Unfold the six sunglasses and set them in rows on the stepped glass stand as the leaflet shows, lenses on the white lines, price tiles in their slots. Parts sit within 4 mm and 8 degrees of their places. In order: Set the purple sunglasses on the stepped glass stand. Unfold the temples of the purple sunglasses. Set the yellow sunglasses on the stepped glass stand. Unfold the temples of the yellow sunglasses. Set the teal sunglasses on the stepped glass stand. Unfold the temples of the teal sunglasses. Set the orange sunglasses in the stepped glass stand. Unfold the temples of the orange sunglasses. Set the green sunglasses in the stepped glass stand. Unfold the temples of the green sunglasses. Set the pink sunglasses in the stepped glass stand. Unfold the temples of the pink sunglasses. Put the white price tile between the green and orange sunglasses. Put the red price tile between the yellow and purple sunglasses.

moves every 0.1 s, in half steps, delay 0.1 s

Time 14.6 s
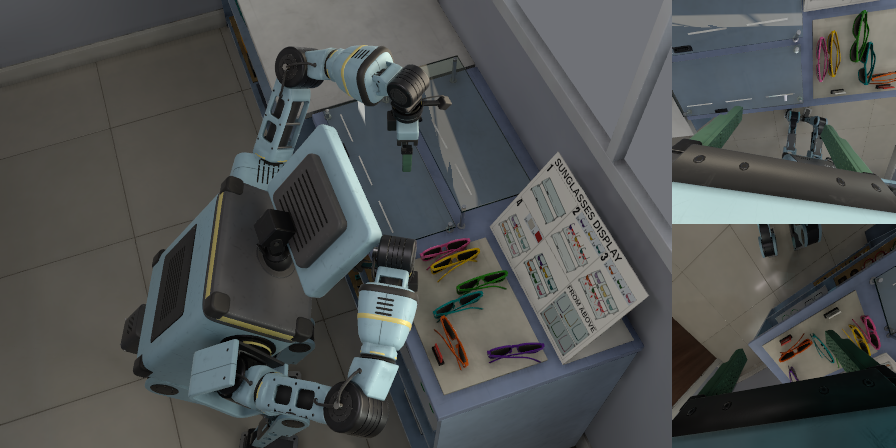C557 R511884443500600501504499600110e489856374 L522866535500600500495500400110e462836576

hold
R500496500e506504502 L500496500
R498486499e517512506 L498486499e494484498
R497472501e522510509 L498472499e491470495
R499462502e521500513 L498460499e492460493
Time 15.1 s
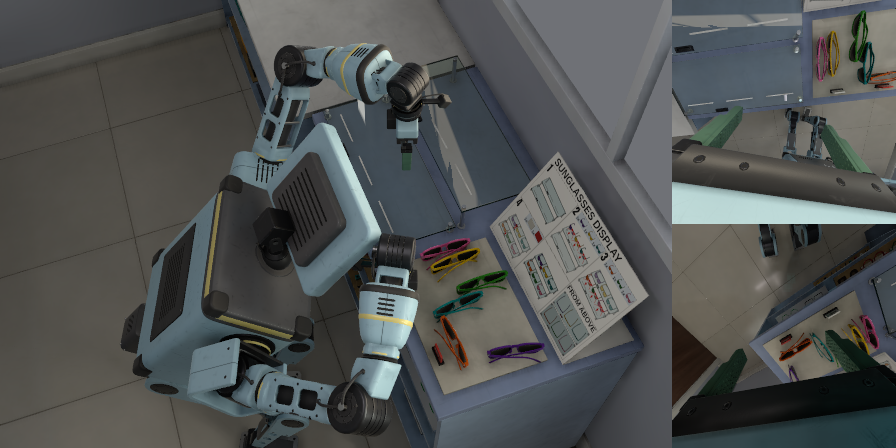C557 R511881443500600501504499600110e492858375 L522863534500600500495500400110e461832576

R500454500e516490514 L497452501501500498500e494456492
R500448500e508476513 L500448500e495456490
R500452500501500498500e499466508 L500454500e496458492
R500460500e495462503 L500460500e496460494
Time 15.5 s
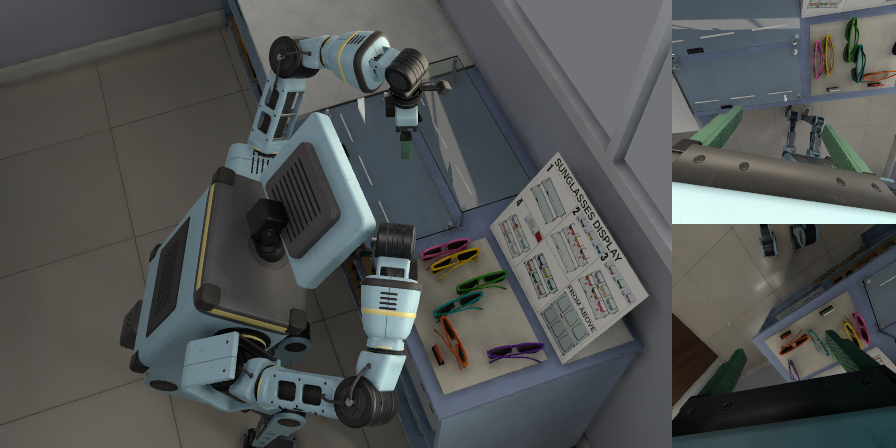C557 R511870443501600501504499600110e494853378 L522852534501600500495500400110e460823574

R500462500e493460502 L500460500e497460495
R500460500e493458502 L500460500e497460495
R500458500e492458504 L500460500e499462497
R500460500e494460504 L500460500e501464498
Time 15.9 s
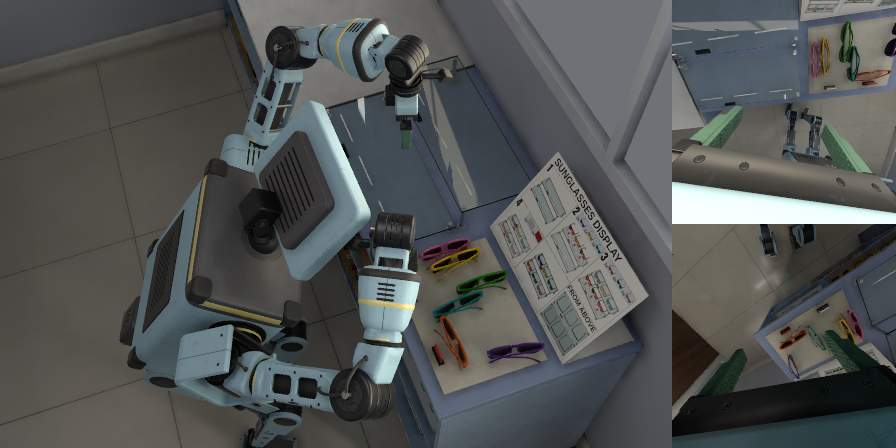C557 R511861443501600501504499600110e492844378 L522843534501600500495500400110e459814573

R500462500e495460503 L500460500e500464500
R500460500e493458502 L500458500e500462500
R500458500e492456504 L500458500e500462500
R500462500e495460503 L500462500e502464501
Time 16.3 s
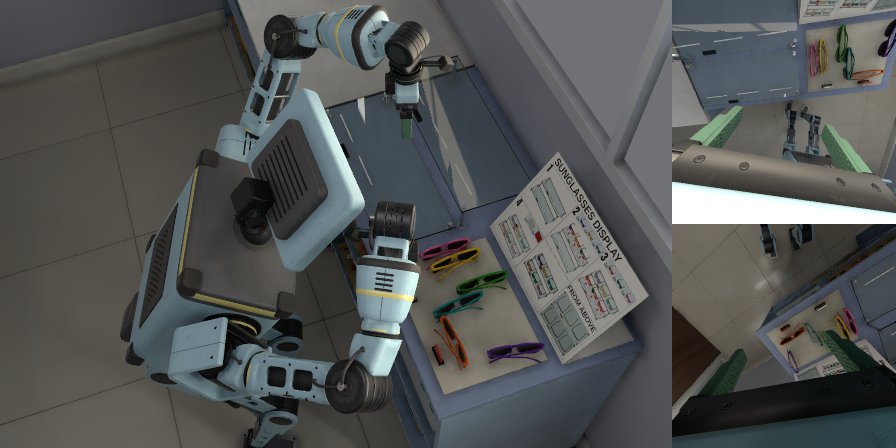C557 R511851443501600501504499600110e491834378 L521833535501600500495500400110e459806573

R500464500e495462503 L502464501e502464501
R502470501e496464501 L504472501e503466503
R502484501499500502500e496474499 L503484499499500502500e503474503
R503498499 L503498499
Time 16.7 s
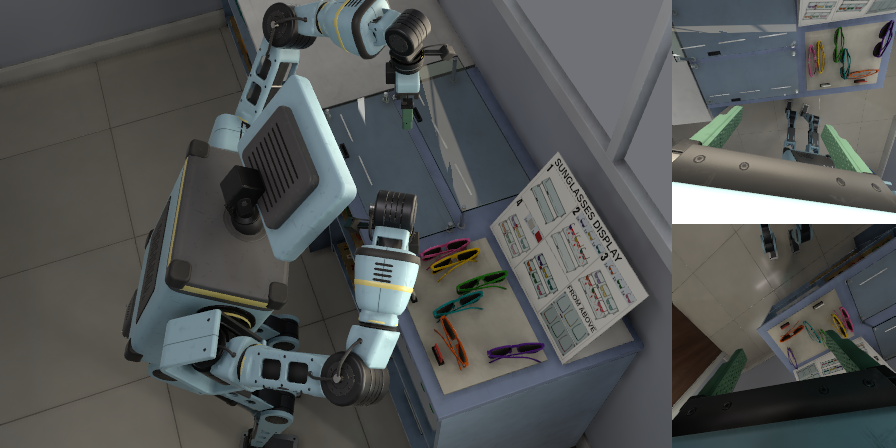C557 R511845443501600501504499600110e490827378 L522827534500600500495500400110e460798573

R503502499 L502502501
hold
hold
hold
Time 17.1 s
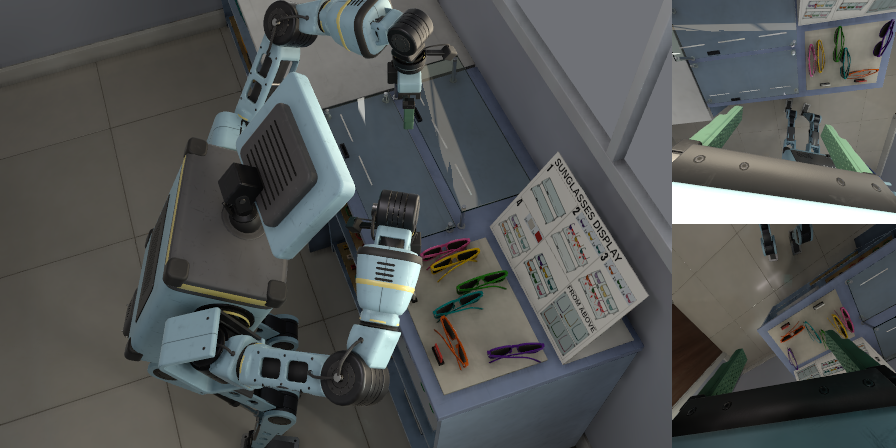C557 R511846443500600501504499600110e490827378 L522828535500600500495500400110e460798573

hold
B503495498
B507488496
B512481494
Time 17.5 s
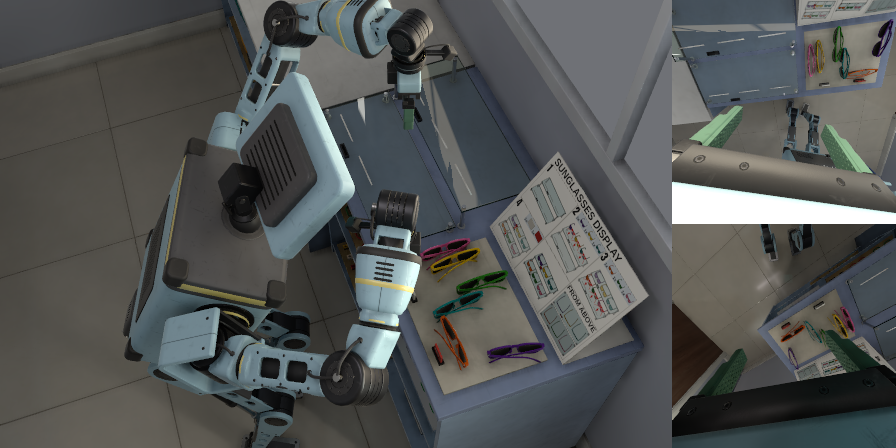C557 R512845441501600500505500600110e490827376 L523828533500600499495499400110e462798570

B515475491
L504500495 B518471490
B519468489
B519468489
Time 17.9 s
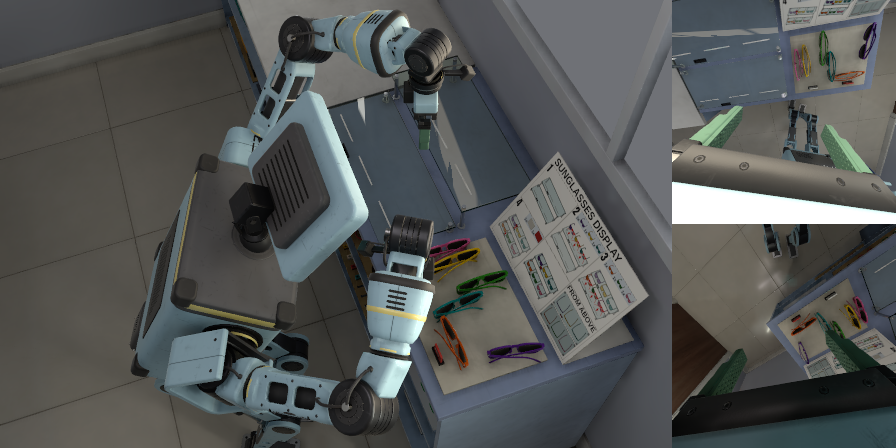C557 R518846425500600501508499600110e495827360 L533828516500600500492500400110e472798556

B518470489
B516473491
B513479493
B509486495
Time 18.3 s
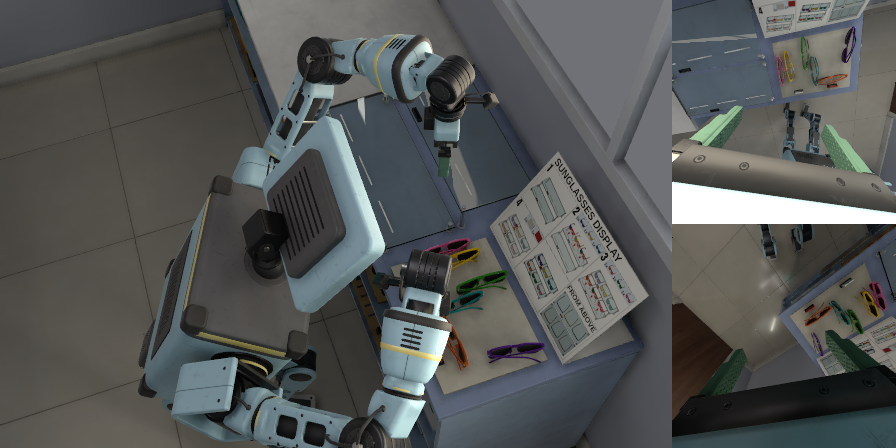C557 R524846408500600501511499599110e498827346 L541828499500600500489500401110e481798542

B505493497
hold
hold
hold
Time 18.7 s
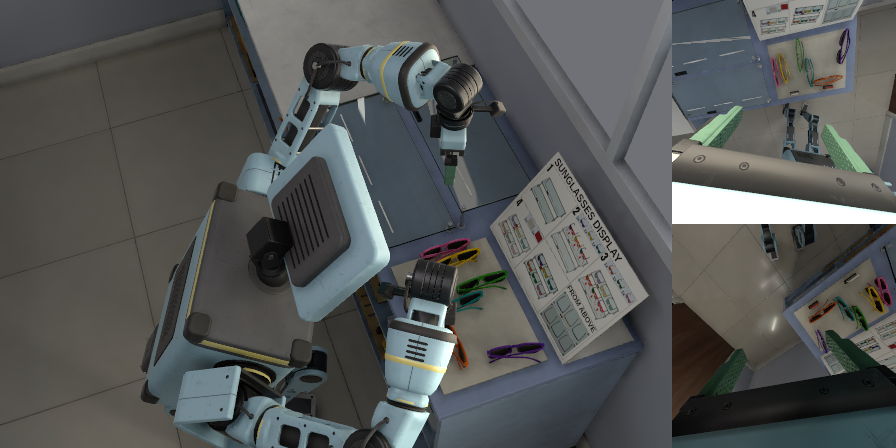C557 R524846407500600501511499599110e498827343 L542828497500600500488500401110e483798540

hold
hold
hold
hold
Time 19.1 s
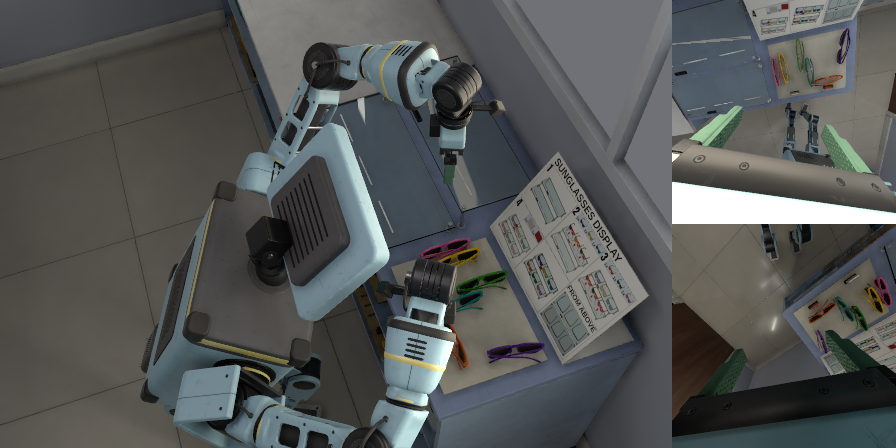C557 R524846407500600501511499599110e498827343 L542828497500600500488500401110e483798540

hold
E508503
E526509
E543514
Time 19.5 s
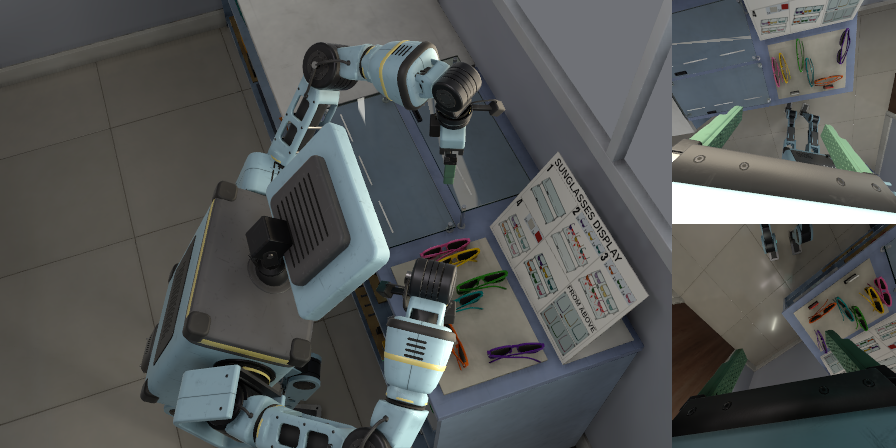C557 R524846407500600501511499599110e498827343 L542828497500600500488500401110e483798540

E544515
hold
hold
hold
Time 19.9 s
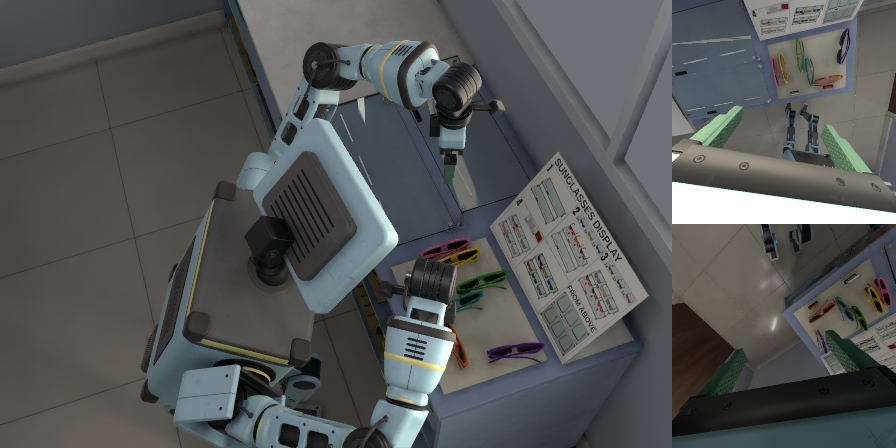C557 R524846407500600501511499599110e498827343 L542828497500600500488500401110e483798540

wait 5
L502500501
L503500504499500497500
L503500508497500496500
L503500512496500494500e488500512
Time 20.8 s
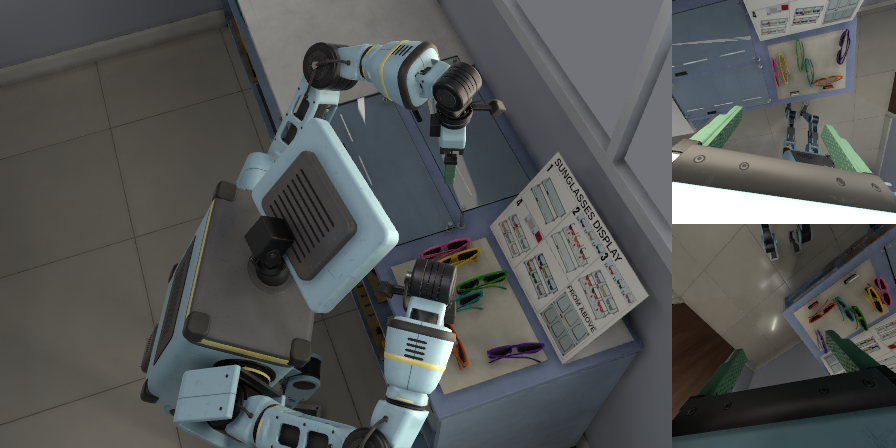C557 R525846407500600501511499599110e498827343 L542828497501600499488499401110e482799541

L507500514495502491500e483498512
L508500517495502491500e482500516
L508498521494502489500e480502519
L510500525493502486500e476502524
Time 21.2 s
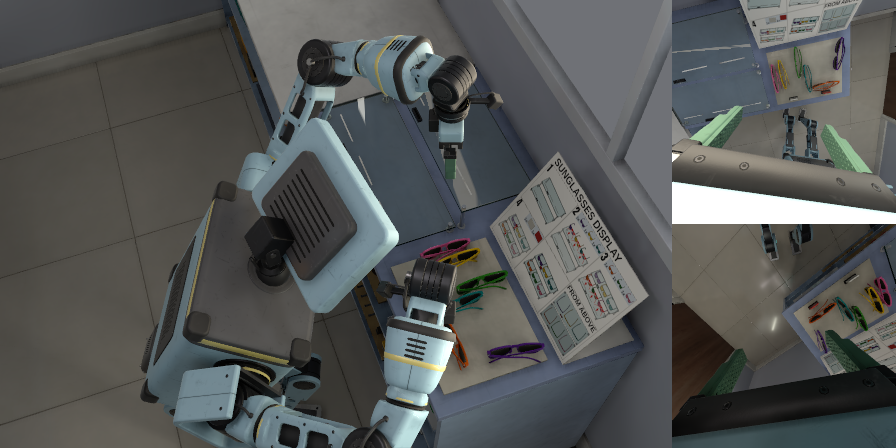C557 R524846407500600501511499599110e498827343 L544828502509600495487496401110e478799544

L511500527492502485500e474504527
L512500530492504483500e471506528
L515502534491504481500e468510531
L514500535490504480500e464512534
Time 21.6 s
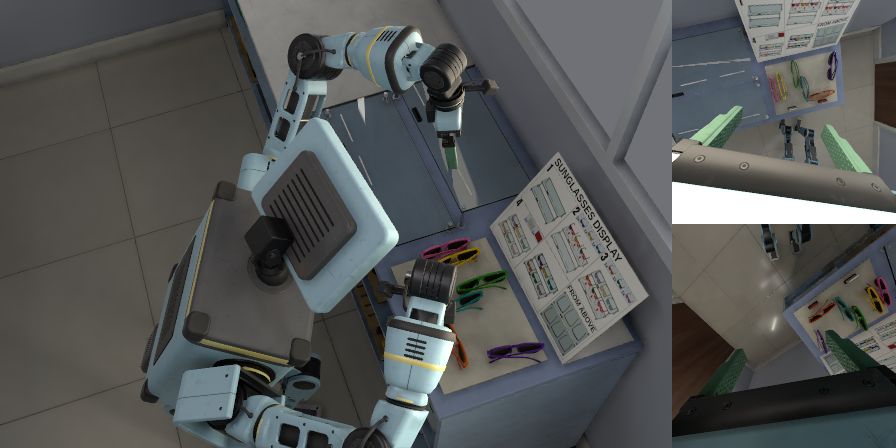C557 R524846407500600501511499599110e498827343 L546828507519598489484493402110e472800551

L513500537491506478500e463514536
L515502538490506475500e462518538
L515504538488508474500e462522539
L515506538489508473500e462526539
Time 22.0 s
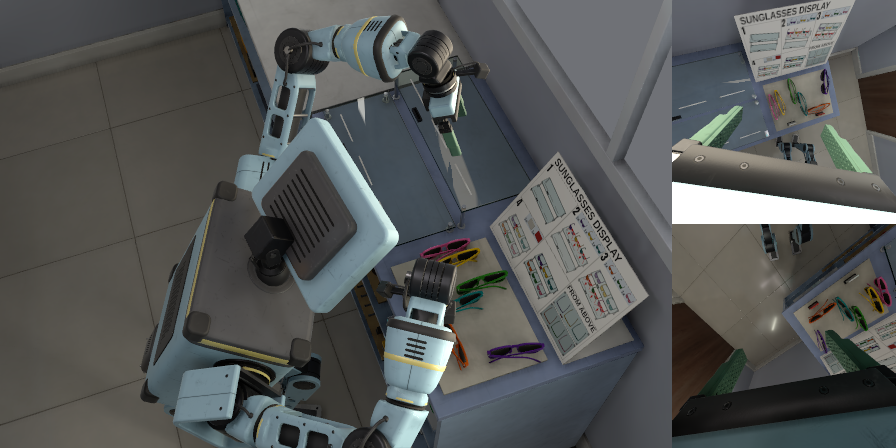C557 R524846407500600501511499599110e498827343 L550828515535591480478487403110e463804559

L516506536489508471500e462532539
L515508534489510471500e463536540
L515508529489512468500e463540540
L515510525488514465500e465546541
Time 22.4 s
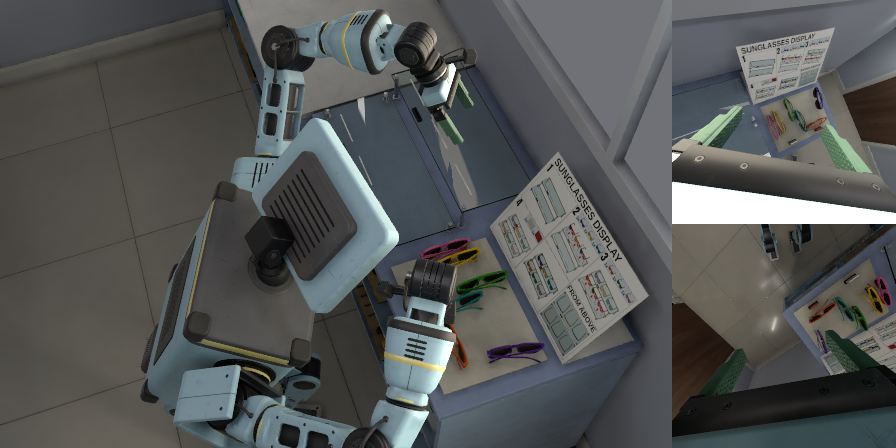C557 R524845407501600501511499599110e498827343 L553830523553579469467485407110e455812568

L516510518488514464500e470552541
L515508509489514462500e473556538
L513508500487514461500e478560536
L513506491488514459500e484566534
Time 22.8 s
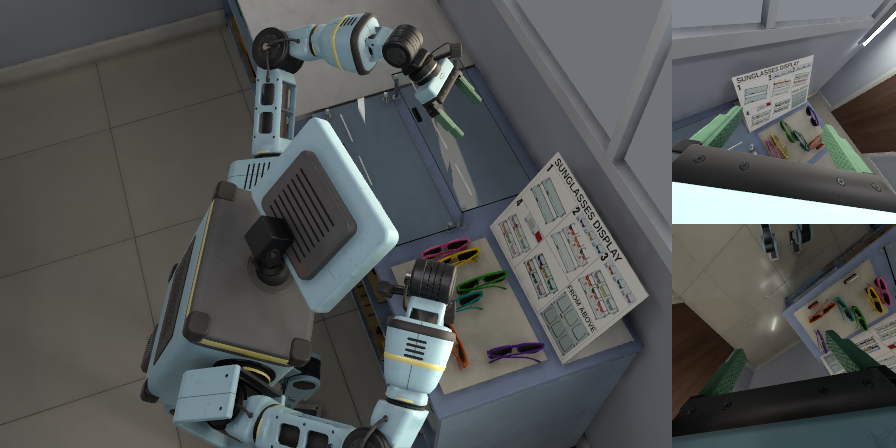C557 R524846407500600501511499599110e498827343 L556832526568558456454488412110e449825577

L516498485491514454500e492570532
L522486486495512445500e500572529
L529464496503508437500e511568523
L532448508511500434500e518562517
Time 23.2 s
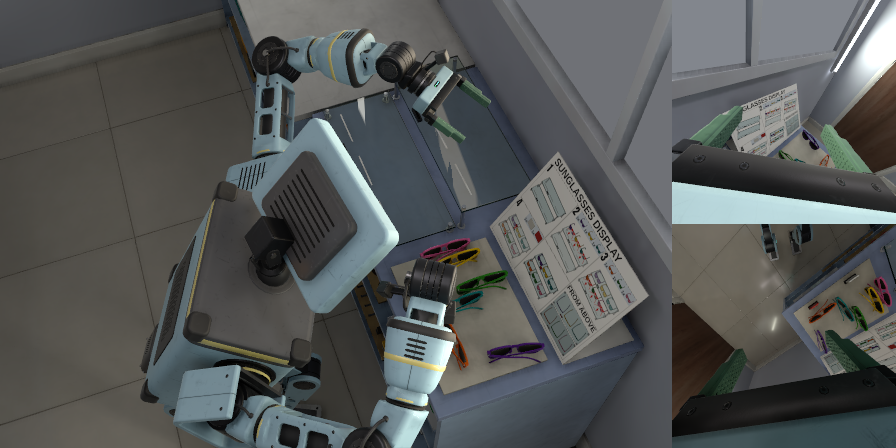C557 R524845407501600501511499599110e498827343 L560829523580526446443504418110e449840583

L529440518516494437500e519548511
L521432521519490440500e519538507
L515430525520488443500e520534505
L508432521520488443500e521532503
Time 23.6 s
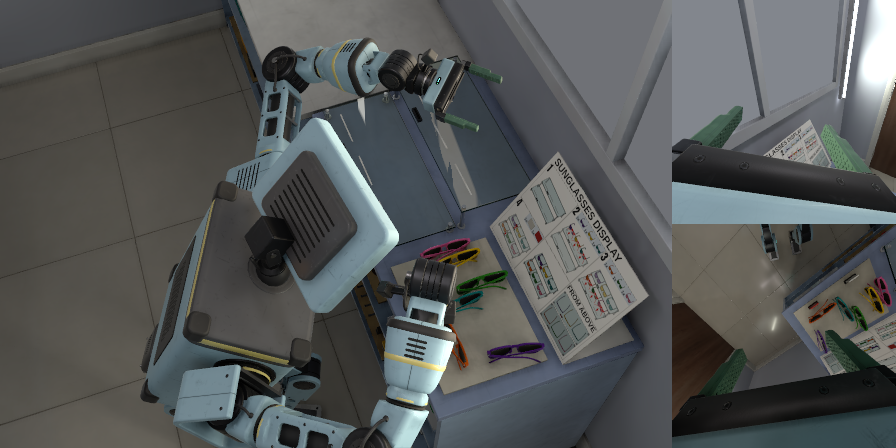C557 R525846407500600501511499599110e498827343 L566815527587493451458540419110e454850585

L499432517521490441500e521532503
L494438513523490442500
L489444510525488441500
L487458505530486441500
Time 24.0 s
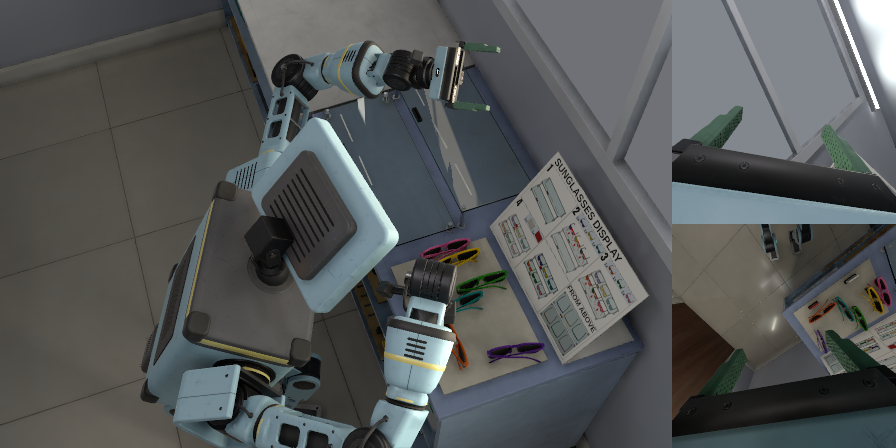C557 R524846407500600501511499599110e498827343 L565801531581463454488566425110e458856585

L486468496534484441500
L490482489536484442500
L491496478541484442500
L491510463545482442500
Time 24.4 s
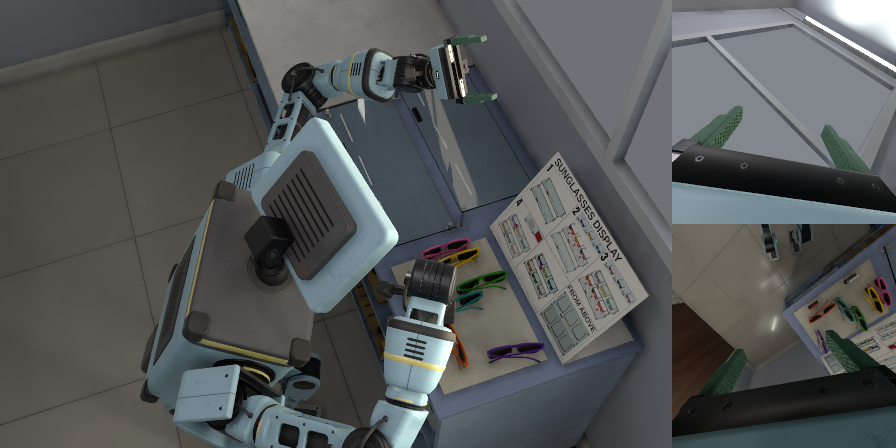C557 R524846407500600501511499599110e498827343 L562795529564442450530579446110e465864584

L490520451546482440500
L488528441546486440500
L489538433547488443500
L487548425550490442500e538514485
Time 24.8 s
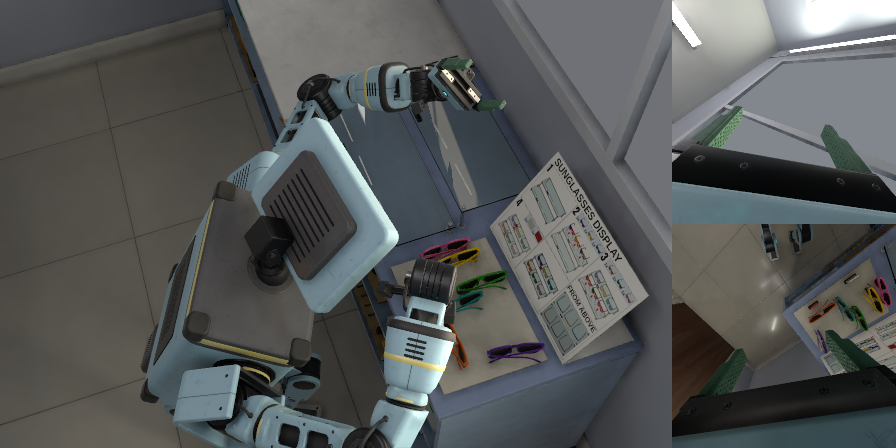C557 R525846407500600501511499599110e498827343 L559801516540438433574566483110e475872580

L486556421550494442500e539510483
L486562416549496443500e543512478
L487572414549498443500e542510478
L486582416549502443500e539506479
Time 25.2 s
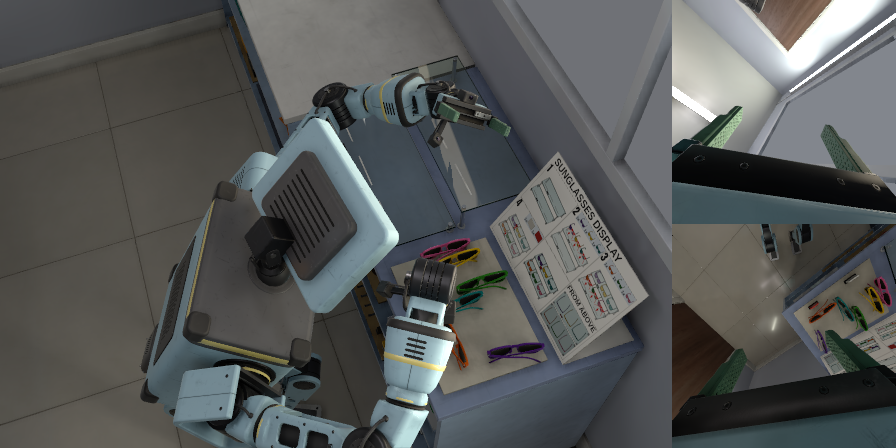C557 R524845407501600501511499599110e498827343 L556815498518454413596528505110e484874576

L486588421548506445500e540504477
L488590426549508448500e541502475
L490596431549510448500e541500473
L491600438549514448500e539496474
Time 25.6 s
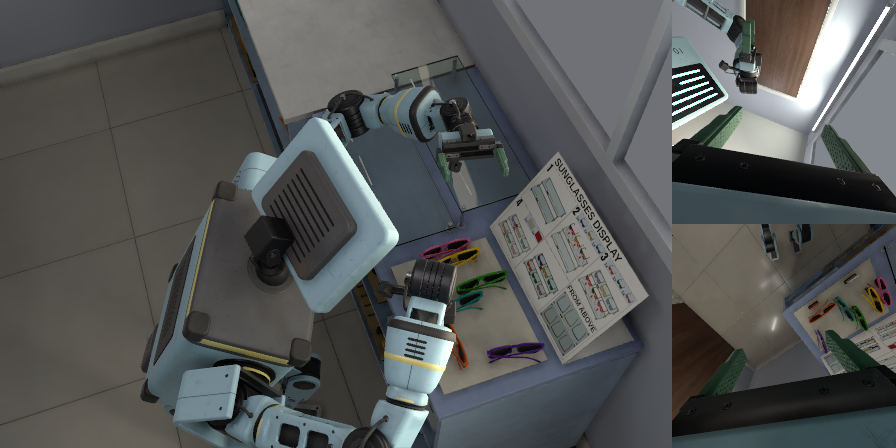C557 R524846407500600501511499599110e498827343 L554833483501480402599489503110e493875570

L494600446548516450500e537492473
L496598456546518453500e534490474
L498598466547520456500e535488472
L503594475546520458500e532490473
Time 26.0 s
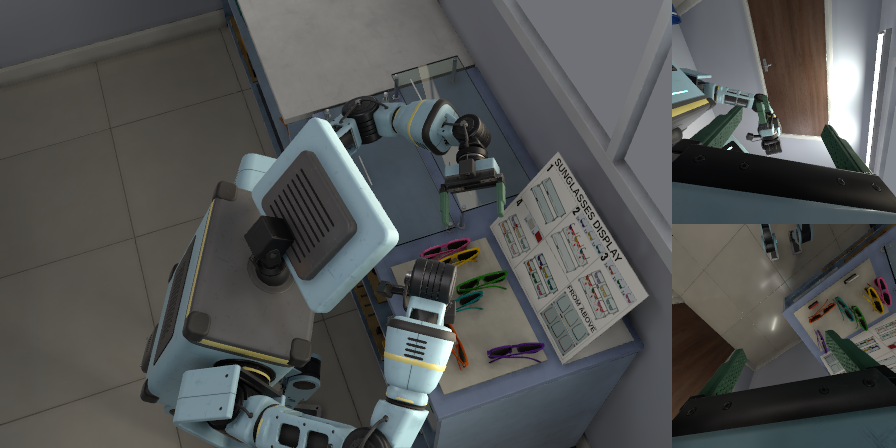C557 R524846407500600501511499599110e498827343 L553855472488518402587455481110e501874564

L507588486546522460500e531488472
L510584494544522463500e528486473
L511578501543522465500e524484476
L514572509541522469500e525486474
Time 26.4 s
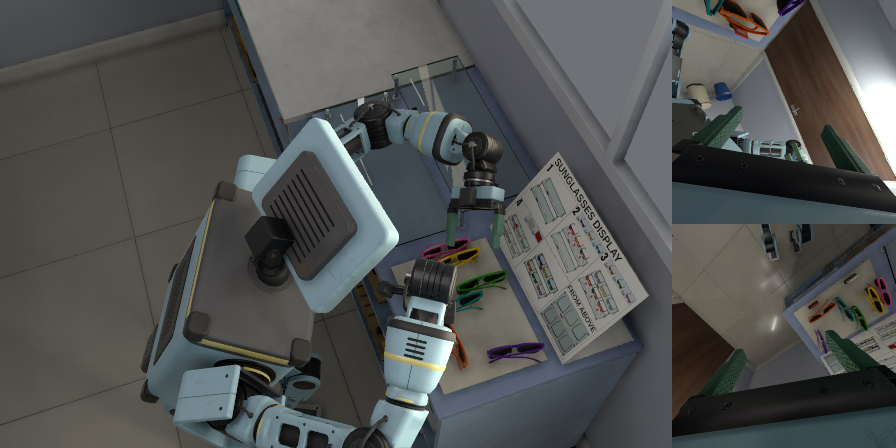C557 R524845407501600501511499599110e498827343 L554875469483553417565443450110e507871559

L517562515540522472500e523484475
L518554517541522475500
L519548520540520477500
L519540525537518478500
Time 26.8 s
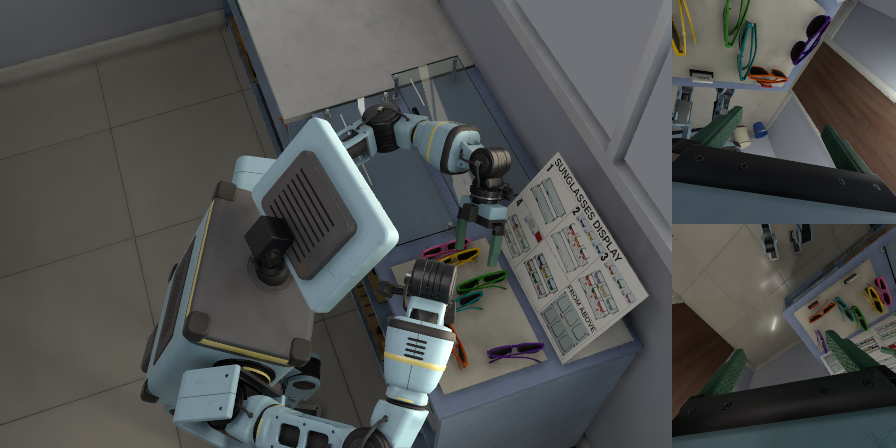C557 R524846407500600501511499599110e498827343 L558888472485579440543451424110e512867553

L519532526534518480500
L519526526532516484500
L519520525531514486500
L518516524528512487500
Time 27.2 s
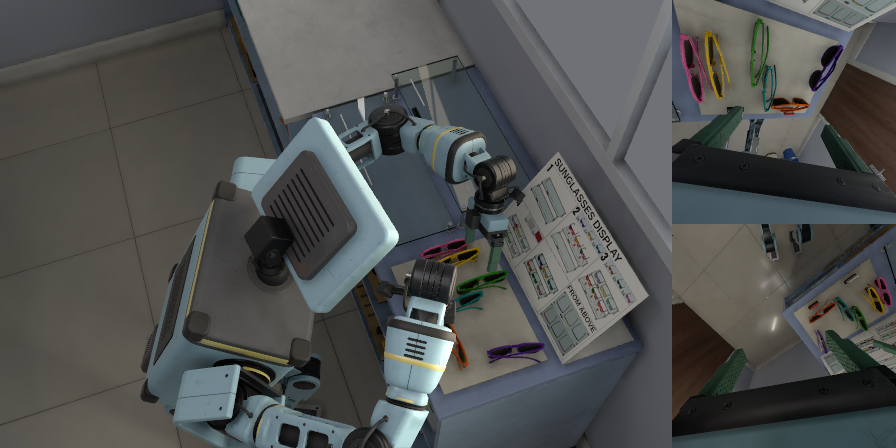C557 R524846407500600501511499599110e498827343 L563895478491593464526467409110e515864549

L517510521526512488500
L517508521522510491500
L515506520519508491500
L512502517517508492500
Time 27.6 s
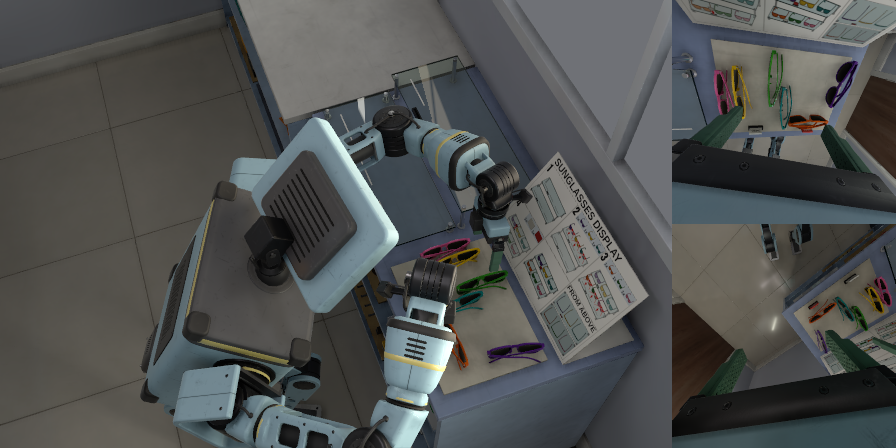C557 R524846407500600501511499599110e498827343 L566898483497598482516483403110e516862546

L508502515516506494500
L507500512512504497500
L506500507508504497500
L505500504
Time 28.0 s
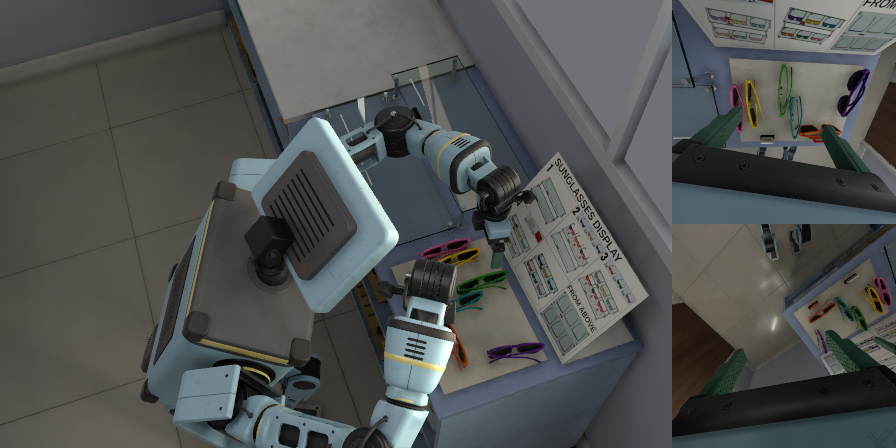C557 R524846407500600501511499599110e498827343 L568898486500600493511493401110e517860545

L501500503503500499500
hold
hold
hold
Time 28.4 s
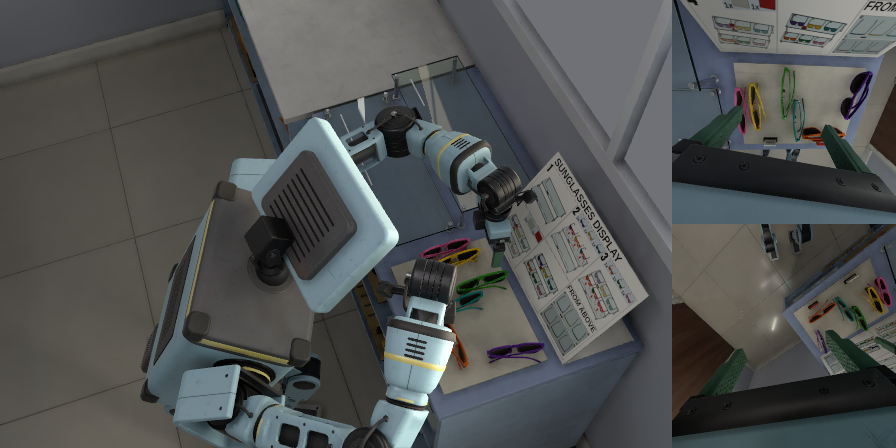C557 R524846407500600501511499599110e498827343 L569898486501600495511495401110e517860545

R500502500504510500500e492496489 L504506486500500500460
R500504500511522501500 L507512470500500500460
R501508498520538500500 L514522447500500500460
R499512497528552502500 L521528428500500500460
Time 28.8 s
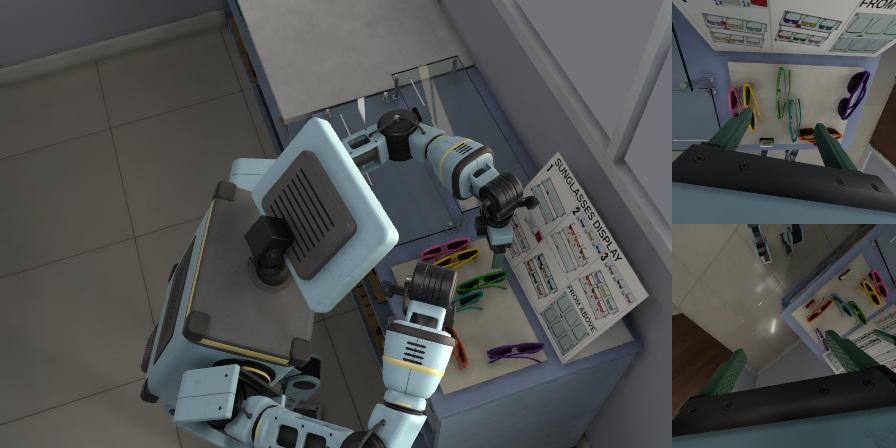C557 R524846407501600509527491596110e497828339 L570900480501600494510494401071e520861539

R499514497532560506500e475522444 L523534418500500500460
R499512497535562510500e471520444 L523534414498500499460
R498510499535562514500e471528444 L523536414498500499470
R498510499535562519500e471528449 L523536414
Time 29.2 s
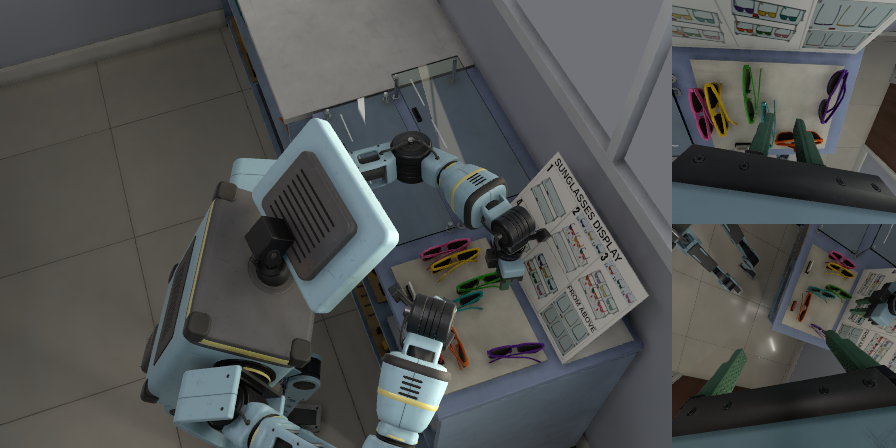C557 R524849406504593536573473563110e491833327 L576909459500600494511494401013e526864523

R501510498536560522500 L524536412501500498500
R501510498536558526500 L525534414
R499510497537554530500 L520538425
R499508497537554533500 L517542440
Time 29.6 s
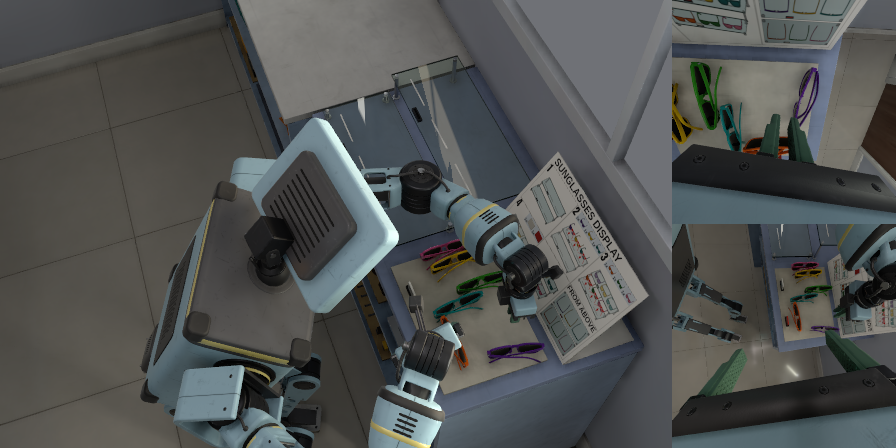C557 R524851406506581558596480518110e484840317 L581918441500600494511494401013e529867503

R499508497538552536500 L511548463
R497508496539548540500e459530461 L506550483
R497508496538544542500 L502540496
R499508497539542545500 L500524500
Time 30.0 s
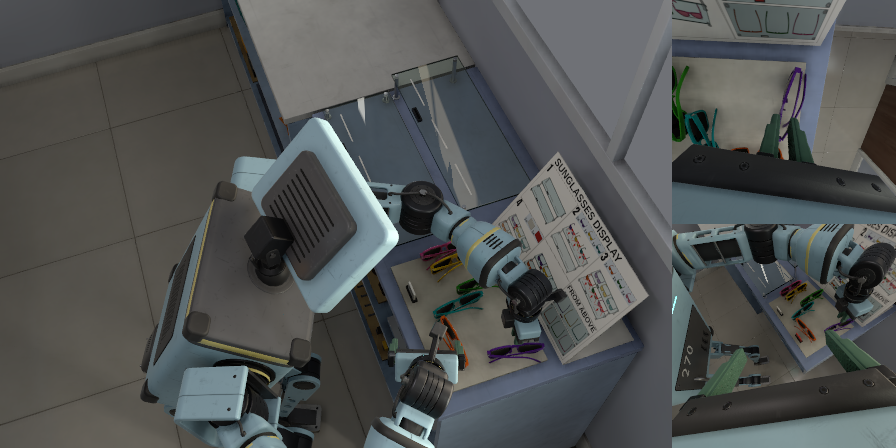C557 R524853405509563577597511480110e475847308 L582927437500600494511494401013e528871496

R499508497539538549500 L499512502
R498506495540536552500
R498506495540532552500
R498506495539528554500
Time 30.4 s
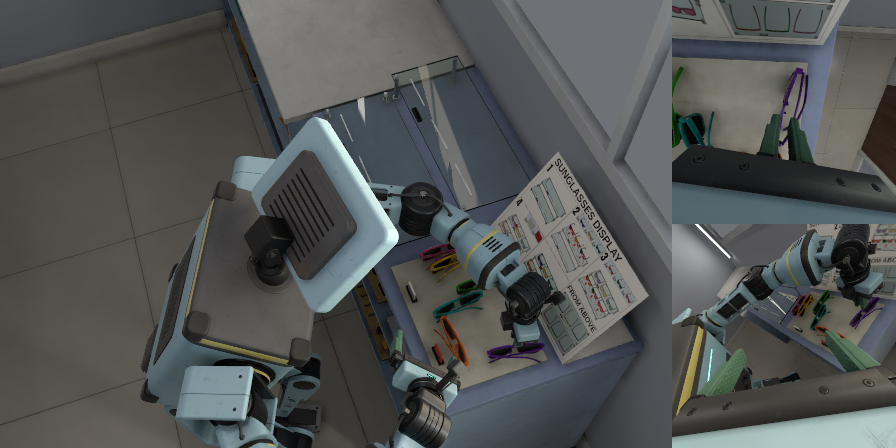C557 R524854404510543590580550467110e467855303 L582928437501600494511494401013e528872496

R498506495538522555500
R499506493539520558500
R499506493541516559500e471526486
R499504493541512559500
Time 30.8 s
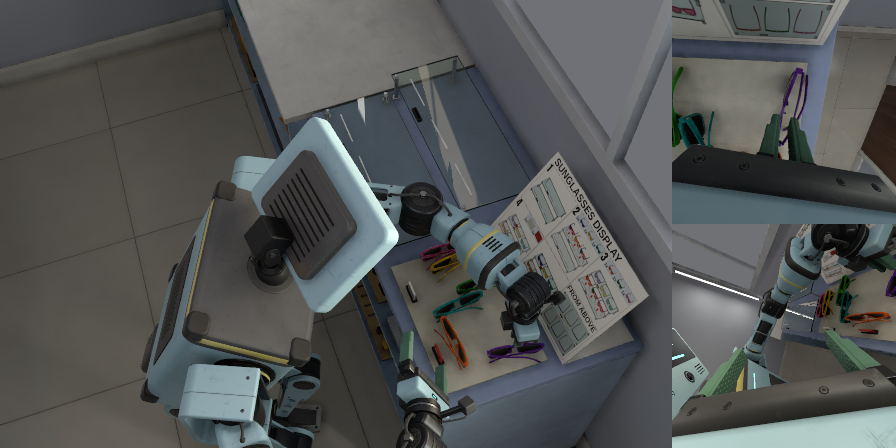C557 R523856403510519598544587478110e461862299 L582928437501600494511494401013e528872497

R499504493537508557500
R497504492534504554500
R499504493528502540500
R500502496518500524500
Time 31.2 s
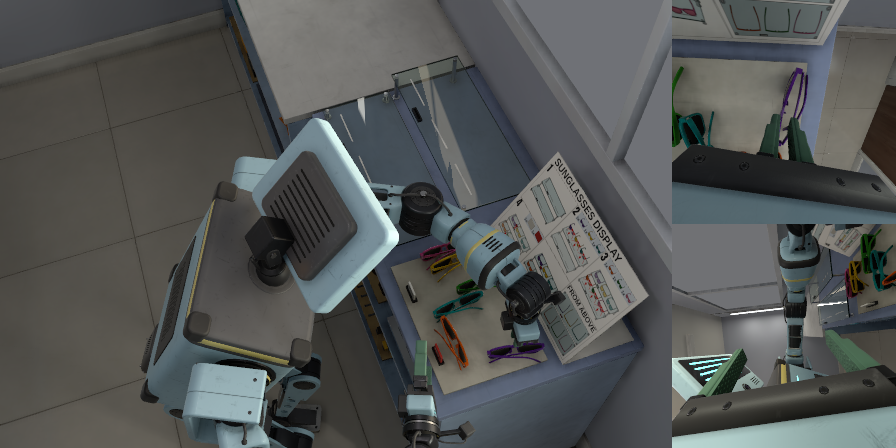C557 R523857401511496599504600503110e458867298 L582928437501600494511494401013e528872497

R500500500507500512500
R500500500
hold
hold
L500510500500502500500
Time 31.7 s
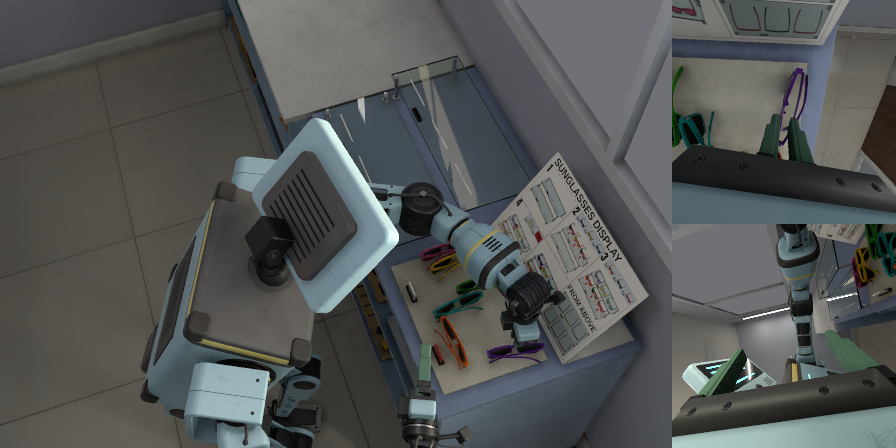C557 R523857401511495599500600505110e457868298 L582928437501600494511494401013e528872497

L502520501
L503528504
L501530503
L502530501
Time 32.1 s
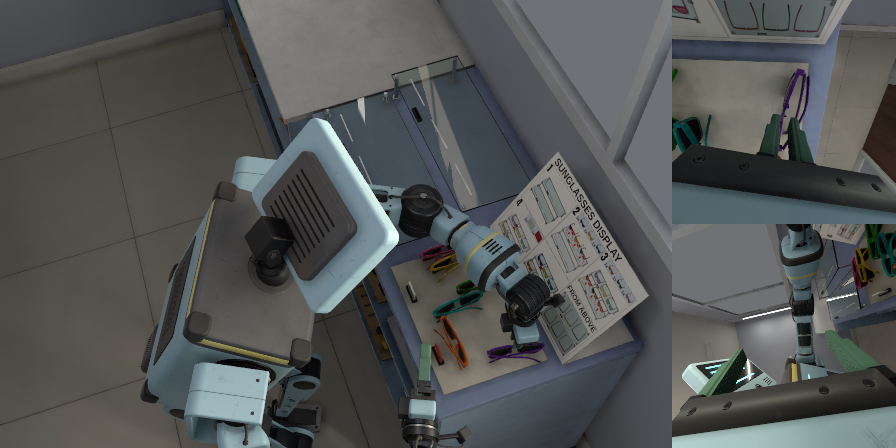C557 R523857401511495599500600505110e457868298 L582932438500600494510494401013e528875496

L501526498
L500518500
L500512500
L502506501
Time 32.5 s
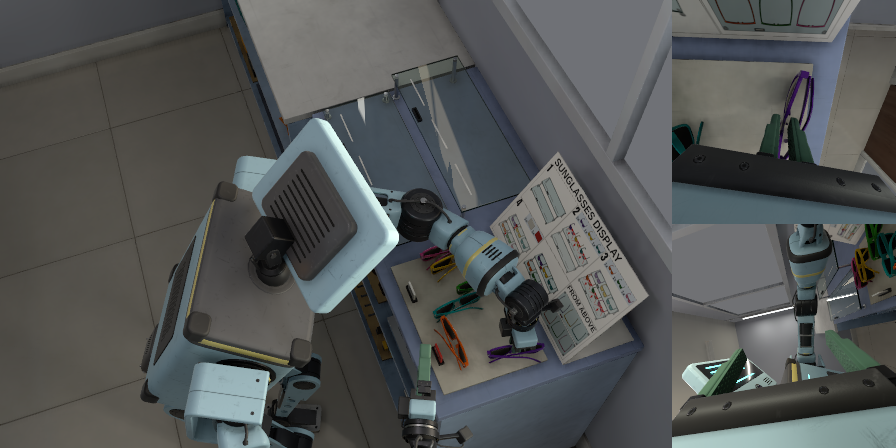C557 R523857401511495599501600505110e457868298 L582937438500600494510494401013e527877495

L500504500
hold
L500500500
L500498500500500500497
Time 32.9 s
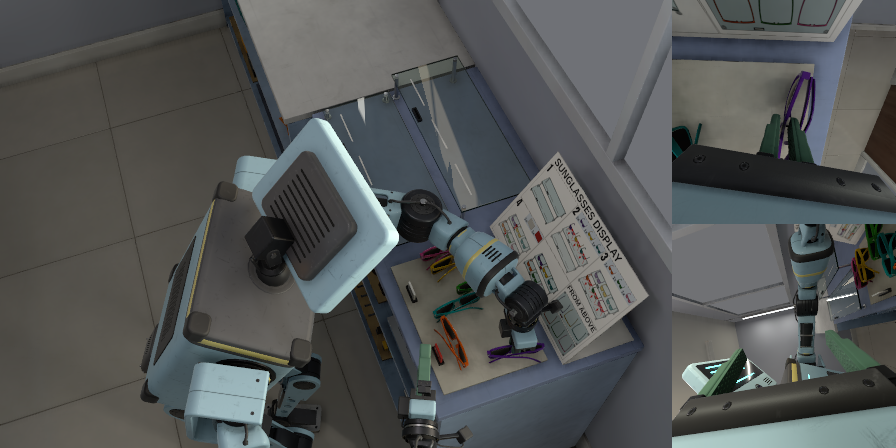C557 R523857401511495599501600505110e457868298 L582938438500600494510494401013e527877495

hold
L500500500500500500497
hold
L500500500500500500497
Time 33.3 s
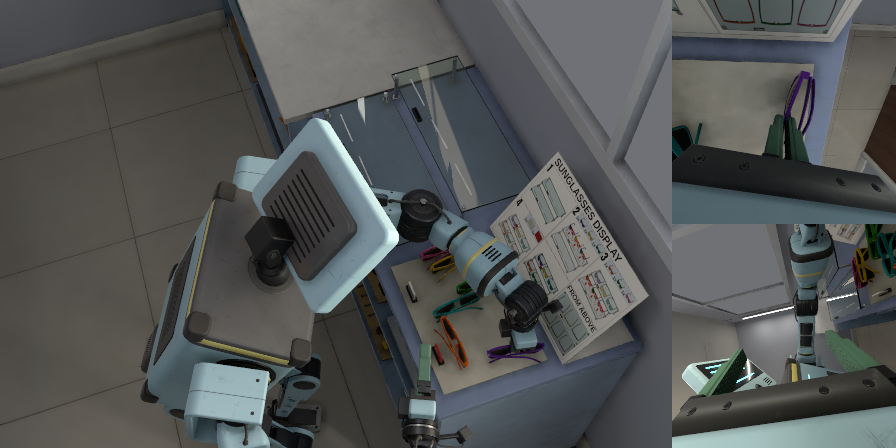C557 R523857401511495599501600505110e457868298 L582938437500600494510494401005e527877495

hold
L500498500
L500490500500500500505
L500476500
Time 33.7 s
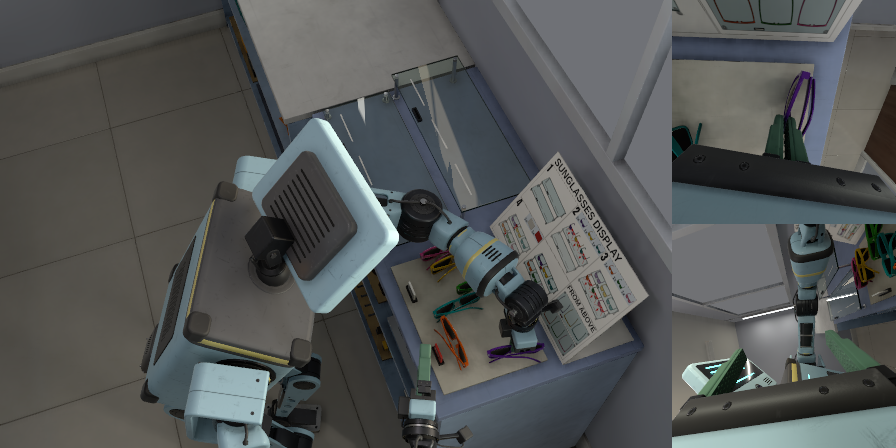C557 R523857401511495599500600505110e457868298 L582937437500600494510494401004e527877495

L500452500
L497436501497498501500
L493436506490492502500
L485444508480486506500
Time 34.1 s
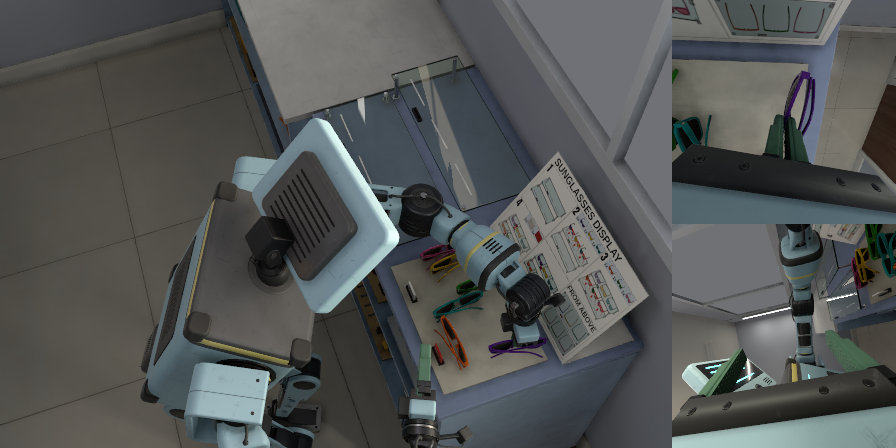C557 R523857401511495599501600505110e457868298 L582926438500600492511492401004e528871499

L480454515467476509500
L474464519459470512500
L470468521459466516500
L470464521459464521500
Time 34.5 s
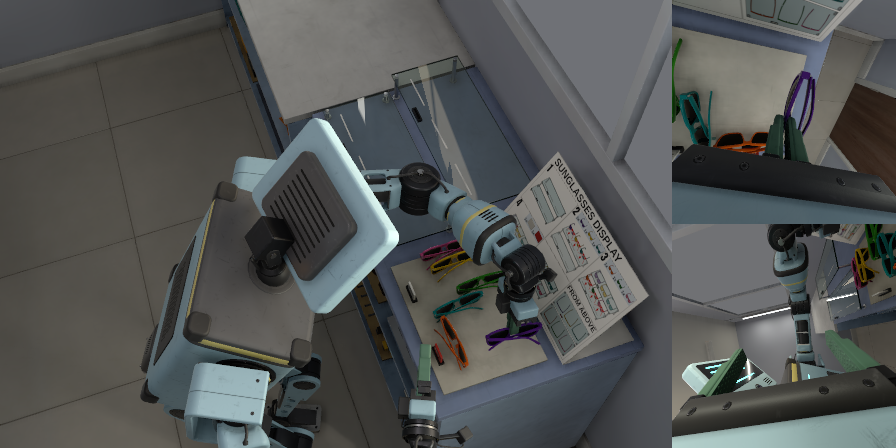C557 R523857401511495599500600505110e457868298 L577917441498595468531470410004e526874519

L471464519460464523500
L472464522463464527500
L472464522465464532500
L471464524466464535500
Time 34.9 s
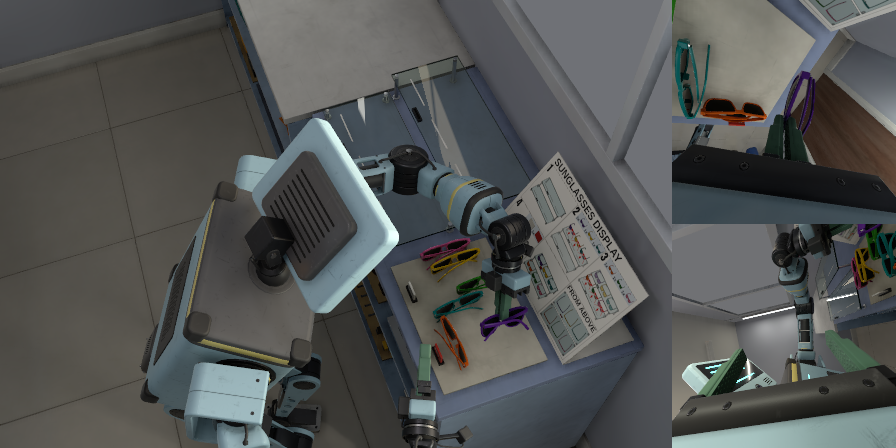C557 R523857401511495599501600505110e457868298 L570908446494581441561456434004e520880535

L471464524467464537500
L473462525469464543500
L473462525472466546500
L472462527473468549500
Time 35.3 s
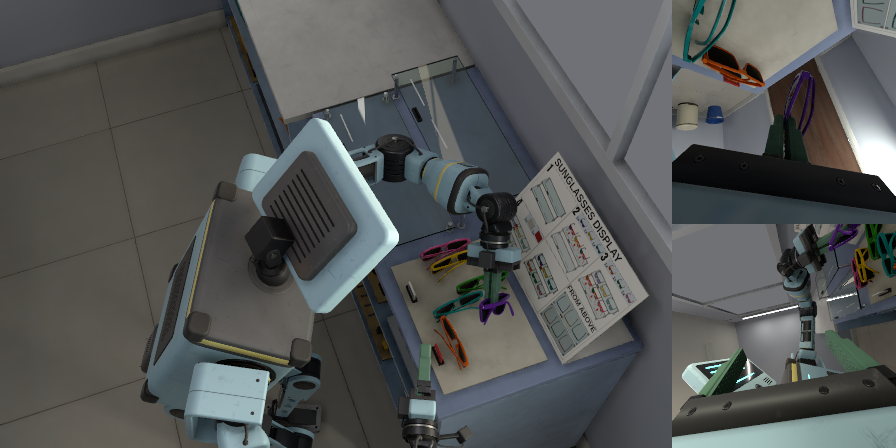C557 R523857401511495599501600505110e457868298 L563899452492559420590470468004e513885547

L472462527474468554500
R501500503 L474462527475470557500e464502543
R505500513 L474462527476474560500
R512502530 L471462528479474563500
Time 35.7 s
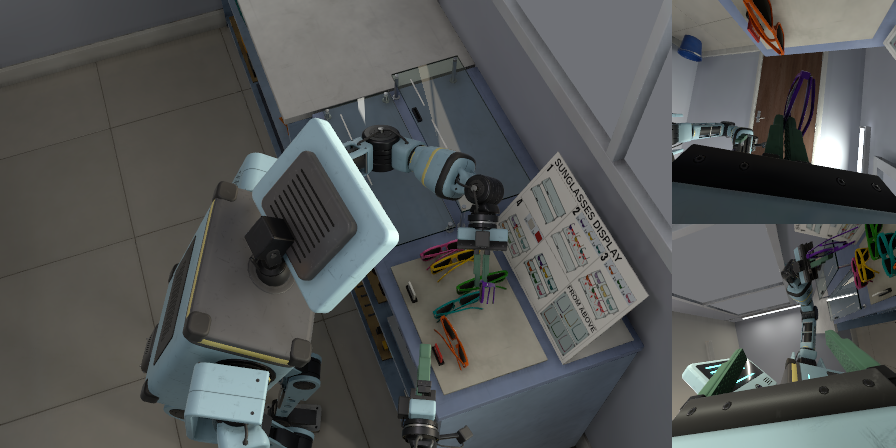C557 R523857401511495599501600505110e458868299 L558891458490542410600503491004e505886557

R523504555 L473464529482476567500
R530504576 L473462529482480571500
R535504590 L473464529483482574500
R538504593500500500500e586498552 L475464530485484575500
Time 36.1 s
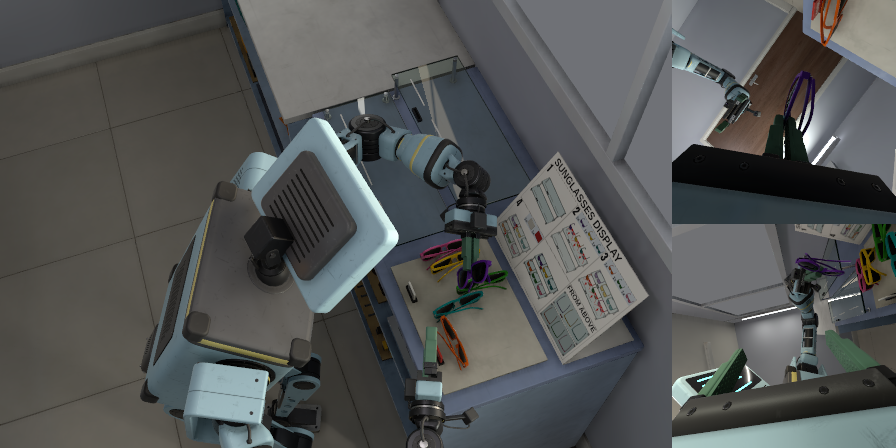C557 R529857415511495599500600505110e473870305 L552883464489524403585553504004e497885564

R538504593e584496557 L474464532488488578500
R538504593e577500561 L472464531488490581500
R538504593e574500568 L473464529490492582500
R537504590e568498572 L476468527491496575500
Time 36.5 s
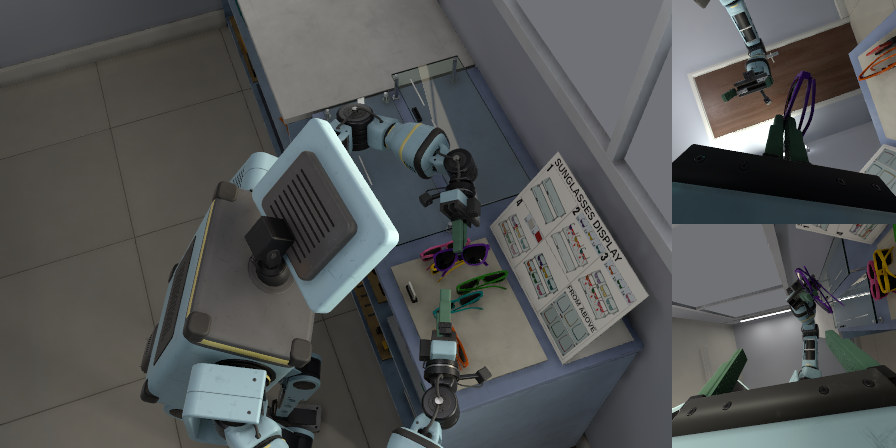C557 R537858436510495599500600505110e491869319 L546875471489508401539592504004e489882571

R537504590500500500500e563500574 L482476520494498559500
R534504582e553500571 L489486515496500536500
R526502561e536500555 L495492506499500517500
R518500537e521500534
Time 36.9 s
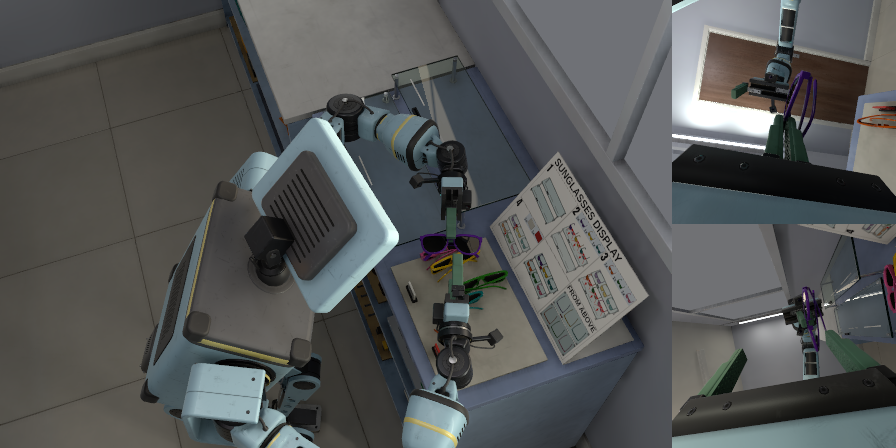C557 R545859455510495599500600505110e502869334 L542870475489500401501600500004e486879574

R508502517e510500516 L499500497500500500500
Re503498504
hold
hold
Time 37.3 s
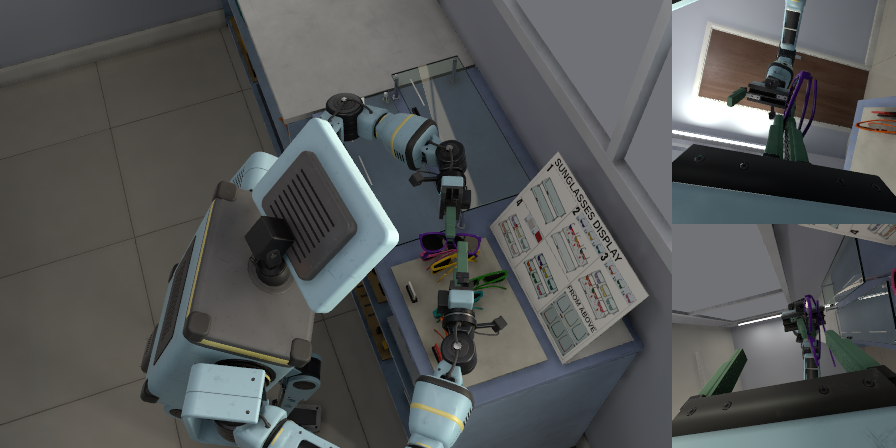C557 R546859458510495599500600505110e504869336 L542870475489500401500600500004e486879574

R506498507503500499500
R508494517
R511494527503502499500
R512492535503502499500
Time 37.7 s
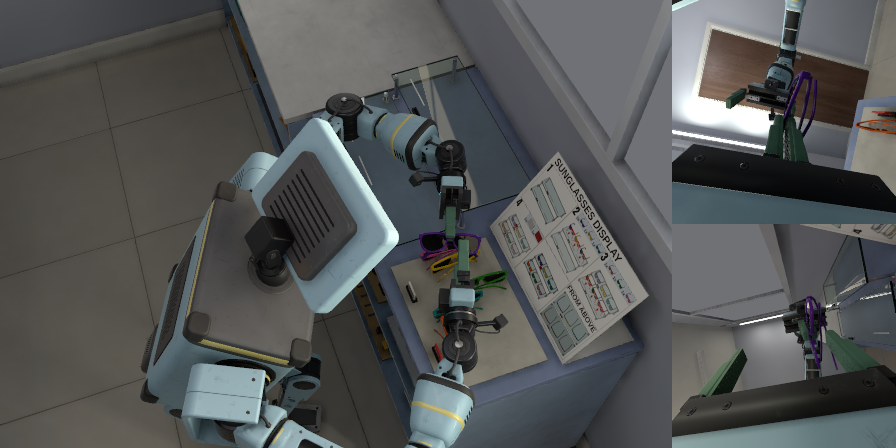C557 R548858460510493599501600507110e505870339 L542870475489500401500600500004e486879574

R510494536
R504494535
R504496533
R504498533
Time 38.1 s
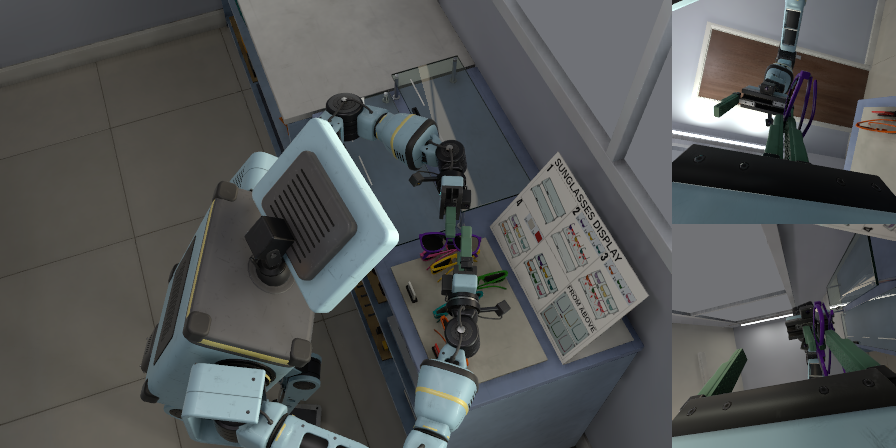C557 R549857468511492599501600508110e509870346 L542870475489500401500600500004e486879574

R503502532
R502506528
R502520519
R501532512 L500500500
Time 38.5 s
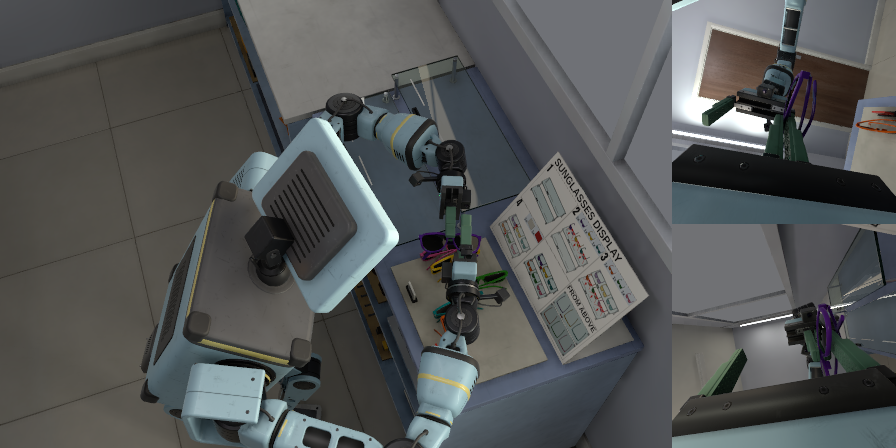C557 R550858475511492599501600508110e510871352 L542870475489500401500600500004e486879574

R503544504
R502550501
R512538499
R527524495
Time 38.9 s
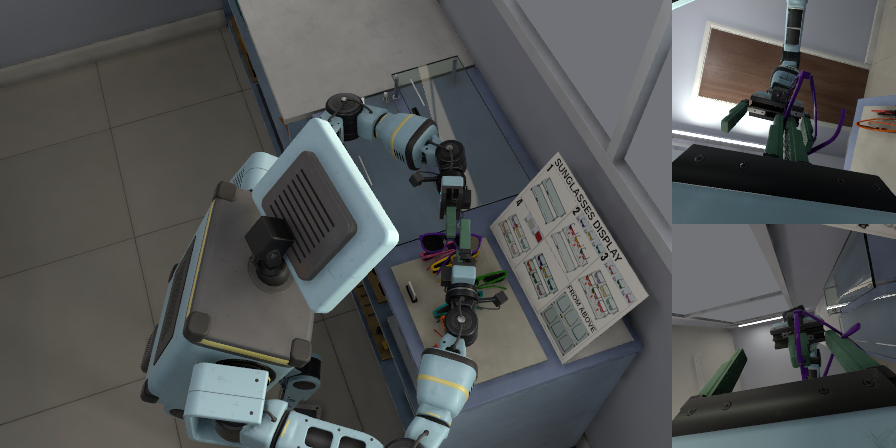C557 R550867476511492599500600508109e510879353 L543871475490501400501600501005e486879574

R536508495
R535500496
R521496499
R500498500
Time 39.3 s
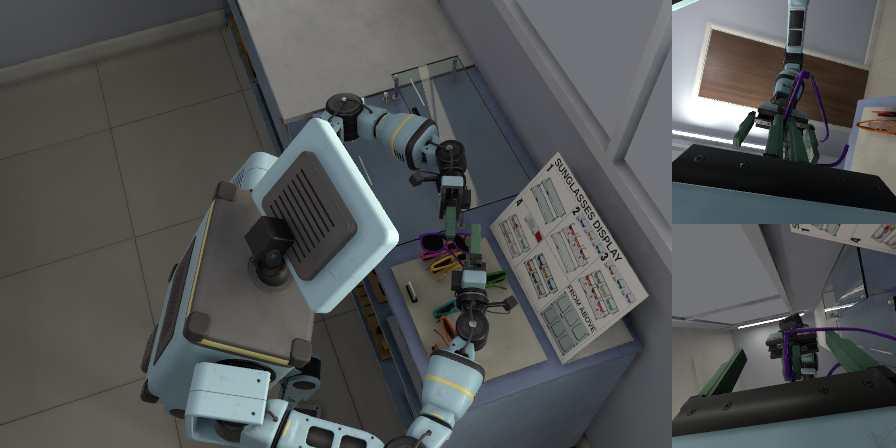C557 R557869475511492599501600508110e510879355 L542870475489500401500600500004e486879574

R470500503
R440502505
R423502508
R419500508
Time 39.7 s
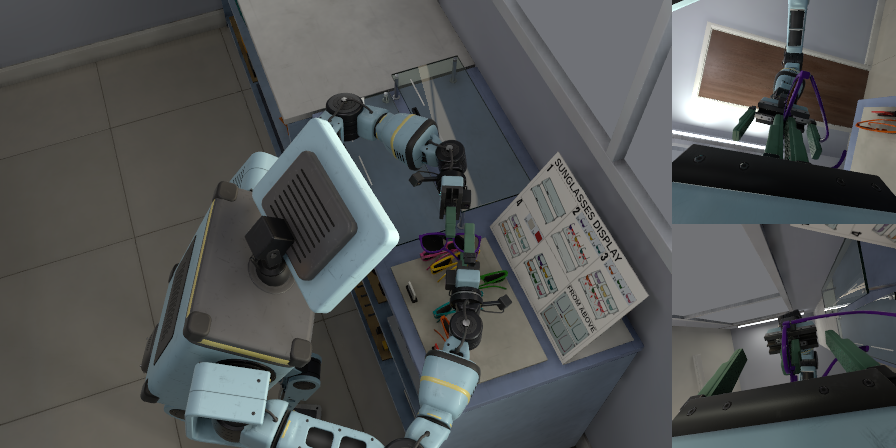C557 R549869476511492599501600508110e509879351 L542870475489500401500600500004e486879574

R423500508
R430500507
R446500506
R465500504
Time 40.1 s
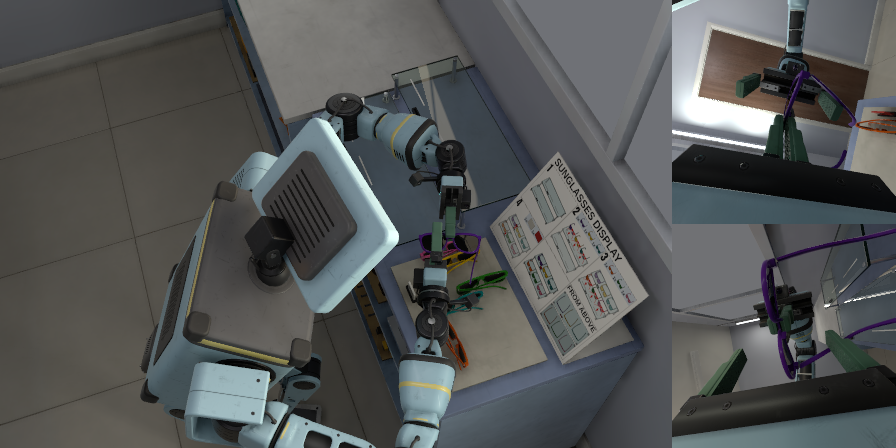C557 R533869477511492599501600508110e508879348 L542870475489500401500600500004e486879574

R484500501
R498498495
R510494478
R520488457
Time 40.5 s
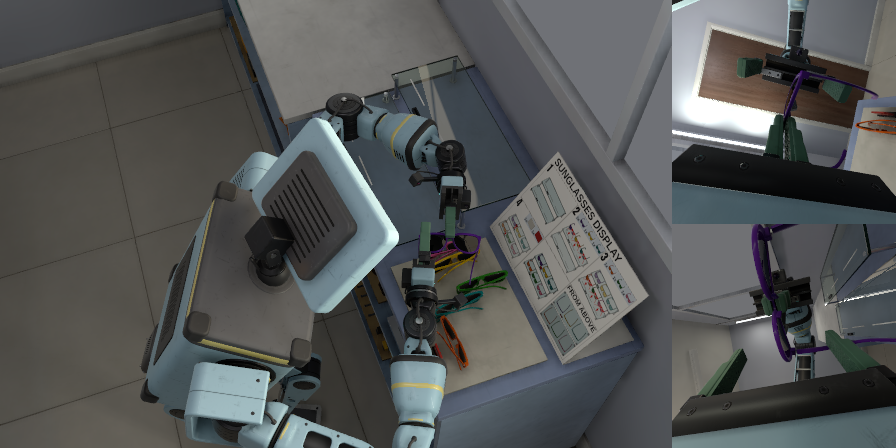C557 R530869477511492599501600508110e507878346 L542870475489500401500600500004e486879574

R520484434
R513484420
R509486429
R506488450
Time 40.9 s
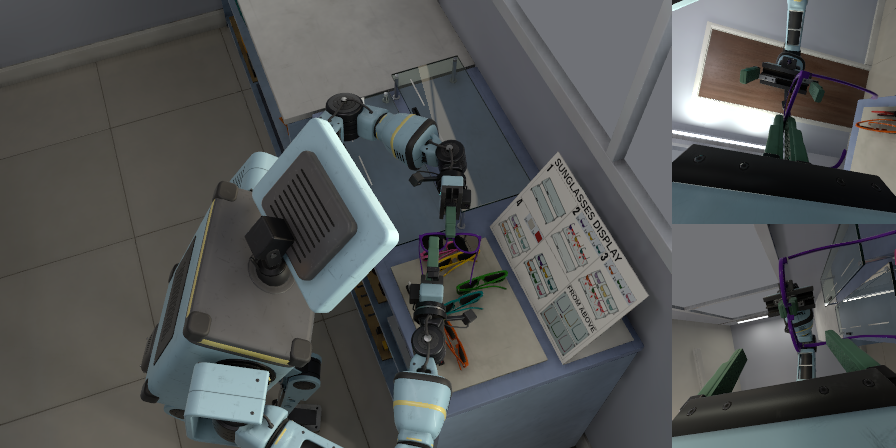C557 R534866462512492599501600508110e501876334 L542870475489500401500600500004e486879574

R503494475
hold
hold
hold
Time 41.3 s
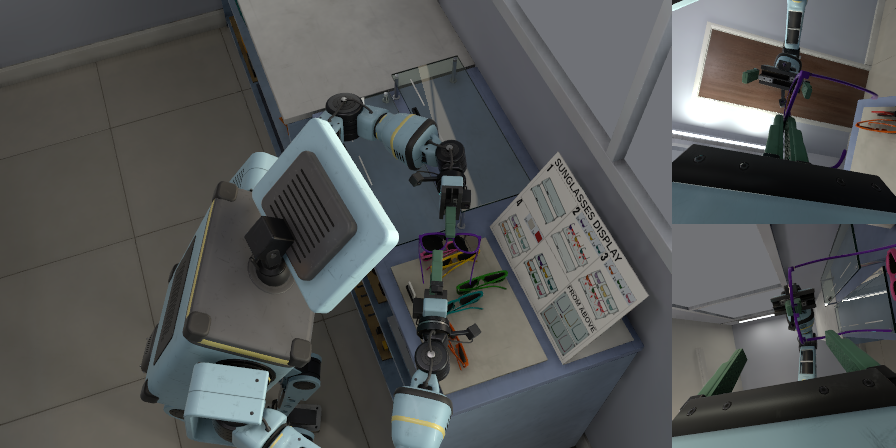C557 R534865457511492599501600508110e500875331 L542870475489500401500600500004e486879574

hold
R500494491 L498504514508500493500
R503484479 L497510534518500484500
R504472464497500501500 L495516562533502471500
R505466456 L491522584546506460500
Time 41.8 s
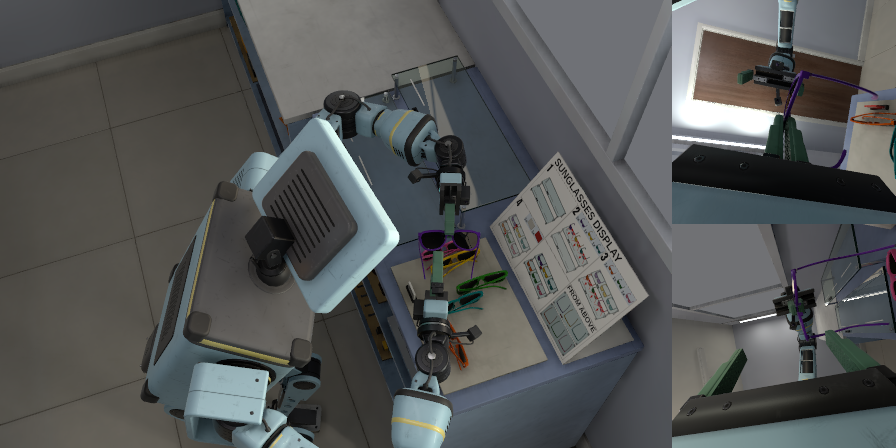C557 R535862454511492599501600507110e498872328 L542872480489511401509599510004e483875576

R504472462 L491524600551510453500
R503482475 L492526607552514456500
R501490487 L491526608552518460500
L491524608550520464500
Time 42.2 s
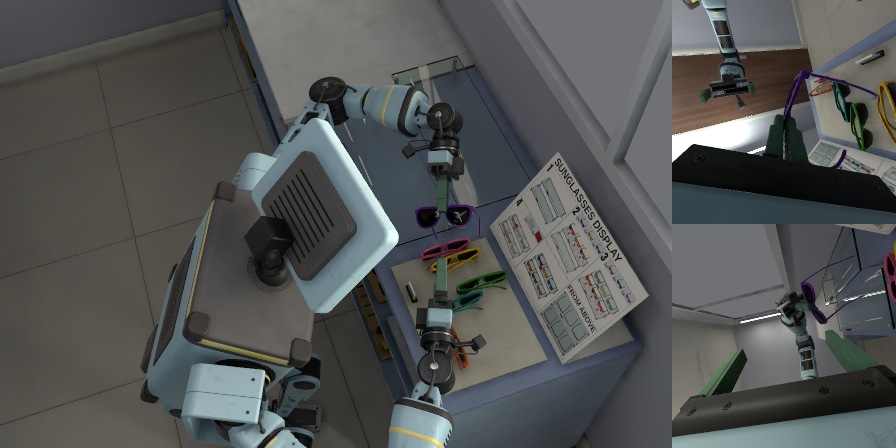C557 R535857447511493599501600507110e495869323 L540877502492550414543580542004e475868580

L491522608548522468500
L492522611545524470500
L492522611543526474500
L492520611542524478500
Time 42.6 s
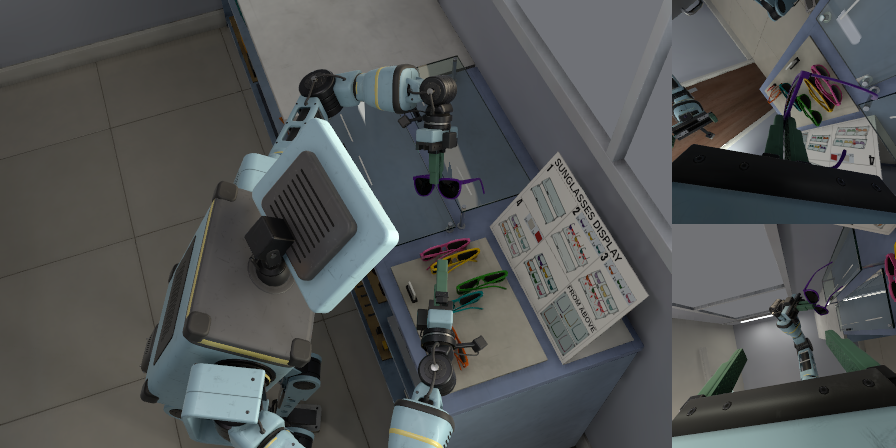C557 R535857447511493599501600507110e495869323 L538883527496578437567549556004e470865582

L491518608540524481500
L490518610538524485500
L491518608535522488500
L491518608532522489500
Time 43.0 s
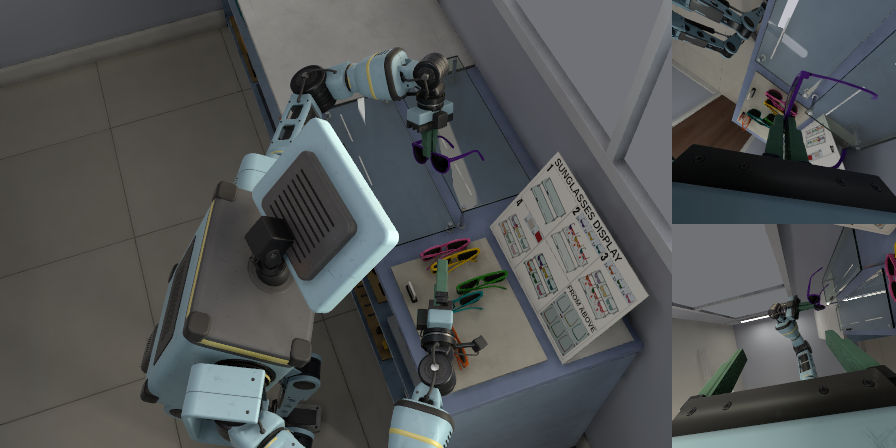C557 R535857447511493599501600507110e495869323 L536887554499594466583520552004e465862584

L491516608529522489500
L491516608528520493500
L492516607525516494500
L492514607522514495500
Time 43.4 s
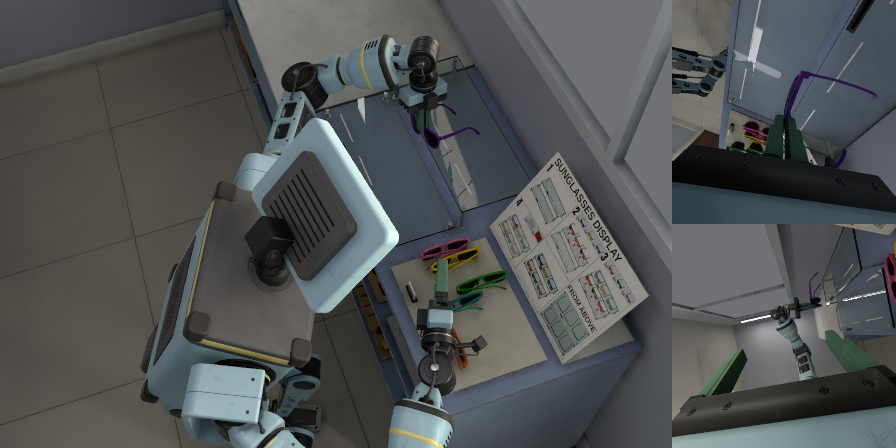C557 R535857447511493599501600507110e495869323 L535890575501599483590506543004e460861585

L492514607521514497500
L492516607519512498500
L491516604514510498500
L491514604512510497500
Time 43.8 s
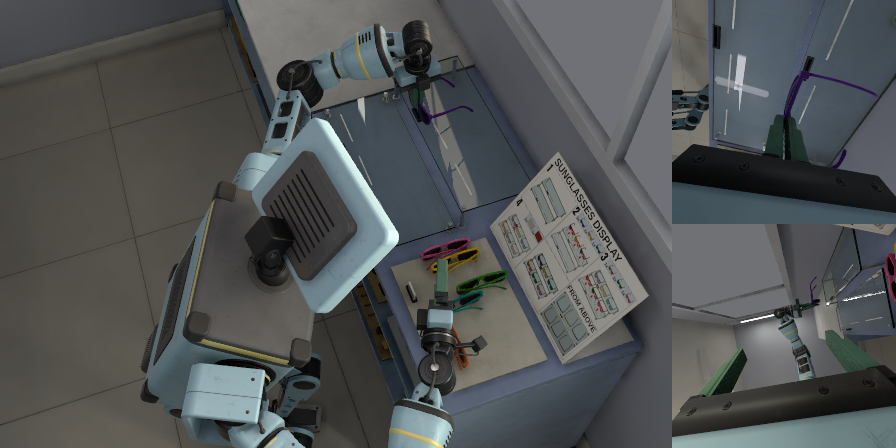C557 R535857447511493599501600507110e495869323 L532893601503600498594498534004e459860585

L493514603512508499500
L493516599509504500500
L493524585
L495532566503502499500
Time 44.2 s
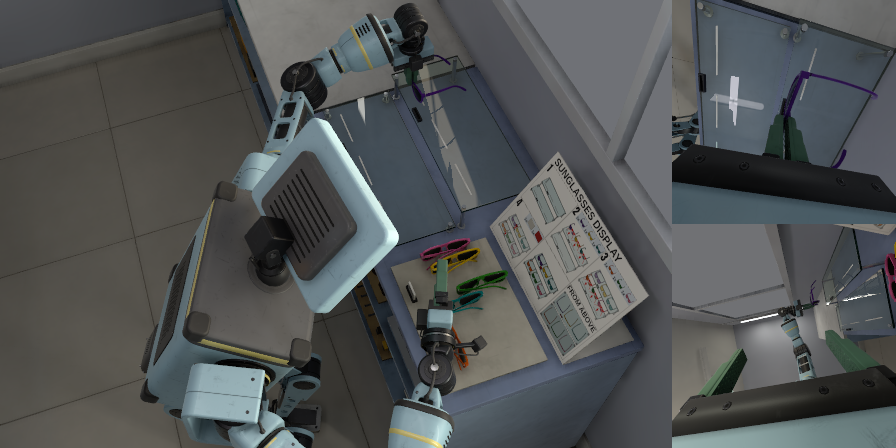C557 R535857447511493599501600507110e495869323 L530897623503600503595496530004e464862584

L500544538
L502550514
L502542505
L500526500
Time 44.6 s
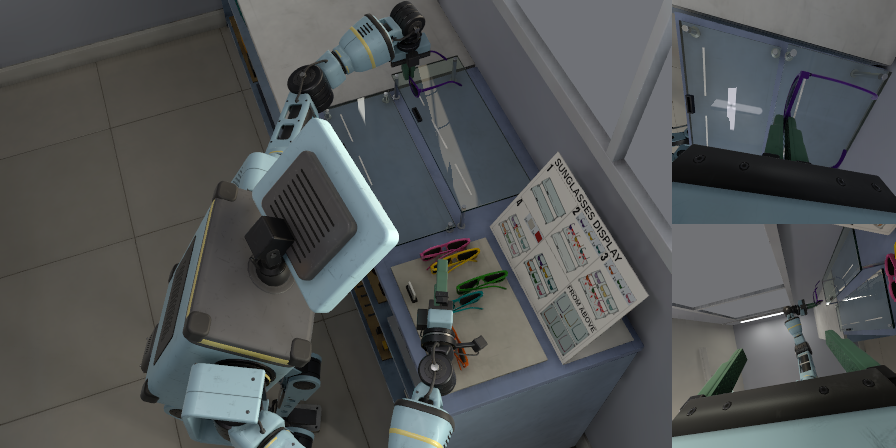C557 R535857447511493599501600507110e495869323 L530906628503600504596496529004e465864584

L500512500
hold
hold
L501500498
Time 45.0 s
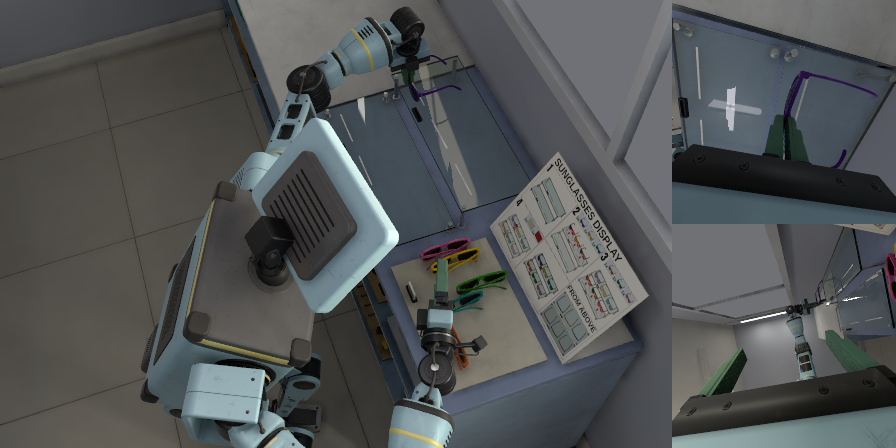C557 R535857447511493599501600507110e495869323 L530908628504600504595495529004e464864584

hold
L505504503
L510510507
L518516513502500501500
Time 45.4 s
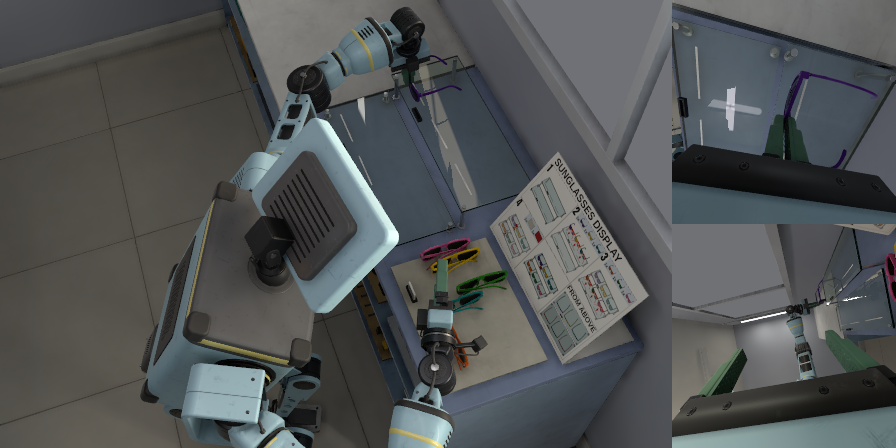C557 R535857447511493599501600507110e495869323 L531909628504600504596495529004e466865584

L525522518
L524524516
L519522511503500499500
L512518508
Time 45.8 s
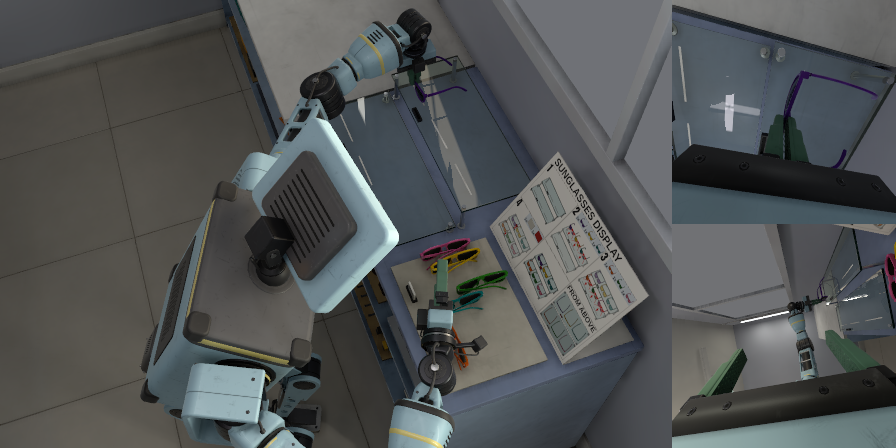C557 R535857447511493599501600507110e495869323 L536914632504600505595495529004e475868581

L505516504
L501512503
L500508500
hold
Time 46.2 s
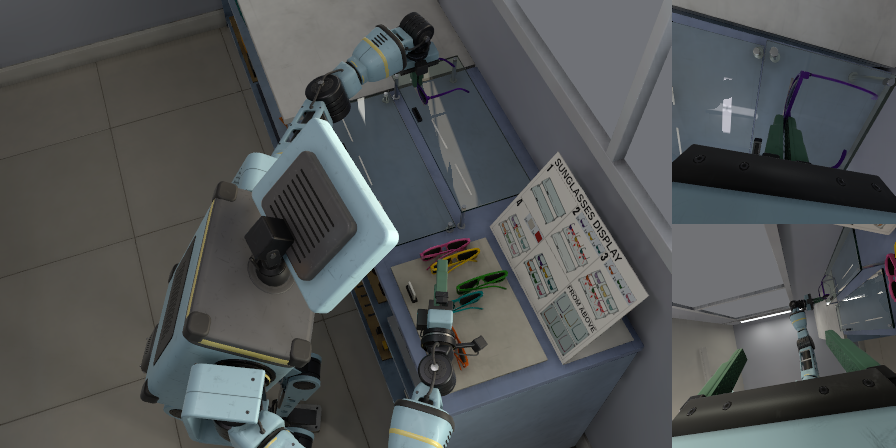C557 R535857446511493599501600507110e495869323 L537916632504600505595495529004e476869580

hold
L500508500499500502510
L500508500499500502508
hold
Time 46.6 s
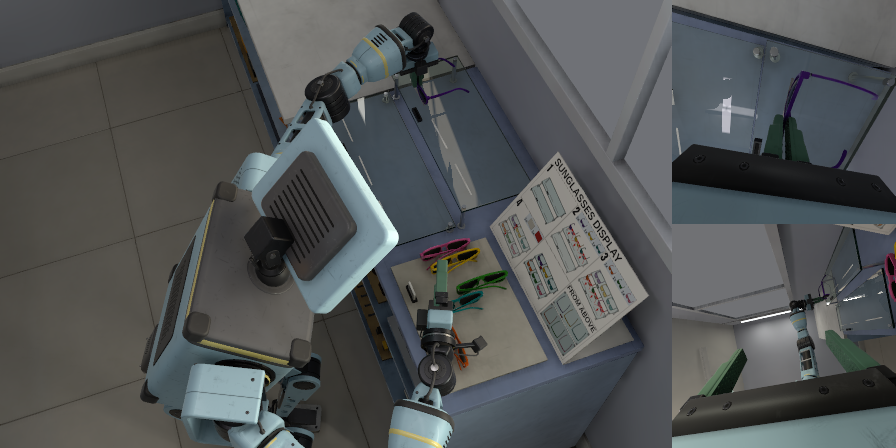C557 R535857447511493599501600507110e495869323 L537917632504600505595495529014e476869580

hold
L497496501
L500488500
L501472498500502500500
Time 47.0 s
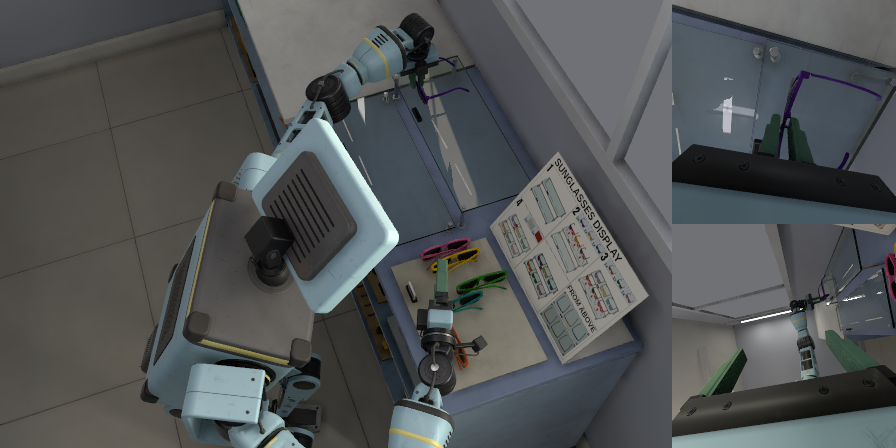C557 R535857447511493599501600507110e495869323 L537916632503600505595495529012e476869580

L500454496500504500500
L499446484500510500500
L502452463499520502500
L505468438499526502500
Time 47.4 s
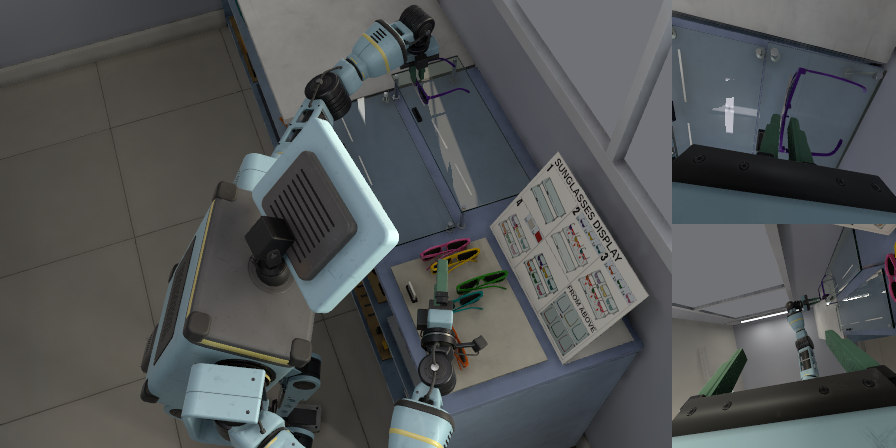C557 R535857447511493599501600507110e495869323 L537905628503600505598496521012e474866581

L510486414499532502500
L510496399497534501500
L508502393496534503500
L508504393496534503500
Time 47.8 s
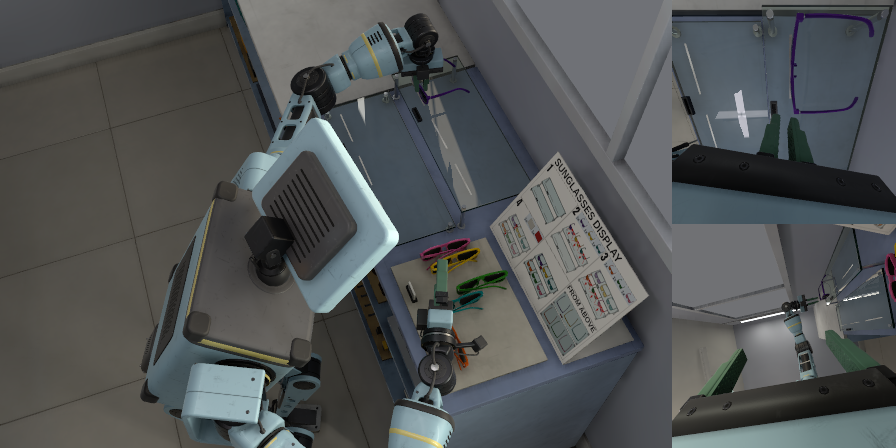C557 R535857447511493599501600507110e495869323 L538903607503600504600497496012e464863584

L510504394496534500500
L511502392496534500500
L509500392497534501500
L511502392497534501500
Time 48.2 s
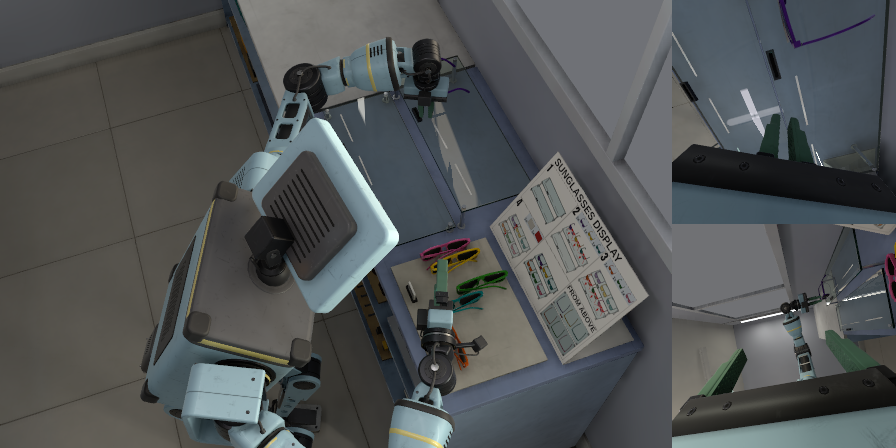C557 R535857447511493599501600507110e495869323 L540904587503600502596498473012e463863584

L510502394496536503500
L511502392496536503500
L511502392496534500500
L510502394496534500500e539518487
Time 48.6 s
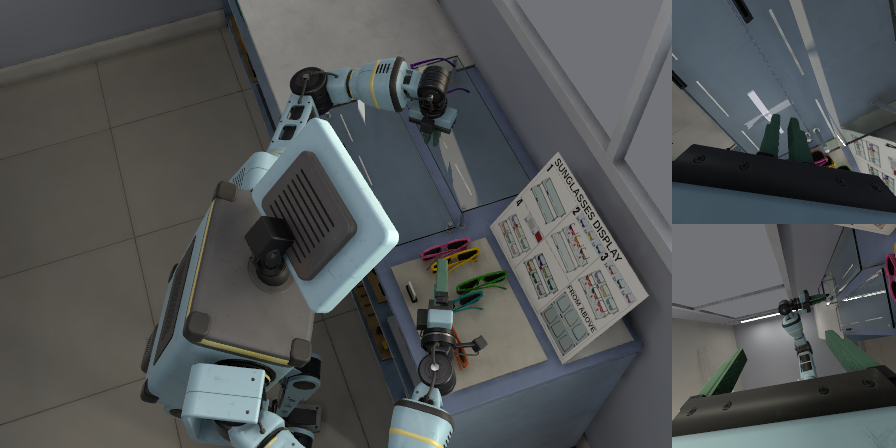C557 R535857447511493599501600507110e495869323 L542904560502600499584498446012e469867583

L510500394498534499500
L510500394498534499500
L509502396497534501500
L508502393497534501500
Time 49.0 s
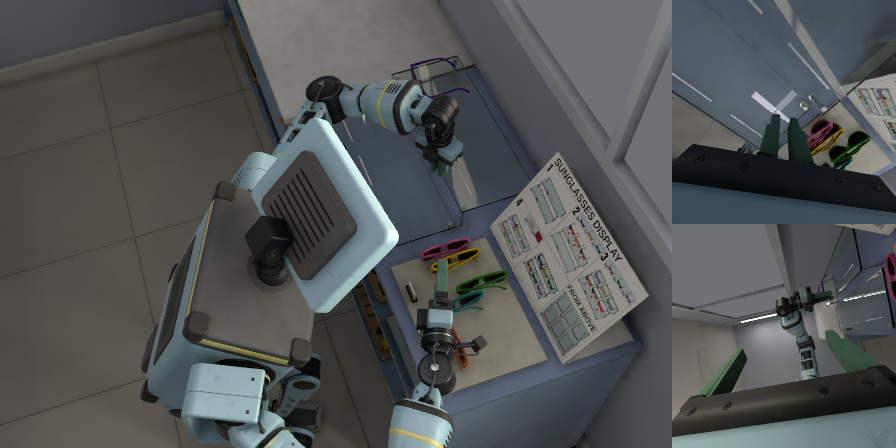C557 R535857447511493599501600507110e495869323 L544904540502600498569497428012e481872578

L510502394498534499500e564520464
L508510404498534499500e556508465
L505526418498534499500e542508471
L504548440496532498500
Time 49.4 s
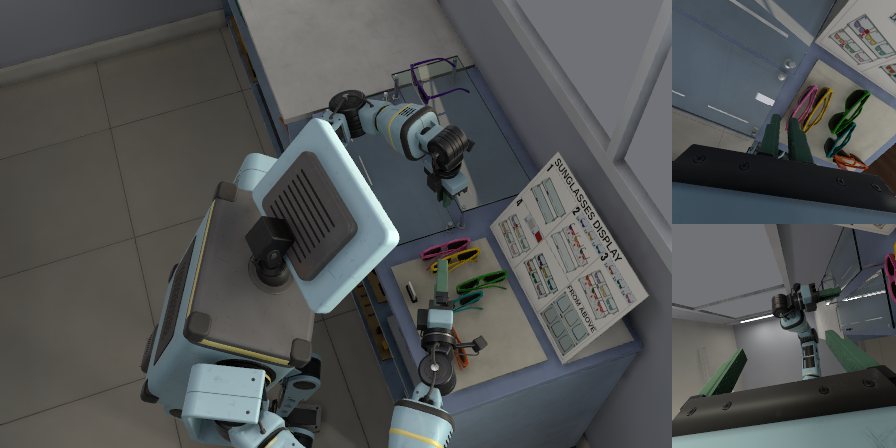C557 R535857447511493599501600507110e495869323 L546906518501600496548496413012e493876570

L504572464496530498500
L501580483498522499500
L499574493498512499500
L499556497
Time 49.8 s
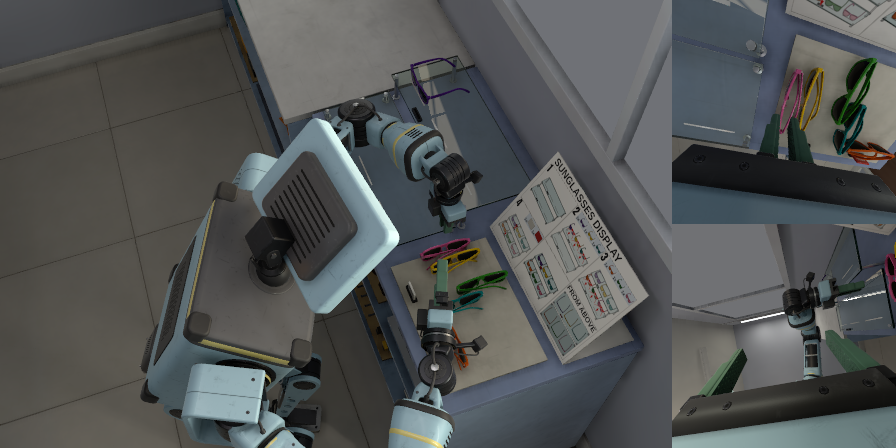C557 R535857447511493599501600507110e495869323 L546921511501600495531494405012e493882569

L500536500500500500500
L499520502
hold
L500502500
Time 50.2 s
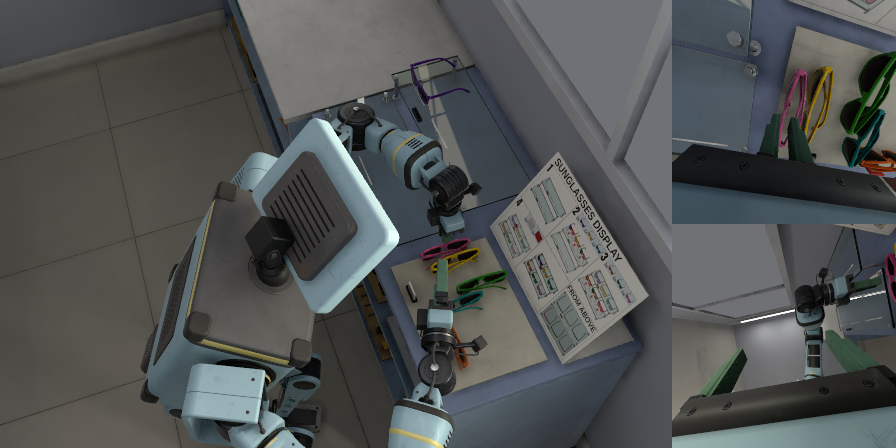C557 R535857447511493599501600507110e495869323 L546928511501600494530494405012e492883569

L500500500
hold
L500504500
L501512498
L501520498
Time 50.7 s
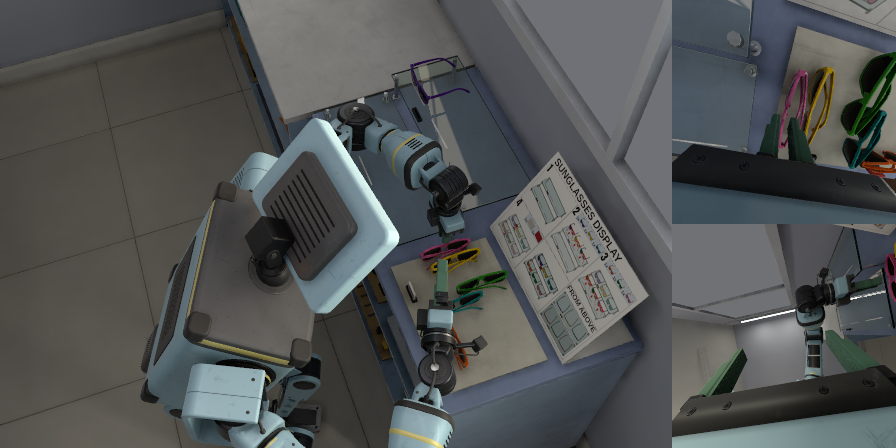C557 R535857447511493599501600507110e495869323 L546930511501600494530494405012e492884569

L501526498501502498500
L501526498
L499524497
L501520498
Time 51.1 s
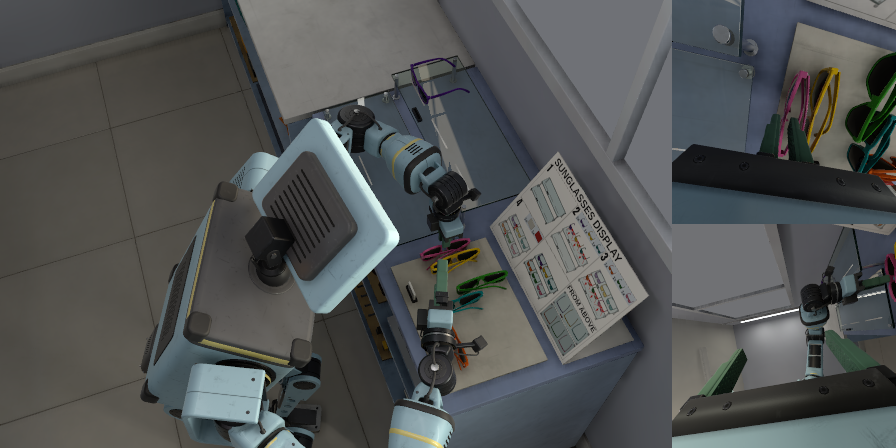C557 R535857447511493599501600507110e495869323 L546935510502600495529494404012e492886568

L500514500
L500510500
hold
hold
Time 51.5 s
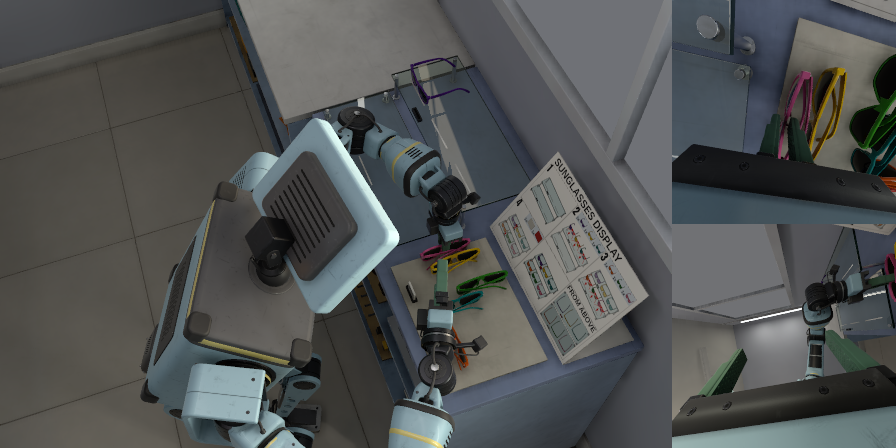C557 R535857447511493599501600507110e495869323 L546937510502600495529494404012e492886568

hold
L500500500500500500497
hold
L500500500500500500497
hold
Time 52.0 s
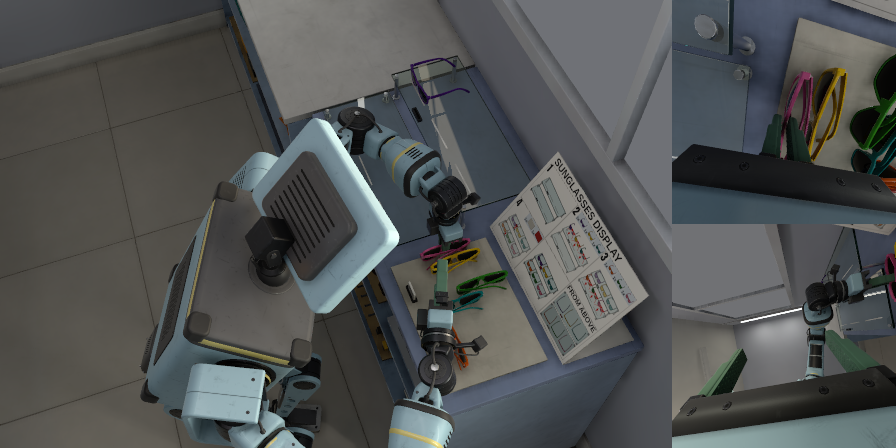C557 R535857447511493599501600507110e495869323 L546937510502600495529494404005e492886568

L500500500500500500497
hold
L500496500
L500490500500500500505
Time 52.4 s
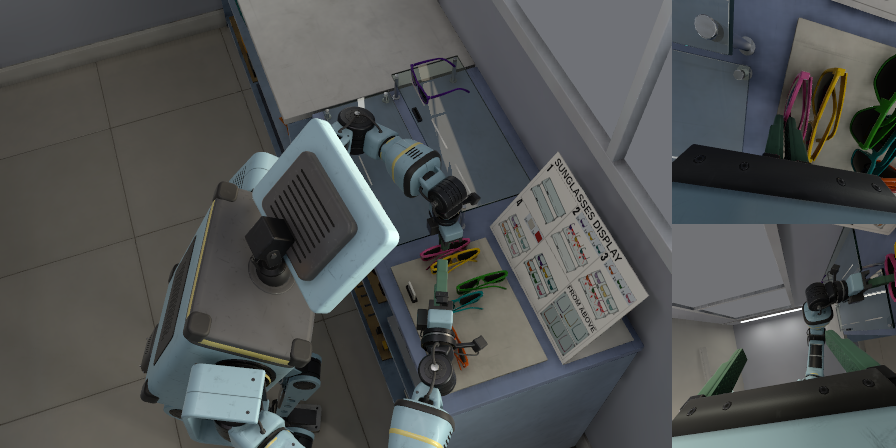C557 R535857447511493599501600507110e495869323 L546937510502600495529494404004e492886568

L490486498
L477486493
L461490488
L452496484
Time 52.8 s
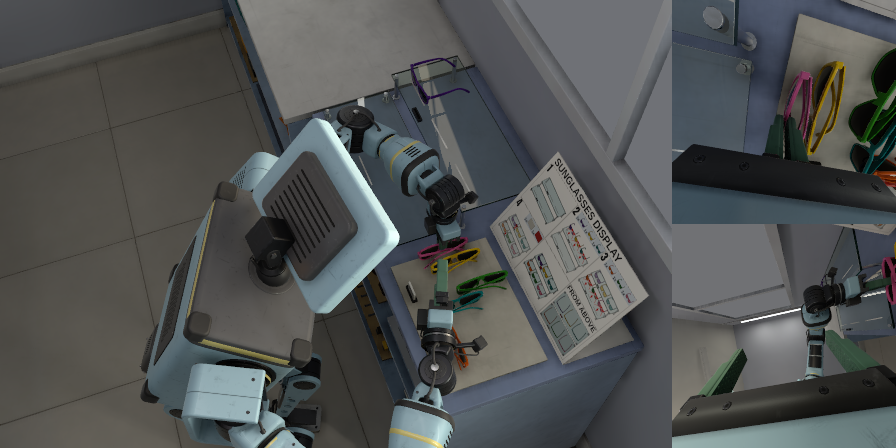C557 R535857447511493599501600507110e495869323 L543934509502600495529494404004e490885570

L449500482
L449500482
L458504487
L473510492
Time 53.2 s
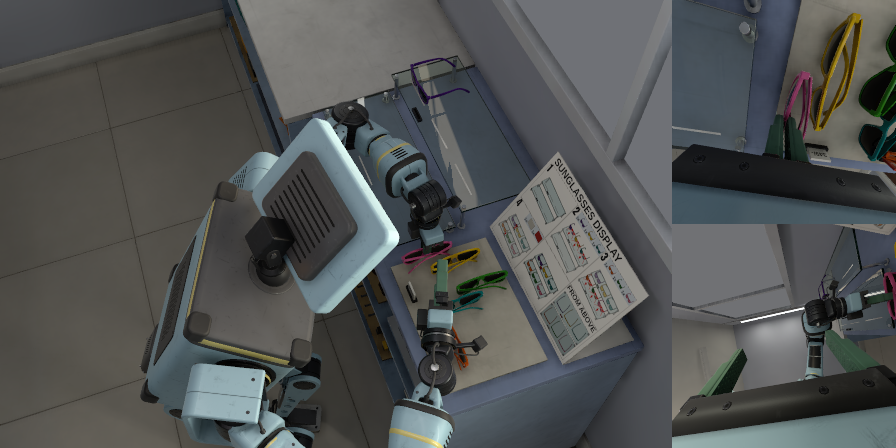C557 R535857447511493599501600507110e495869323 L532934505502600495529494404004e487885572

L488514497
L496512498
L498508499
L500504500
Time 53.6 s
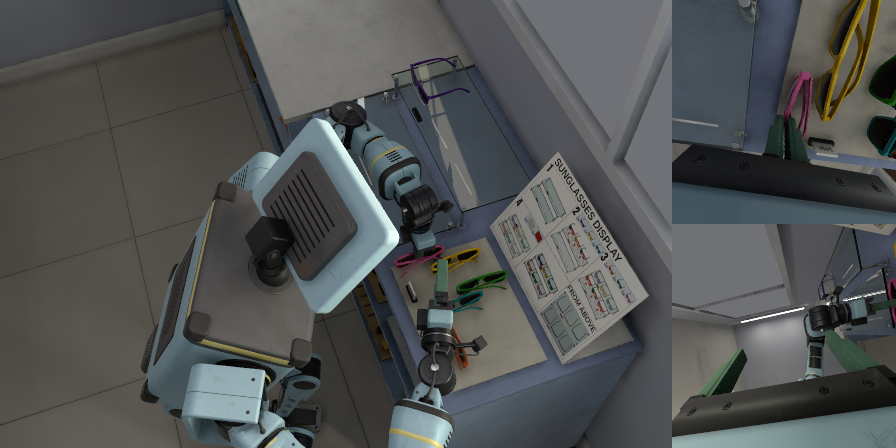C557 R535857447511493599501600507110e495869323 L529937505502600495529494404004e486885572

hold
hold
hold
L500500500500500500510
L500500500500500500508
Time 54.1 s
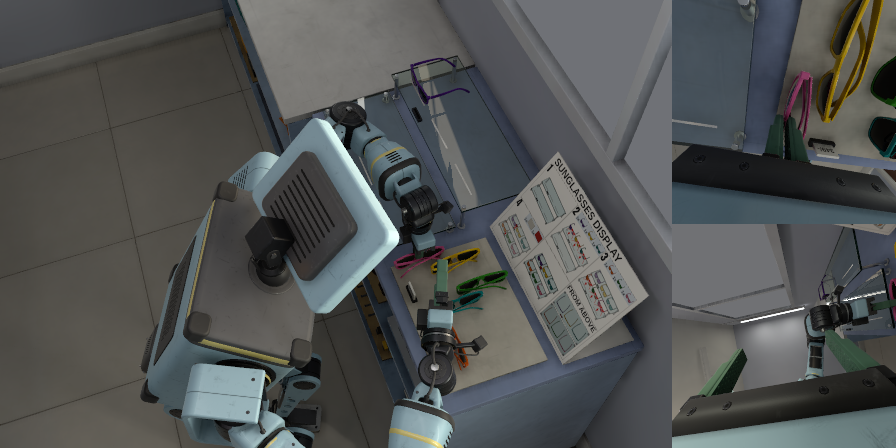C557 R535857447511493599501600507110e495869323 L529937505502600495529494404006e486886572

hold
hold
L500494500
L500486500
L502474501
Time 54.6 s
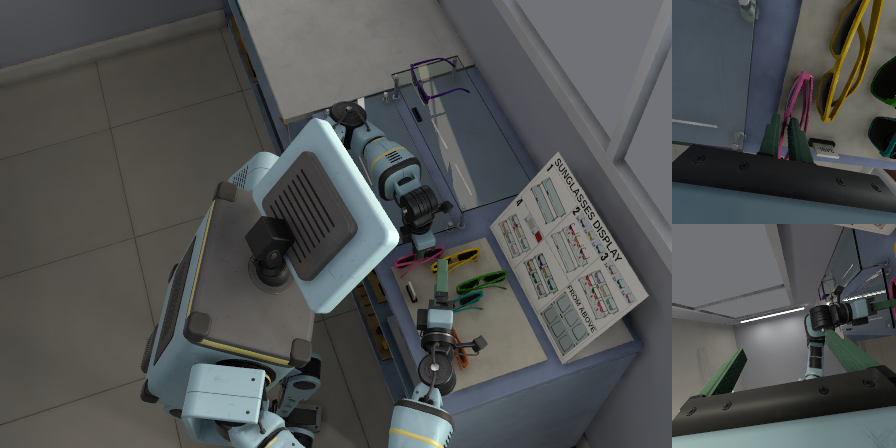C557 R535857447511493599501600507110e495869323 L529936505502600495529494404012e486885572

L506460501
L525458499500498500500
L549468494500494500500
L573482490500494500500
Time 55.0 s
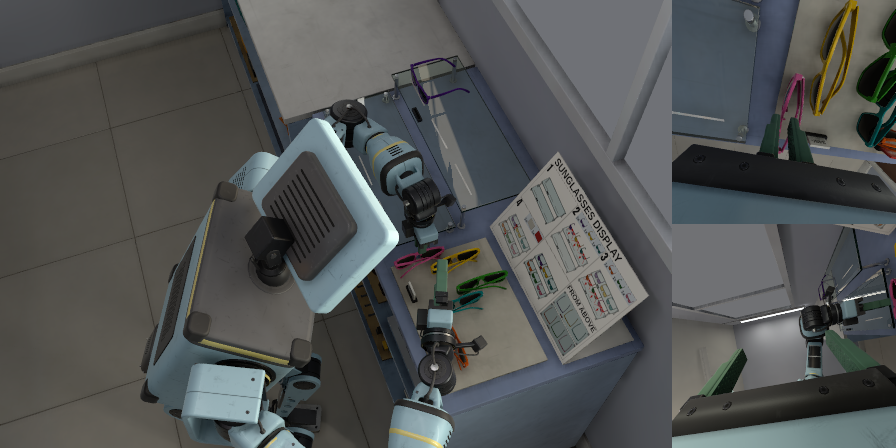C557 R535857447511493599501600507110e495869323 L533928505502600495530494405012e490884570

L587494488500494500500e553506458
L578500490500494500500
L552502493500494500500
L526504497
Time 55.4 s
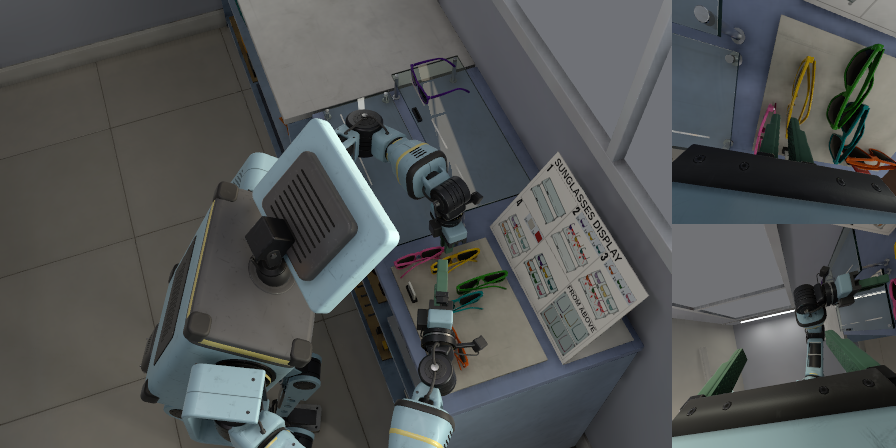C557 R535857447511493599501600507110e495869323 L550927502501600494535494407012e500885562

L509502500
hold
hold
L500508500
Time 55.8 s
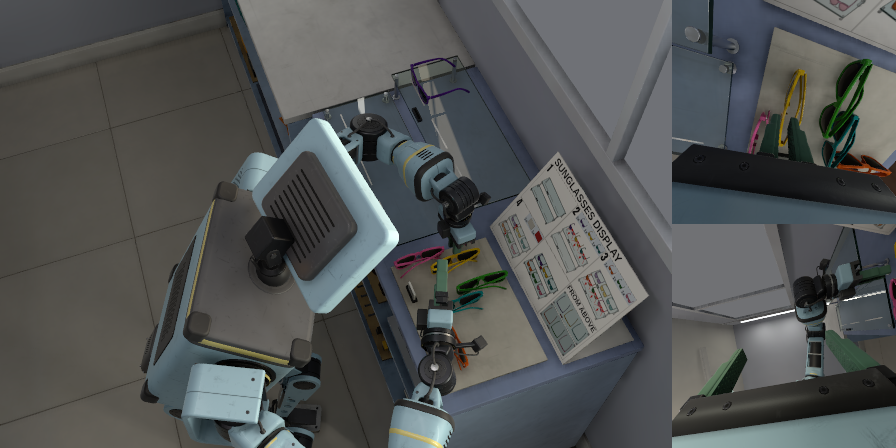C557 R535857447511493599501600507110e495869323 L552927502502600494536494407012e500886562

L500518500
L501528498
L501532498
L500530500501500498500
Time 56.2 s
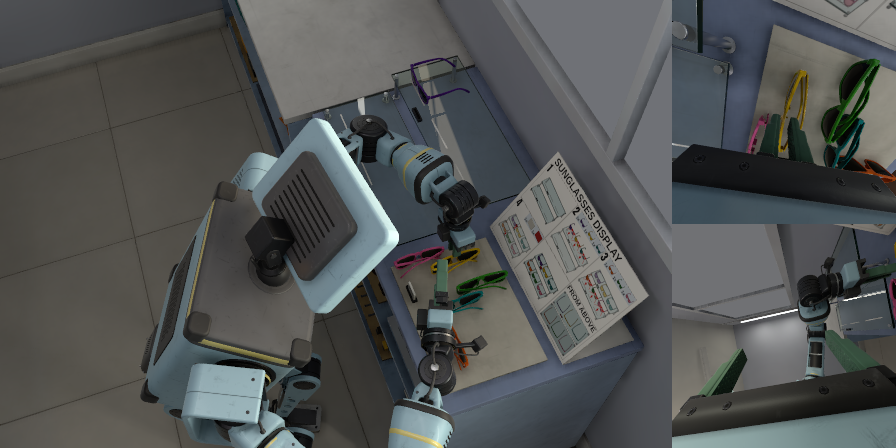C557 R535857447511493599501600507110e495869323 L552933502502600494536494407012e500888562

L500524500
L500518500
L501514498
hold
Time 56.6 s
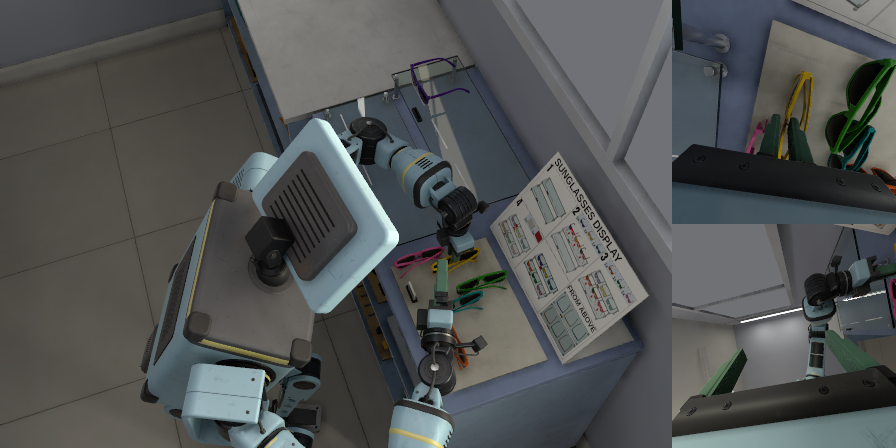C557 R535857447511493599501600507110e495869323 L552937502503600495536494407012e499889561

hold
hold
L500500500500500500497
L500500500500500500497
L500500500500500500497
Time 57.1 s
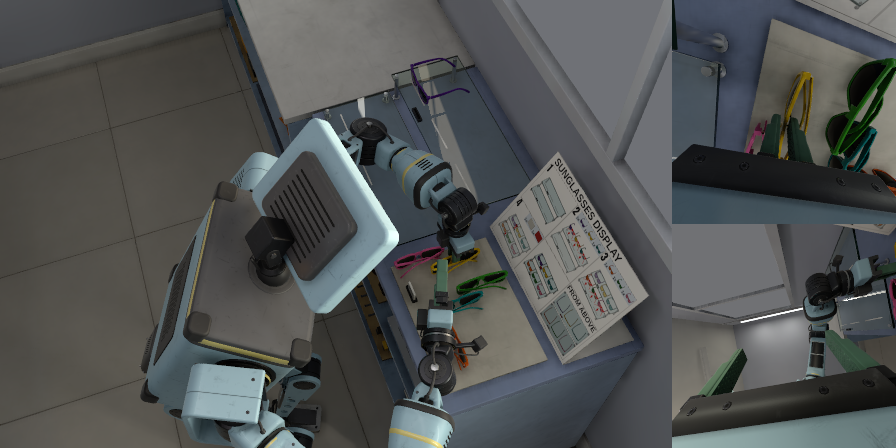C557 R535857447511493599501600507110e495869323 L552937501503600495536494407009e499889561

L500500500500500500497
hold
L500500500500500500497
L500494500
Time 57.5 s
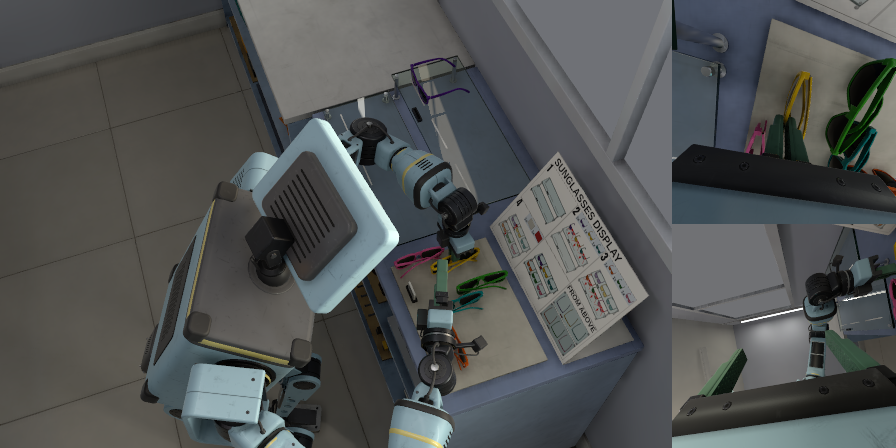C557 R535857447511493599501600507110e495869323 L552937501503600495536494407004e499889561

L500484500
L500466500500500500505
L500446500
L499436497495498502500
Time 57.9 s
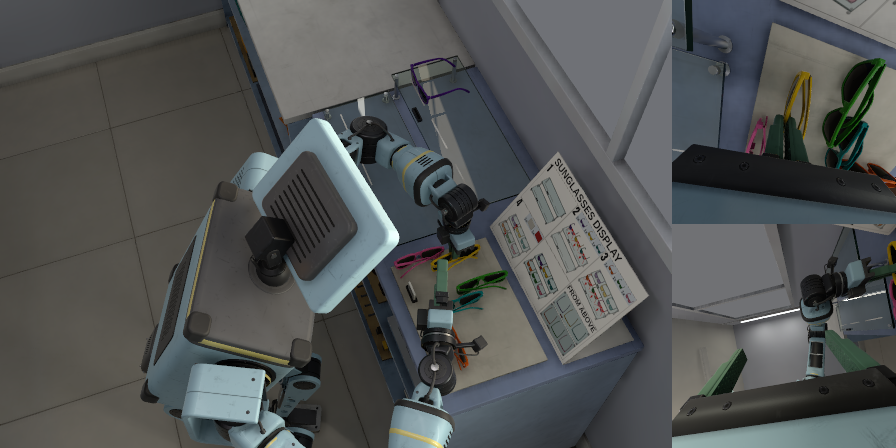C557 R535857447511493599501600507110e495869323 L552930502503600495535494407005e500887562

L497438492485492504500
L496450485475484506500
L496458480465476508500
L493464477459472512500
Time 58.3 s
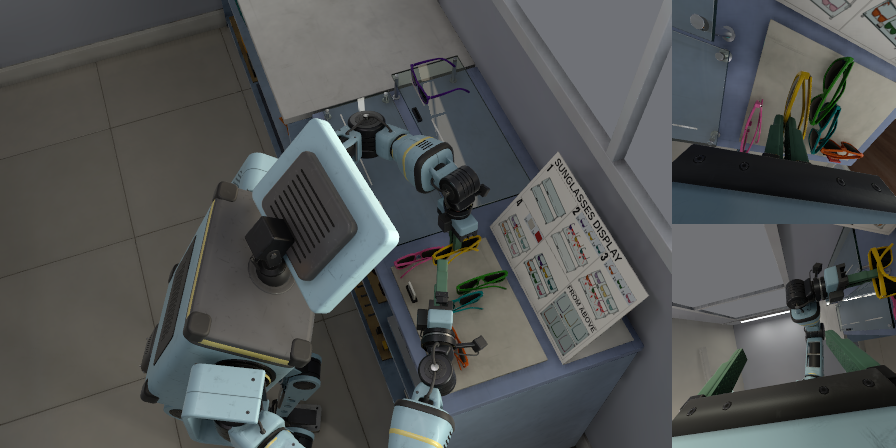C557 R535857447511493599501600507110e495869323 L551918498500597477546480414005e498884564

L493466477457468515500
L493466477458468520500
L493464477460466523500
L493464477463466527500
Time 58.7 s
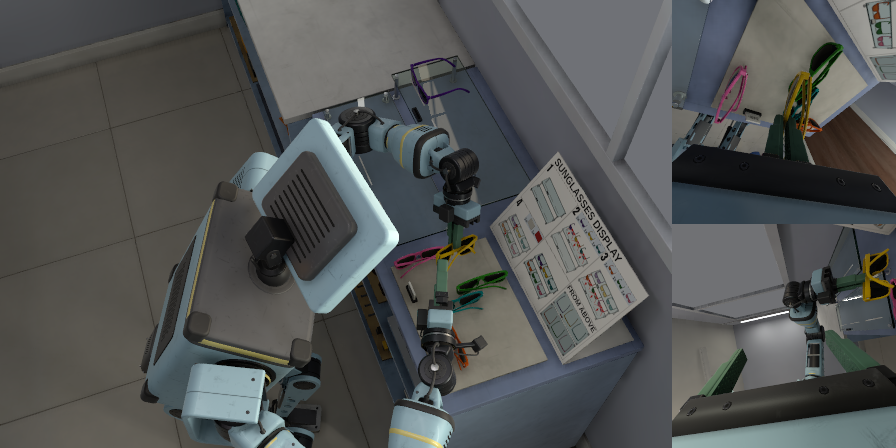C557 R535857447511493599501600507110e495869323 L549911493496585448570465438005e493885568

L494462480464466529500
L494462480465468532500
L492464479468468536500
L493462481470468541500
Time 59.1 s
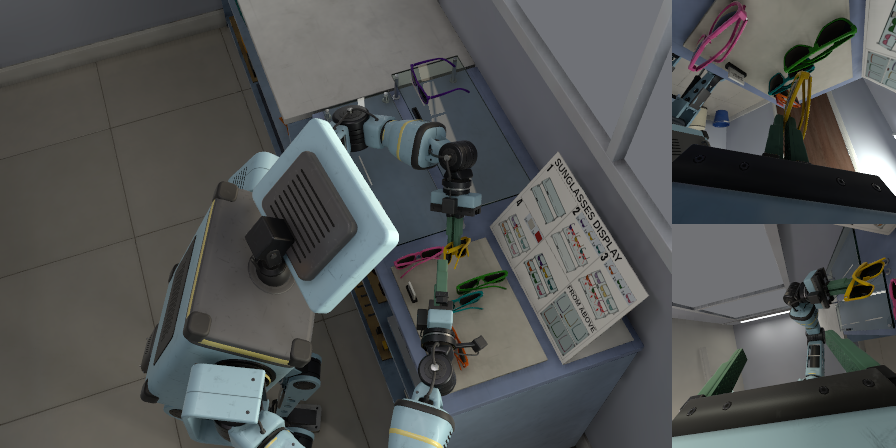C557 R535857447511493599501600507110e495869323 L548902489493567426590473467005e489886570

L493462481471470544500
L493462481472470546500e488496507
L492464483474472550500
L494462484476474555500
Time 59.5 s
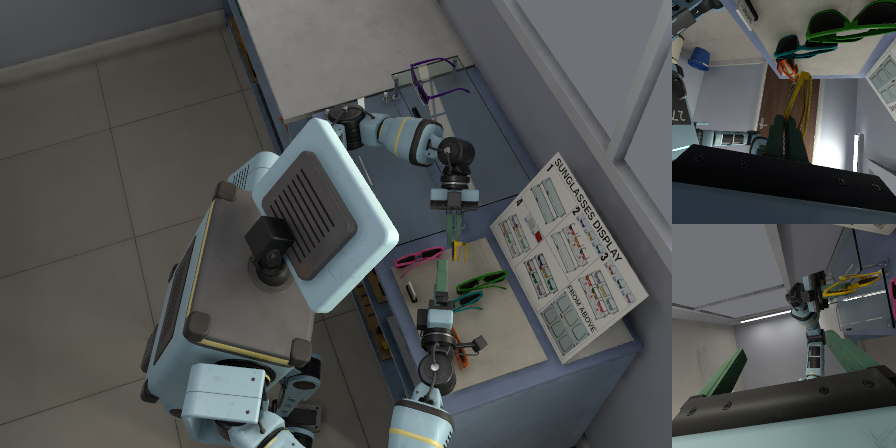C557 R535857447511493599501600507110e495868323 L546893484491545411599509494005e487885572

L494464484477476558500
L494462484478478560500
L492462483481480564500
L492462483483482565500
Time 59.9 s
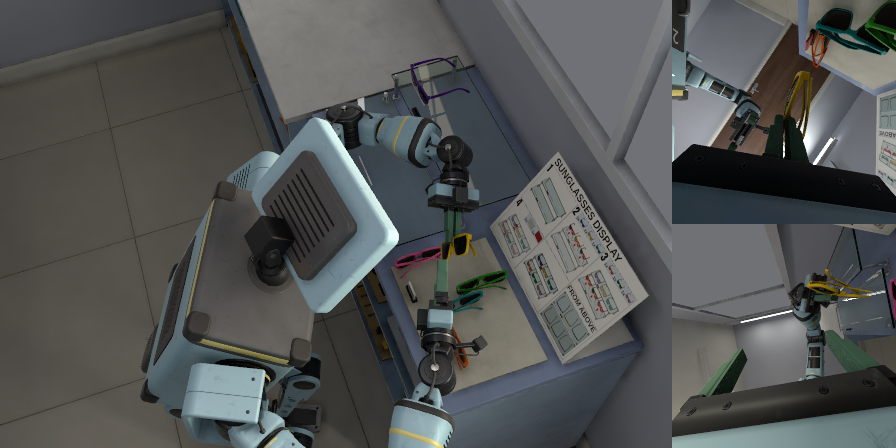C557 R535857447511493599501600507110e495869323 L545885481489528405587548505005e486886572

L494464484484484567500
L493464486486486573500
L493462486487490574500
R499500506 L493464486487492574500e500488504
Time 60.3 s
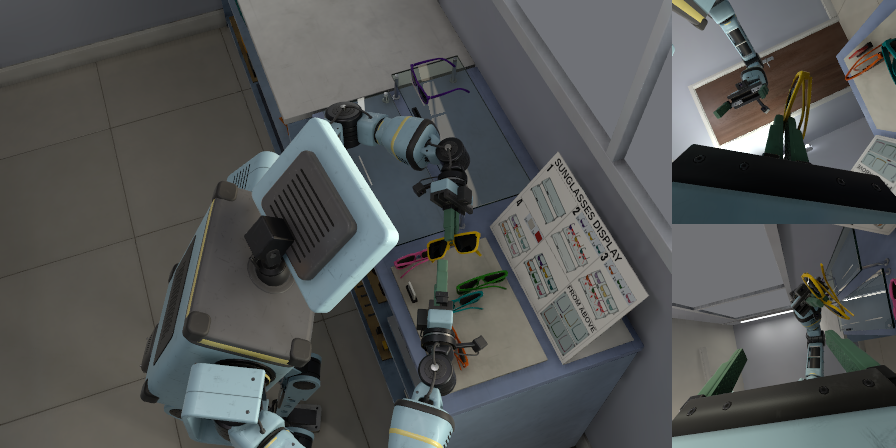C557 R535857447511493599501600507110e495869323 L543877478489512401549587505005e486885572

R500502518497500501500 L495466487489494575500
R502504534 L495472491493496563500
R500508551 L496482494496500542500
R499508553 L499490497498500523500
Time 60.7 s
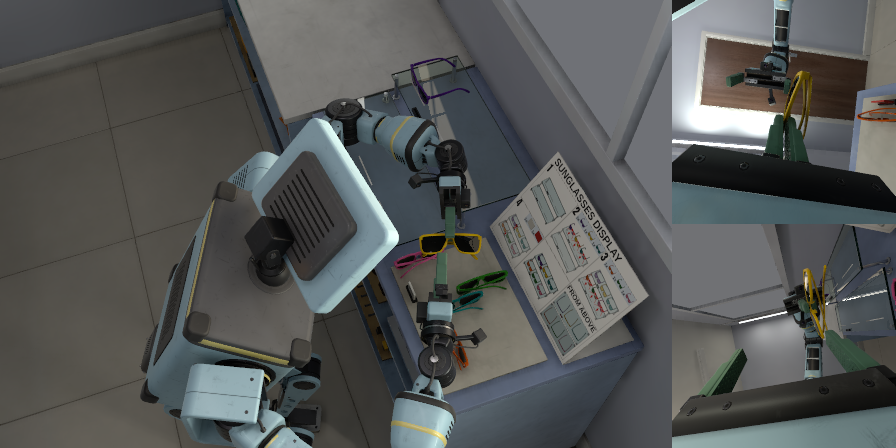C557 R535858454511495599500600505110e499868329 L542871475489501401504600501005e486883573

R501506540498500499500 L501496498499500511500
R501502522
R498500508500500500500
hold
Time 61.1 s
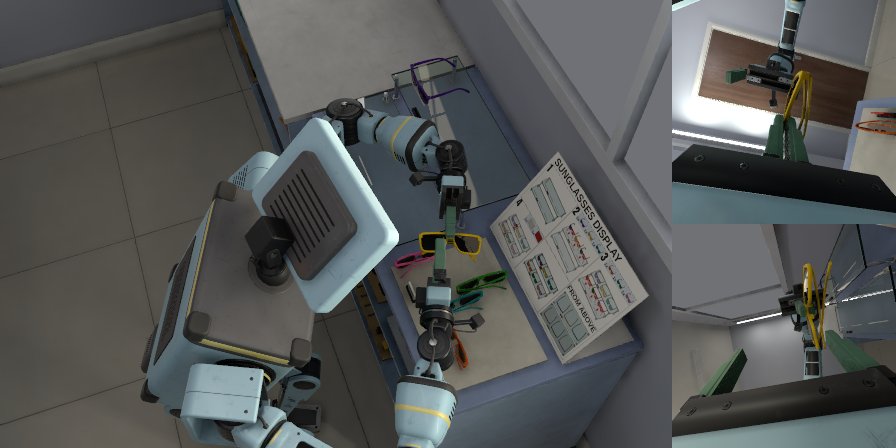C557 R535858460511495599501600505110e502867333 L542870475488500401499600500005e486883573

hold
hold
R502500510502500501500
R503500521504500502500
R503498530504500500500
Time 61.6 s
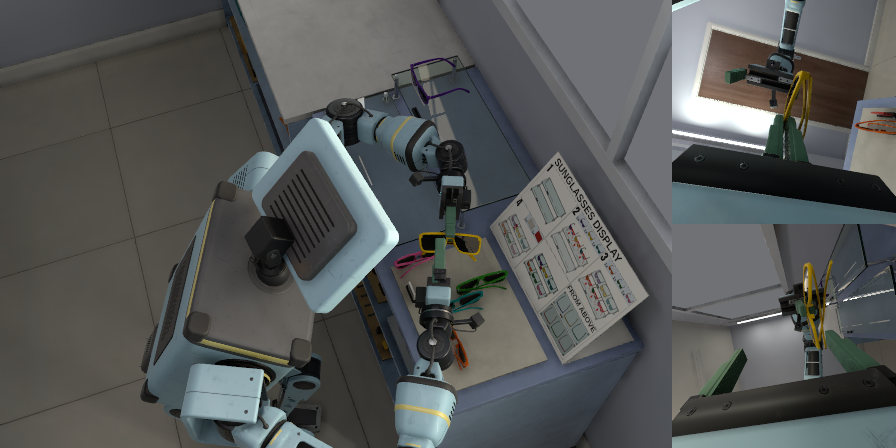C557 R535858462511494599500600506110e503868335 L542870475488500401500600500005e486883573

R505496536504500500500
R504498537
R503498537
R504498535
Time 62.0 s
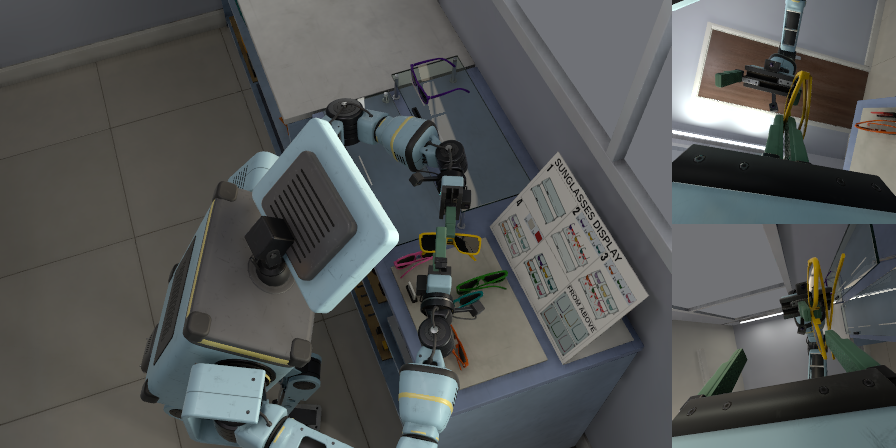C557 R536858469511492599500600508110e507870342 L542870475488500401500600500005e486883573

R504498533
R504506529
R501516522
R500532513
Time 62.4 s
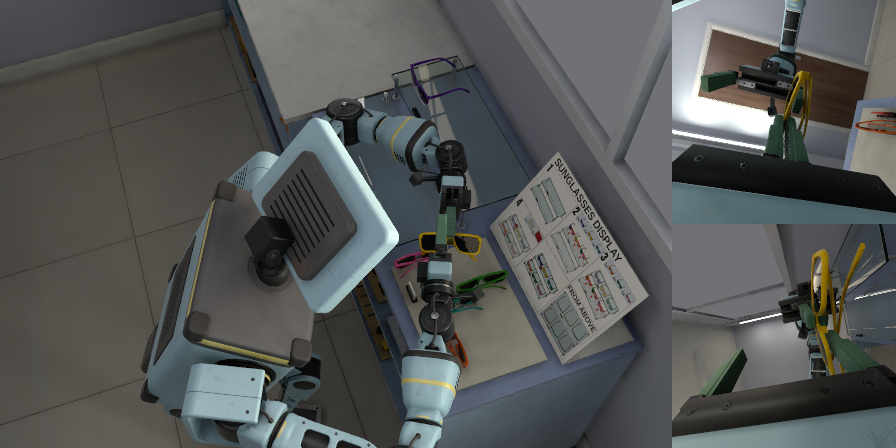C557 R537859476511492599500600508110e509871348 L542870475488500401500600500005e486883573

R497544505
R493548501
R486542502
R469526505
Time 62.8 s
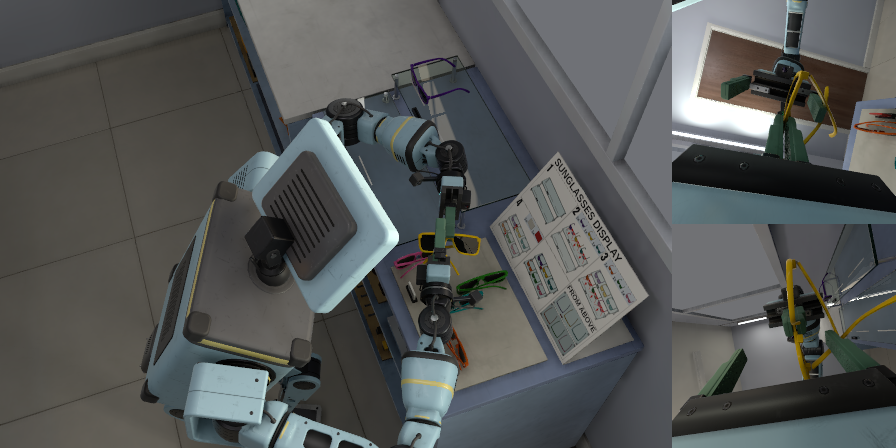C557 R537867477512492599501600508109e508879349 L542871475487501401499600501005e486883573

R455510506 L506494501497496496505
R465498504 L500498500499498497505
R482496500
R512500499 L500500500500500500500
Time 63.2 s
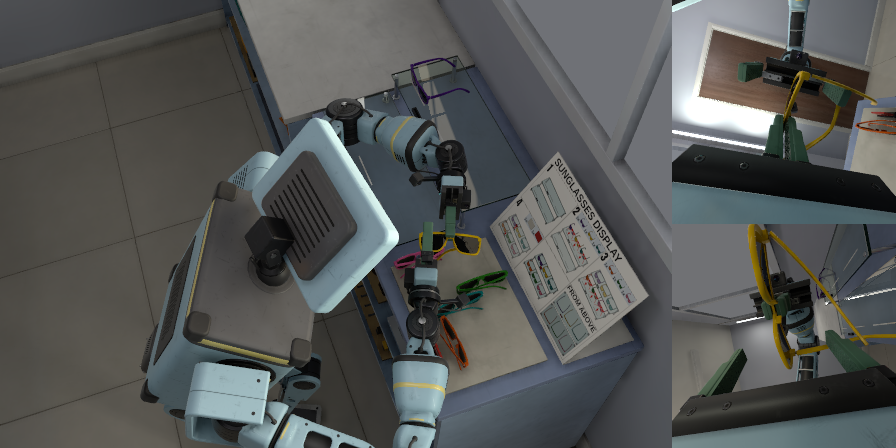C557 R530869478511492599500600508110e508879348 L542870475489500401500600500005e486883573

R542502495
R567502494
R583502493
R586502492
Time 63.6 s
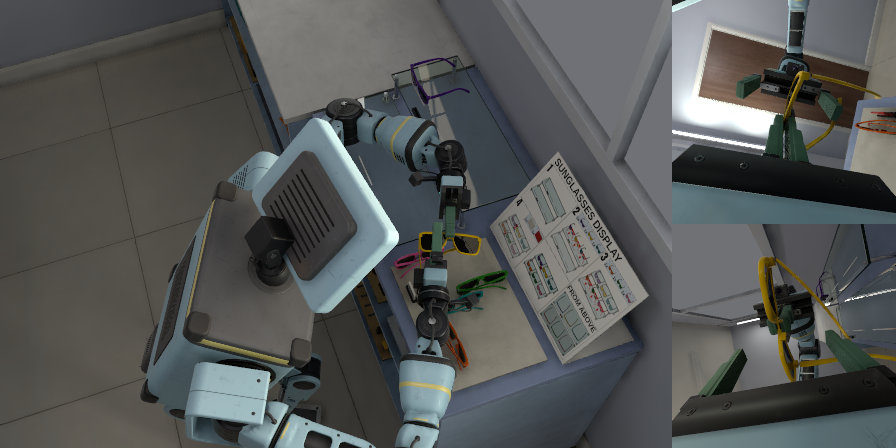C557 R543869477511492599500600508110e509880351 L542870475489500401500600500005e486883573

R579504491
R562502491
R542500495
R521500497 L500500500
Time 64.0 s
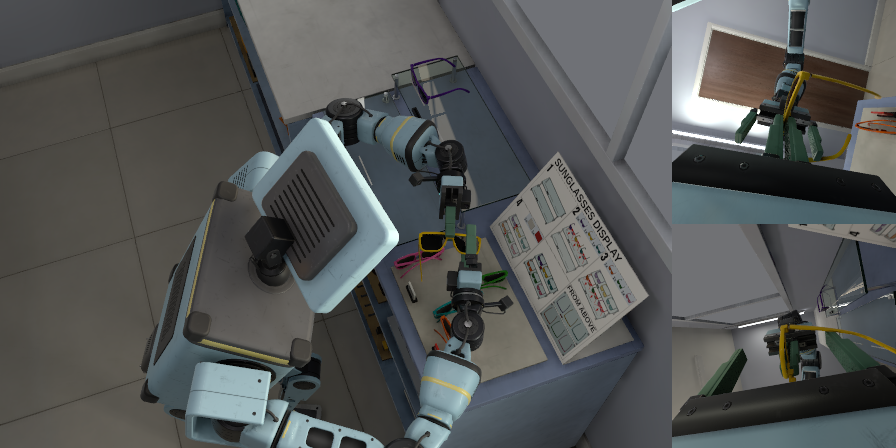C557 R557870475510492599500600508110e510881355 L542870475489500401500600500005e486883573

R504498495
R489494481
R475488464
R468484441
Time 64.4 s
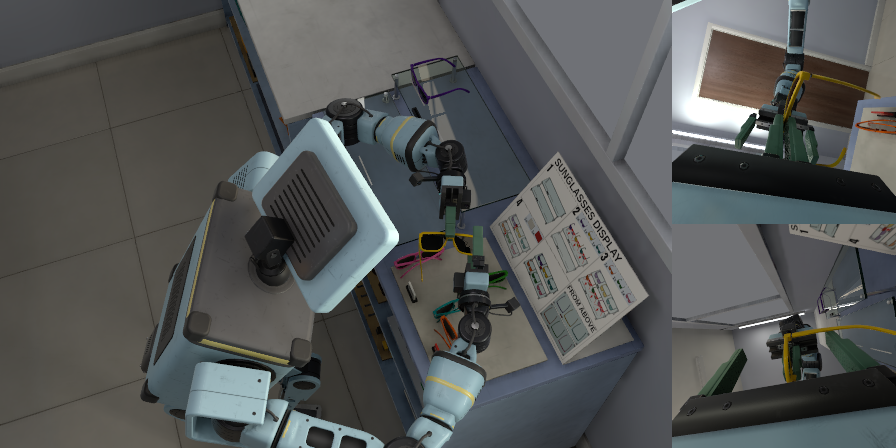C557 R556869472511492599500600508110e509880351 L542870475489500401500600500005e486883573

R470482424
R475486431
R482490449
R490494473
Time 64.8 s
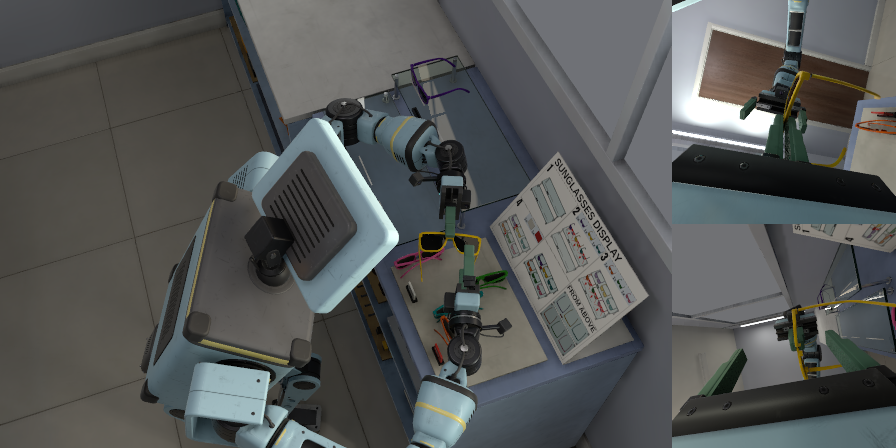C557 R550866458511492599500600508110e503878337 L542870475489500401500600500005e486883573

hold
hold
hold
R494498490 L499504511508500493500
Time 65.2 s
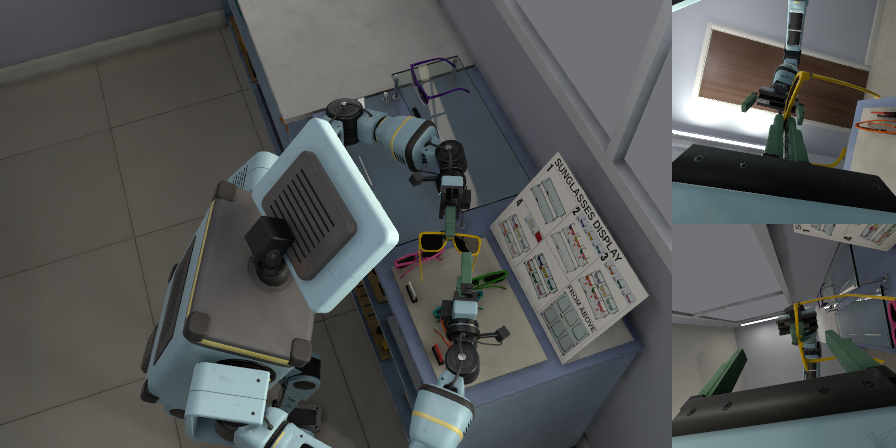C557 R549865456511492599500600508110e502878336 L542870475489500401500600500005e486883573

R485494475 L499510526519500483500
R472486456 L499516548535502468500
R460482439 L499522568547506456500
R454478428498500499500 L497526581553512452500
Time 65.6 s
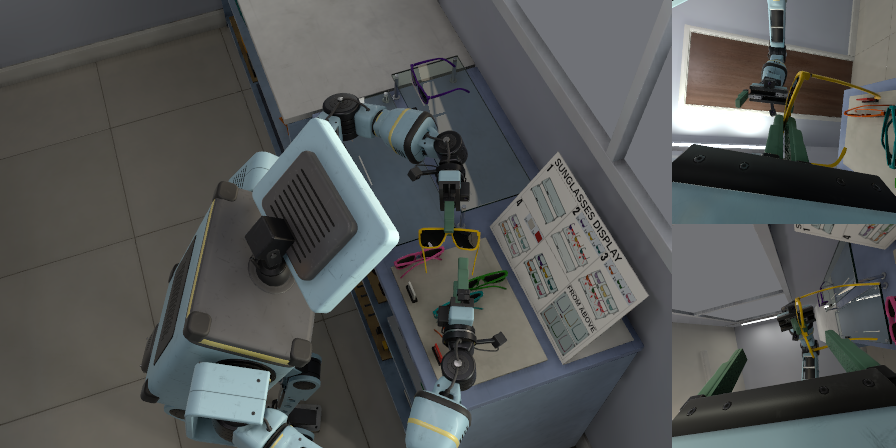C557 R544863448511492599500600508110e497876327 L542873483490521403518596519005e483876576

R453478427 L500528584553516452500
R454478430498498499500 L501528587552520456500
R456480433498498499500 L500526589551522462500
R467484449 L500524589549524466500
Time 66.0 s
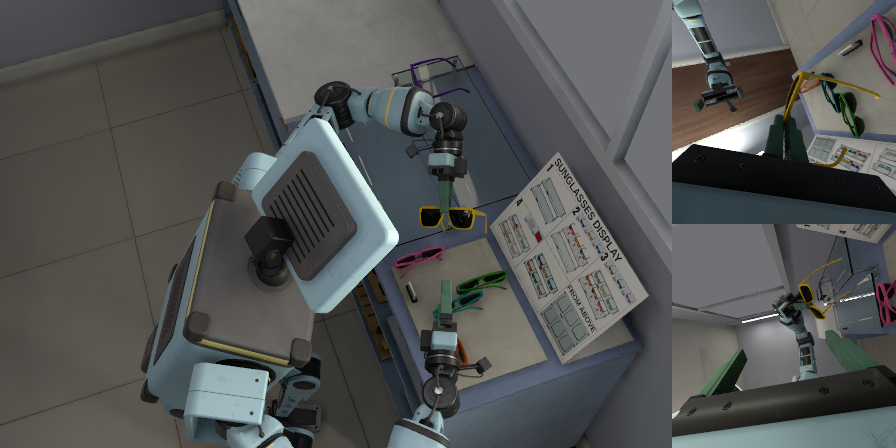C557 R533858431511493599501600507110e484872313 L542880504493564424556566550005e480871578

R481492469 L498522588546524468500
R491496487 L499522590543524474500
L500520589541526479500
L500518589539526483500
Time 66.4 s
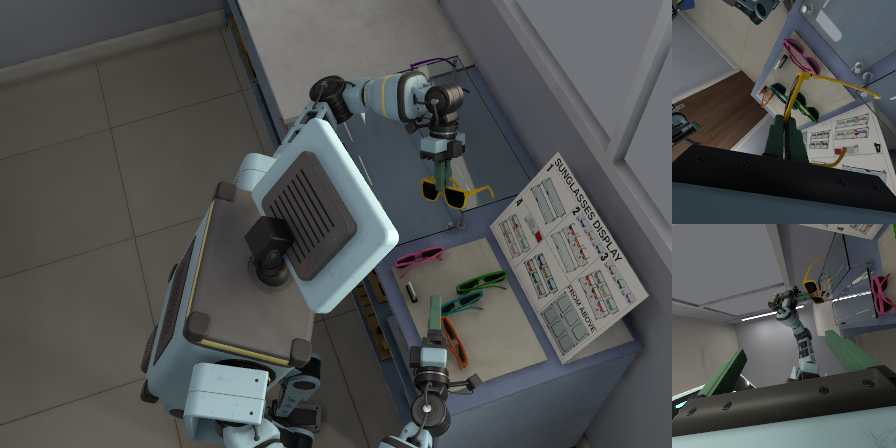C557 R530857427511494599501600506110e480871310 L542884522497584446575538555005e478868579

L500520589536524484500
L499518586533522487500
L497518587532522489500
L499516586528520491500
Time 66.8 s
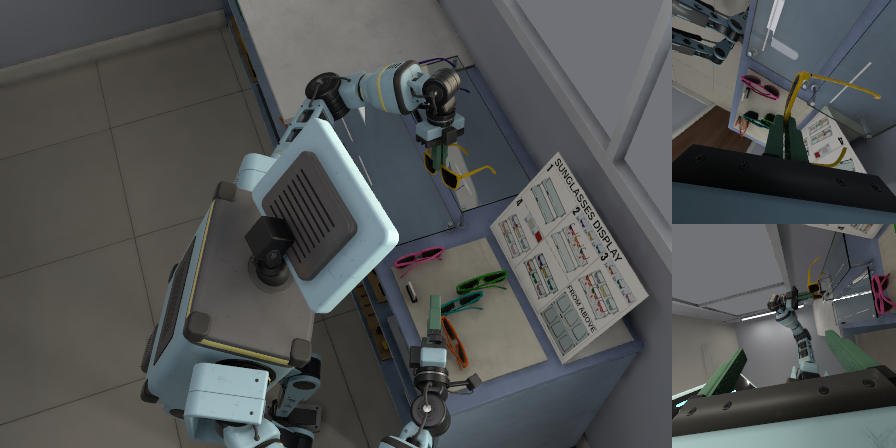C557 R530857427510493599501600506110e480871310 L542889544501596473588512546005e475866581

L499516586525518494500
L499516586522514495500
L499516586520512496500
L498514583517512497500
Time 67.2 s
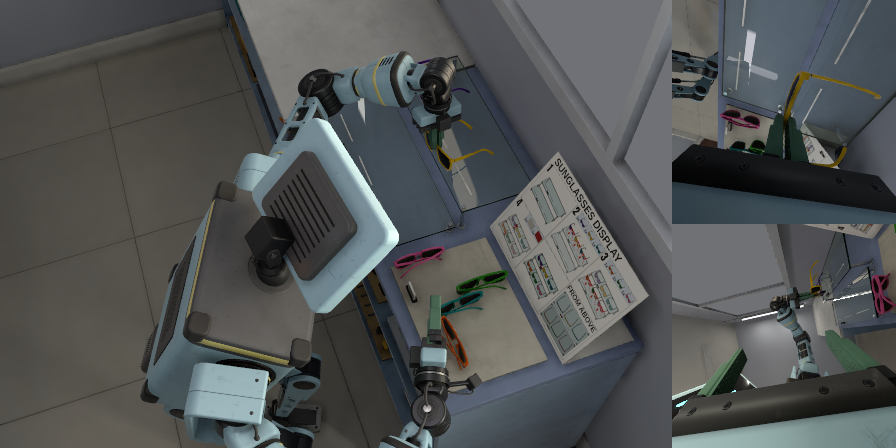C557 R530857427510493599501600506110e480871310 L542892563502599489593502536005e470865582

L499514581514510498500
L499514581512506499500
L500516580508504497500
L499522568505504498500
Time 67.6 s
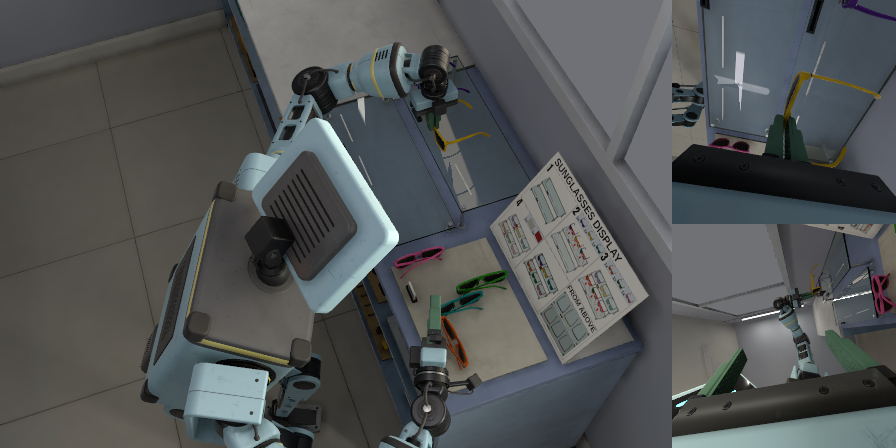C557 R530857427510493599501600506110e480871310 L542895579503600497595498531005e467864583

L498532552
L499544530
L500550513
L501540503
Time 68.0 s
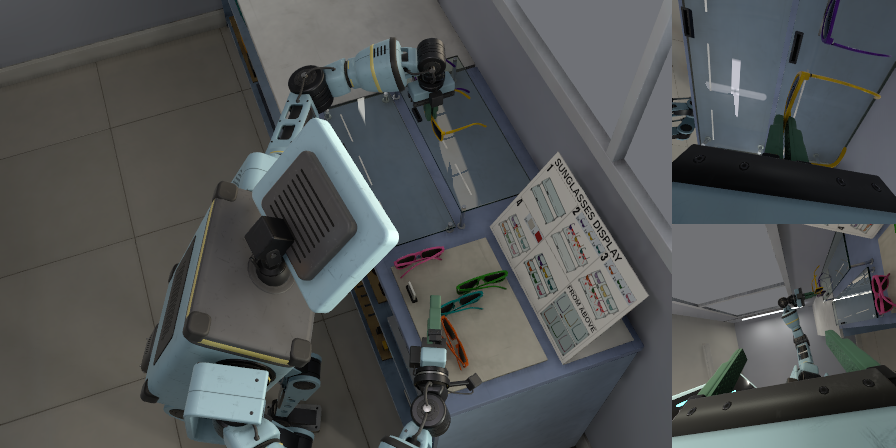C557 R530857427510494599501600506110e480871310 L542905588503600498596497529005e465864584

L500524500
L498512499
hold
hold
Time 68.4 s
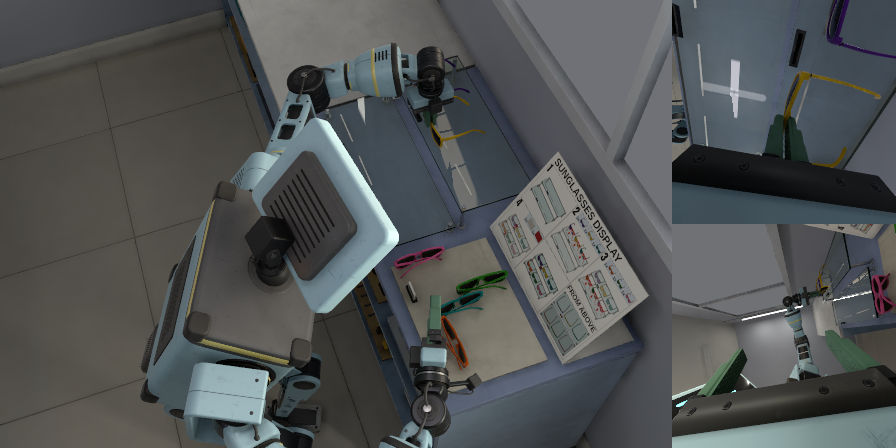C557 R530857427510494599501600506110e480871310 L542908588503600498596497529005e464864584

hold
L505502503
L512508508501500498500
L520514514
L525518518503500499500
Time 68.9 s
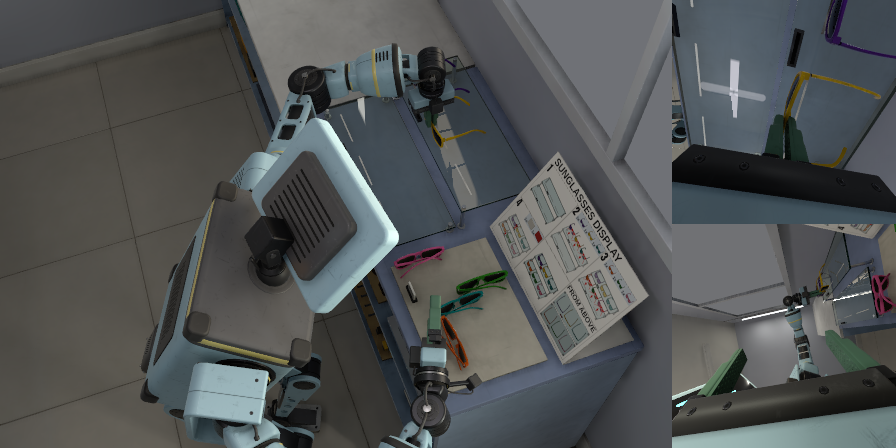C557 R530857427510493599501600506110e480871310 L544910590504600499596497529005e466865584

L525520516
L520520514e518504495
L511518510
L505514504
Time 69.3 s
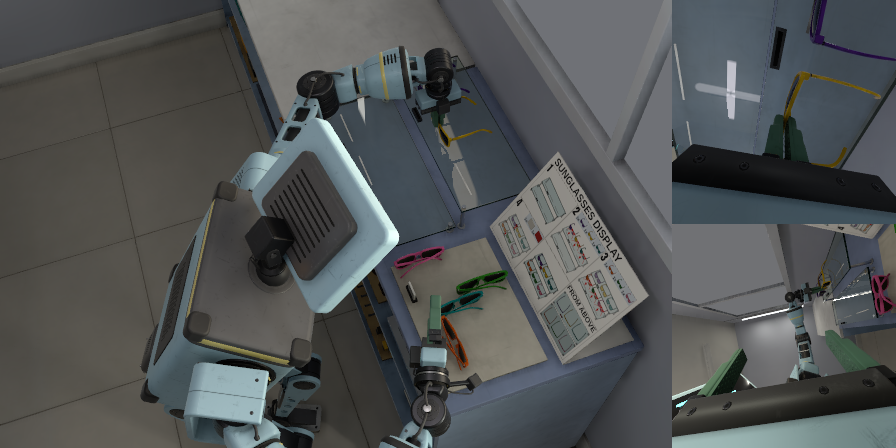C557 R530857427510494599501600506110e480871310 L549914593504600499596496529005e470867582

L500512500
L500508500
L500504500
hold
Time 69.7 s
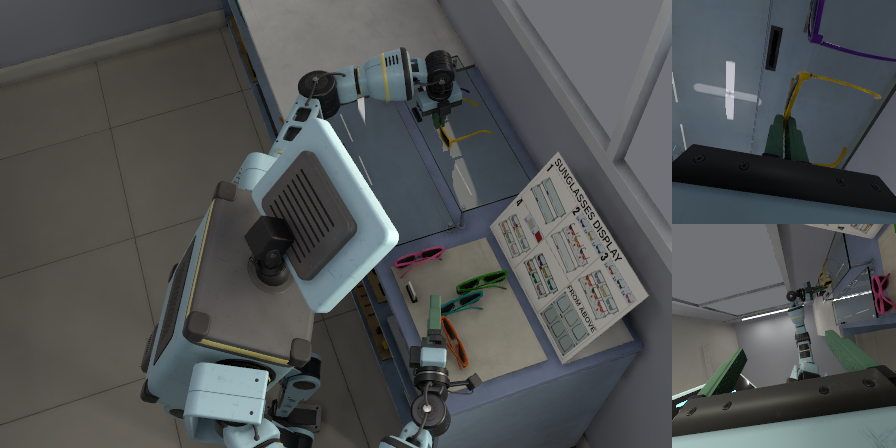C557 R530857427510493599501600506110e480871310 L549916593505600499596496529005e470867582

hold
L500504500500500500510
L500504500500500500508
L500502500
hold
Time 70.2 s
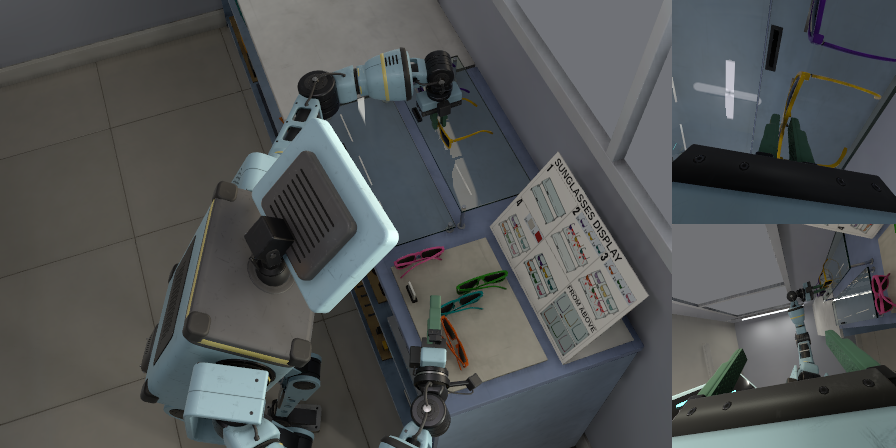C557 R530857427510494599501600506110e480871310 L549916593505600499596496529013e470867582

L500494500
L500486500
L498472499500502500500
L499454497500504500500
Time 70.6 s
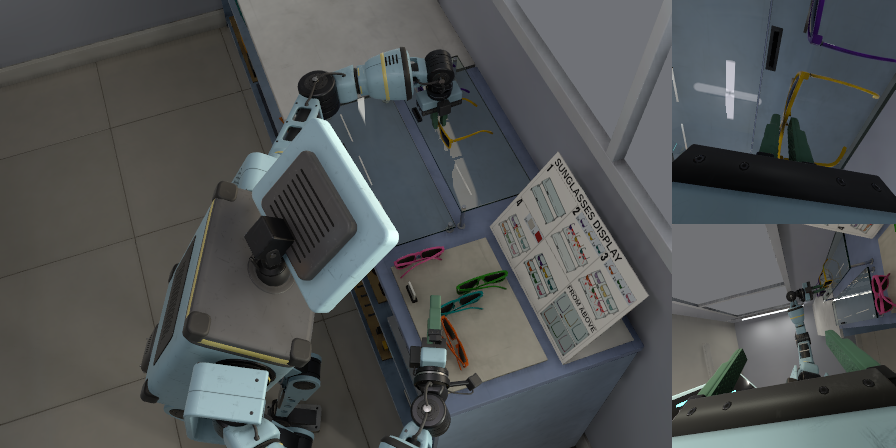C557 R530857427510494599501600506110e480871310 L549913593505600499596496529013e470867582

L499446484500510500500
L499452460500520500500
L500468434502528501500
L502486410502534501500
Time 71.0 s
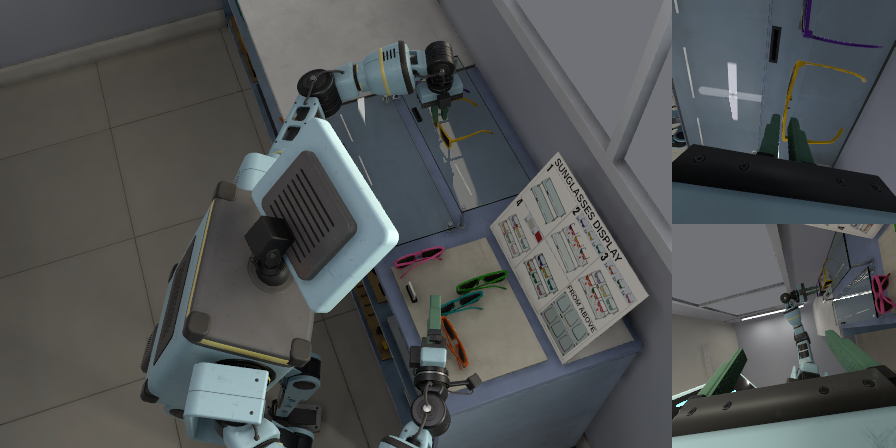C557 R530857427510493599501600506110e480871310 L548903587505600499598495518013e471866582

L503498395499536502500
L503502391499534502500
L504502393500534500500
L502504393498536499500
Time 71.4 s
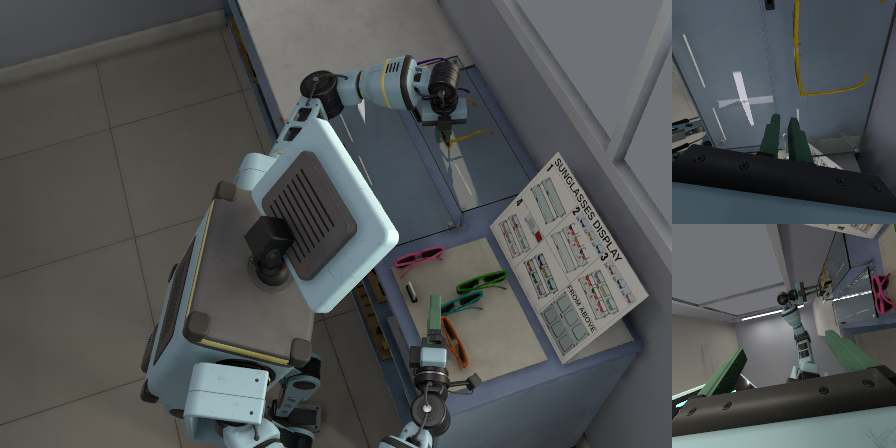C557 R530857427510493599501600506110e480871310 L549903561504600499599496488013e475867581

L500502392497536501500
L502502393499534502500
L505502392500534500500e546512477
L502502393500534500500
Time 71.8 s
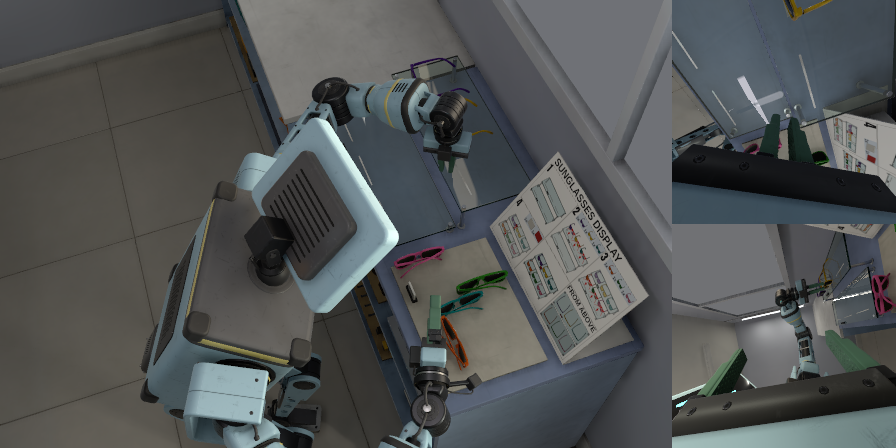C557 R530857427510494599501600506110e480871310 L549903537503600498592496462013e484871576

L502502393500534500500
L502506393500536500500
L502512393498536499500e558506457
L503520395498534499500e553500458
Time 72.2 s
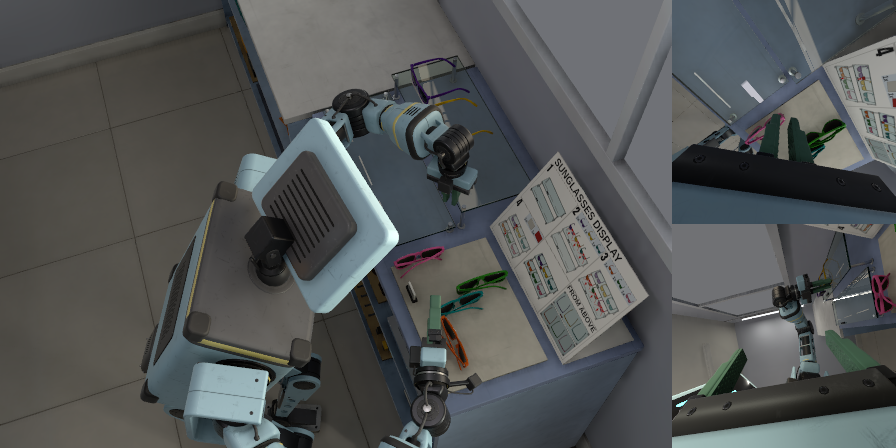C557 R530857427510494599501600506110e480871310 L549904516503600497581496441013e497873568

L501526399500534500500
L501532399500536500500
L501534399498536499500
L501534399498534499500
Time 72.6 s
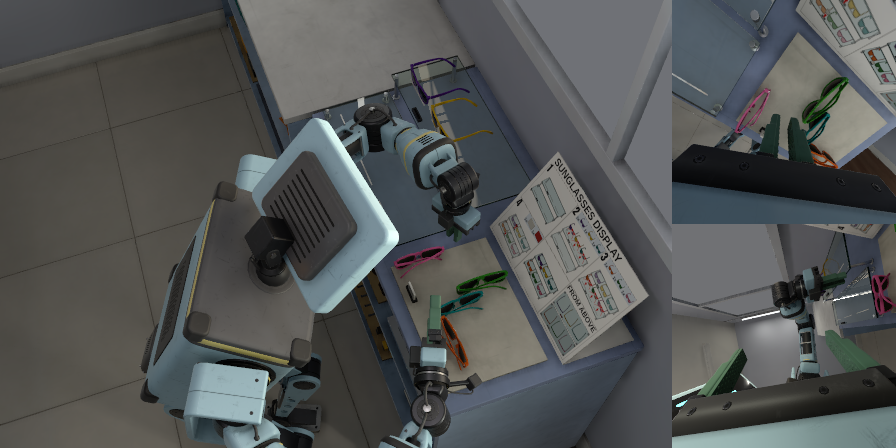C557 R530857427510493599501600506110e480871310 L550910494502600496562496422013e508877556

L501536403498532499500
L502540412499530497500
L501546436501522498500
L501552465500512500500
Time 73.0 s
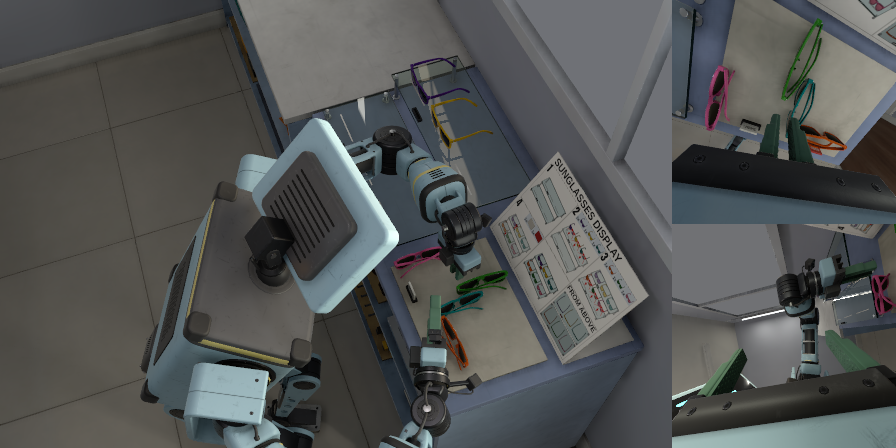C557 R530857426510493599501600506110e480871310 L550920472502600496540495409013e516882543

L500548487
L499534497498502499500
L500518500
L500508500
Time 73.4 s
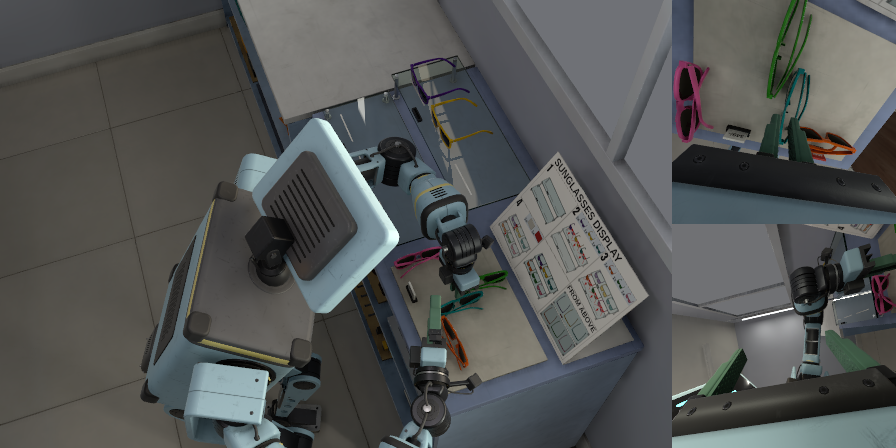C557 R530857427510494599501600506110e480871310 L550928471502600495538495408013e516886542

hold
hold
L502508501
L502516501
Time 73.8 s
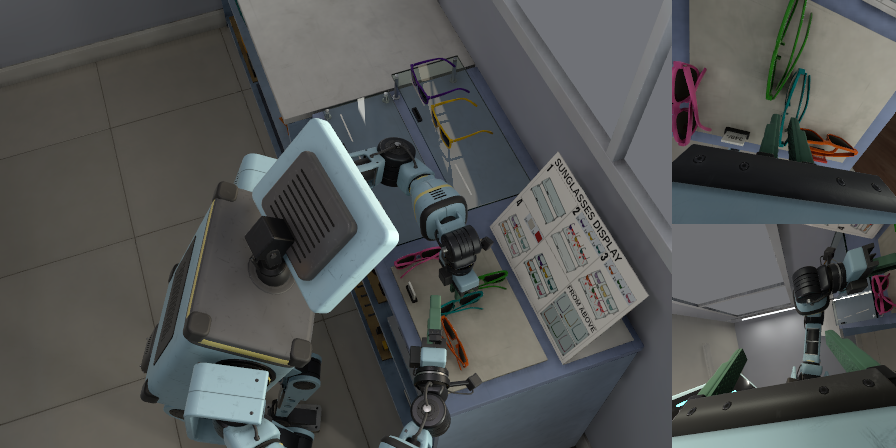C557 R530857427510493599501600506110e480871310 L550929470502600495538494408013e515886542

L503526499500498500500
L503530499
L501528498
L501524498
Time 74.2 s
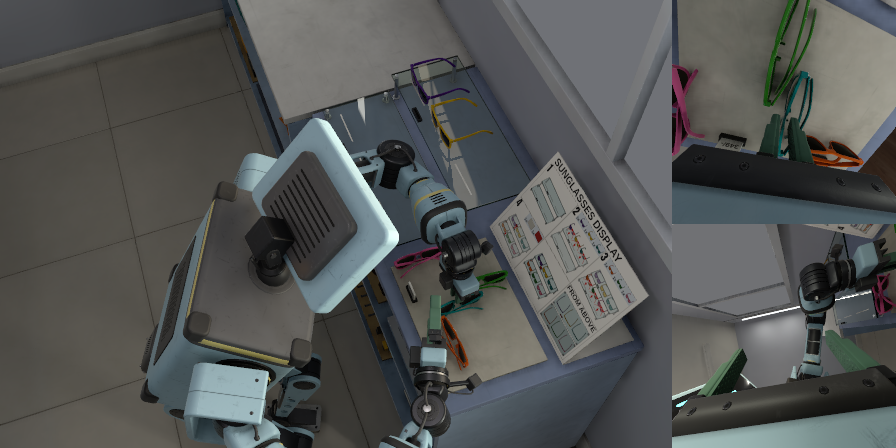C557 R530857427510494599501600506110e480871310 L550935470502600495539494408013e515889541

L500518500
L500512500
L500506500
hold
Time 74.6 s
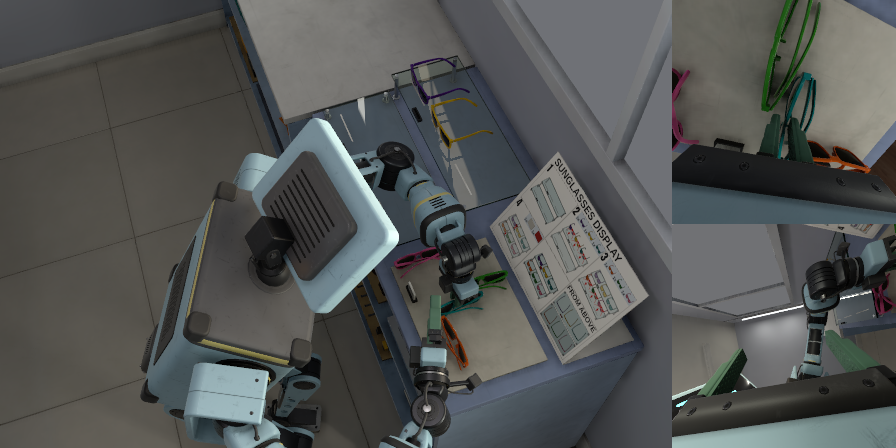C557 R530857427510494599501600506110e480871310 L551938470502600495539494408013e514890541

hold
L500500500500500500496
hold
L500500500500500500497
hold
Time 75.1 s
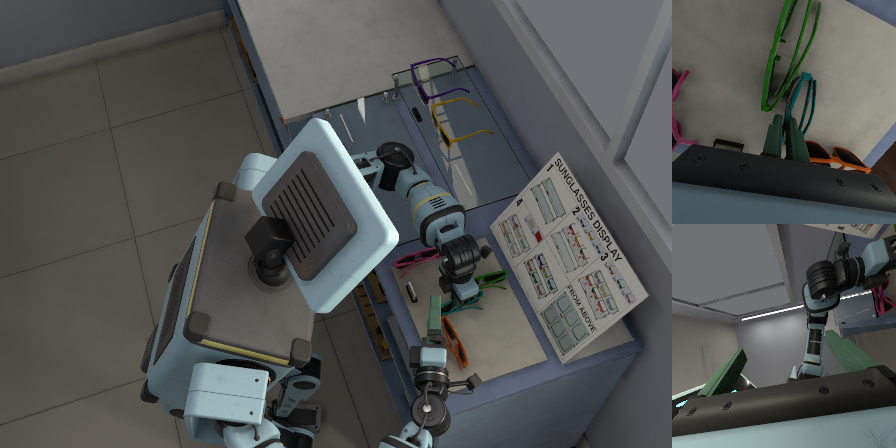C557 R530857427510493599501600506110e480871310 L551938470502600495539494408005e514890541

L500498500
L500488500
L500474500500500500497
L500454500
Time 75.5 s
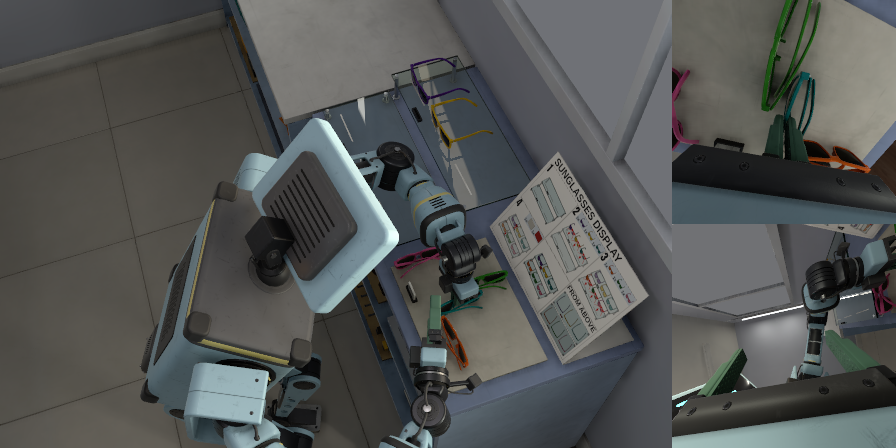C557 R530857427510493599501600506110e480871310 L551935470502600495539494408004e515889541

L501438498497498501500
L499434497488492503505
L496442498476486504500
L494454499465478508500
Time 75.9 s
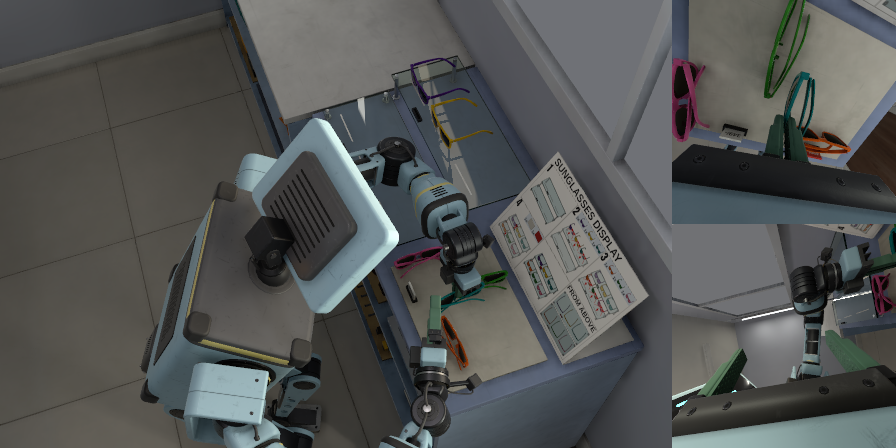C557 R530857426510493599501600507110e480871310 L550923470501599488543489410004e515885544

L492460498456470513500
L495462497455466516500
L495462497456466519500
L492462498458466524500e463504540
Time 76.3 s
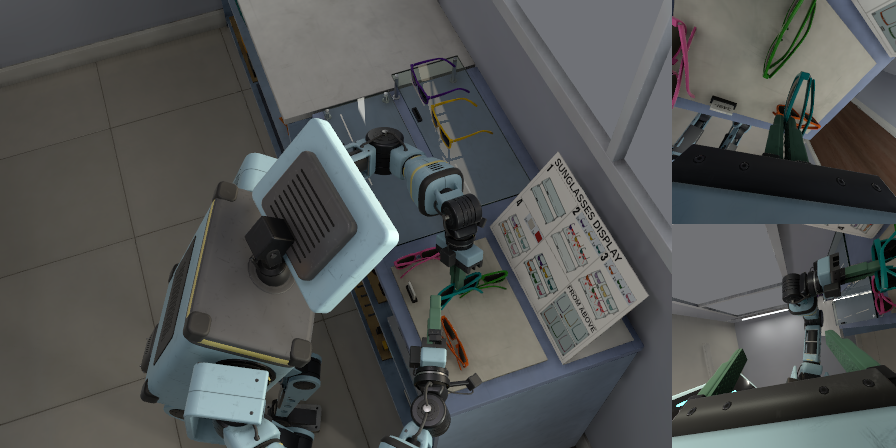C557 R530857427510494599501600506110e480871310 L549914470498591458564469430004e507887554

L493460501460464528500
L495460502462464533500
L493460501462466538500
L495460502466466539500
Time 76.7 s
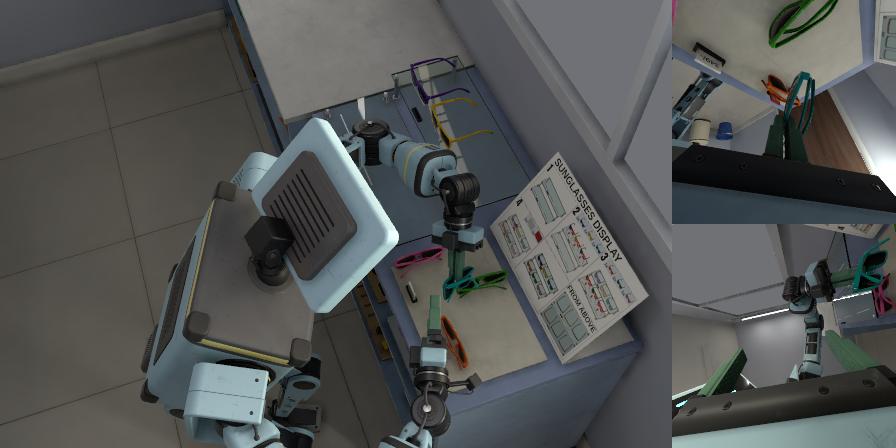C557 R530857427510494599501600506110e480871310 L547904470494570429589472464004e499888561

L495460502468466545500
L494460504470468550500
L494460504471470553500
L495458506474472556500
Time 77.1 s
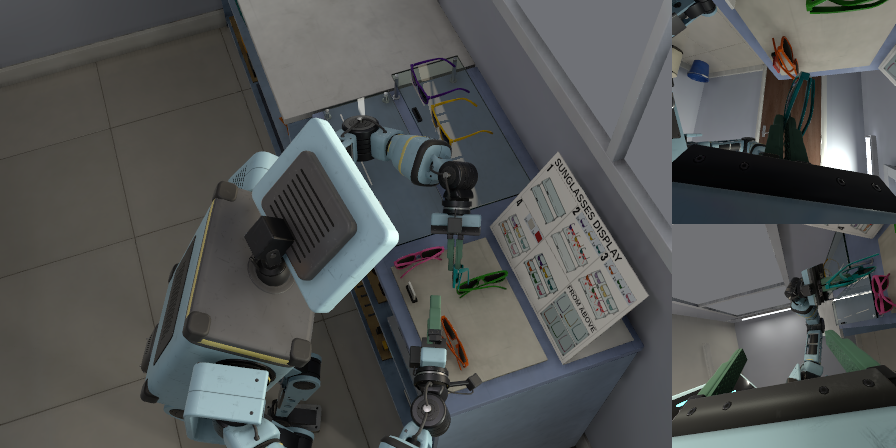C557 R530857427510493599501600506110e480871310 L546896470491552415599498489004e494889565

L495458506475474559500
L493460506477476562500
R502500501 L493460506479478568500
R507500512 L495458506480480570500
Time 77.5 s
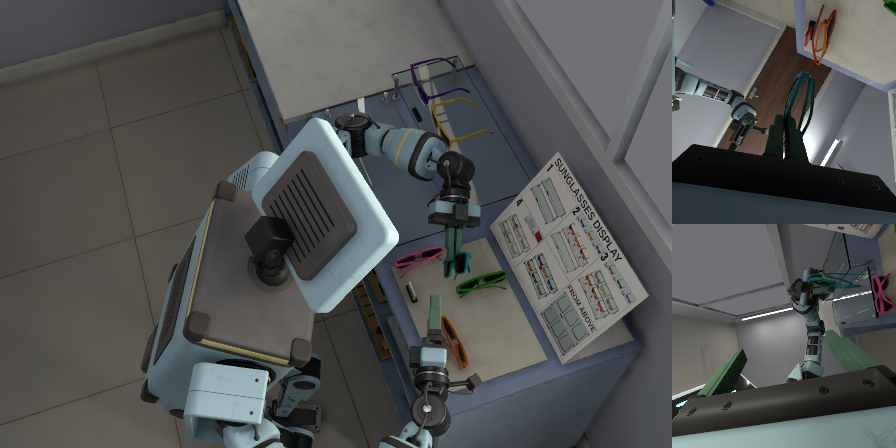C557 R530857427510493599501600506110e480871310 L544885472490528405587549505004e490889568

R514502527497500501500 L494460508482484571500
R526504548 L494462508485486575500e490486513
R539504567 L496462509487488580500e490482513
R545504579 L496462509488492578500e490484511
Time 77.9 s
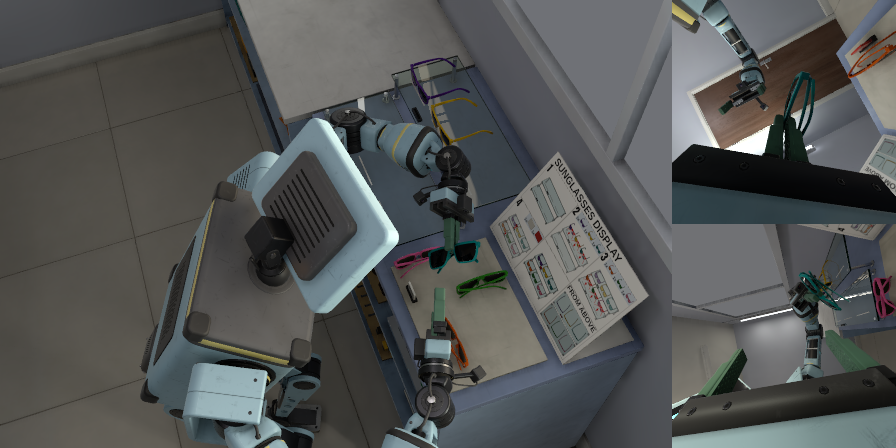C557 R535857434510495599500600505110e489870317 L543878473489513401552585506004e487887571

R545504583 L496466509489496575500
R544506580500502500500 L495476506493498557500
R541504572 L496484503496498536500
R530504554498502499500 L499492502499500517500
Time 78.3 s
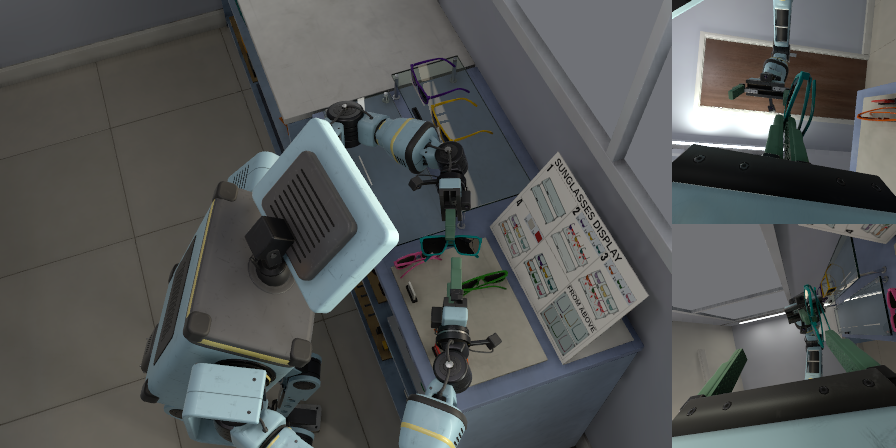C557 R546858454510494599500600506110e502870333 L542871475489501401502600501004e486884573

R520502534
R509500513
R503500504 L499500497
hold
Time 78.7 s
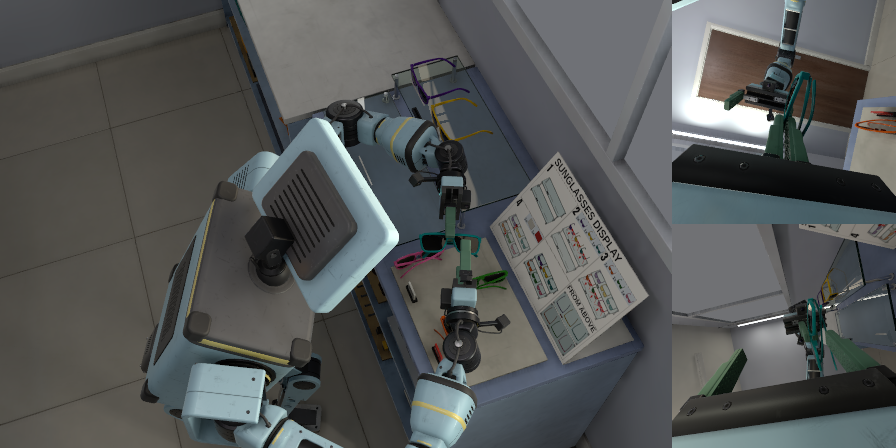C557 R548858459511495599501600505110e504870337 L542871475489501401500600501004e486884573

hold
R500498509502500501500
R501496521504500500500
R502496529506500501500
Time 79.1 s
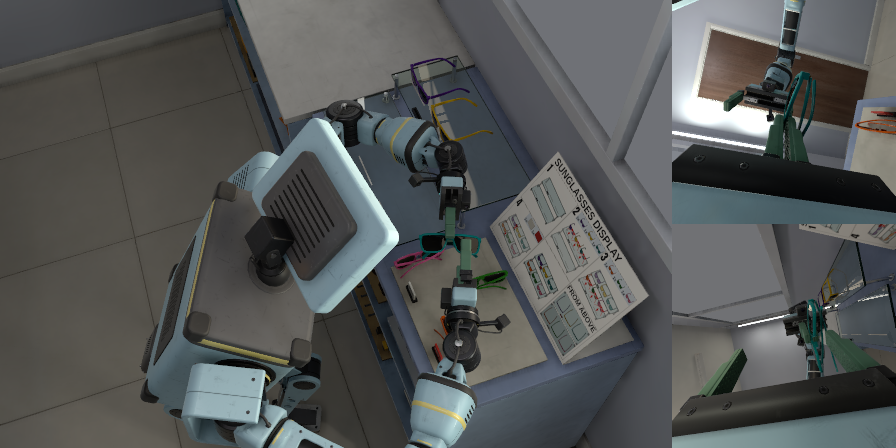C557 R548858461511494599501600506110e505871339 L542871475489501401500600501004e486884573

R504498535504500500500
R504498537503500499500
R504496537
R504496535
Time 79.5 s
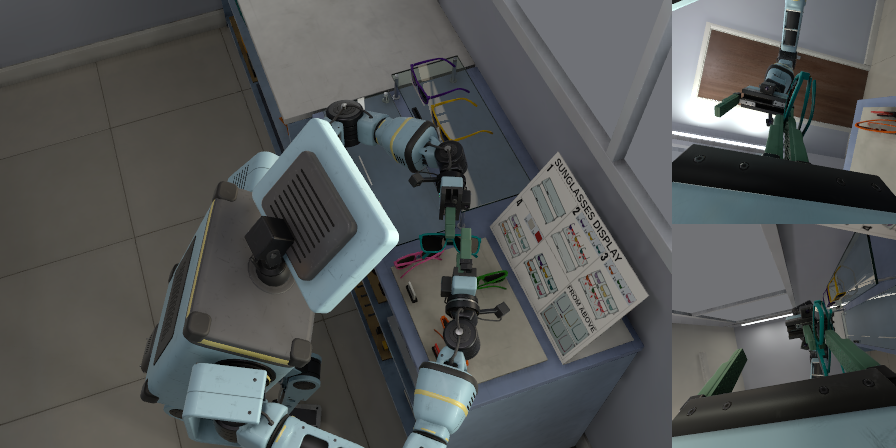C557 R549857468511491599500600509110e508872346 L542871475489501401501600501004e486884573

R503498532
R502508528
R502518523
R500534513
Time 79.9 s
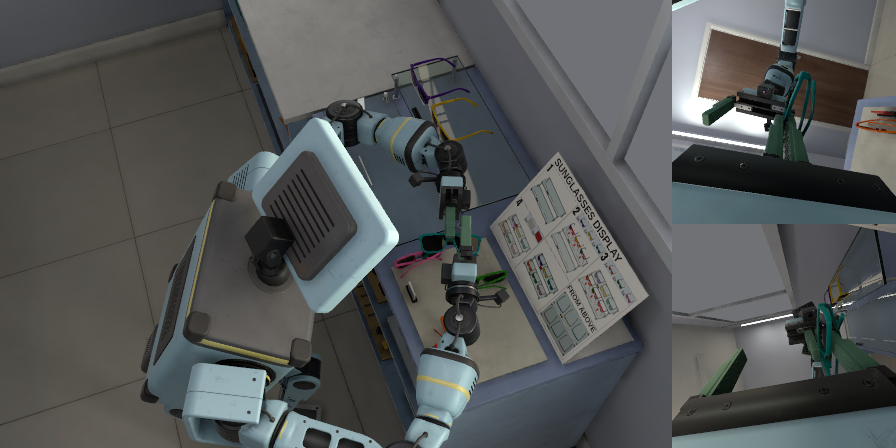C557 R550859475511491599501600509110e510873352 L542871475489501401500600501004e486884573

R500546504
R507550499
R514542498
R529524496
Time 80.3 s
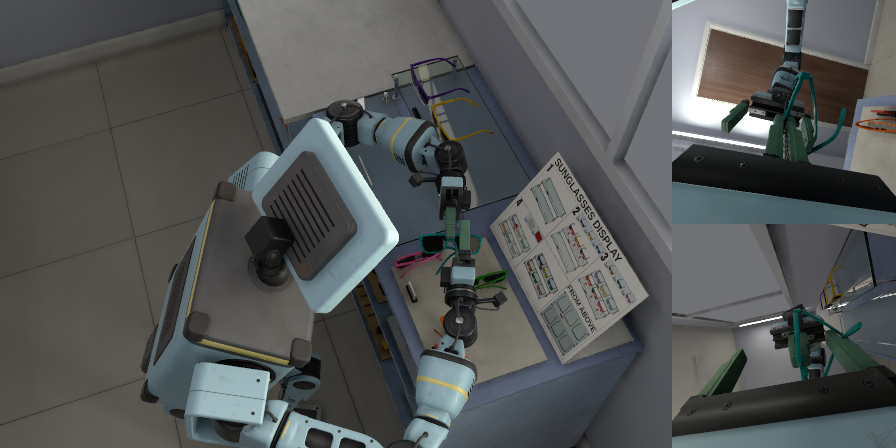C557 R551869475511491599500600509110e509881353 L542871475489501401501600501005e486884573

R535504496
R530498497
R517498497
R487498500
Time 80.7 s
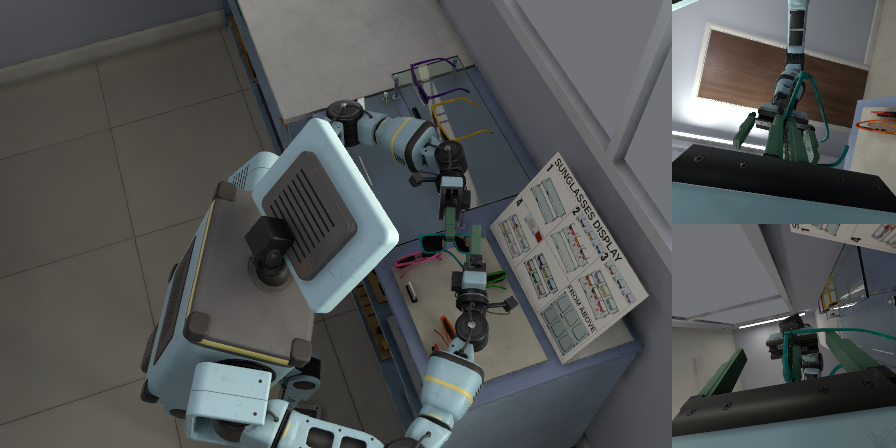C557 R557869475511491599500600509110e510882355 L542871475489501401500600501004e486884573

R458500505
R432500508
R418502510
R416500509
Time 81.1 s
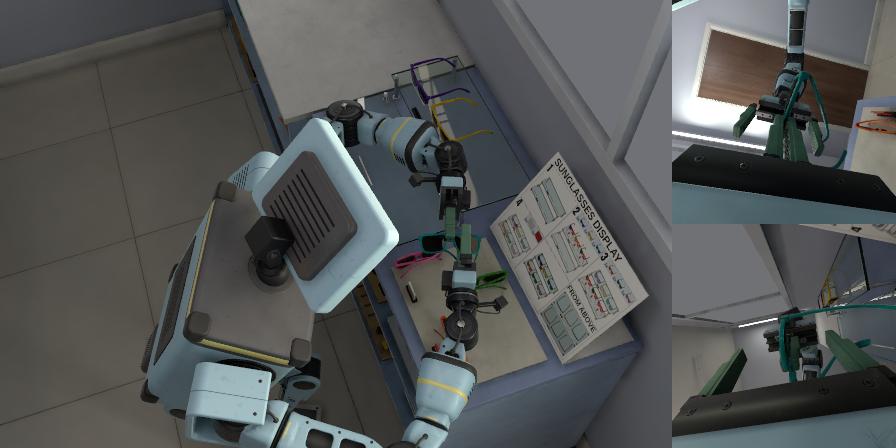C557 R546869476511491599501600509110e508881351 L542871475489501401500600501004e486884573

R421500507
R439500507
R458500505
R478500501
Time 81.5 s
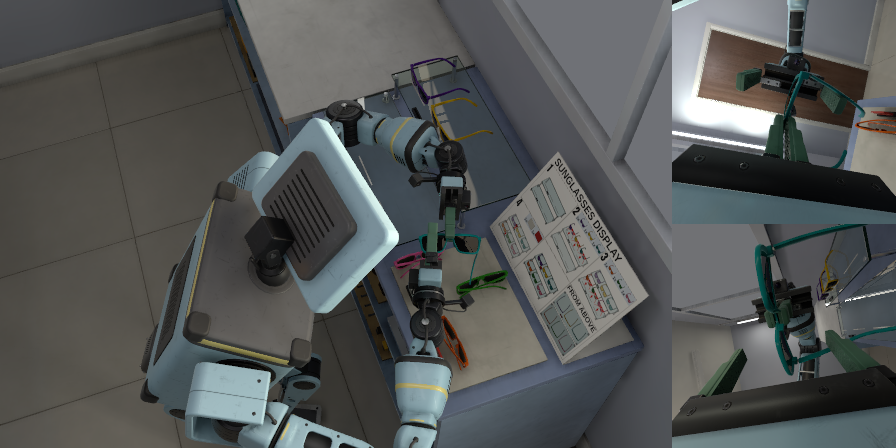C557 R531870478511491599501600509110e508880348 L542871475489501401500600501004e486884573

R495498496
R507496481
R519490460
R520486434
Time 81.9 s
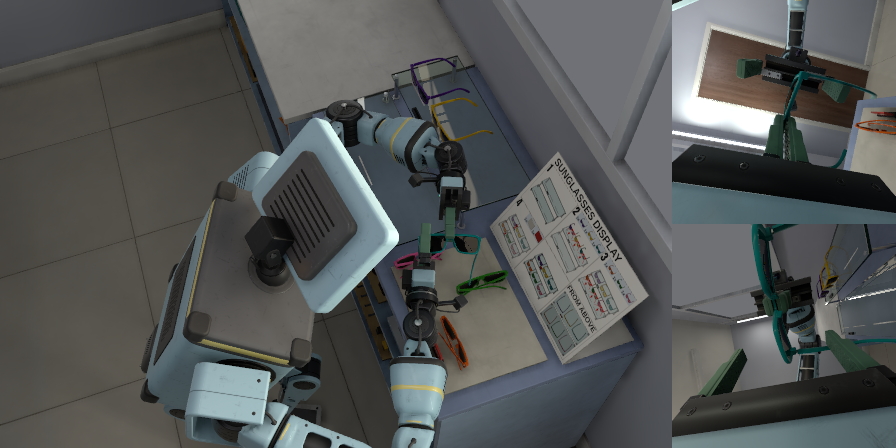C557 R531869475511491599501600509110e506879344 L542871475489501401500600501004e486884573

R514482418
R508484426
R507490448
R503496475
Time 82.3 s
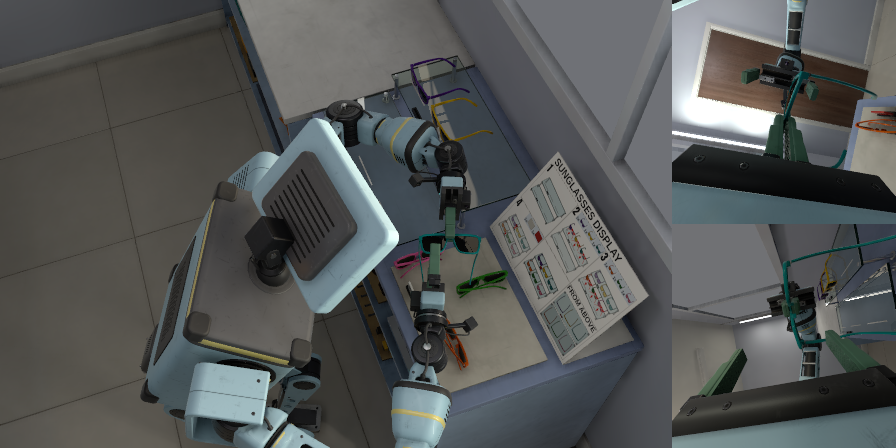C557 R533865459511491599501600509110e500878332 L542870475489501401501600501004e486884573

R501500494
R500500500
hold
R501500498 L499500502
R499498488 L501504507508500493500
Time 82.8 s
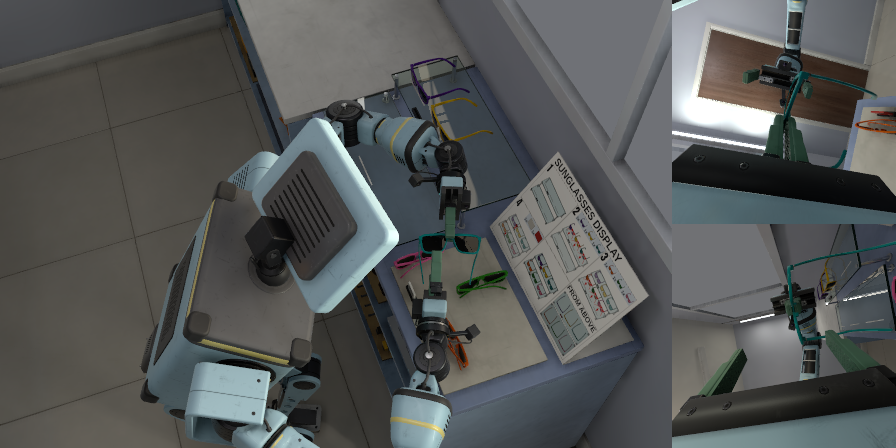C557 R534865457511491599501600509110e499878331 L542871475489501401501600501004e486884573

R496496471 L503510517519500483500
R490492447 L503516530535504468500
R485488424 L506524543549506457500
R484486413 L507526550555510453500
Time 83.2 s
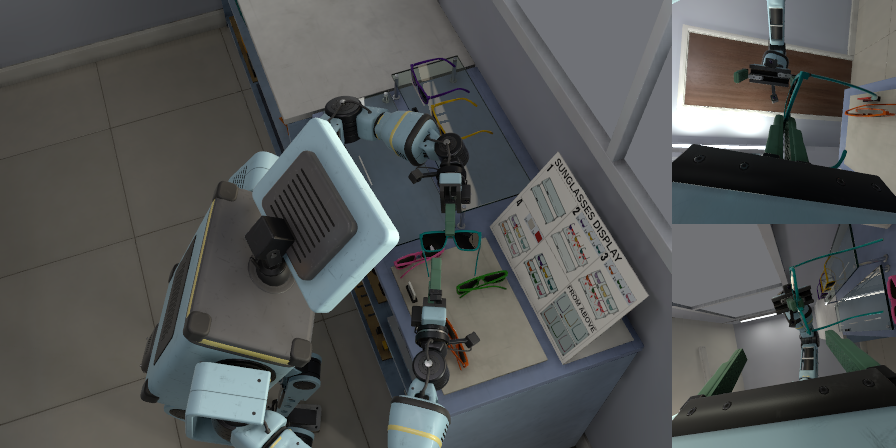C557 R532863446511491599501600509110e492877322 L543874481490528404523594525004e486878574

R483486410497500501500 L509526555555516453500
R483486410e433478440 L510526558554520457500
R483486410 L510526558553522463500
R484486411 L509524557551524467500
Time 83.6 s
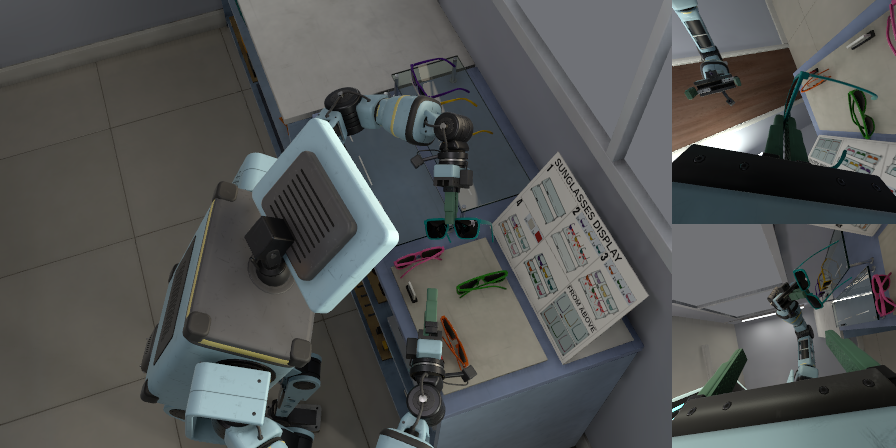C557 R528861428512493599500600507110e477874308 L545880492493562422553569550004e488872574

R484486411498498499500 L508522557547526471500
R484486413 L508520559545526475500
R485488420 L508520559543526478500
R489490439 L509520557539526483500
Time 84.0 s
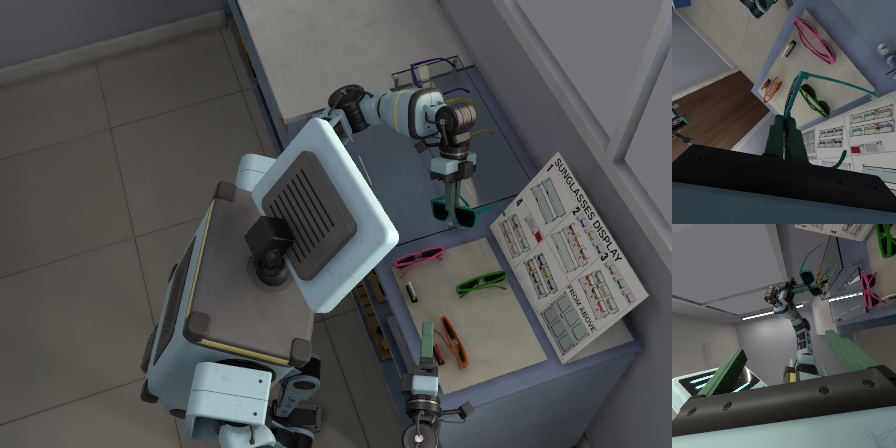C557 R525858409511494599501600506110e462871300 L547884506497586450575535556004e491869572

R496494463499500502500 L509518555535524486500
R500498482 L510518558535522488500
L508518559533522491500
L509516557528520493500
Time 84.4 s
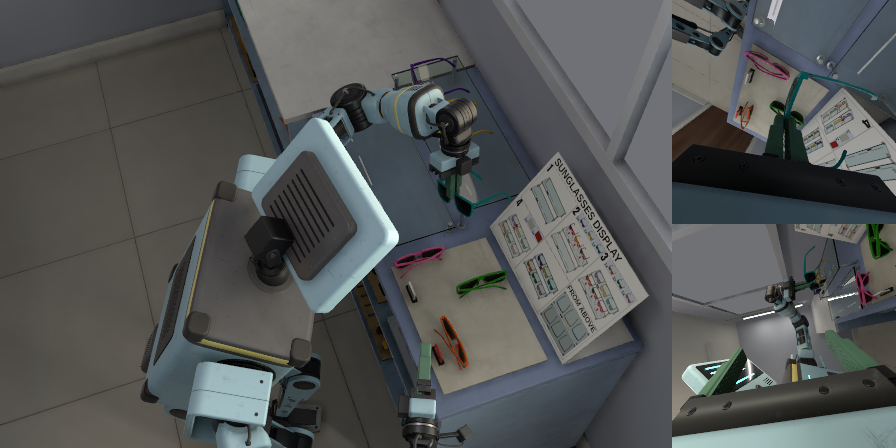C557 R523857401511494599500600506110e458870298 L549888518500597475587512548004e492868572

L509514555525518494500
L509514555522516495500
L508514554520512496500e487492509
L508514554519510498500
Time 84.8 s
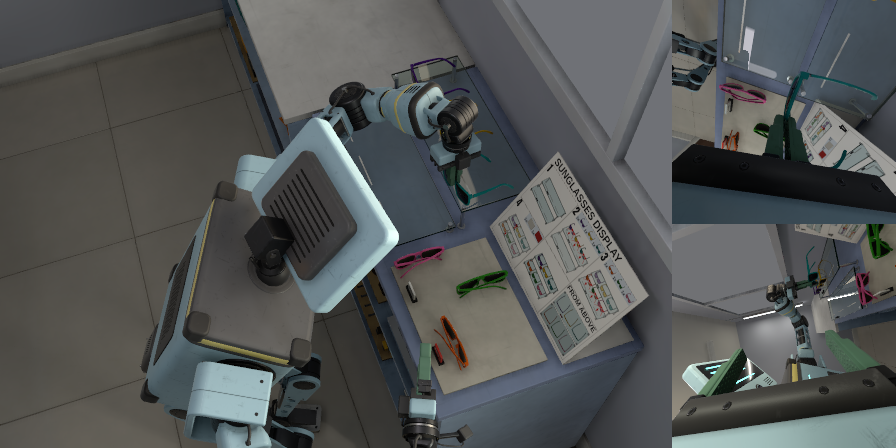C557 R523857401511494599500600506110e458871299 L552892531502600492593501537004e490867573

L508512554514510498500
L508514553510508498500
L507516550507506499500
L506522543506504501500
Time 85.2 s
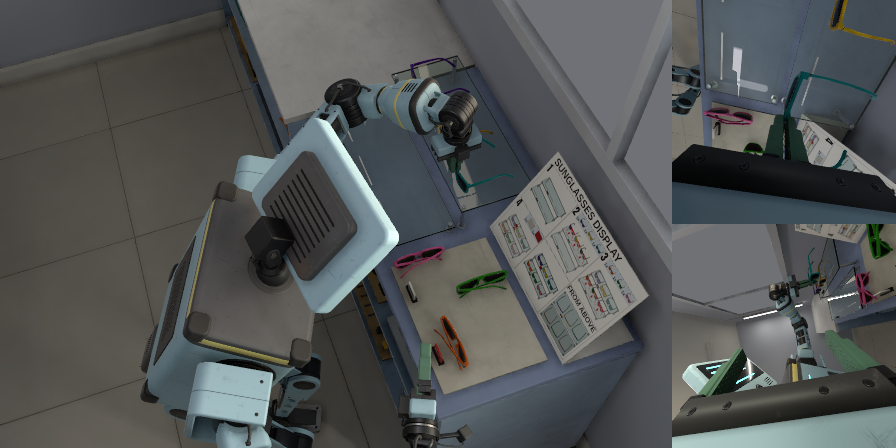C557 R523857401511494599500600506110e458871299 L553895544504600503595496530004e487867575

L506532534
L504544520503500499500
L500550509
L499540502
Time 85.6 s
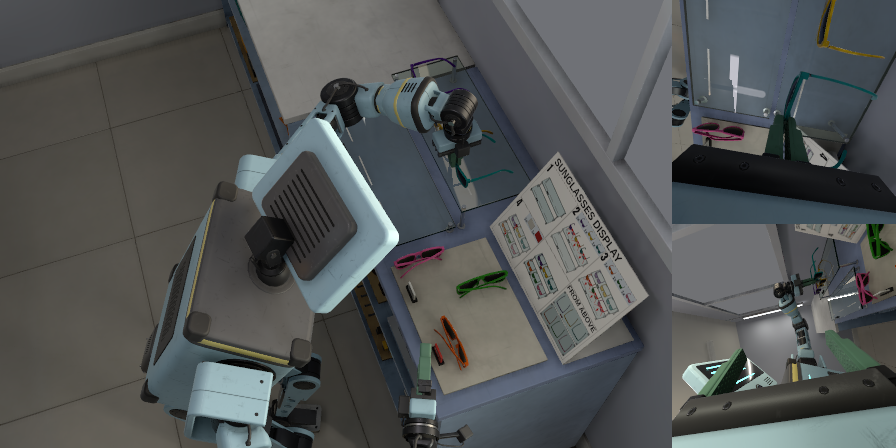C557 R523857401511494599500600506110e458871299 L554904549503600505596495529004e484869576

L500524500
L500512500
hold
hold
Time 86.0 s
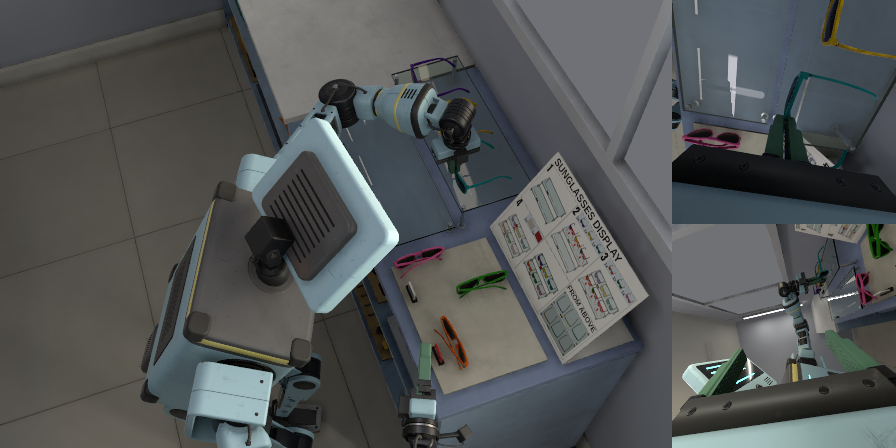C557 R523857401511494599500600506110e458871299 L554908549504600505596495529004e483870577

hold
L505504503
L512508508
L518516513
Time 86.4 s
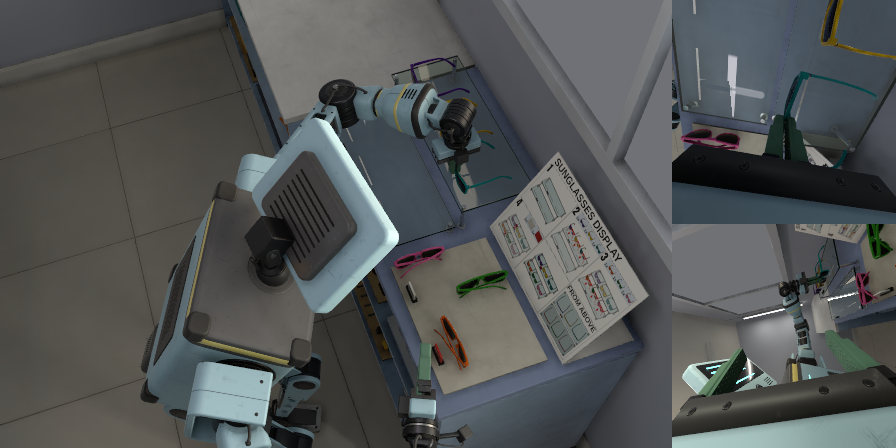C557 R523857401511494599500600506110e458871299 L555909550503600505596495529004e484870576

L525520516
L525522516
L520522514
L514518509
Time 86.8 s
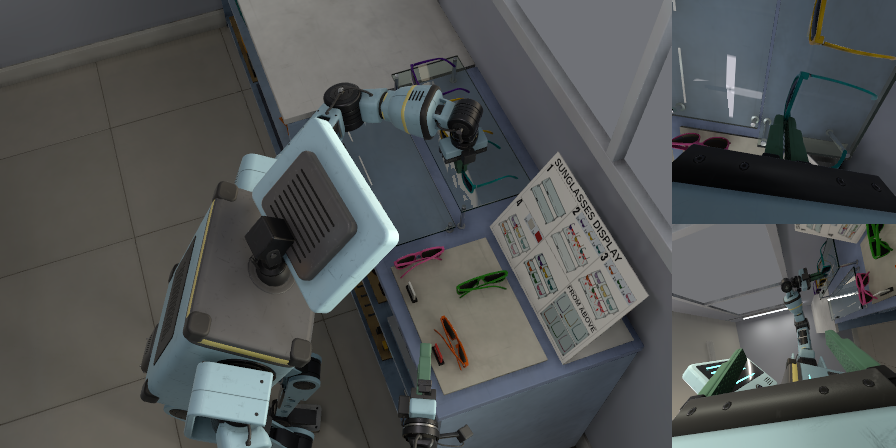C557 R523857401511494599500600506110e458871299 L560913553503600504596496529004e487872575

L505516503
L502512501
L500508500
L500504500
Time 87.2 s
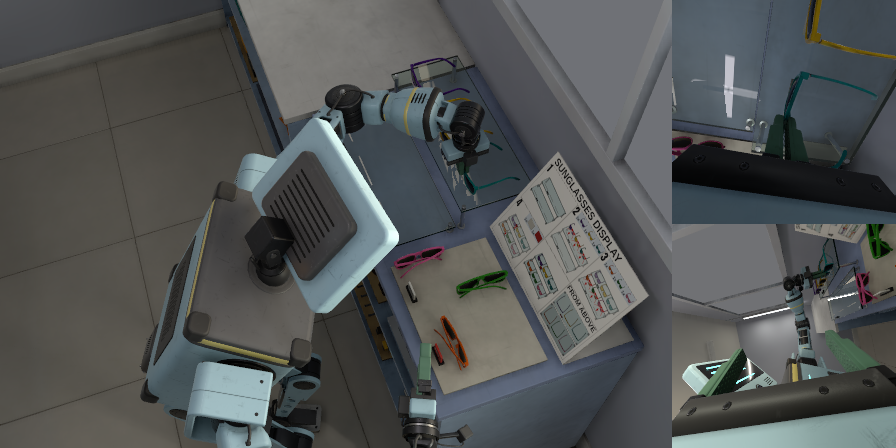C557 R523857401511494599500600506110e458871299 L561916554504600505596495529004e487872575

hold
hold
L500502500498498499510
L500502500498498499509
hold
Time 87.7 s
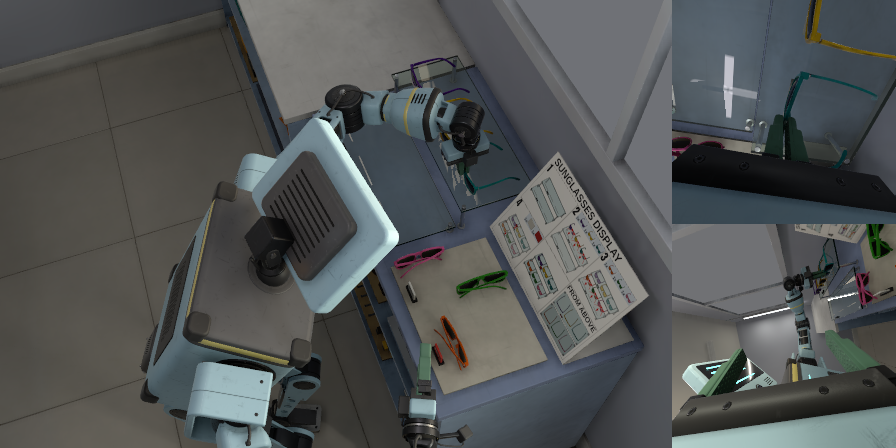C557 R523857401511494599500600506110e458871299 L561916554504600505595495530013e487872575

hold
Le499490502
Le498478504
hold
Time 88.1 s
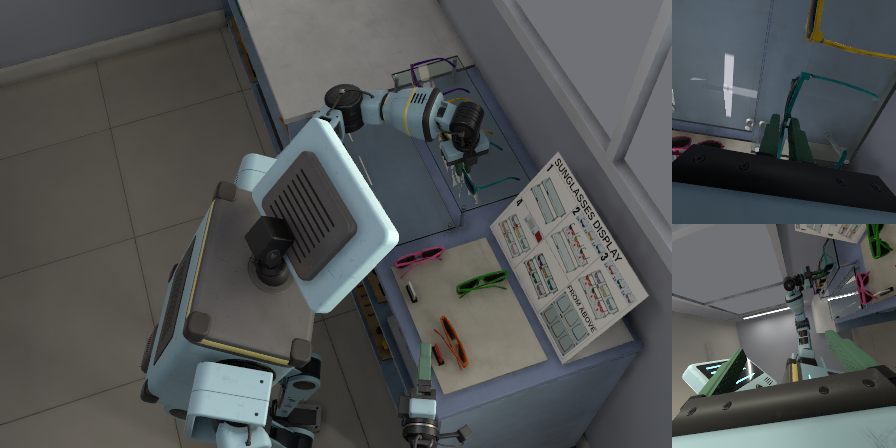C557 R523857401511494599500600506110e458871299 L561916554504600504595495530013e486870575

Le499480502
Le499476502
L499498502500500500500e499476502
Le499478502
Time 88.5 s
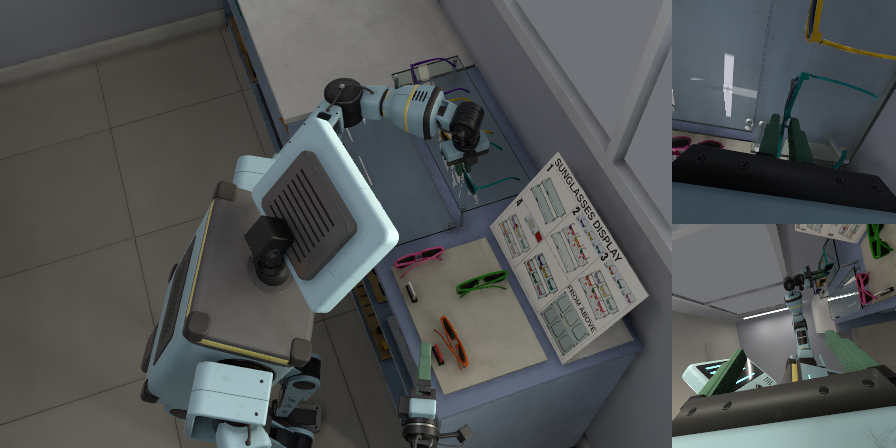C557 R523857401511494599500600506110e458870299 L561916554504600504595495530013e486866575

Le499478502
Re500494500 Le500480500
Le500480500
Le500478500
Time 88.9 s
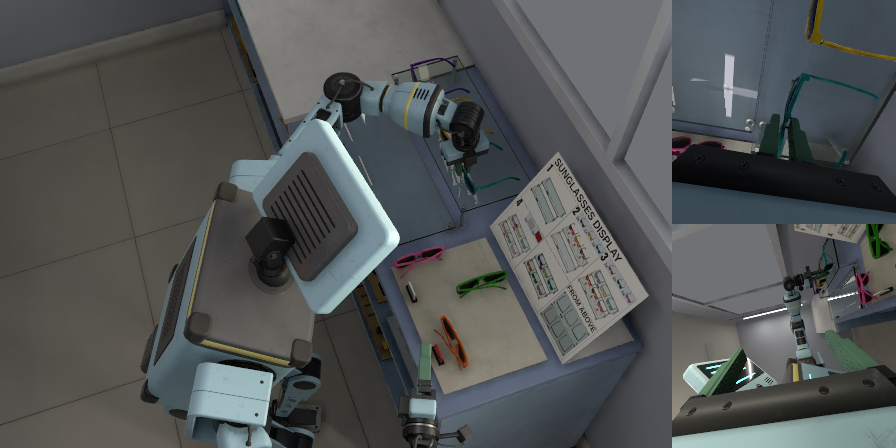C557 R523856401511494599500600506110e458870298 L561916554504600504595495530013e486861576

R500502500500500500500 Le500478500
hold
L500496500e503486499
L500490500e500486500
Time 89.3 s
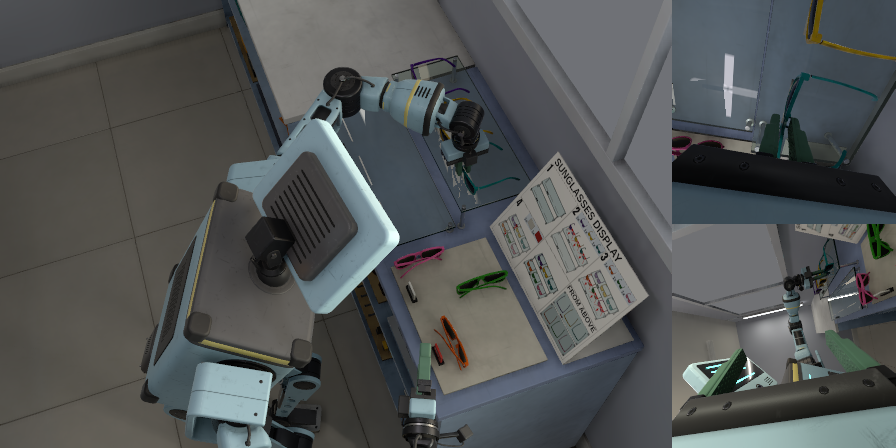C557 R523857401511494599500600506110e458870298 L561916554503600504595495530013e486857575

L501470498500498500500
L497454496500492500500
L498446486498476499500
L496452467496456498500
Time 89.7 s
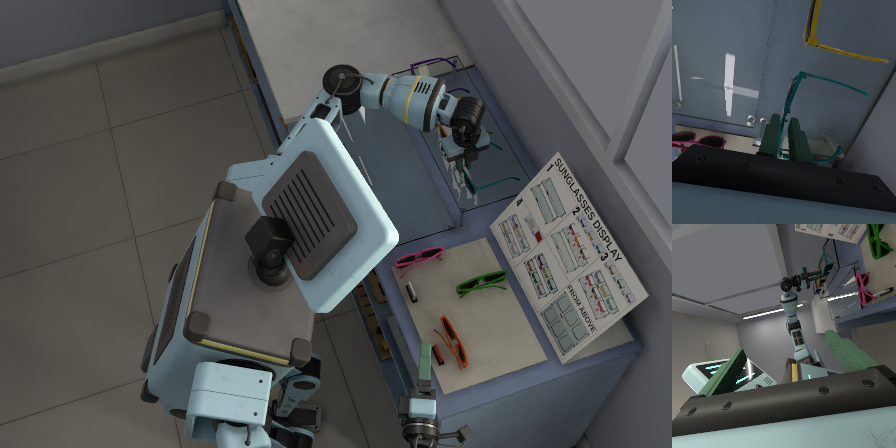C557 R523857401511494599500600506110e458870298 L561907552504600504592495538013e486854575

L493468444497440501500
L493484421497430501500
L492496408496424500500e527482480
L492500404496424500500
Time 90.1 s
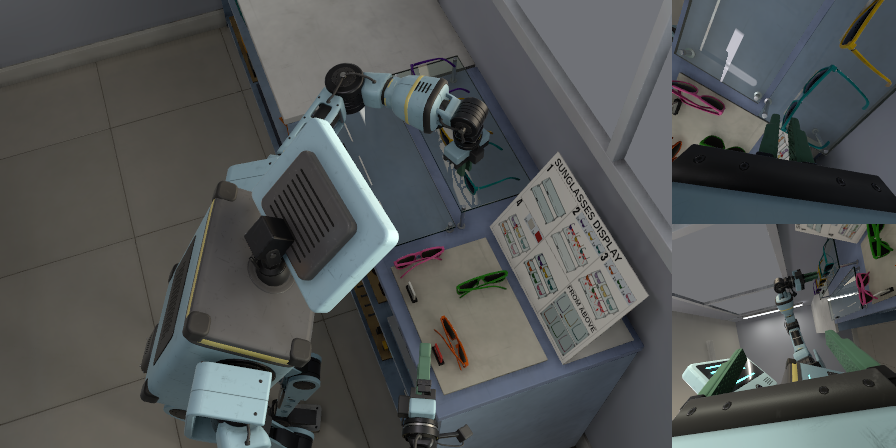C557 R523857401511494599500600506110e458870298 L559903536502600503562496578013e491851572

L491502403496422500500
L491506403497422501500
L492508405497424501500
L492512405497424501500e541484460
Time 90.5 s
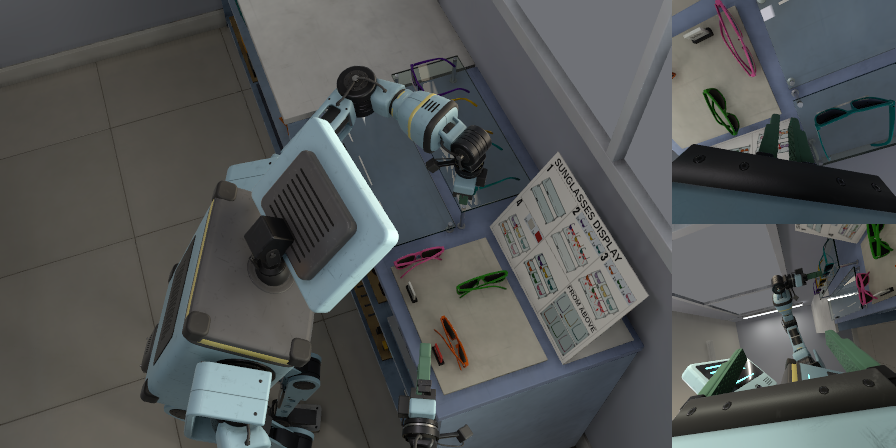C557 R523857401511494599500600506110e458870299 L557903517500600502515498599013e499849565

L491514407497422501500
L491516407497422501500
L491518405499422502500
L491520405499424502500
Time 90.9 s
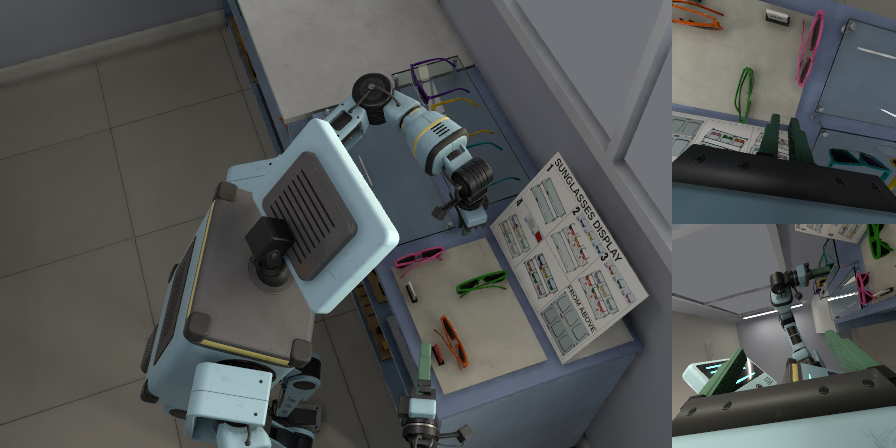C557 R523857401511494599500600506110e458870298 L555907497499600501458499591013e508846554

L492518404499424502500e542490440
L492518405499422502500e540486435
L491518407499422502500e536488433
L491518407499424502500e534490428
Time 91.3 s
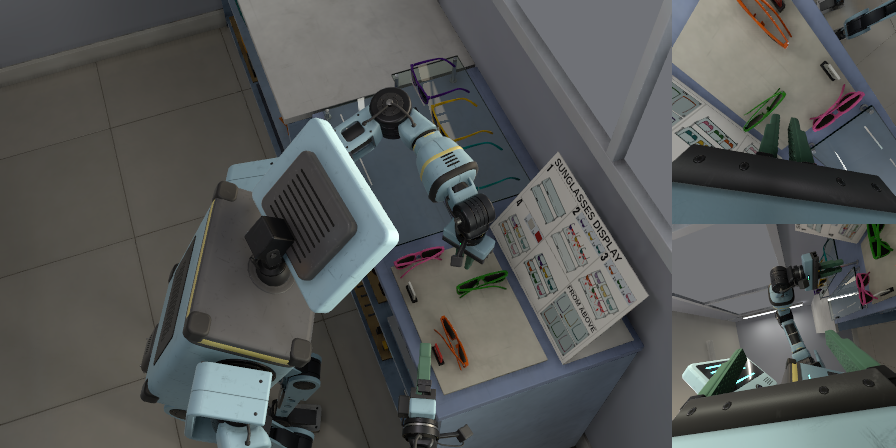C557 R523857401511494599500600506110e458870298 L553912473497600499411497546013e517844540

L492518405501424503500e531486420
L492518405500422504500e527488420
L493516421499434502500
L494514446499456502500e510488451
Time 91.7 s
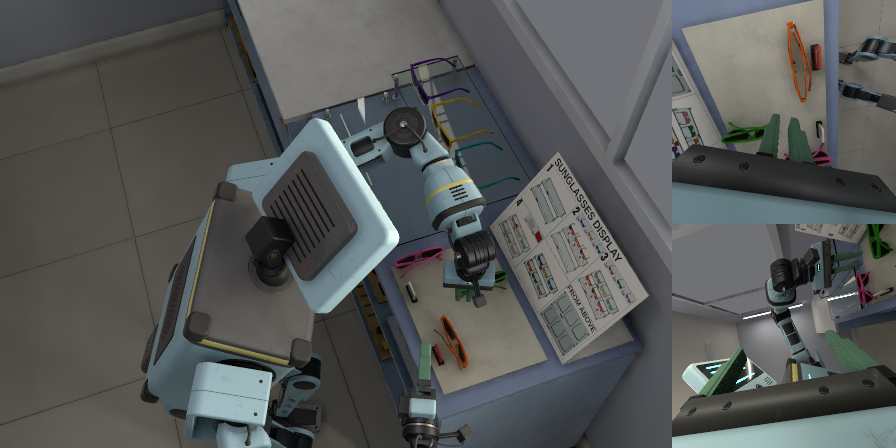C557 R523857401511494599500600506110e458870298 L551915453495600498400495492013e523842523

L494514462499472502500e499458446
L497512468500474500500e483416423
L498512471500476500500e478418415
L501526478500480500500e484454431
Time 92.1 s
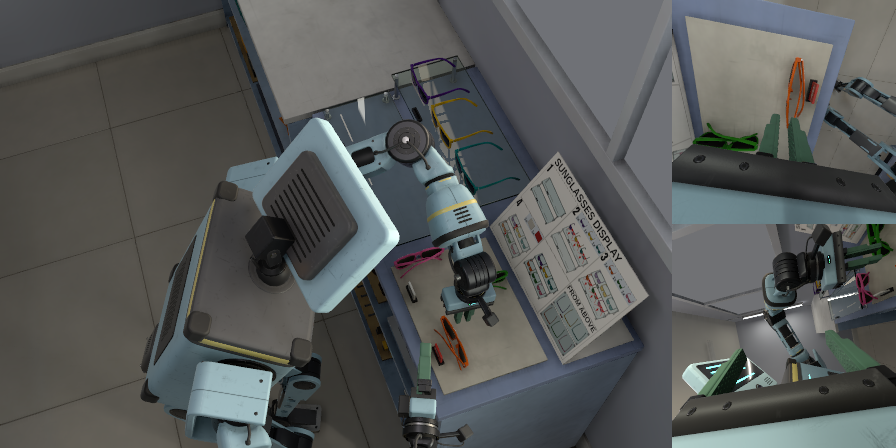C557 R523857401511494599500600506110e458870298 L550919446495600498404494472013e521828508

L501544487500488500500e496488447
L503540495500494500500e502504468
L501526498
hold
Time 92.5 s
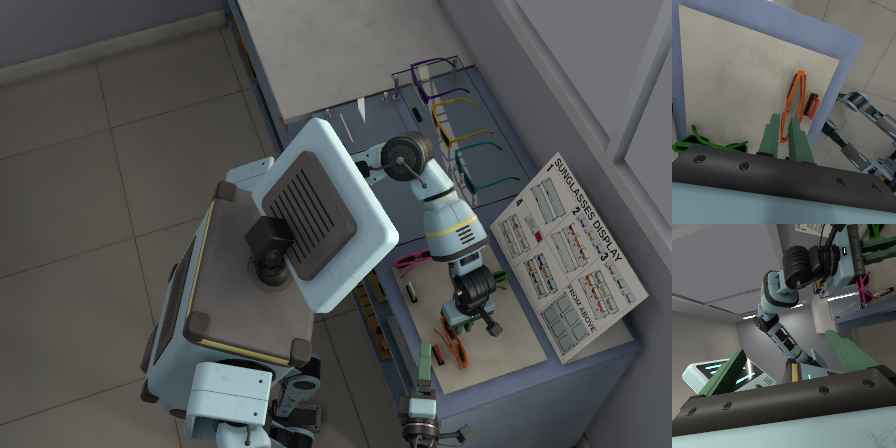C557 R523857401511494599500600506110e458870298 L550926444494600497406494465013e521828500

L498502499
L500500500
hold
L500502500
L498510499
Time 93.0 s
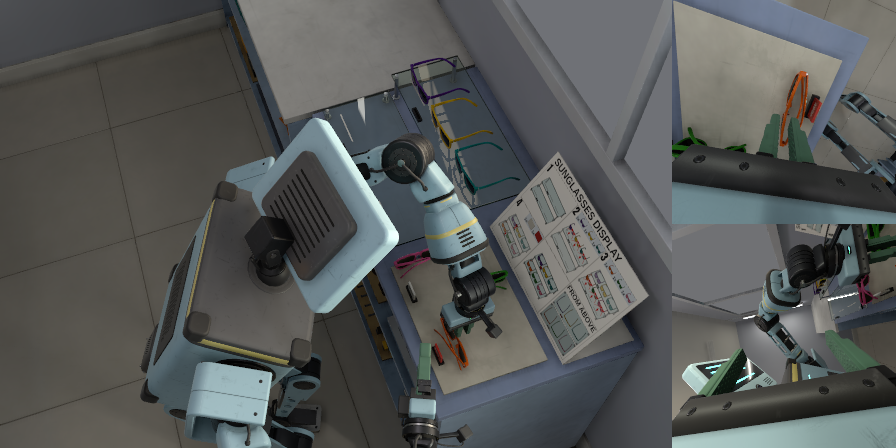C557 R523857401511494599500600506110e458870298 L550927444494600497406494465013e521828500

L496518500500502500500
L494528499e503508484
L494534499500502500500e503508479
L496534498
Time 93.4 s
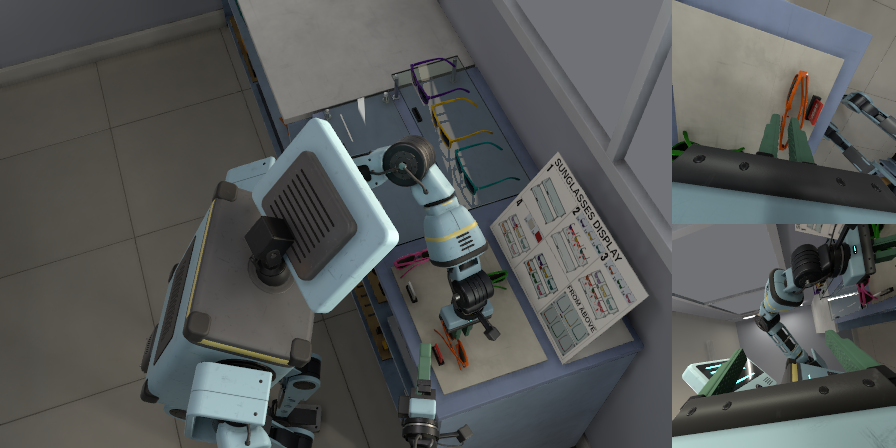C557 R523857401511494599500600506110e458870298 L549932444494600497406494466013e521829497

L498528499
L497522501
L500514500
L500508500
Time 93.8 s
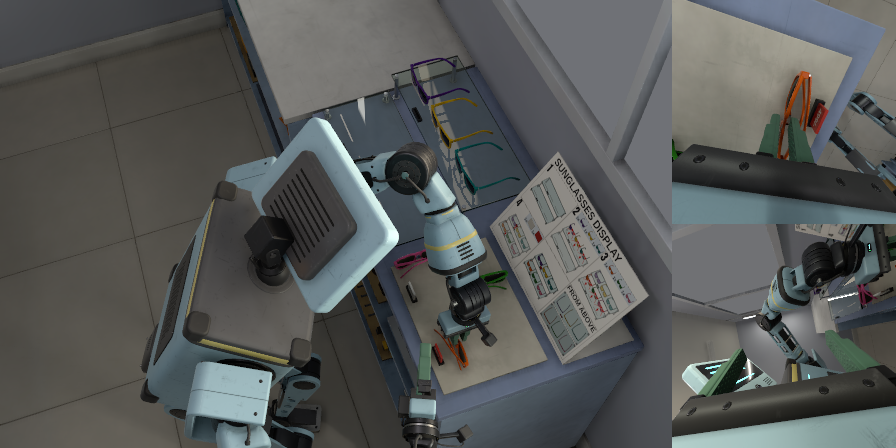C557 R523857401511494599500600506110e458870298 L548938444494600497406494467013e522832496

L500502500
hold
hold
L500498500501500498496
hold
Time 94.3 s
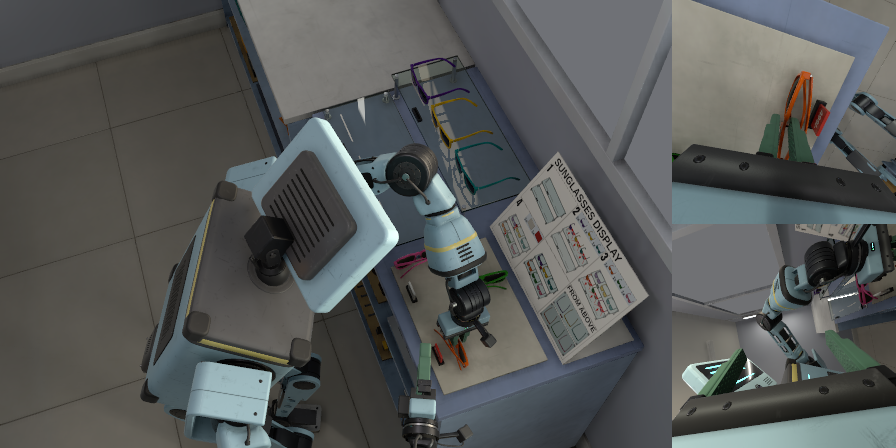C557 R523857401511494599500600506110e458870298 L548938443495600497406494467013e522832495

L500500500502500501497
L500502500501500503497
hold
hold
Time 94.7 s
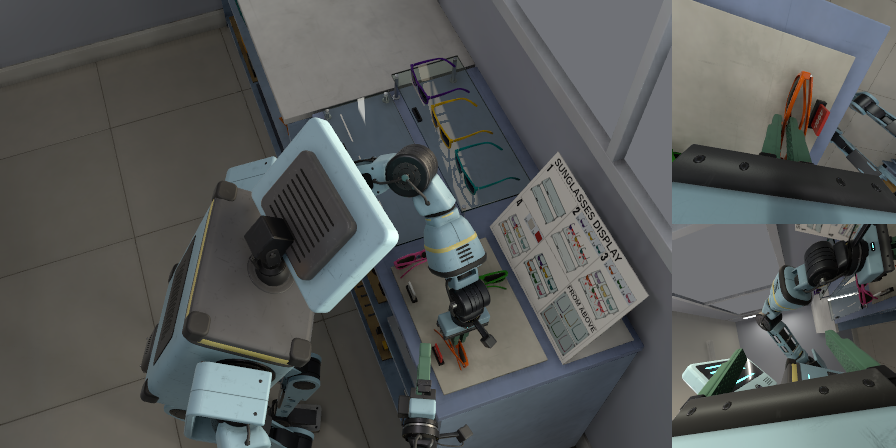C557 R523857401511494599500600506110e458870298 L548938443494600498406494467005e523832495

L500498500499500497497
L500490500
L500476500500500500500
L500456500499500502505
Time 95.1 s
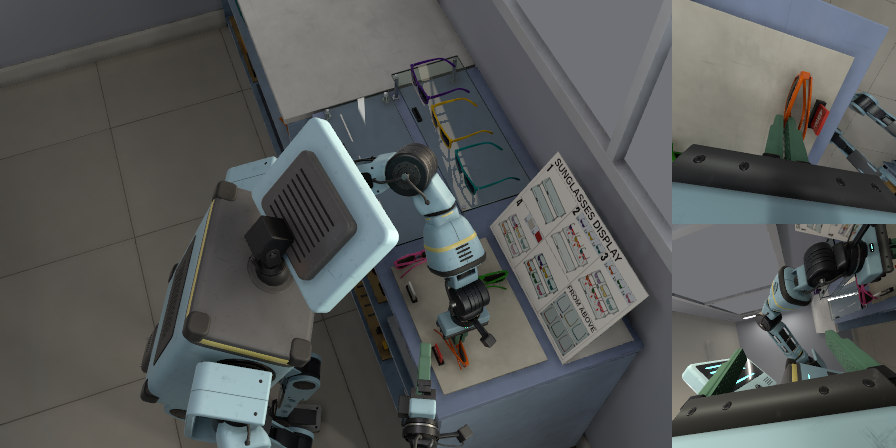C557 R523857401511494599500600506110e458870298 L548936443495600498406495467004e522830496

L500440500499502502500
L497436505497510501500
L497442512494522499500
L497450521489534499500
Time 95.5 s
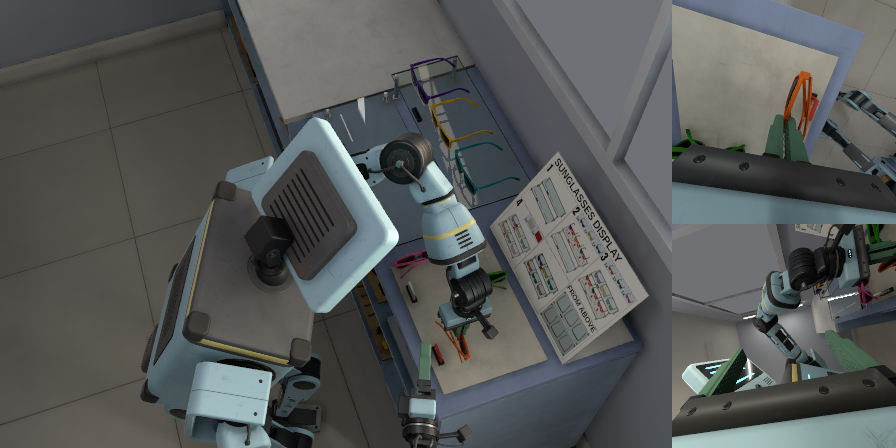C557 R523857401511494599500600506110e458870298 L548924444495600496404494472004e519824502

L494458526485542499500
L494460526479546497500e495512590
L494462526478548496500e493526603
L494464528474548494500e493542605
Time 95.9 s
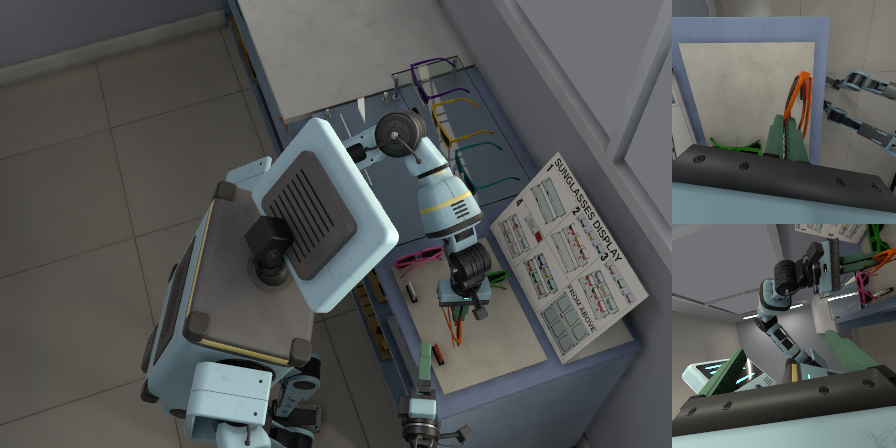C557 R523857401511494599500600506110e458870298 L547914450494599485400494506004e517826521

L494462526473548492500e487544598
L494460526470546488500
L494460526467546486500
L495458524463546485500
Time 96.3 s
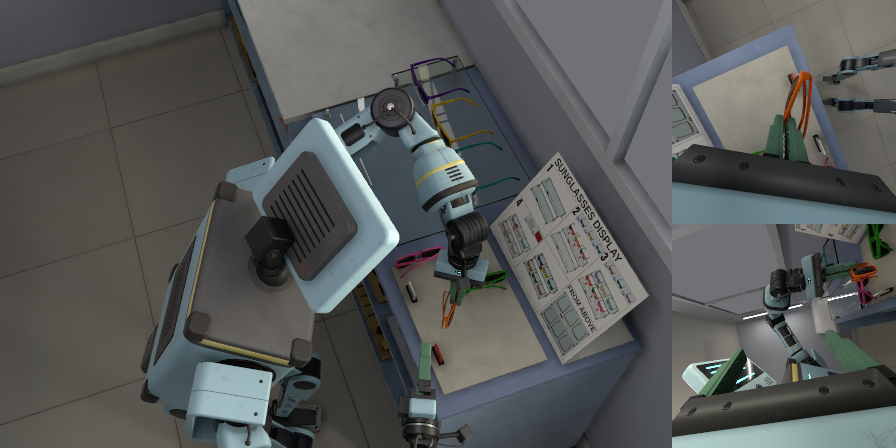C557 R523857401511494599500600506110e458870298 L546905456492594466409507541004e513834542

R501500503 L495460524462544482500
R504502515 L495458524459540479500
R507502532 L493456523456540477500
R511502556 L495456524453538473500
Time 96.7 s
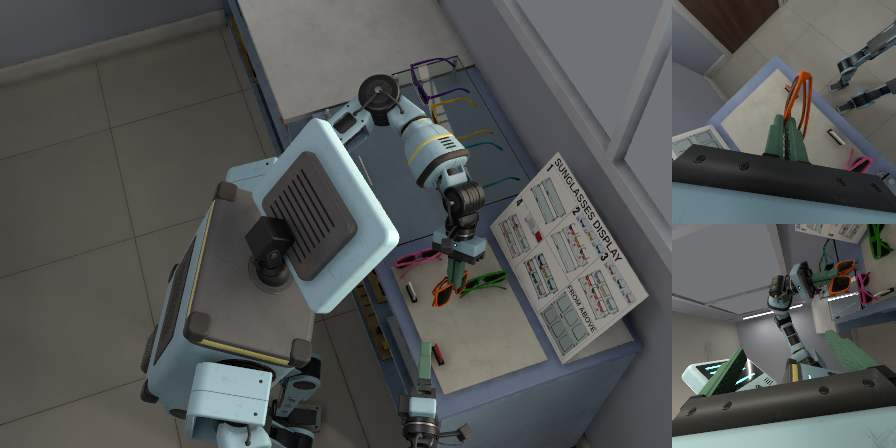C557 R524857405511494599500600506110e461871300 L544895462490578439433540562004e505846558

R516502578 L495456524450534470500
R519502591 L495454524447530466500
R517502594 L495452524446528465500
R519502595 L495450524443524462500
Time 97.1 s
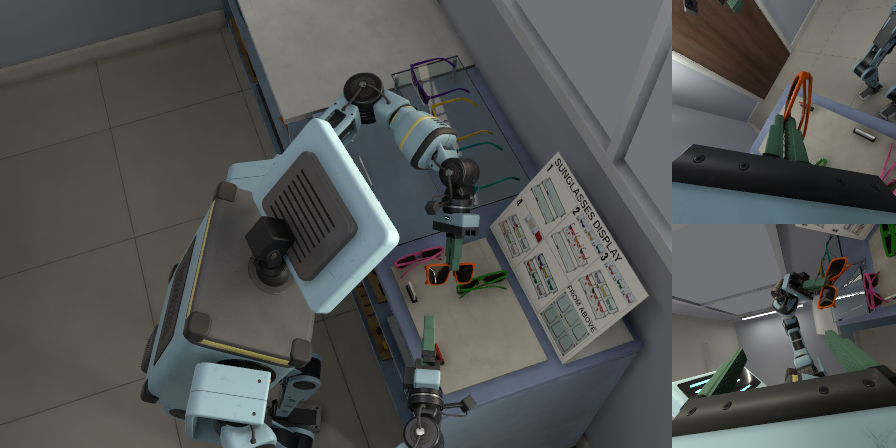C557 R528857424511494599500600506110e477872308 L543884467488551415461576551004e496858569

R519504595 L496450527441518461500e460540530
R519504595 L496450527439512460500
R519502595 L497454525443508462500
R518504593498500499500 L497466521456504471500
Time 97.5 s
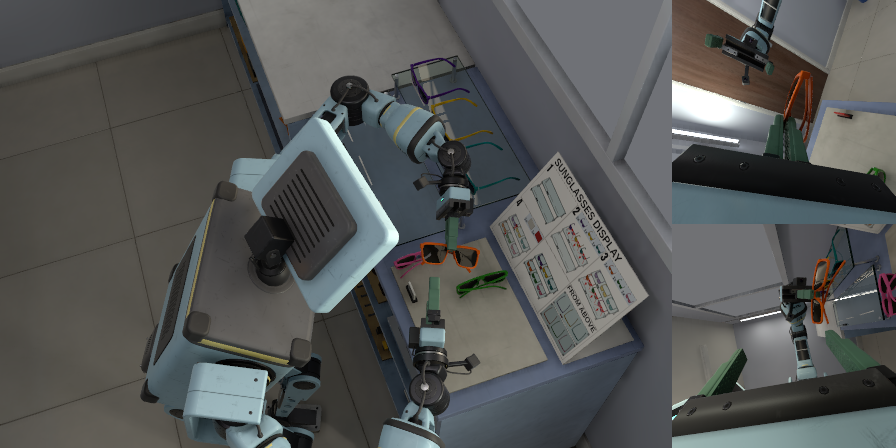C557 R532858442511494599500600506110e493871322 L542874472489518402488597519004e488866575

R517504585 L499478513472500480500
R515502562 L500490504485500491500
R509500537
R503500517
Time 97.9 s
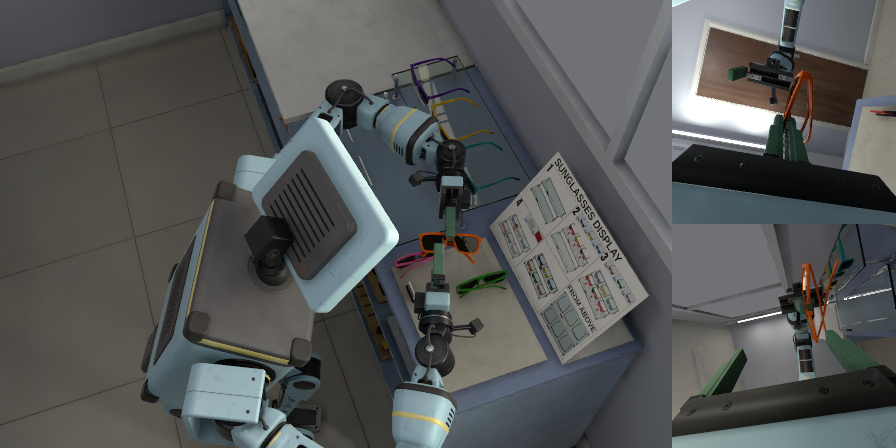C557 R535858460510495599501600505110e502869333 L542870475489500401500600500004e486869575

L498498499
R500500500
L500500500
R502500501
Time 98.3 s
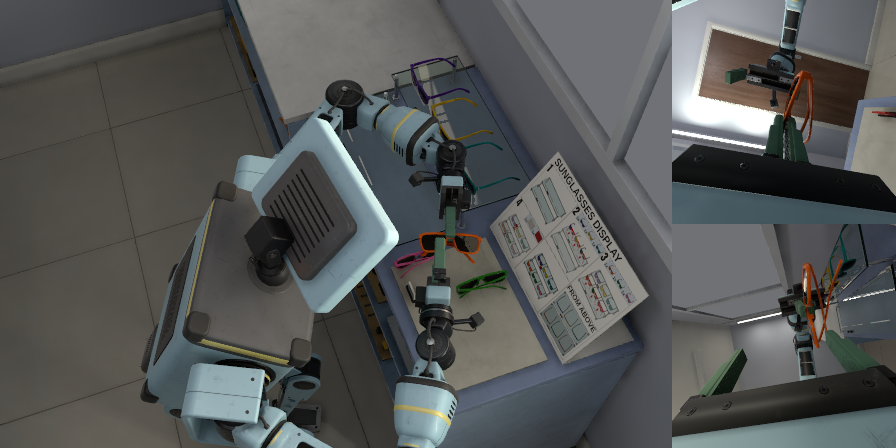C557 R535858460511495599501600505110e502869334 L542870475489500401500600500004e486869575

R502500510503500499500
R502500519
R502500528503502499500
R503498537504502500500
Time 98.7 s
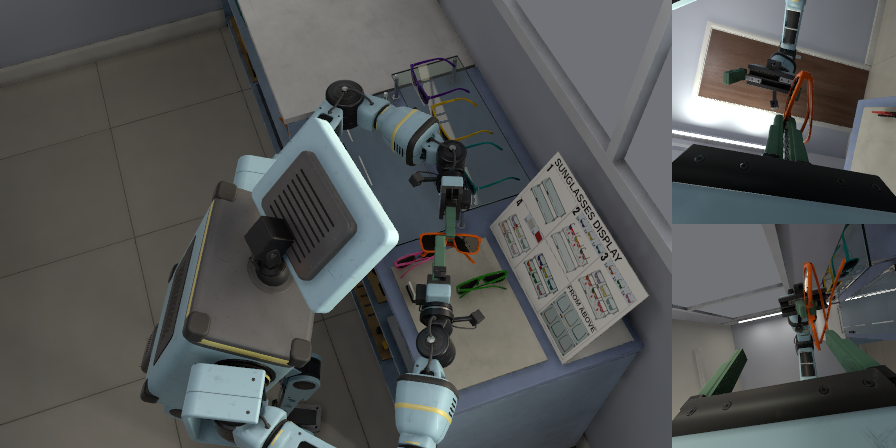C557 R536858463511493599501600507110e504870337 L542870475489500401500600500004e486869575

R504498537
R504498535
R504498535
R504500533
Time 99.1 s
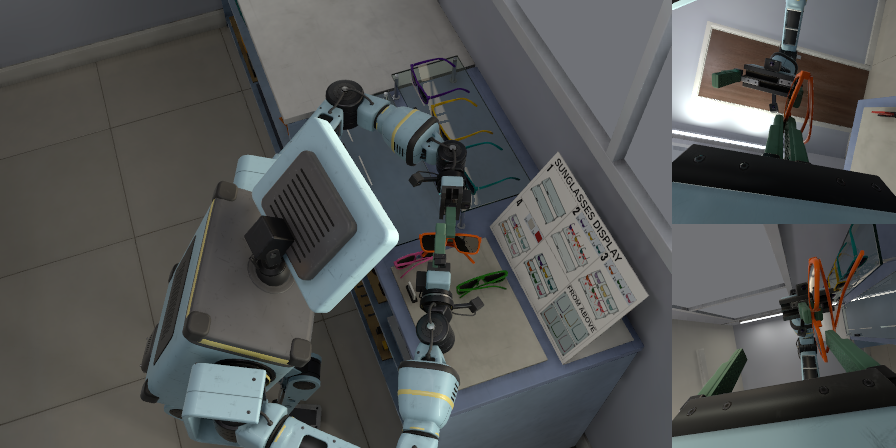C557 R537858471511491599501600509110e508871344 L542870475489500401500600500004e486869575

R502508528
R501518521
R501532512
R498544504
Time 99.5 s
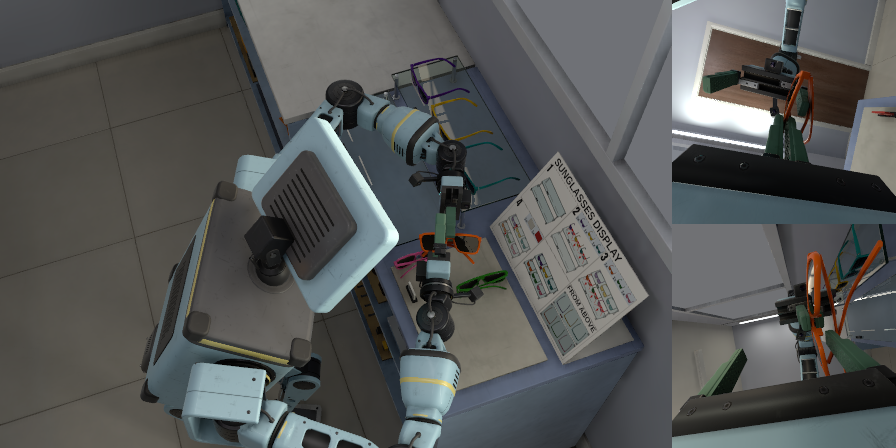C557 R537862477511491599501600508110e509874349 L542870475489500401500600500004e486869575

R493546501
R484540501
R467522504499498502500
R455508507 L506496501500496496505
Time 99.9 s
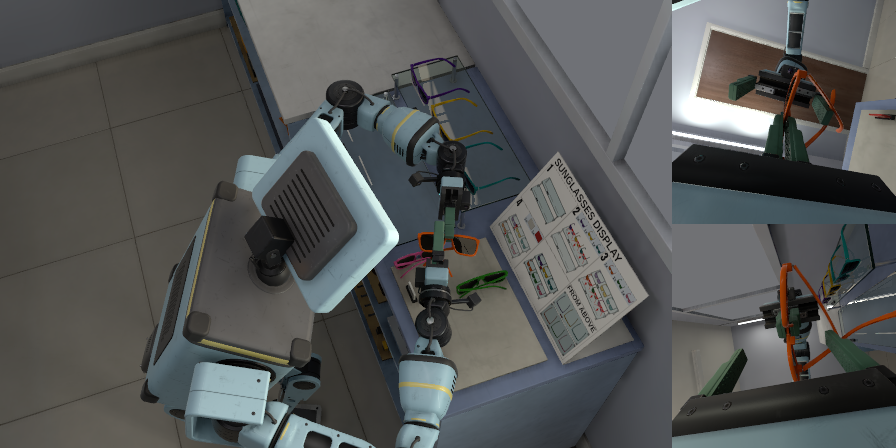C557 R535869477512491599503600509110e508880348 L542871475487501401498600501005e486869575

R462500506 L504496500500496496505
hold
R517500497 L500500500
R546500495
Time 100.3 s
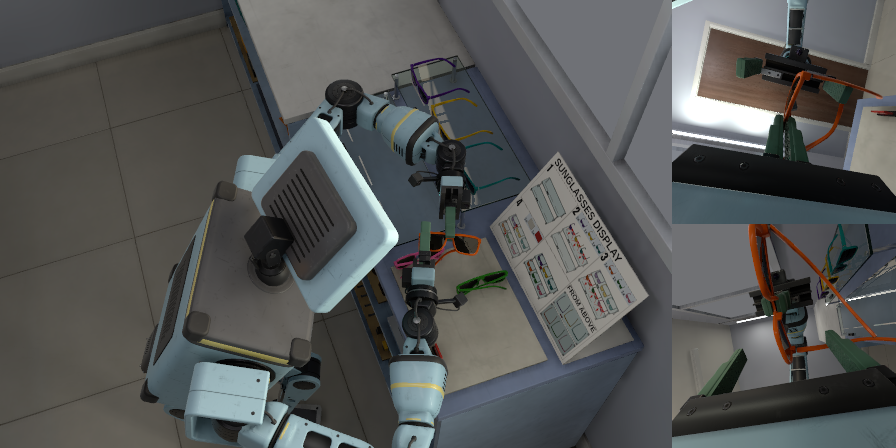C557 R530869478511492599501600508110e508880348 L542870475489501401500600501004e486869575

R570500493
R582502490
R582502490
R577502492
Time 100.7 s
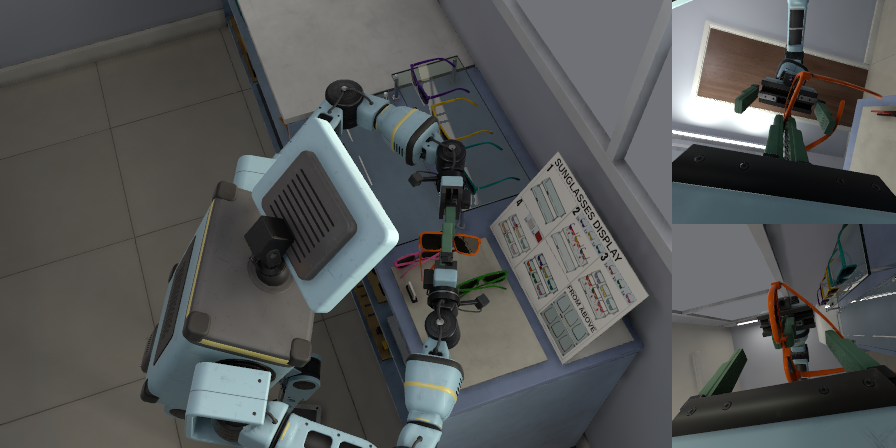C557 R548869476511492599501600508110e509882352 L542870475489501401500600501004e486869575

R558500494
R539500496
R521498497
R505498494
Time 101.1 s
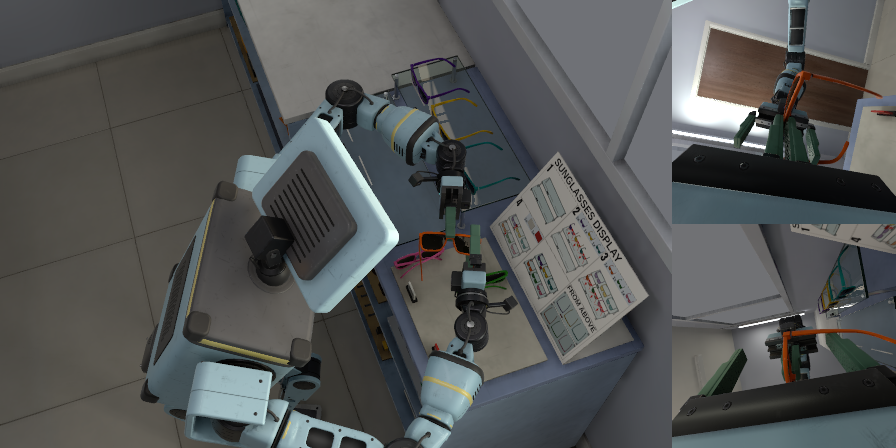C557 R557869475511491599501600508110e510882356 L542870475489501401500600501004e486869575

R487494481
R473490463
R468486441
R470482424
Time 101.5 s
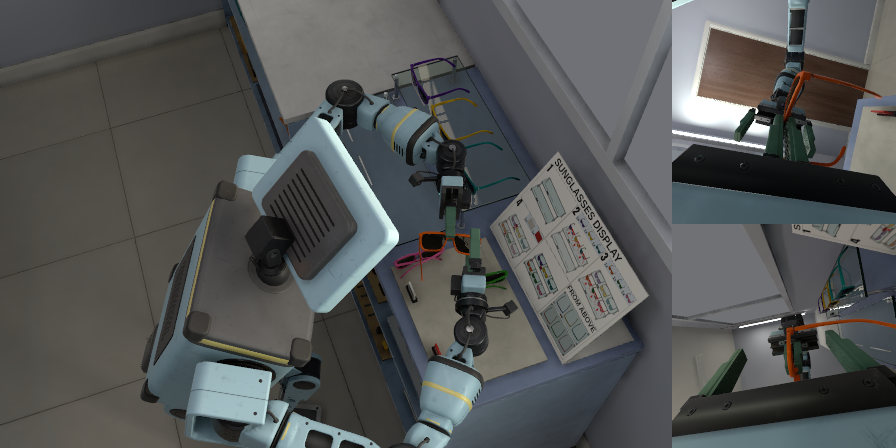C557 R553867467512492599501600508110e507881347 L542870475489501401500600501004e486869575

R475484431
R482490449
R491496476
hold
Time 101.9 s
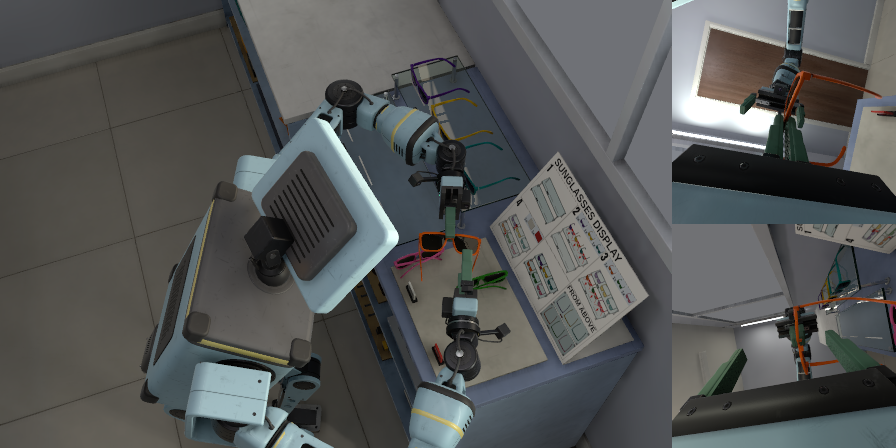C557 R549865455512492599501600508110e502880336 L542870475489501401500600501004e486869575

R499500502
hold
R498498499 L499500502
R493496492 L494506513506500492500
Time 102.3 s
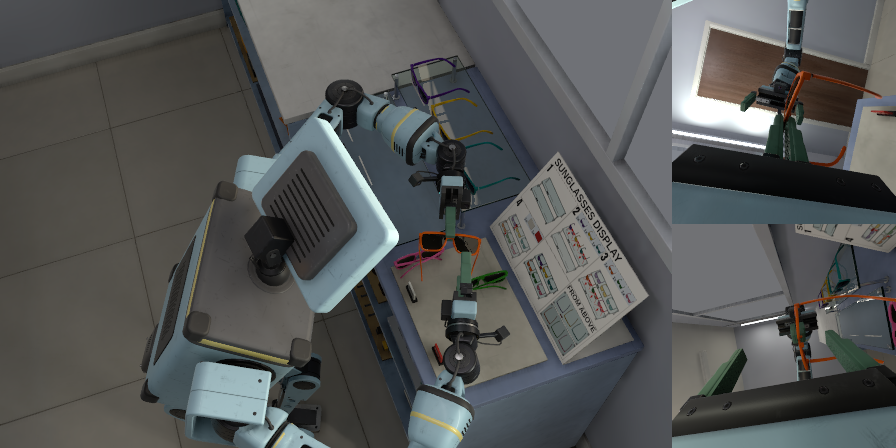C557 R549865455511492599501600508110e502880336 L542870475489501401500600501004e486869575

R484492486 L484512530517500484500
R470482475497500501500 L472520555532502471500
R458474463 L462530577544506459500
R452472457498498499500 L456534590549510452500
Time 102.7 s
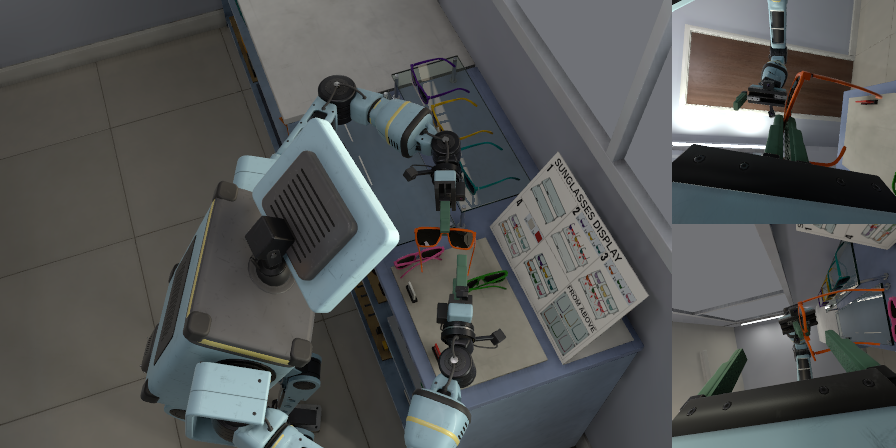C557 R544862451511493599501600507110e498876329 L538874484490520402518597518004e476865580

R453474460497498501500 L452536597551514453500
R465480470 L453536600550516459500
R480488482 L456534599548518463500
R491494491 L455534600545522466500
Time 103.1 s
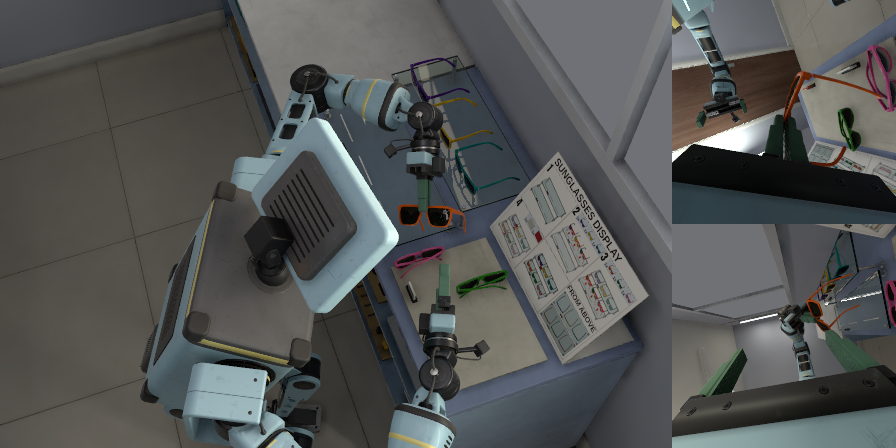C557 R535857443511494599500600506110e493871321 L528882505495557418551572547004e461862585

L452532601543524469500
L453530600543524474500e437500508
L453530600542524478500e438506504
L453530600538524480500e436504501
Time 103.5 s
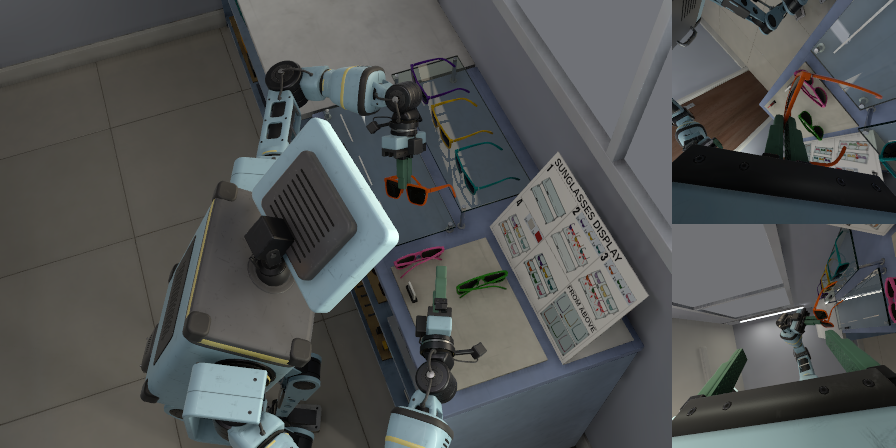C557 R534857443511494599500600506110e492871321 L518889528499581441573541555004e446862586

L452530601534522483500e433500497
L452528601533522487500e436500494
L453528600532522489500e437506493
L454526598528520491500
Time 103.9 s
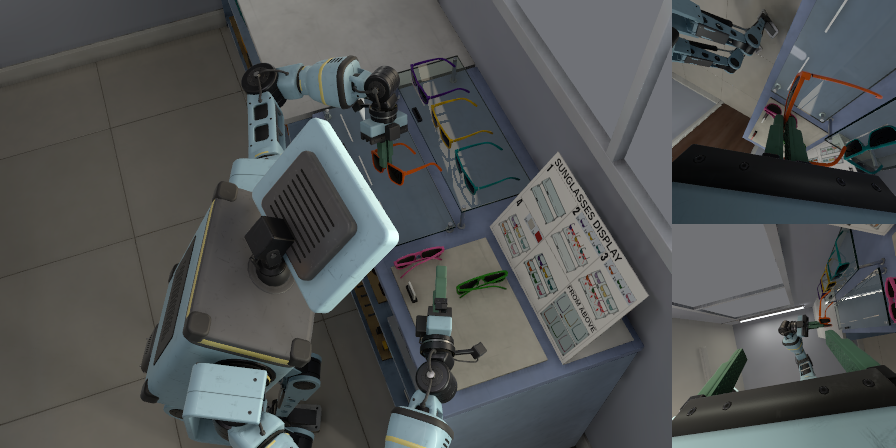C557 R534856443511494599500600506110e492871321 L508895550502593464585517549004e431862585

L454526598526518492500
L451526599523516493500
L451526599520514494500e442502482
L452524597519512498500e450506483
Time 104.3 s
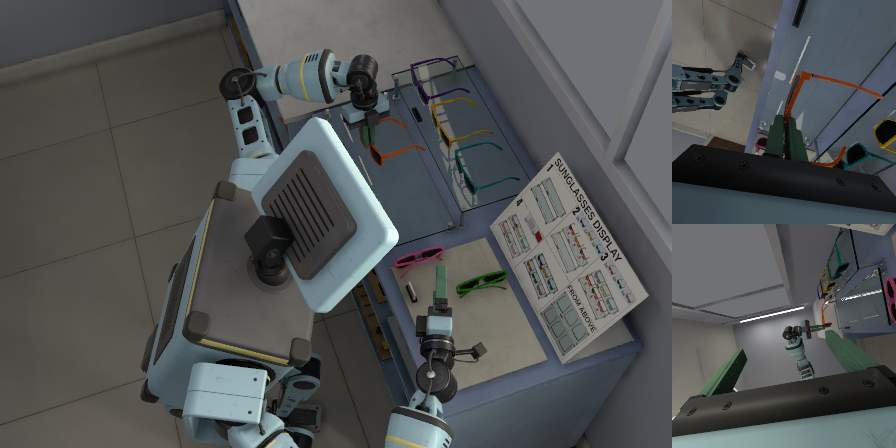C557 R534856443511494599500600506110e492871321 L496901574505598483592502538004e418862582

L452524597516512499500e457506484
L455524596514510498500e463502485
L453526595512506499500e469502486
L455524591509504500500e476502489
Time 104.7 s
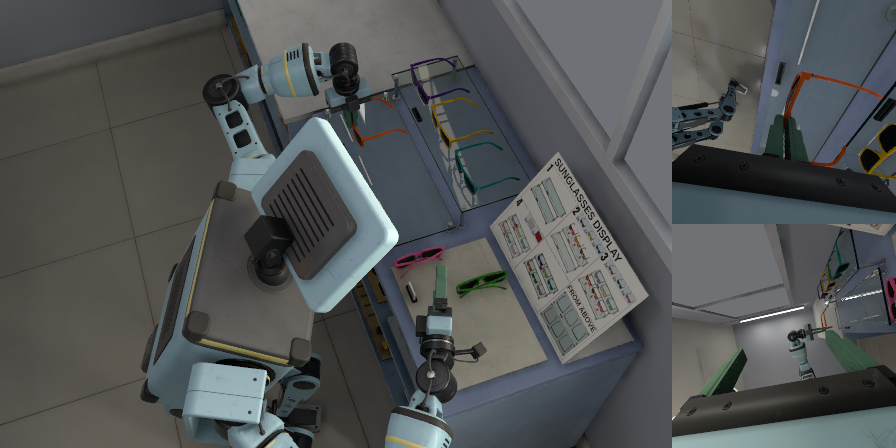C557 R534857443511494599500600506110e492871321 L487906593505600492595498532004e410863578

L456526588507504499500e484504492
L465536570
L477546544
L490552522
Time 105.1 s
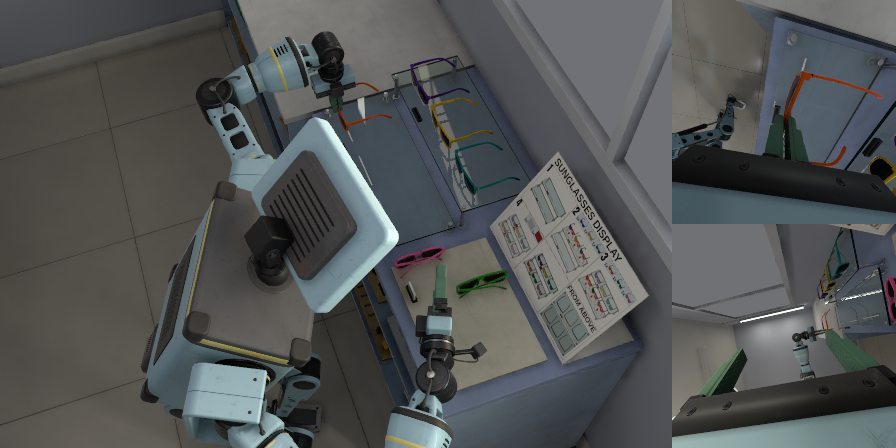C557 R534857443511494599500600506110e492871321 L478913610505600495595496530004e407864577

L497554505e500512500
L500544500e502512501
L501528498e502508501
L500512500
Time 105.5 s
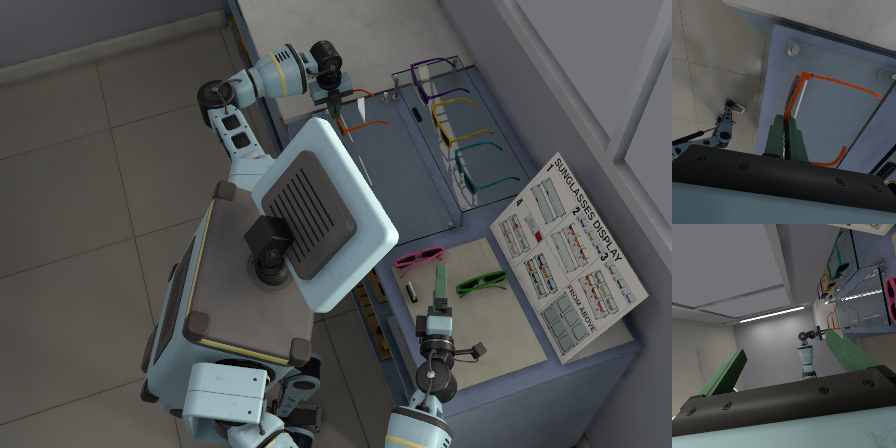C557 R534856443511494599500600506110e492871321 L478924612505600495595496530004e407866577

L500502500
hold
hold
L505504503
L510508507
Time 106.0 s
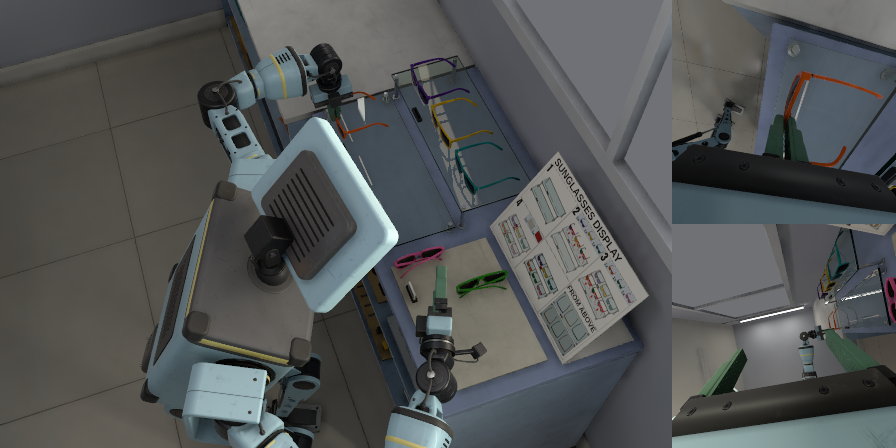C557 R534856443511494599500600506110e492871321 L478925612506600496595496530004e408867577

L519514511
L525518516503500499500
L524520516
L519518511
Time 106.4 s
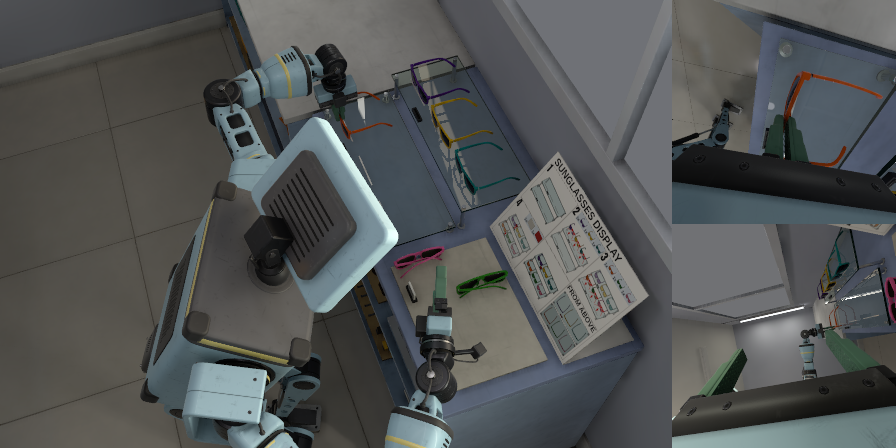C557 R534857443511494599500600506110e492871321 L483929615506600496595496530004e413867579

L510516507
L503516504
L500512500
L501508498
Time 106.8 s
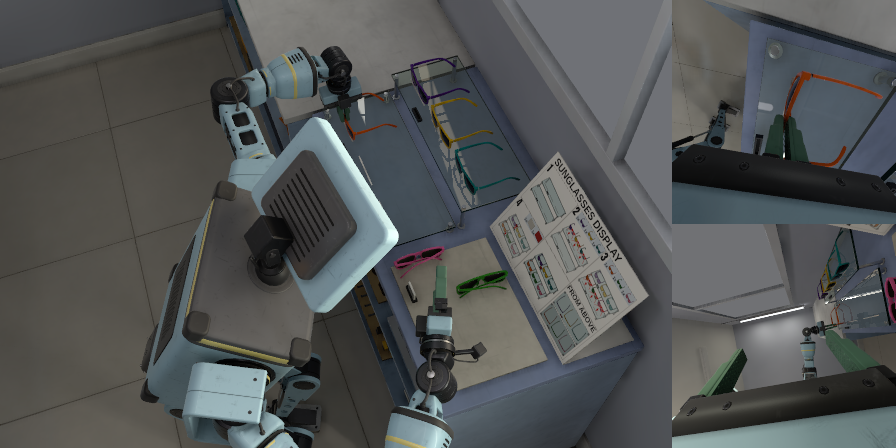C557 R534856443511494599500600506110e492871321 L484932616506600496595495530004e414867580

Le500506500
hold
hold
hold
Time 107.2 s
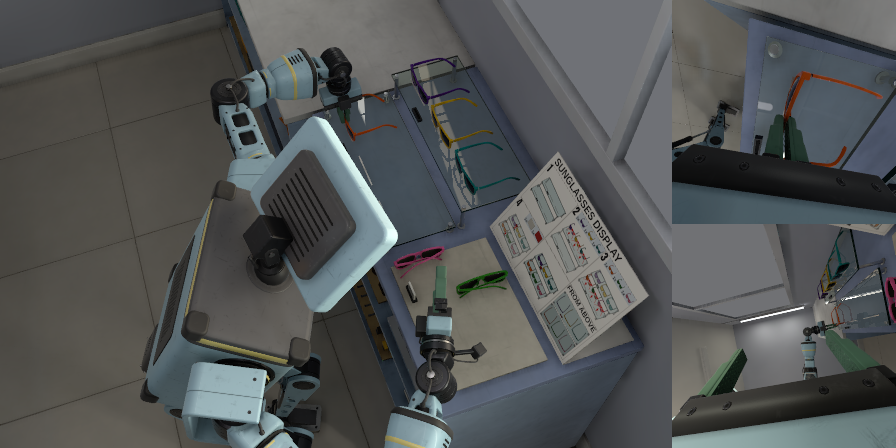C557 R534856443511494599500600506110e492871321 L484932616506600496595495530004e414868580

L498504499500500500510
L498504499500500500508
L500502500
R500500500
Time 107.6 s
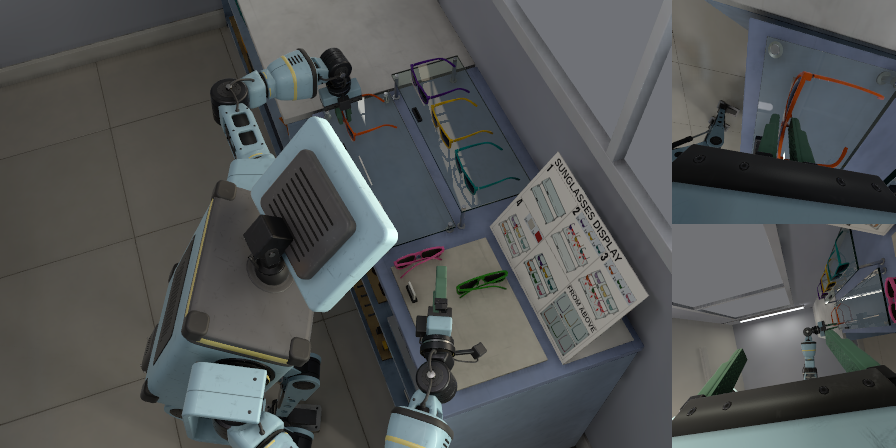C557 R534857443511494599500600506110e492871321 L484933616506600496595495530012e414868580

L500498500
L499490502
L499480502
L497460501500502500500
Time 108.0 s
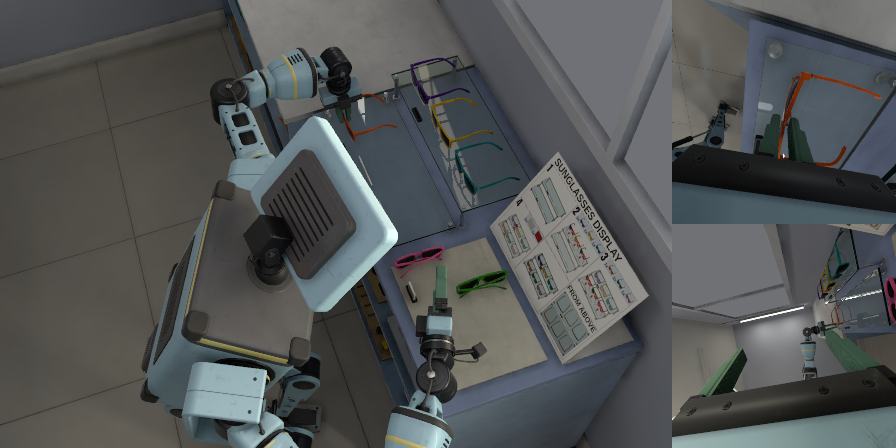C557 R534857443511494599500600506110e492871321 L484929616506600496595495529012e414867580

L498442499500506500500e496492498
L503430493502514501500e502492501
L511430481502522501500e504492502
L529450458500526500500e509490504
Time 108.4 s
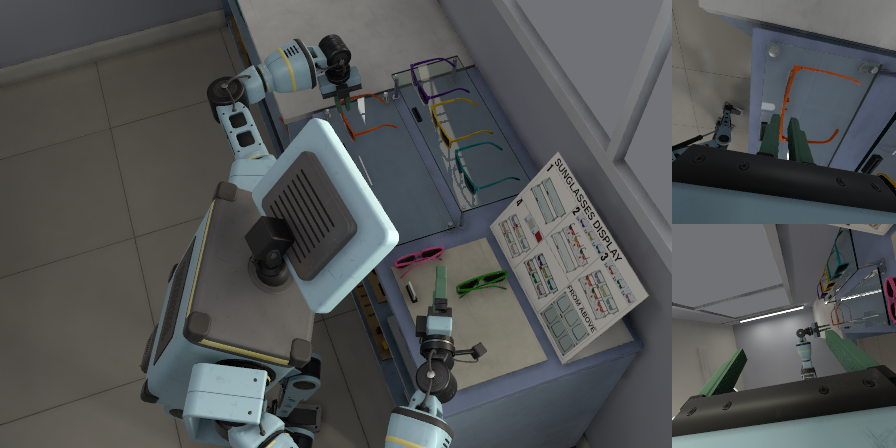C557 R534856443511494599500600506110e492871321 L485915613506600497598495517012e413865580

L542476434500528500500e513494506
L552494418502530501500e523500508
L557502412500530500500e531500510
Re501492498 L558504410500528500500e536500513
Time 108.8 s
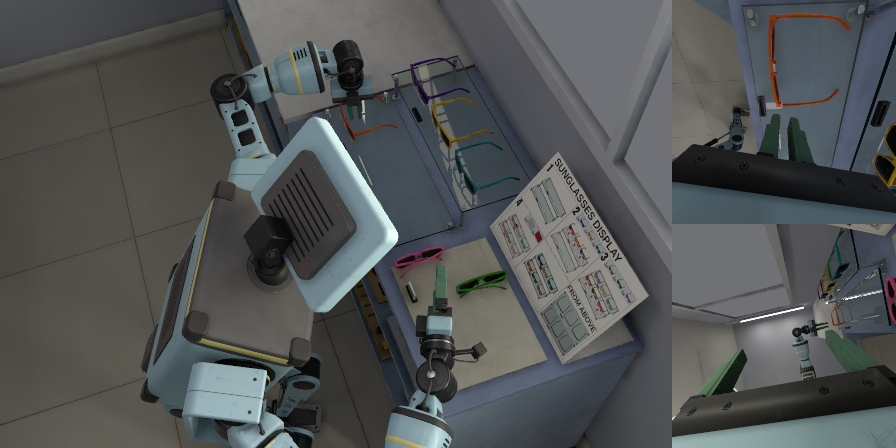C557 R534857443511494599500600506110e492871321 L497913595505600496600495495012e418865582

L560502409500528500500e544500514
L560504409500530500500e550498515
L558508410500530500500e558498514
L558504410501528498500e563498512
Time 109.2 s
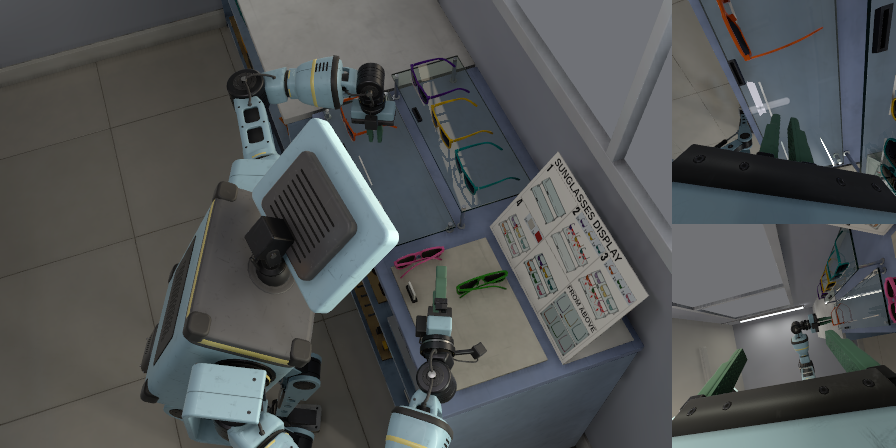C557 R534856443511494599500600506110e492870321 L510914575504600496596495473012e429864585

L559504408501530498500
L559506408500530500500
L559504408500530500500
L559504408498528499500
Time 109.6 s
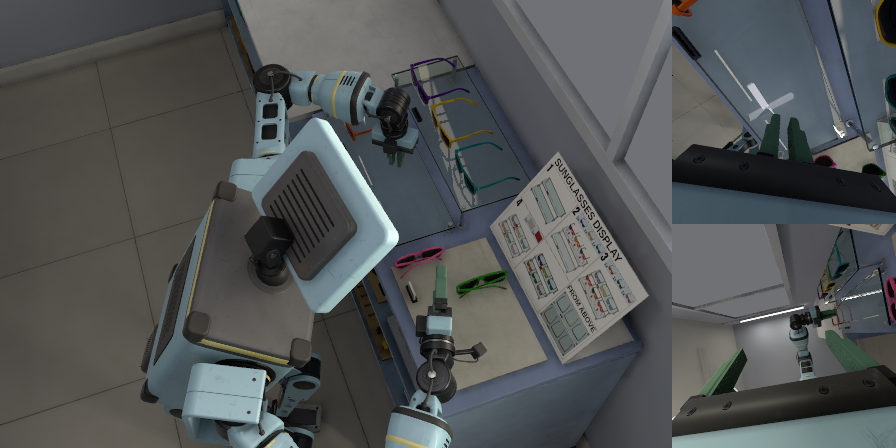C557 R534857443511494599500600506110e492870321 L521915557503600496589495454012e447863586

L558504410498528499500
L558504410501530498500
L558504410501530498500
L558506410500528500500
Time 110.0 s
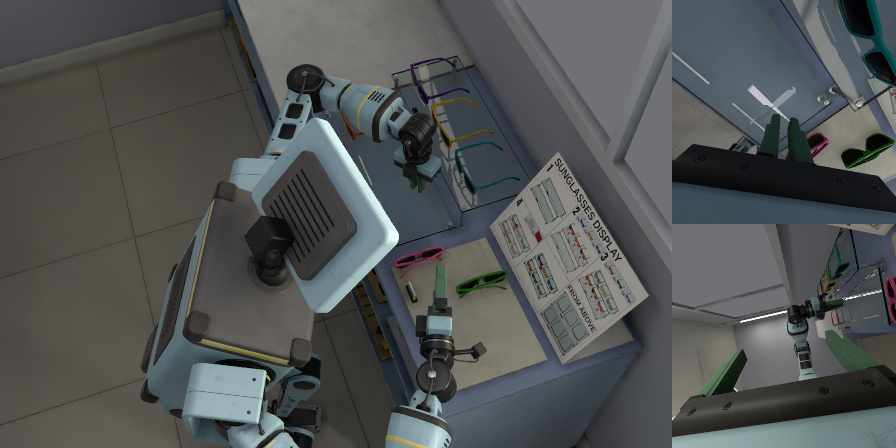C557 R534857443511494599500600506110e492870321 L534916537503600495576495435012e469863583

L558506410501528498500e597498464
L559504408501530498500e596496455
L558502410501530498500e593496449
L558504410500530500500e589498442
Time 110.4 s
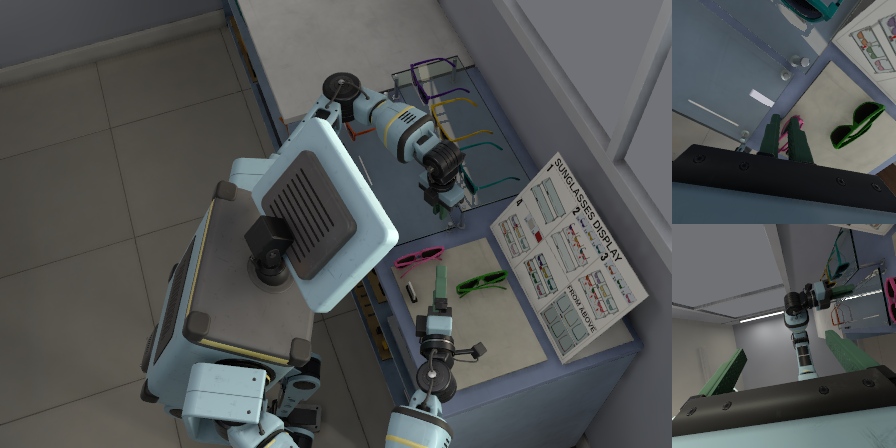C557 R534857443511494599500600506110e492870321 L547917516502600496560495420012e490863573

L558504410499530497500e586500434
L559504408499528497500e579502431
L557506412501528498500e572502428
L552512418501526498500e563504428
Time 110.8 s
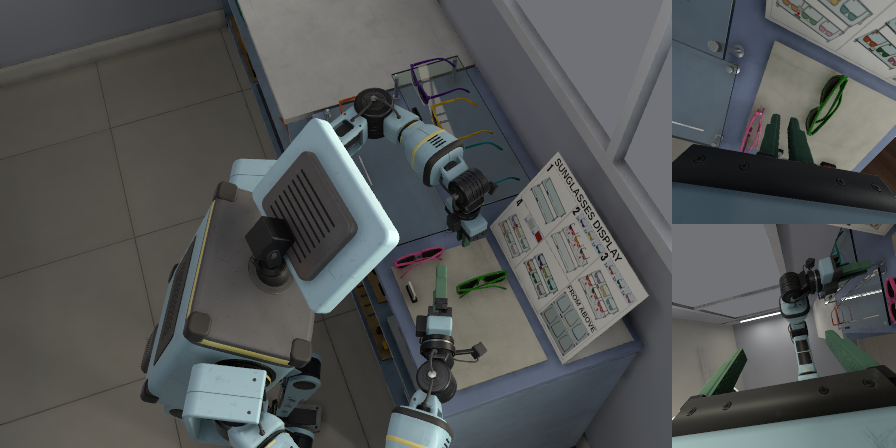C557 R534856443511494599500600506110e492870321 L561919494501600495538495408012e508863557

L544520430499522497500
L529534456498516499500
L515544478500508500500
L505540494
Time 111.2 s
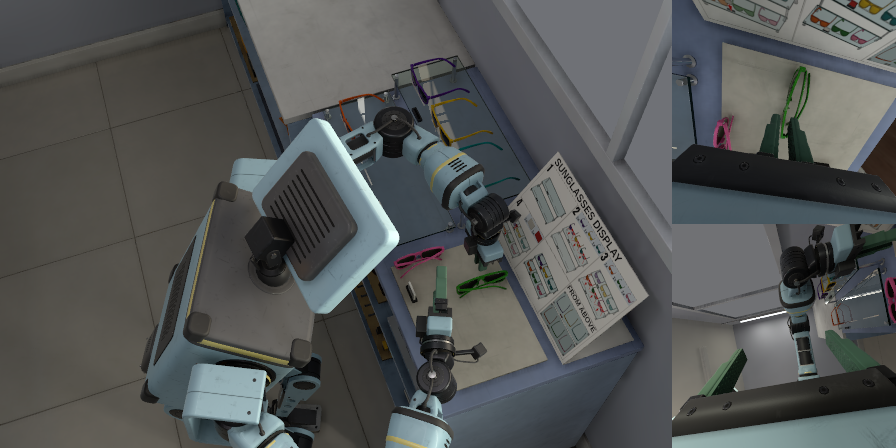C557 R534857443511494599500600506110e492870321 L566927485501600495529495404012e516866547

L500526500
hold
L500504500
hold
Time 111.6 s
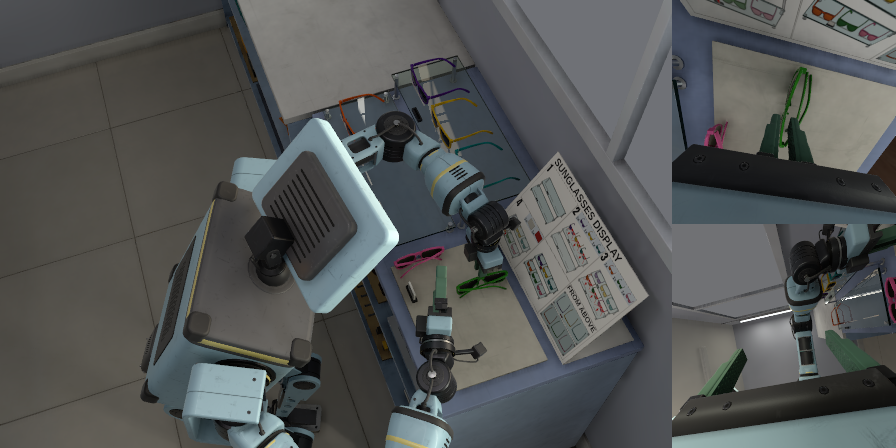C557 R534857443511494599500600506110e492870321 L566929485501600495529495404012e516868547

L500500500
L499500502
L502506501
L503516499
L503524499
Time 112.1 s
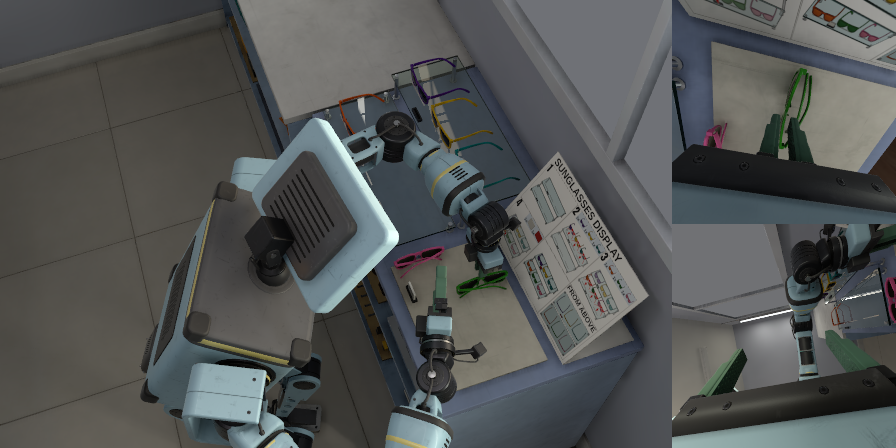C557 R534857443511494599500600506110e492870321 L566931485501600495529495404012e516869547

L504526500499500497500
L503524499
L500522500
L501518498
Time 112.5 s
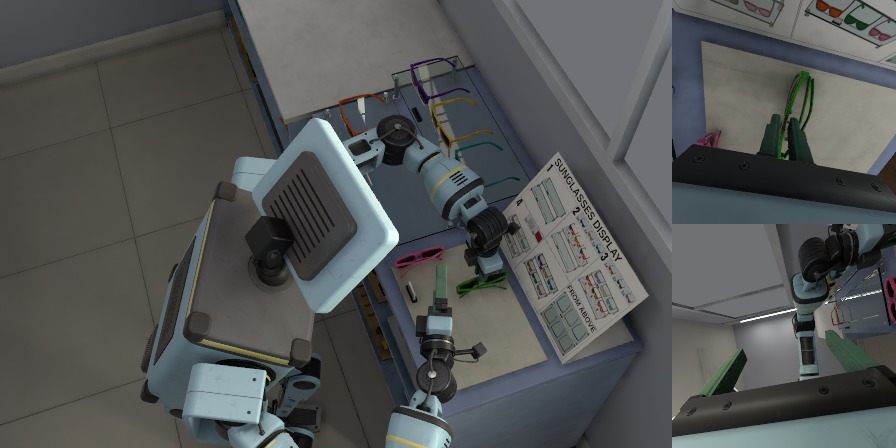C557 R534857443511494599500600506110e492870321 L567936485502600494529494404012e516871546

L501512498
hold
hold
hold
L500500500500500500497
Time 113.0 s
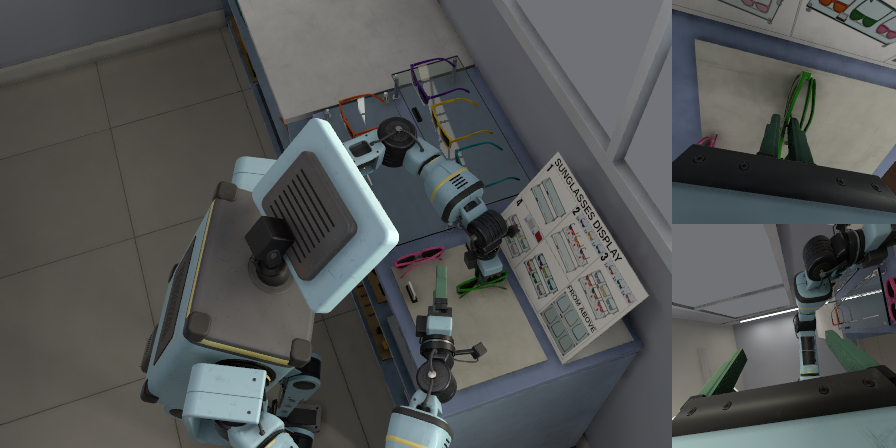C557 R534857443511494599500600506110e492870321 L567938485502600494529494404012e516872546

L500500500500500500497
L500500500500500500497
hold
hold
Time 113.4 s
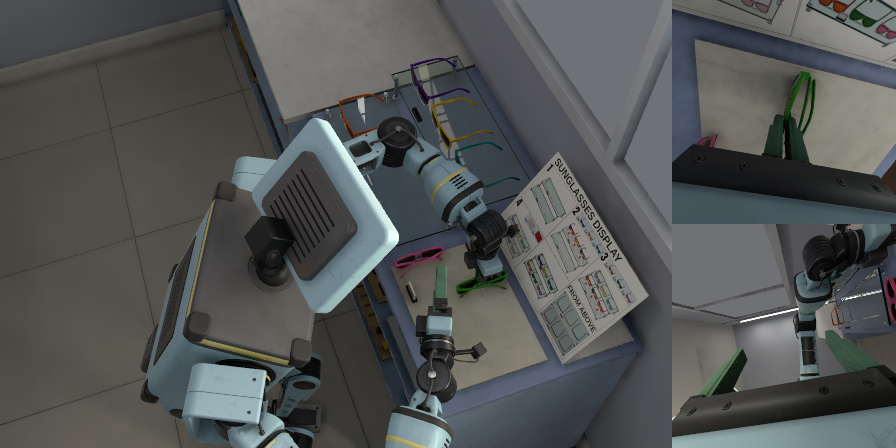C557 R534857443511494599500600506110e492870321 L567938485502600494529494404005e516872546

hold
L499494502500500500497
L499484502
L502466501
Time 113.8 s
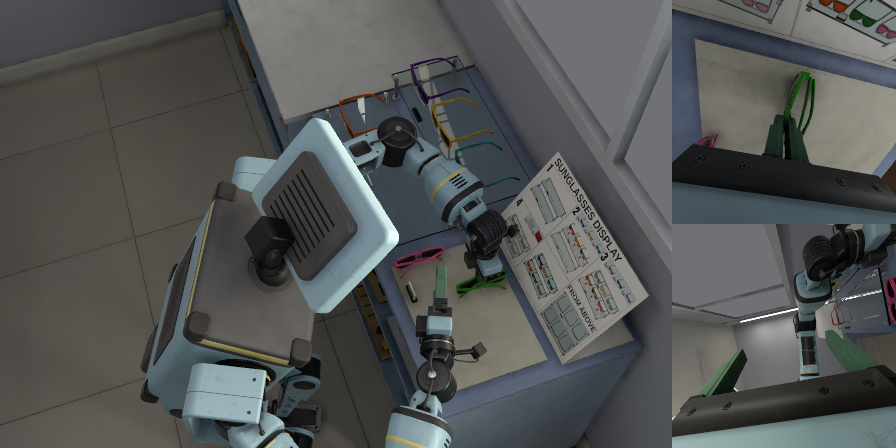C557 R534857443511494599500600506110e492870321 L567936485502600494529494404005e516871546

L501446498499500502505
L497436496495496502500
L494438495486490502500
L490448493475484506500e483486527
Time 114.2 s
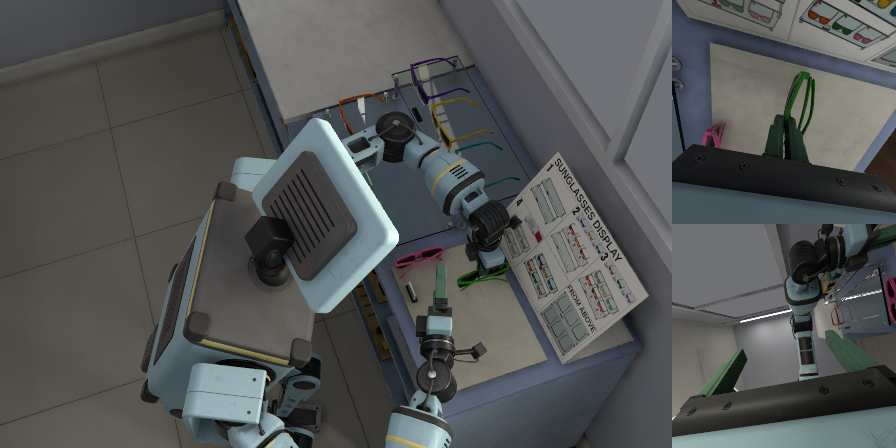C557 R534857443511494599500600506110e492870321 L567925485502600491531491405005e515867549

L487458490463476509500e474496536
L484466488458470514500
L481466489459468516500
L482464487460468519500
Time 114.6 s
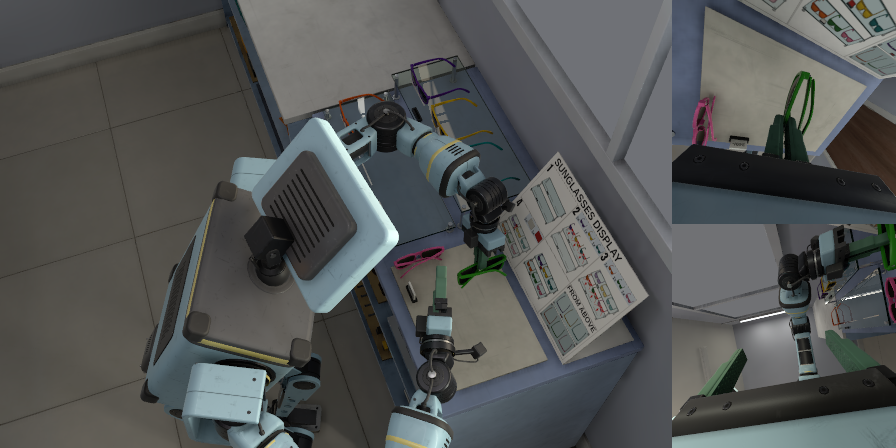C557 R534857443511494599500600506110e492870321 L564916483498594465550471419005e509867557

L484464488460466523500
L483464490461466526500
L482462491464466529500
L482462491466466535500
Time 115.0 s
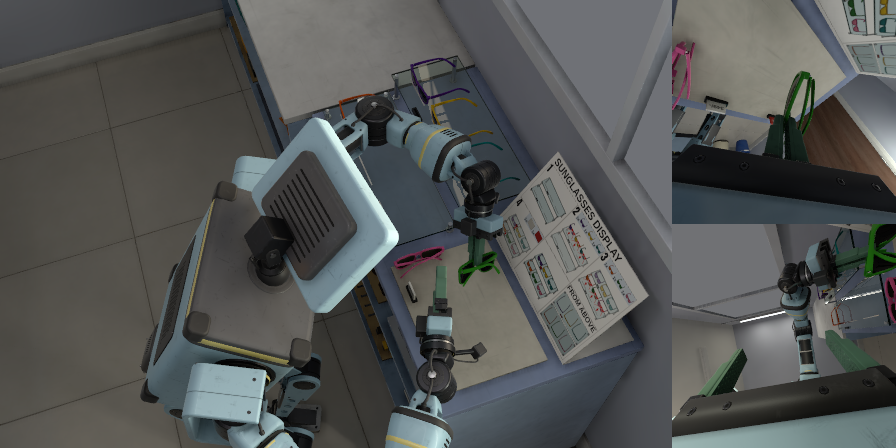C557 R534857443511494599500600506110e492870321 L559908480495579439574462445005e502870563

L482464491467466537500
L484464492470468541500
L484462492470468545500
L484460492473470549500e479498517
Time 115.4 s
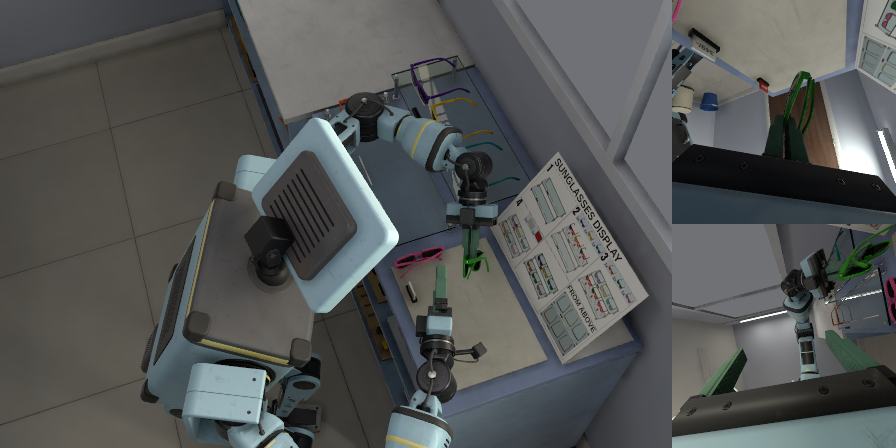C557 R534857443511494599500600506110e492870321 L556899478492560420594479475005e497872568

L483462494475472552500e479496517
L483462494476474555500e482500514
L482464496477474558500e483502512
L482462496478478560500e483500512
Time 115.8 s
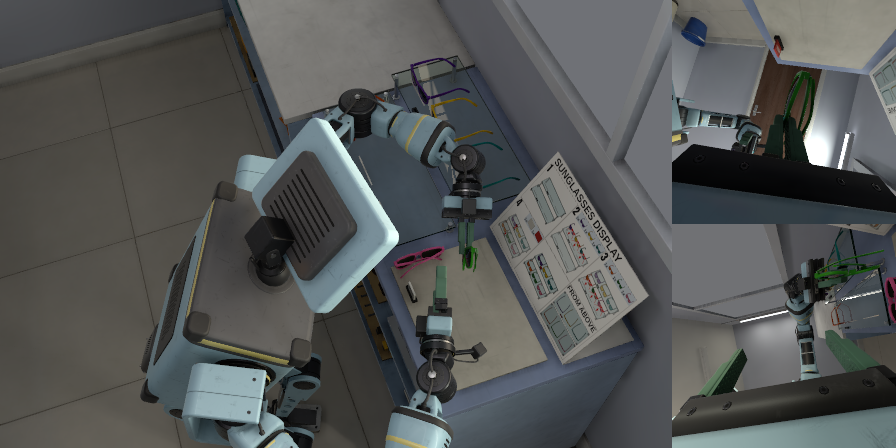C557 R534857443511494599500600506110e492870321 L551890477490537408597523499005e493872571

L482462496481480564500
L484464497484482567500
L484462497483484569500
R505500504 L484464497484486572500
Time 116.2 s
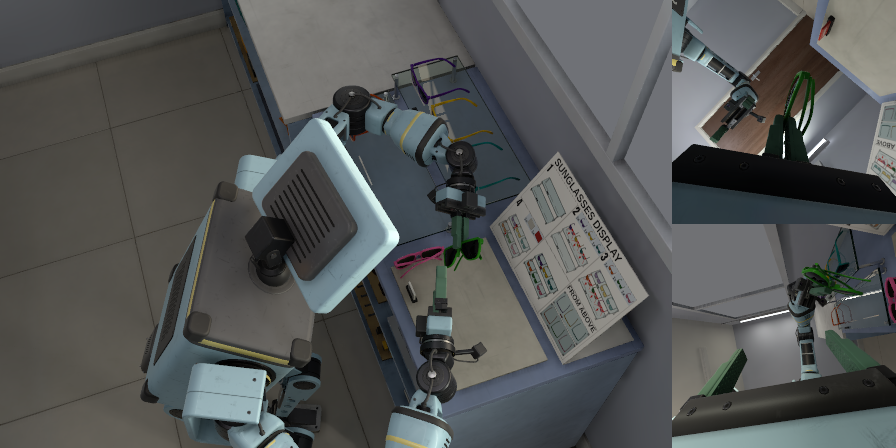C557 R534857443511494599500600506110e492870321 L547881476489519402573568506005e489871573

R509502513498500499500 L484464497487490575500
R520504527 L484464497488492576500
R536504541 L484466497490494577500e490486506
R542506551 L487472499492498565500
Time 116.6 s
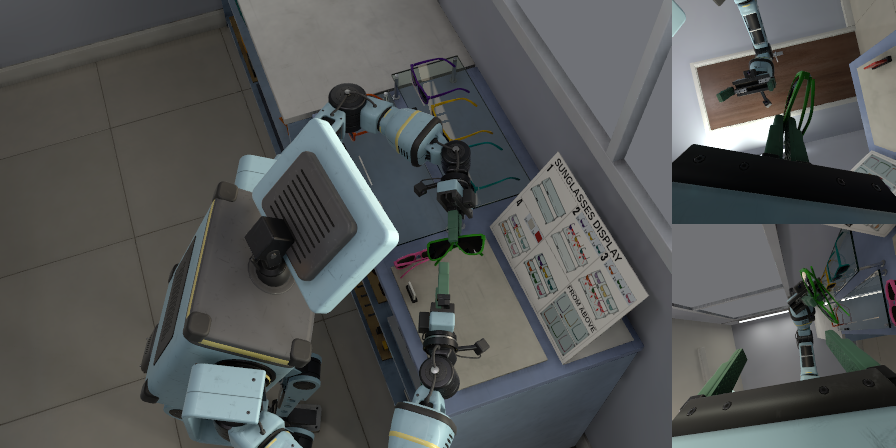C557 R538857447511495599501600505110e497870326 L544874475489506401529596503005e487870575

R546508553 L493480501495498544500
R539508545 L496490500497500525500
R525504532 L498496499500500509500
R515502516 L498500499
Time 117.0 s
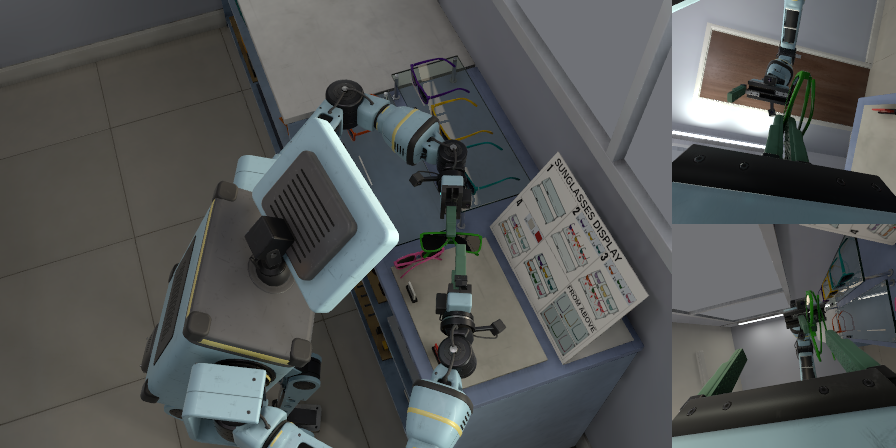C557 R547858458510495599501600505110e504871337 L543870475489500401500600500005e486869575

R506500505
hold
hold
R500498509
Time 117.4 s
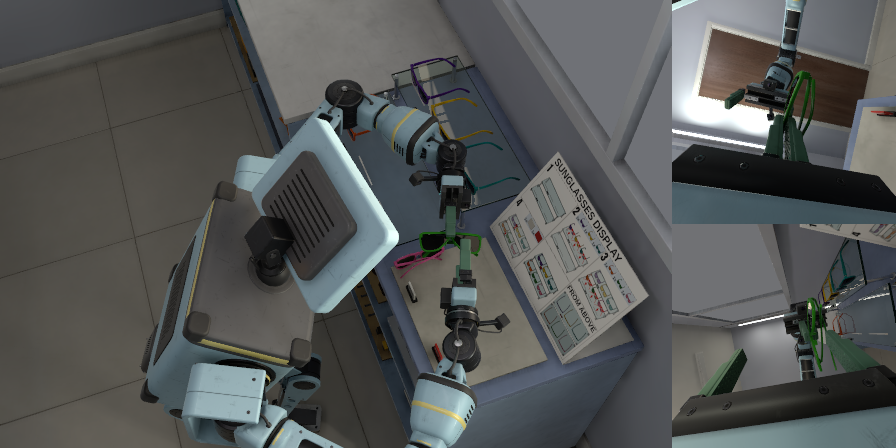C557 R548858459511495599501600505110e504871338 L542870475489500401500600500005e486869575

R502498519
R506496529503500499500
R508496535
R505498536502498501500
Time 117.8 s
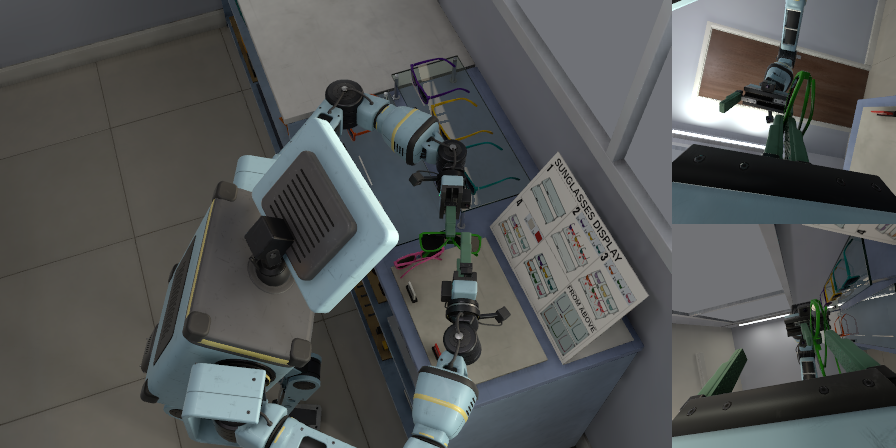C557 R549858466510493599501600507110e507871343 L542870475489500401500600500005e486869575

R504496535
R502496534
R503498532
R503502530
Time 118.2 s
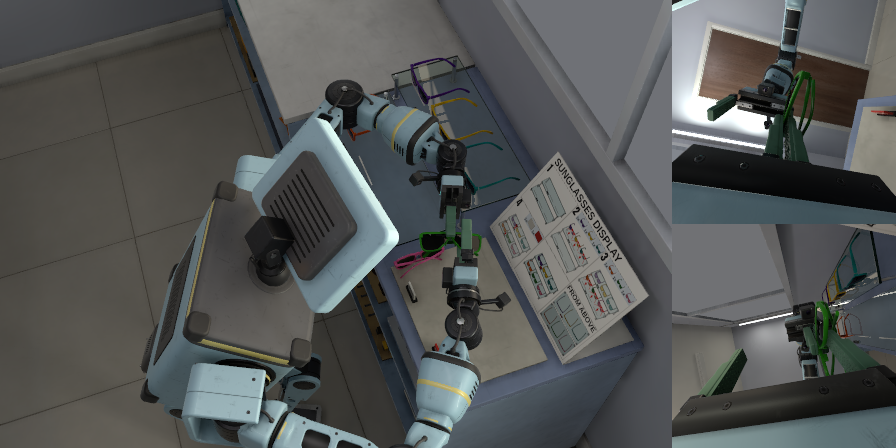C557 R550857472510493599500600507110e510870349 L542870475489500401500600500005e486869575

R502508528
R500522518
R501536507
R501546503
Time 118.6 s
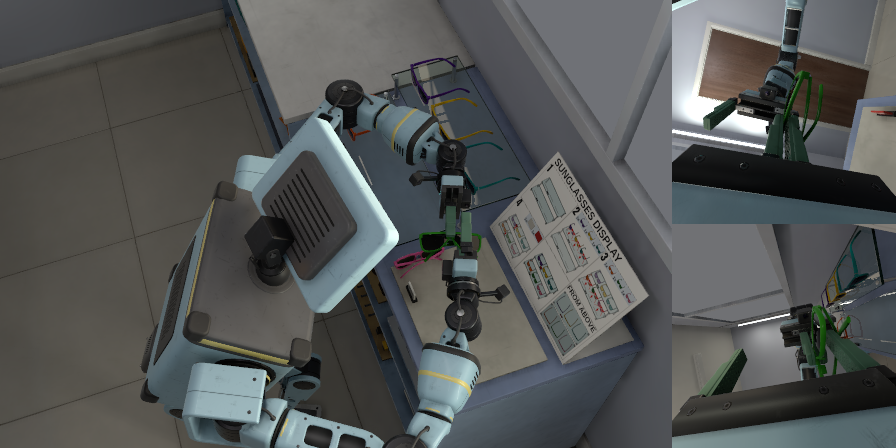C557 R550862476510493599500600507110e511874353 L542870475489500401500600500005e486869575

R504548500
R514536498
R529522496
R533506496
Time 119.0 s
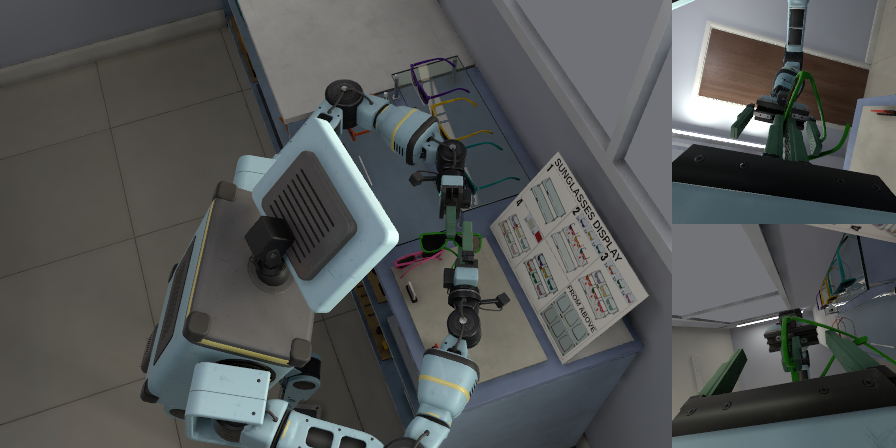C557 R553869476510493599500600507110e510880355 L542870475489500401500600500005e486869575

R533498496
R518496500
R497498501
R466500502
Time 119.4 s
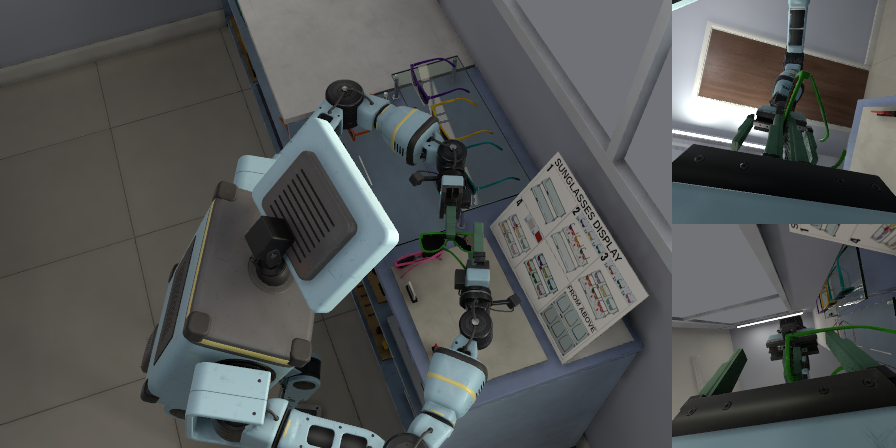C557 R557869476510493599500600507110e510880356 L542870475489500401500600500005e486869575

R438502504
R423500508
R419500508
R423502508
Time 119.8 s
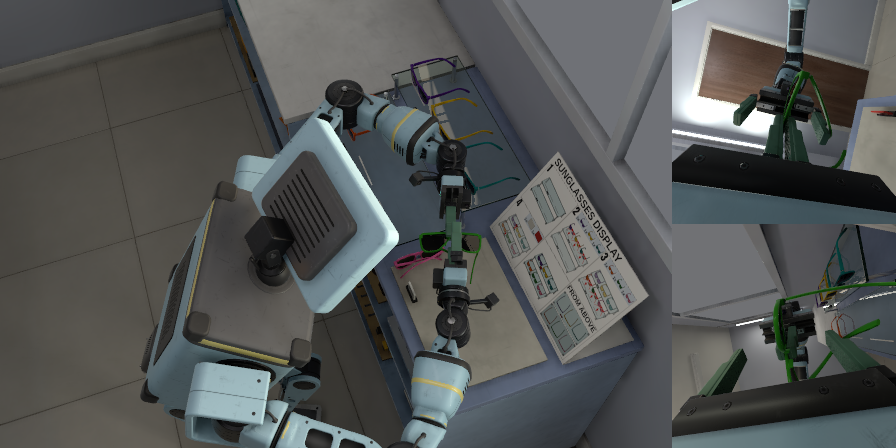C557 R541869477510493599500600507110e509879351 L542870475489500401500600500005e486869575

R433502506
R451500506
R468500503
R485498499
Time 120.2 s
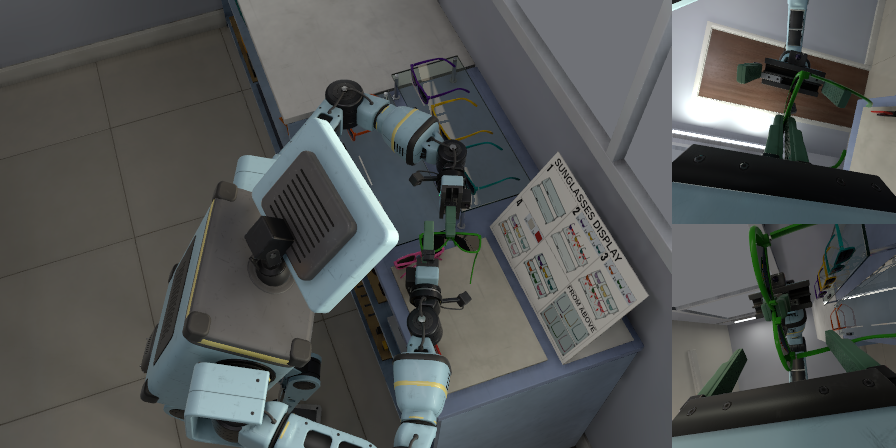C557 R530870478510493599500600507110e508878349 L542870475489500401500600500005e486869575

R499496493
R510494478
R520488458
R520484434
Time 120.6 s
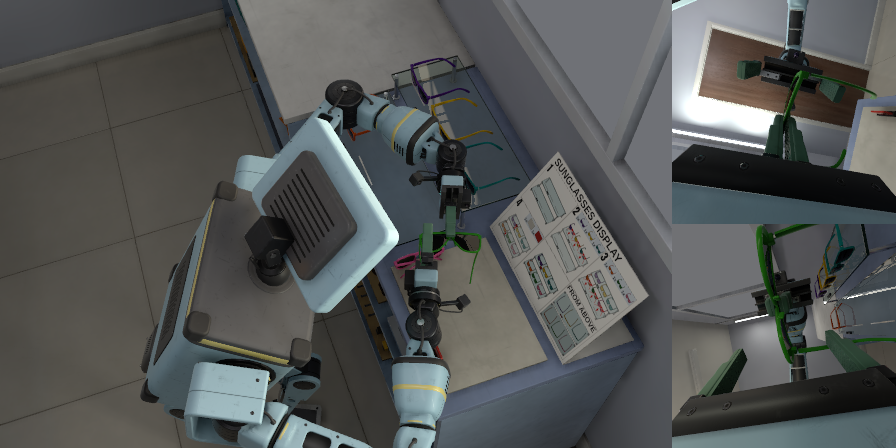C557 R532868474510493599500600507110e507877344 L542870475489500401500600500005e486869575

R513482420
R508486431
R505490452
R503494475
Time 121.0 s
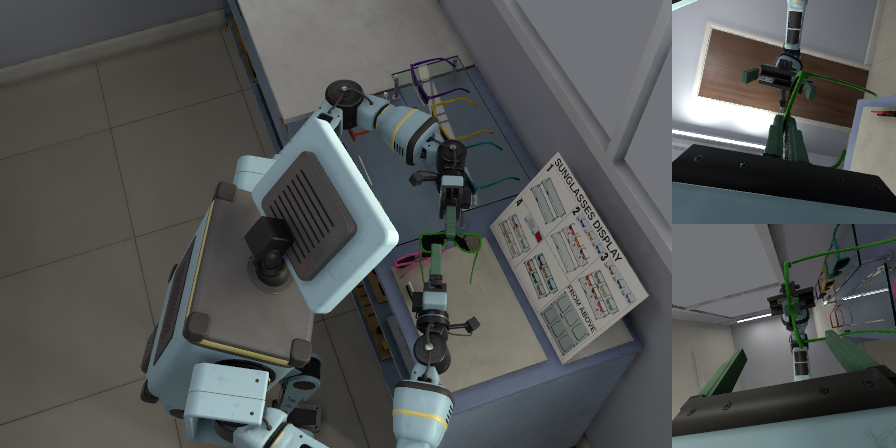C557 R534865459510493599500600507110e501876333 L542870475489500401500600500005e486869575

hold
hold
hold
R502494490 L495506511508500493500
R504486478500502500500 L487514523520500481500
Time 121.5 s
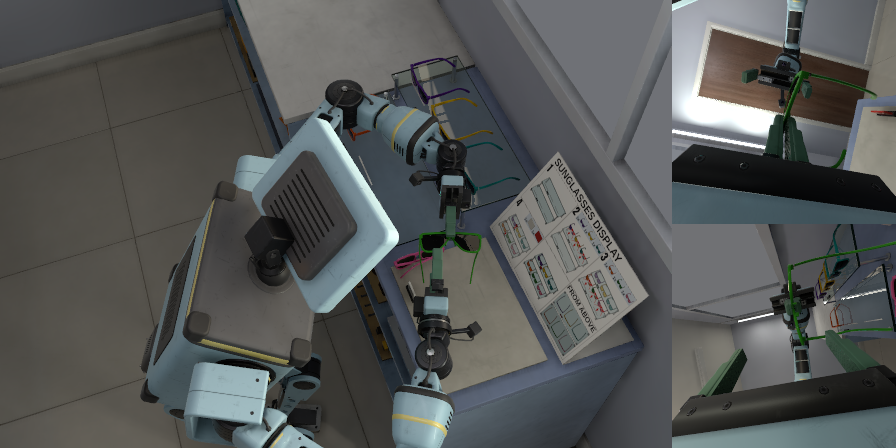C557 R534864458510493599500600507110e500876331 L542871476489501401501600501005e485868576

R504474462 L476522542538504467500
R504466453498502499500 L469532561550508455500
R504470460 L464536572556512451500
R502482472 L463538578557516454500
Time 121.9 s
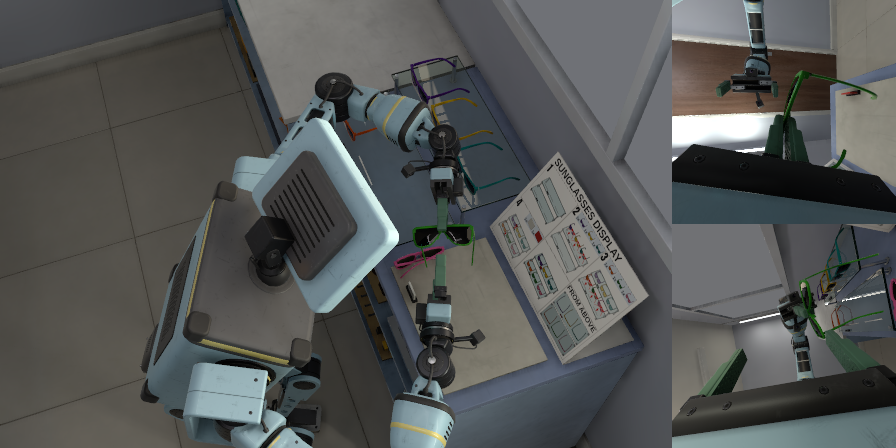C557 R535858449511494599501600506110e496870325 L537877486490533406529591530005e476864580

R501492487 L465538579555520458500
L463536578554524461500
L463534580551526467500
R500500500 L463532580549528472500
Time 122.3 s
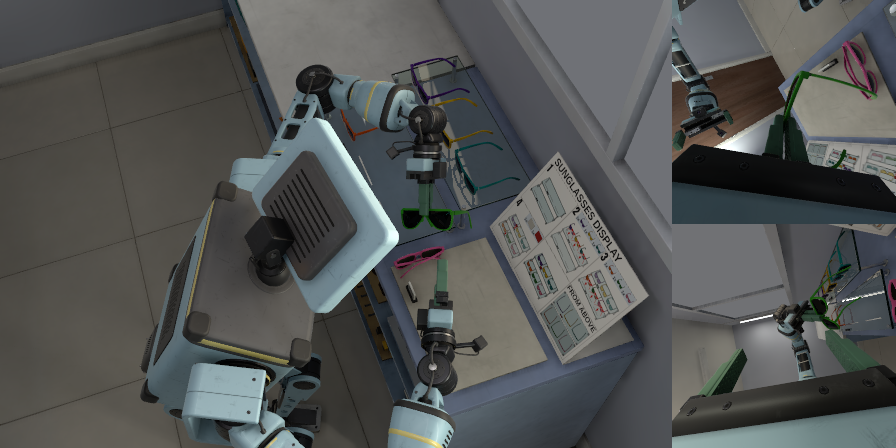C557 R535857447511494599501600506110e495870324 L528886506495574433563554555005e467862583

L463530580547528476500
L463530580543528478500
L461530579541526484500
L461528579537526487500
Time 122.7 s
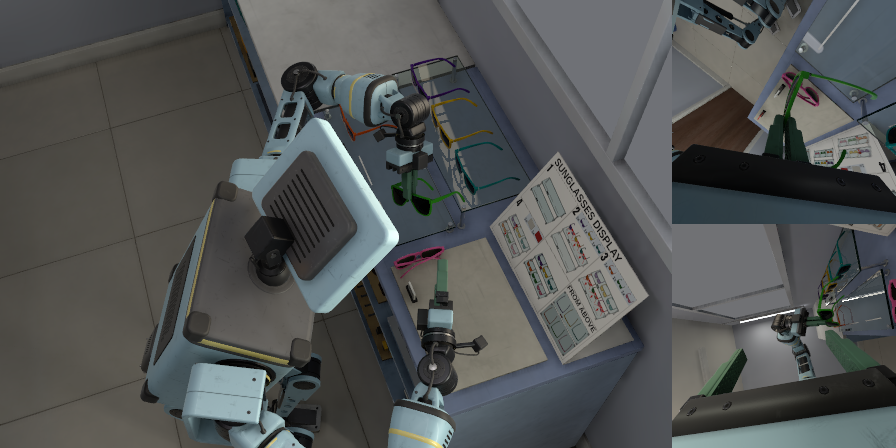C557 R535857447511494599501600506110e495870324 L521892522499591458580526554005e457861585

L462526577534524489500
L462528577532522493500e448510507
L460526576529518494500
L457524573525516494500
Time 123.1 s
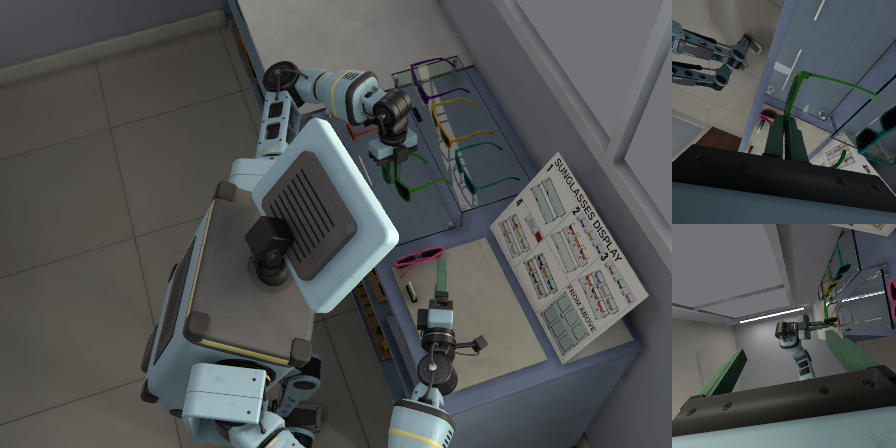C557 R535857447511494599501600506110e495870324 L513898539501598483590507544005e445863586

L453526571521516497500
L452526570519514498500e426504492
R500500500 L452524568516510499500e428508488
L453524566513508500500e427508486
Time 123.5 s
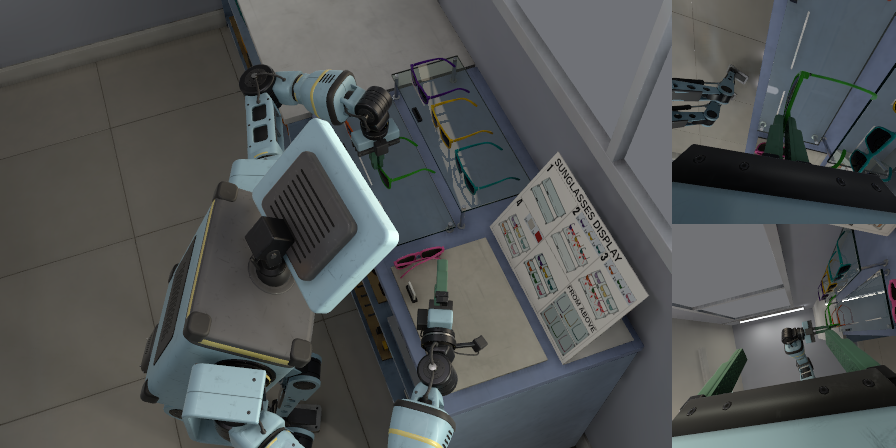C557 R535857447511494599501600506110e495870324 L502903555503600498594498534005e429864585

L452526564509508500500
L454528560507504499500
L462536548504502500500
L476544533
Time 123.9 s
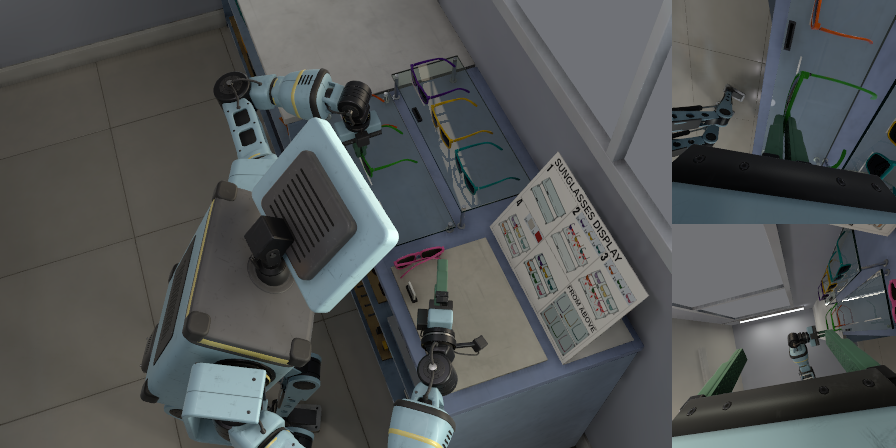C557 R535857447511494599501600506110e495870324 L492910569504600504595495529005e414864580

L488552516e482506491
L497556505503500499500e493508497
L500544500e498502499
L500526500
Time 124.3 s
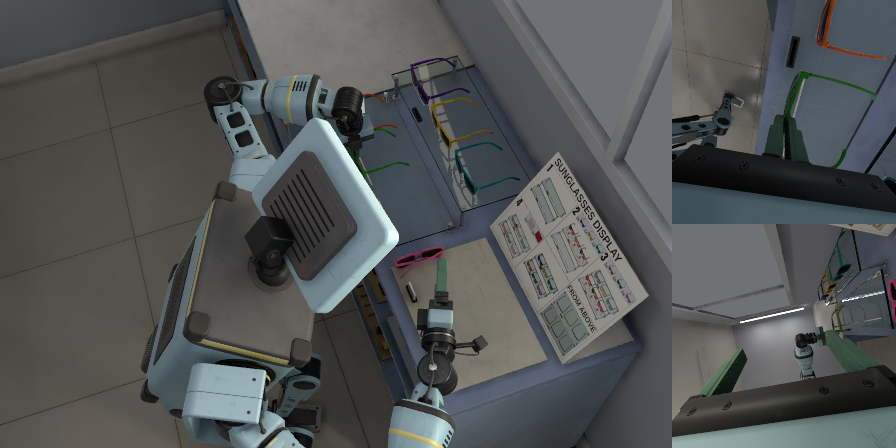C557 R535857447511494599501600506110e495870324 L490921572503600506596495529005e412865579

L500512500
hold
hold
hold
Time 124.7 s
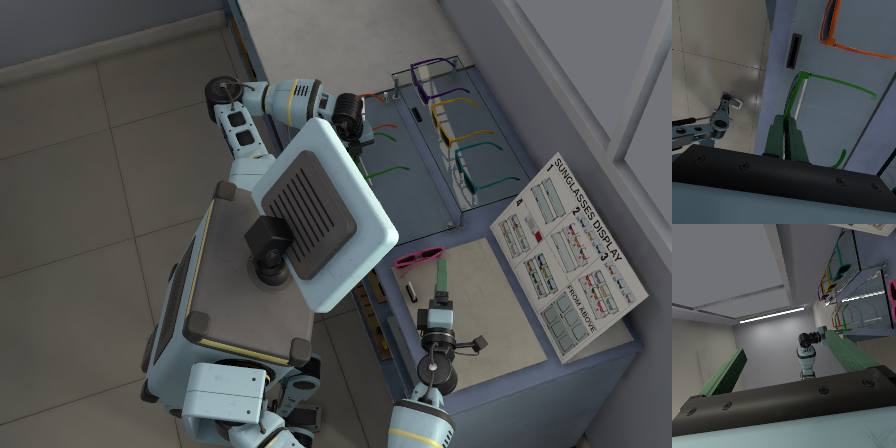C557 R535857447511494599501600506110e495870324 L490923572504600506596495529005e412865579

L504504502
L510510507
L518516513
L523522517
L523524517500498500500
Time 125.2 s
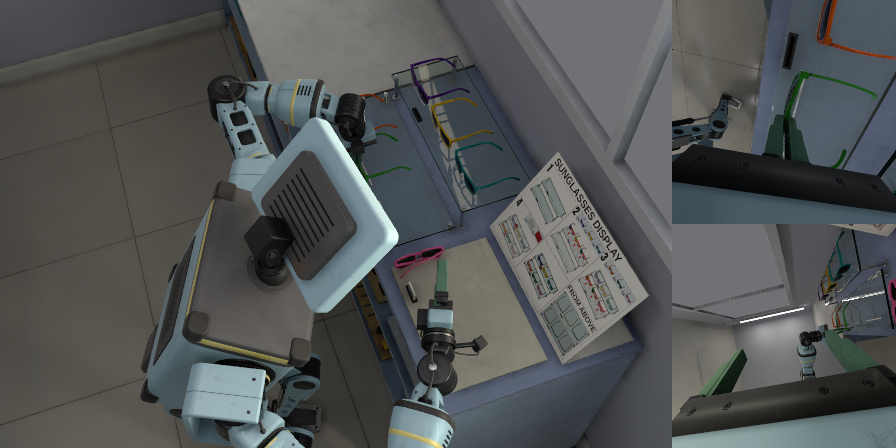C557 R535857447511494599501600506110e495870324 L493926574504600505596495529005e415864581

L520522514e521506508
L512518508e512508503
L505516503
L500512500
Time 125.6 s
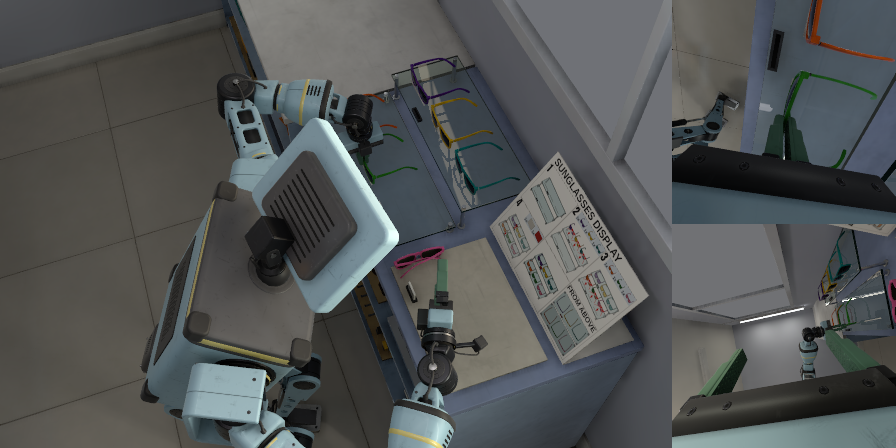C557 R535857447511494599501600506110e495870324 L496931576503600505595495530005e418865582

L500508500
hold
L500504500498500499500
hold
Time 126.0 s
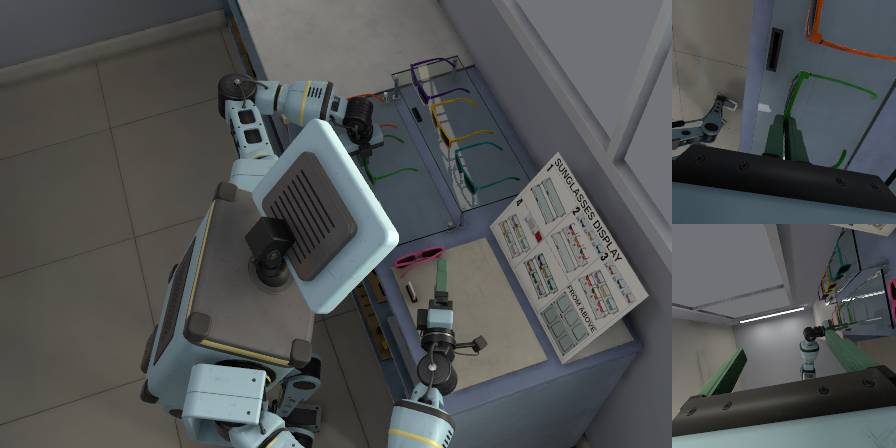C557 R535857447511494599501600506110e495870324 L496932576504600506595495530005e418865582

hold
L500504500497500501510
L500504500497500501508
L500502500500500500500
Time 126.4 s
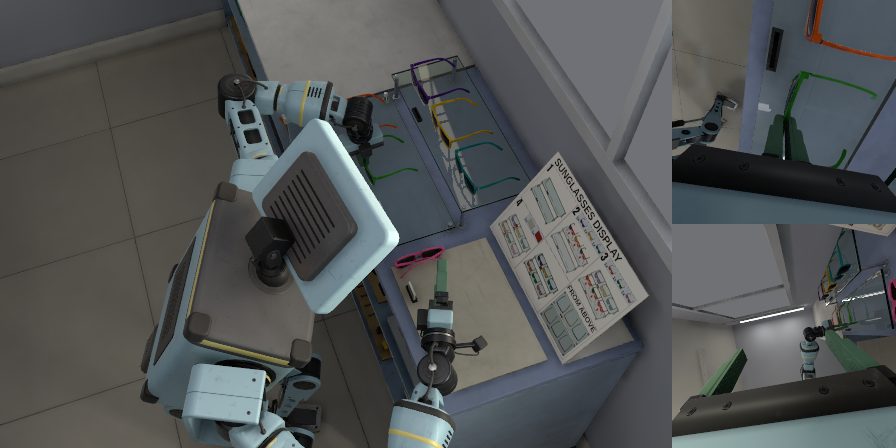C557 R535857447511494599501600506110e495870324 L496933576504600505595495530014e419865582

hold
L498494499
L498486499
L498472499500502500500
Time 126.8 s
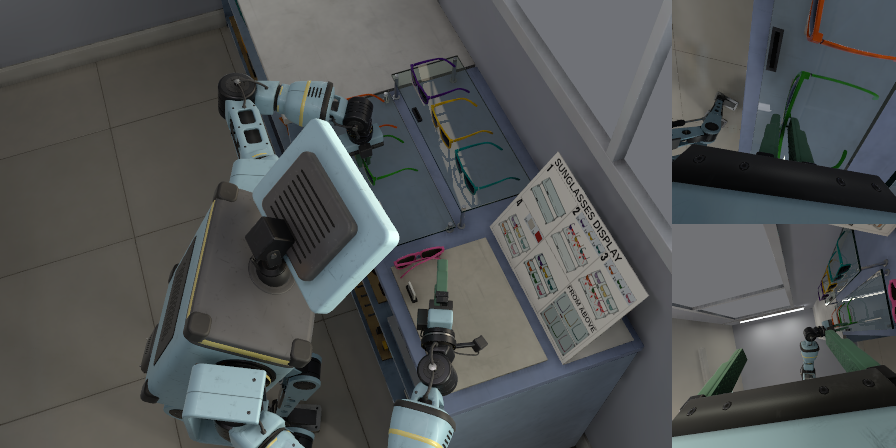C557 R535857447511494599501600506110e495870324 L496931576504600505595495530013e418865582

L499454497500506500500
L501438494499516502500e498502499
L505428489497528501500e504504502
L513438473497540501500e517500506
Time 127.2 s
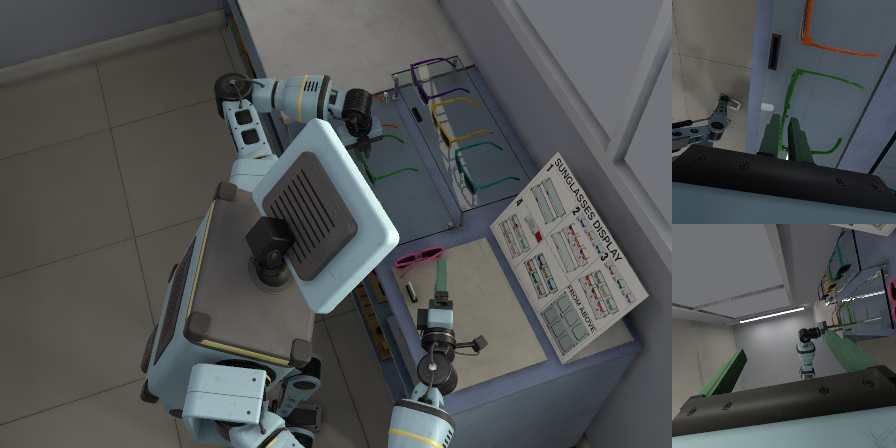C557 R535857447511494599501600506110e495870324 L496920575504600504598495521013e417865581

L525462448498550504500e541498512
L535486426498552504500
L543498414499552502500
L543506408497552501500
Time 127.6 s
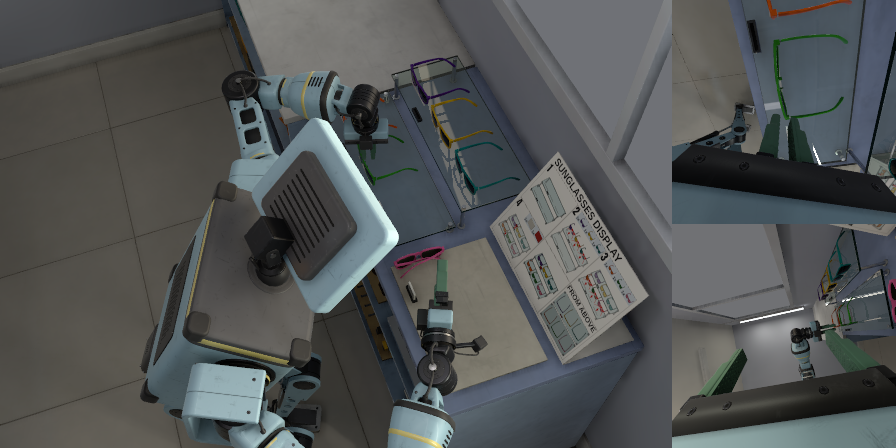C557 R535857447511494599501600506110e495870324 L502913563503600502599497484013e429864585

L544508406497552501500
L544508406497552501500
L545508404497552501500
L544506406496552498500
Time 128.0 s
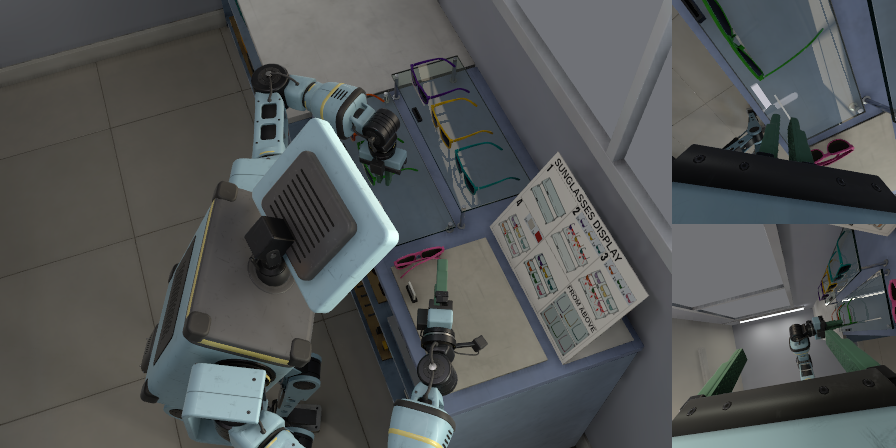C557 R535857447511494599501600506110e495870324 L512915542502600499585498447013e450863586

L543506408496552498500
L543508408496552498500
L544508406496552498500e607498471
L542510411496550498500
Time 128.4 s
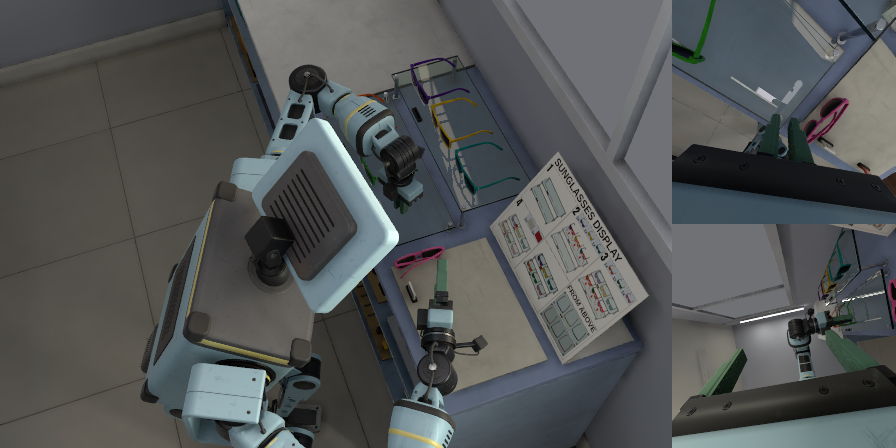C557 R535857447511494599501600506110e495870324 L521917521502600496557495418013e474863581

L537516422499544497500
L526528444499532497500
L514542469498516499500
L505542489498506499500
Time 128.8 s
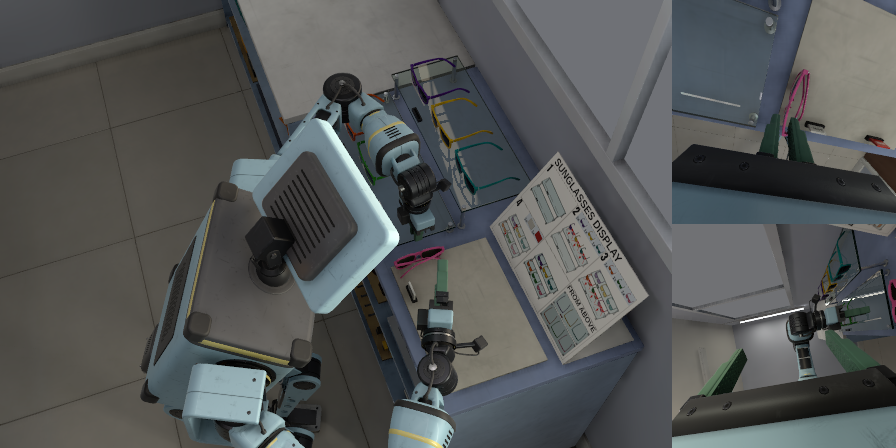C557 R535857447511494599501600506110e495870324 L528921506502600494531494405013e488865575

L501532498
L500518500
L500508500
hold
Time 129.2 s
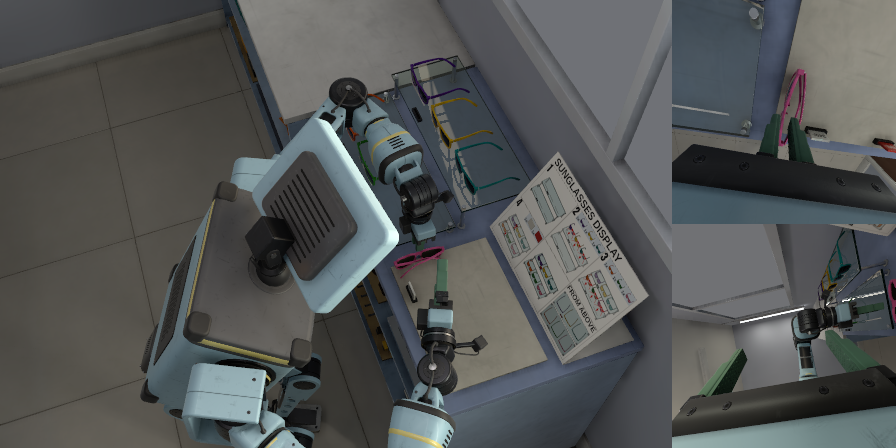C557 R535857447511494599501600506110e495870324 L529928505502600494529494405013e488866574

hold
L500508500
L500518500
L501526498502500501500
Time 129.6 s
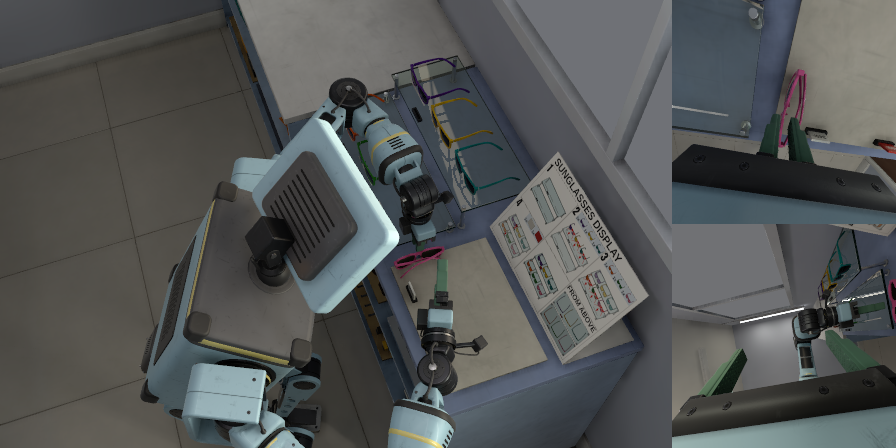C557 R535857447511494599501600506110e495870324 L529929505502600494529493405013e488867574

L501530498
L501528498
L498524499
L500518500
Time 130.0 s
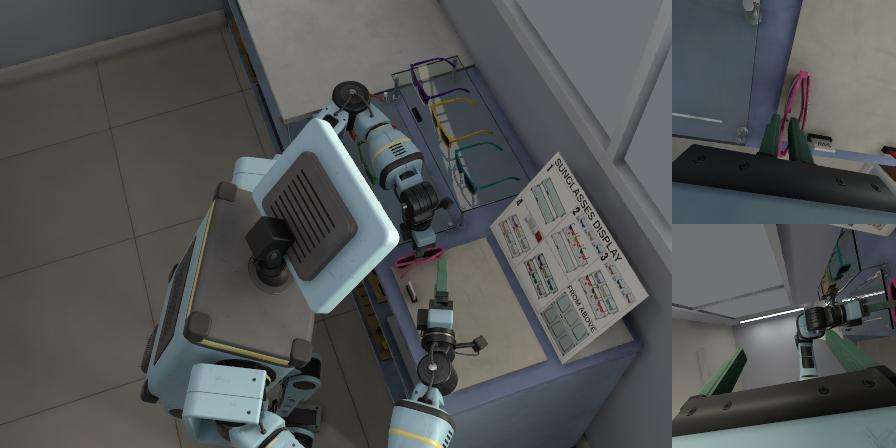C557 R535857447511494599501600506110e495870324 L529936505501600495529494405013e489869573

L500512500
L500506500
L500502500
hold
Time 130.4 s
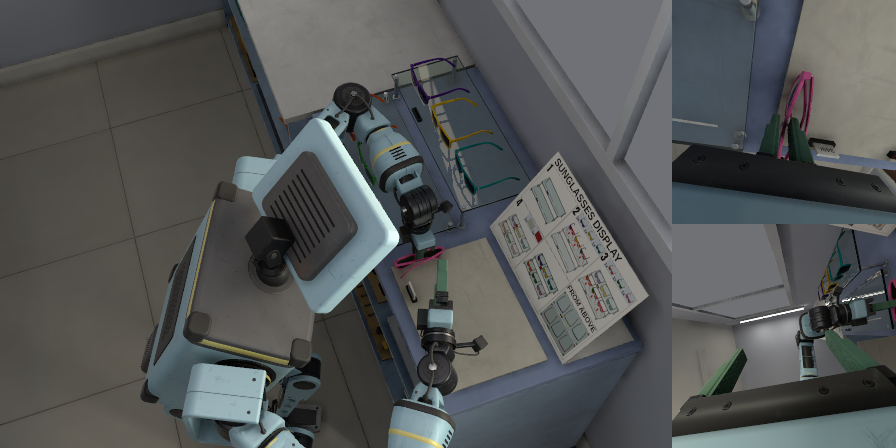C557 R535857447511494599501600506110e495870324 L529937505501600495529494405013e489870573

hold
L500500500500500500496
hold
L500500500500500500497
L500500500500500500497
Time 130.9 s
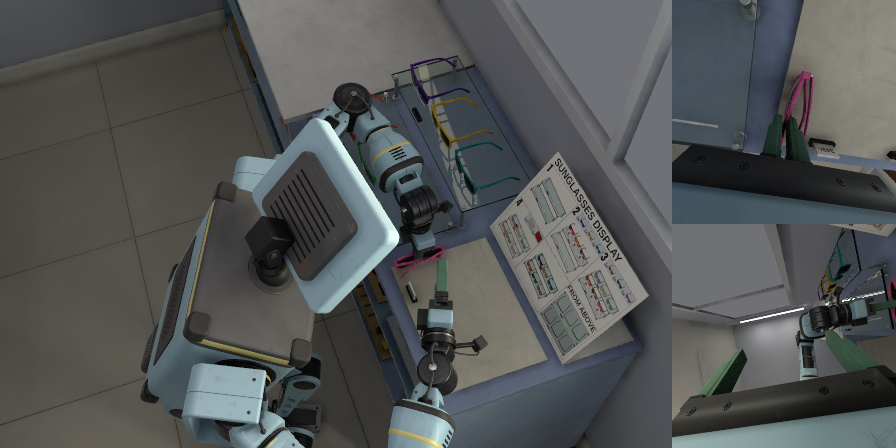C557 R535857447511494599501600506110e495870324 L529937505501600495529494405008e489870573

hold
hold
L500494500
L500484500
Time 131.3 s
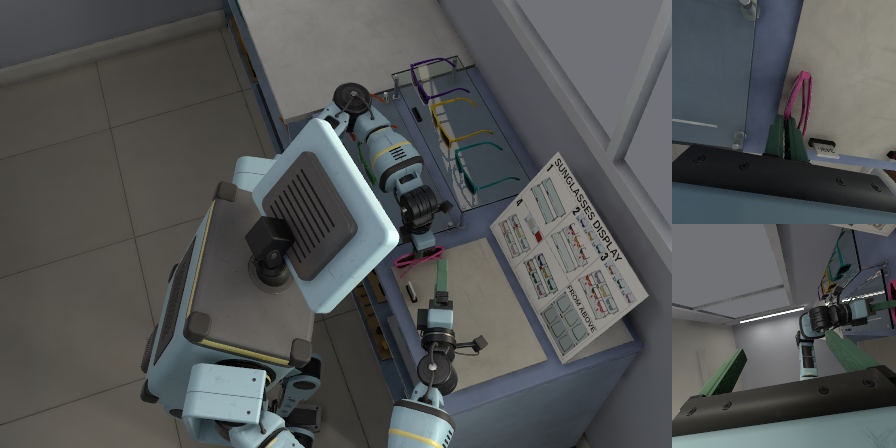C557 R535857447511494599501600506110e495870324 L529937505501600495529494405004e489870573

L500466500
L500446500e496478505
L502436496493496501500e490474506
L502438490485490504500
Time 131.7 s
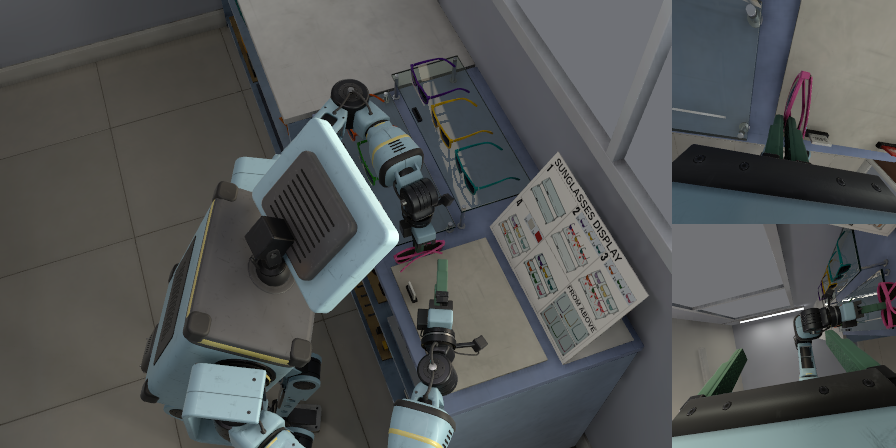C557 R535857447511494599501600506110e495870324 L529925504501600491531491406004e488866574

L505450485475484506500
L508460477465476508500
L509464476459470512500
L509464476457466515500
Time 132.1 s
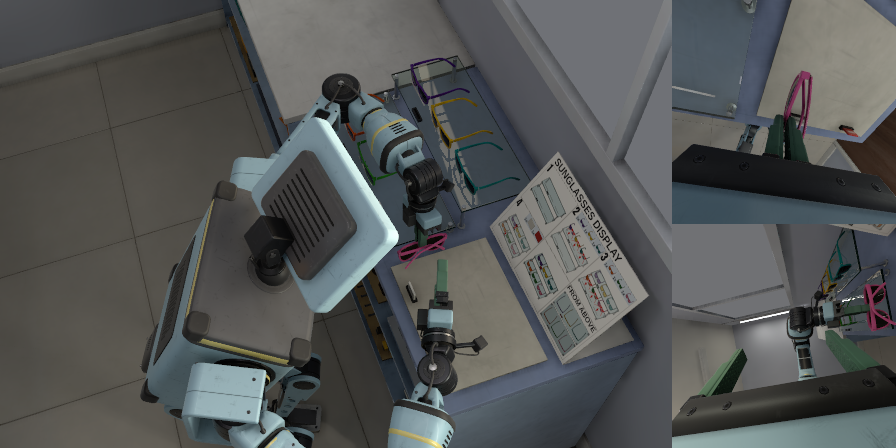C557 R535857447511494599501600506110e495870324 L530916500498595469547473416004e483864577

L510464474458466518500
L510464474460466523500
L509464476463466527500
L508464477464466529500
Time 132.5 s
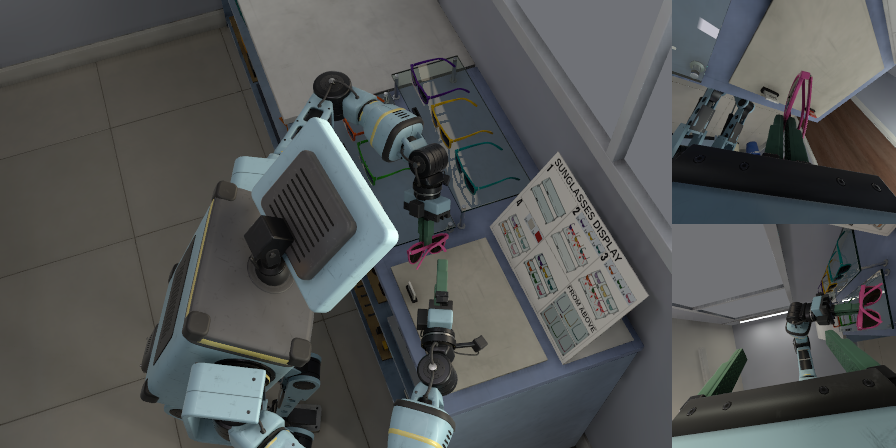C557 R535857447511494599501600506110e495870324 L532908494495581441572462442004e479865579

L510464478467466533500
L510462478467466537500
L510462478470468541500
L509462480471468544500
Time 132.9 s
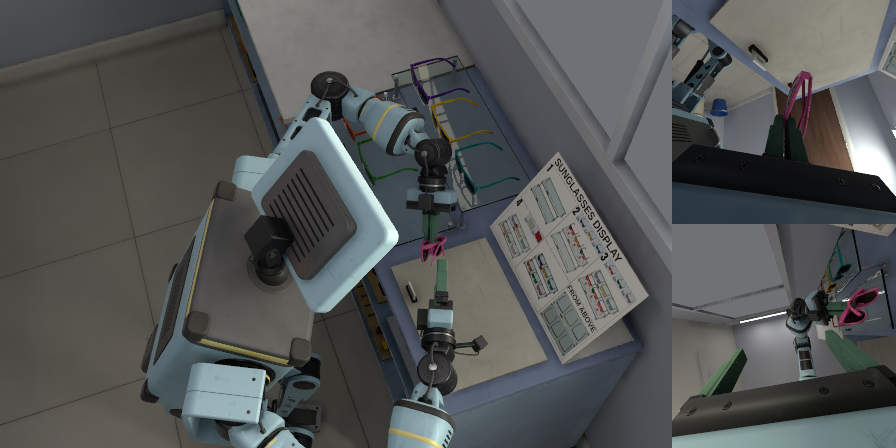C557 R535857447511494599501600506110e495870324 L534900489492562422593476472004e478866580

L509462480473470547500
L509462480473472552500
L509464480476474555500e508500497
L511464481477474558500e508496497
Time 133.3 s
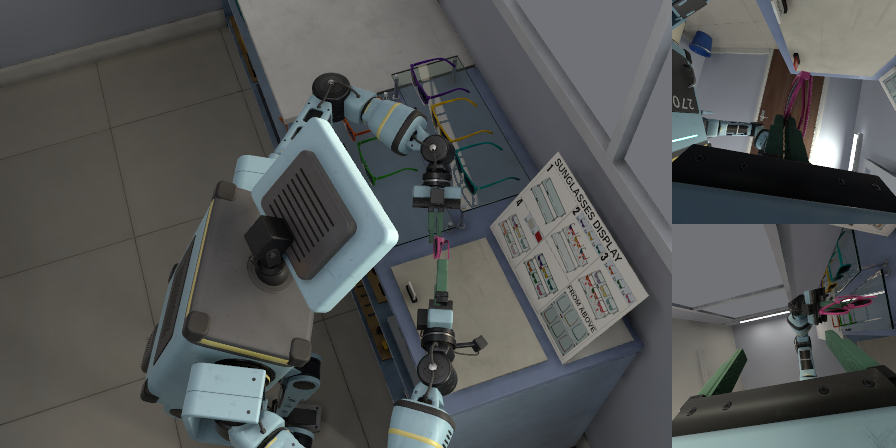C557 R535857447511494599501600506110e495870324 L536892485490542410599512495004e479866579

L509462480478476560500
L509462482481480564500
L510462483482482567500
L510464483483484569500
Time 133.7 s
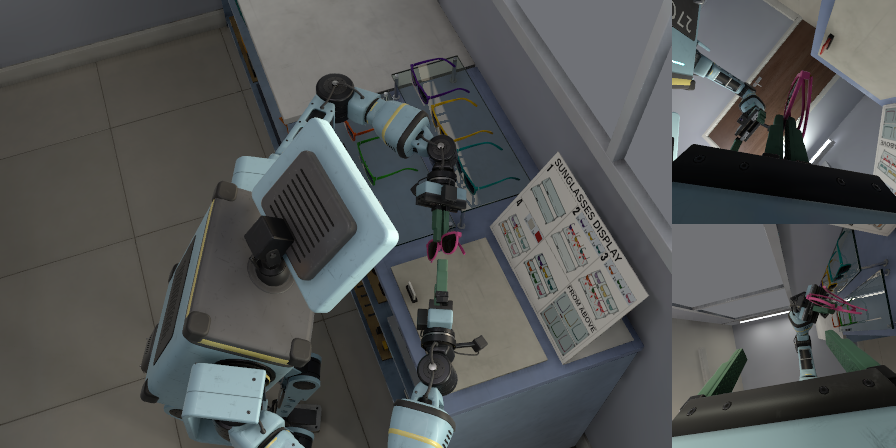C557 R535857447511494599501600506110e495870324 L539883481490524403582557505004e481866578

L510464483486486573500
L510464483487488575500
R499500506 L509464485488492576500e514492493
R500502518 L508466484488494576500e514488493
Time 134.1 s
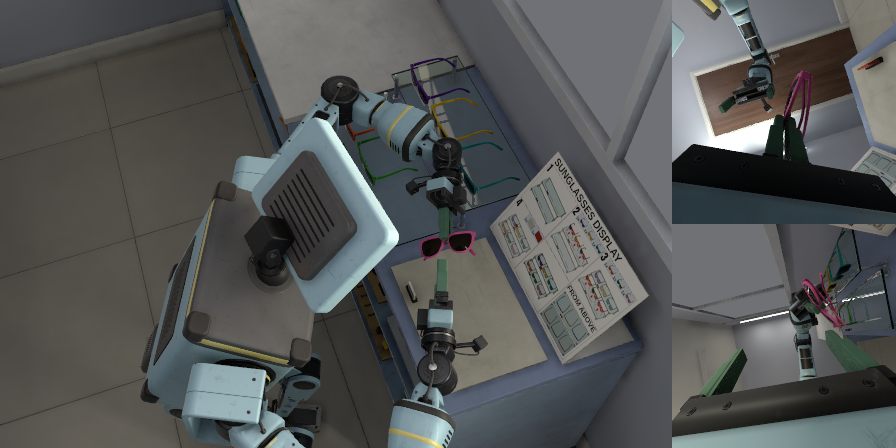C557 R535857447511494599501600506110e495870324 L541875477489508401536593503004e484866577

R501504536 L508472488493496563500e511492494
R499506555 L506482492495498544500e506500496
R498506556497500501500 L504490497497500525500
R497504543 L501496498
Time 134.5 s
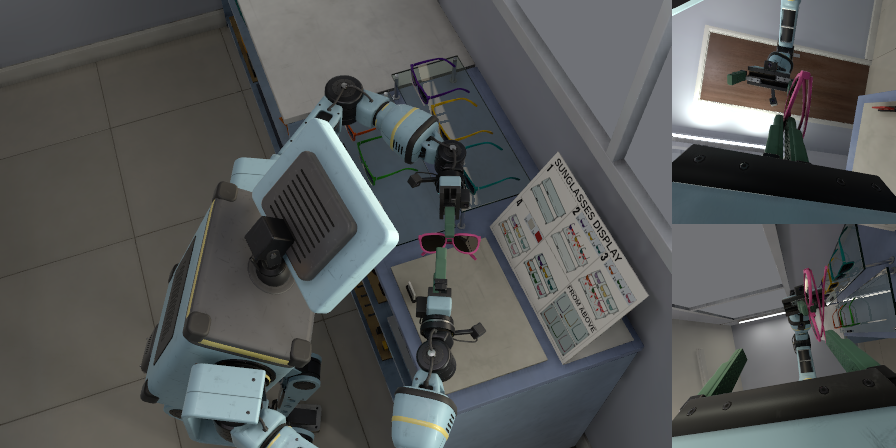C557 R535858457511495599501600505110e501869331 L542871475489500401501600500004e486865576

R500504524
R500500509 L498498499500500500500
hold
L500500500
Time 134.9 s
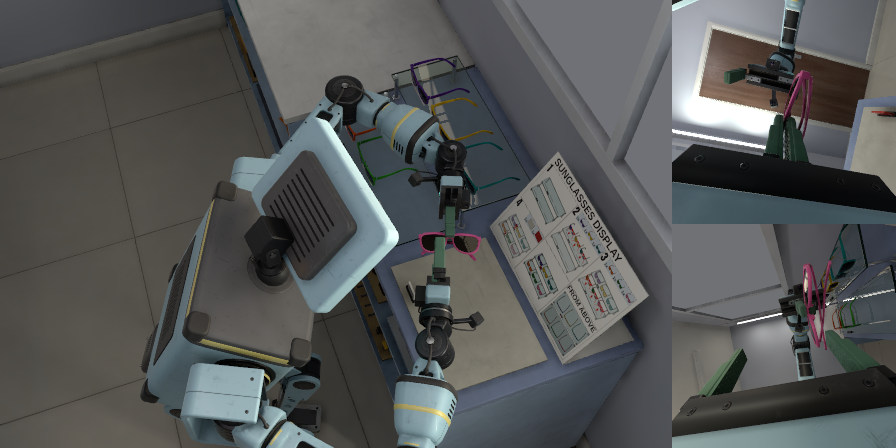C557 R535858461511495599500600505110e502868334 L542870475489500401500600500004e486865576

hold
R500500504502500501500
R500498513503500499500
R502498523504500497500
R504498533504500500500
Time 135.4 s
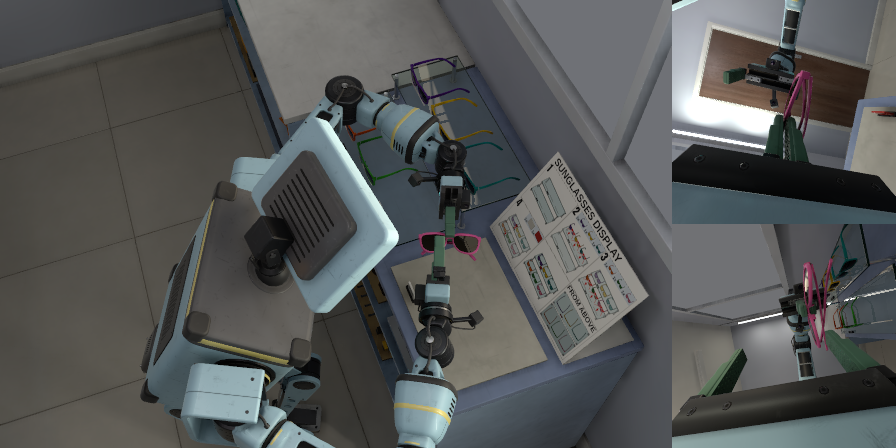C557 R535858463511494599501600506110e504869336 L542870475489500401500600500004e486865576

R504498537
R504496537
R504498535501500498500
R503498532
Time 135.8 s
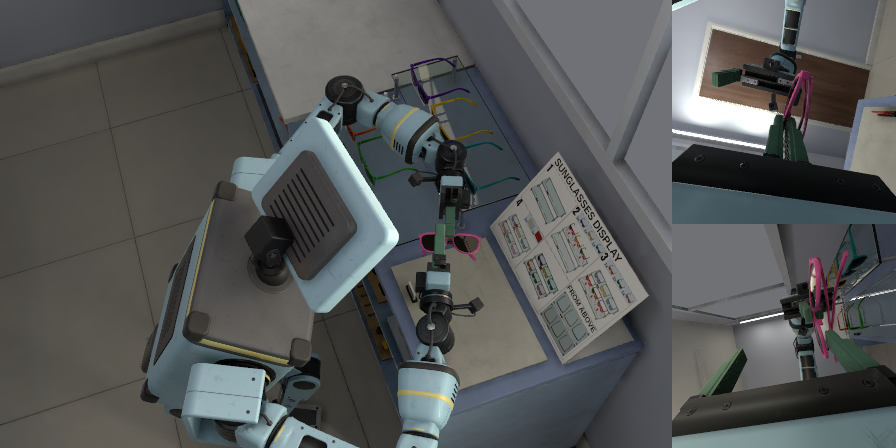C557 R536857471511492599501600508110e507870344 L542870475489500401500600500005e486865576

R502504529
R501512525
R501528516
R501542507
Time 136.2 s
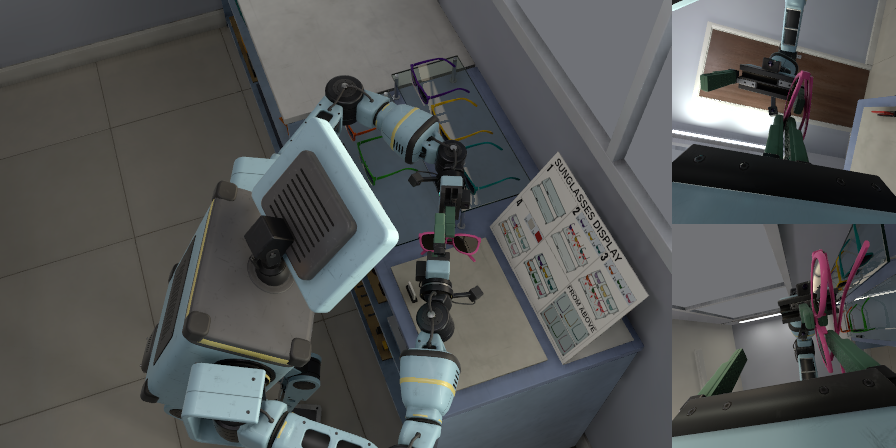C557 R537859477511491599501600508110e509873349 L542870475489500401500600500004e486865576

R497548501
R489544499
R477532502
R460516505
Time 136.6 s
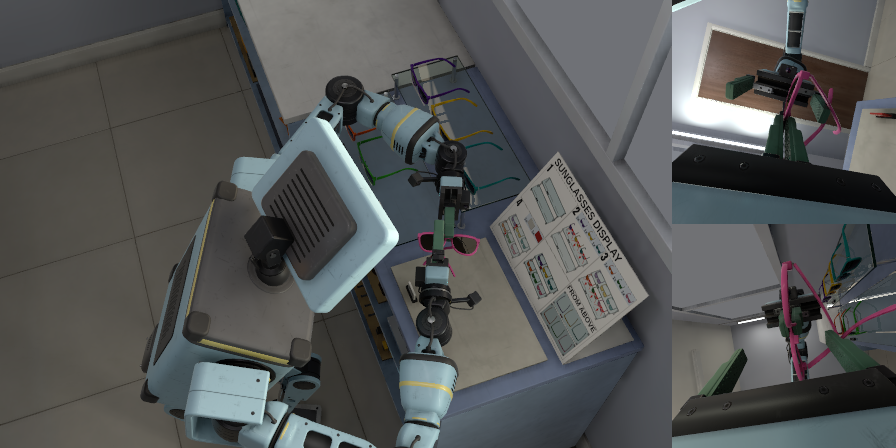C557 R536868477512491599503600509109e508880349 L541871475488500401499600500006e486865575

R457506506 L508494502497496496505
R475496501 L500500500500500500505
R500498500
R529500498
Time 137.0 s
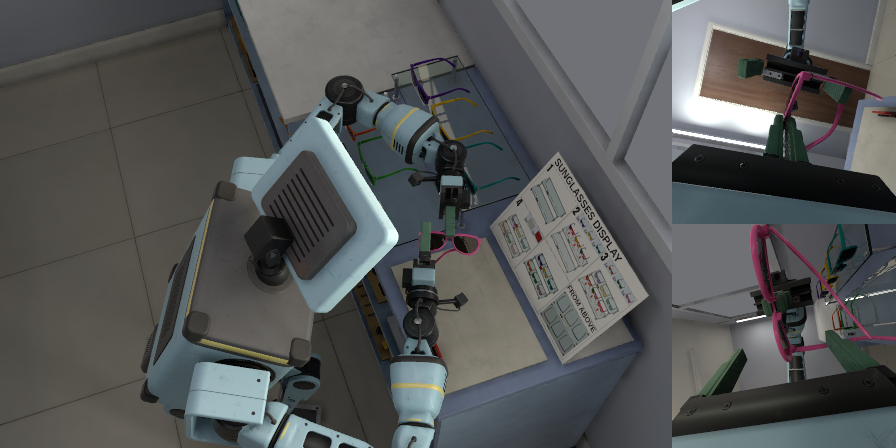C557 R529869478511491599502600508110e508880348 L542870475489500401500600500005e486865575

R558502494
R577502492
R584502491
R581502492
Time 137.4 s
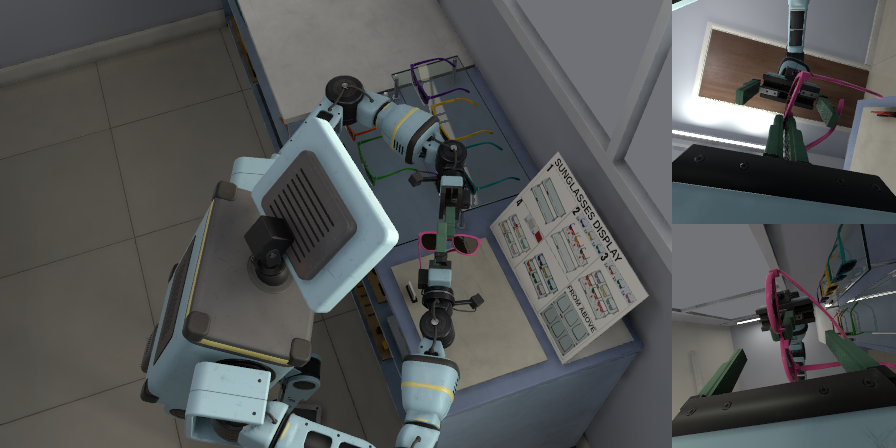C557 R545870476511491599501600508110e508882351 L542870475489500401500600500004e486865575

R570500493
R552500493
R531500495
R512498497
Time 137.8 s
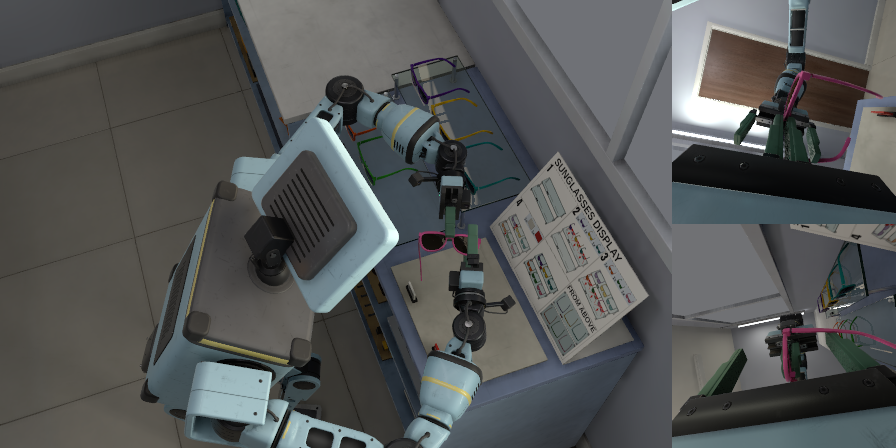C557 R557870475511492599501600508110e510882356 L542871475489500401500600500004e486865575

R494496489
R479492475
R469488452
R469482430
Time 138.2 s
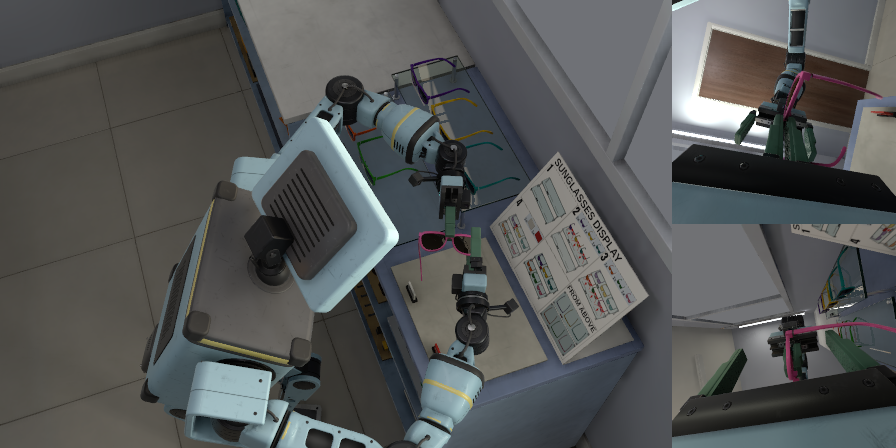C557 R553868469511492599501600508110e508881349 L542871475489500401500600500004e486865575

R471482425
R478488439
R487494463
R495498487
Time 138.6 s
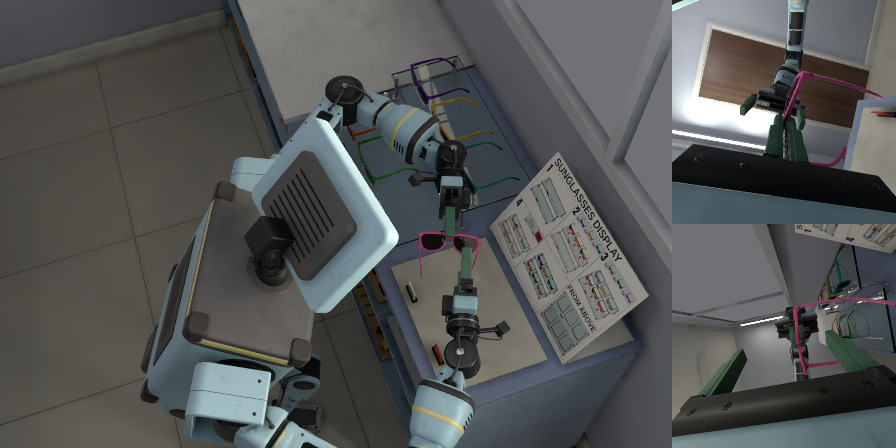C557 R548865456511492599501600508110e502880336 L542870475489500401500600500004e486865575

hold
hold
hold
R495498487 L495506506509500491500
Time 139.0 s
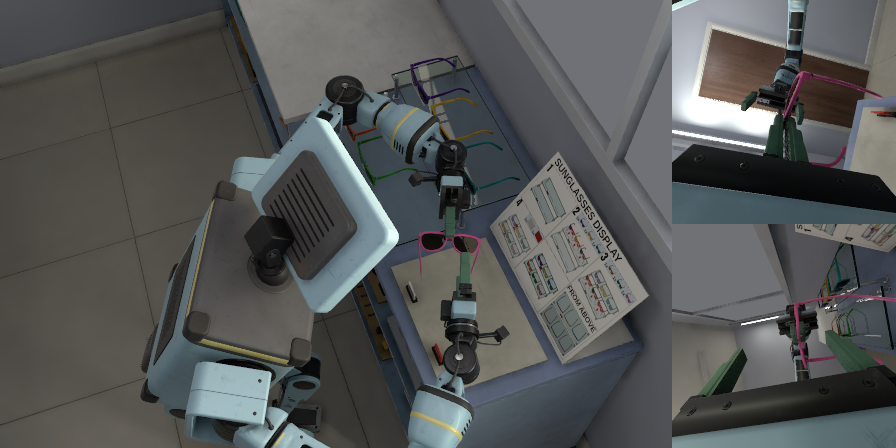C557 R548865456511491599501600508110e502880336 L542871475489500401500600500004e486865575

R488496470 L490512513519500483500
R475492444499500502500 L482522525532504469500
R468488423 L475532535546510458500
R462486411 L470534541553514454500
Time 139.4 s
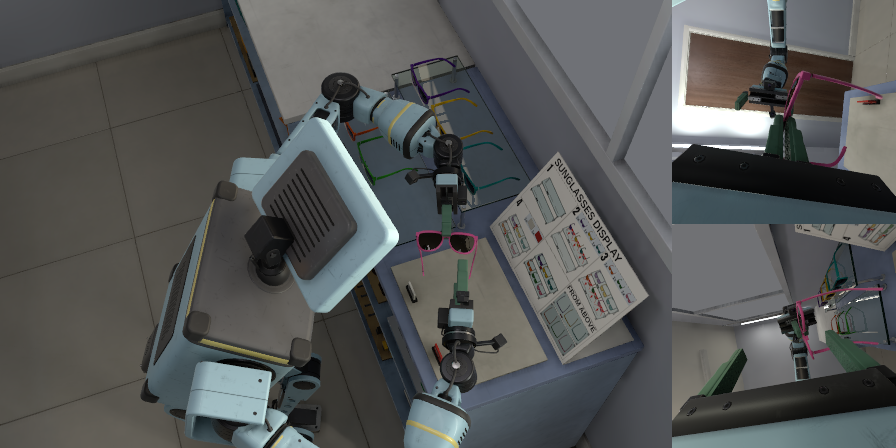C557 R545864447511492599501600508110e495878326 L539875479489521403519597518004e482862578

R461488409498498499500 L471536544553516454500
R462488407 L470536545551520458500
R462488407 L469534547549524461500
R460488406499500502500 L469534547547526467500
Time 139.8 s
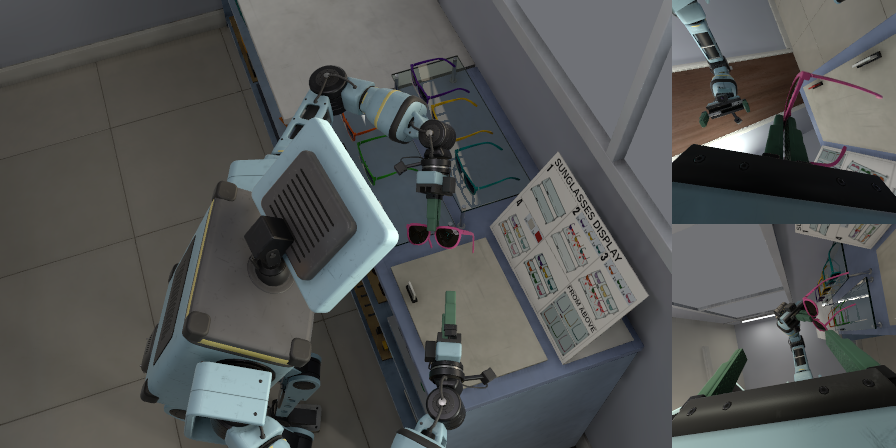C557 R536861426511493599501600507110e480877311 L532882489491559420553571547004e476859580

R460486406 L469532547544526472500
R461486409 L469530547542526476500
R461488409498498499500 L472530546539526479500
R463488410 L472530546535526481500
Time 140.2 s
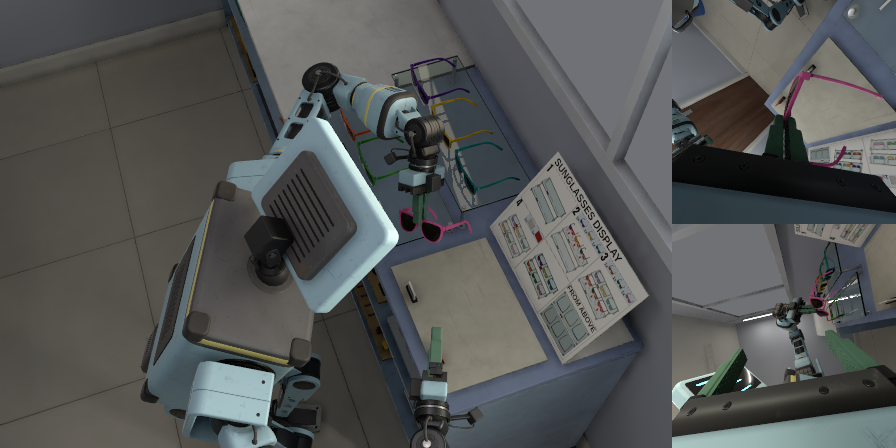C557 R526858403511494599500600506110e461874300 L525890501494586449577537552004e474859581

R466488418 L469528547534524485500
R474492437 L469526547532522489500
R483494461 L470526545528520491500
R493498481 L471526544525520494500
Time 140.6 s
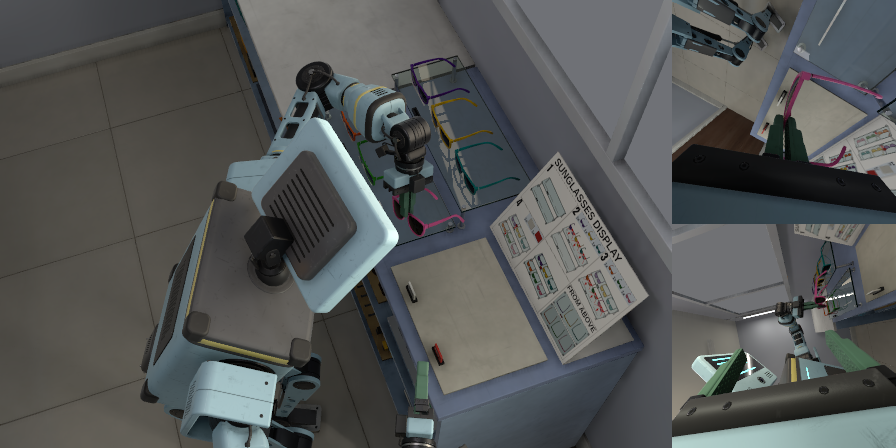C557 R520857390511495599501600505110e448870296 L519896510496595469587518545004e469859583

L470526545522518495500
L468526545520514496500
L469524543515512496500
L470524541512512497500
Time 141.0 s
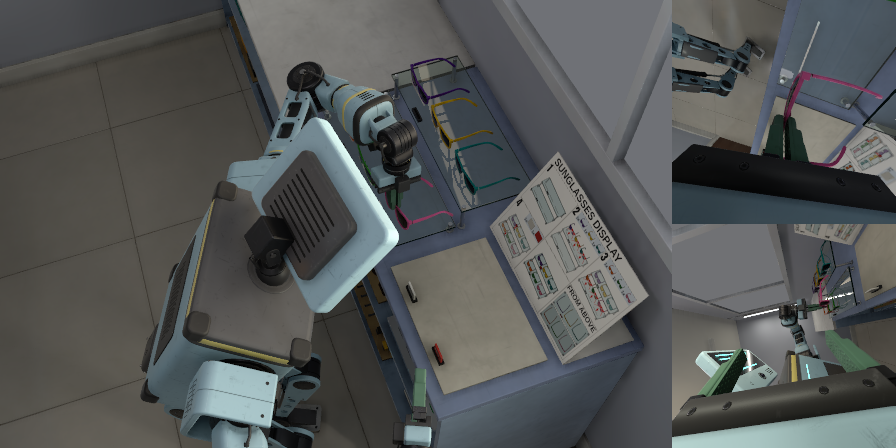C557 R520856389511494599501600506110e448870296 L512901520497599485593508536004e461861585

L470524541512510499500
Re500498500 L471526539510506498500e451520506
L471528537505504498500
L479536530503502499500
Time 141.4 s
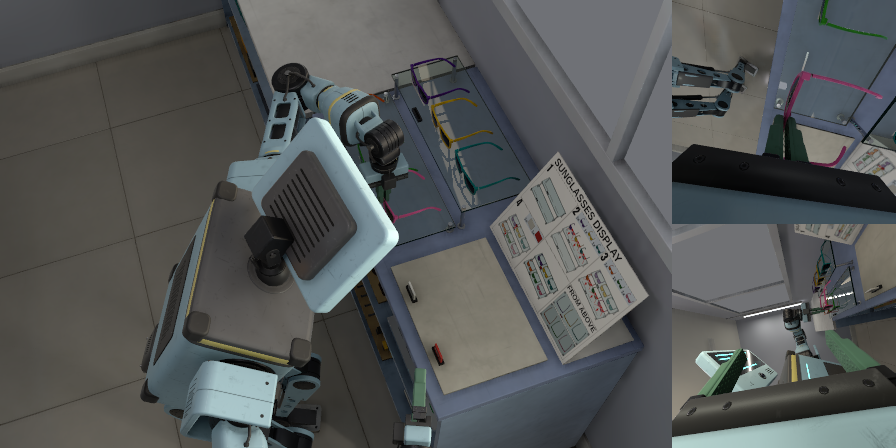C557 R520856389511494599501600506110e448870296 L505908530499600493595504530004e450865586

L487544518
L494552508
L499554502
L500542500
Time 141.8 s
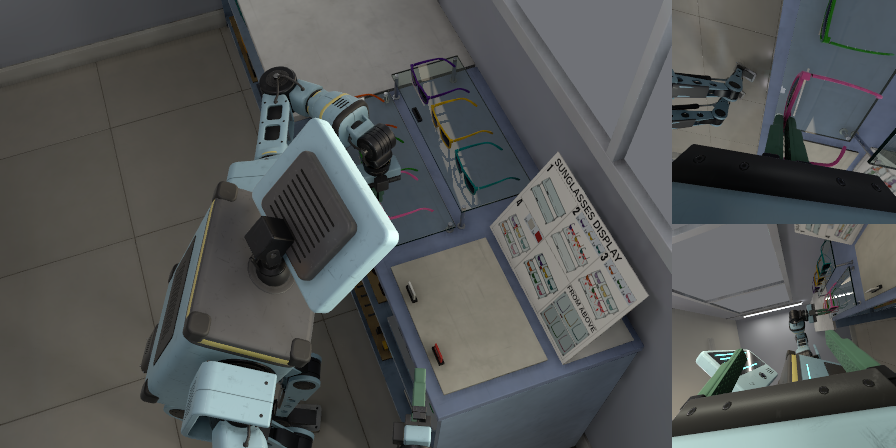C557 R520856389511494599501600506110e448870296 L503917533498600493595504530004e446866586

L500524500
L500512500
L500504500
hold
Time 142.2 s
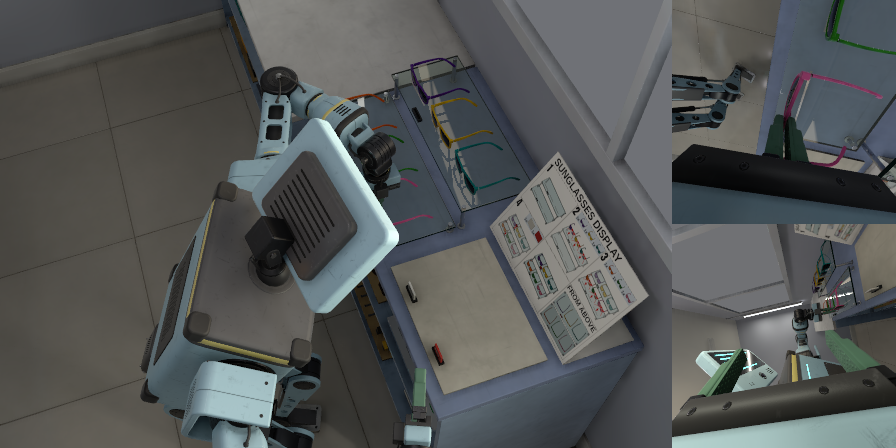C557 R520856389511494599501600506110e448870296 L503923533498600493595504530005e446866586

hold
L503504504501500498500
L510510507502500496500
L516520514503500495500
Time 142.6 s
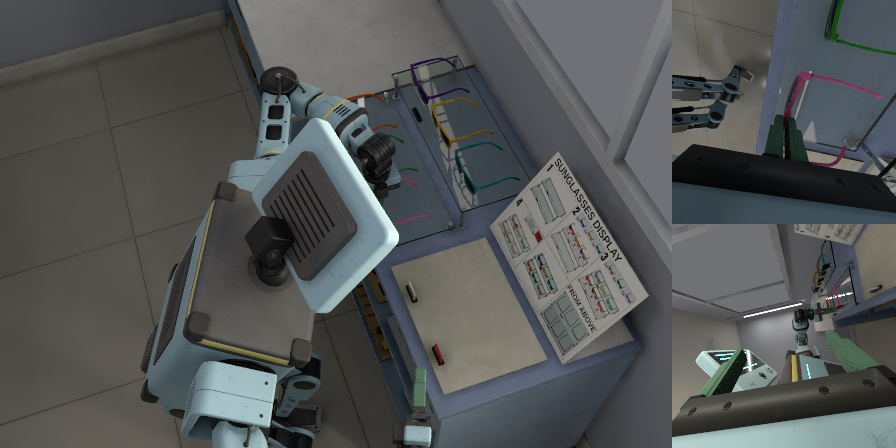C557 R520856389511494599501600506110e448870296 L504924533500600494595502530004e445866586

L518526517503502493500
L518526517503502493500
L516524514503500495500
L509522509e498506499
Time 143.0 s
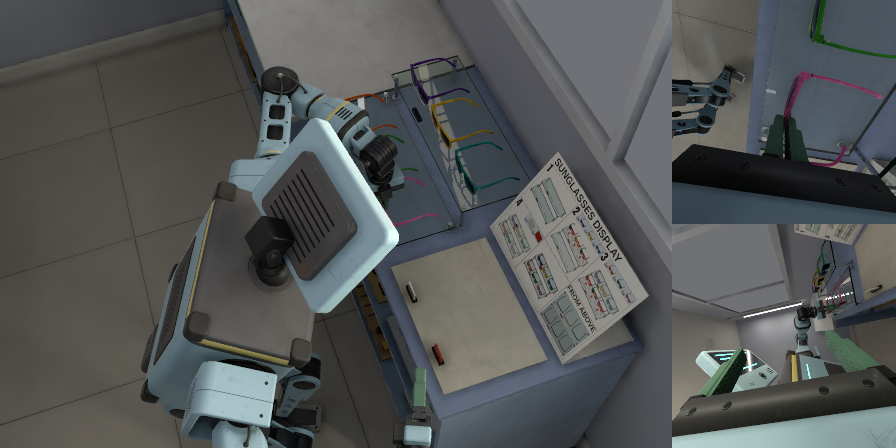C557 R520856389511494599501600506110e448870296 L508929537504600496596497529004e445866586

L504516502501500498500
L502510501
L500508500
hold
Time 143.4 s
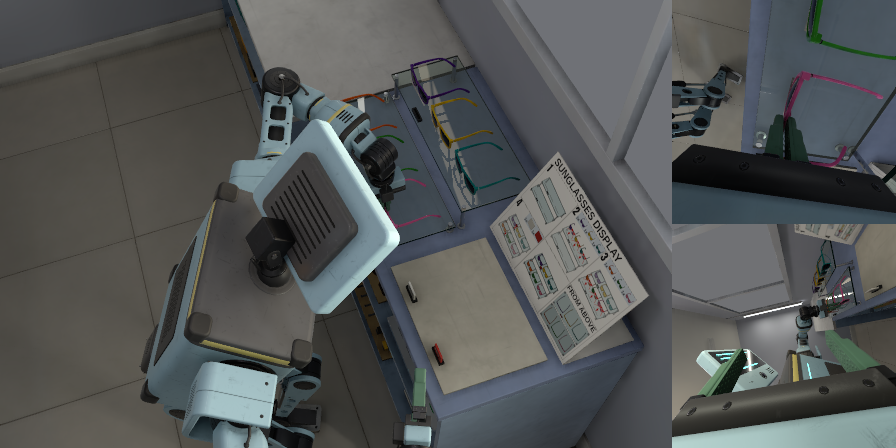C557 R520856389511494599501600506110e448871296 L509932537505600496596496529005e445867586

R502500501499500502500
hold
hold
L500504500500500500511
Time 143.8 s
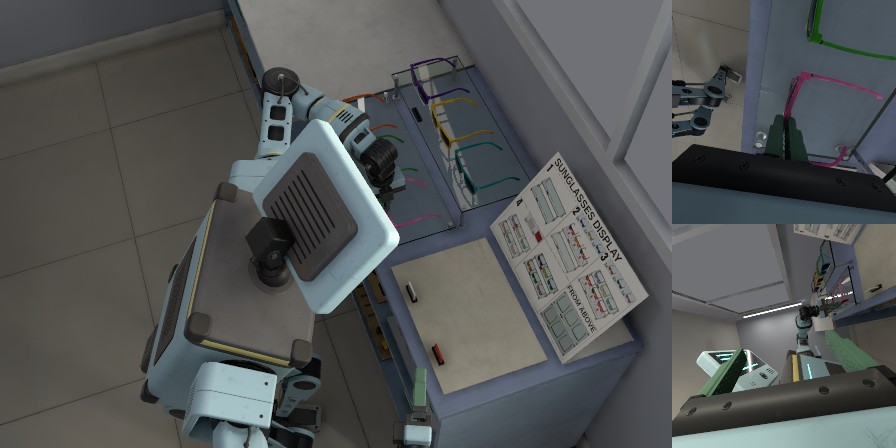C557 R520856389511495599500600505110e448871296 L509932537505600496596496529004e445867586

hold
hold
hold
L498498499
L498492499
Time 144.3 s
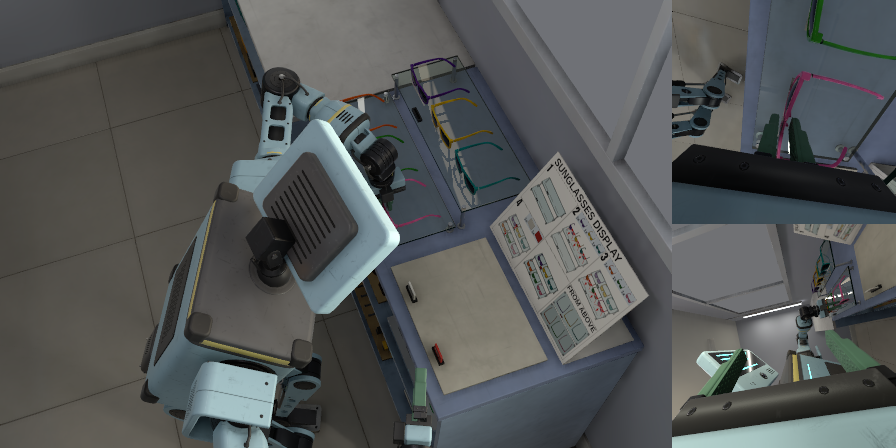C557 R520856389511495599500600505110e448871296 L509932537505600496596496529015e445867586

L499482502
L499464502
L500446500
L502434496501500503500
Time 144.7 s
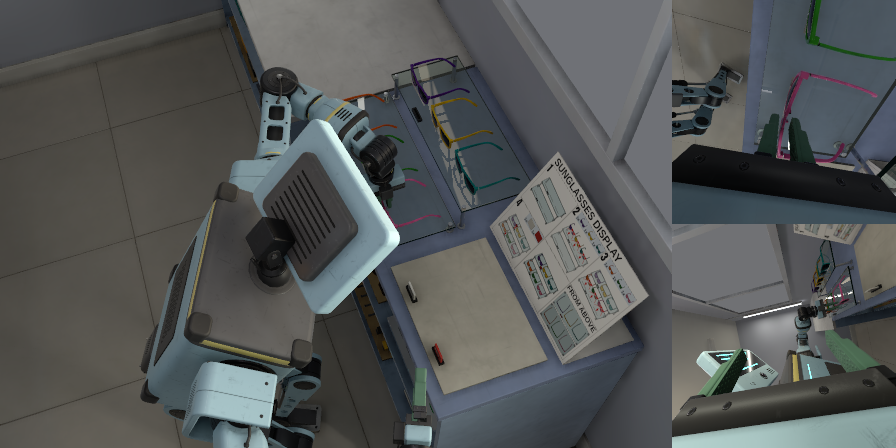C557 R520856389511495599500600505110e448871296 L509926537505600496596496529015e444866586

L507432490
L523452471501500503500
L539476450501500503500
L548498432503500504500
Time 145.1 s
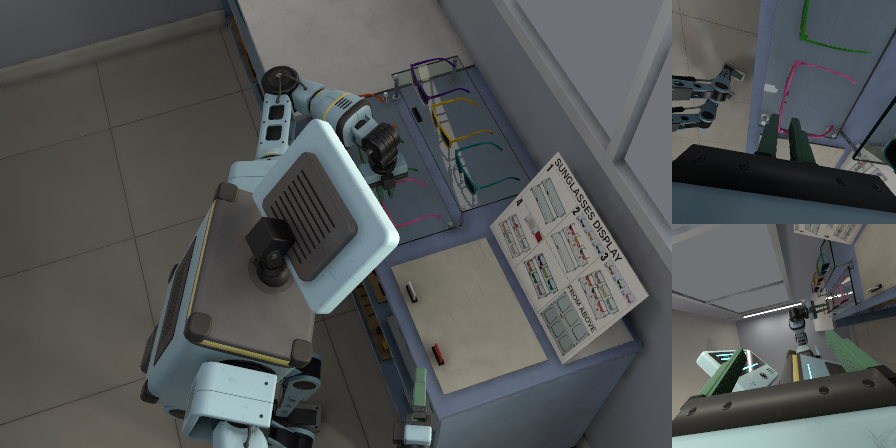C557 R520856389511495599500600505110e448871296 L512914533504600497596497529015e455864586

L546512420e614480479
L533516412502500501500e607478471
L519516407502500501500e601478464
L511518406501500503500
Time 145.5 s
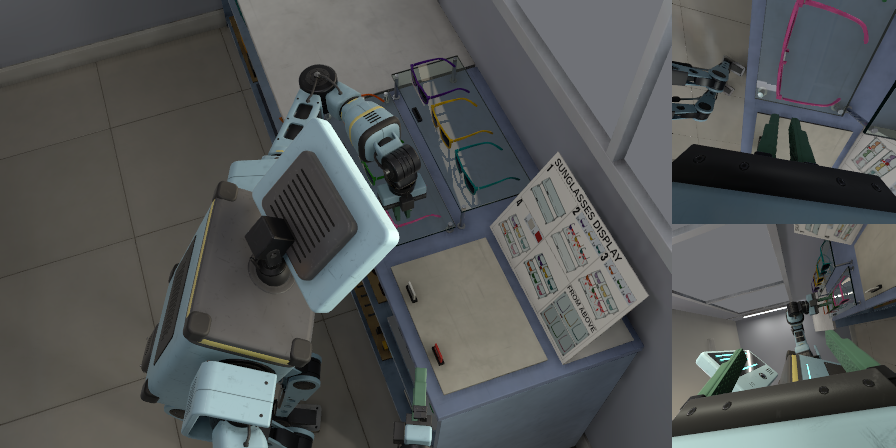C557 R520856389511495599500600505110e448870296 L520916515502600499596498529015e480860579

L509514405
L508516404501500503500
L508516404e591492428
L507522415e575496429
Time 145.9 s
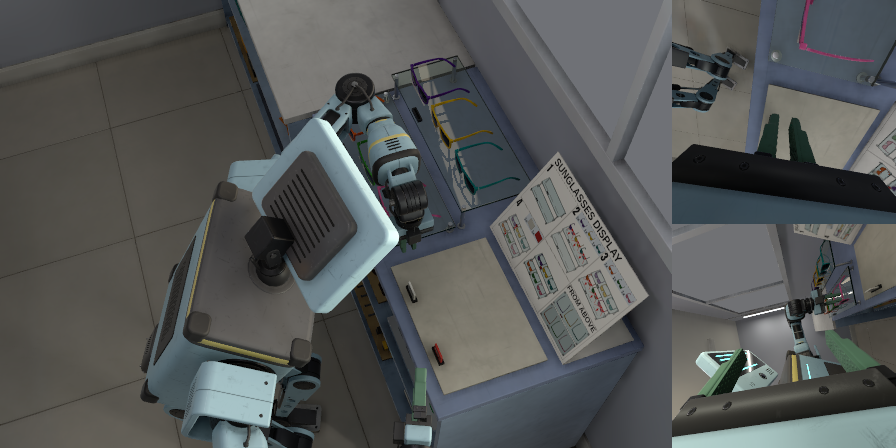C557 R520856389511495599500600505110e448870296 L522921491500600500596500529015e501858565

L506528432500500500500
L503540457
L500546480500500500500
R500500500 L500538496
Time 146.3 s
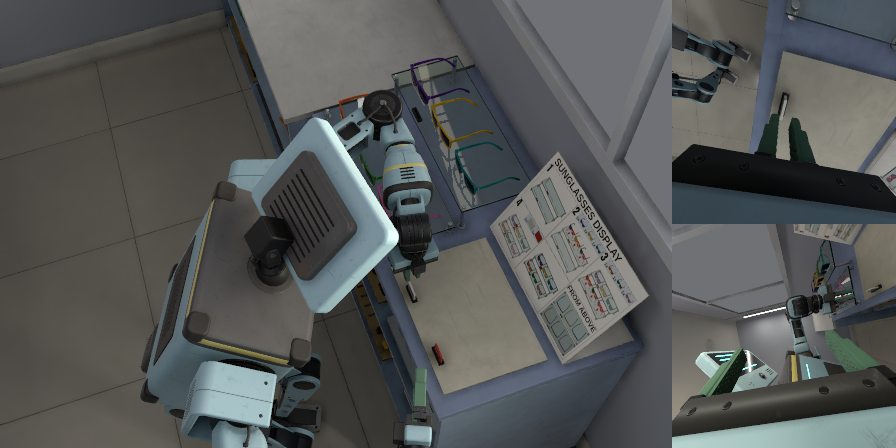C557 R520856389511495599500600505110e448870296 L523927481500600500596500529015e510861555

L500524500
L500512500
hold
hold
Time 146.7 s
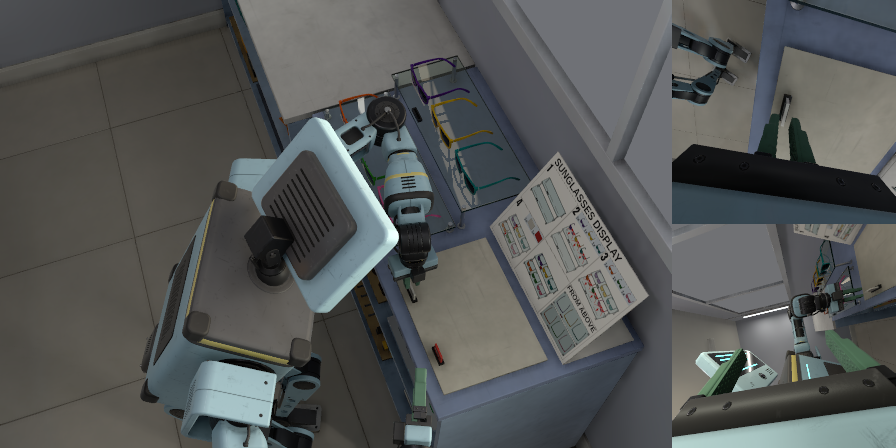C557 R520856389511495599500600505110e448870296 L523932480500600500596500529015e510863555

hold
L502508501
L502516501
L500522500
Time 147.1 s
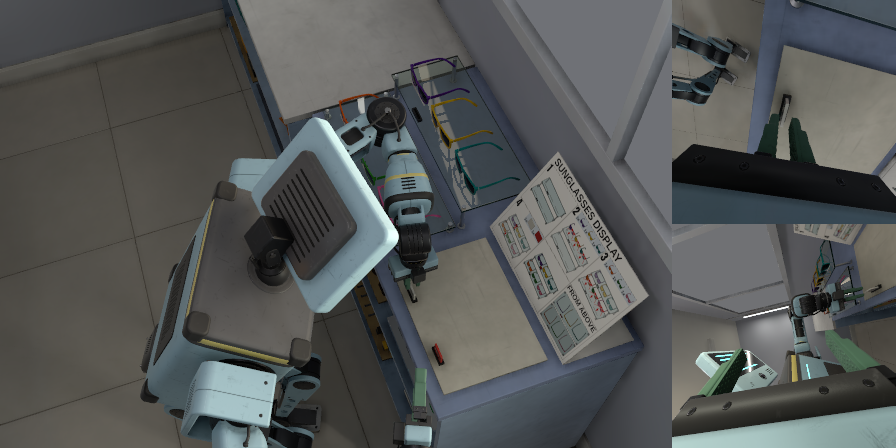C557 R520856389511495599500600505110e448870296 L523934480500600500596500529015e510864555

L500526500
L502526501
L502522501
L500516500
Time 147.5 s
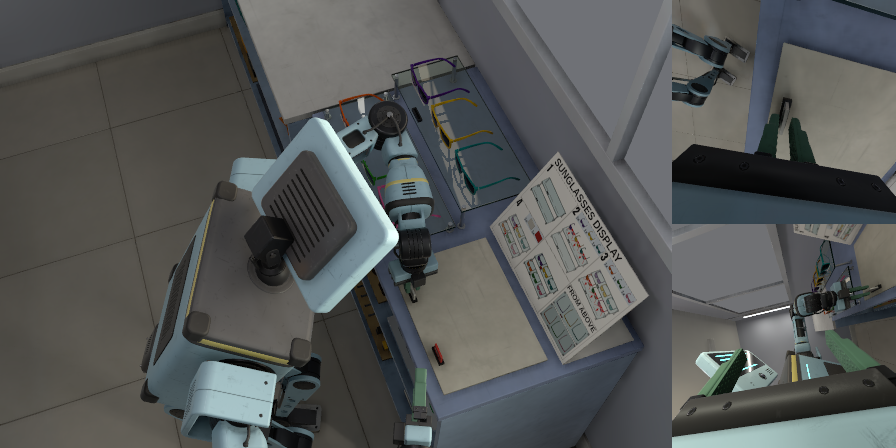C557 R520856389511495599500600505110e448870296 L524940480500600500596500529015e511867554

L500512500
hold
L500502500
hold
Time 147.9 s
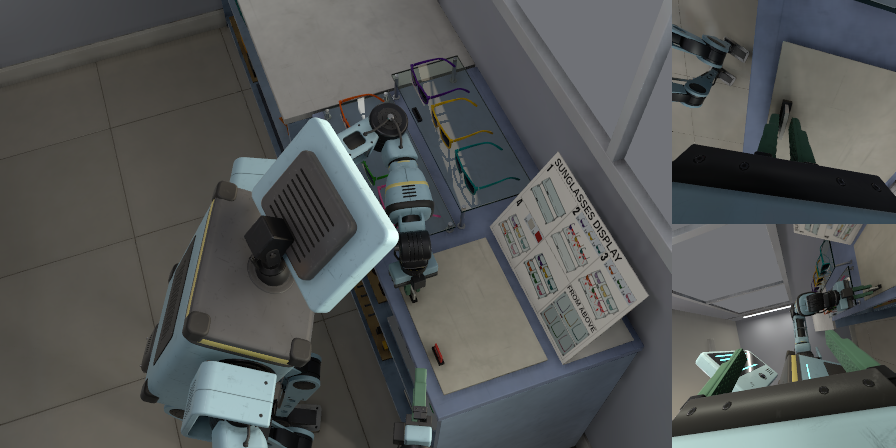C557 R520856389511495599500600505110e448870296 L523941480500600500596500529015e511868554

hold
L500500500500500500495
hold
L500500500500500500497
hold
L500500500500500500497
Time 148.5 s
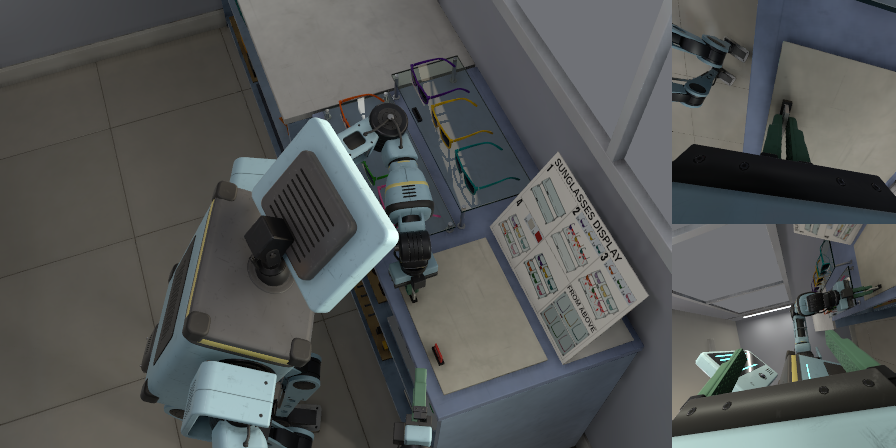C557 R520856389511495599500600505110e448870296 L523941480500600500596500529007e511868554

hold
hold
hold
L500498500
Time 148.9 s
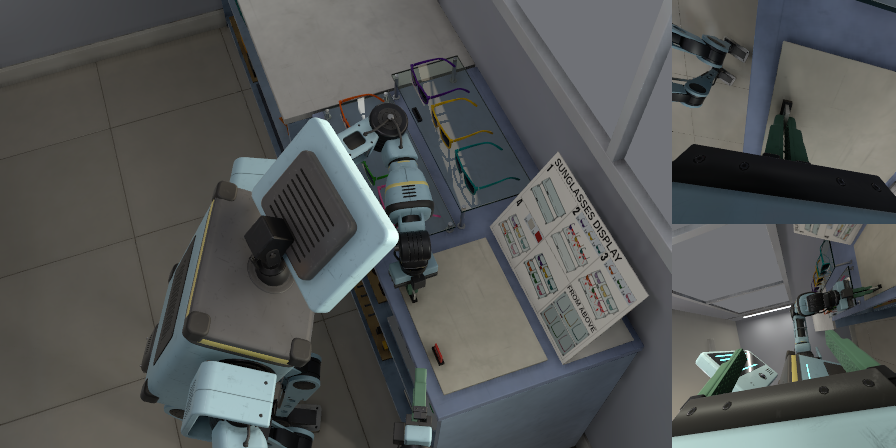C557 R520856389511495599500600505110e448870296 L523941480500600500596500529004e511868554

L500492500e501486503
L500476500e500484500
L500456500e497478505
L498442510e490470513
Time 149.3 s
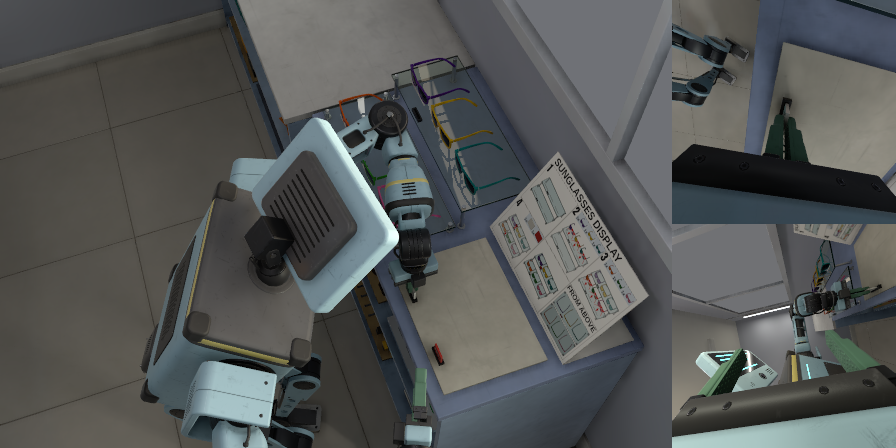C557 R520856389511495599500600505110e448870296 L524936480500600500596500529004e511864555

L496436527
L493444552502500501500
L488462581505500503500
L485474597505500503500
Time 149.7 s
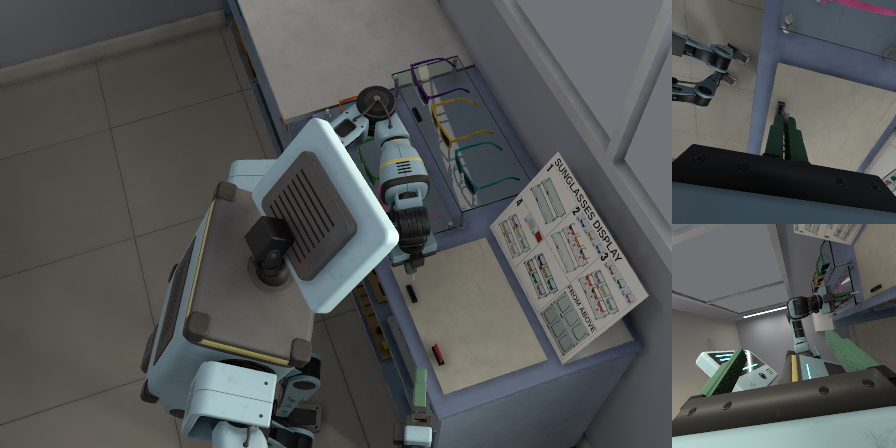C557 R520856388511495599500600505110e448870296 L522924492500600502596500529004e501859564

L485480603505500503500
L484482605505500503500
L486480606505500503500
L485480608506500501500
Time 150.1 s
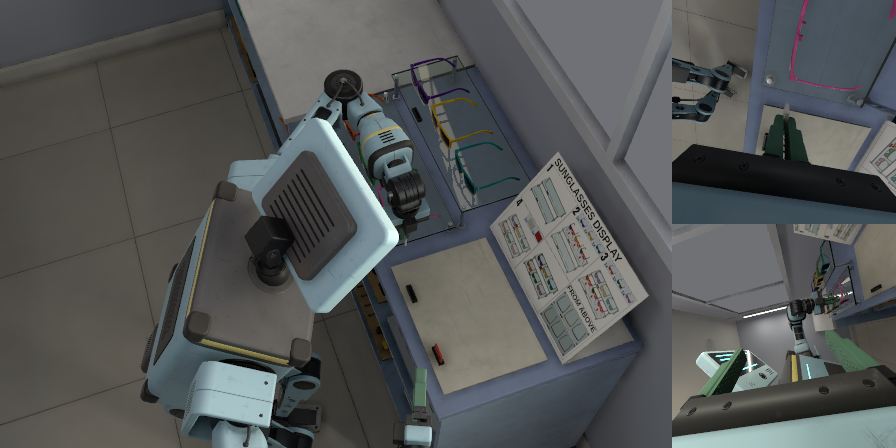C557 R520856389511495599500600505110e448870296 L519919515498600505596500529004e480861578

L481482606506500501500
L475486601505500503500
L465490598505500503500
L451496594506500501500e394520514
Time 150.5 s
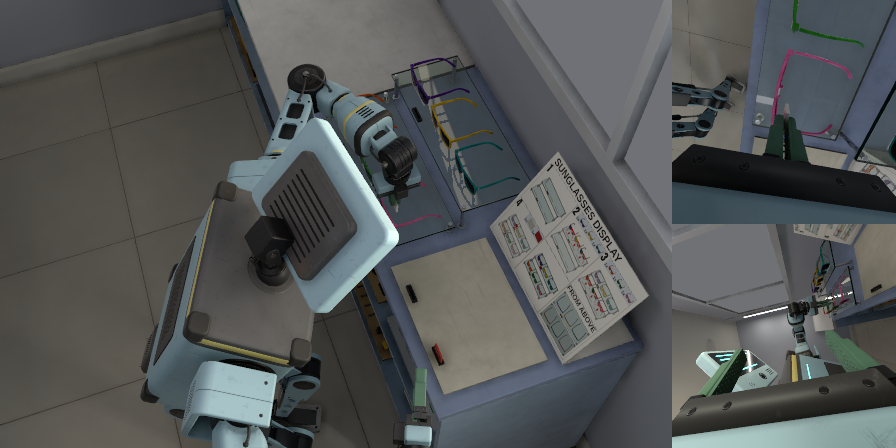C557 R520856389511495599500600505110e448870296 L513916538497600509596500529004e458864585

Re500502500 L442498590506500501500e393528507
L440500589505500503500e393530498
L440502589505500503500
Re500502500 L438502590507500503500e399504485
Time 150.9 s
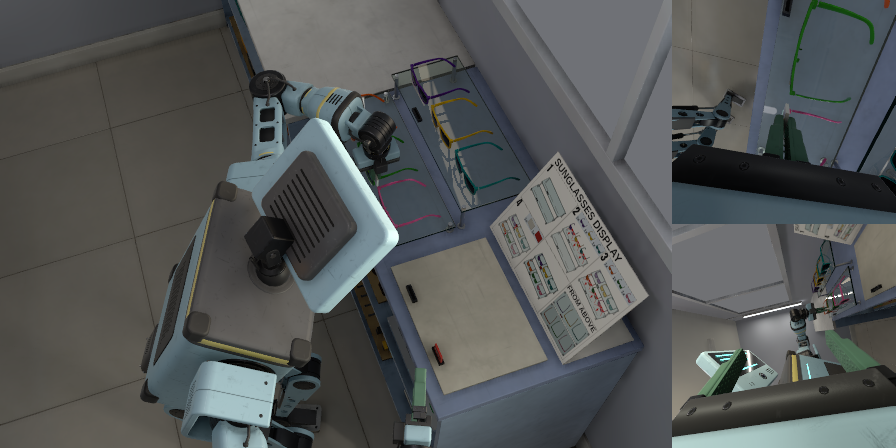C557 R520856389511495599500600505110e448870296 L500916558496599512596500529004e434870585

L438500590e399482479
L438500590506500501500e411478473
L438500590508500502500
L443502584
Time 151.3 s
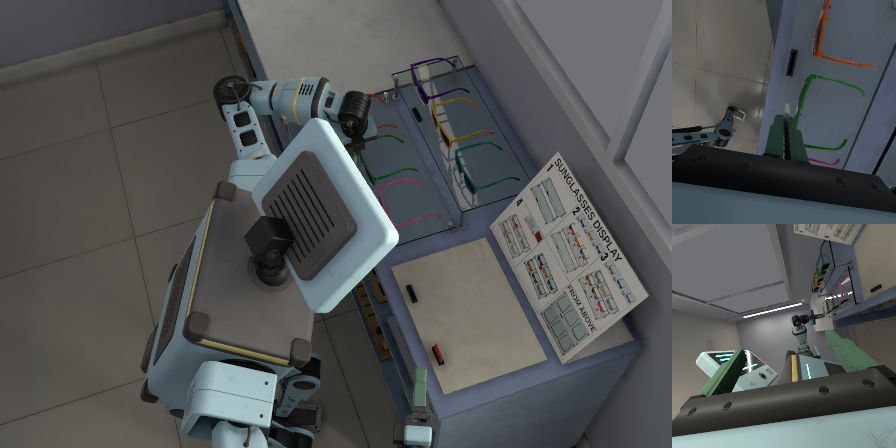C557 R520856388511495599500600505110e448870296 L486916578495598517596500529004e413866580

L449506575504500502500e446500474
L459518558505500503500e463504480
L478534534e476504489
L491544515e489506495
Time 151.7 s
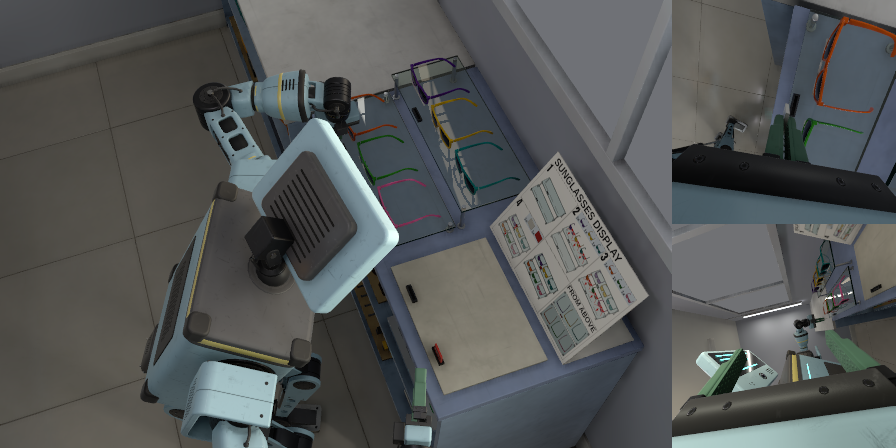C557 R520856389511495599500600505110e448870296 L478920590494598519596501529004e404867575

L497548505
L500542500
L501528498
L498516499
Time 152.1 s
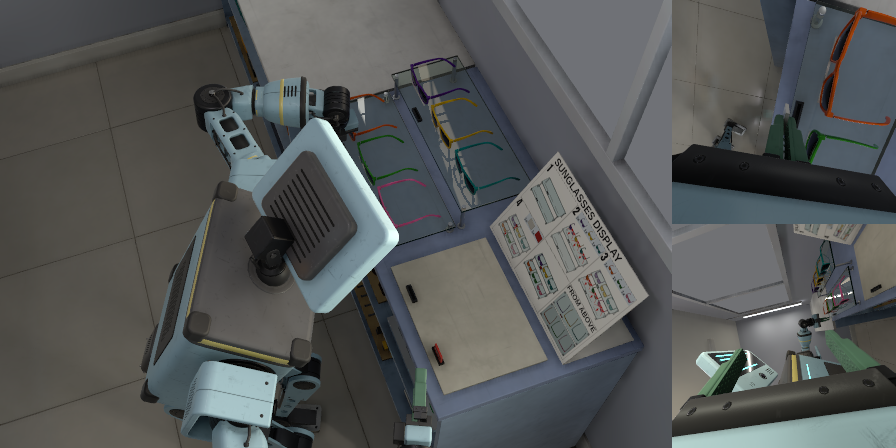C557 R520856389511495599500600505110e448870296 L477929591494598520596501529004e404867575

hold
L500500500
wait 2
L508502502
L517502506501498498500
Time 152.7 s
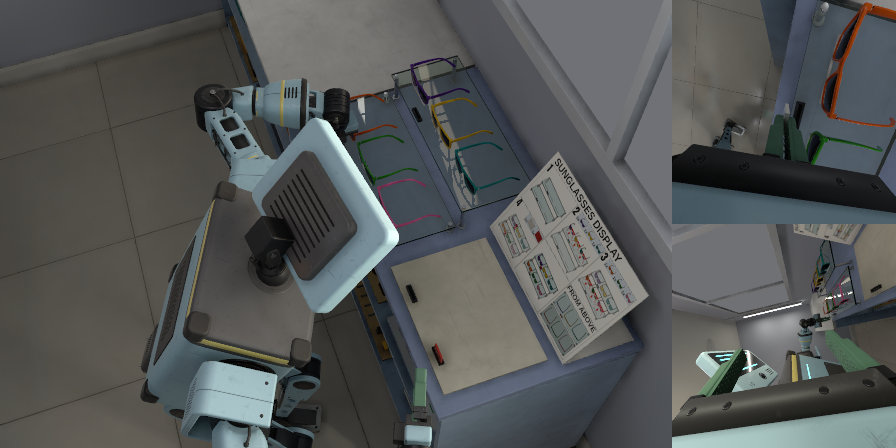C557 R520856389511495599500600505110e448870296 L477929591494598520596500529004e405867576

L524504509
L526506510e525508512
L518508509
L509510504
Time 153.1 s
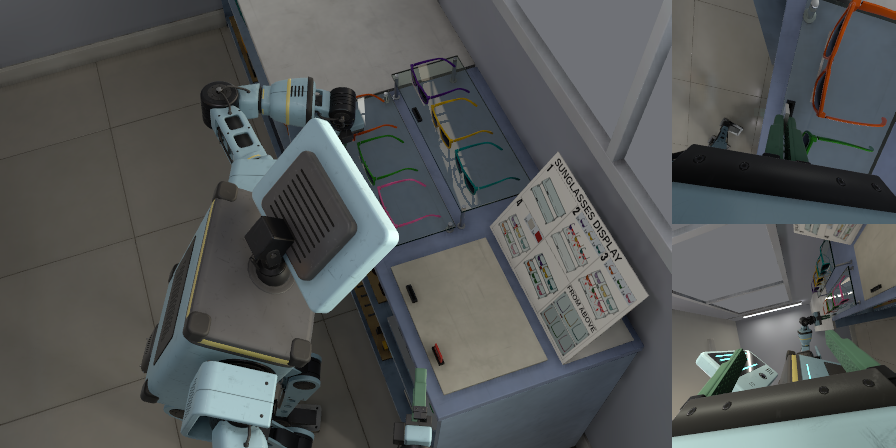C557 R520856389511495599500600505110e448870296 L483931593494598520595500530004e409868578

L504512502
L501512498
L502508496498500499500
L502506496495500497500
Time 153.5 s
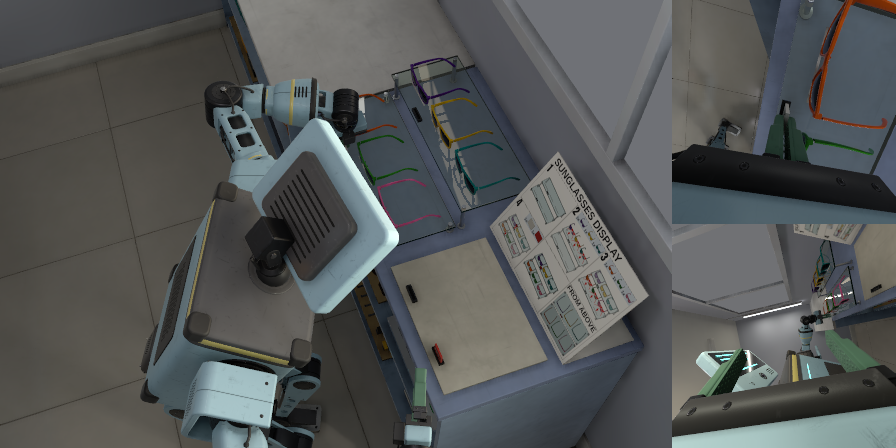C557 R520856389511495599500600505110e448870296 L483933593494598520595500530004e410868578

L500504500486500496500
L499504502479500492500
L499504502477500492500e492516494
L499504502481500493500
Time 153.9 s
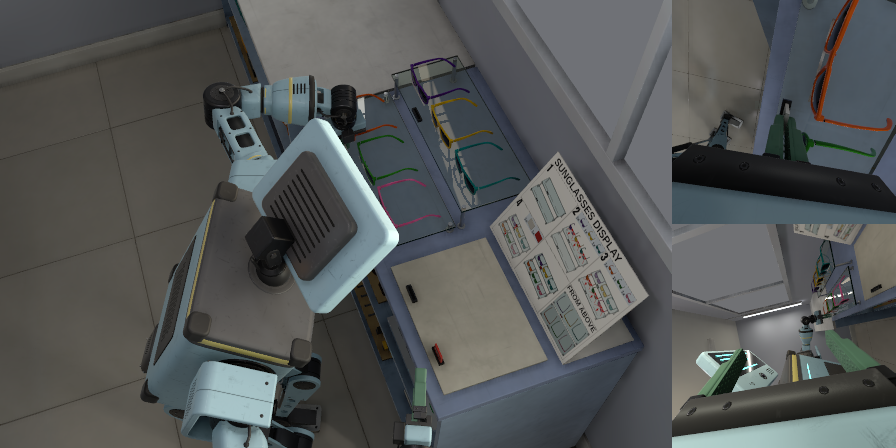C557 R520856389511495599500600505110e448870296 L483934593498600508595499530004e408870577

L500506500488500497500
L500506500494500499500
hold
hold
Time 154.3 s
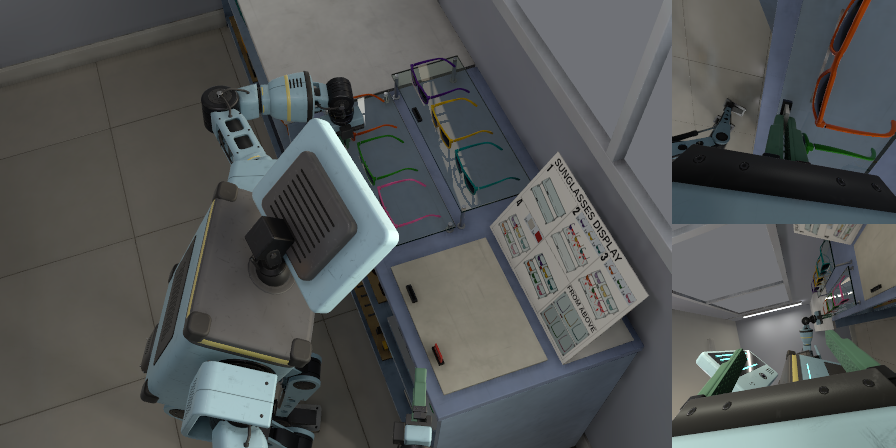C557 R520856389511495599500600505110e448870296 L483935594500600500595500530004e408871577

hold
L500500500500500500512
hold
hold
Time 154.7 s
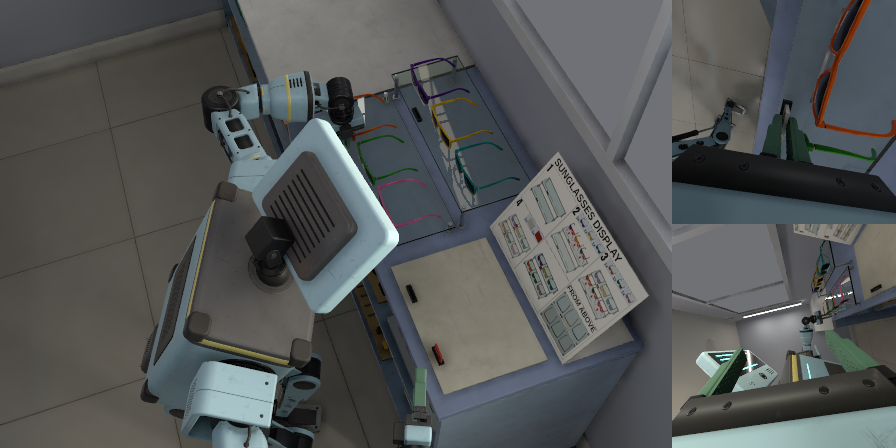C557 R520856388511495599500600505110e448870296 L483935594500600500595500530016e408871577

hold
L500496500
L500488500
L500472500
L500452500e498496499
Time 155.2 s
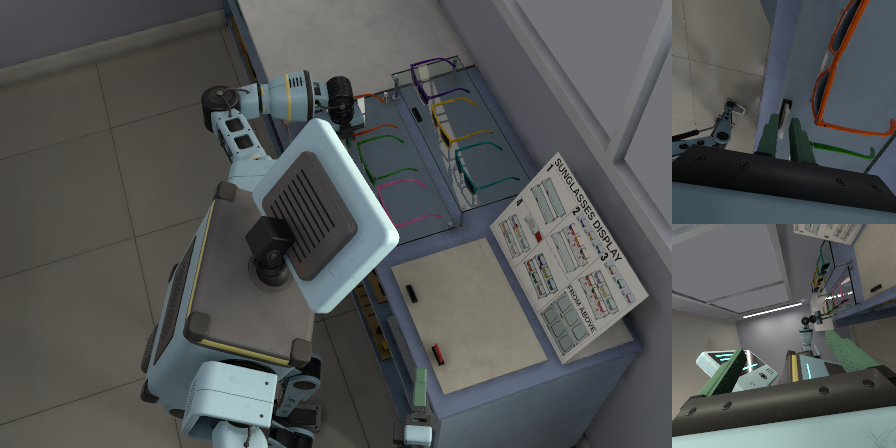C557 R520856389511495599500600505110e448870296 L483932594501600500595500530016e408870577

L501434498e500496500
L502420496e504494502
L509426485
L521446461
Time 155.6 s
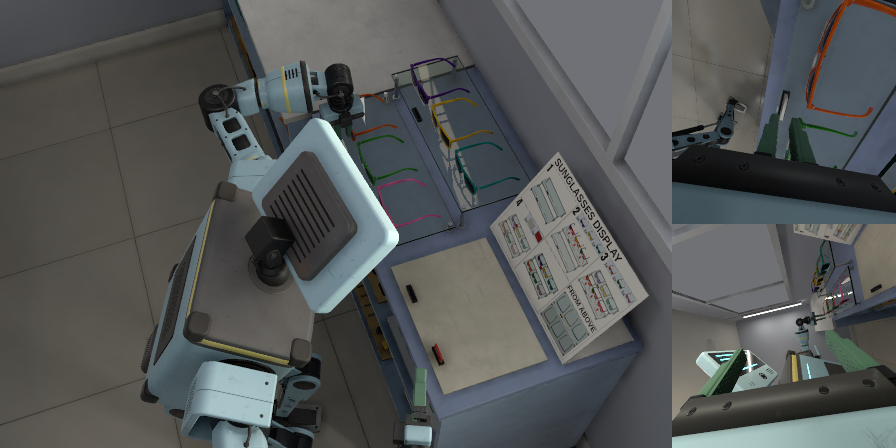C557 R520856389511495599500600505110e448870296 L484916592501600500595499530016e408869577

L533470438
L546492422e536498517
Re498492499 L551504411e550500521
L551506407e559498521
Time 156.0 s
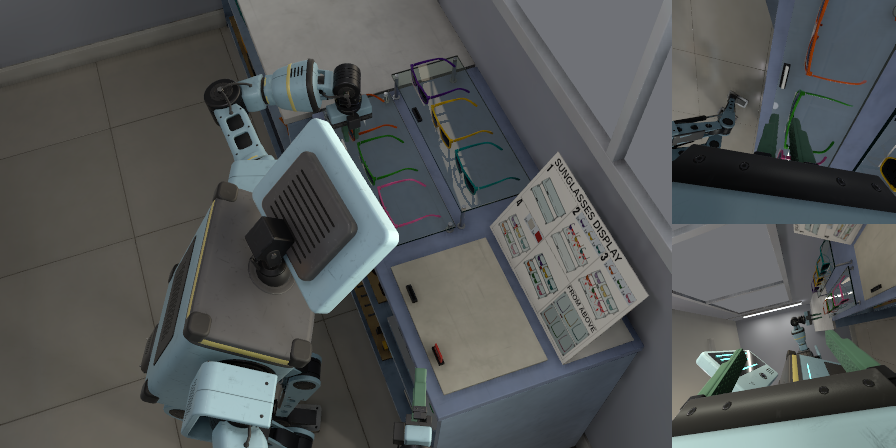C557 R520856389511495599500600505110e448870296 L493913576500600501595500530016e416868581

L550506408e568494521
L550506408e575494520
L552504409e585492518
L550506408
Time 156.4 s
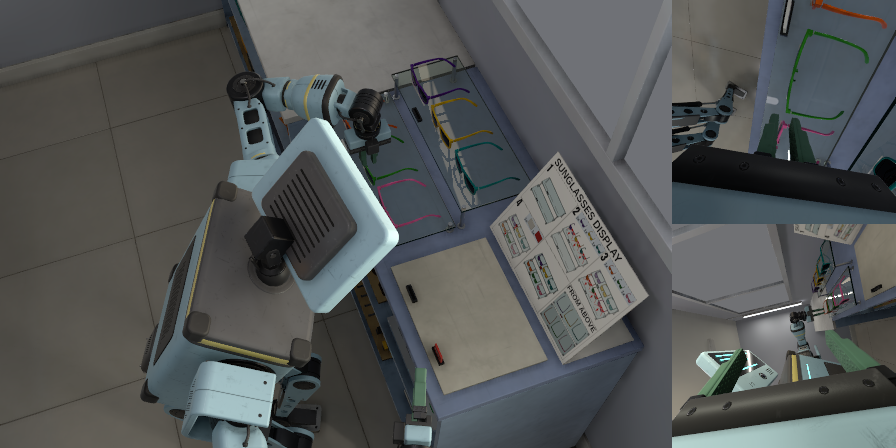C557 R520856389511495599500600505110e448869296 L502914558500600501595500530016e433866585

L550506408
L550506408
L547506409
L544506406
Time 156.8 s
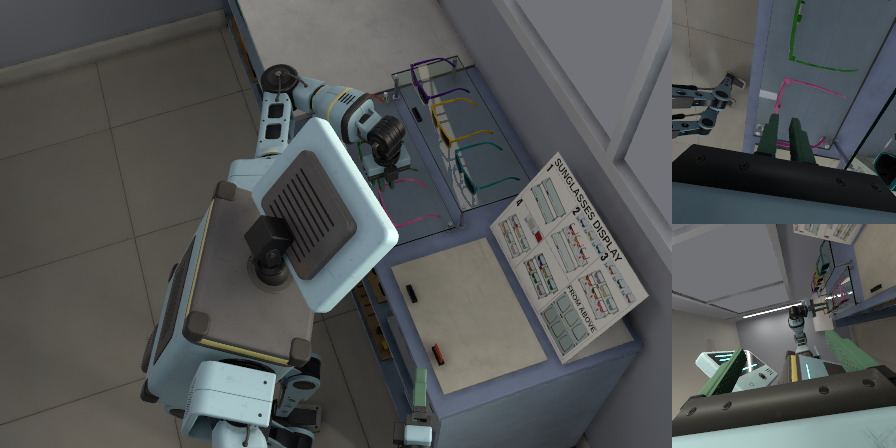C557 R520856389511495599500600505110e448869296 L513915538500600501595500530016e456863585

L536506404
L531504402
L525504401
L521506399e603492451
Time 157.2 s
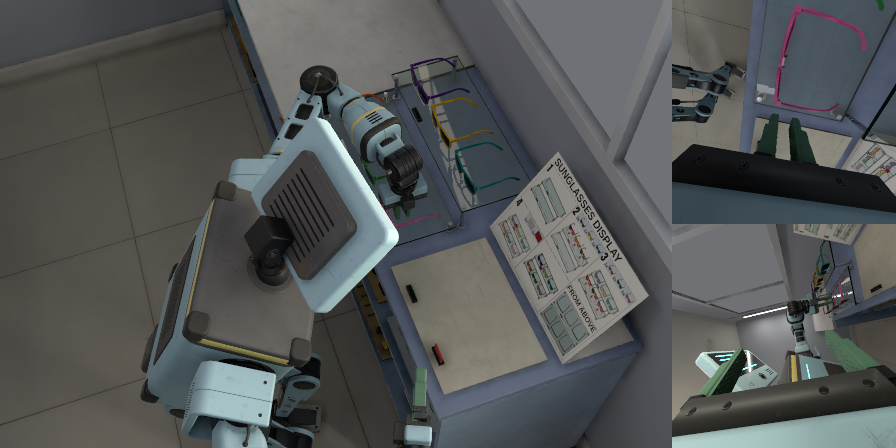C557 R520856389511495599500600505110e448869296 L521917513500600500595500530016e480862579

L521506399
L522504397500502500500
L522506397
L521506399e584496420
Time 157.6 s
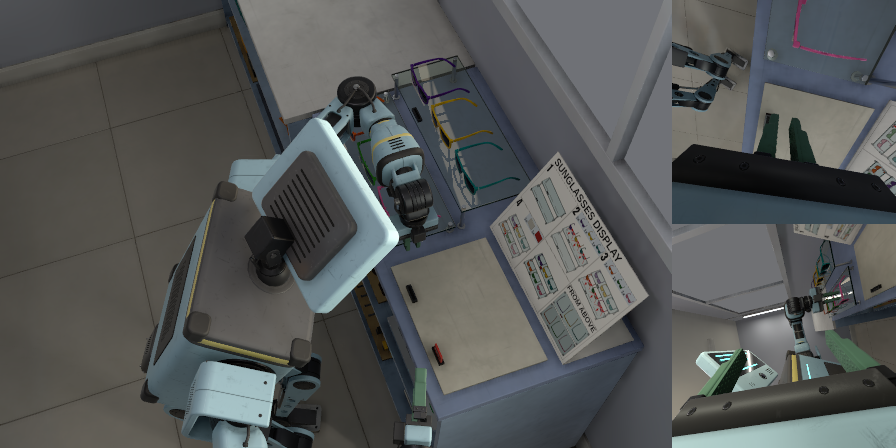C557 R520856389511495599500600505110e448870296 L526918491500600501596500529016e502861564

L521506399e576496414
L521506399e568498413
L522506397
L521508399
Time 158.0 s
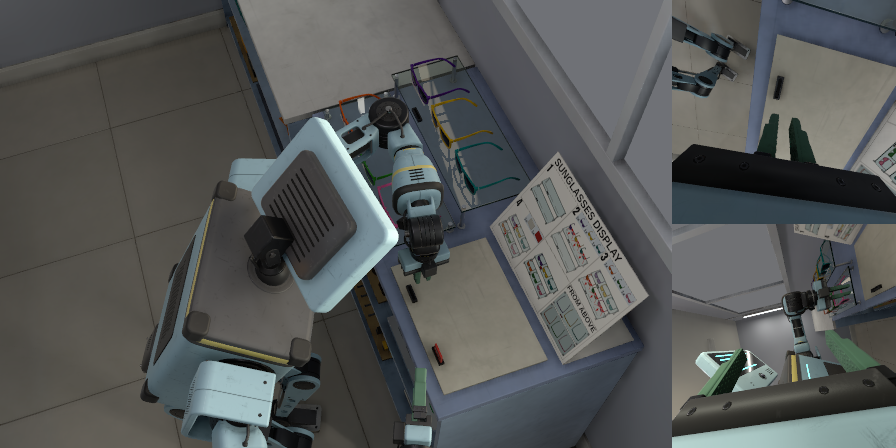C557 R520856389511495599500600505110e448869296 L530919471500600501596500529016e518861544

L521506399
L521506399
L520508406
L519514416e520504419
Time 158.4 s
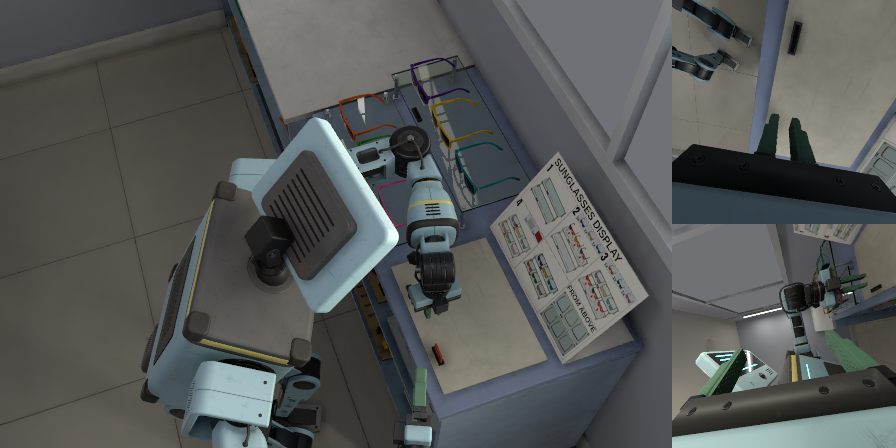C557 R520856389511495599500600505110e448869296 L535921446500600501596500529016e526863522

L514526438e513508435
L506542468
L503544488
L503532499
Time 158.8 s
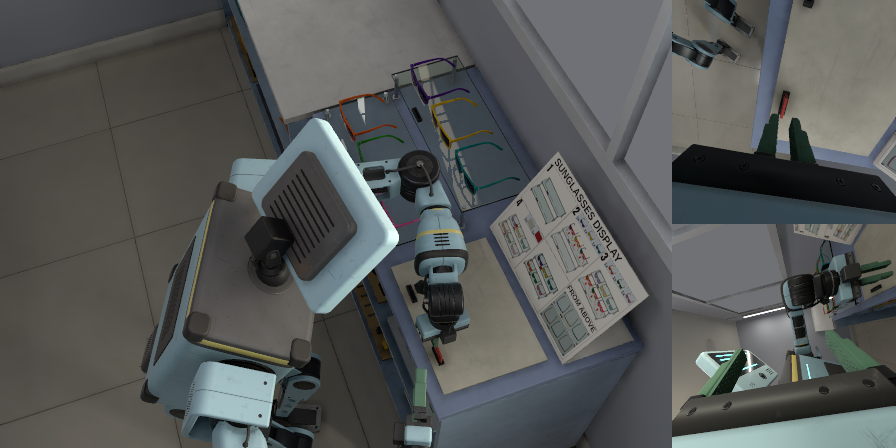C557 R520856388511495599500600505110e448869296 L537928437500600500596500529016e528866513

L502518501
L500508500
hold
hold
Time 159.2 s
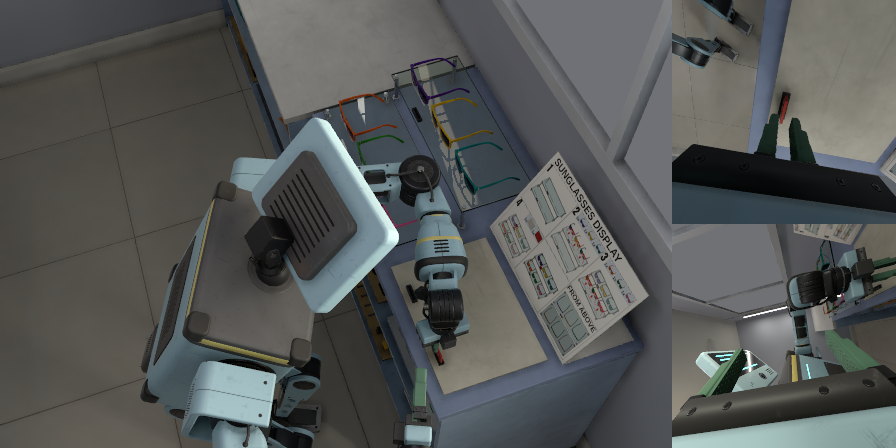C557 R520856389511495599500600505110e448869296 L537931437500600500596500529016e528868513

L499508502
L499518502
L497526501
L497530501
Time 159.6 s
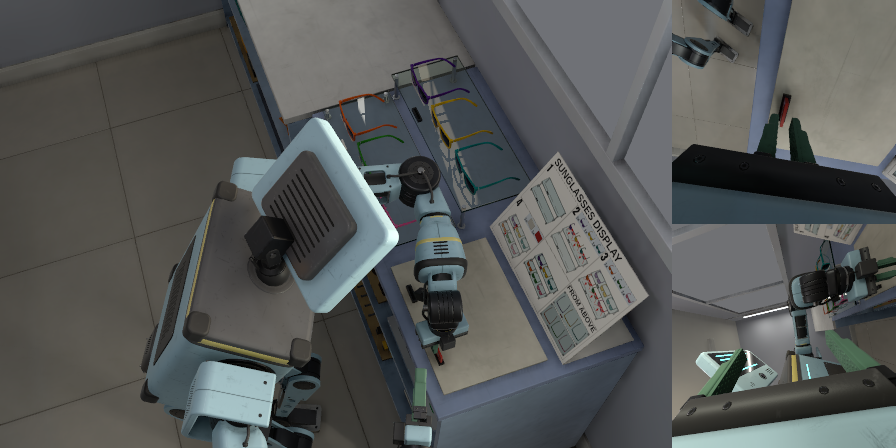C557 R520856389511495599500600505110e448869296 L537935437500600500596500529016e528869513

L499528502
L500524500
L500518500
L500514500
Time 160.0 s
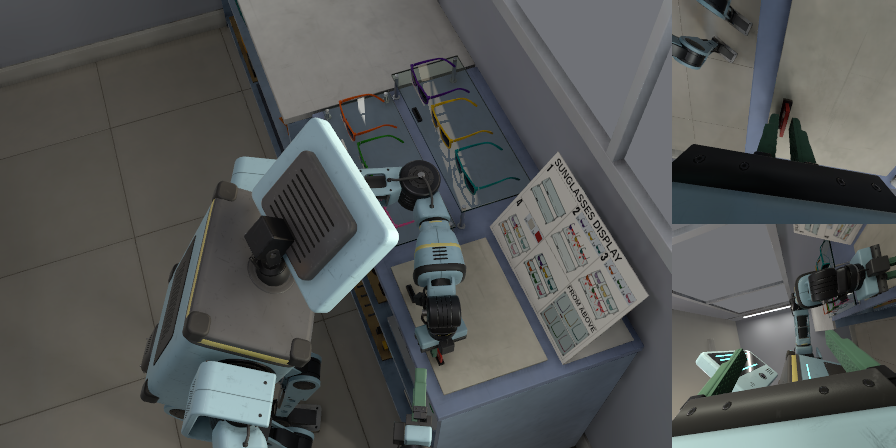C557 R520856389511495599500600505110e448869296 L536941437500600500596500529016e528872513

hold
hold
hold
L500500500501500498495
hold
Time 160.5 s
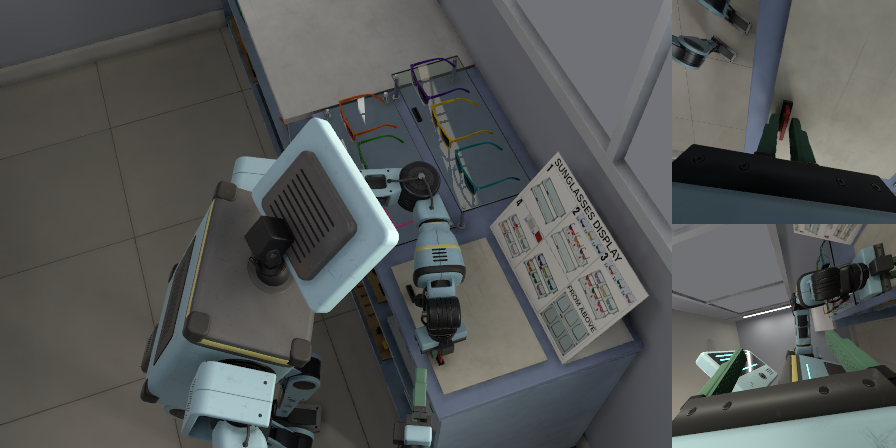C557 R520856389511495599500600505110e448869296 L537941437500600500596500529016e528873513

L500500500500500500495
L500500500500500500497
hold
L500500500500500500497
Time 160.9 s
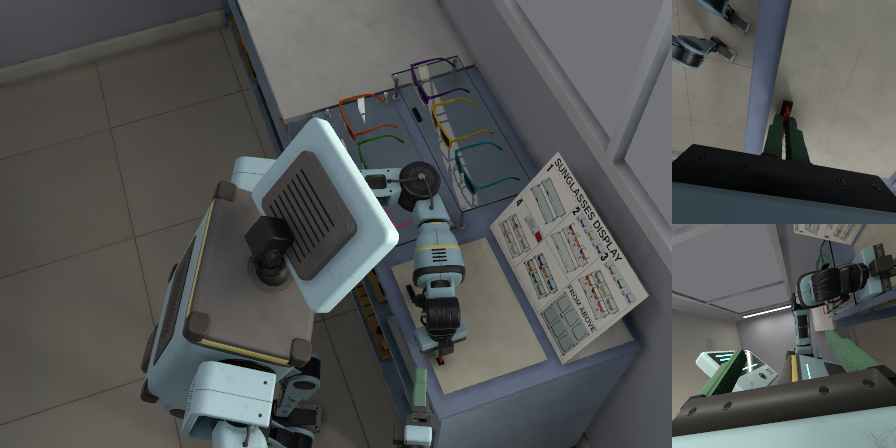C557 R520856389511495599500600505110e448869296 L537941437501600500596499529006e528873513

hold
hold
L500498500
L500492500
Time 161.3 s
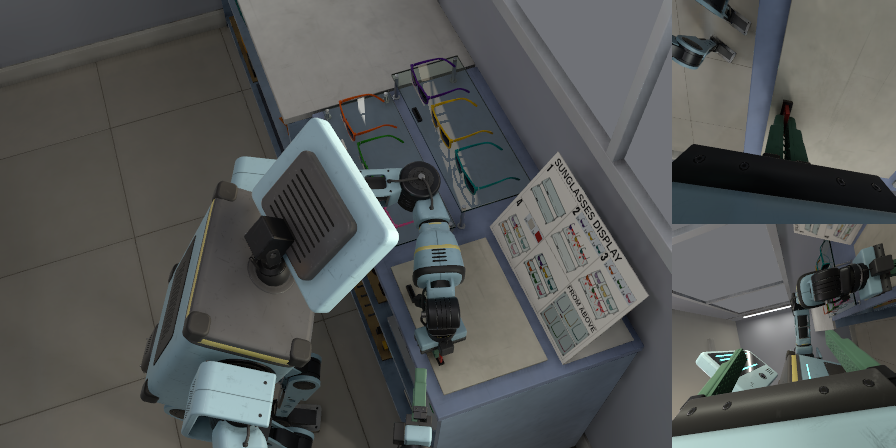C557 R520856389511495599500600505110e448869296 L537941437501600500596499529004e528873513

L500478500500500500505
L500458500
L498444508
L497438525502500501500
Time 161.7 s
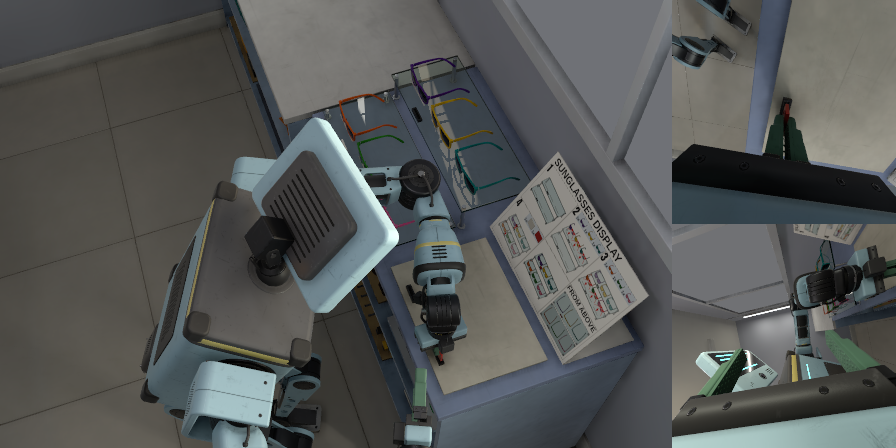C557 R520856389511495599500600505110e448869296 L536934437501600500596499529004e528869514

L498446552
L496466580503500504500e485474575
L496480598503500504500e476480588
L495486604505500503500
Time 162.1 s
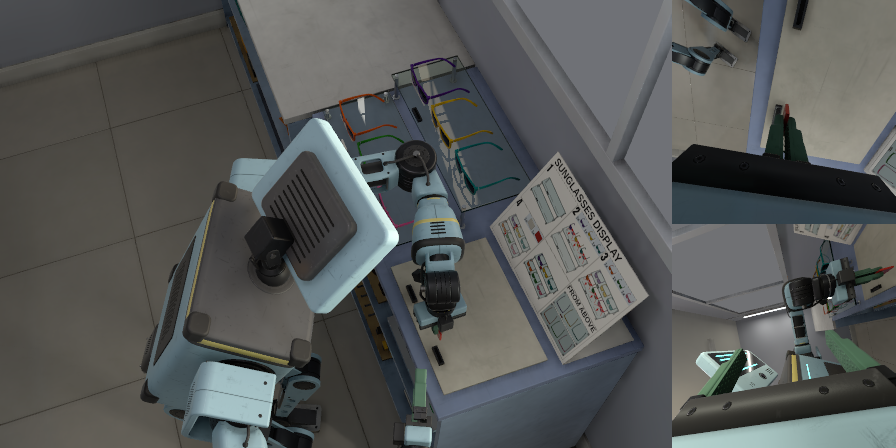C557 R520856388511495599500600505110e448870296 L536925451500600501596500529004e524863529

L494488606
L494490606504500502500
L495490604504500502500
L495488604505500503500
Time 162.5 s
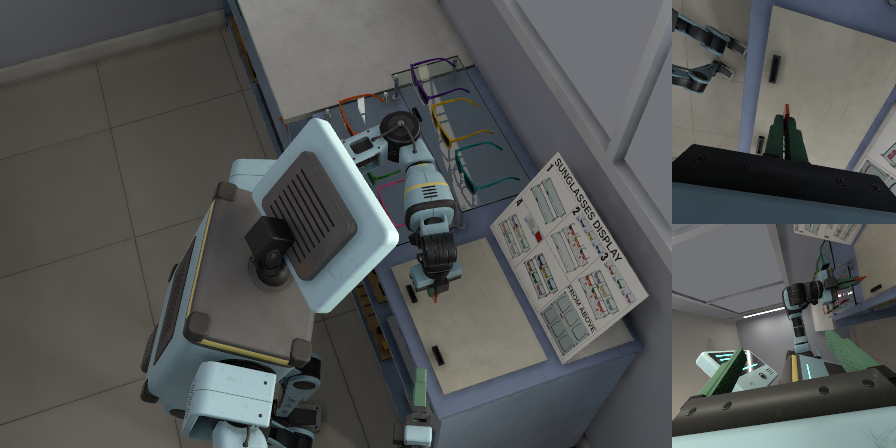C557 R520856389511495599500600505110e448870296 L535922477499600504596500529004e515862549

L496488607e441490574
L494488606504500502500e436490569
L494488606505500503500e430494569
L495488604
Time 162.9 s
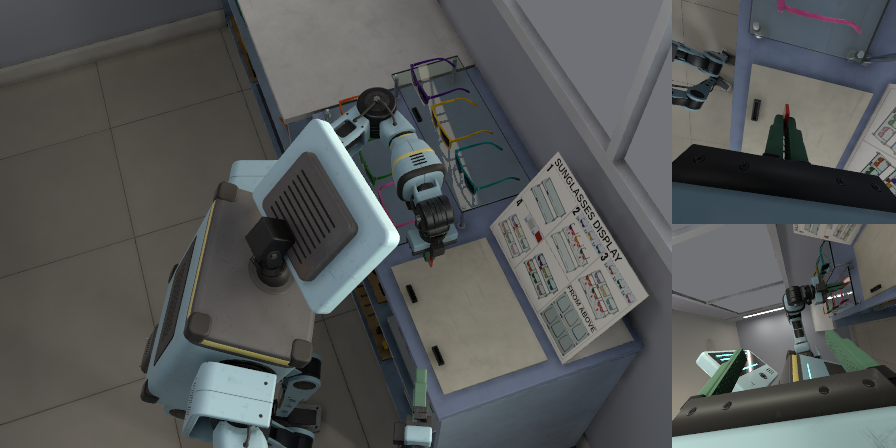C557 R520856389511495599500600505110e448869296 L534919501498600507596500529004e500860566

L495490604504500500500
L494492606506500501500
L496488607
L494488606504500502500
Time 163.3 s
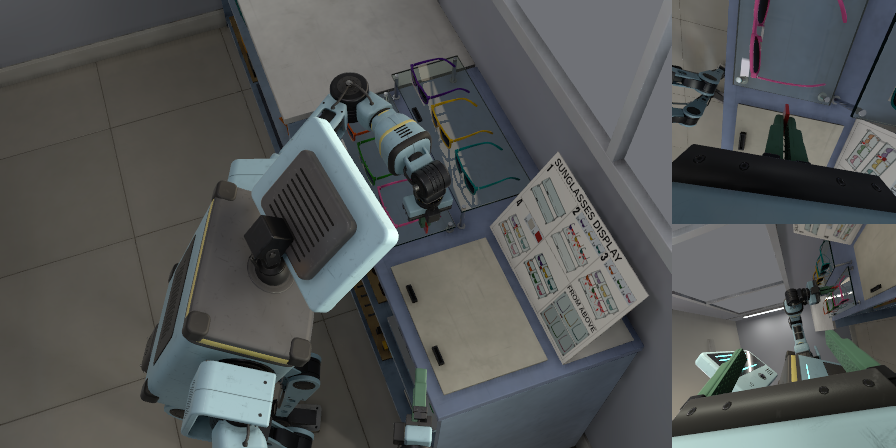C557 R520856388511495599500600505110e448869296 L533917524497599510596500529004e484861577

L494488606505500503500
L494488606
L497488605504498500500
L496488607504498500500
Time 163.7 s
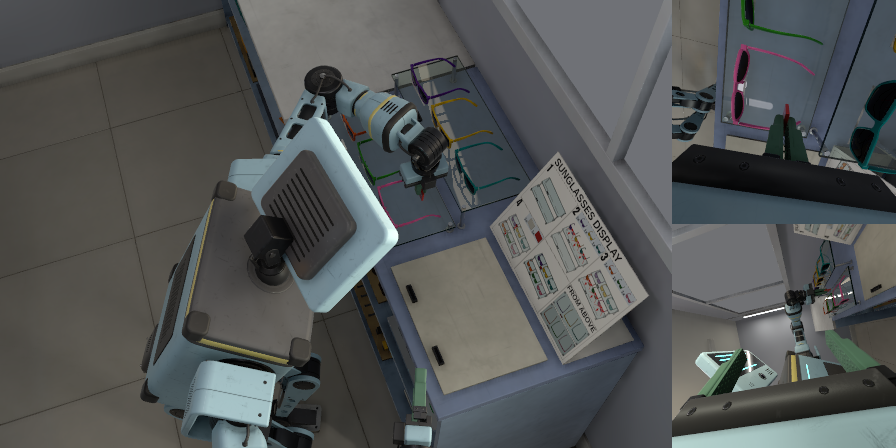C557 R520856388511495599500600505110e448869296 L532914545496599512596500529004e469862583

L494488606506500501500
L494488606
L496488607504500502500
L495488604504500502500
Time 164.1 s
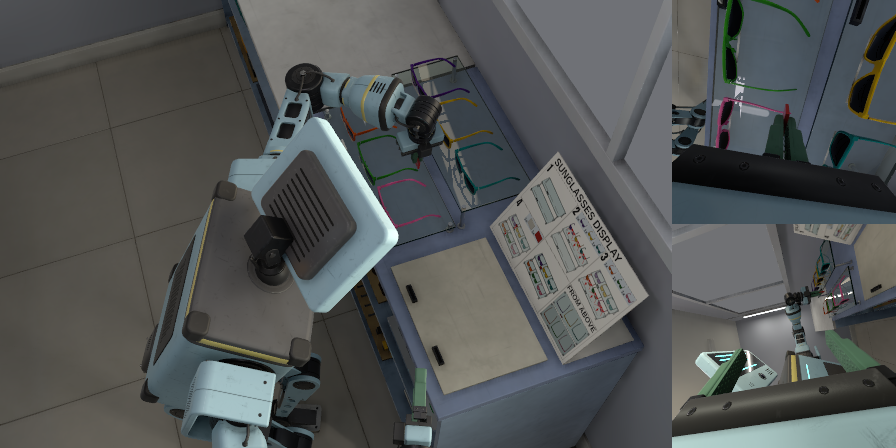C557 R520856389511495599500600505110e448869296 L531911568496599515596500530004e460862585

L495488604506500501500e479506503
L495488604506500501500e486508502
L496490602e491504500
L495492599504500500500e497498501
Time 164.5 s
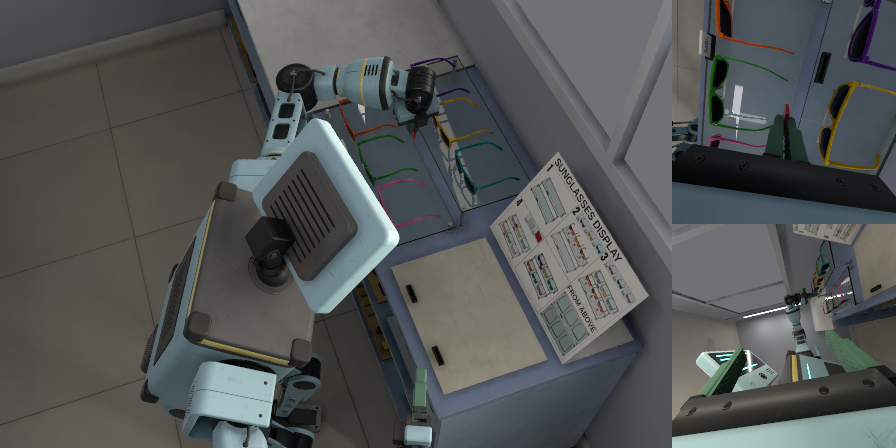C557 R520856389511495599500600505110e448870296 L530909594495598518596500530004e456863585

L497502581
L499518553504500500500
L500526529
L500522509
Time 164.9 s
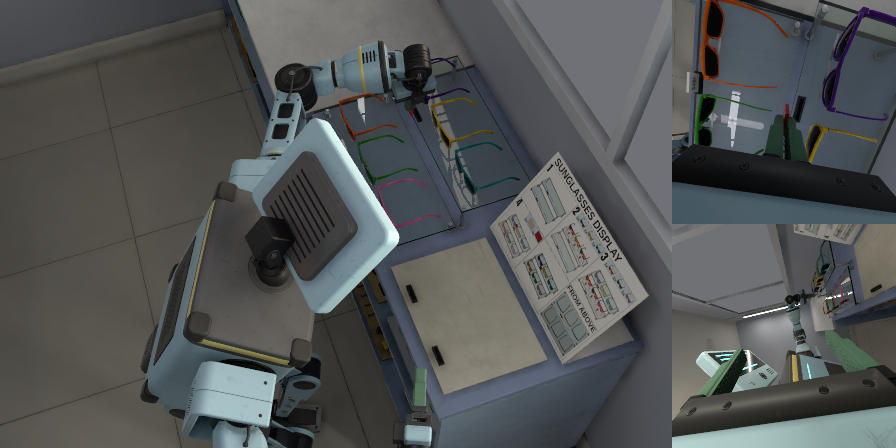C557 R520856389511495599500600505110e448870296 L529911607494598520595500530004e456863585

L500514500500500500500
hold
hold
hold
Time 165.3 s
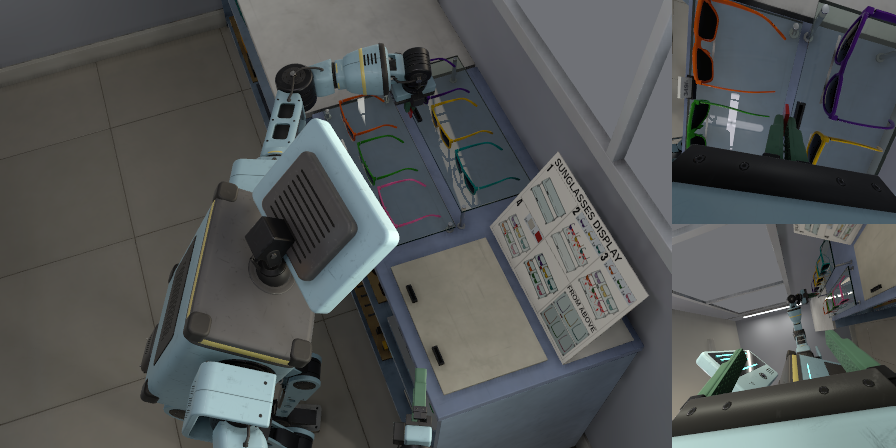C557 R520856389511495599500600505110e448870296 L529913607494598520596499530004e456863585

L510502502
L517504506
L524504509
L525506512
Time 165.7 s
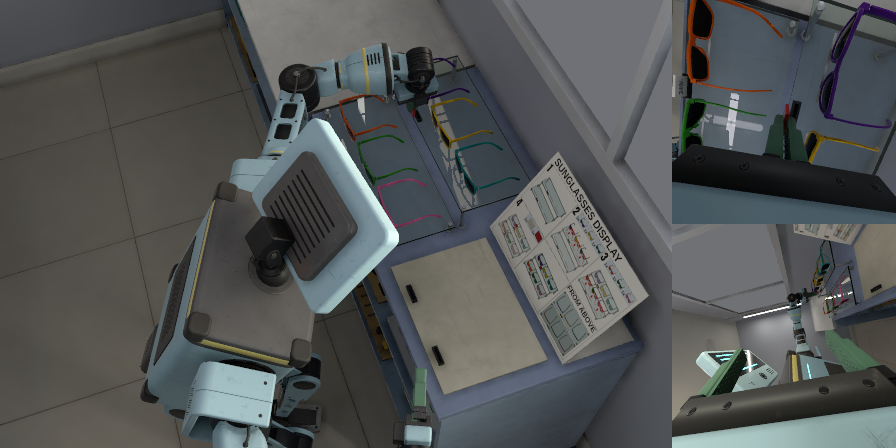C557 R520856389511495599500600505110e448870296 L533914609494598520595500530004e460863585

L520510509500500500500
L511512505
L504512500
L501512498
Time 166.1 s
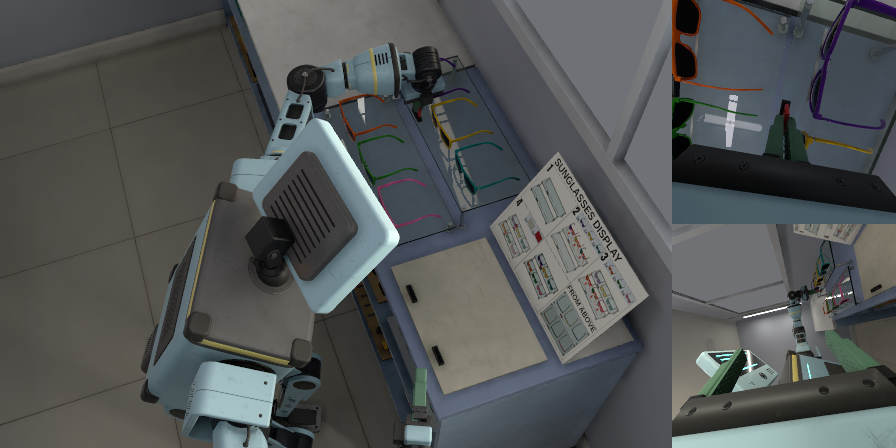C557 R520856389511495599500600505110e448870296 L536916610494598520595500530004e463864584

L501510498496500498500
L501506498493500497500
L500502500486500496500
L500504500480500495500
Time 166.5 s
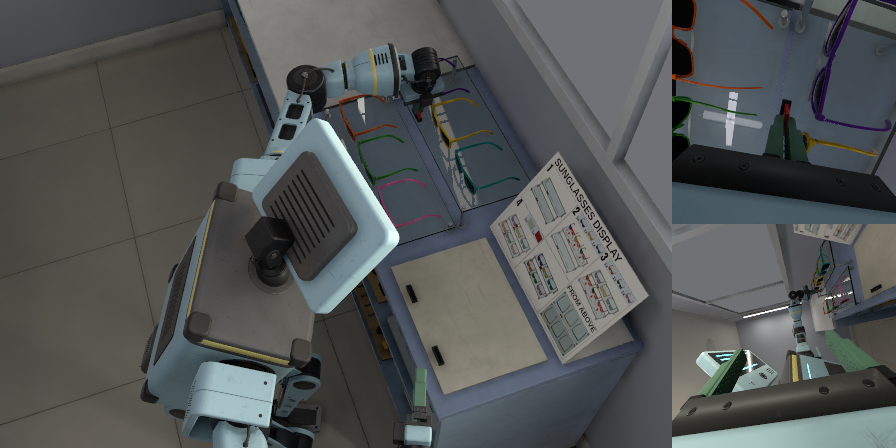C557 R520856389511495599500600505110e448870296 L536918610496599512595500530004e463864584

L499504502479500492500
L499504502481500493500
L500504500486500496500
L500506500
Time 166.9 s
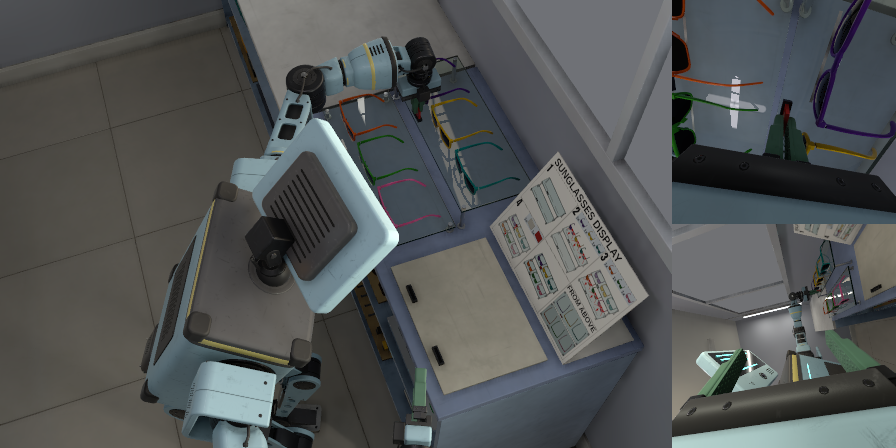C557 R520856389511495599500600505110e448870296 L535919610500600500595500530004e463864584

hold
hold
hold
L500500500500500500516
hold
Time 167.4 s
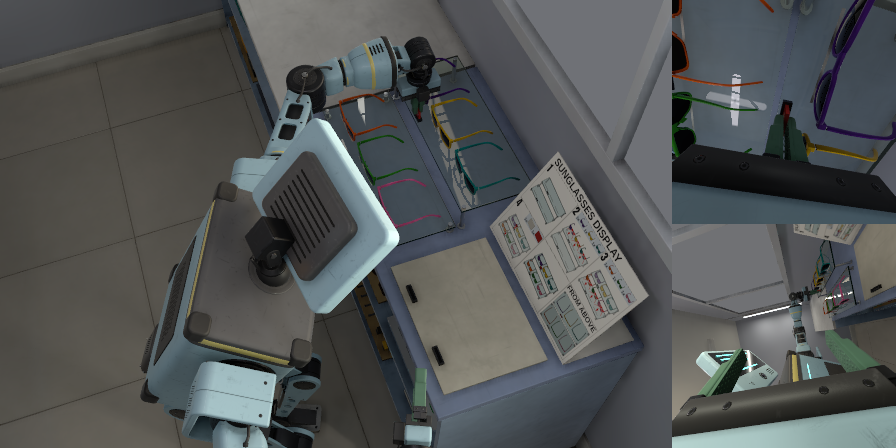C557 R520856389511495599500600505110e448870296 L535919610500600500595500530005e463864584

hold
hold
L500496500
L500488500
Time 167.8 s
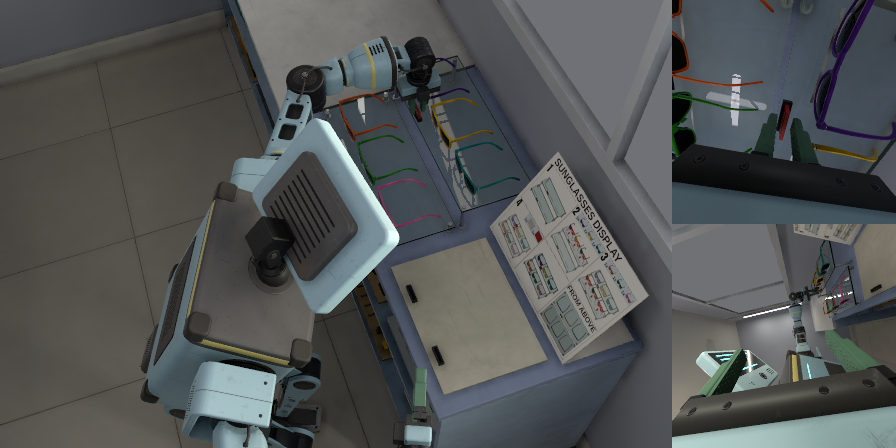C557 R520856389511495599500600505110e448870296 L535919610500600500595500530020e463864584

L500472500
L500454500
L490442498
L472436494
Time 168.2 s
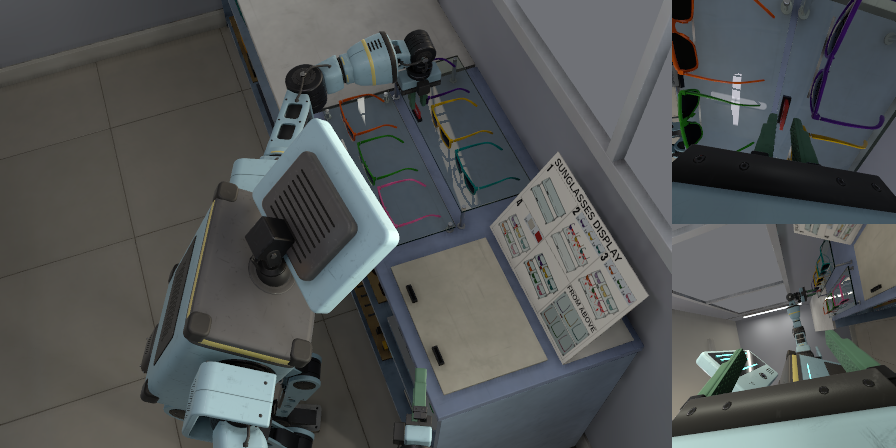C557 R520856389511495599500600505110e448870296 L534908610500600500595500530020e462863585

L450436490
L430442485497500501500
L418448481
L414452481e428510503
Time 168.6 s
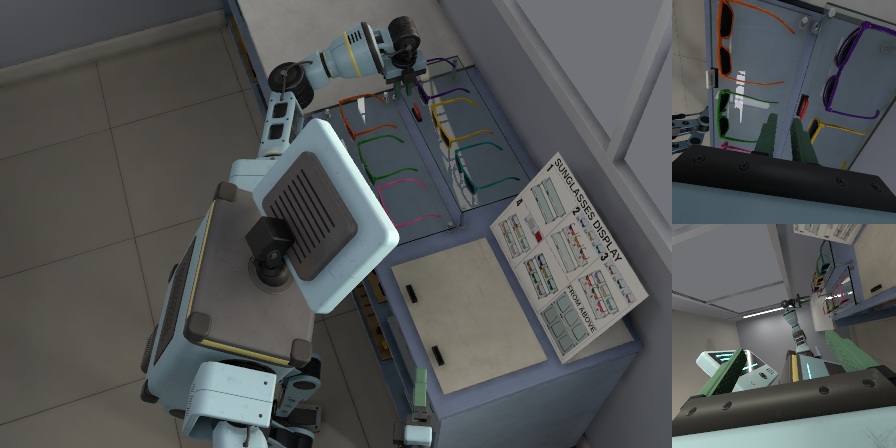C557 R520856389511495599500600505110e448870296 L518895606500600500595500530020e449862586

L414452481e424504497
L414452481e423486495
L414452481e423472490
L417452483e419462484
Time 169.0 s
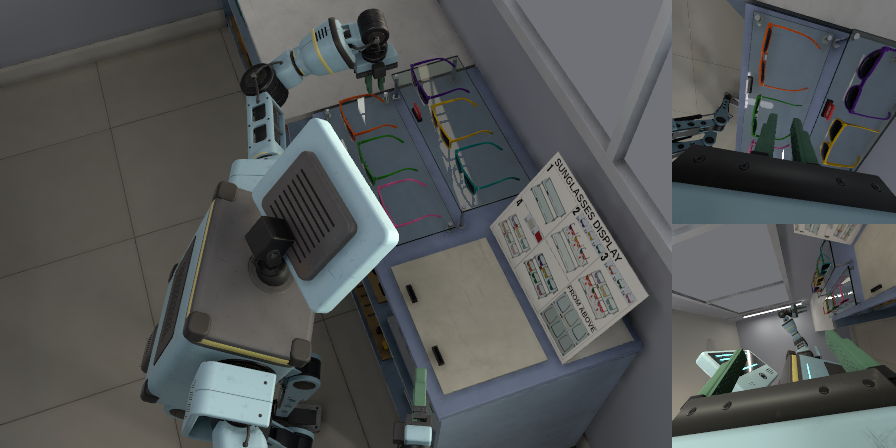C557 R520856389511495599500600505110e448869296 L501886603500600500595499530020e432860585

L432460486e433458482
L454470489e450464483
L475486493e470478488
L492494498e489488495
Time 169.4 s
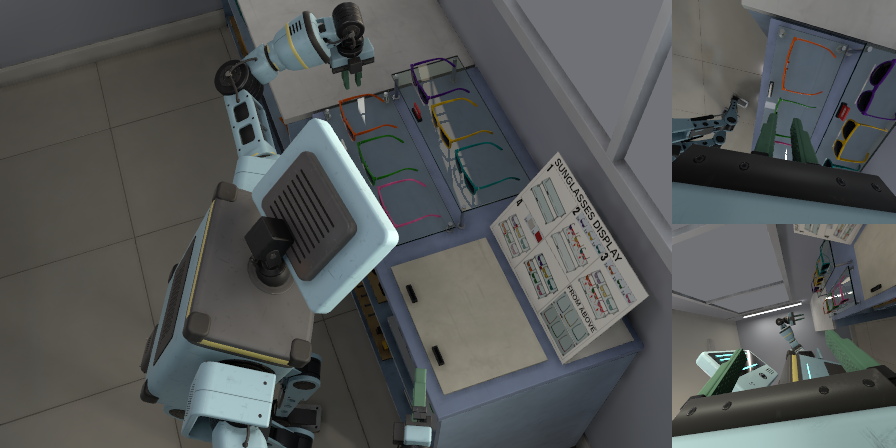C557 R520856388511495599500600505110e448870296 L490879601500600500595500530020e421853582

hold
hold
hold
hold
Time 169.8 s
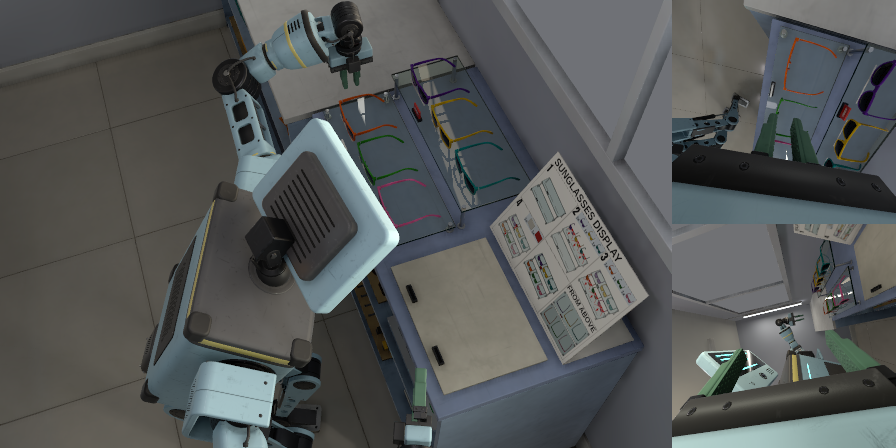C557 R520856389511495599500600505110e448870296 L490879601500600500595500530020e421852582

hold
hold
hold
hold
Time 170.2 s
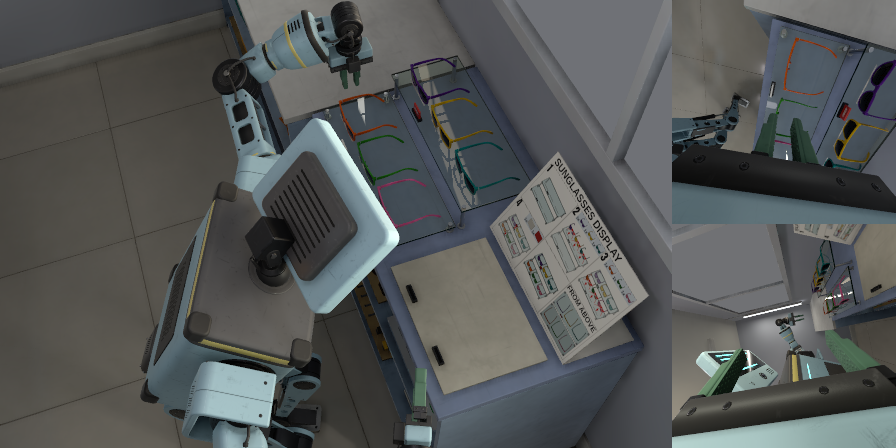C557 R520856389511495599500600505110e448870296 L490879601500600500595500530020e421852582

hold
hold
hold
hold
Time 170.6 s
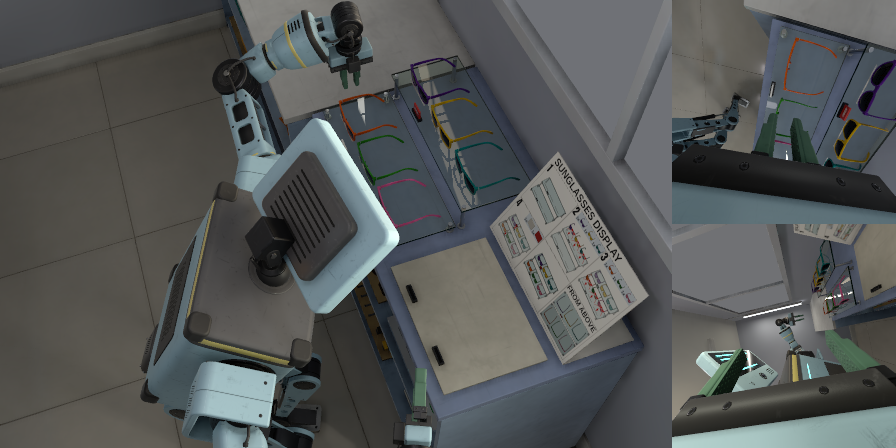C557 R520856389511495599500600505110e448870296 L490879601500600500595500530020e421852582

done
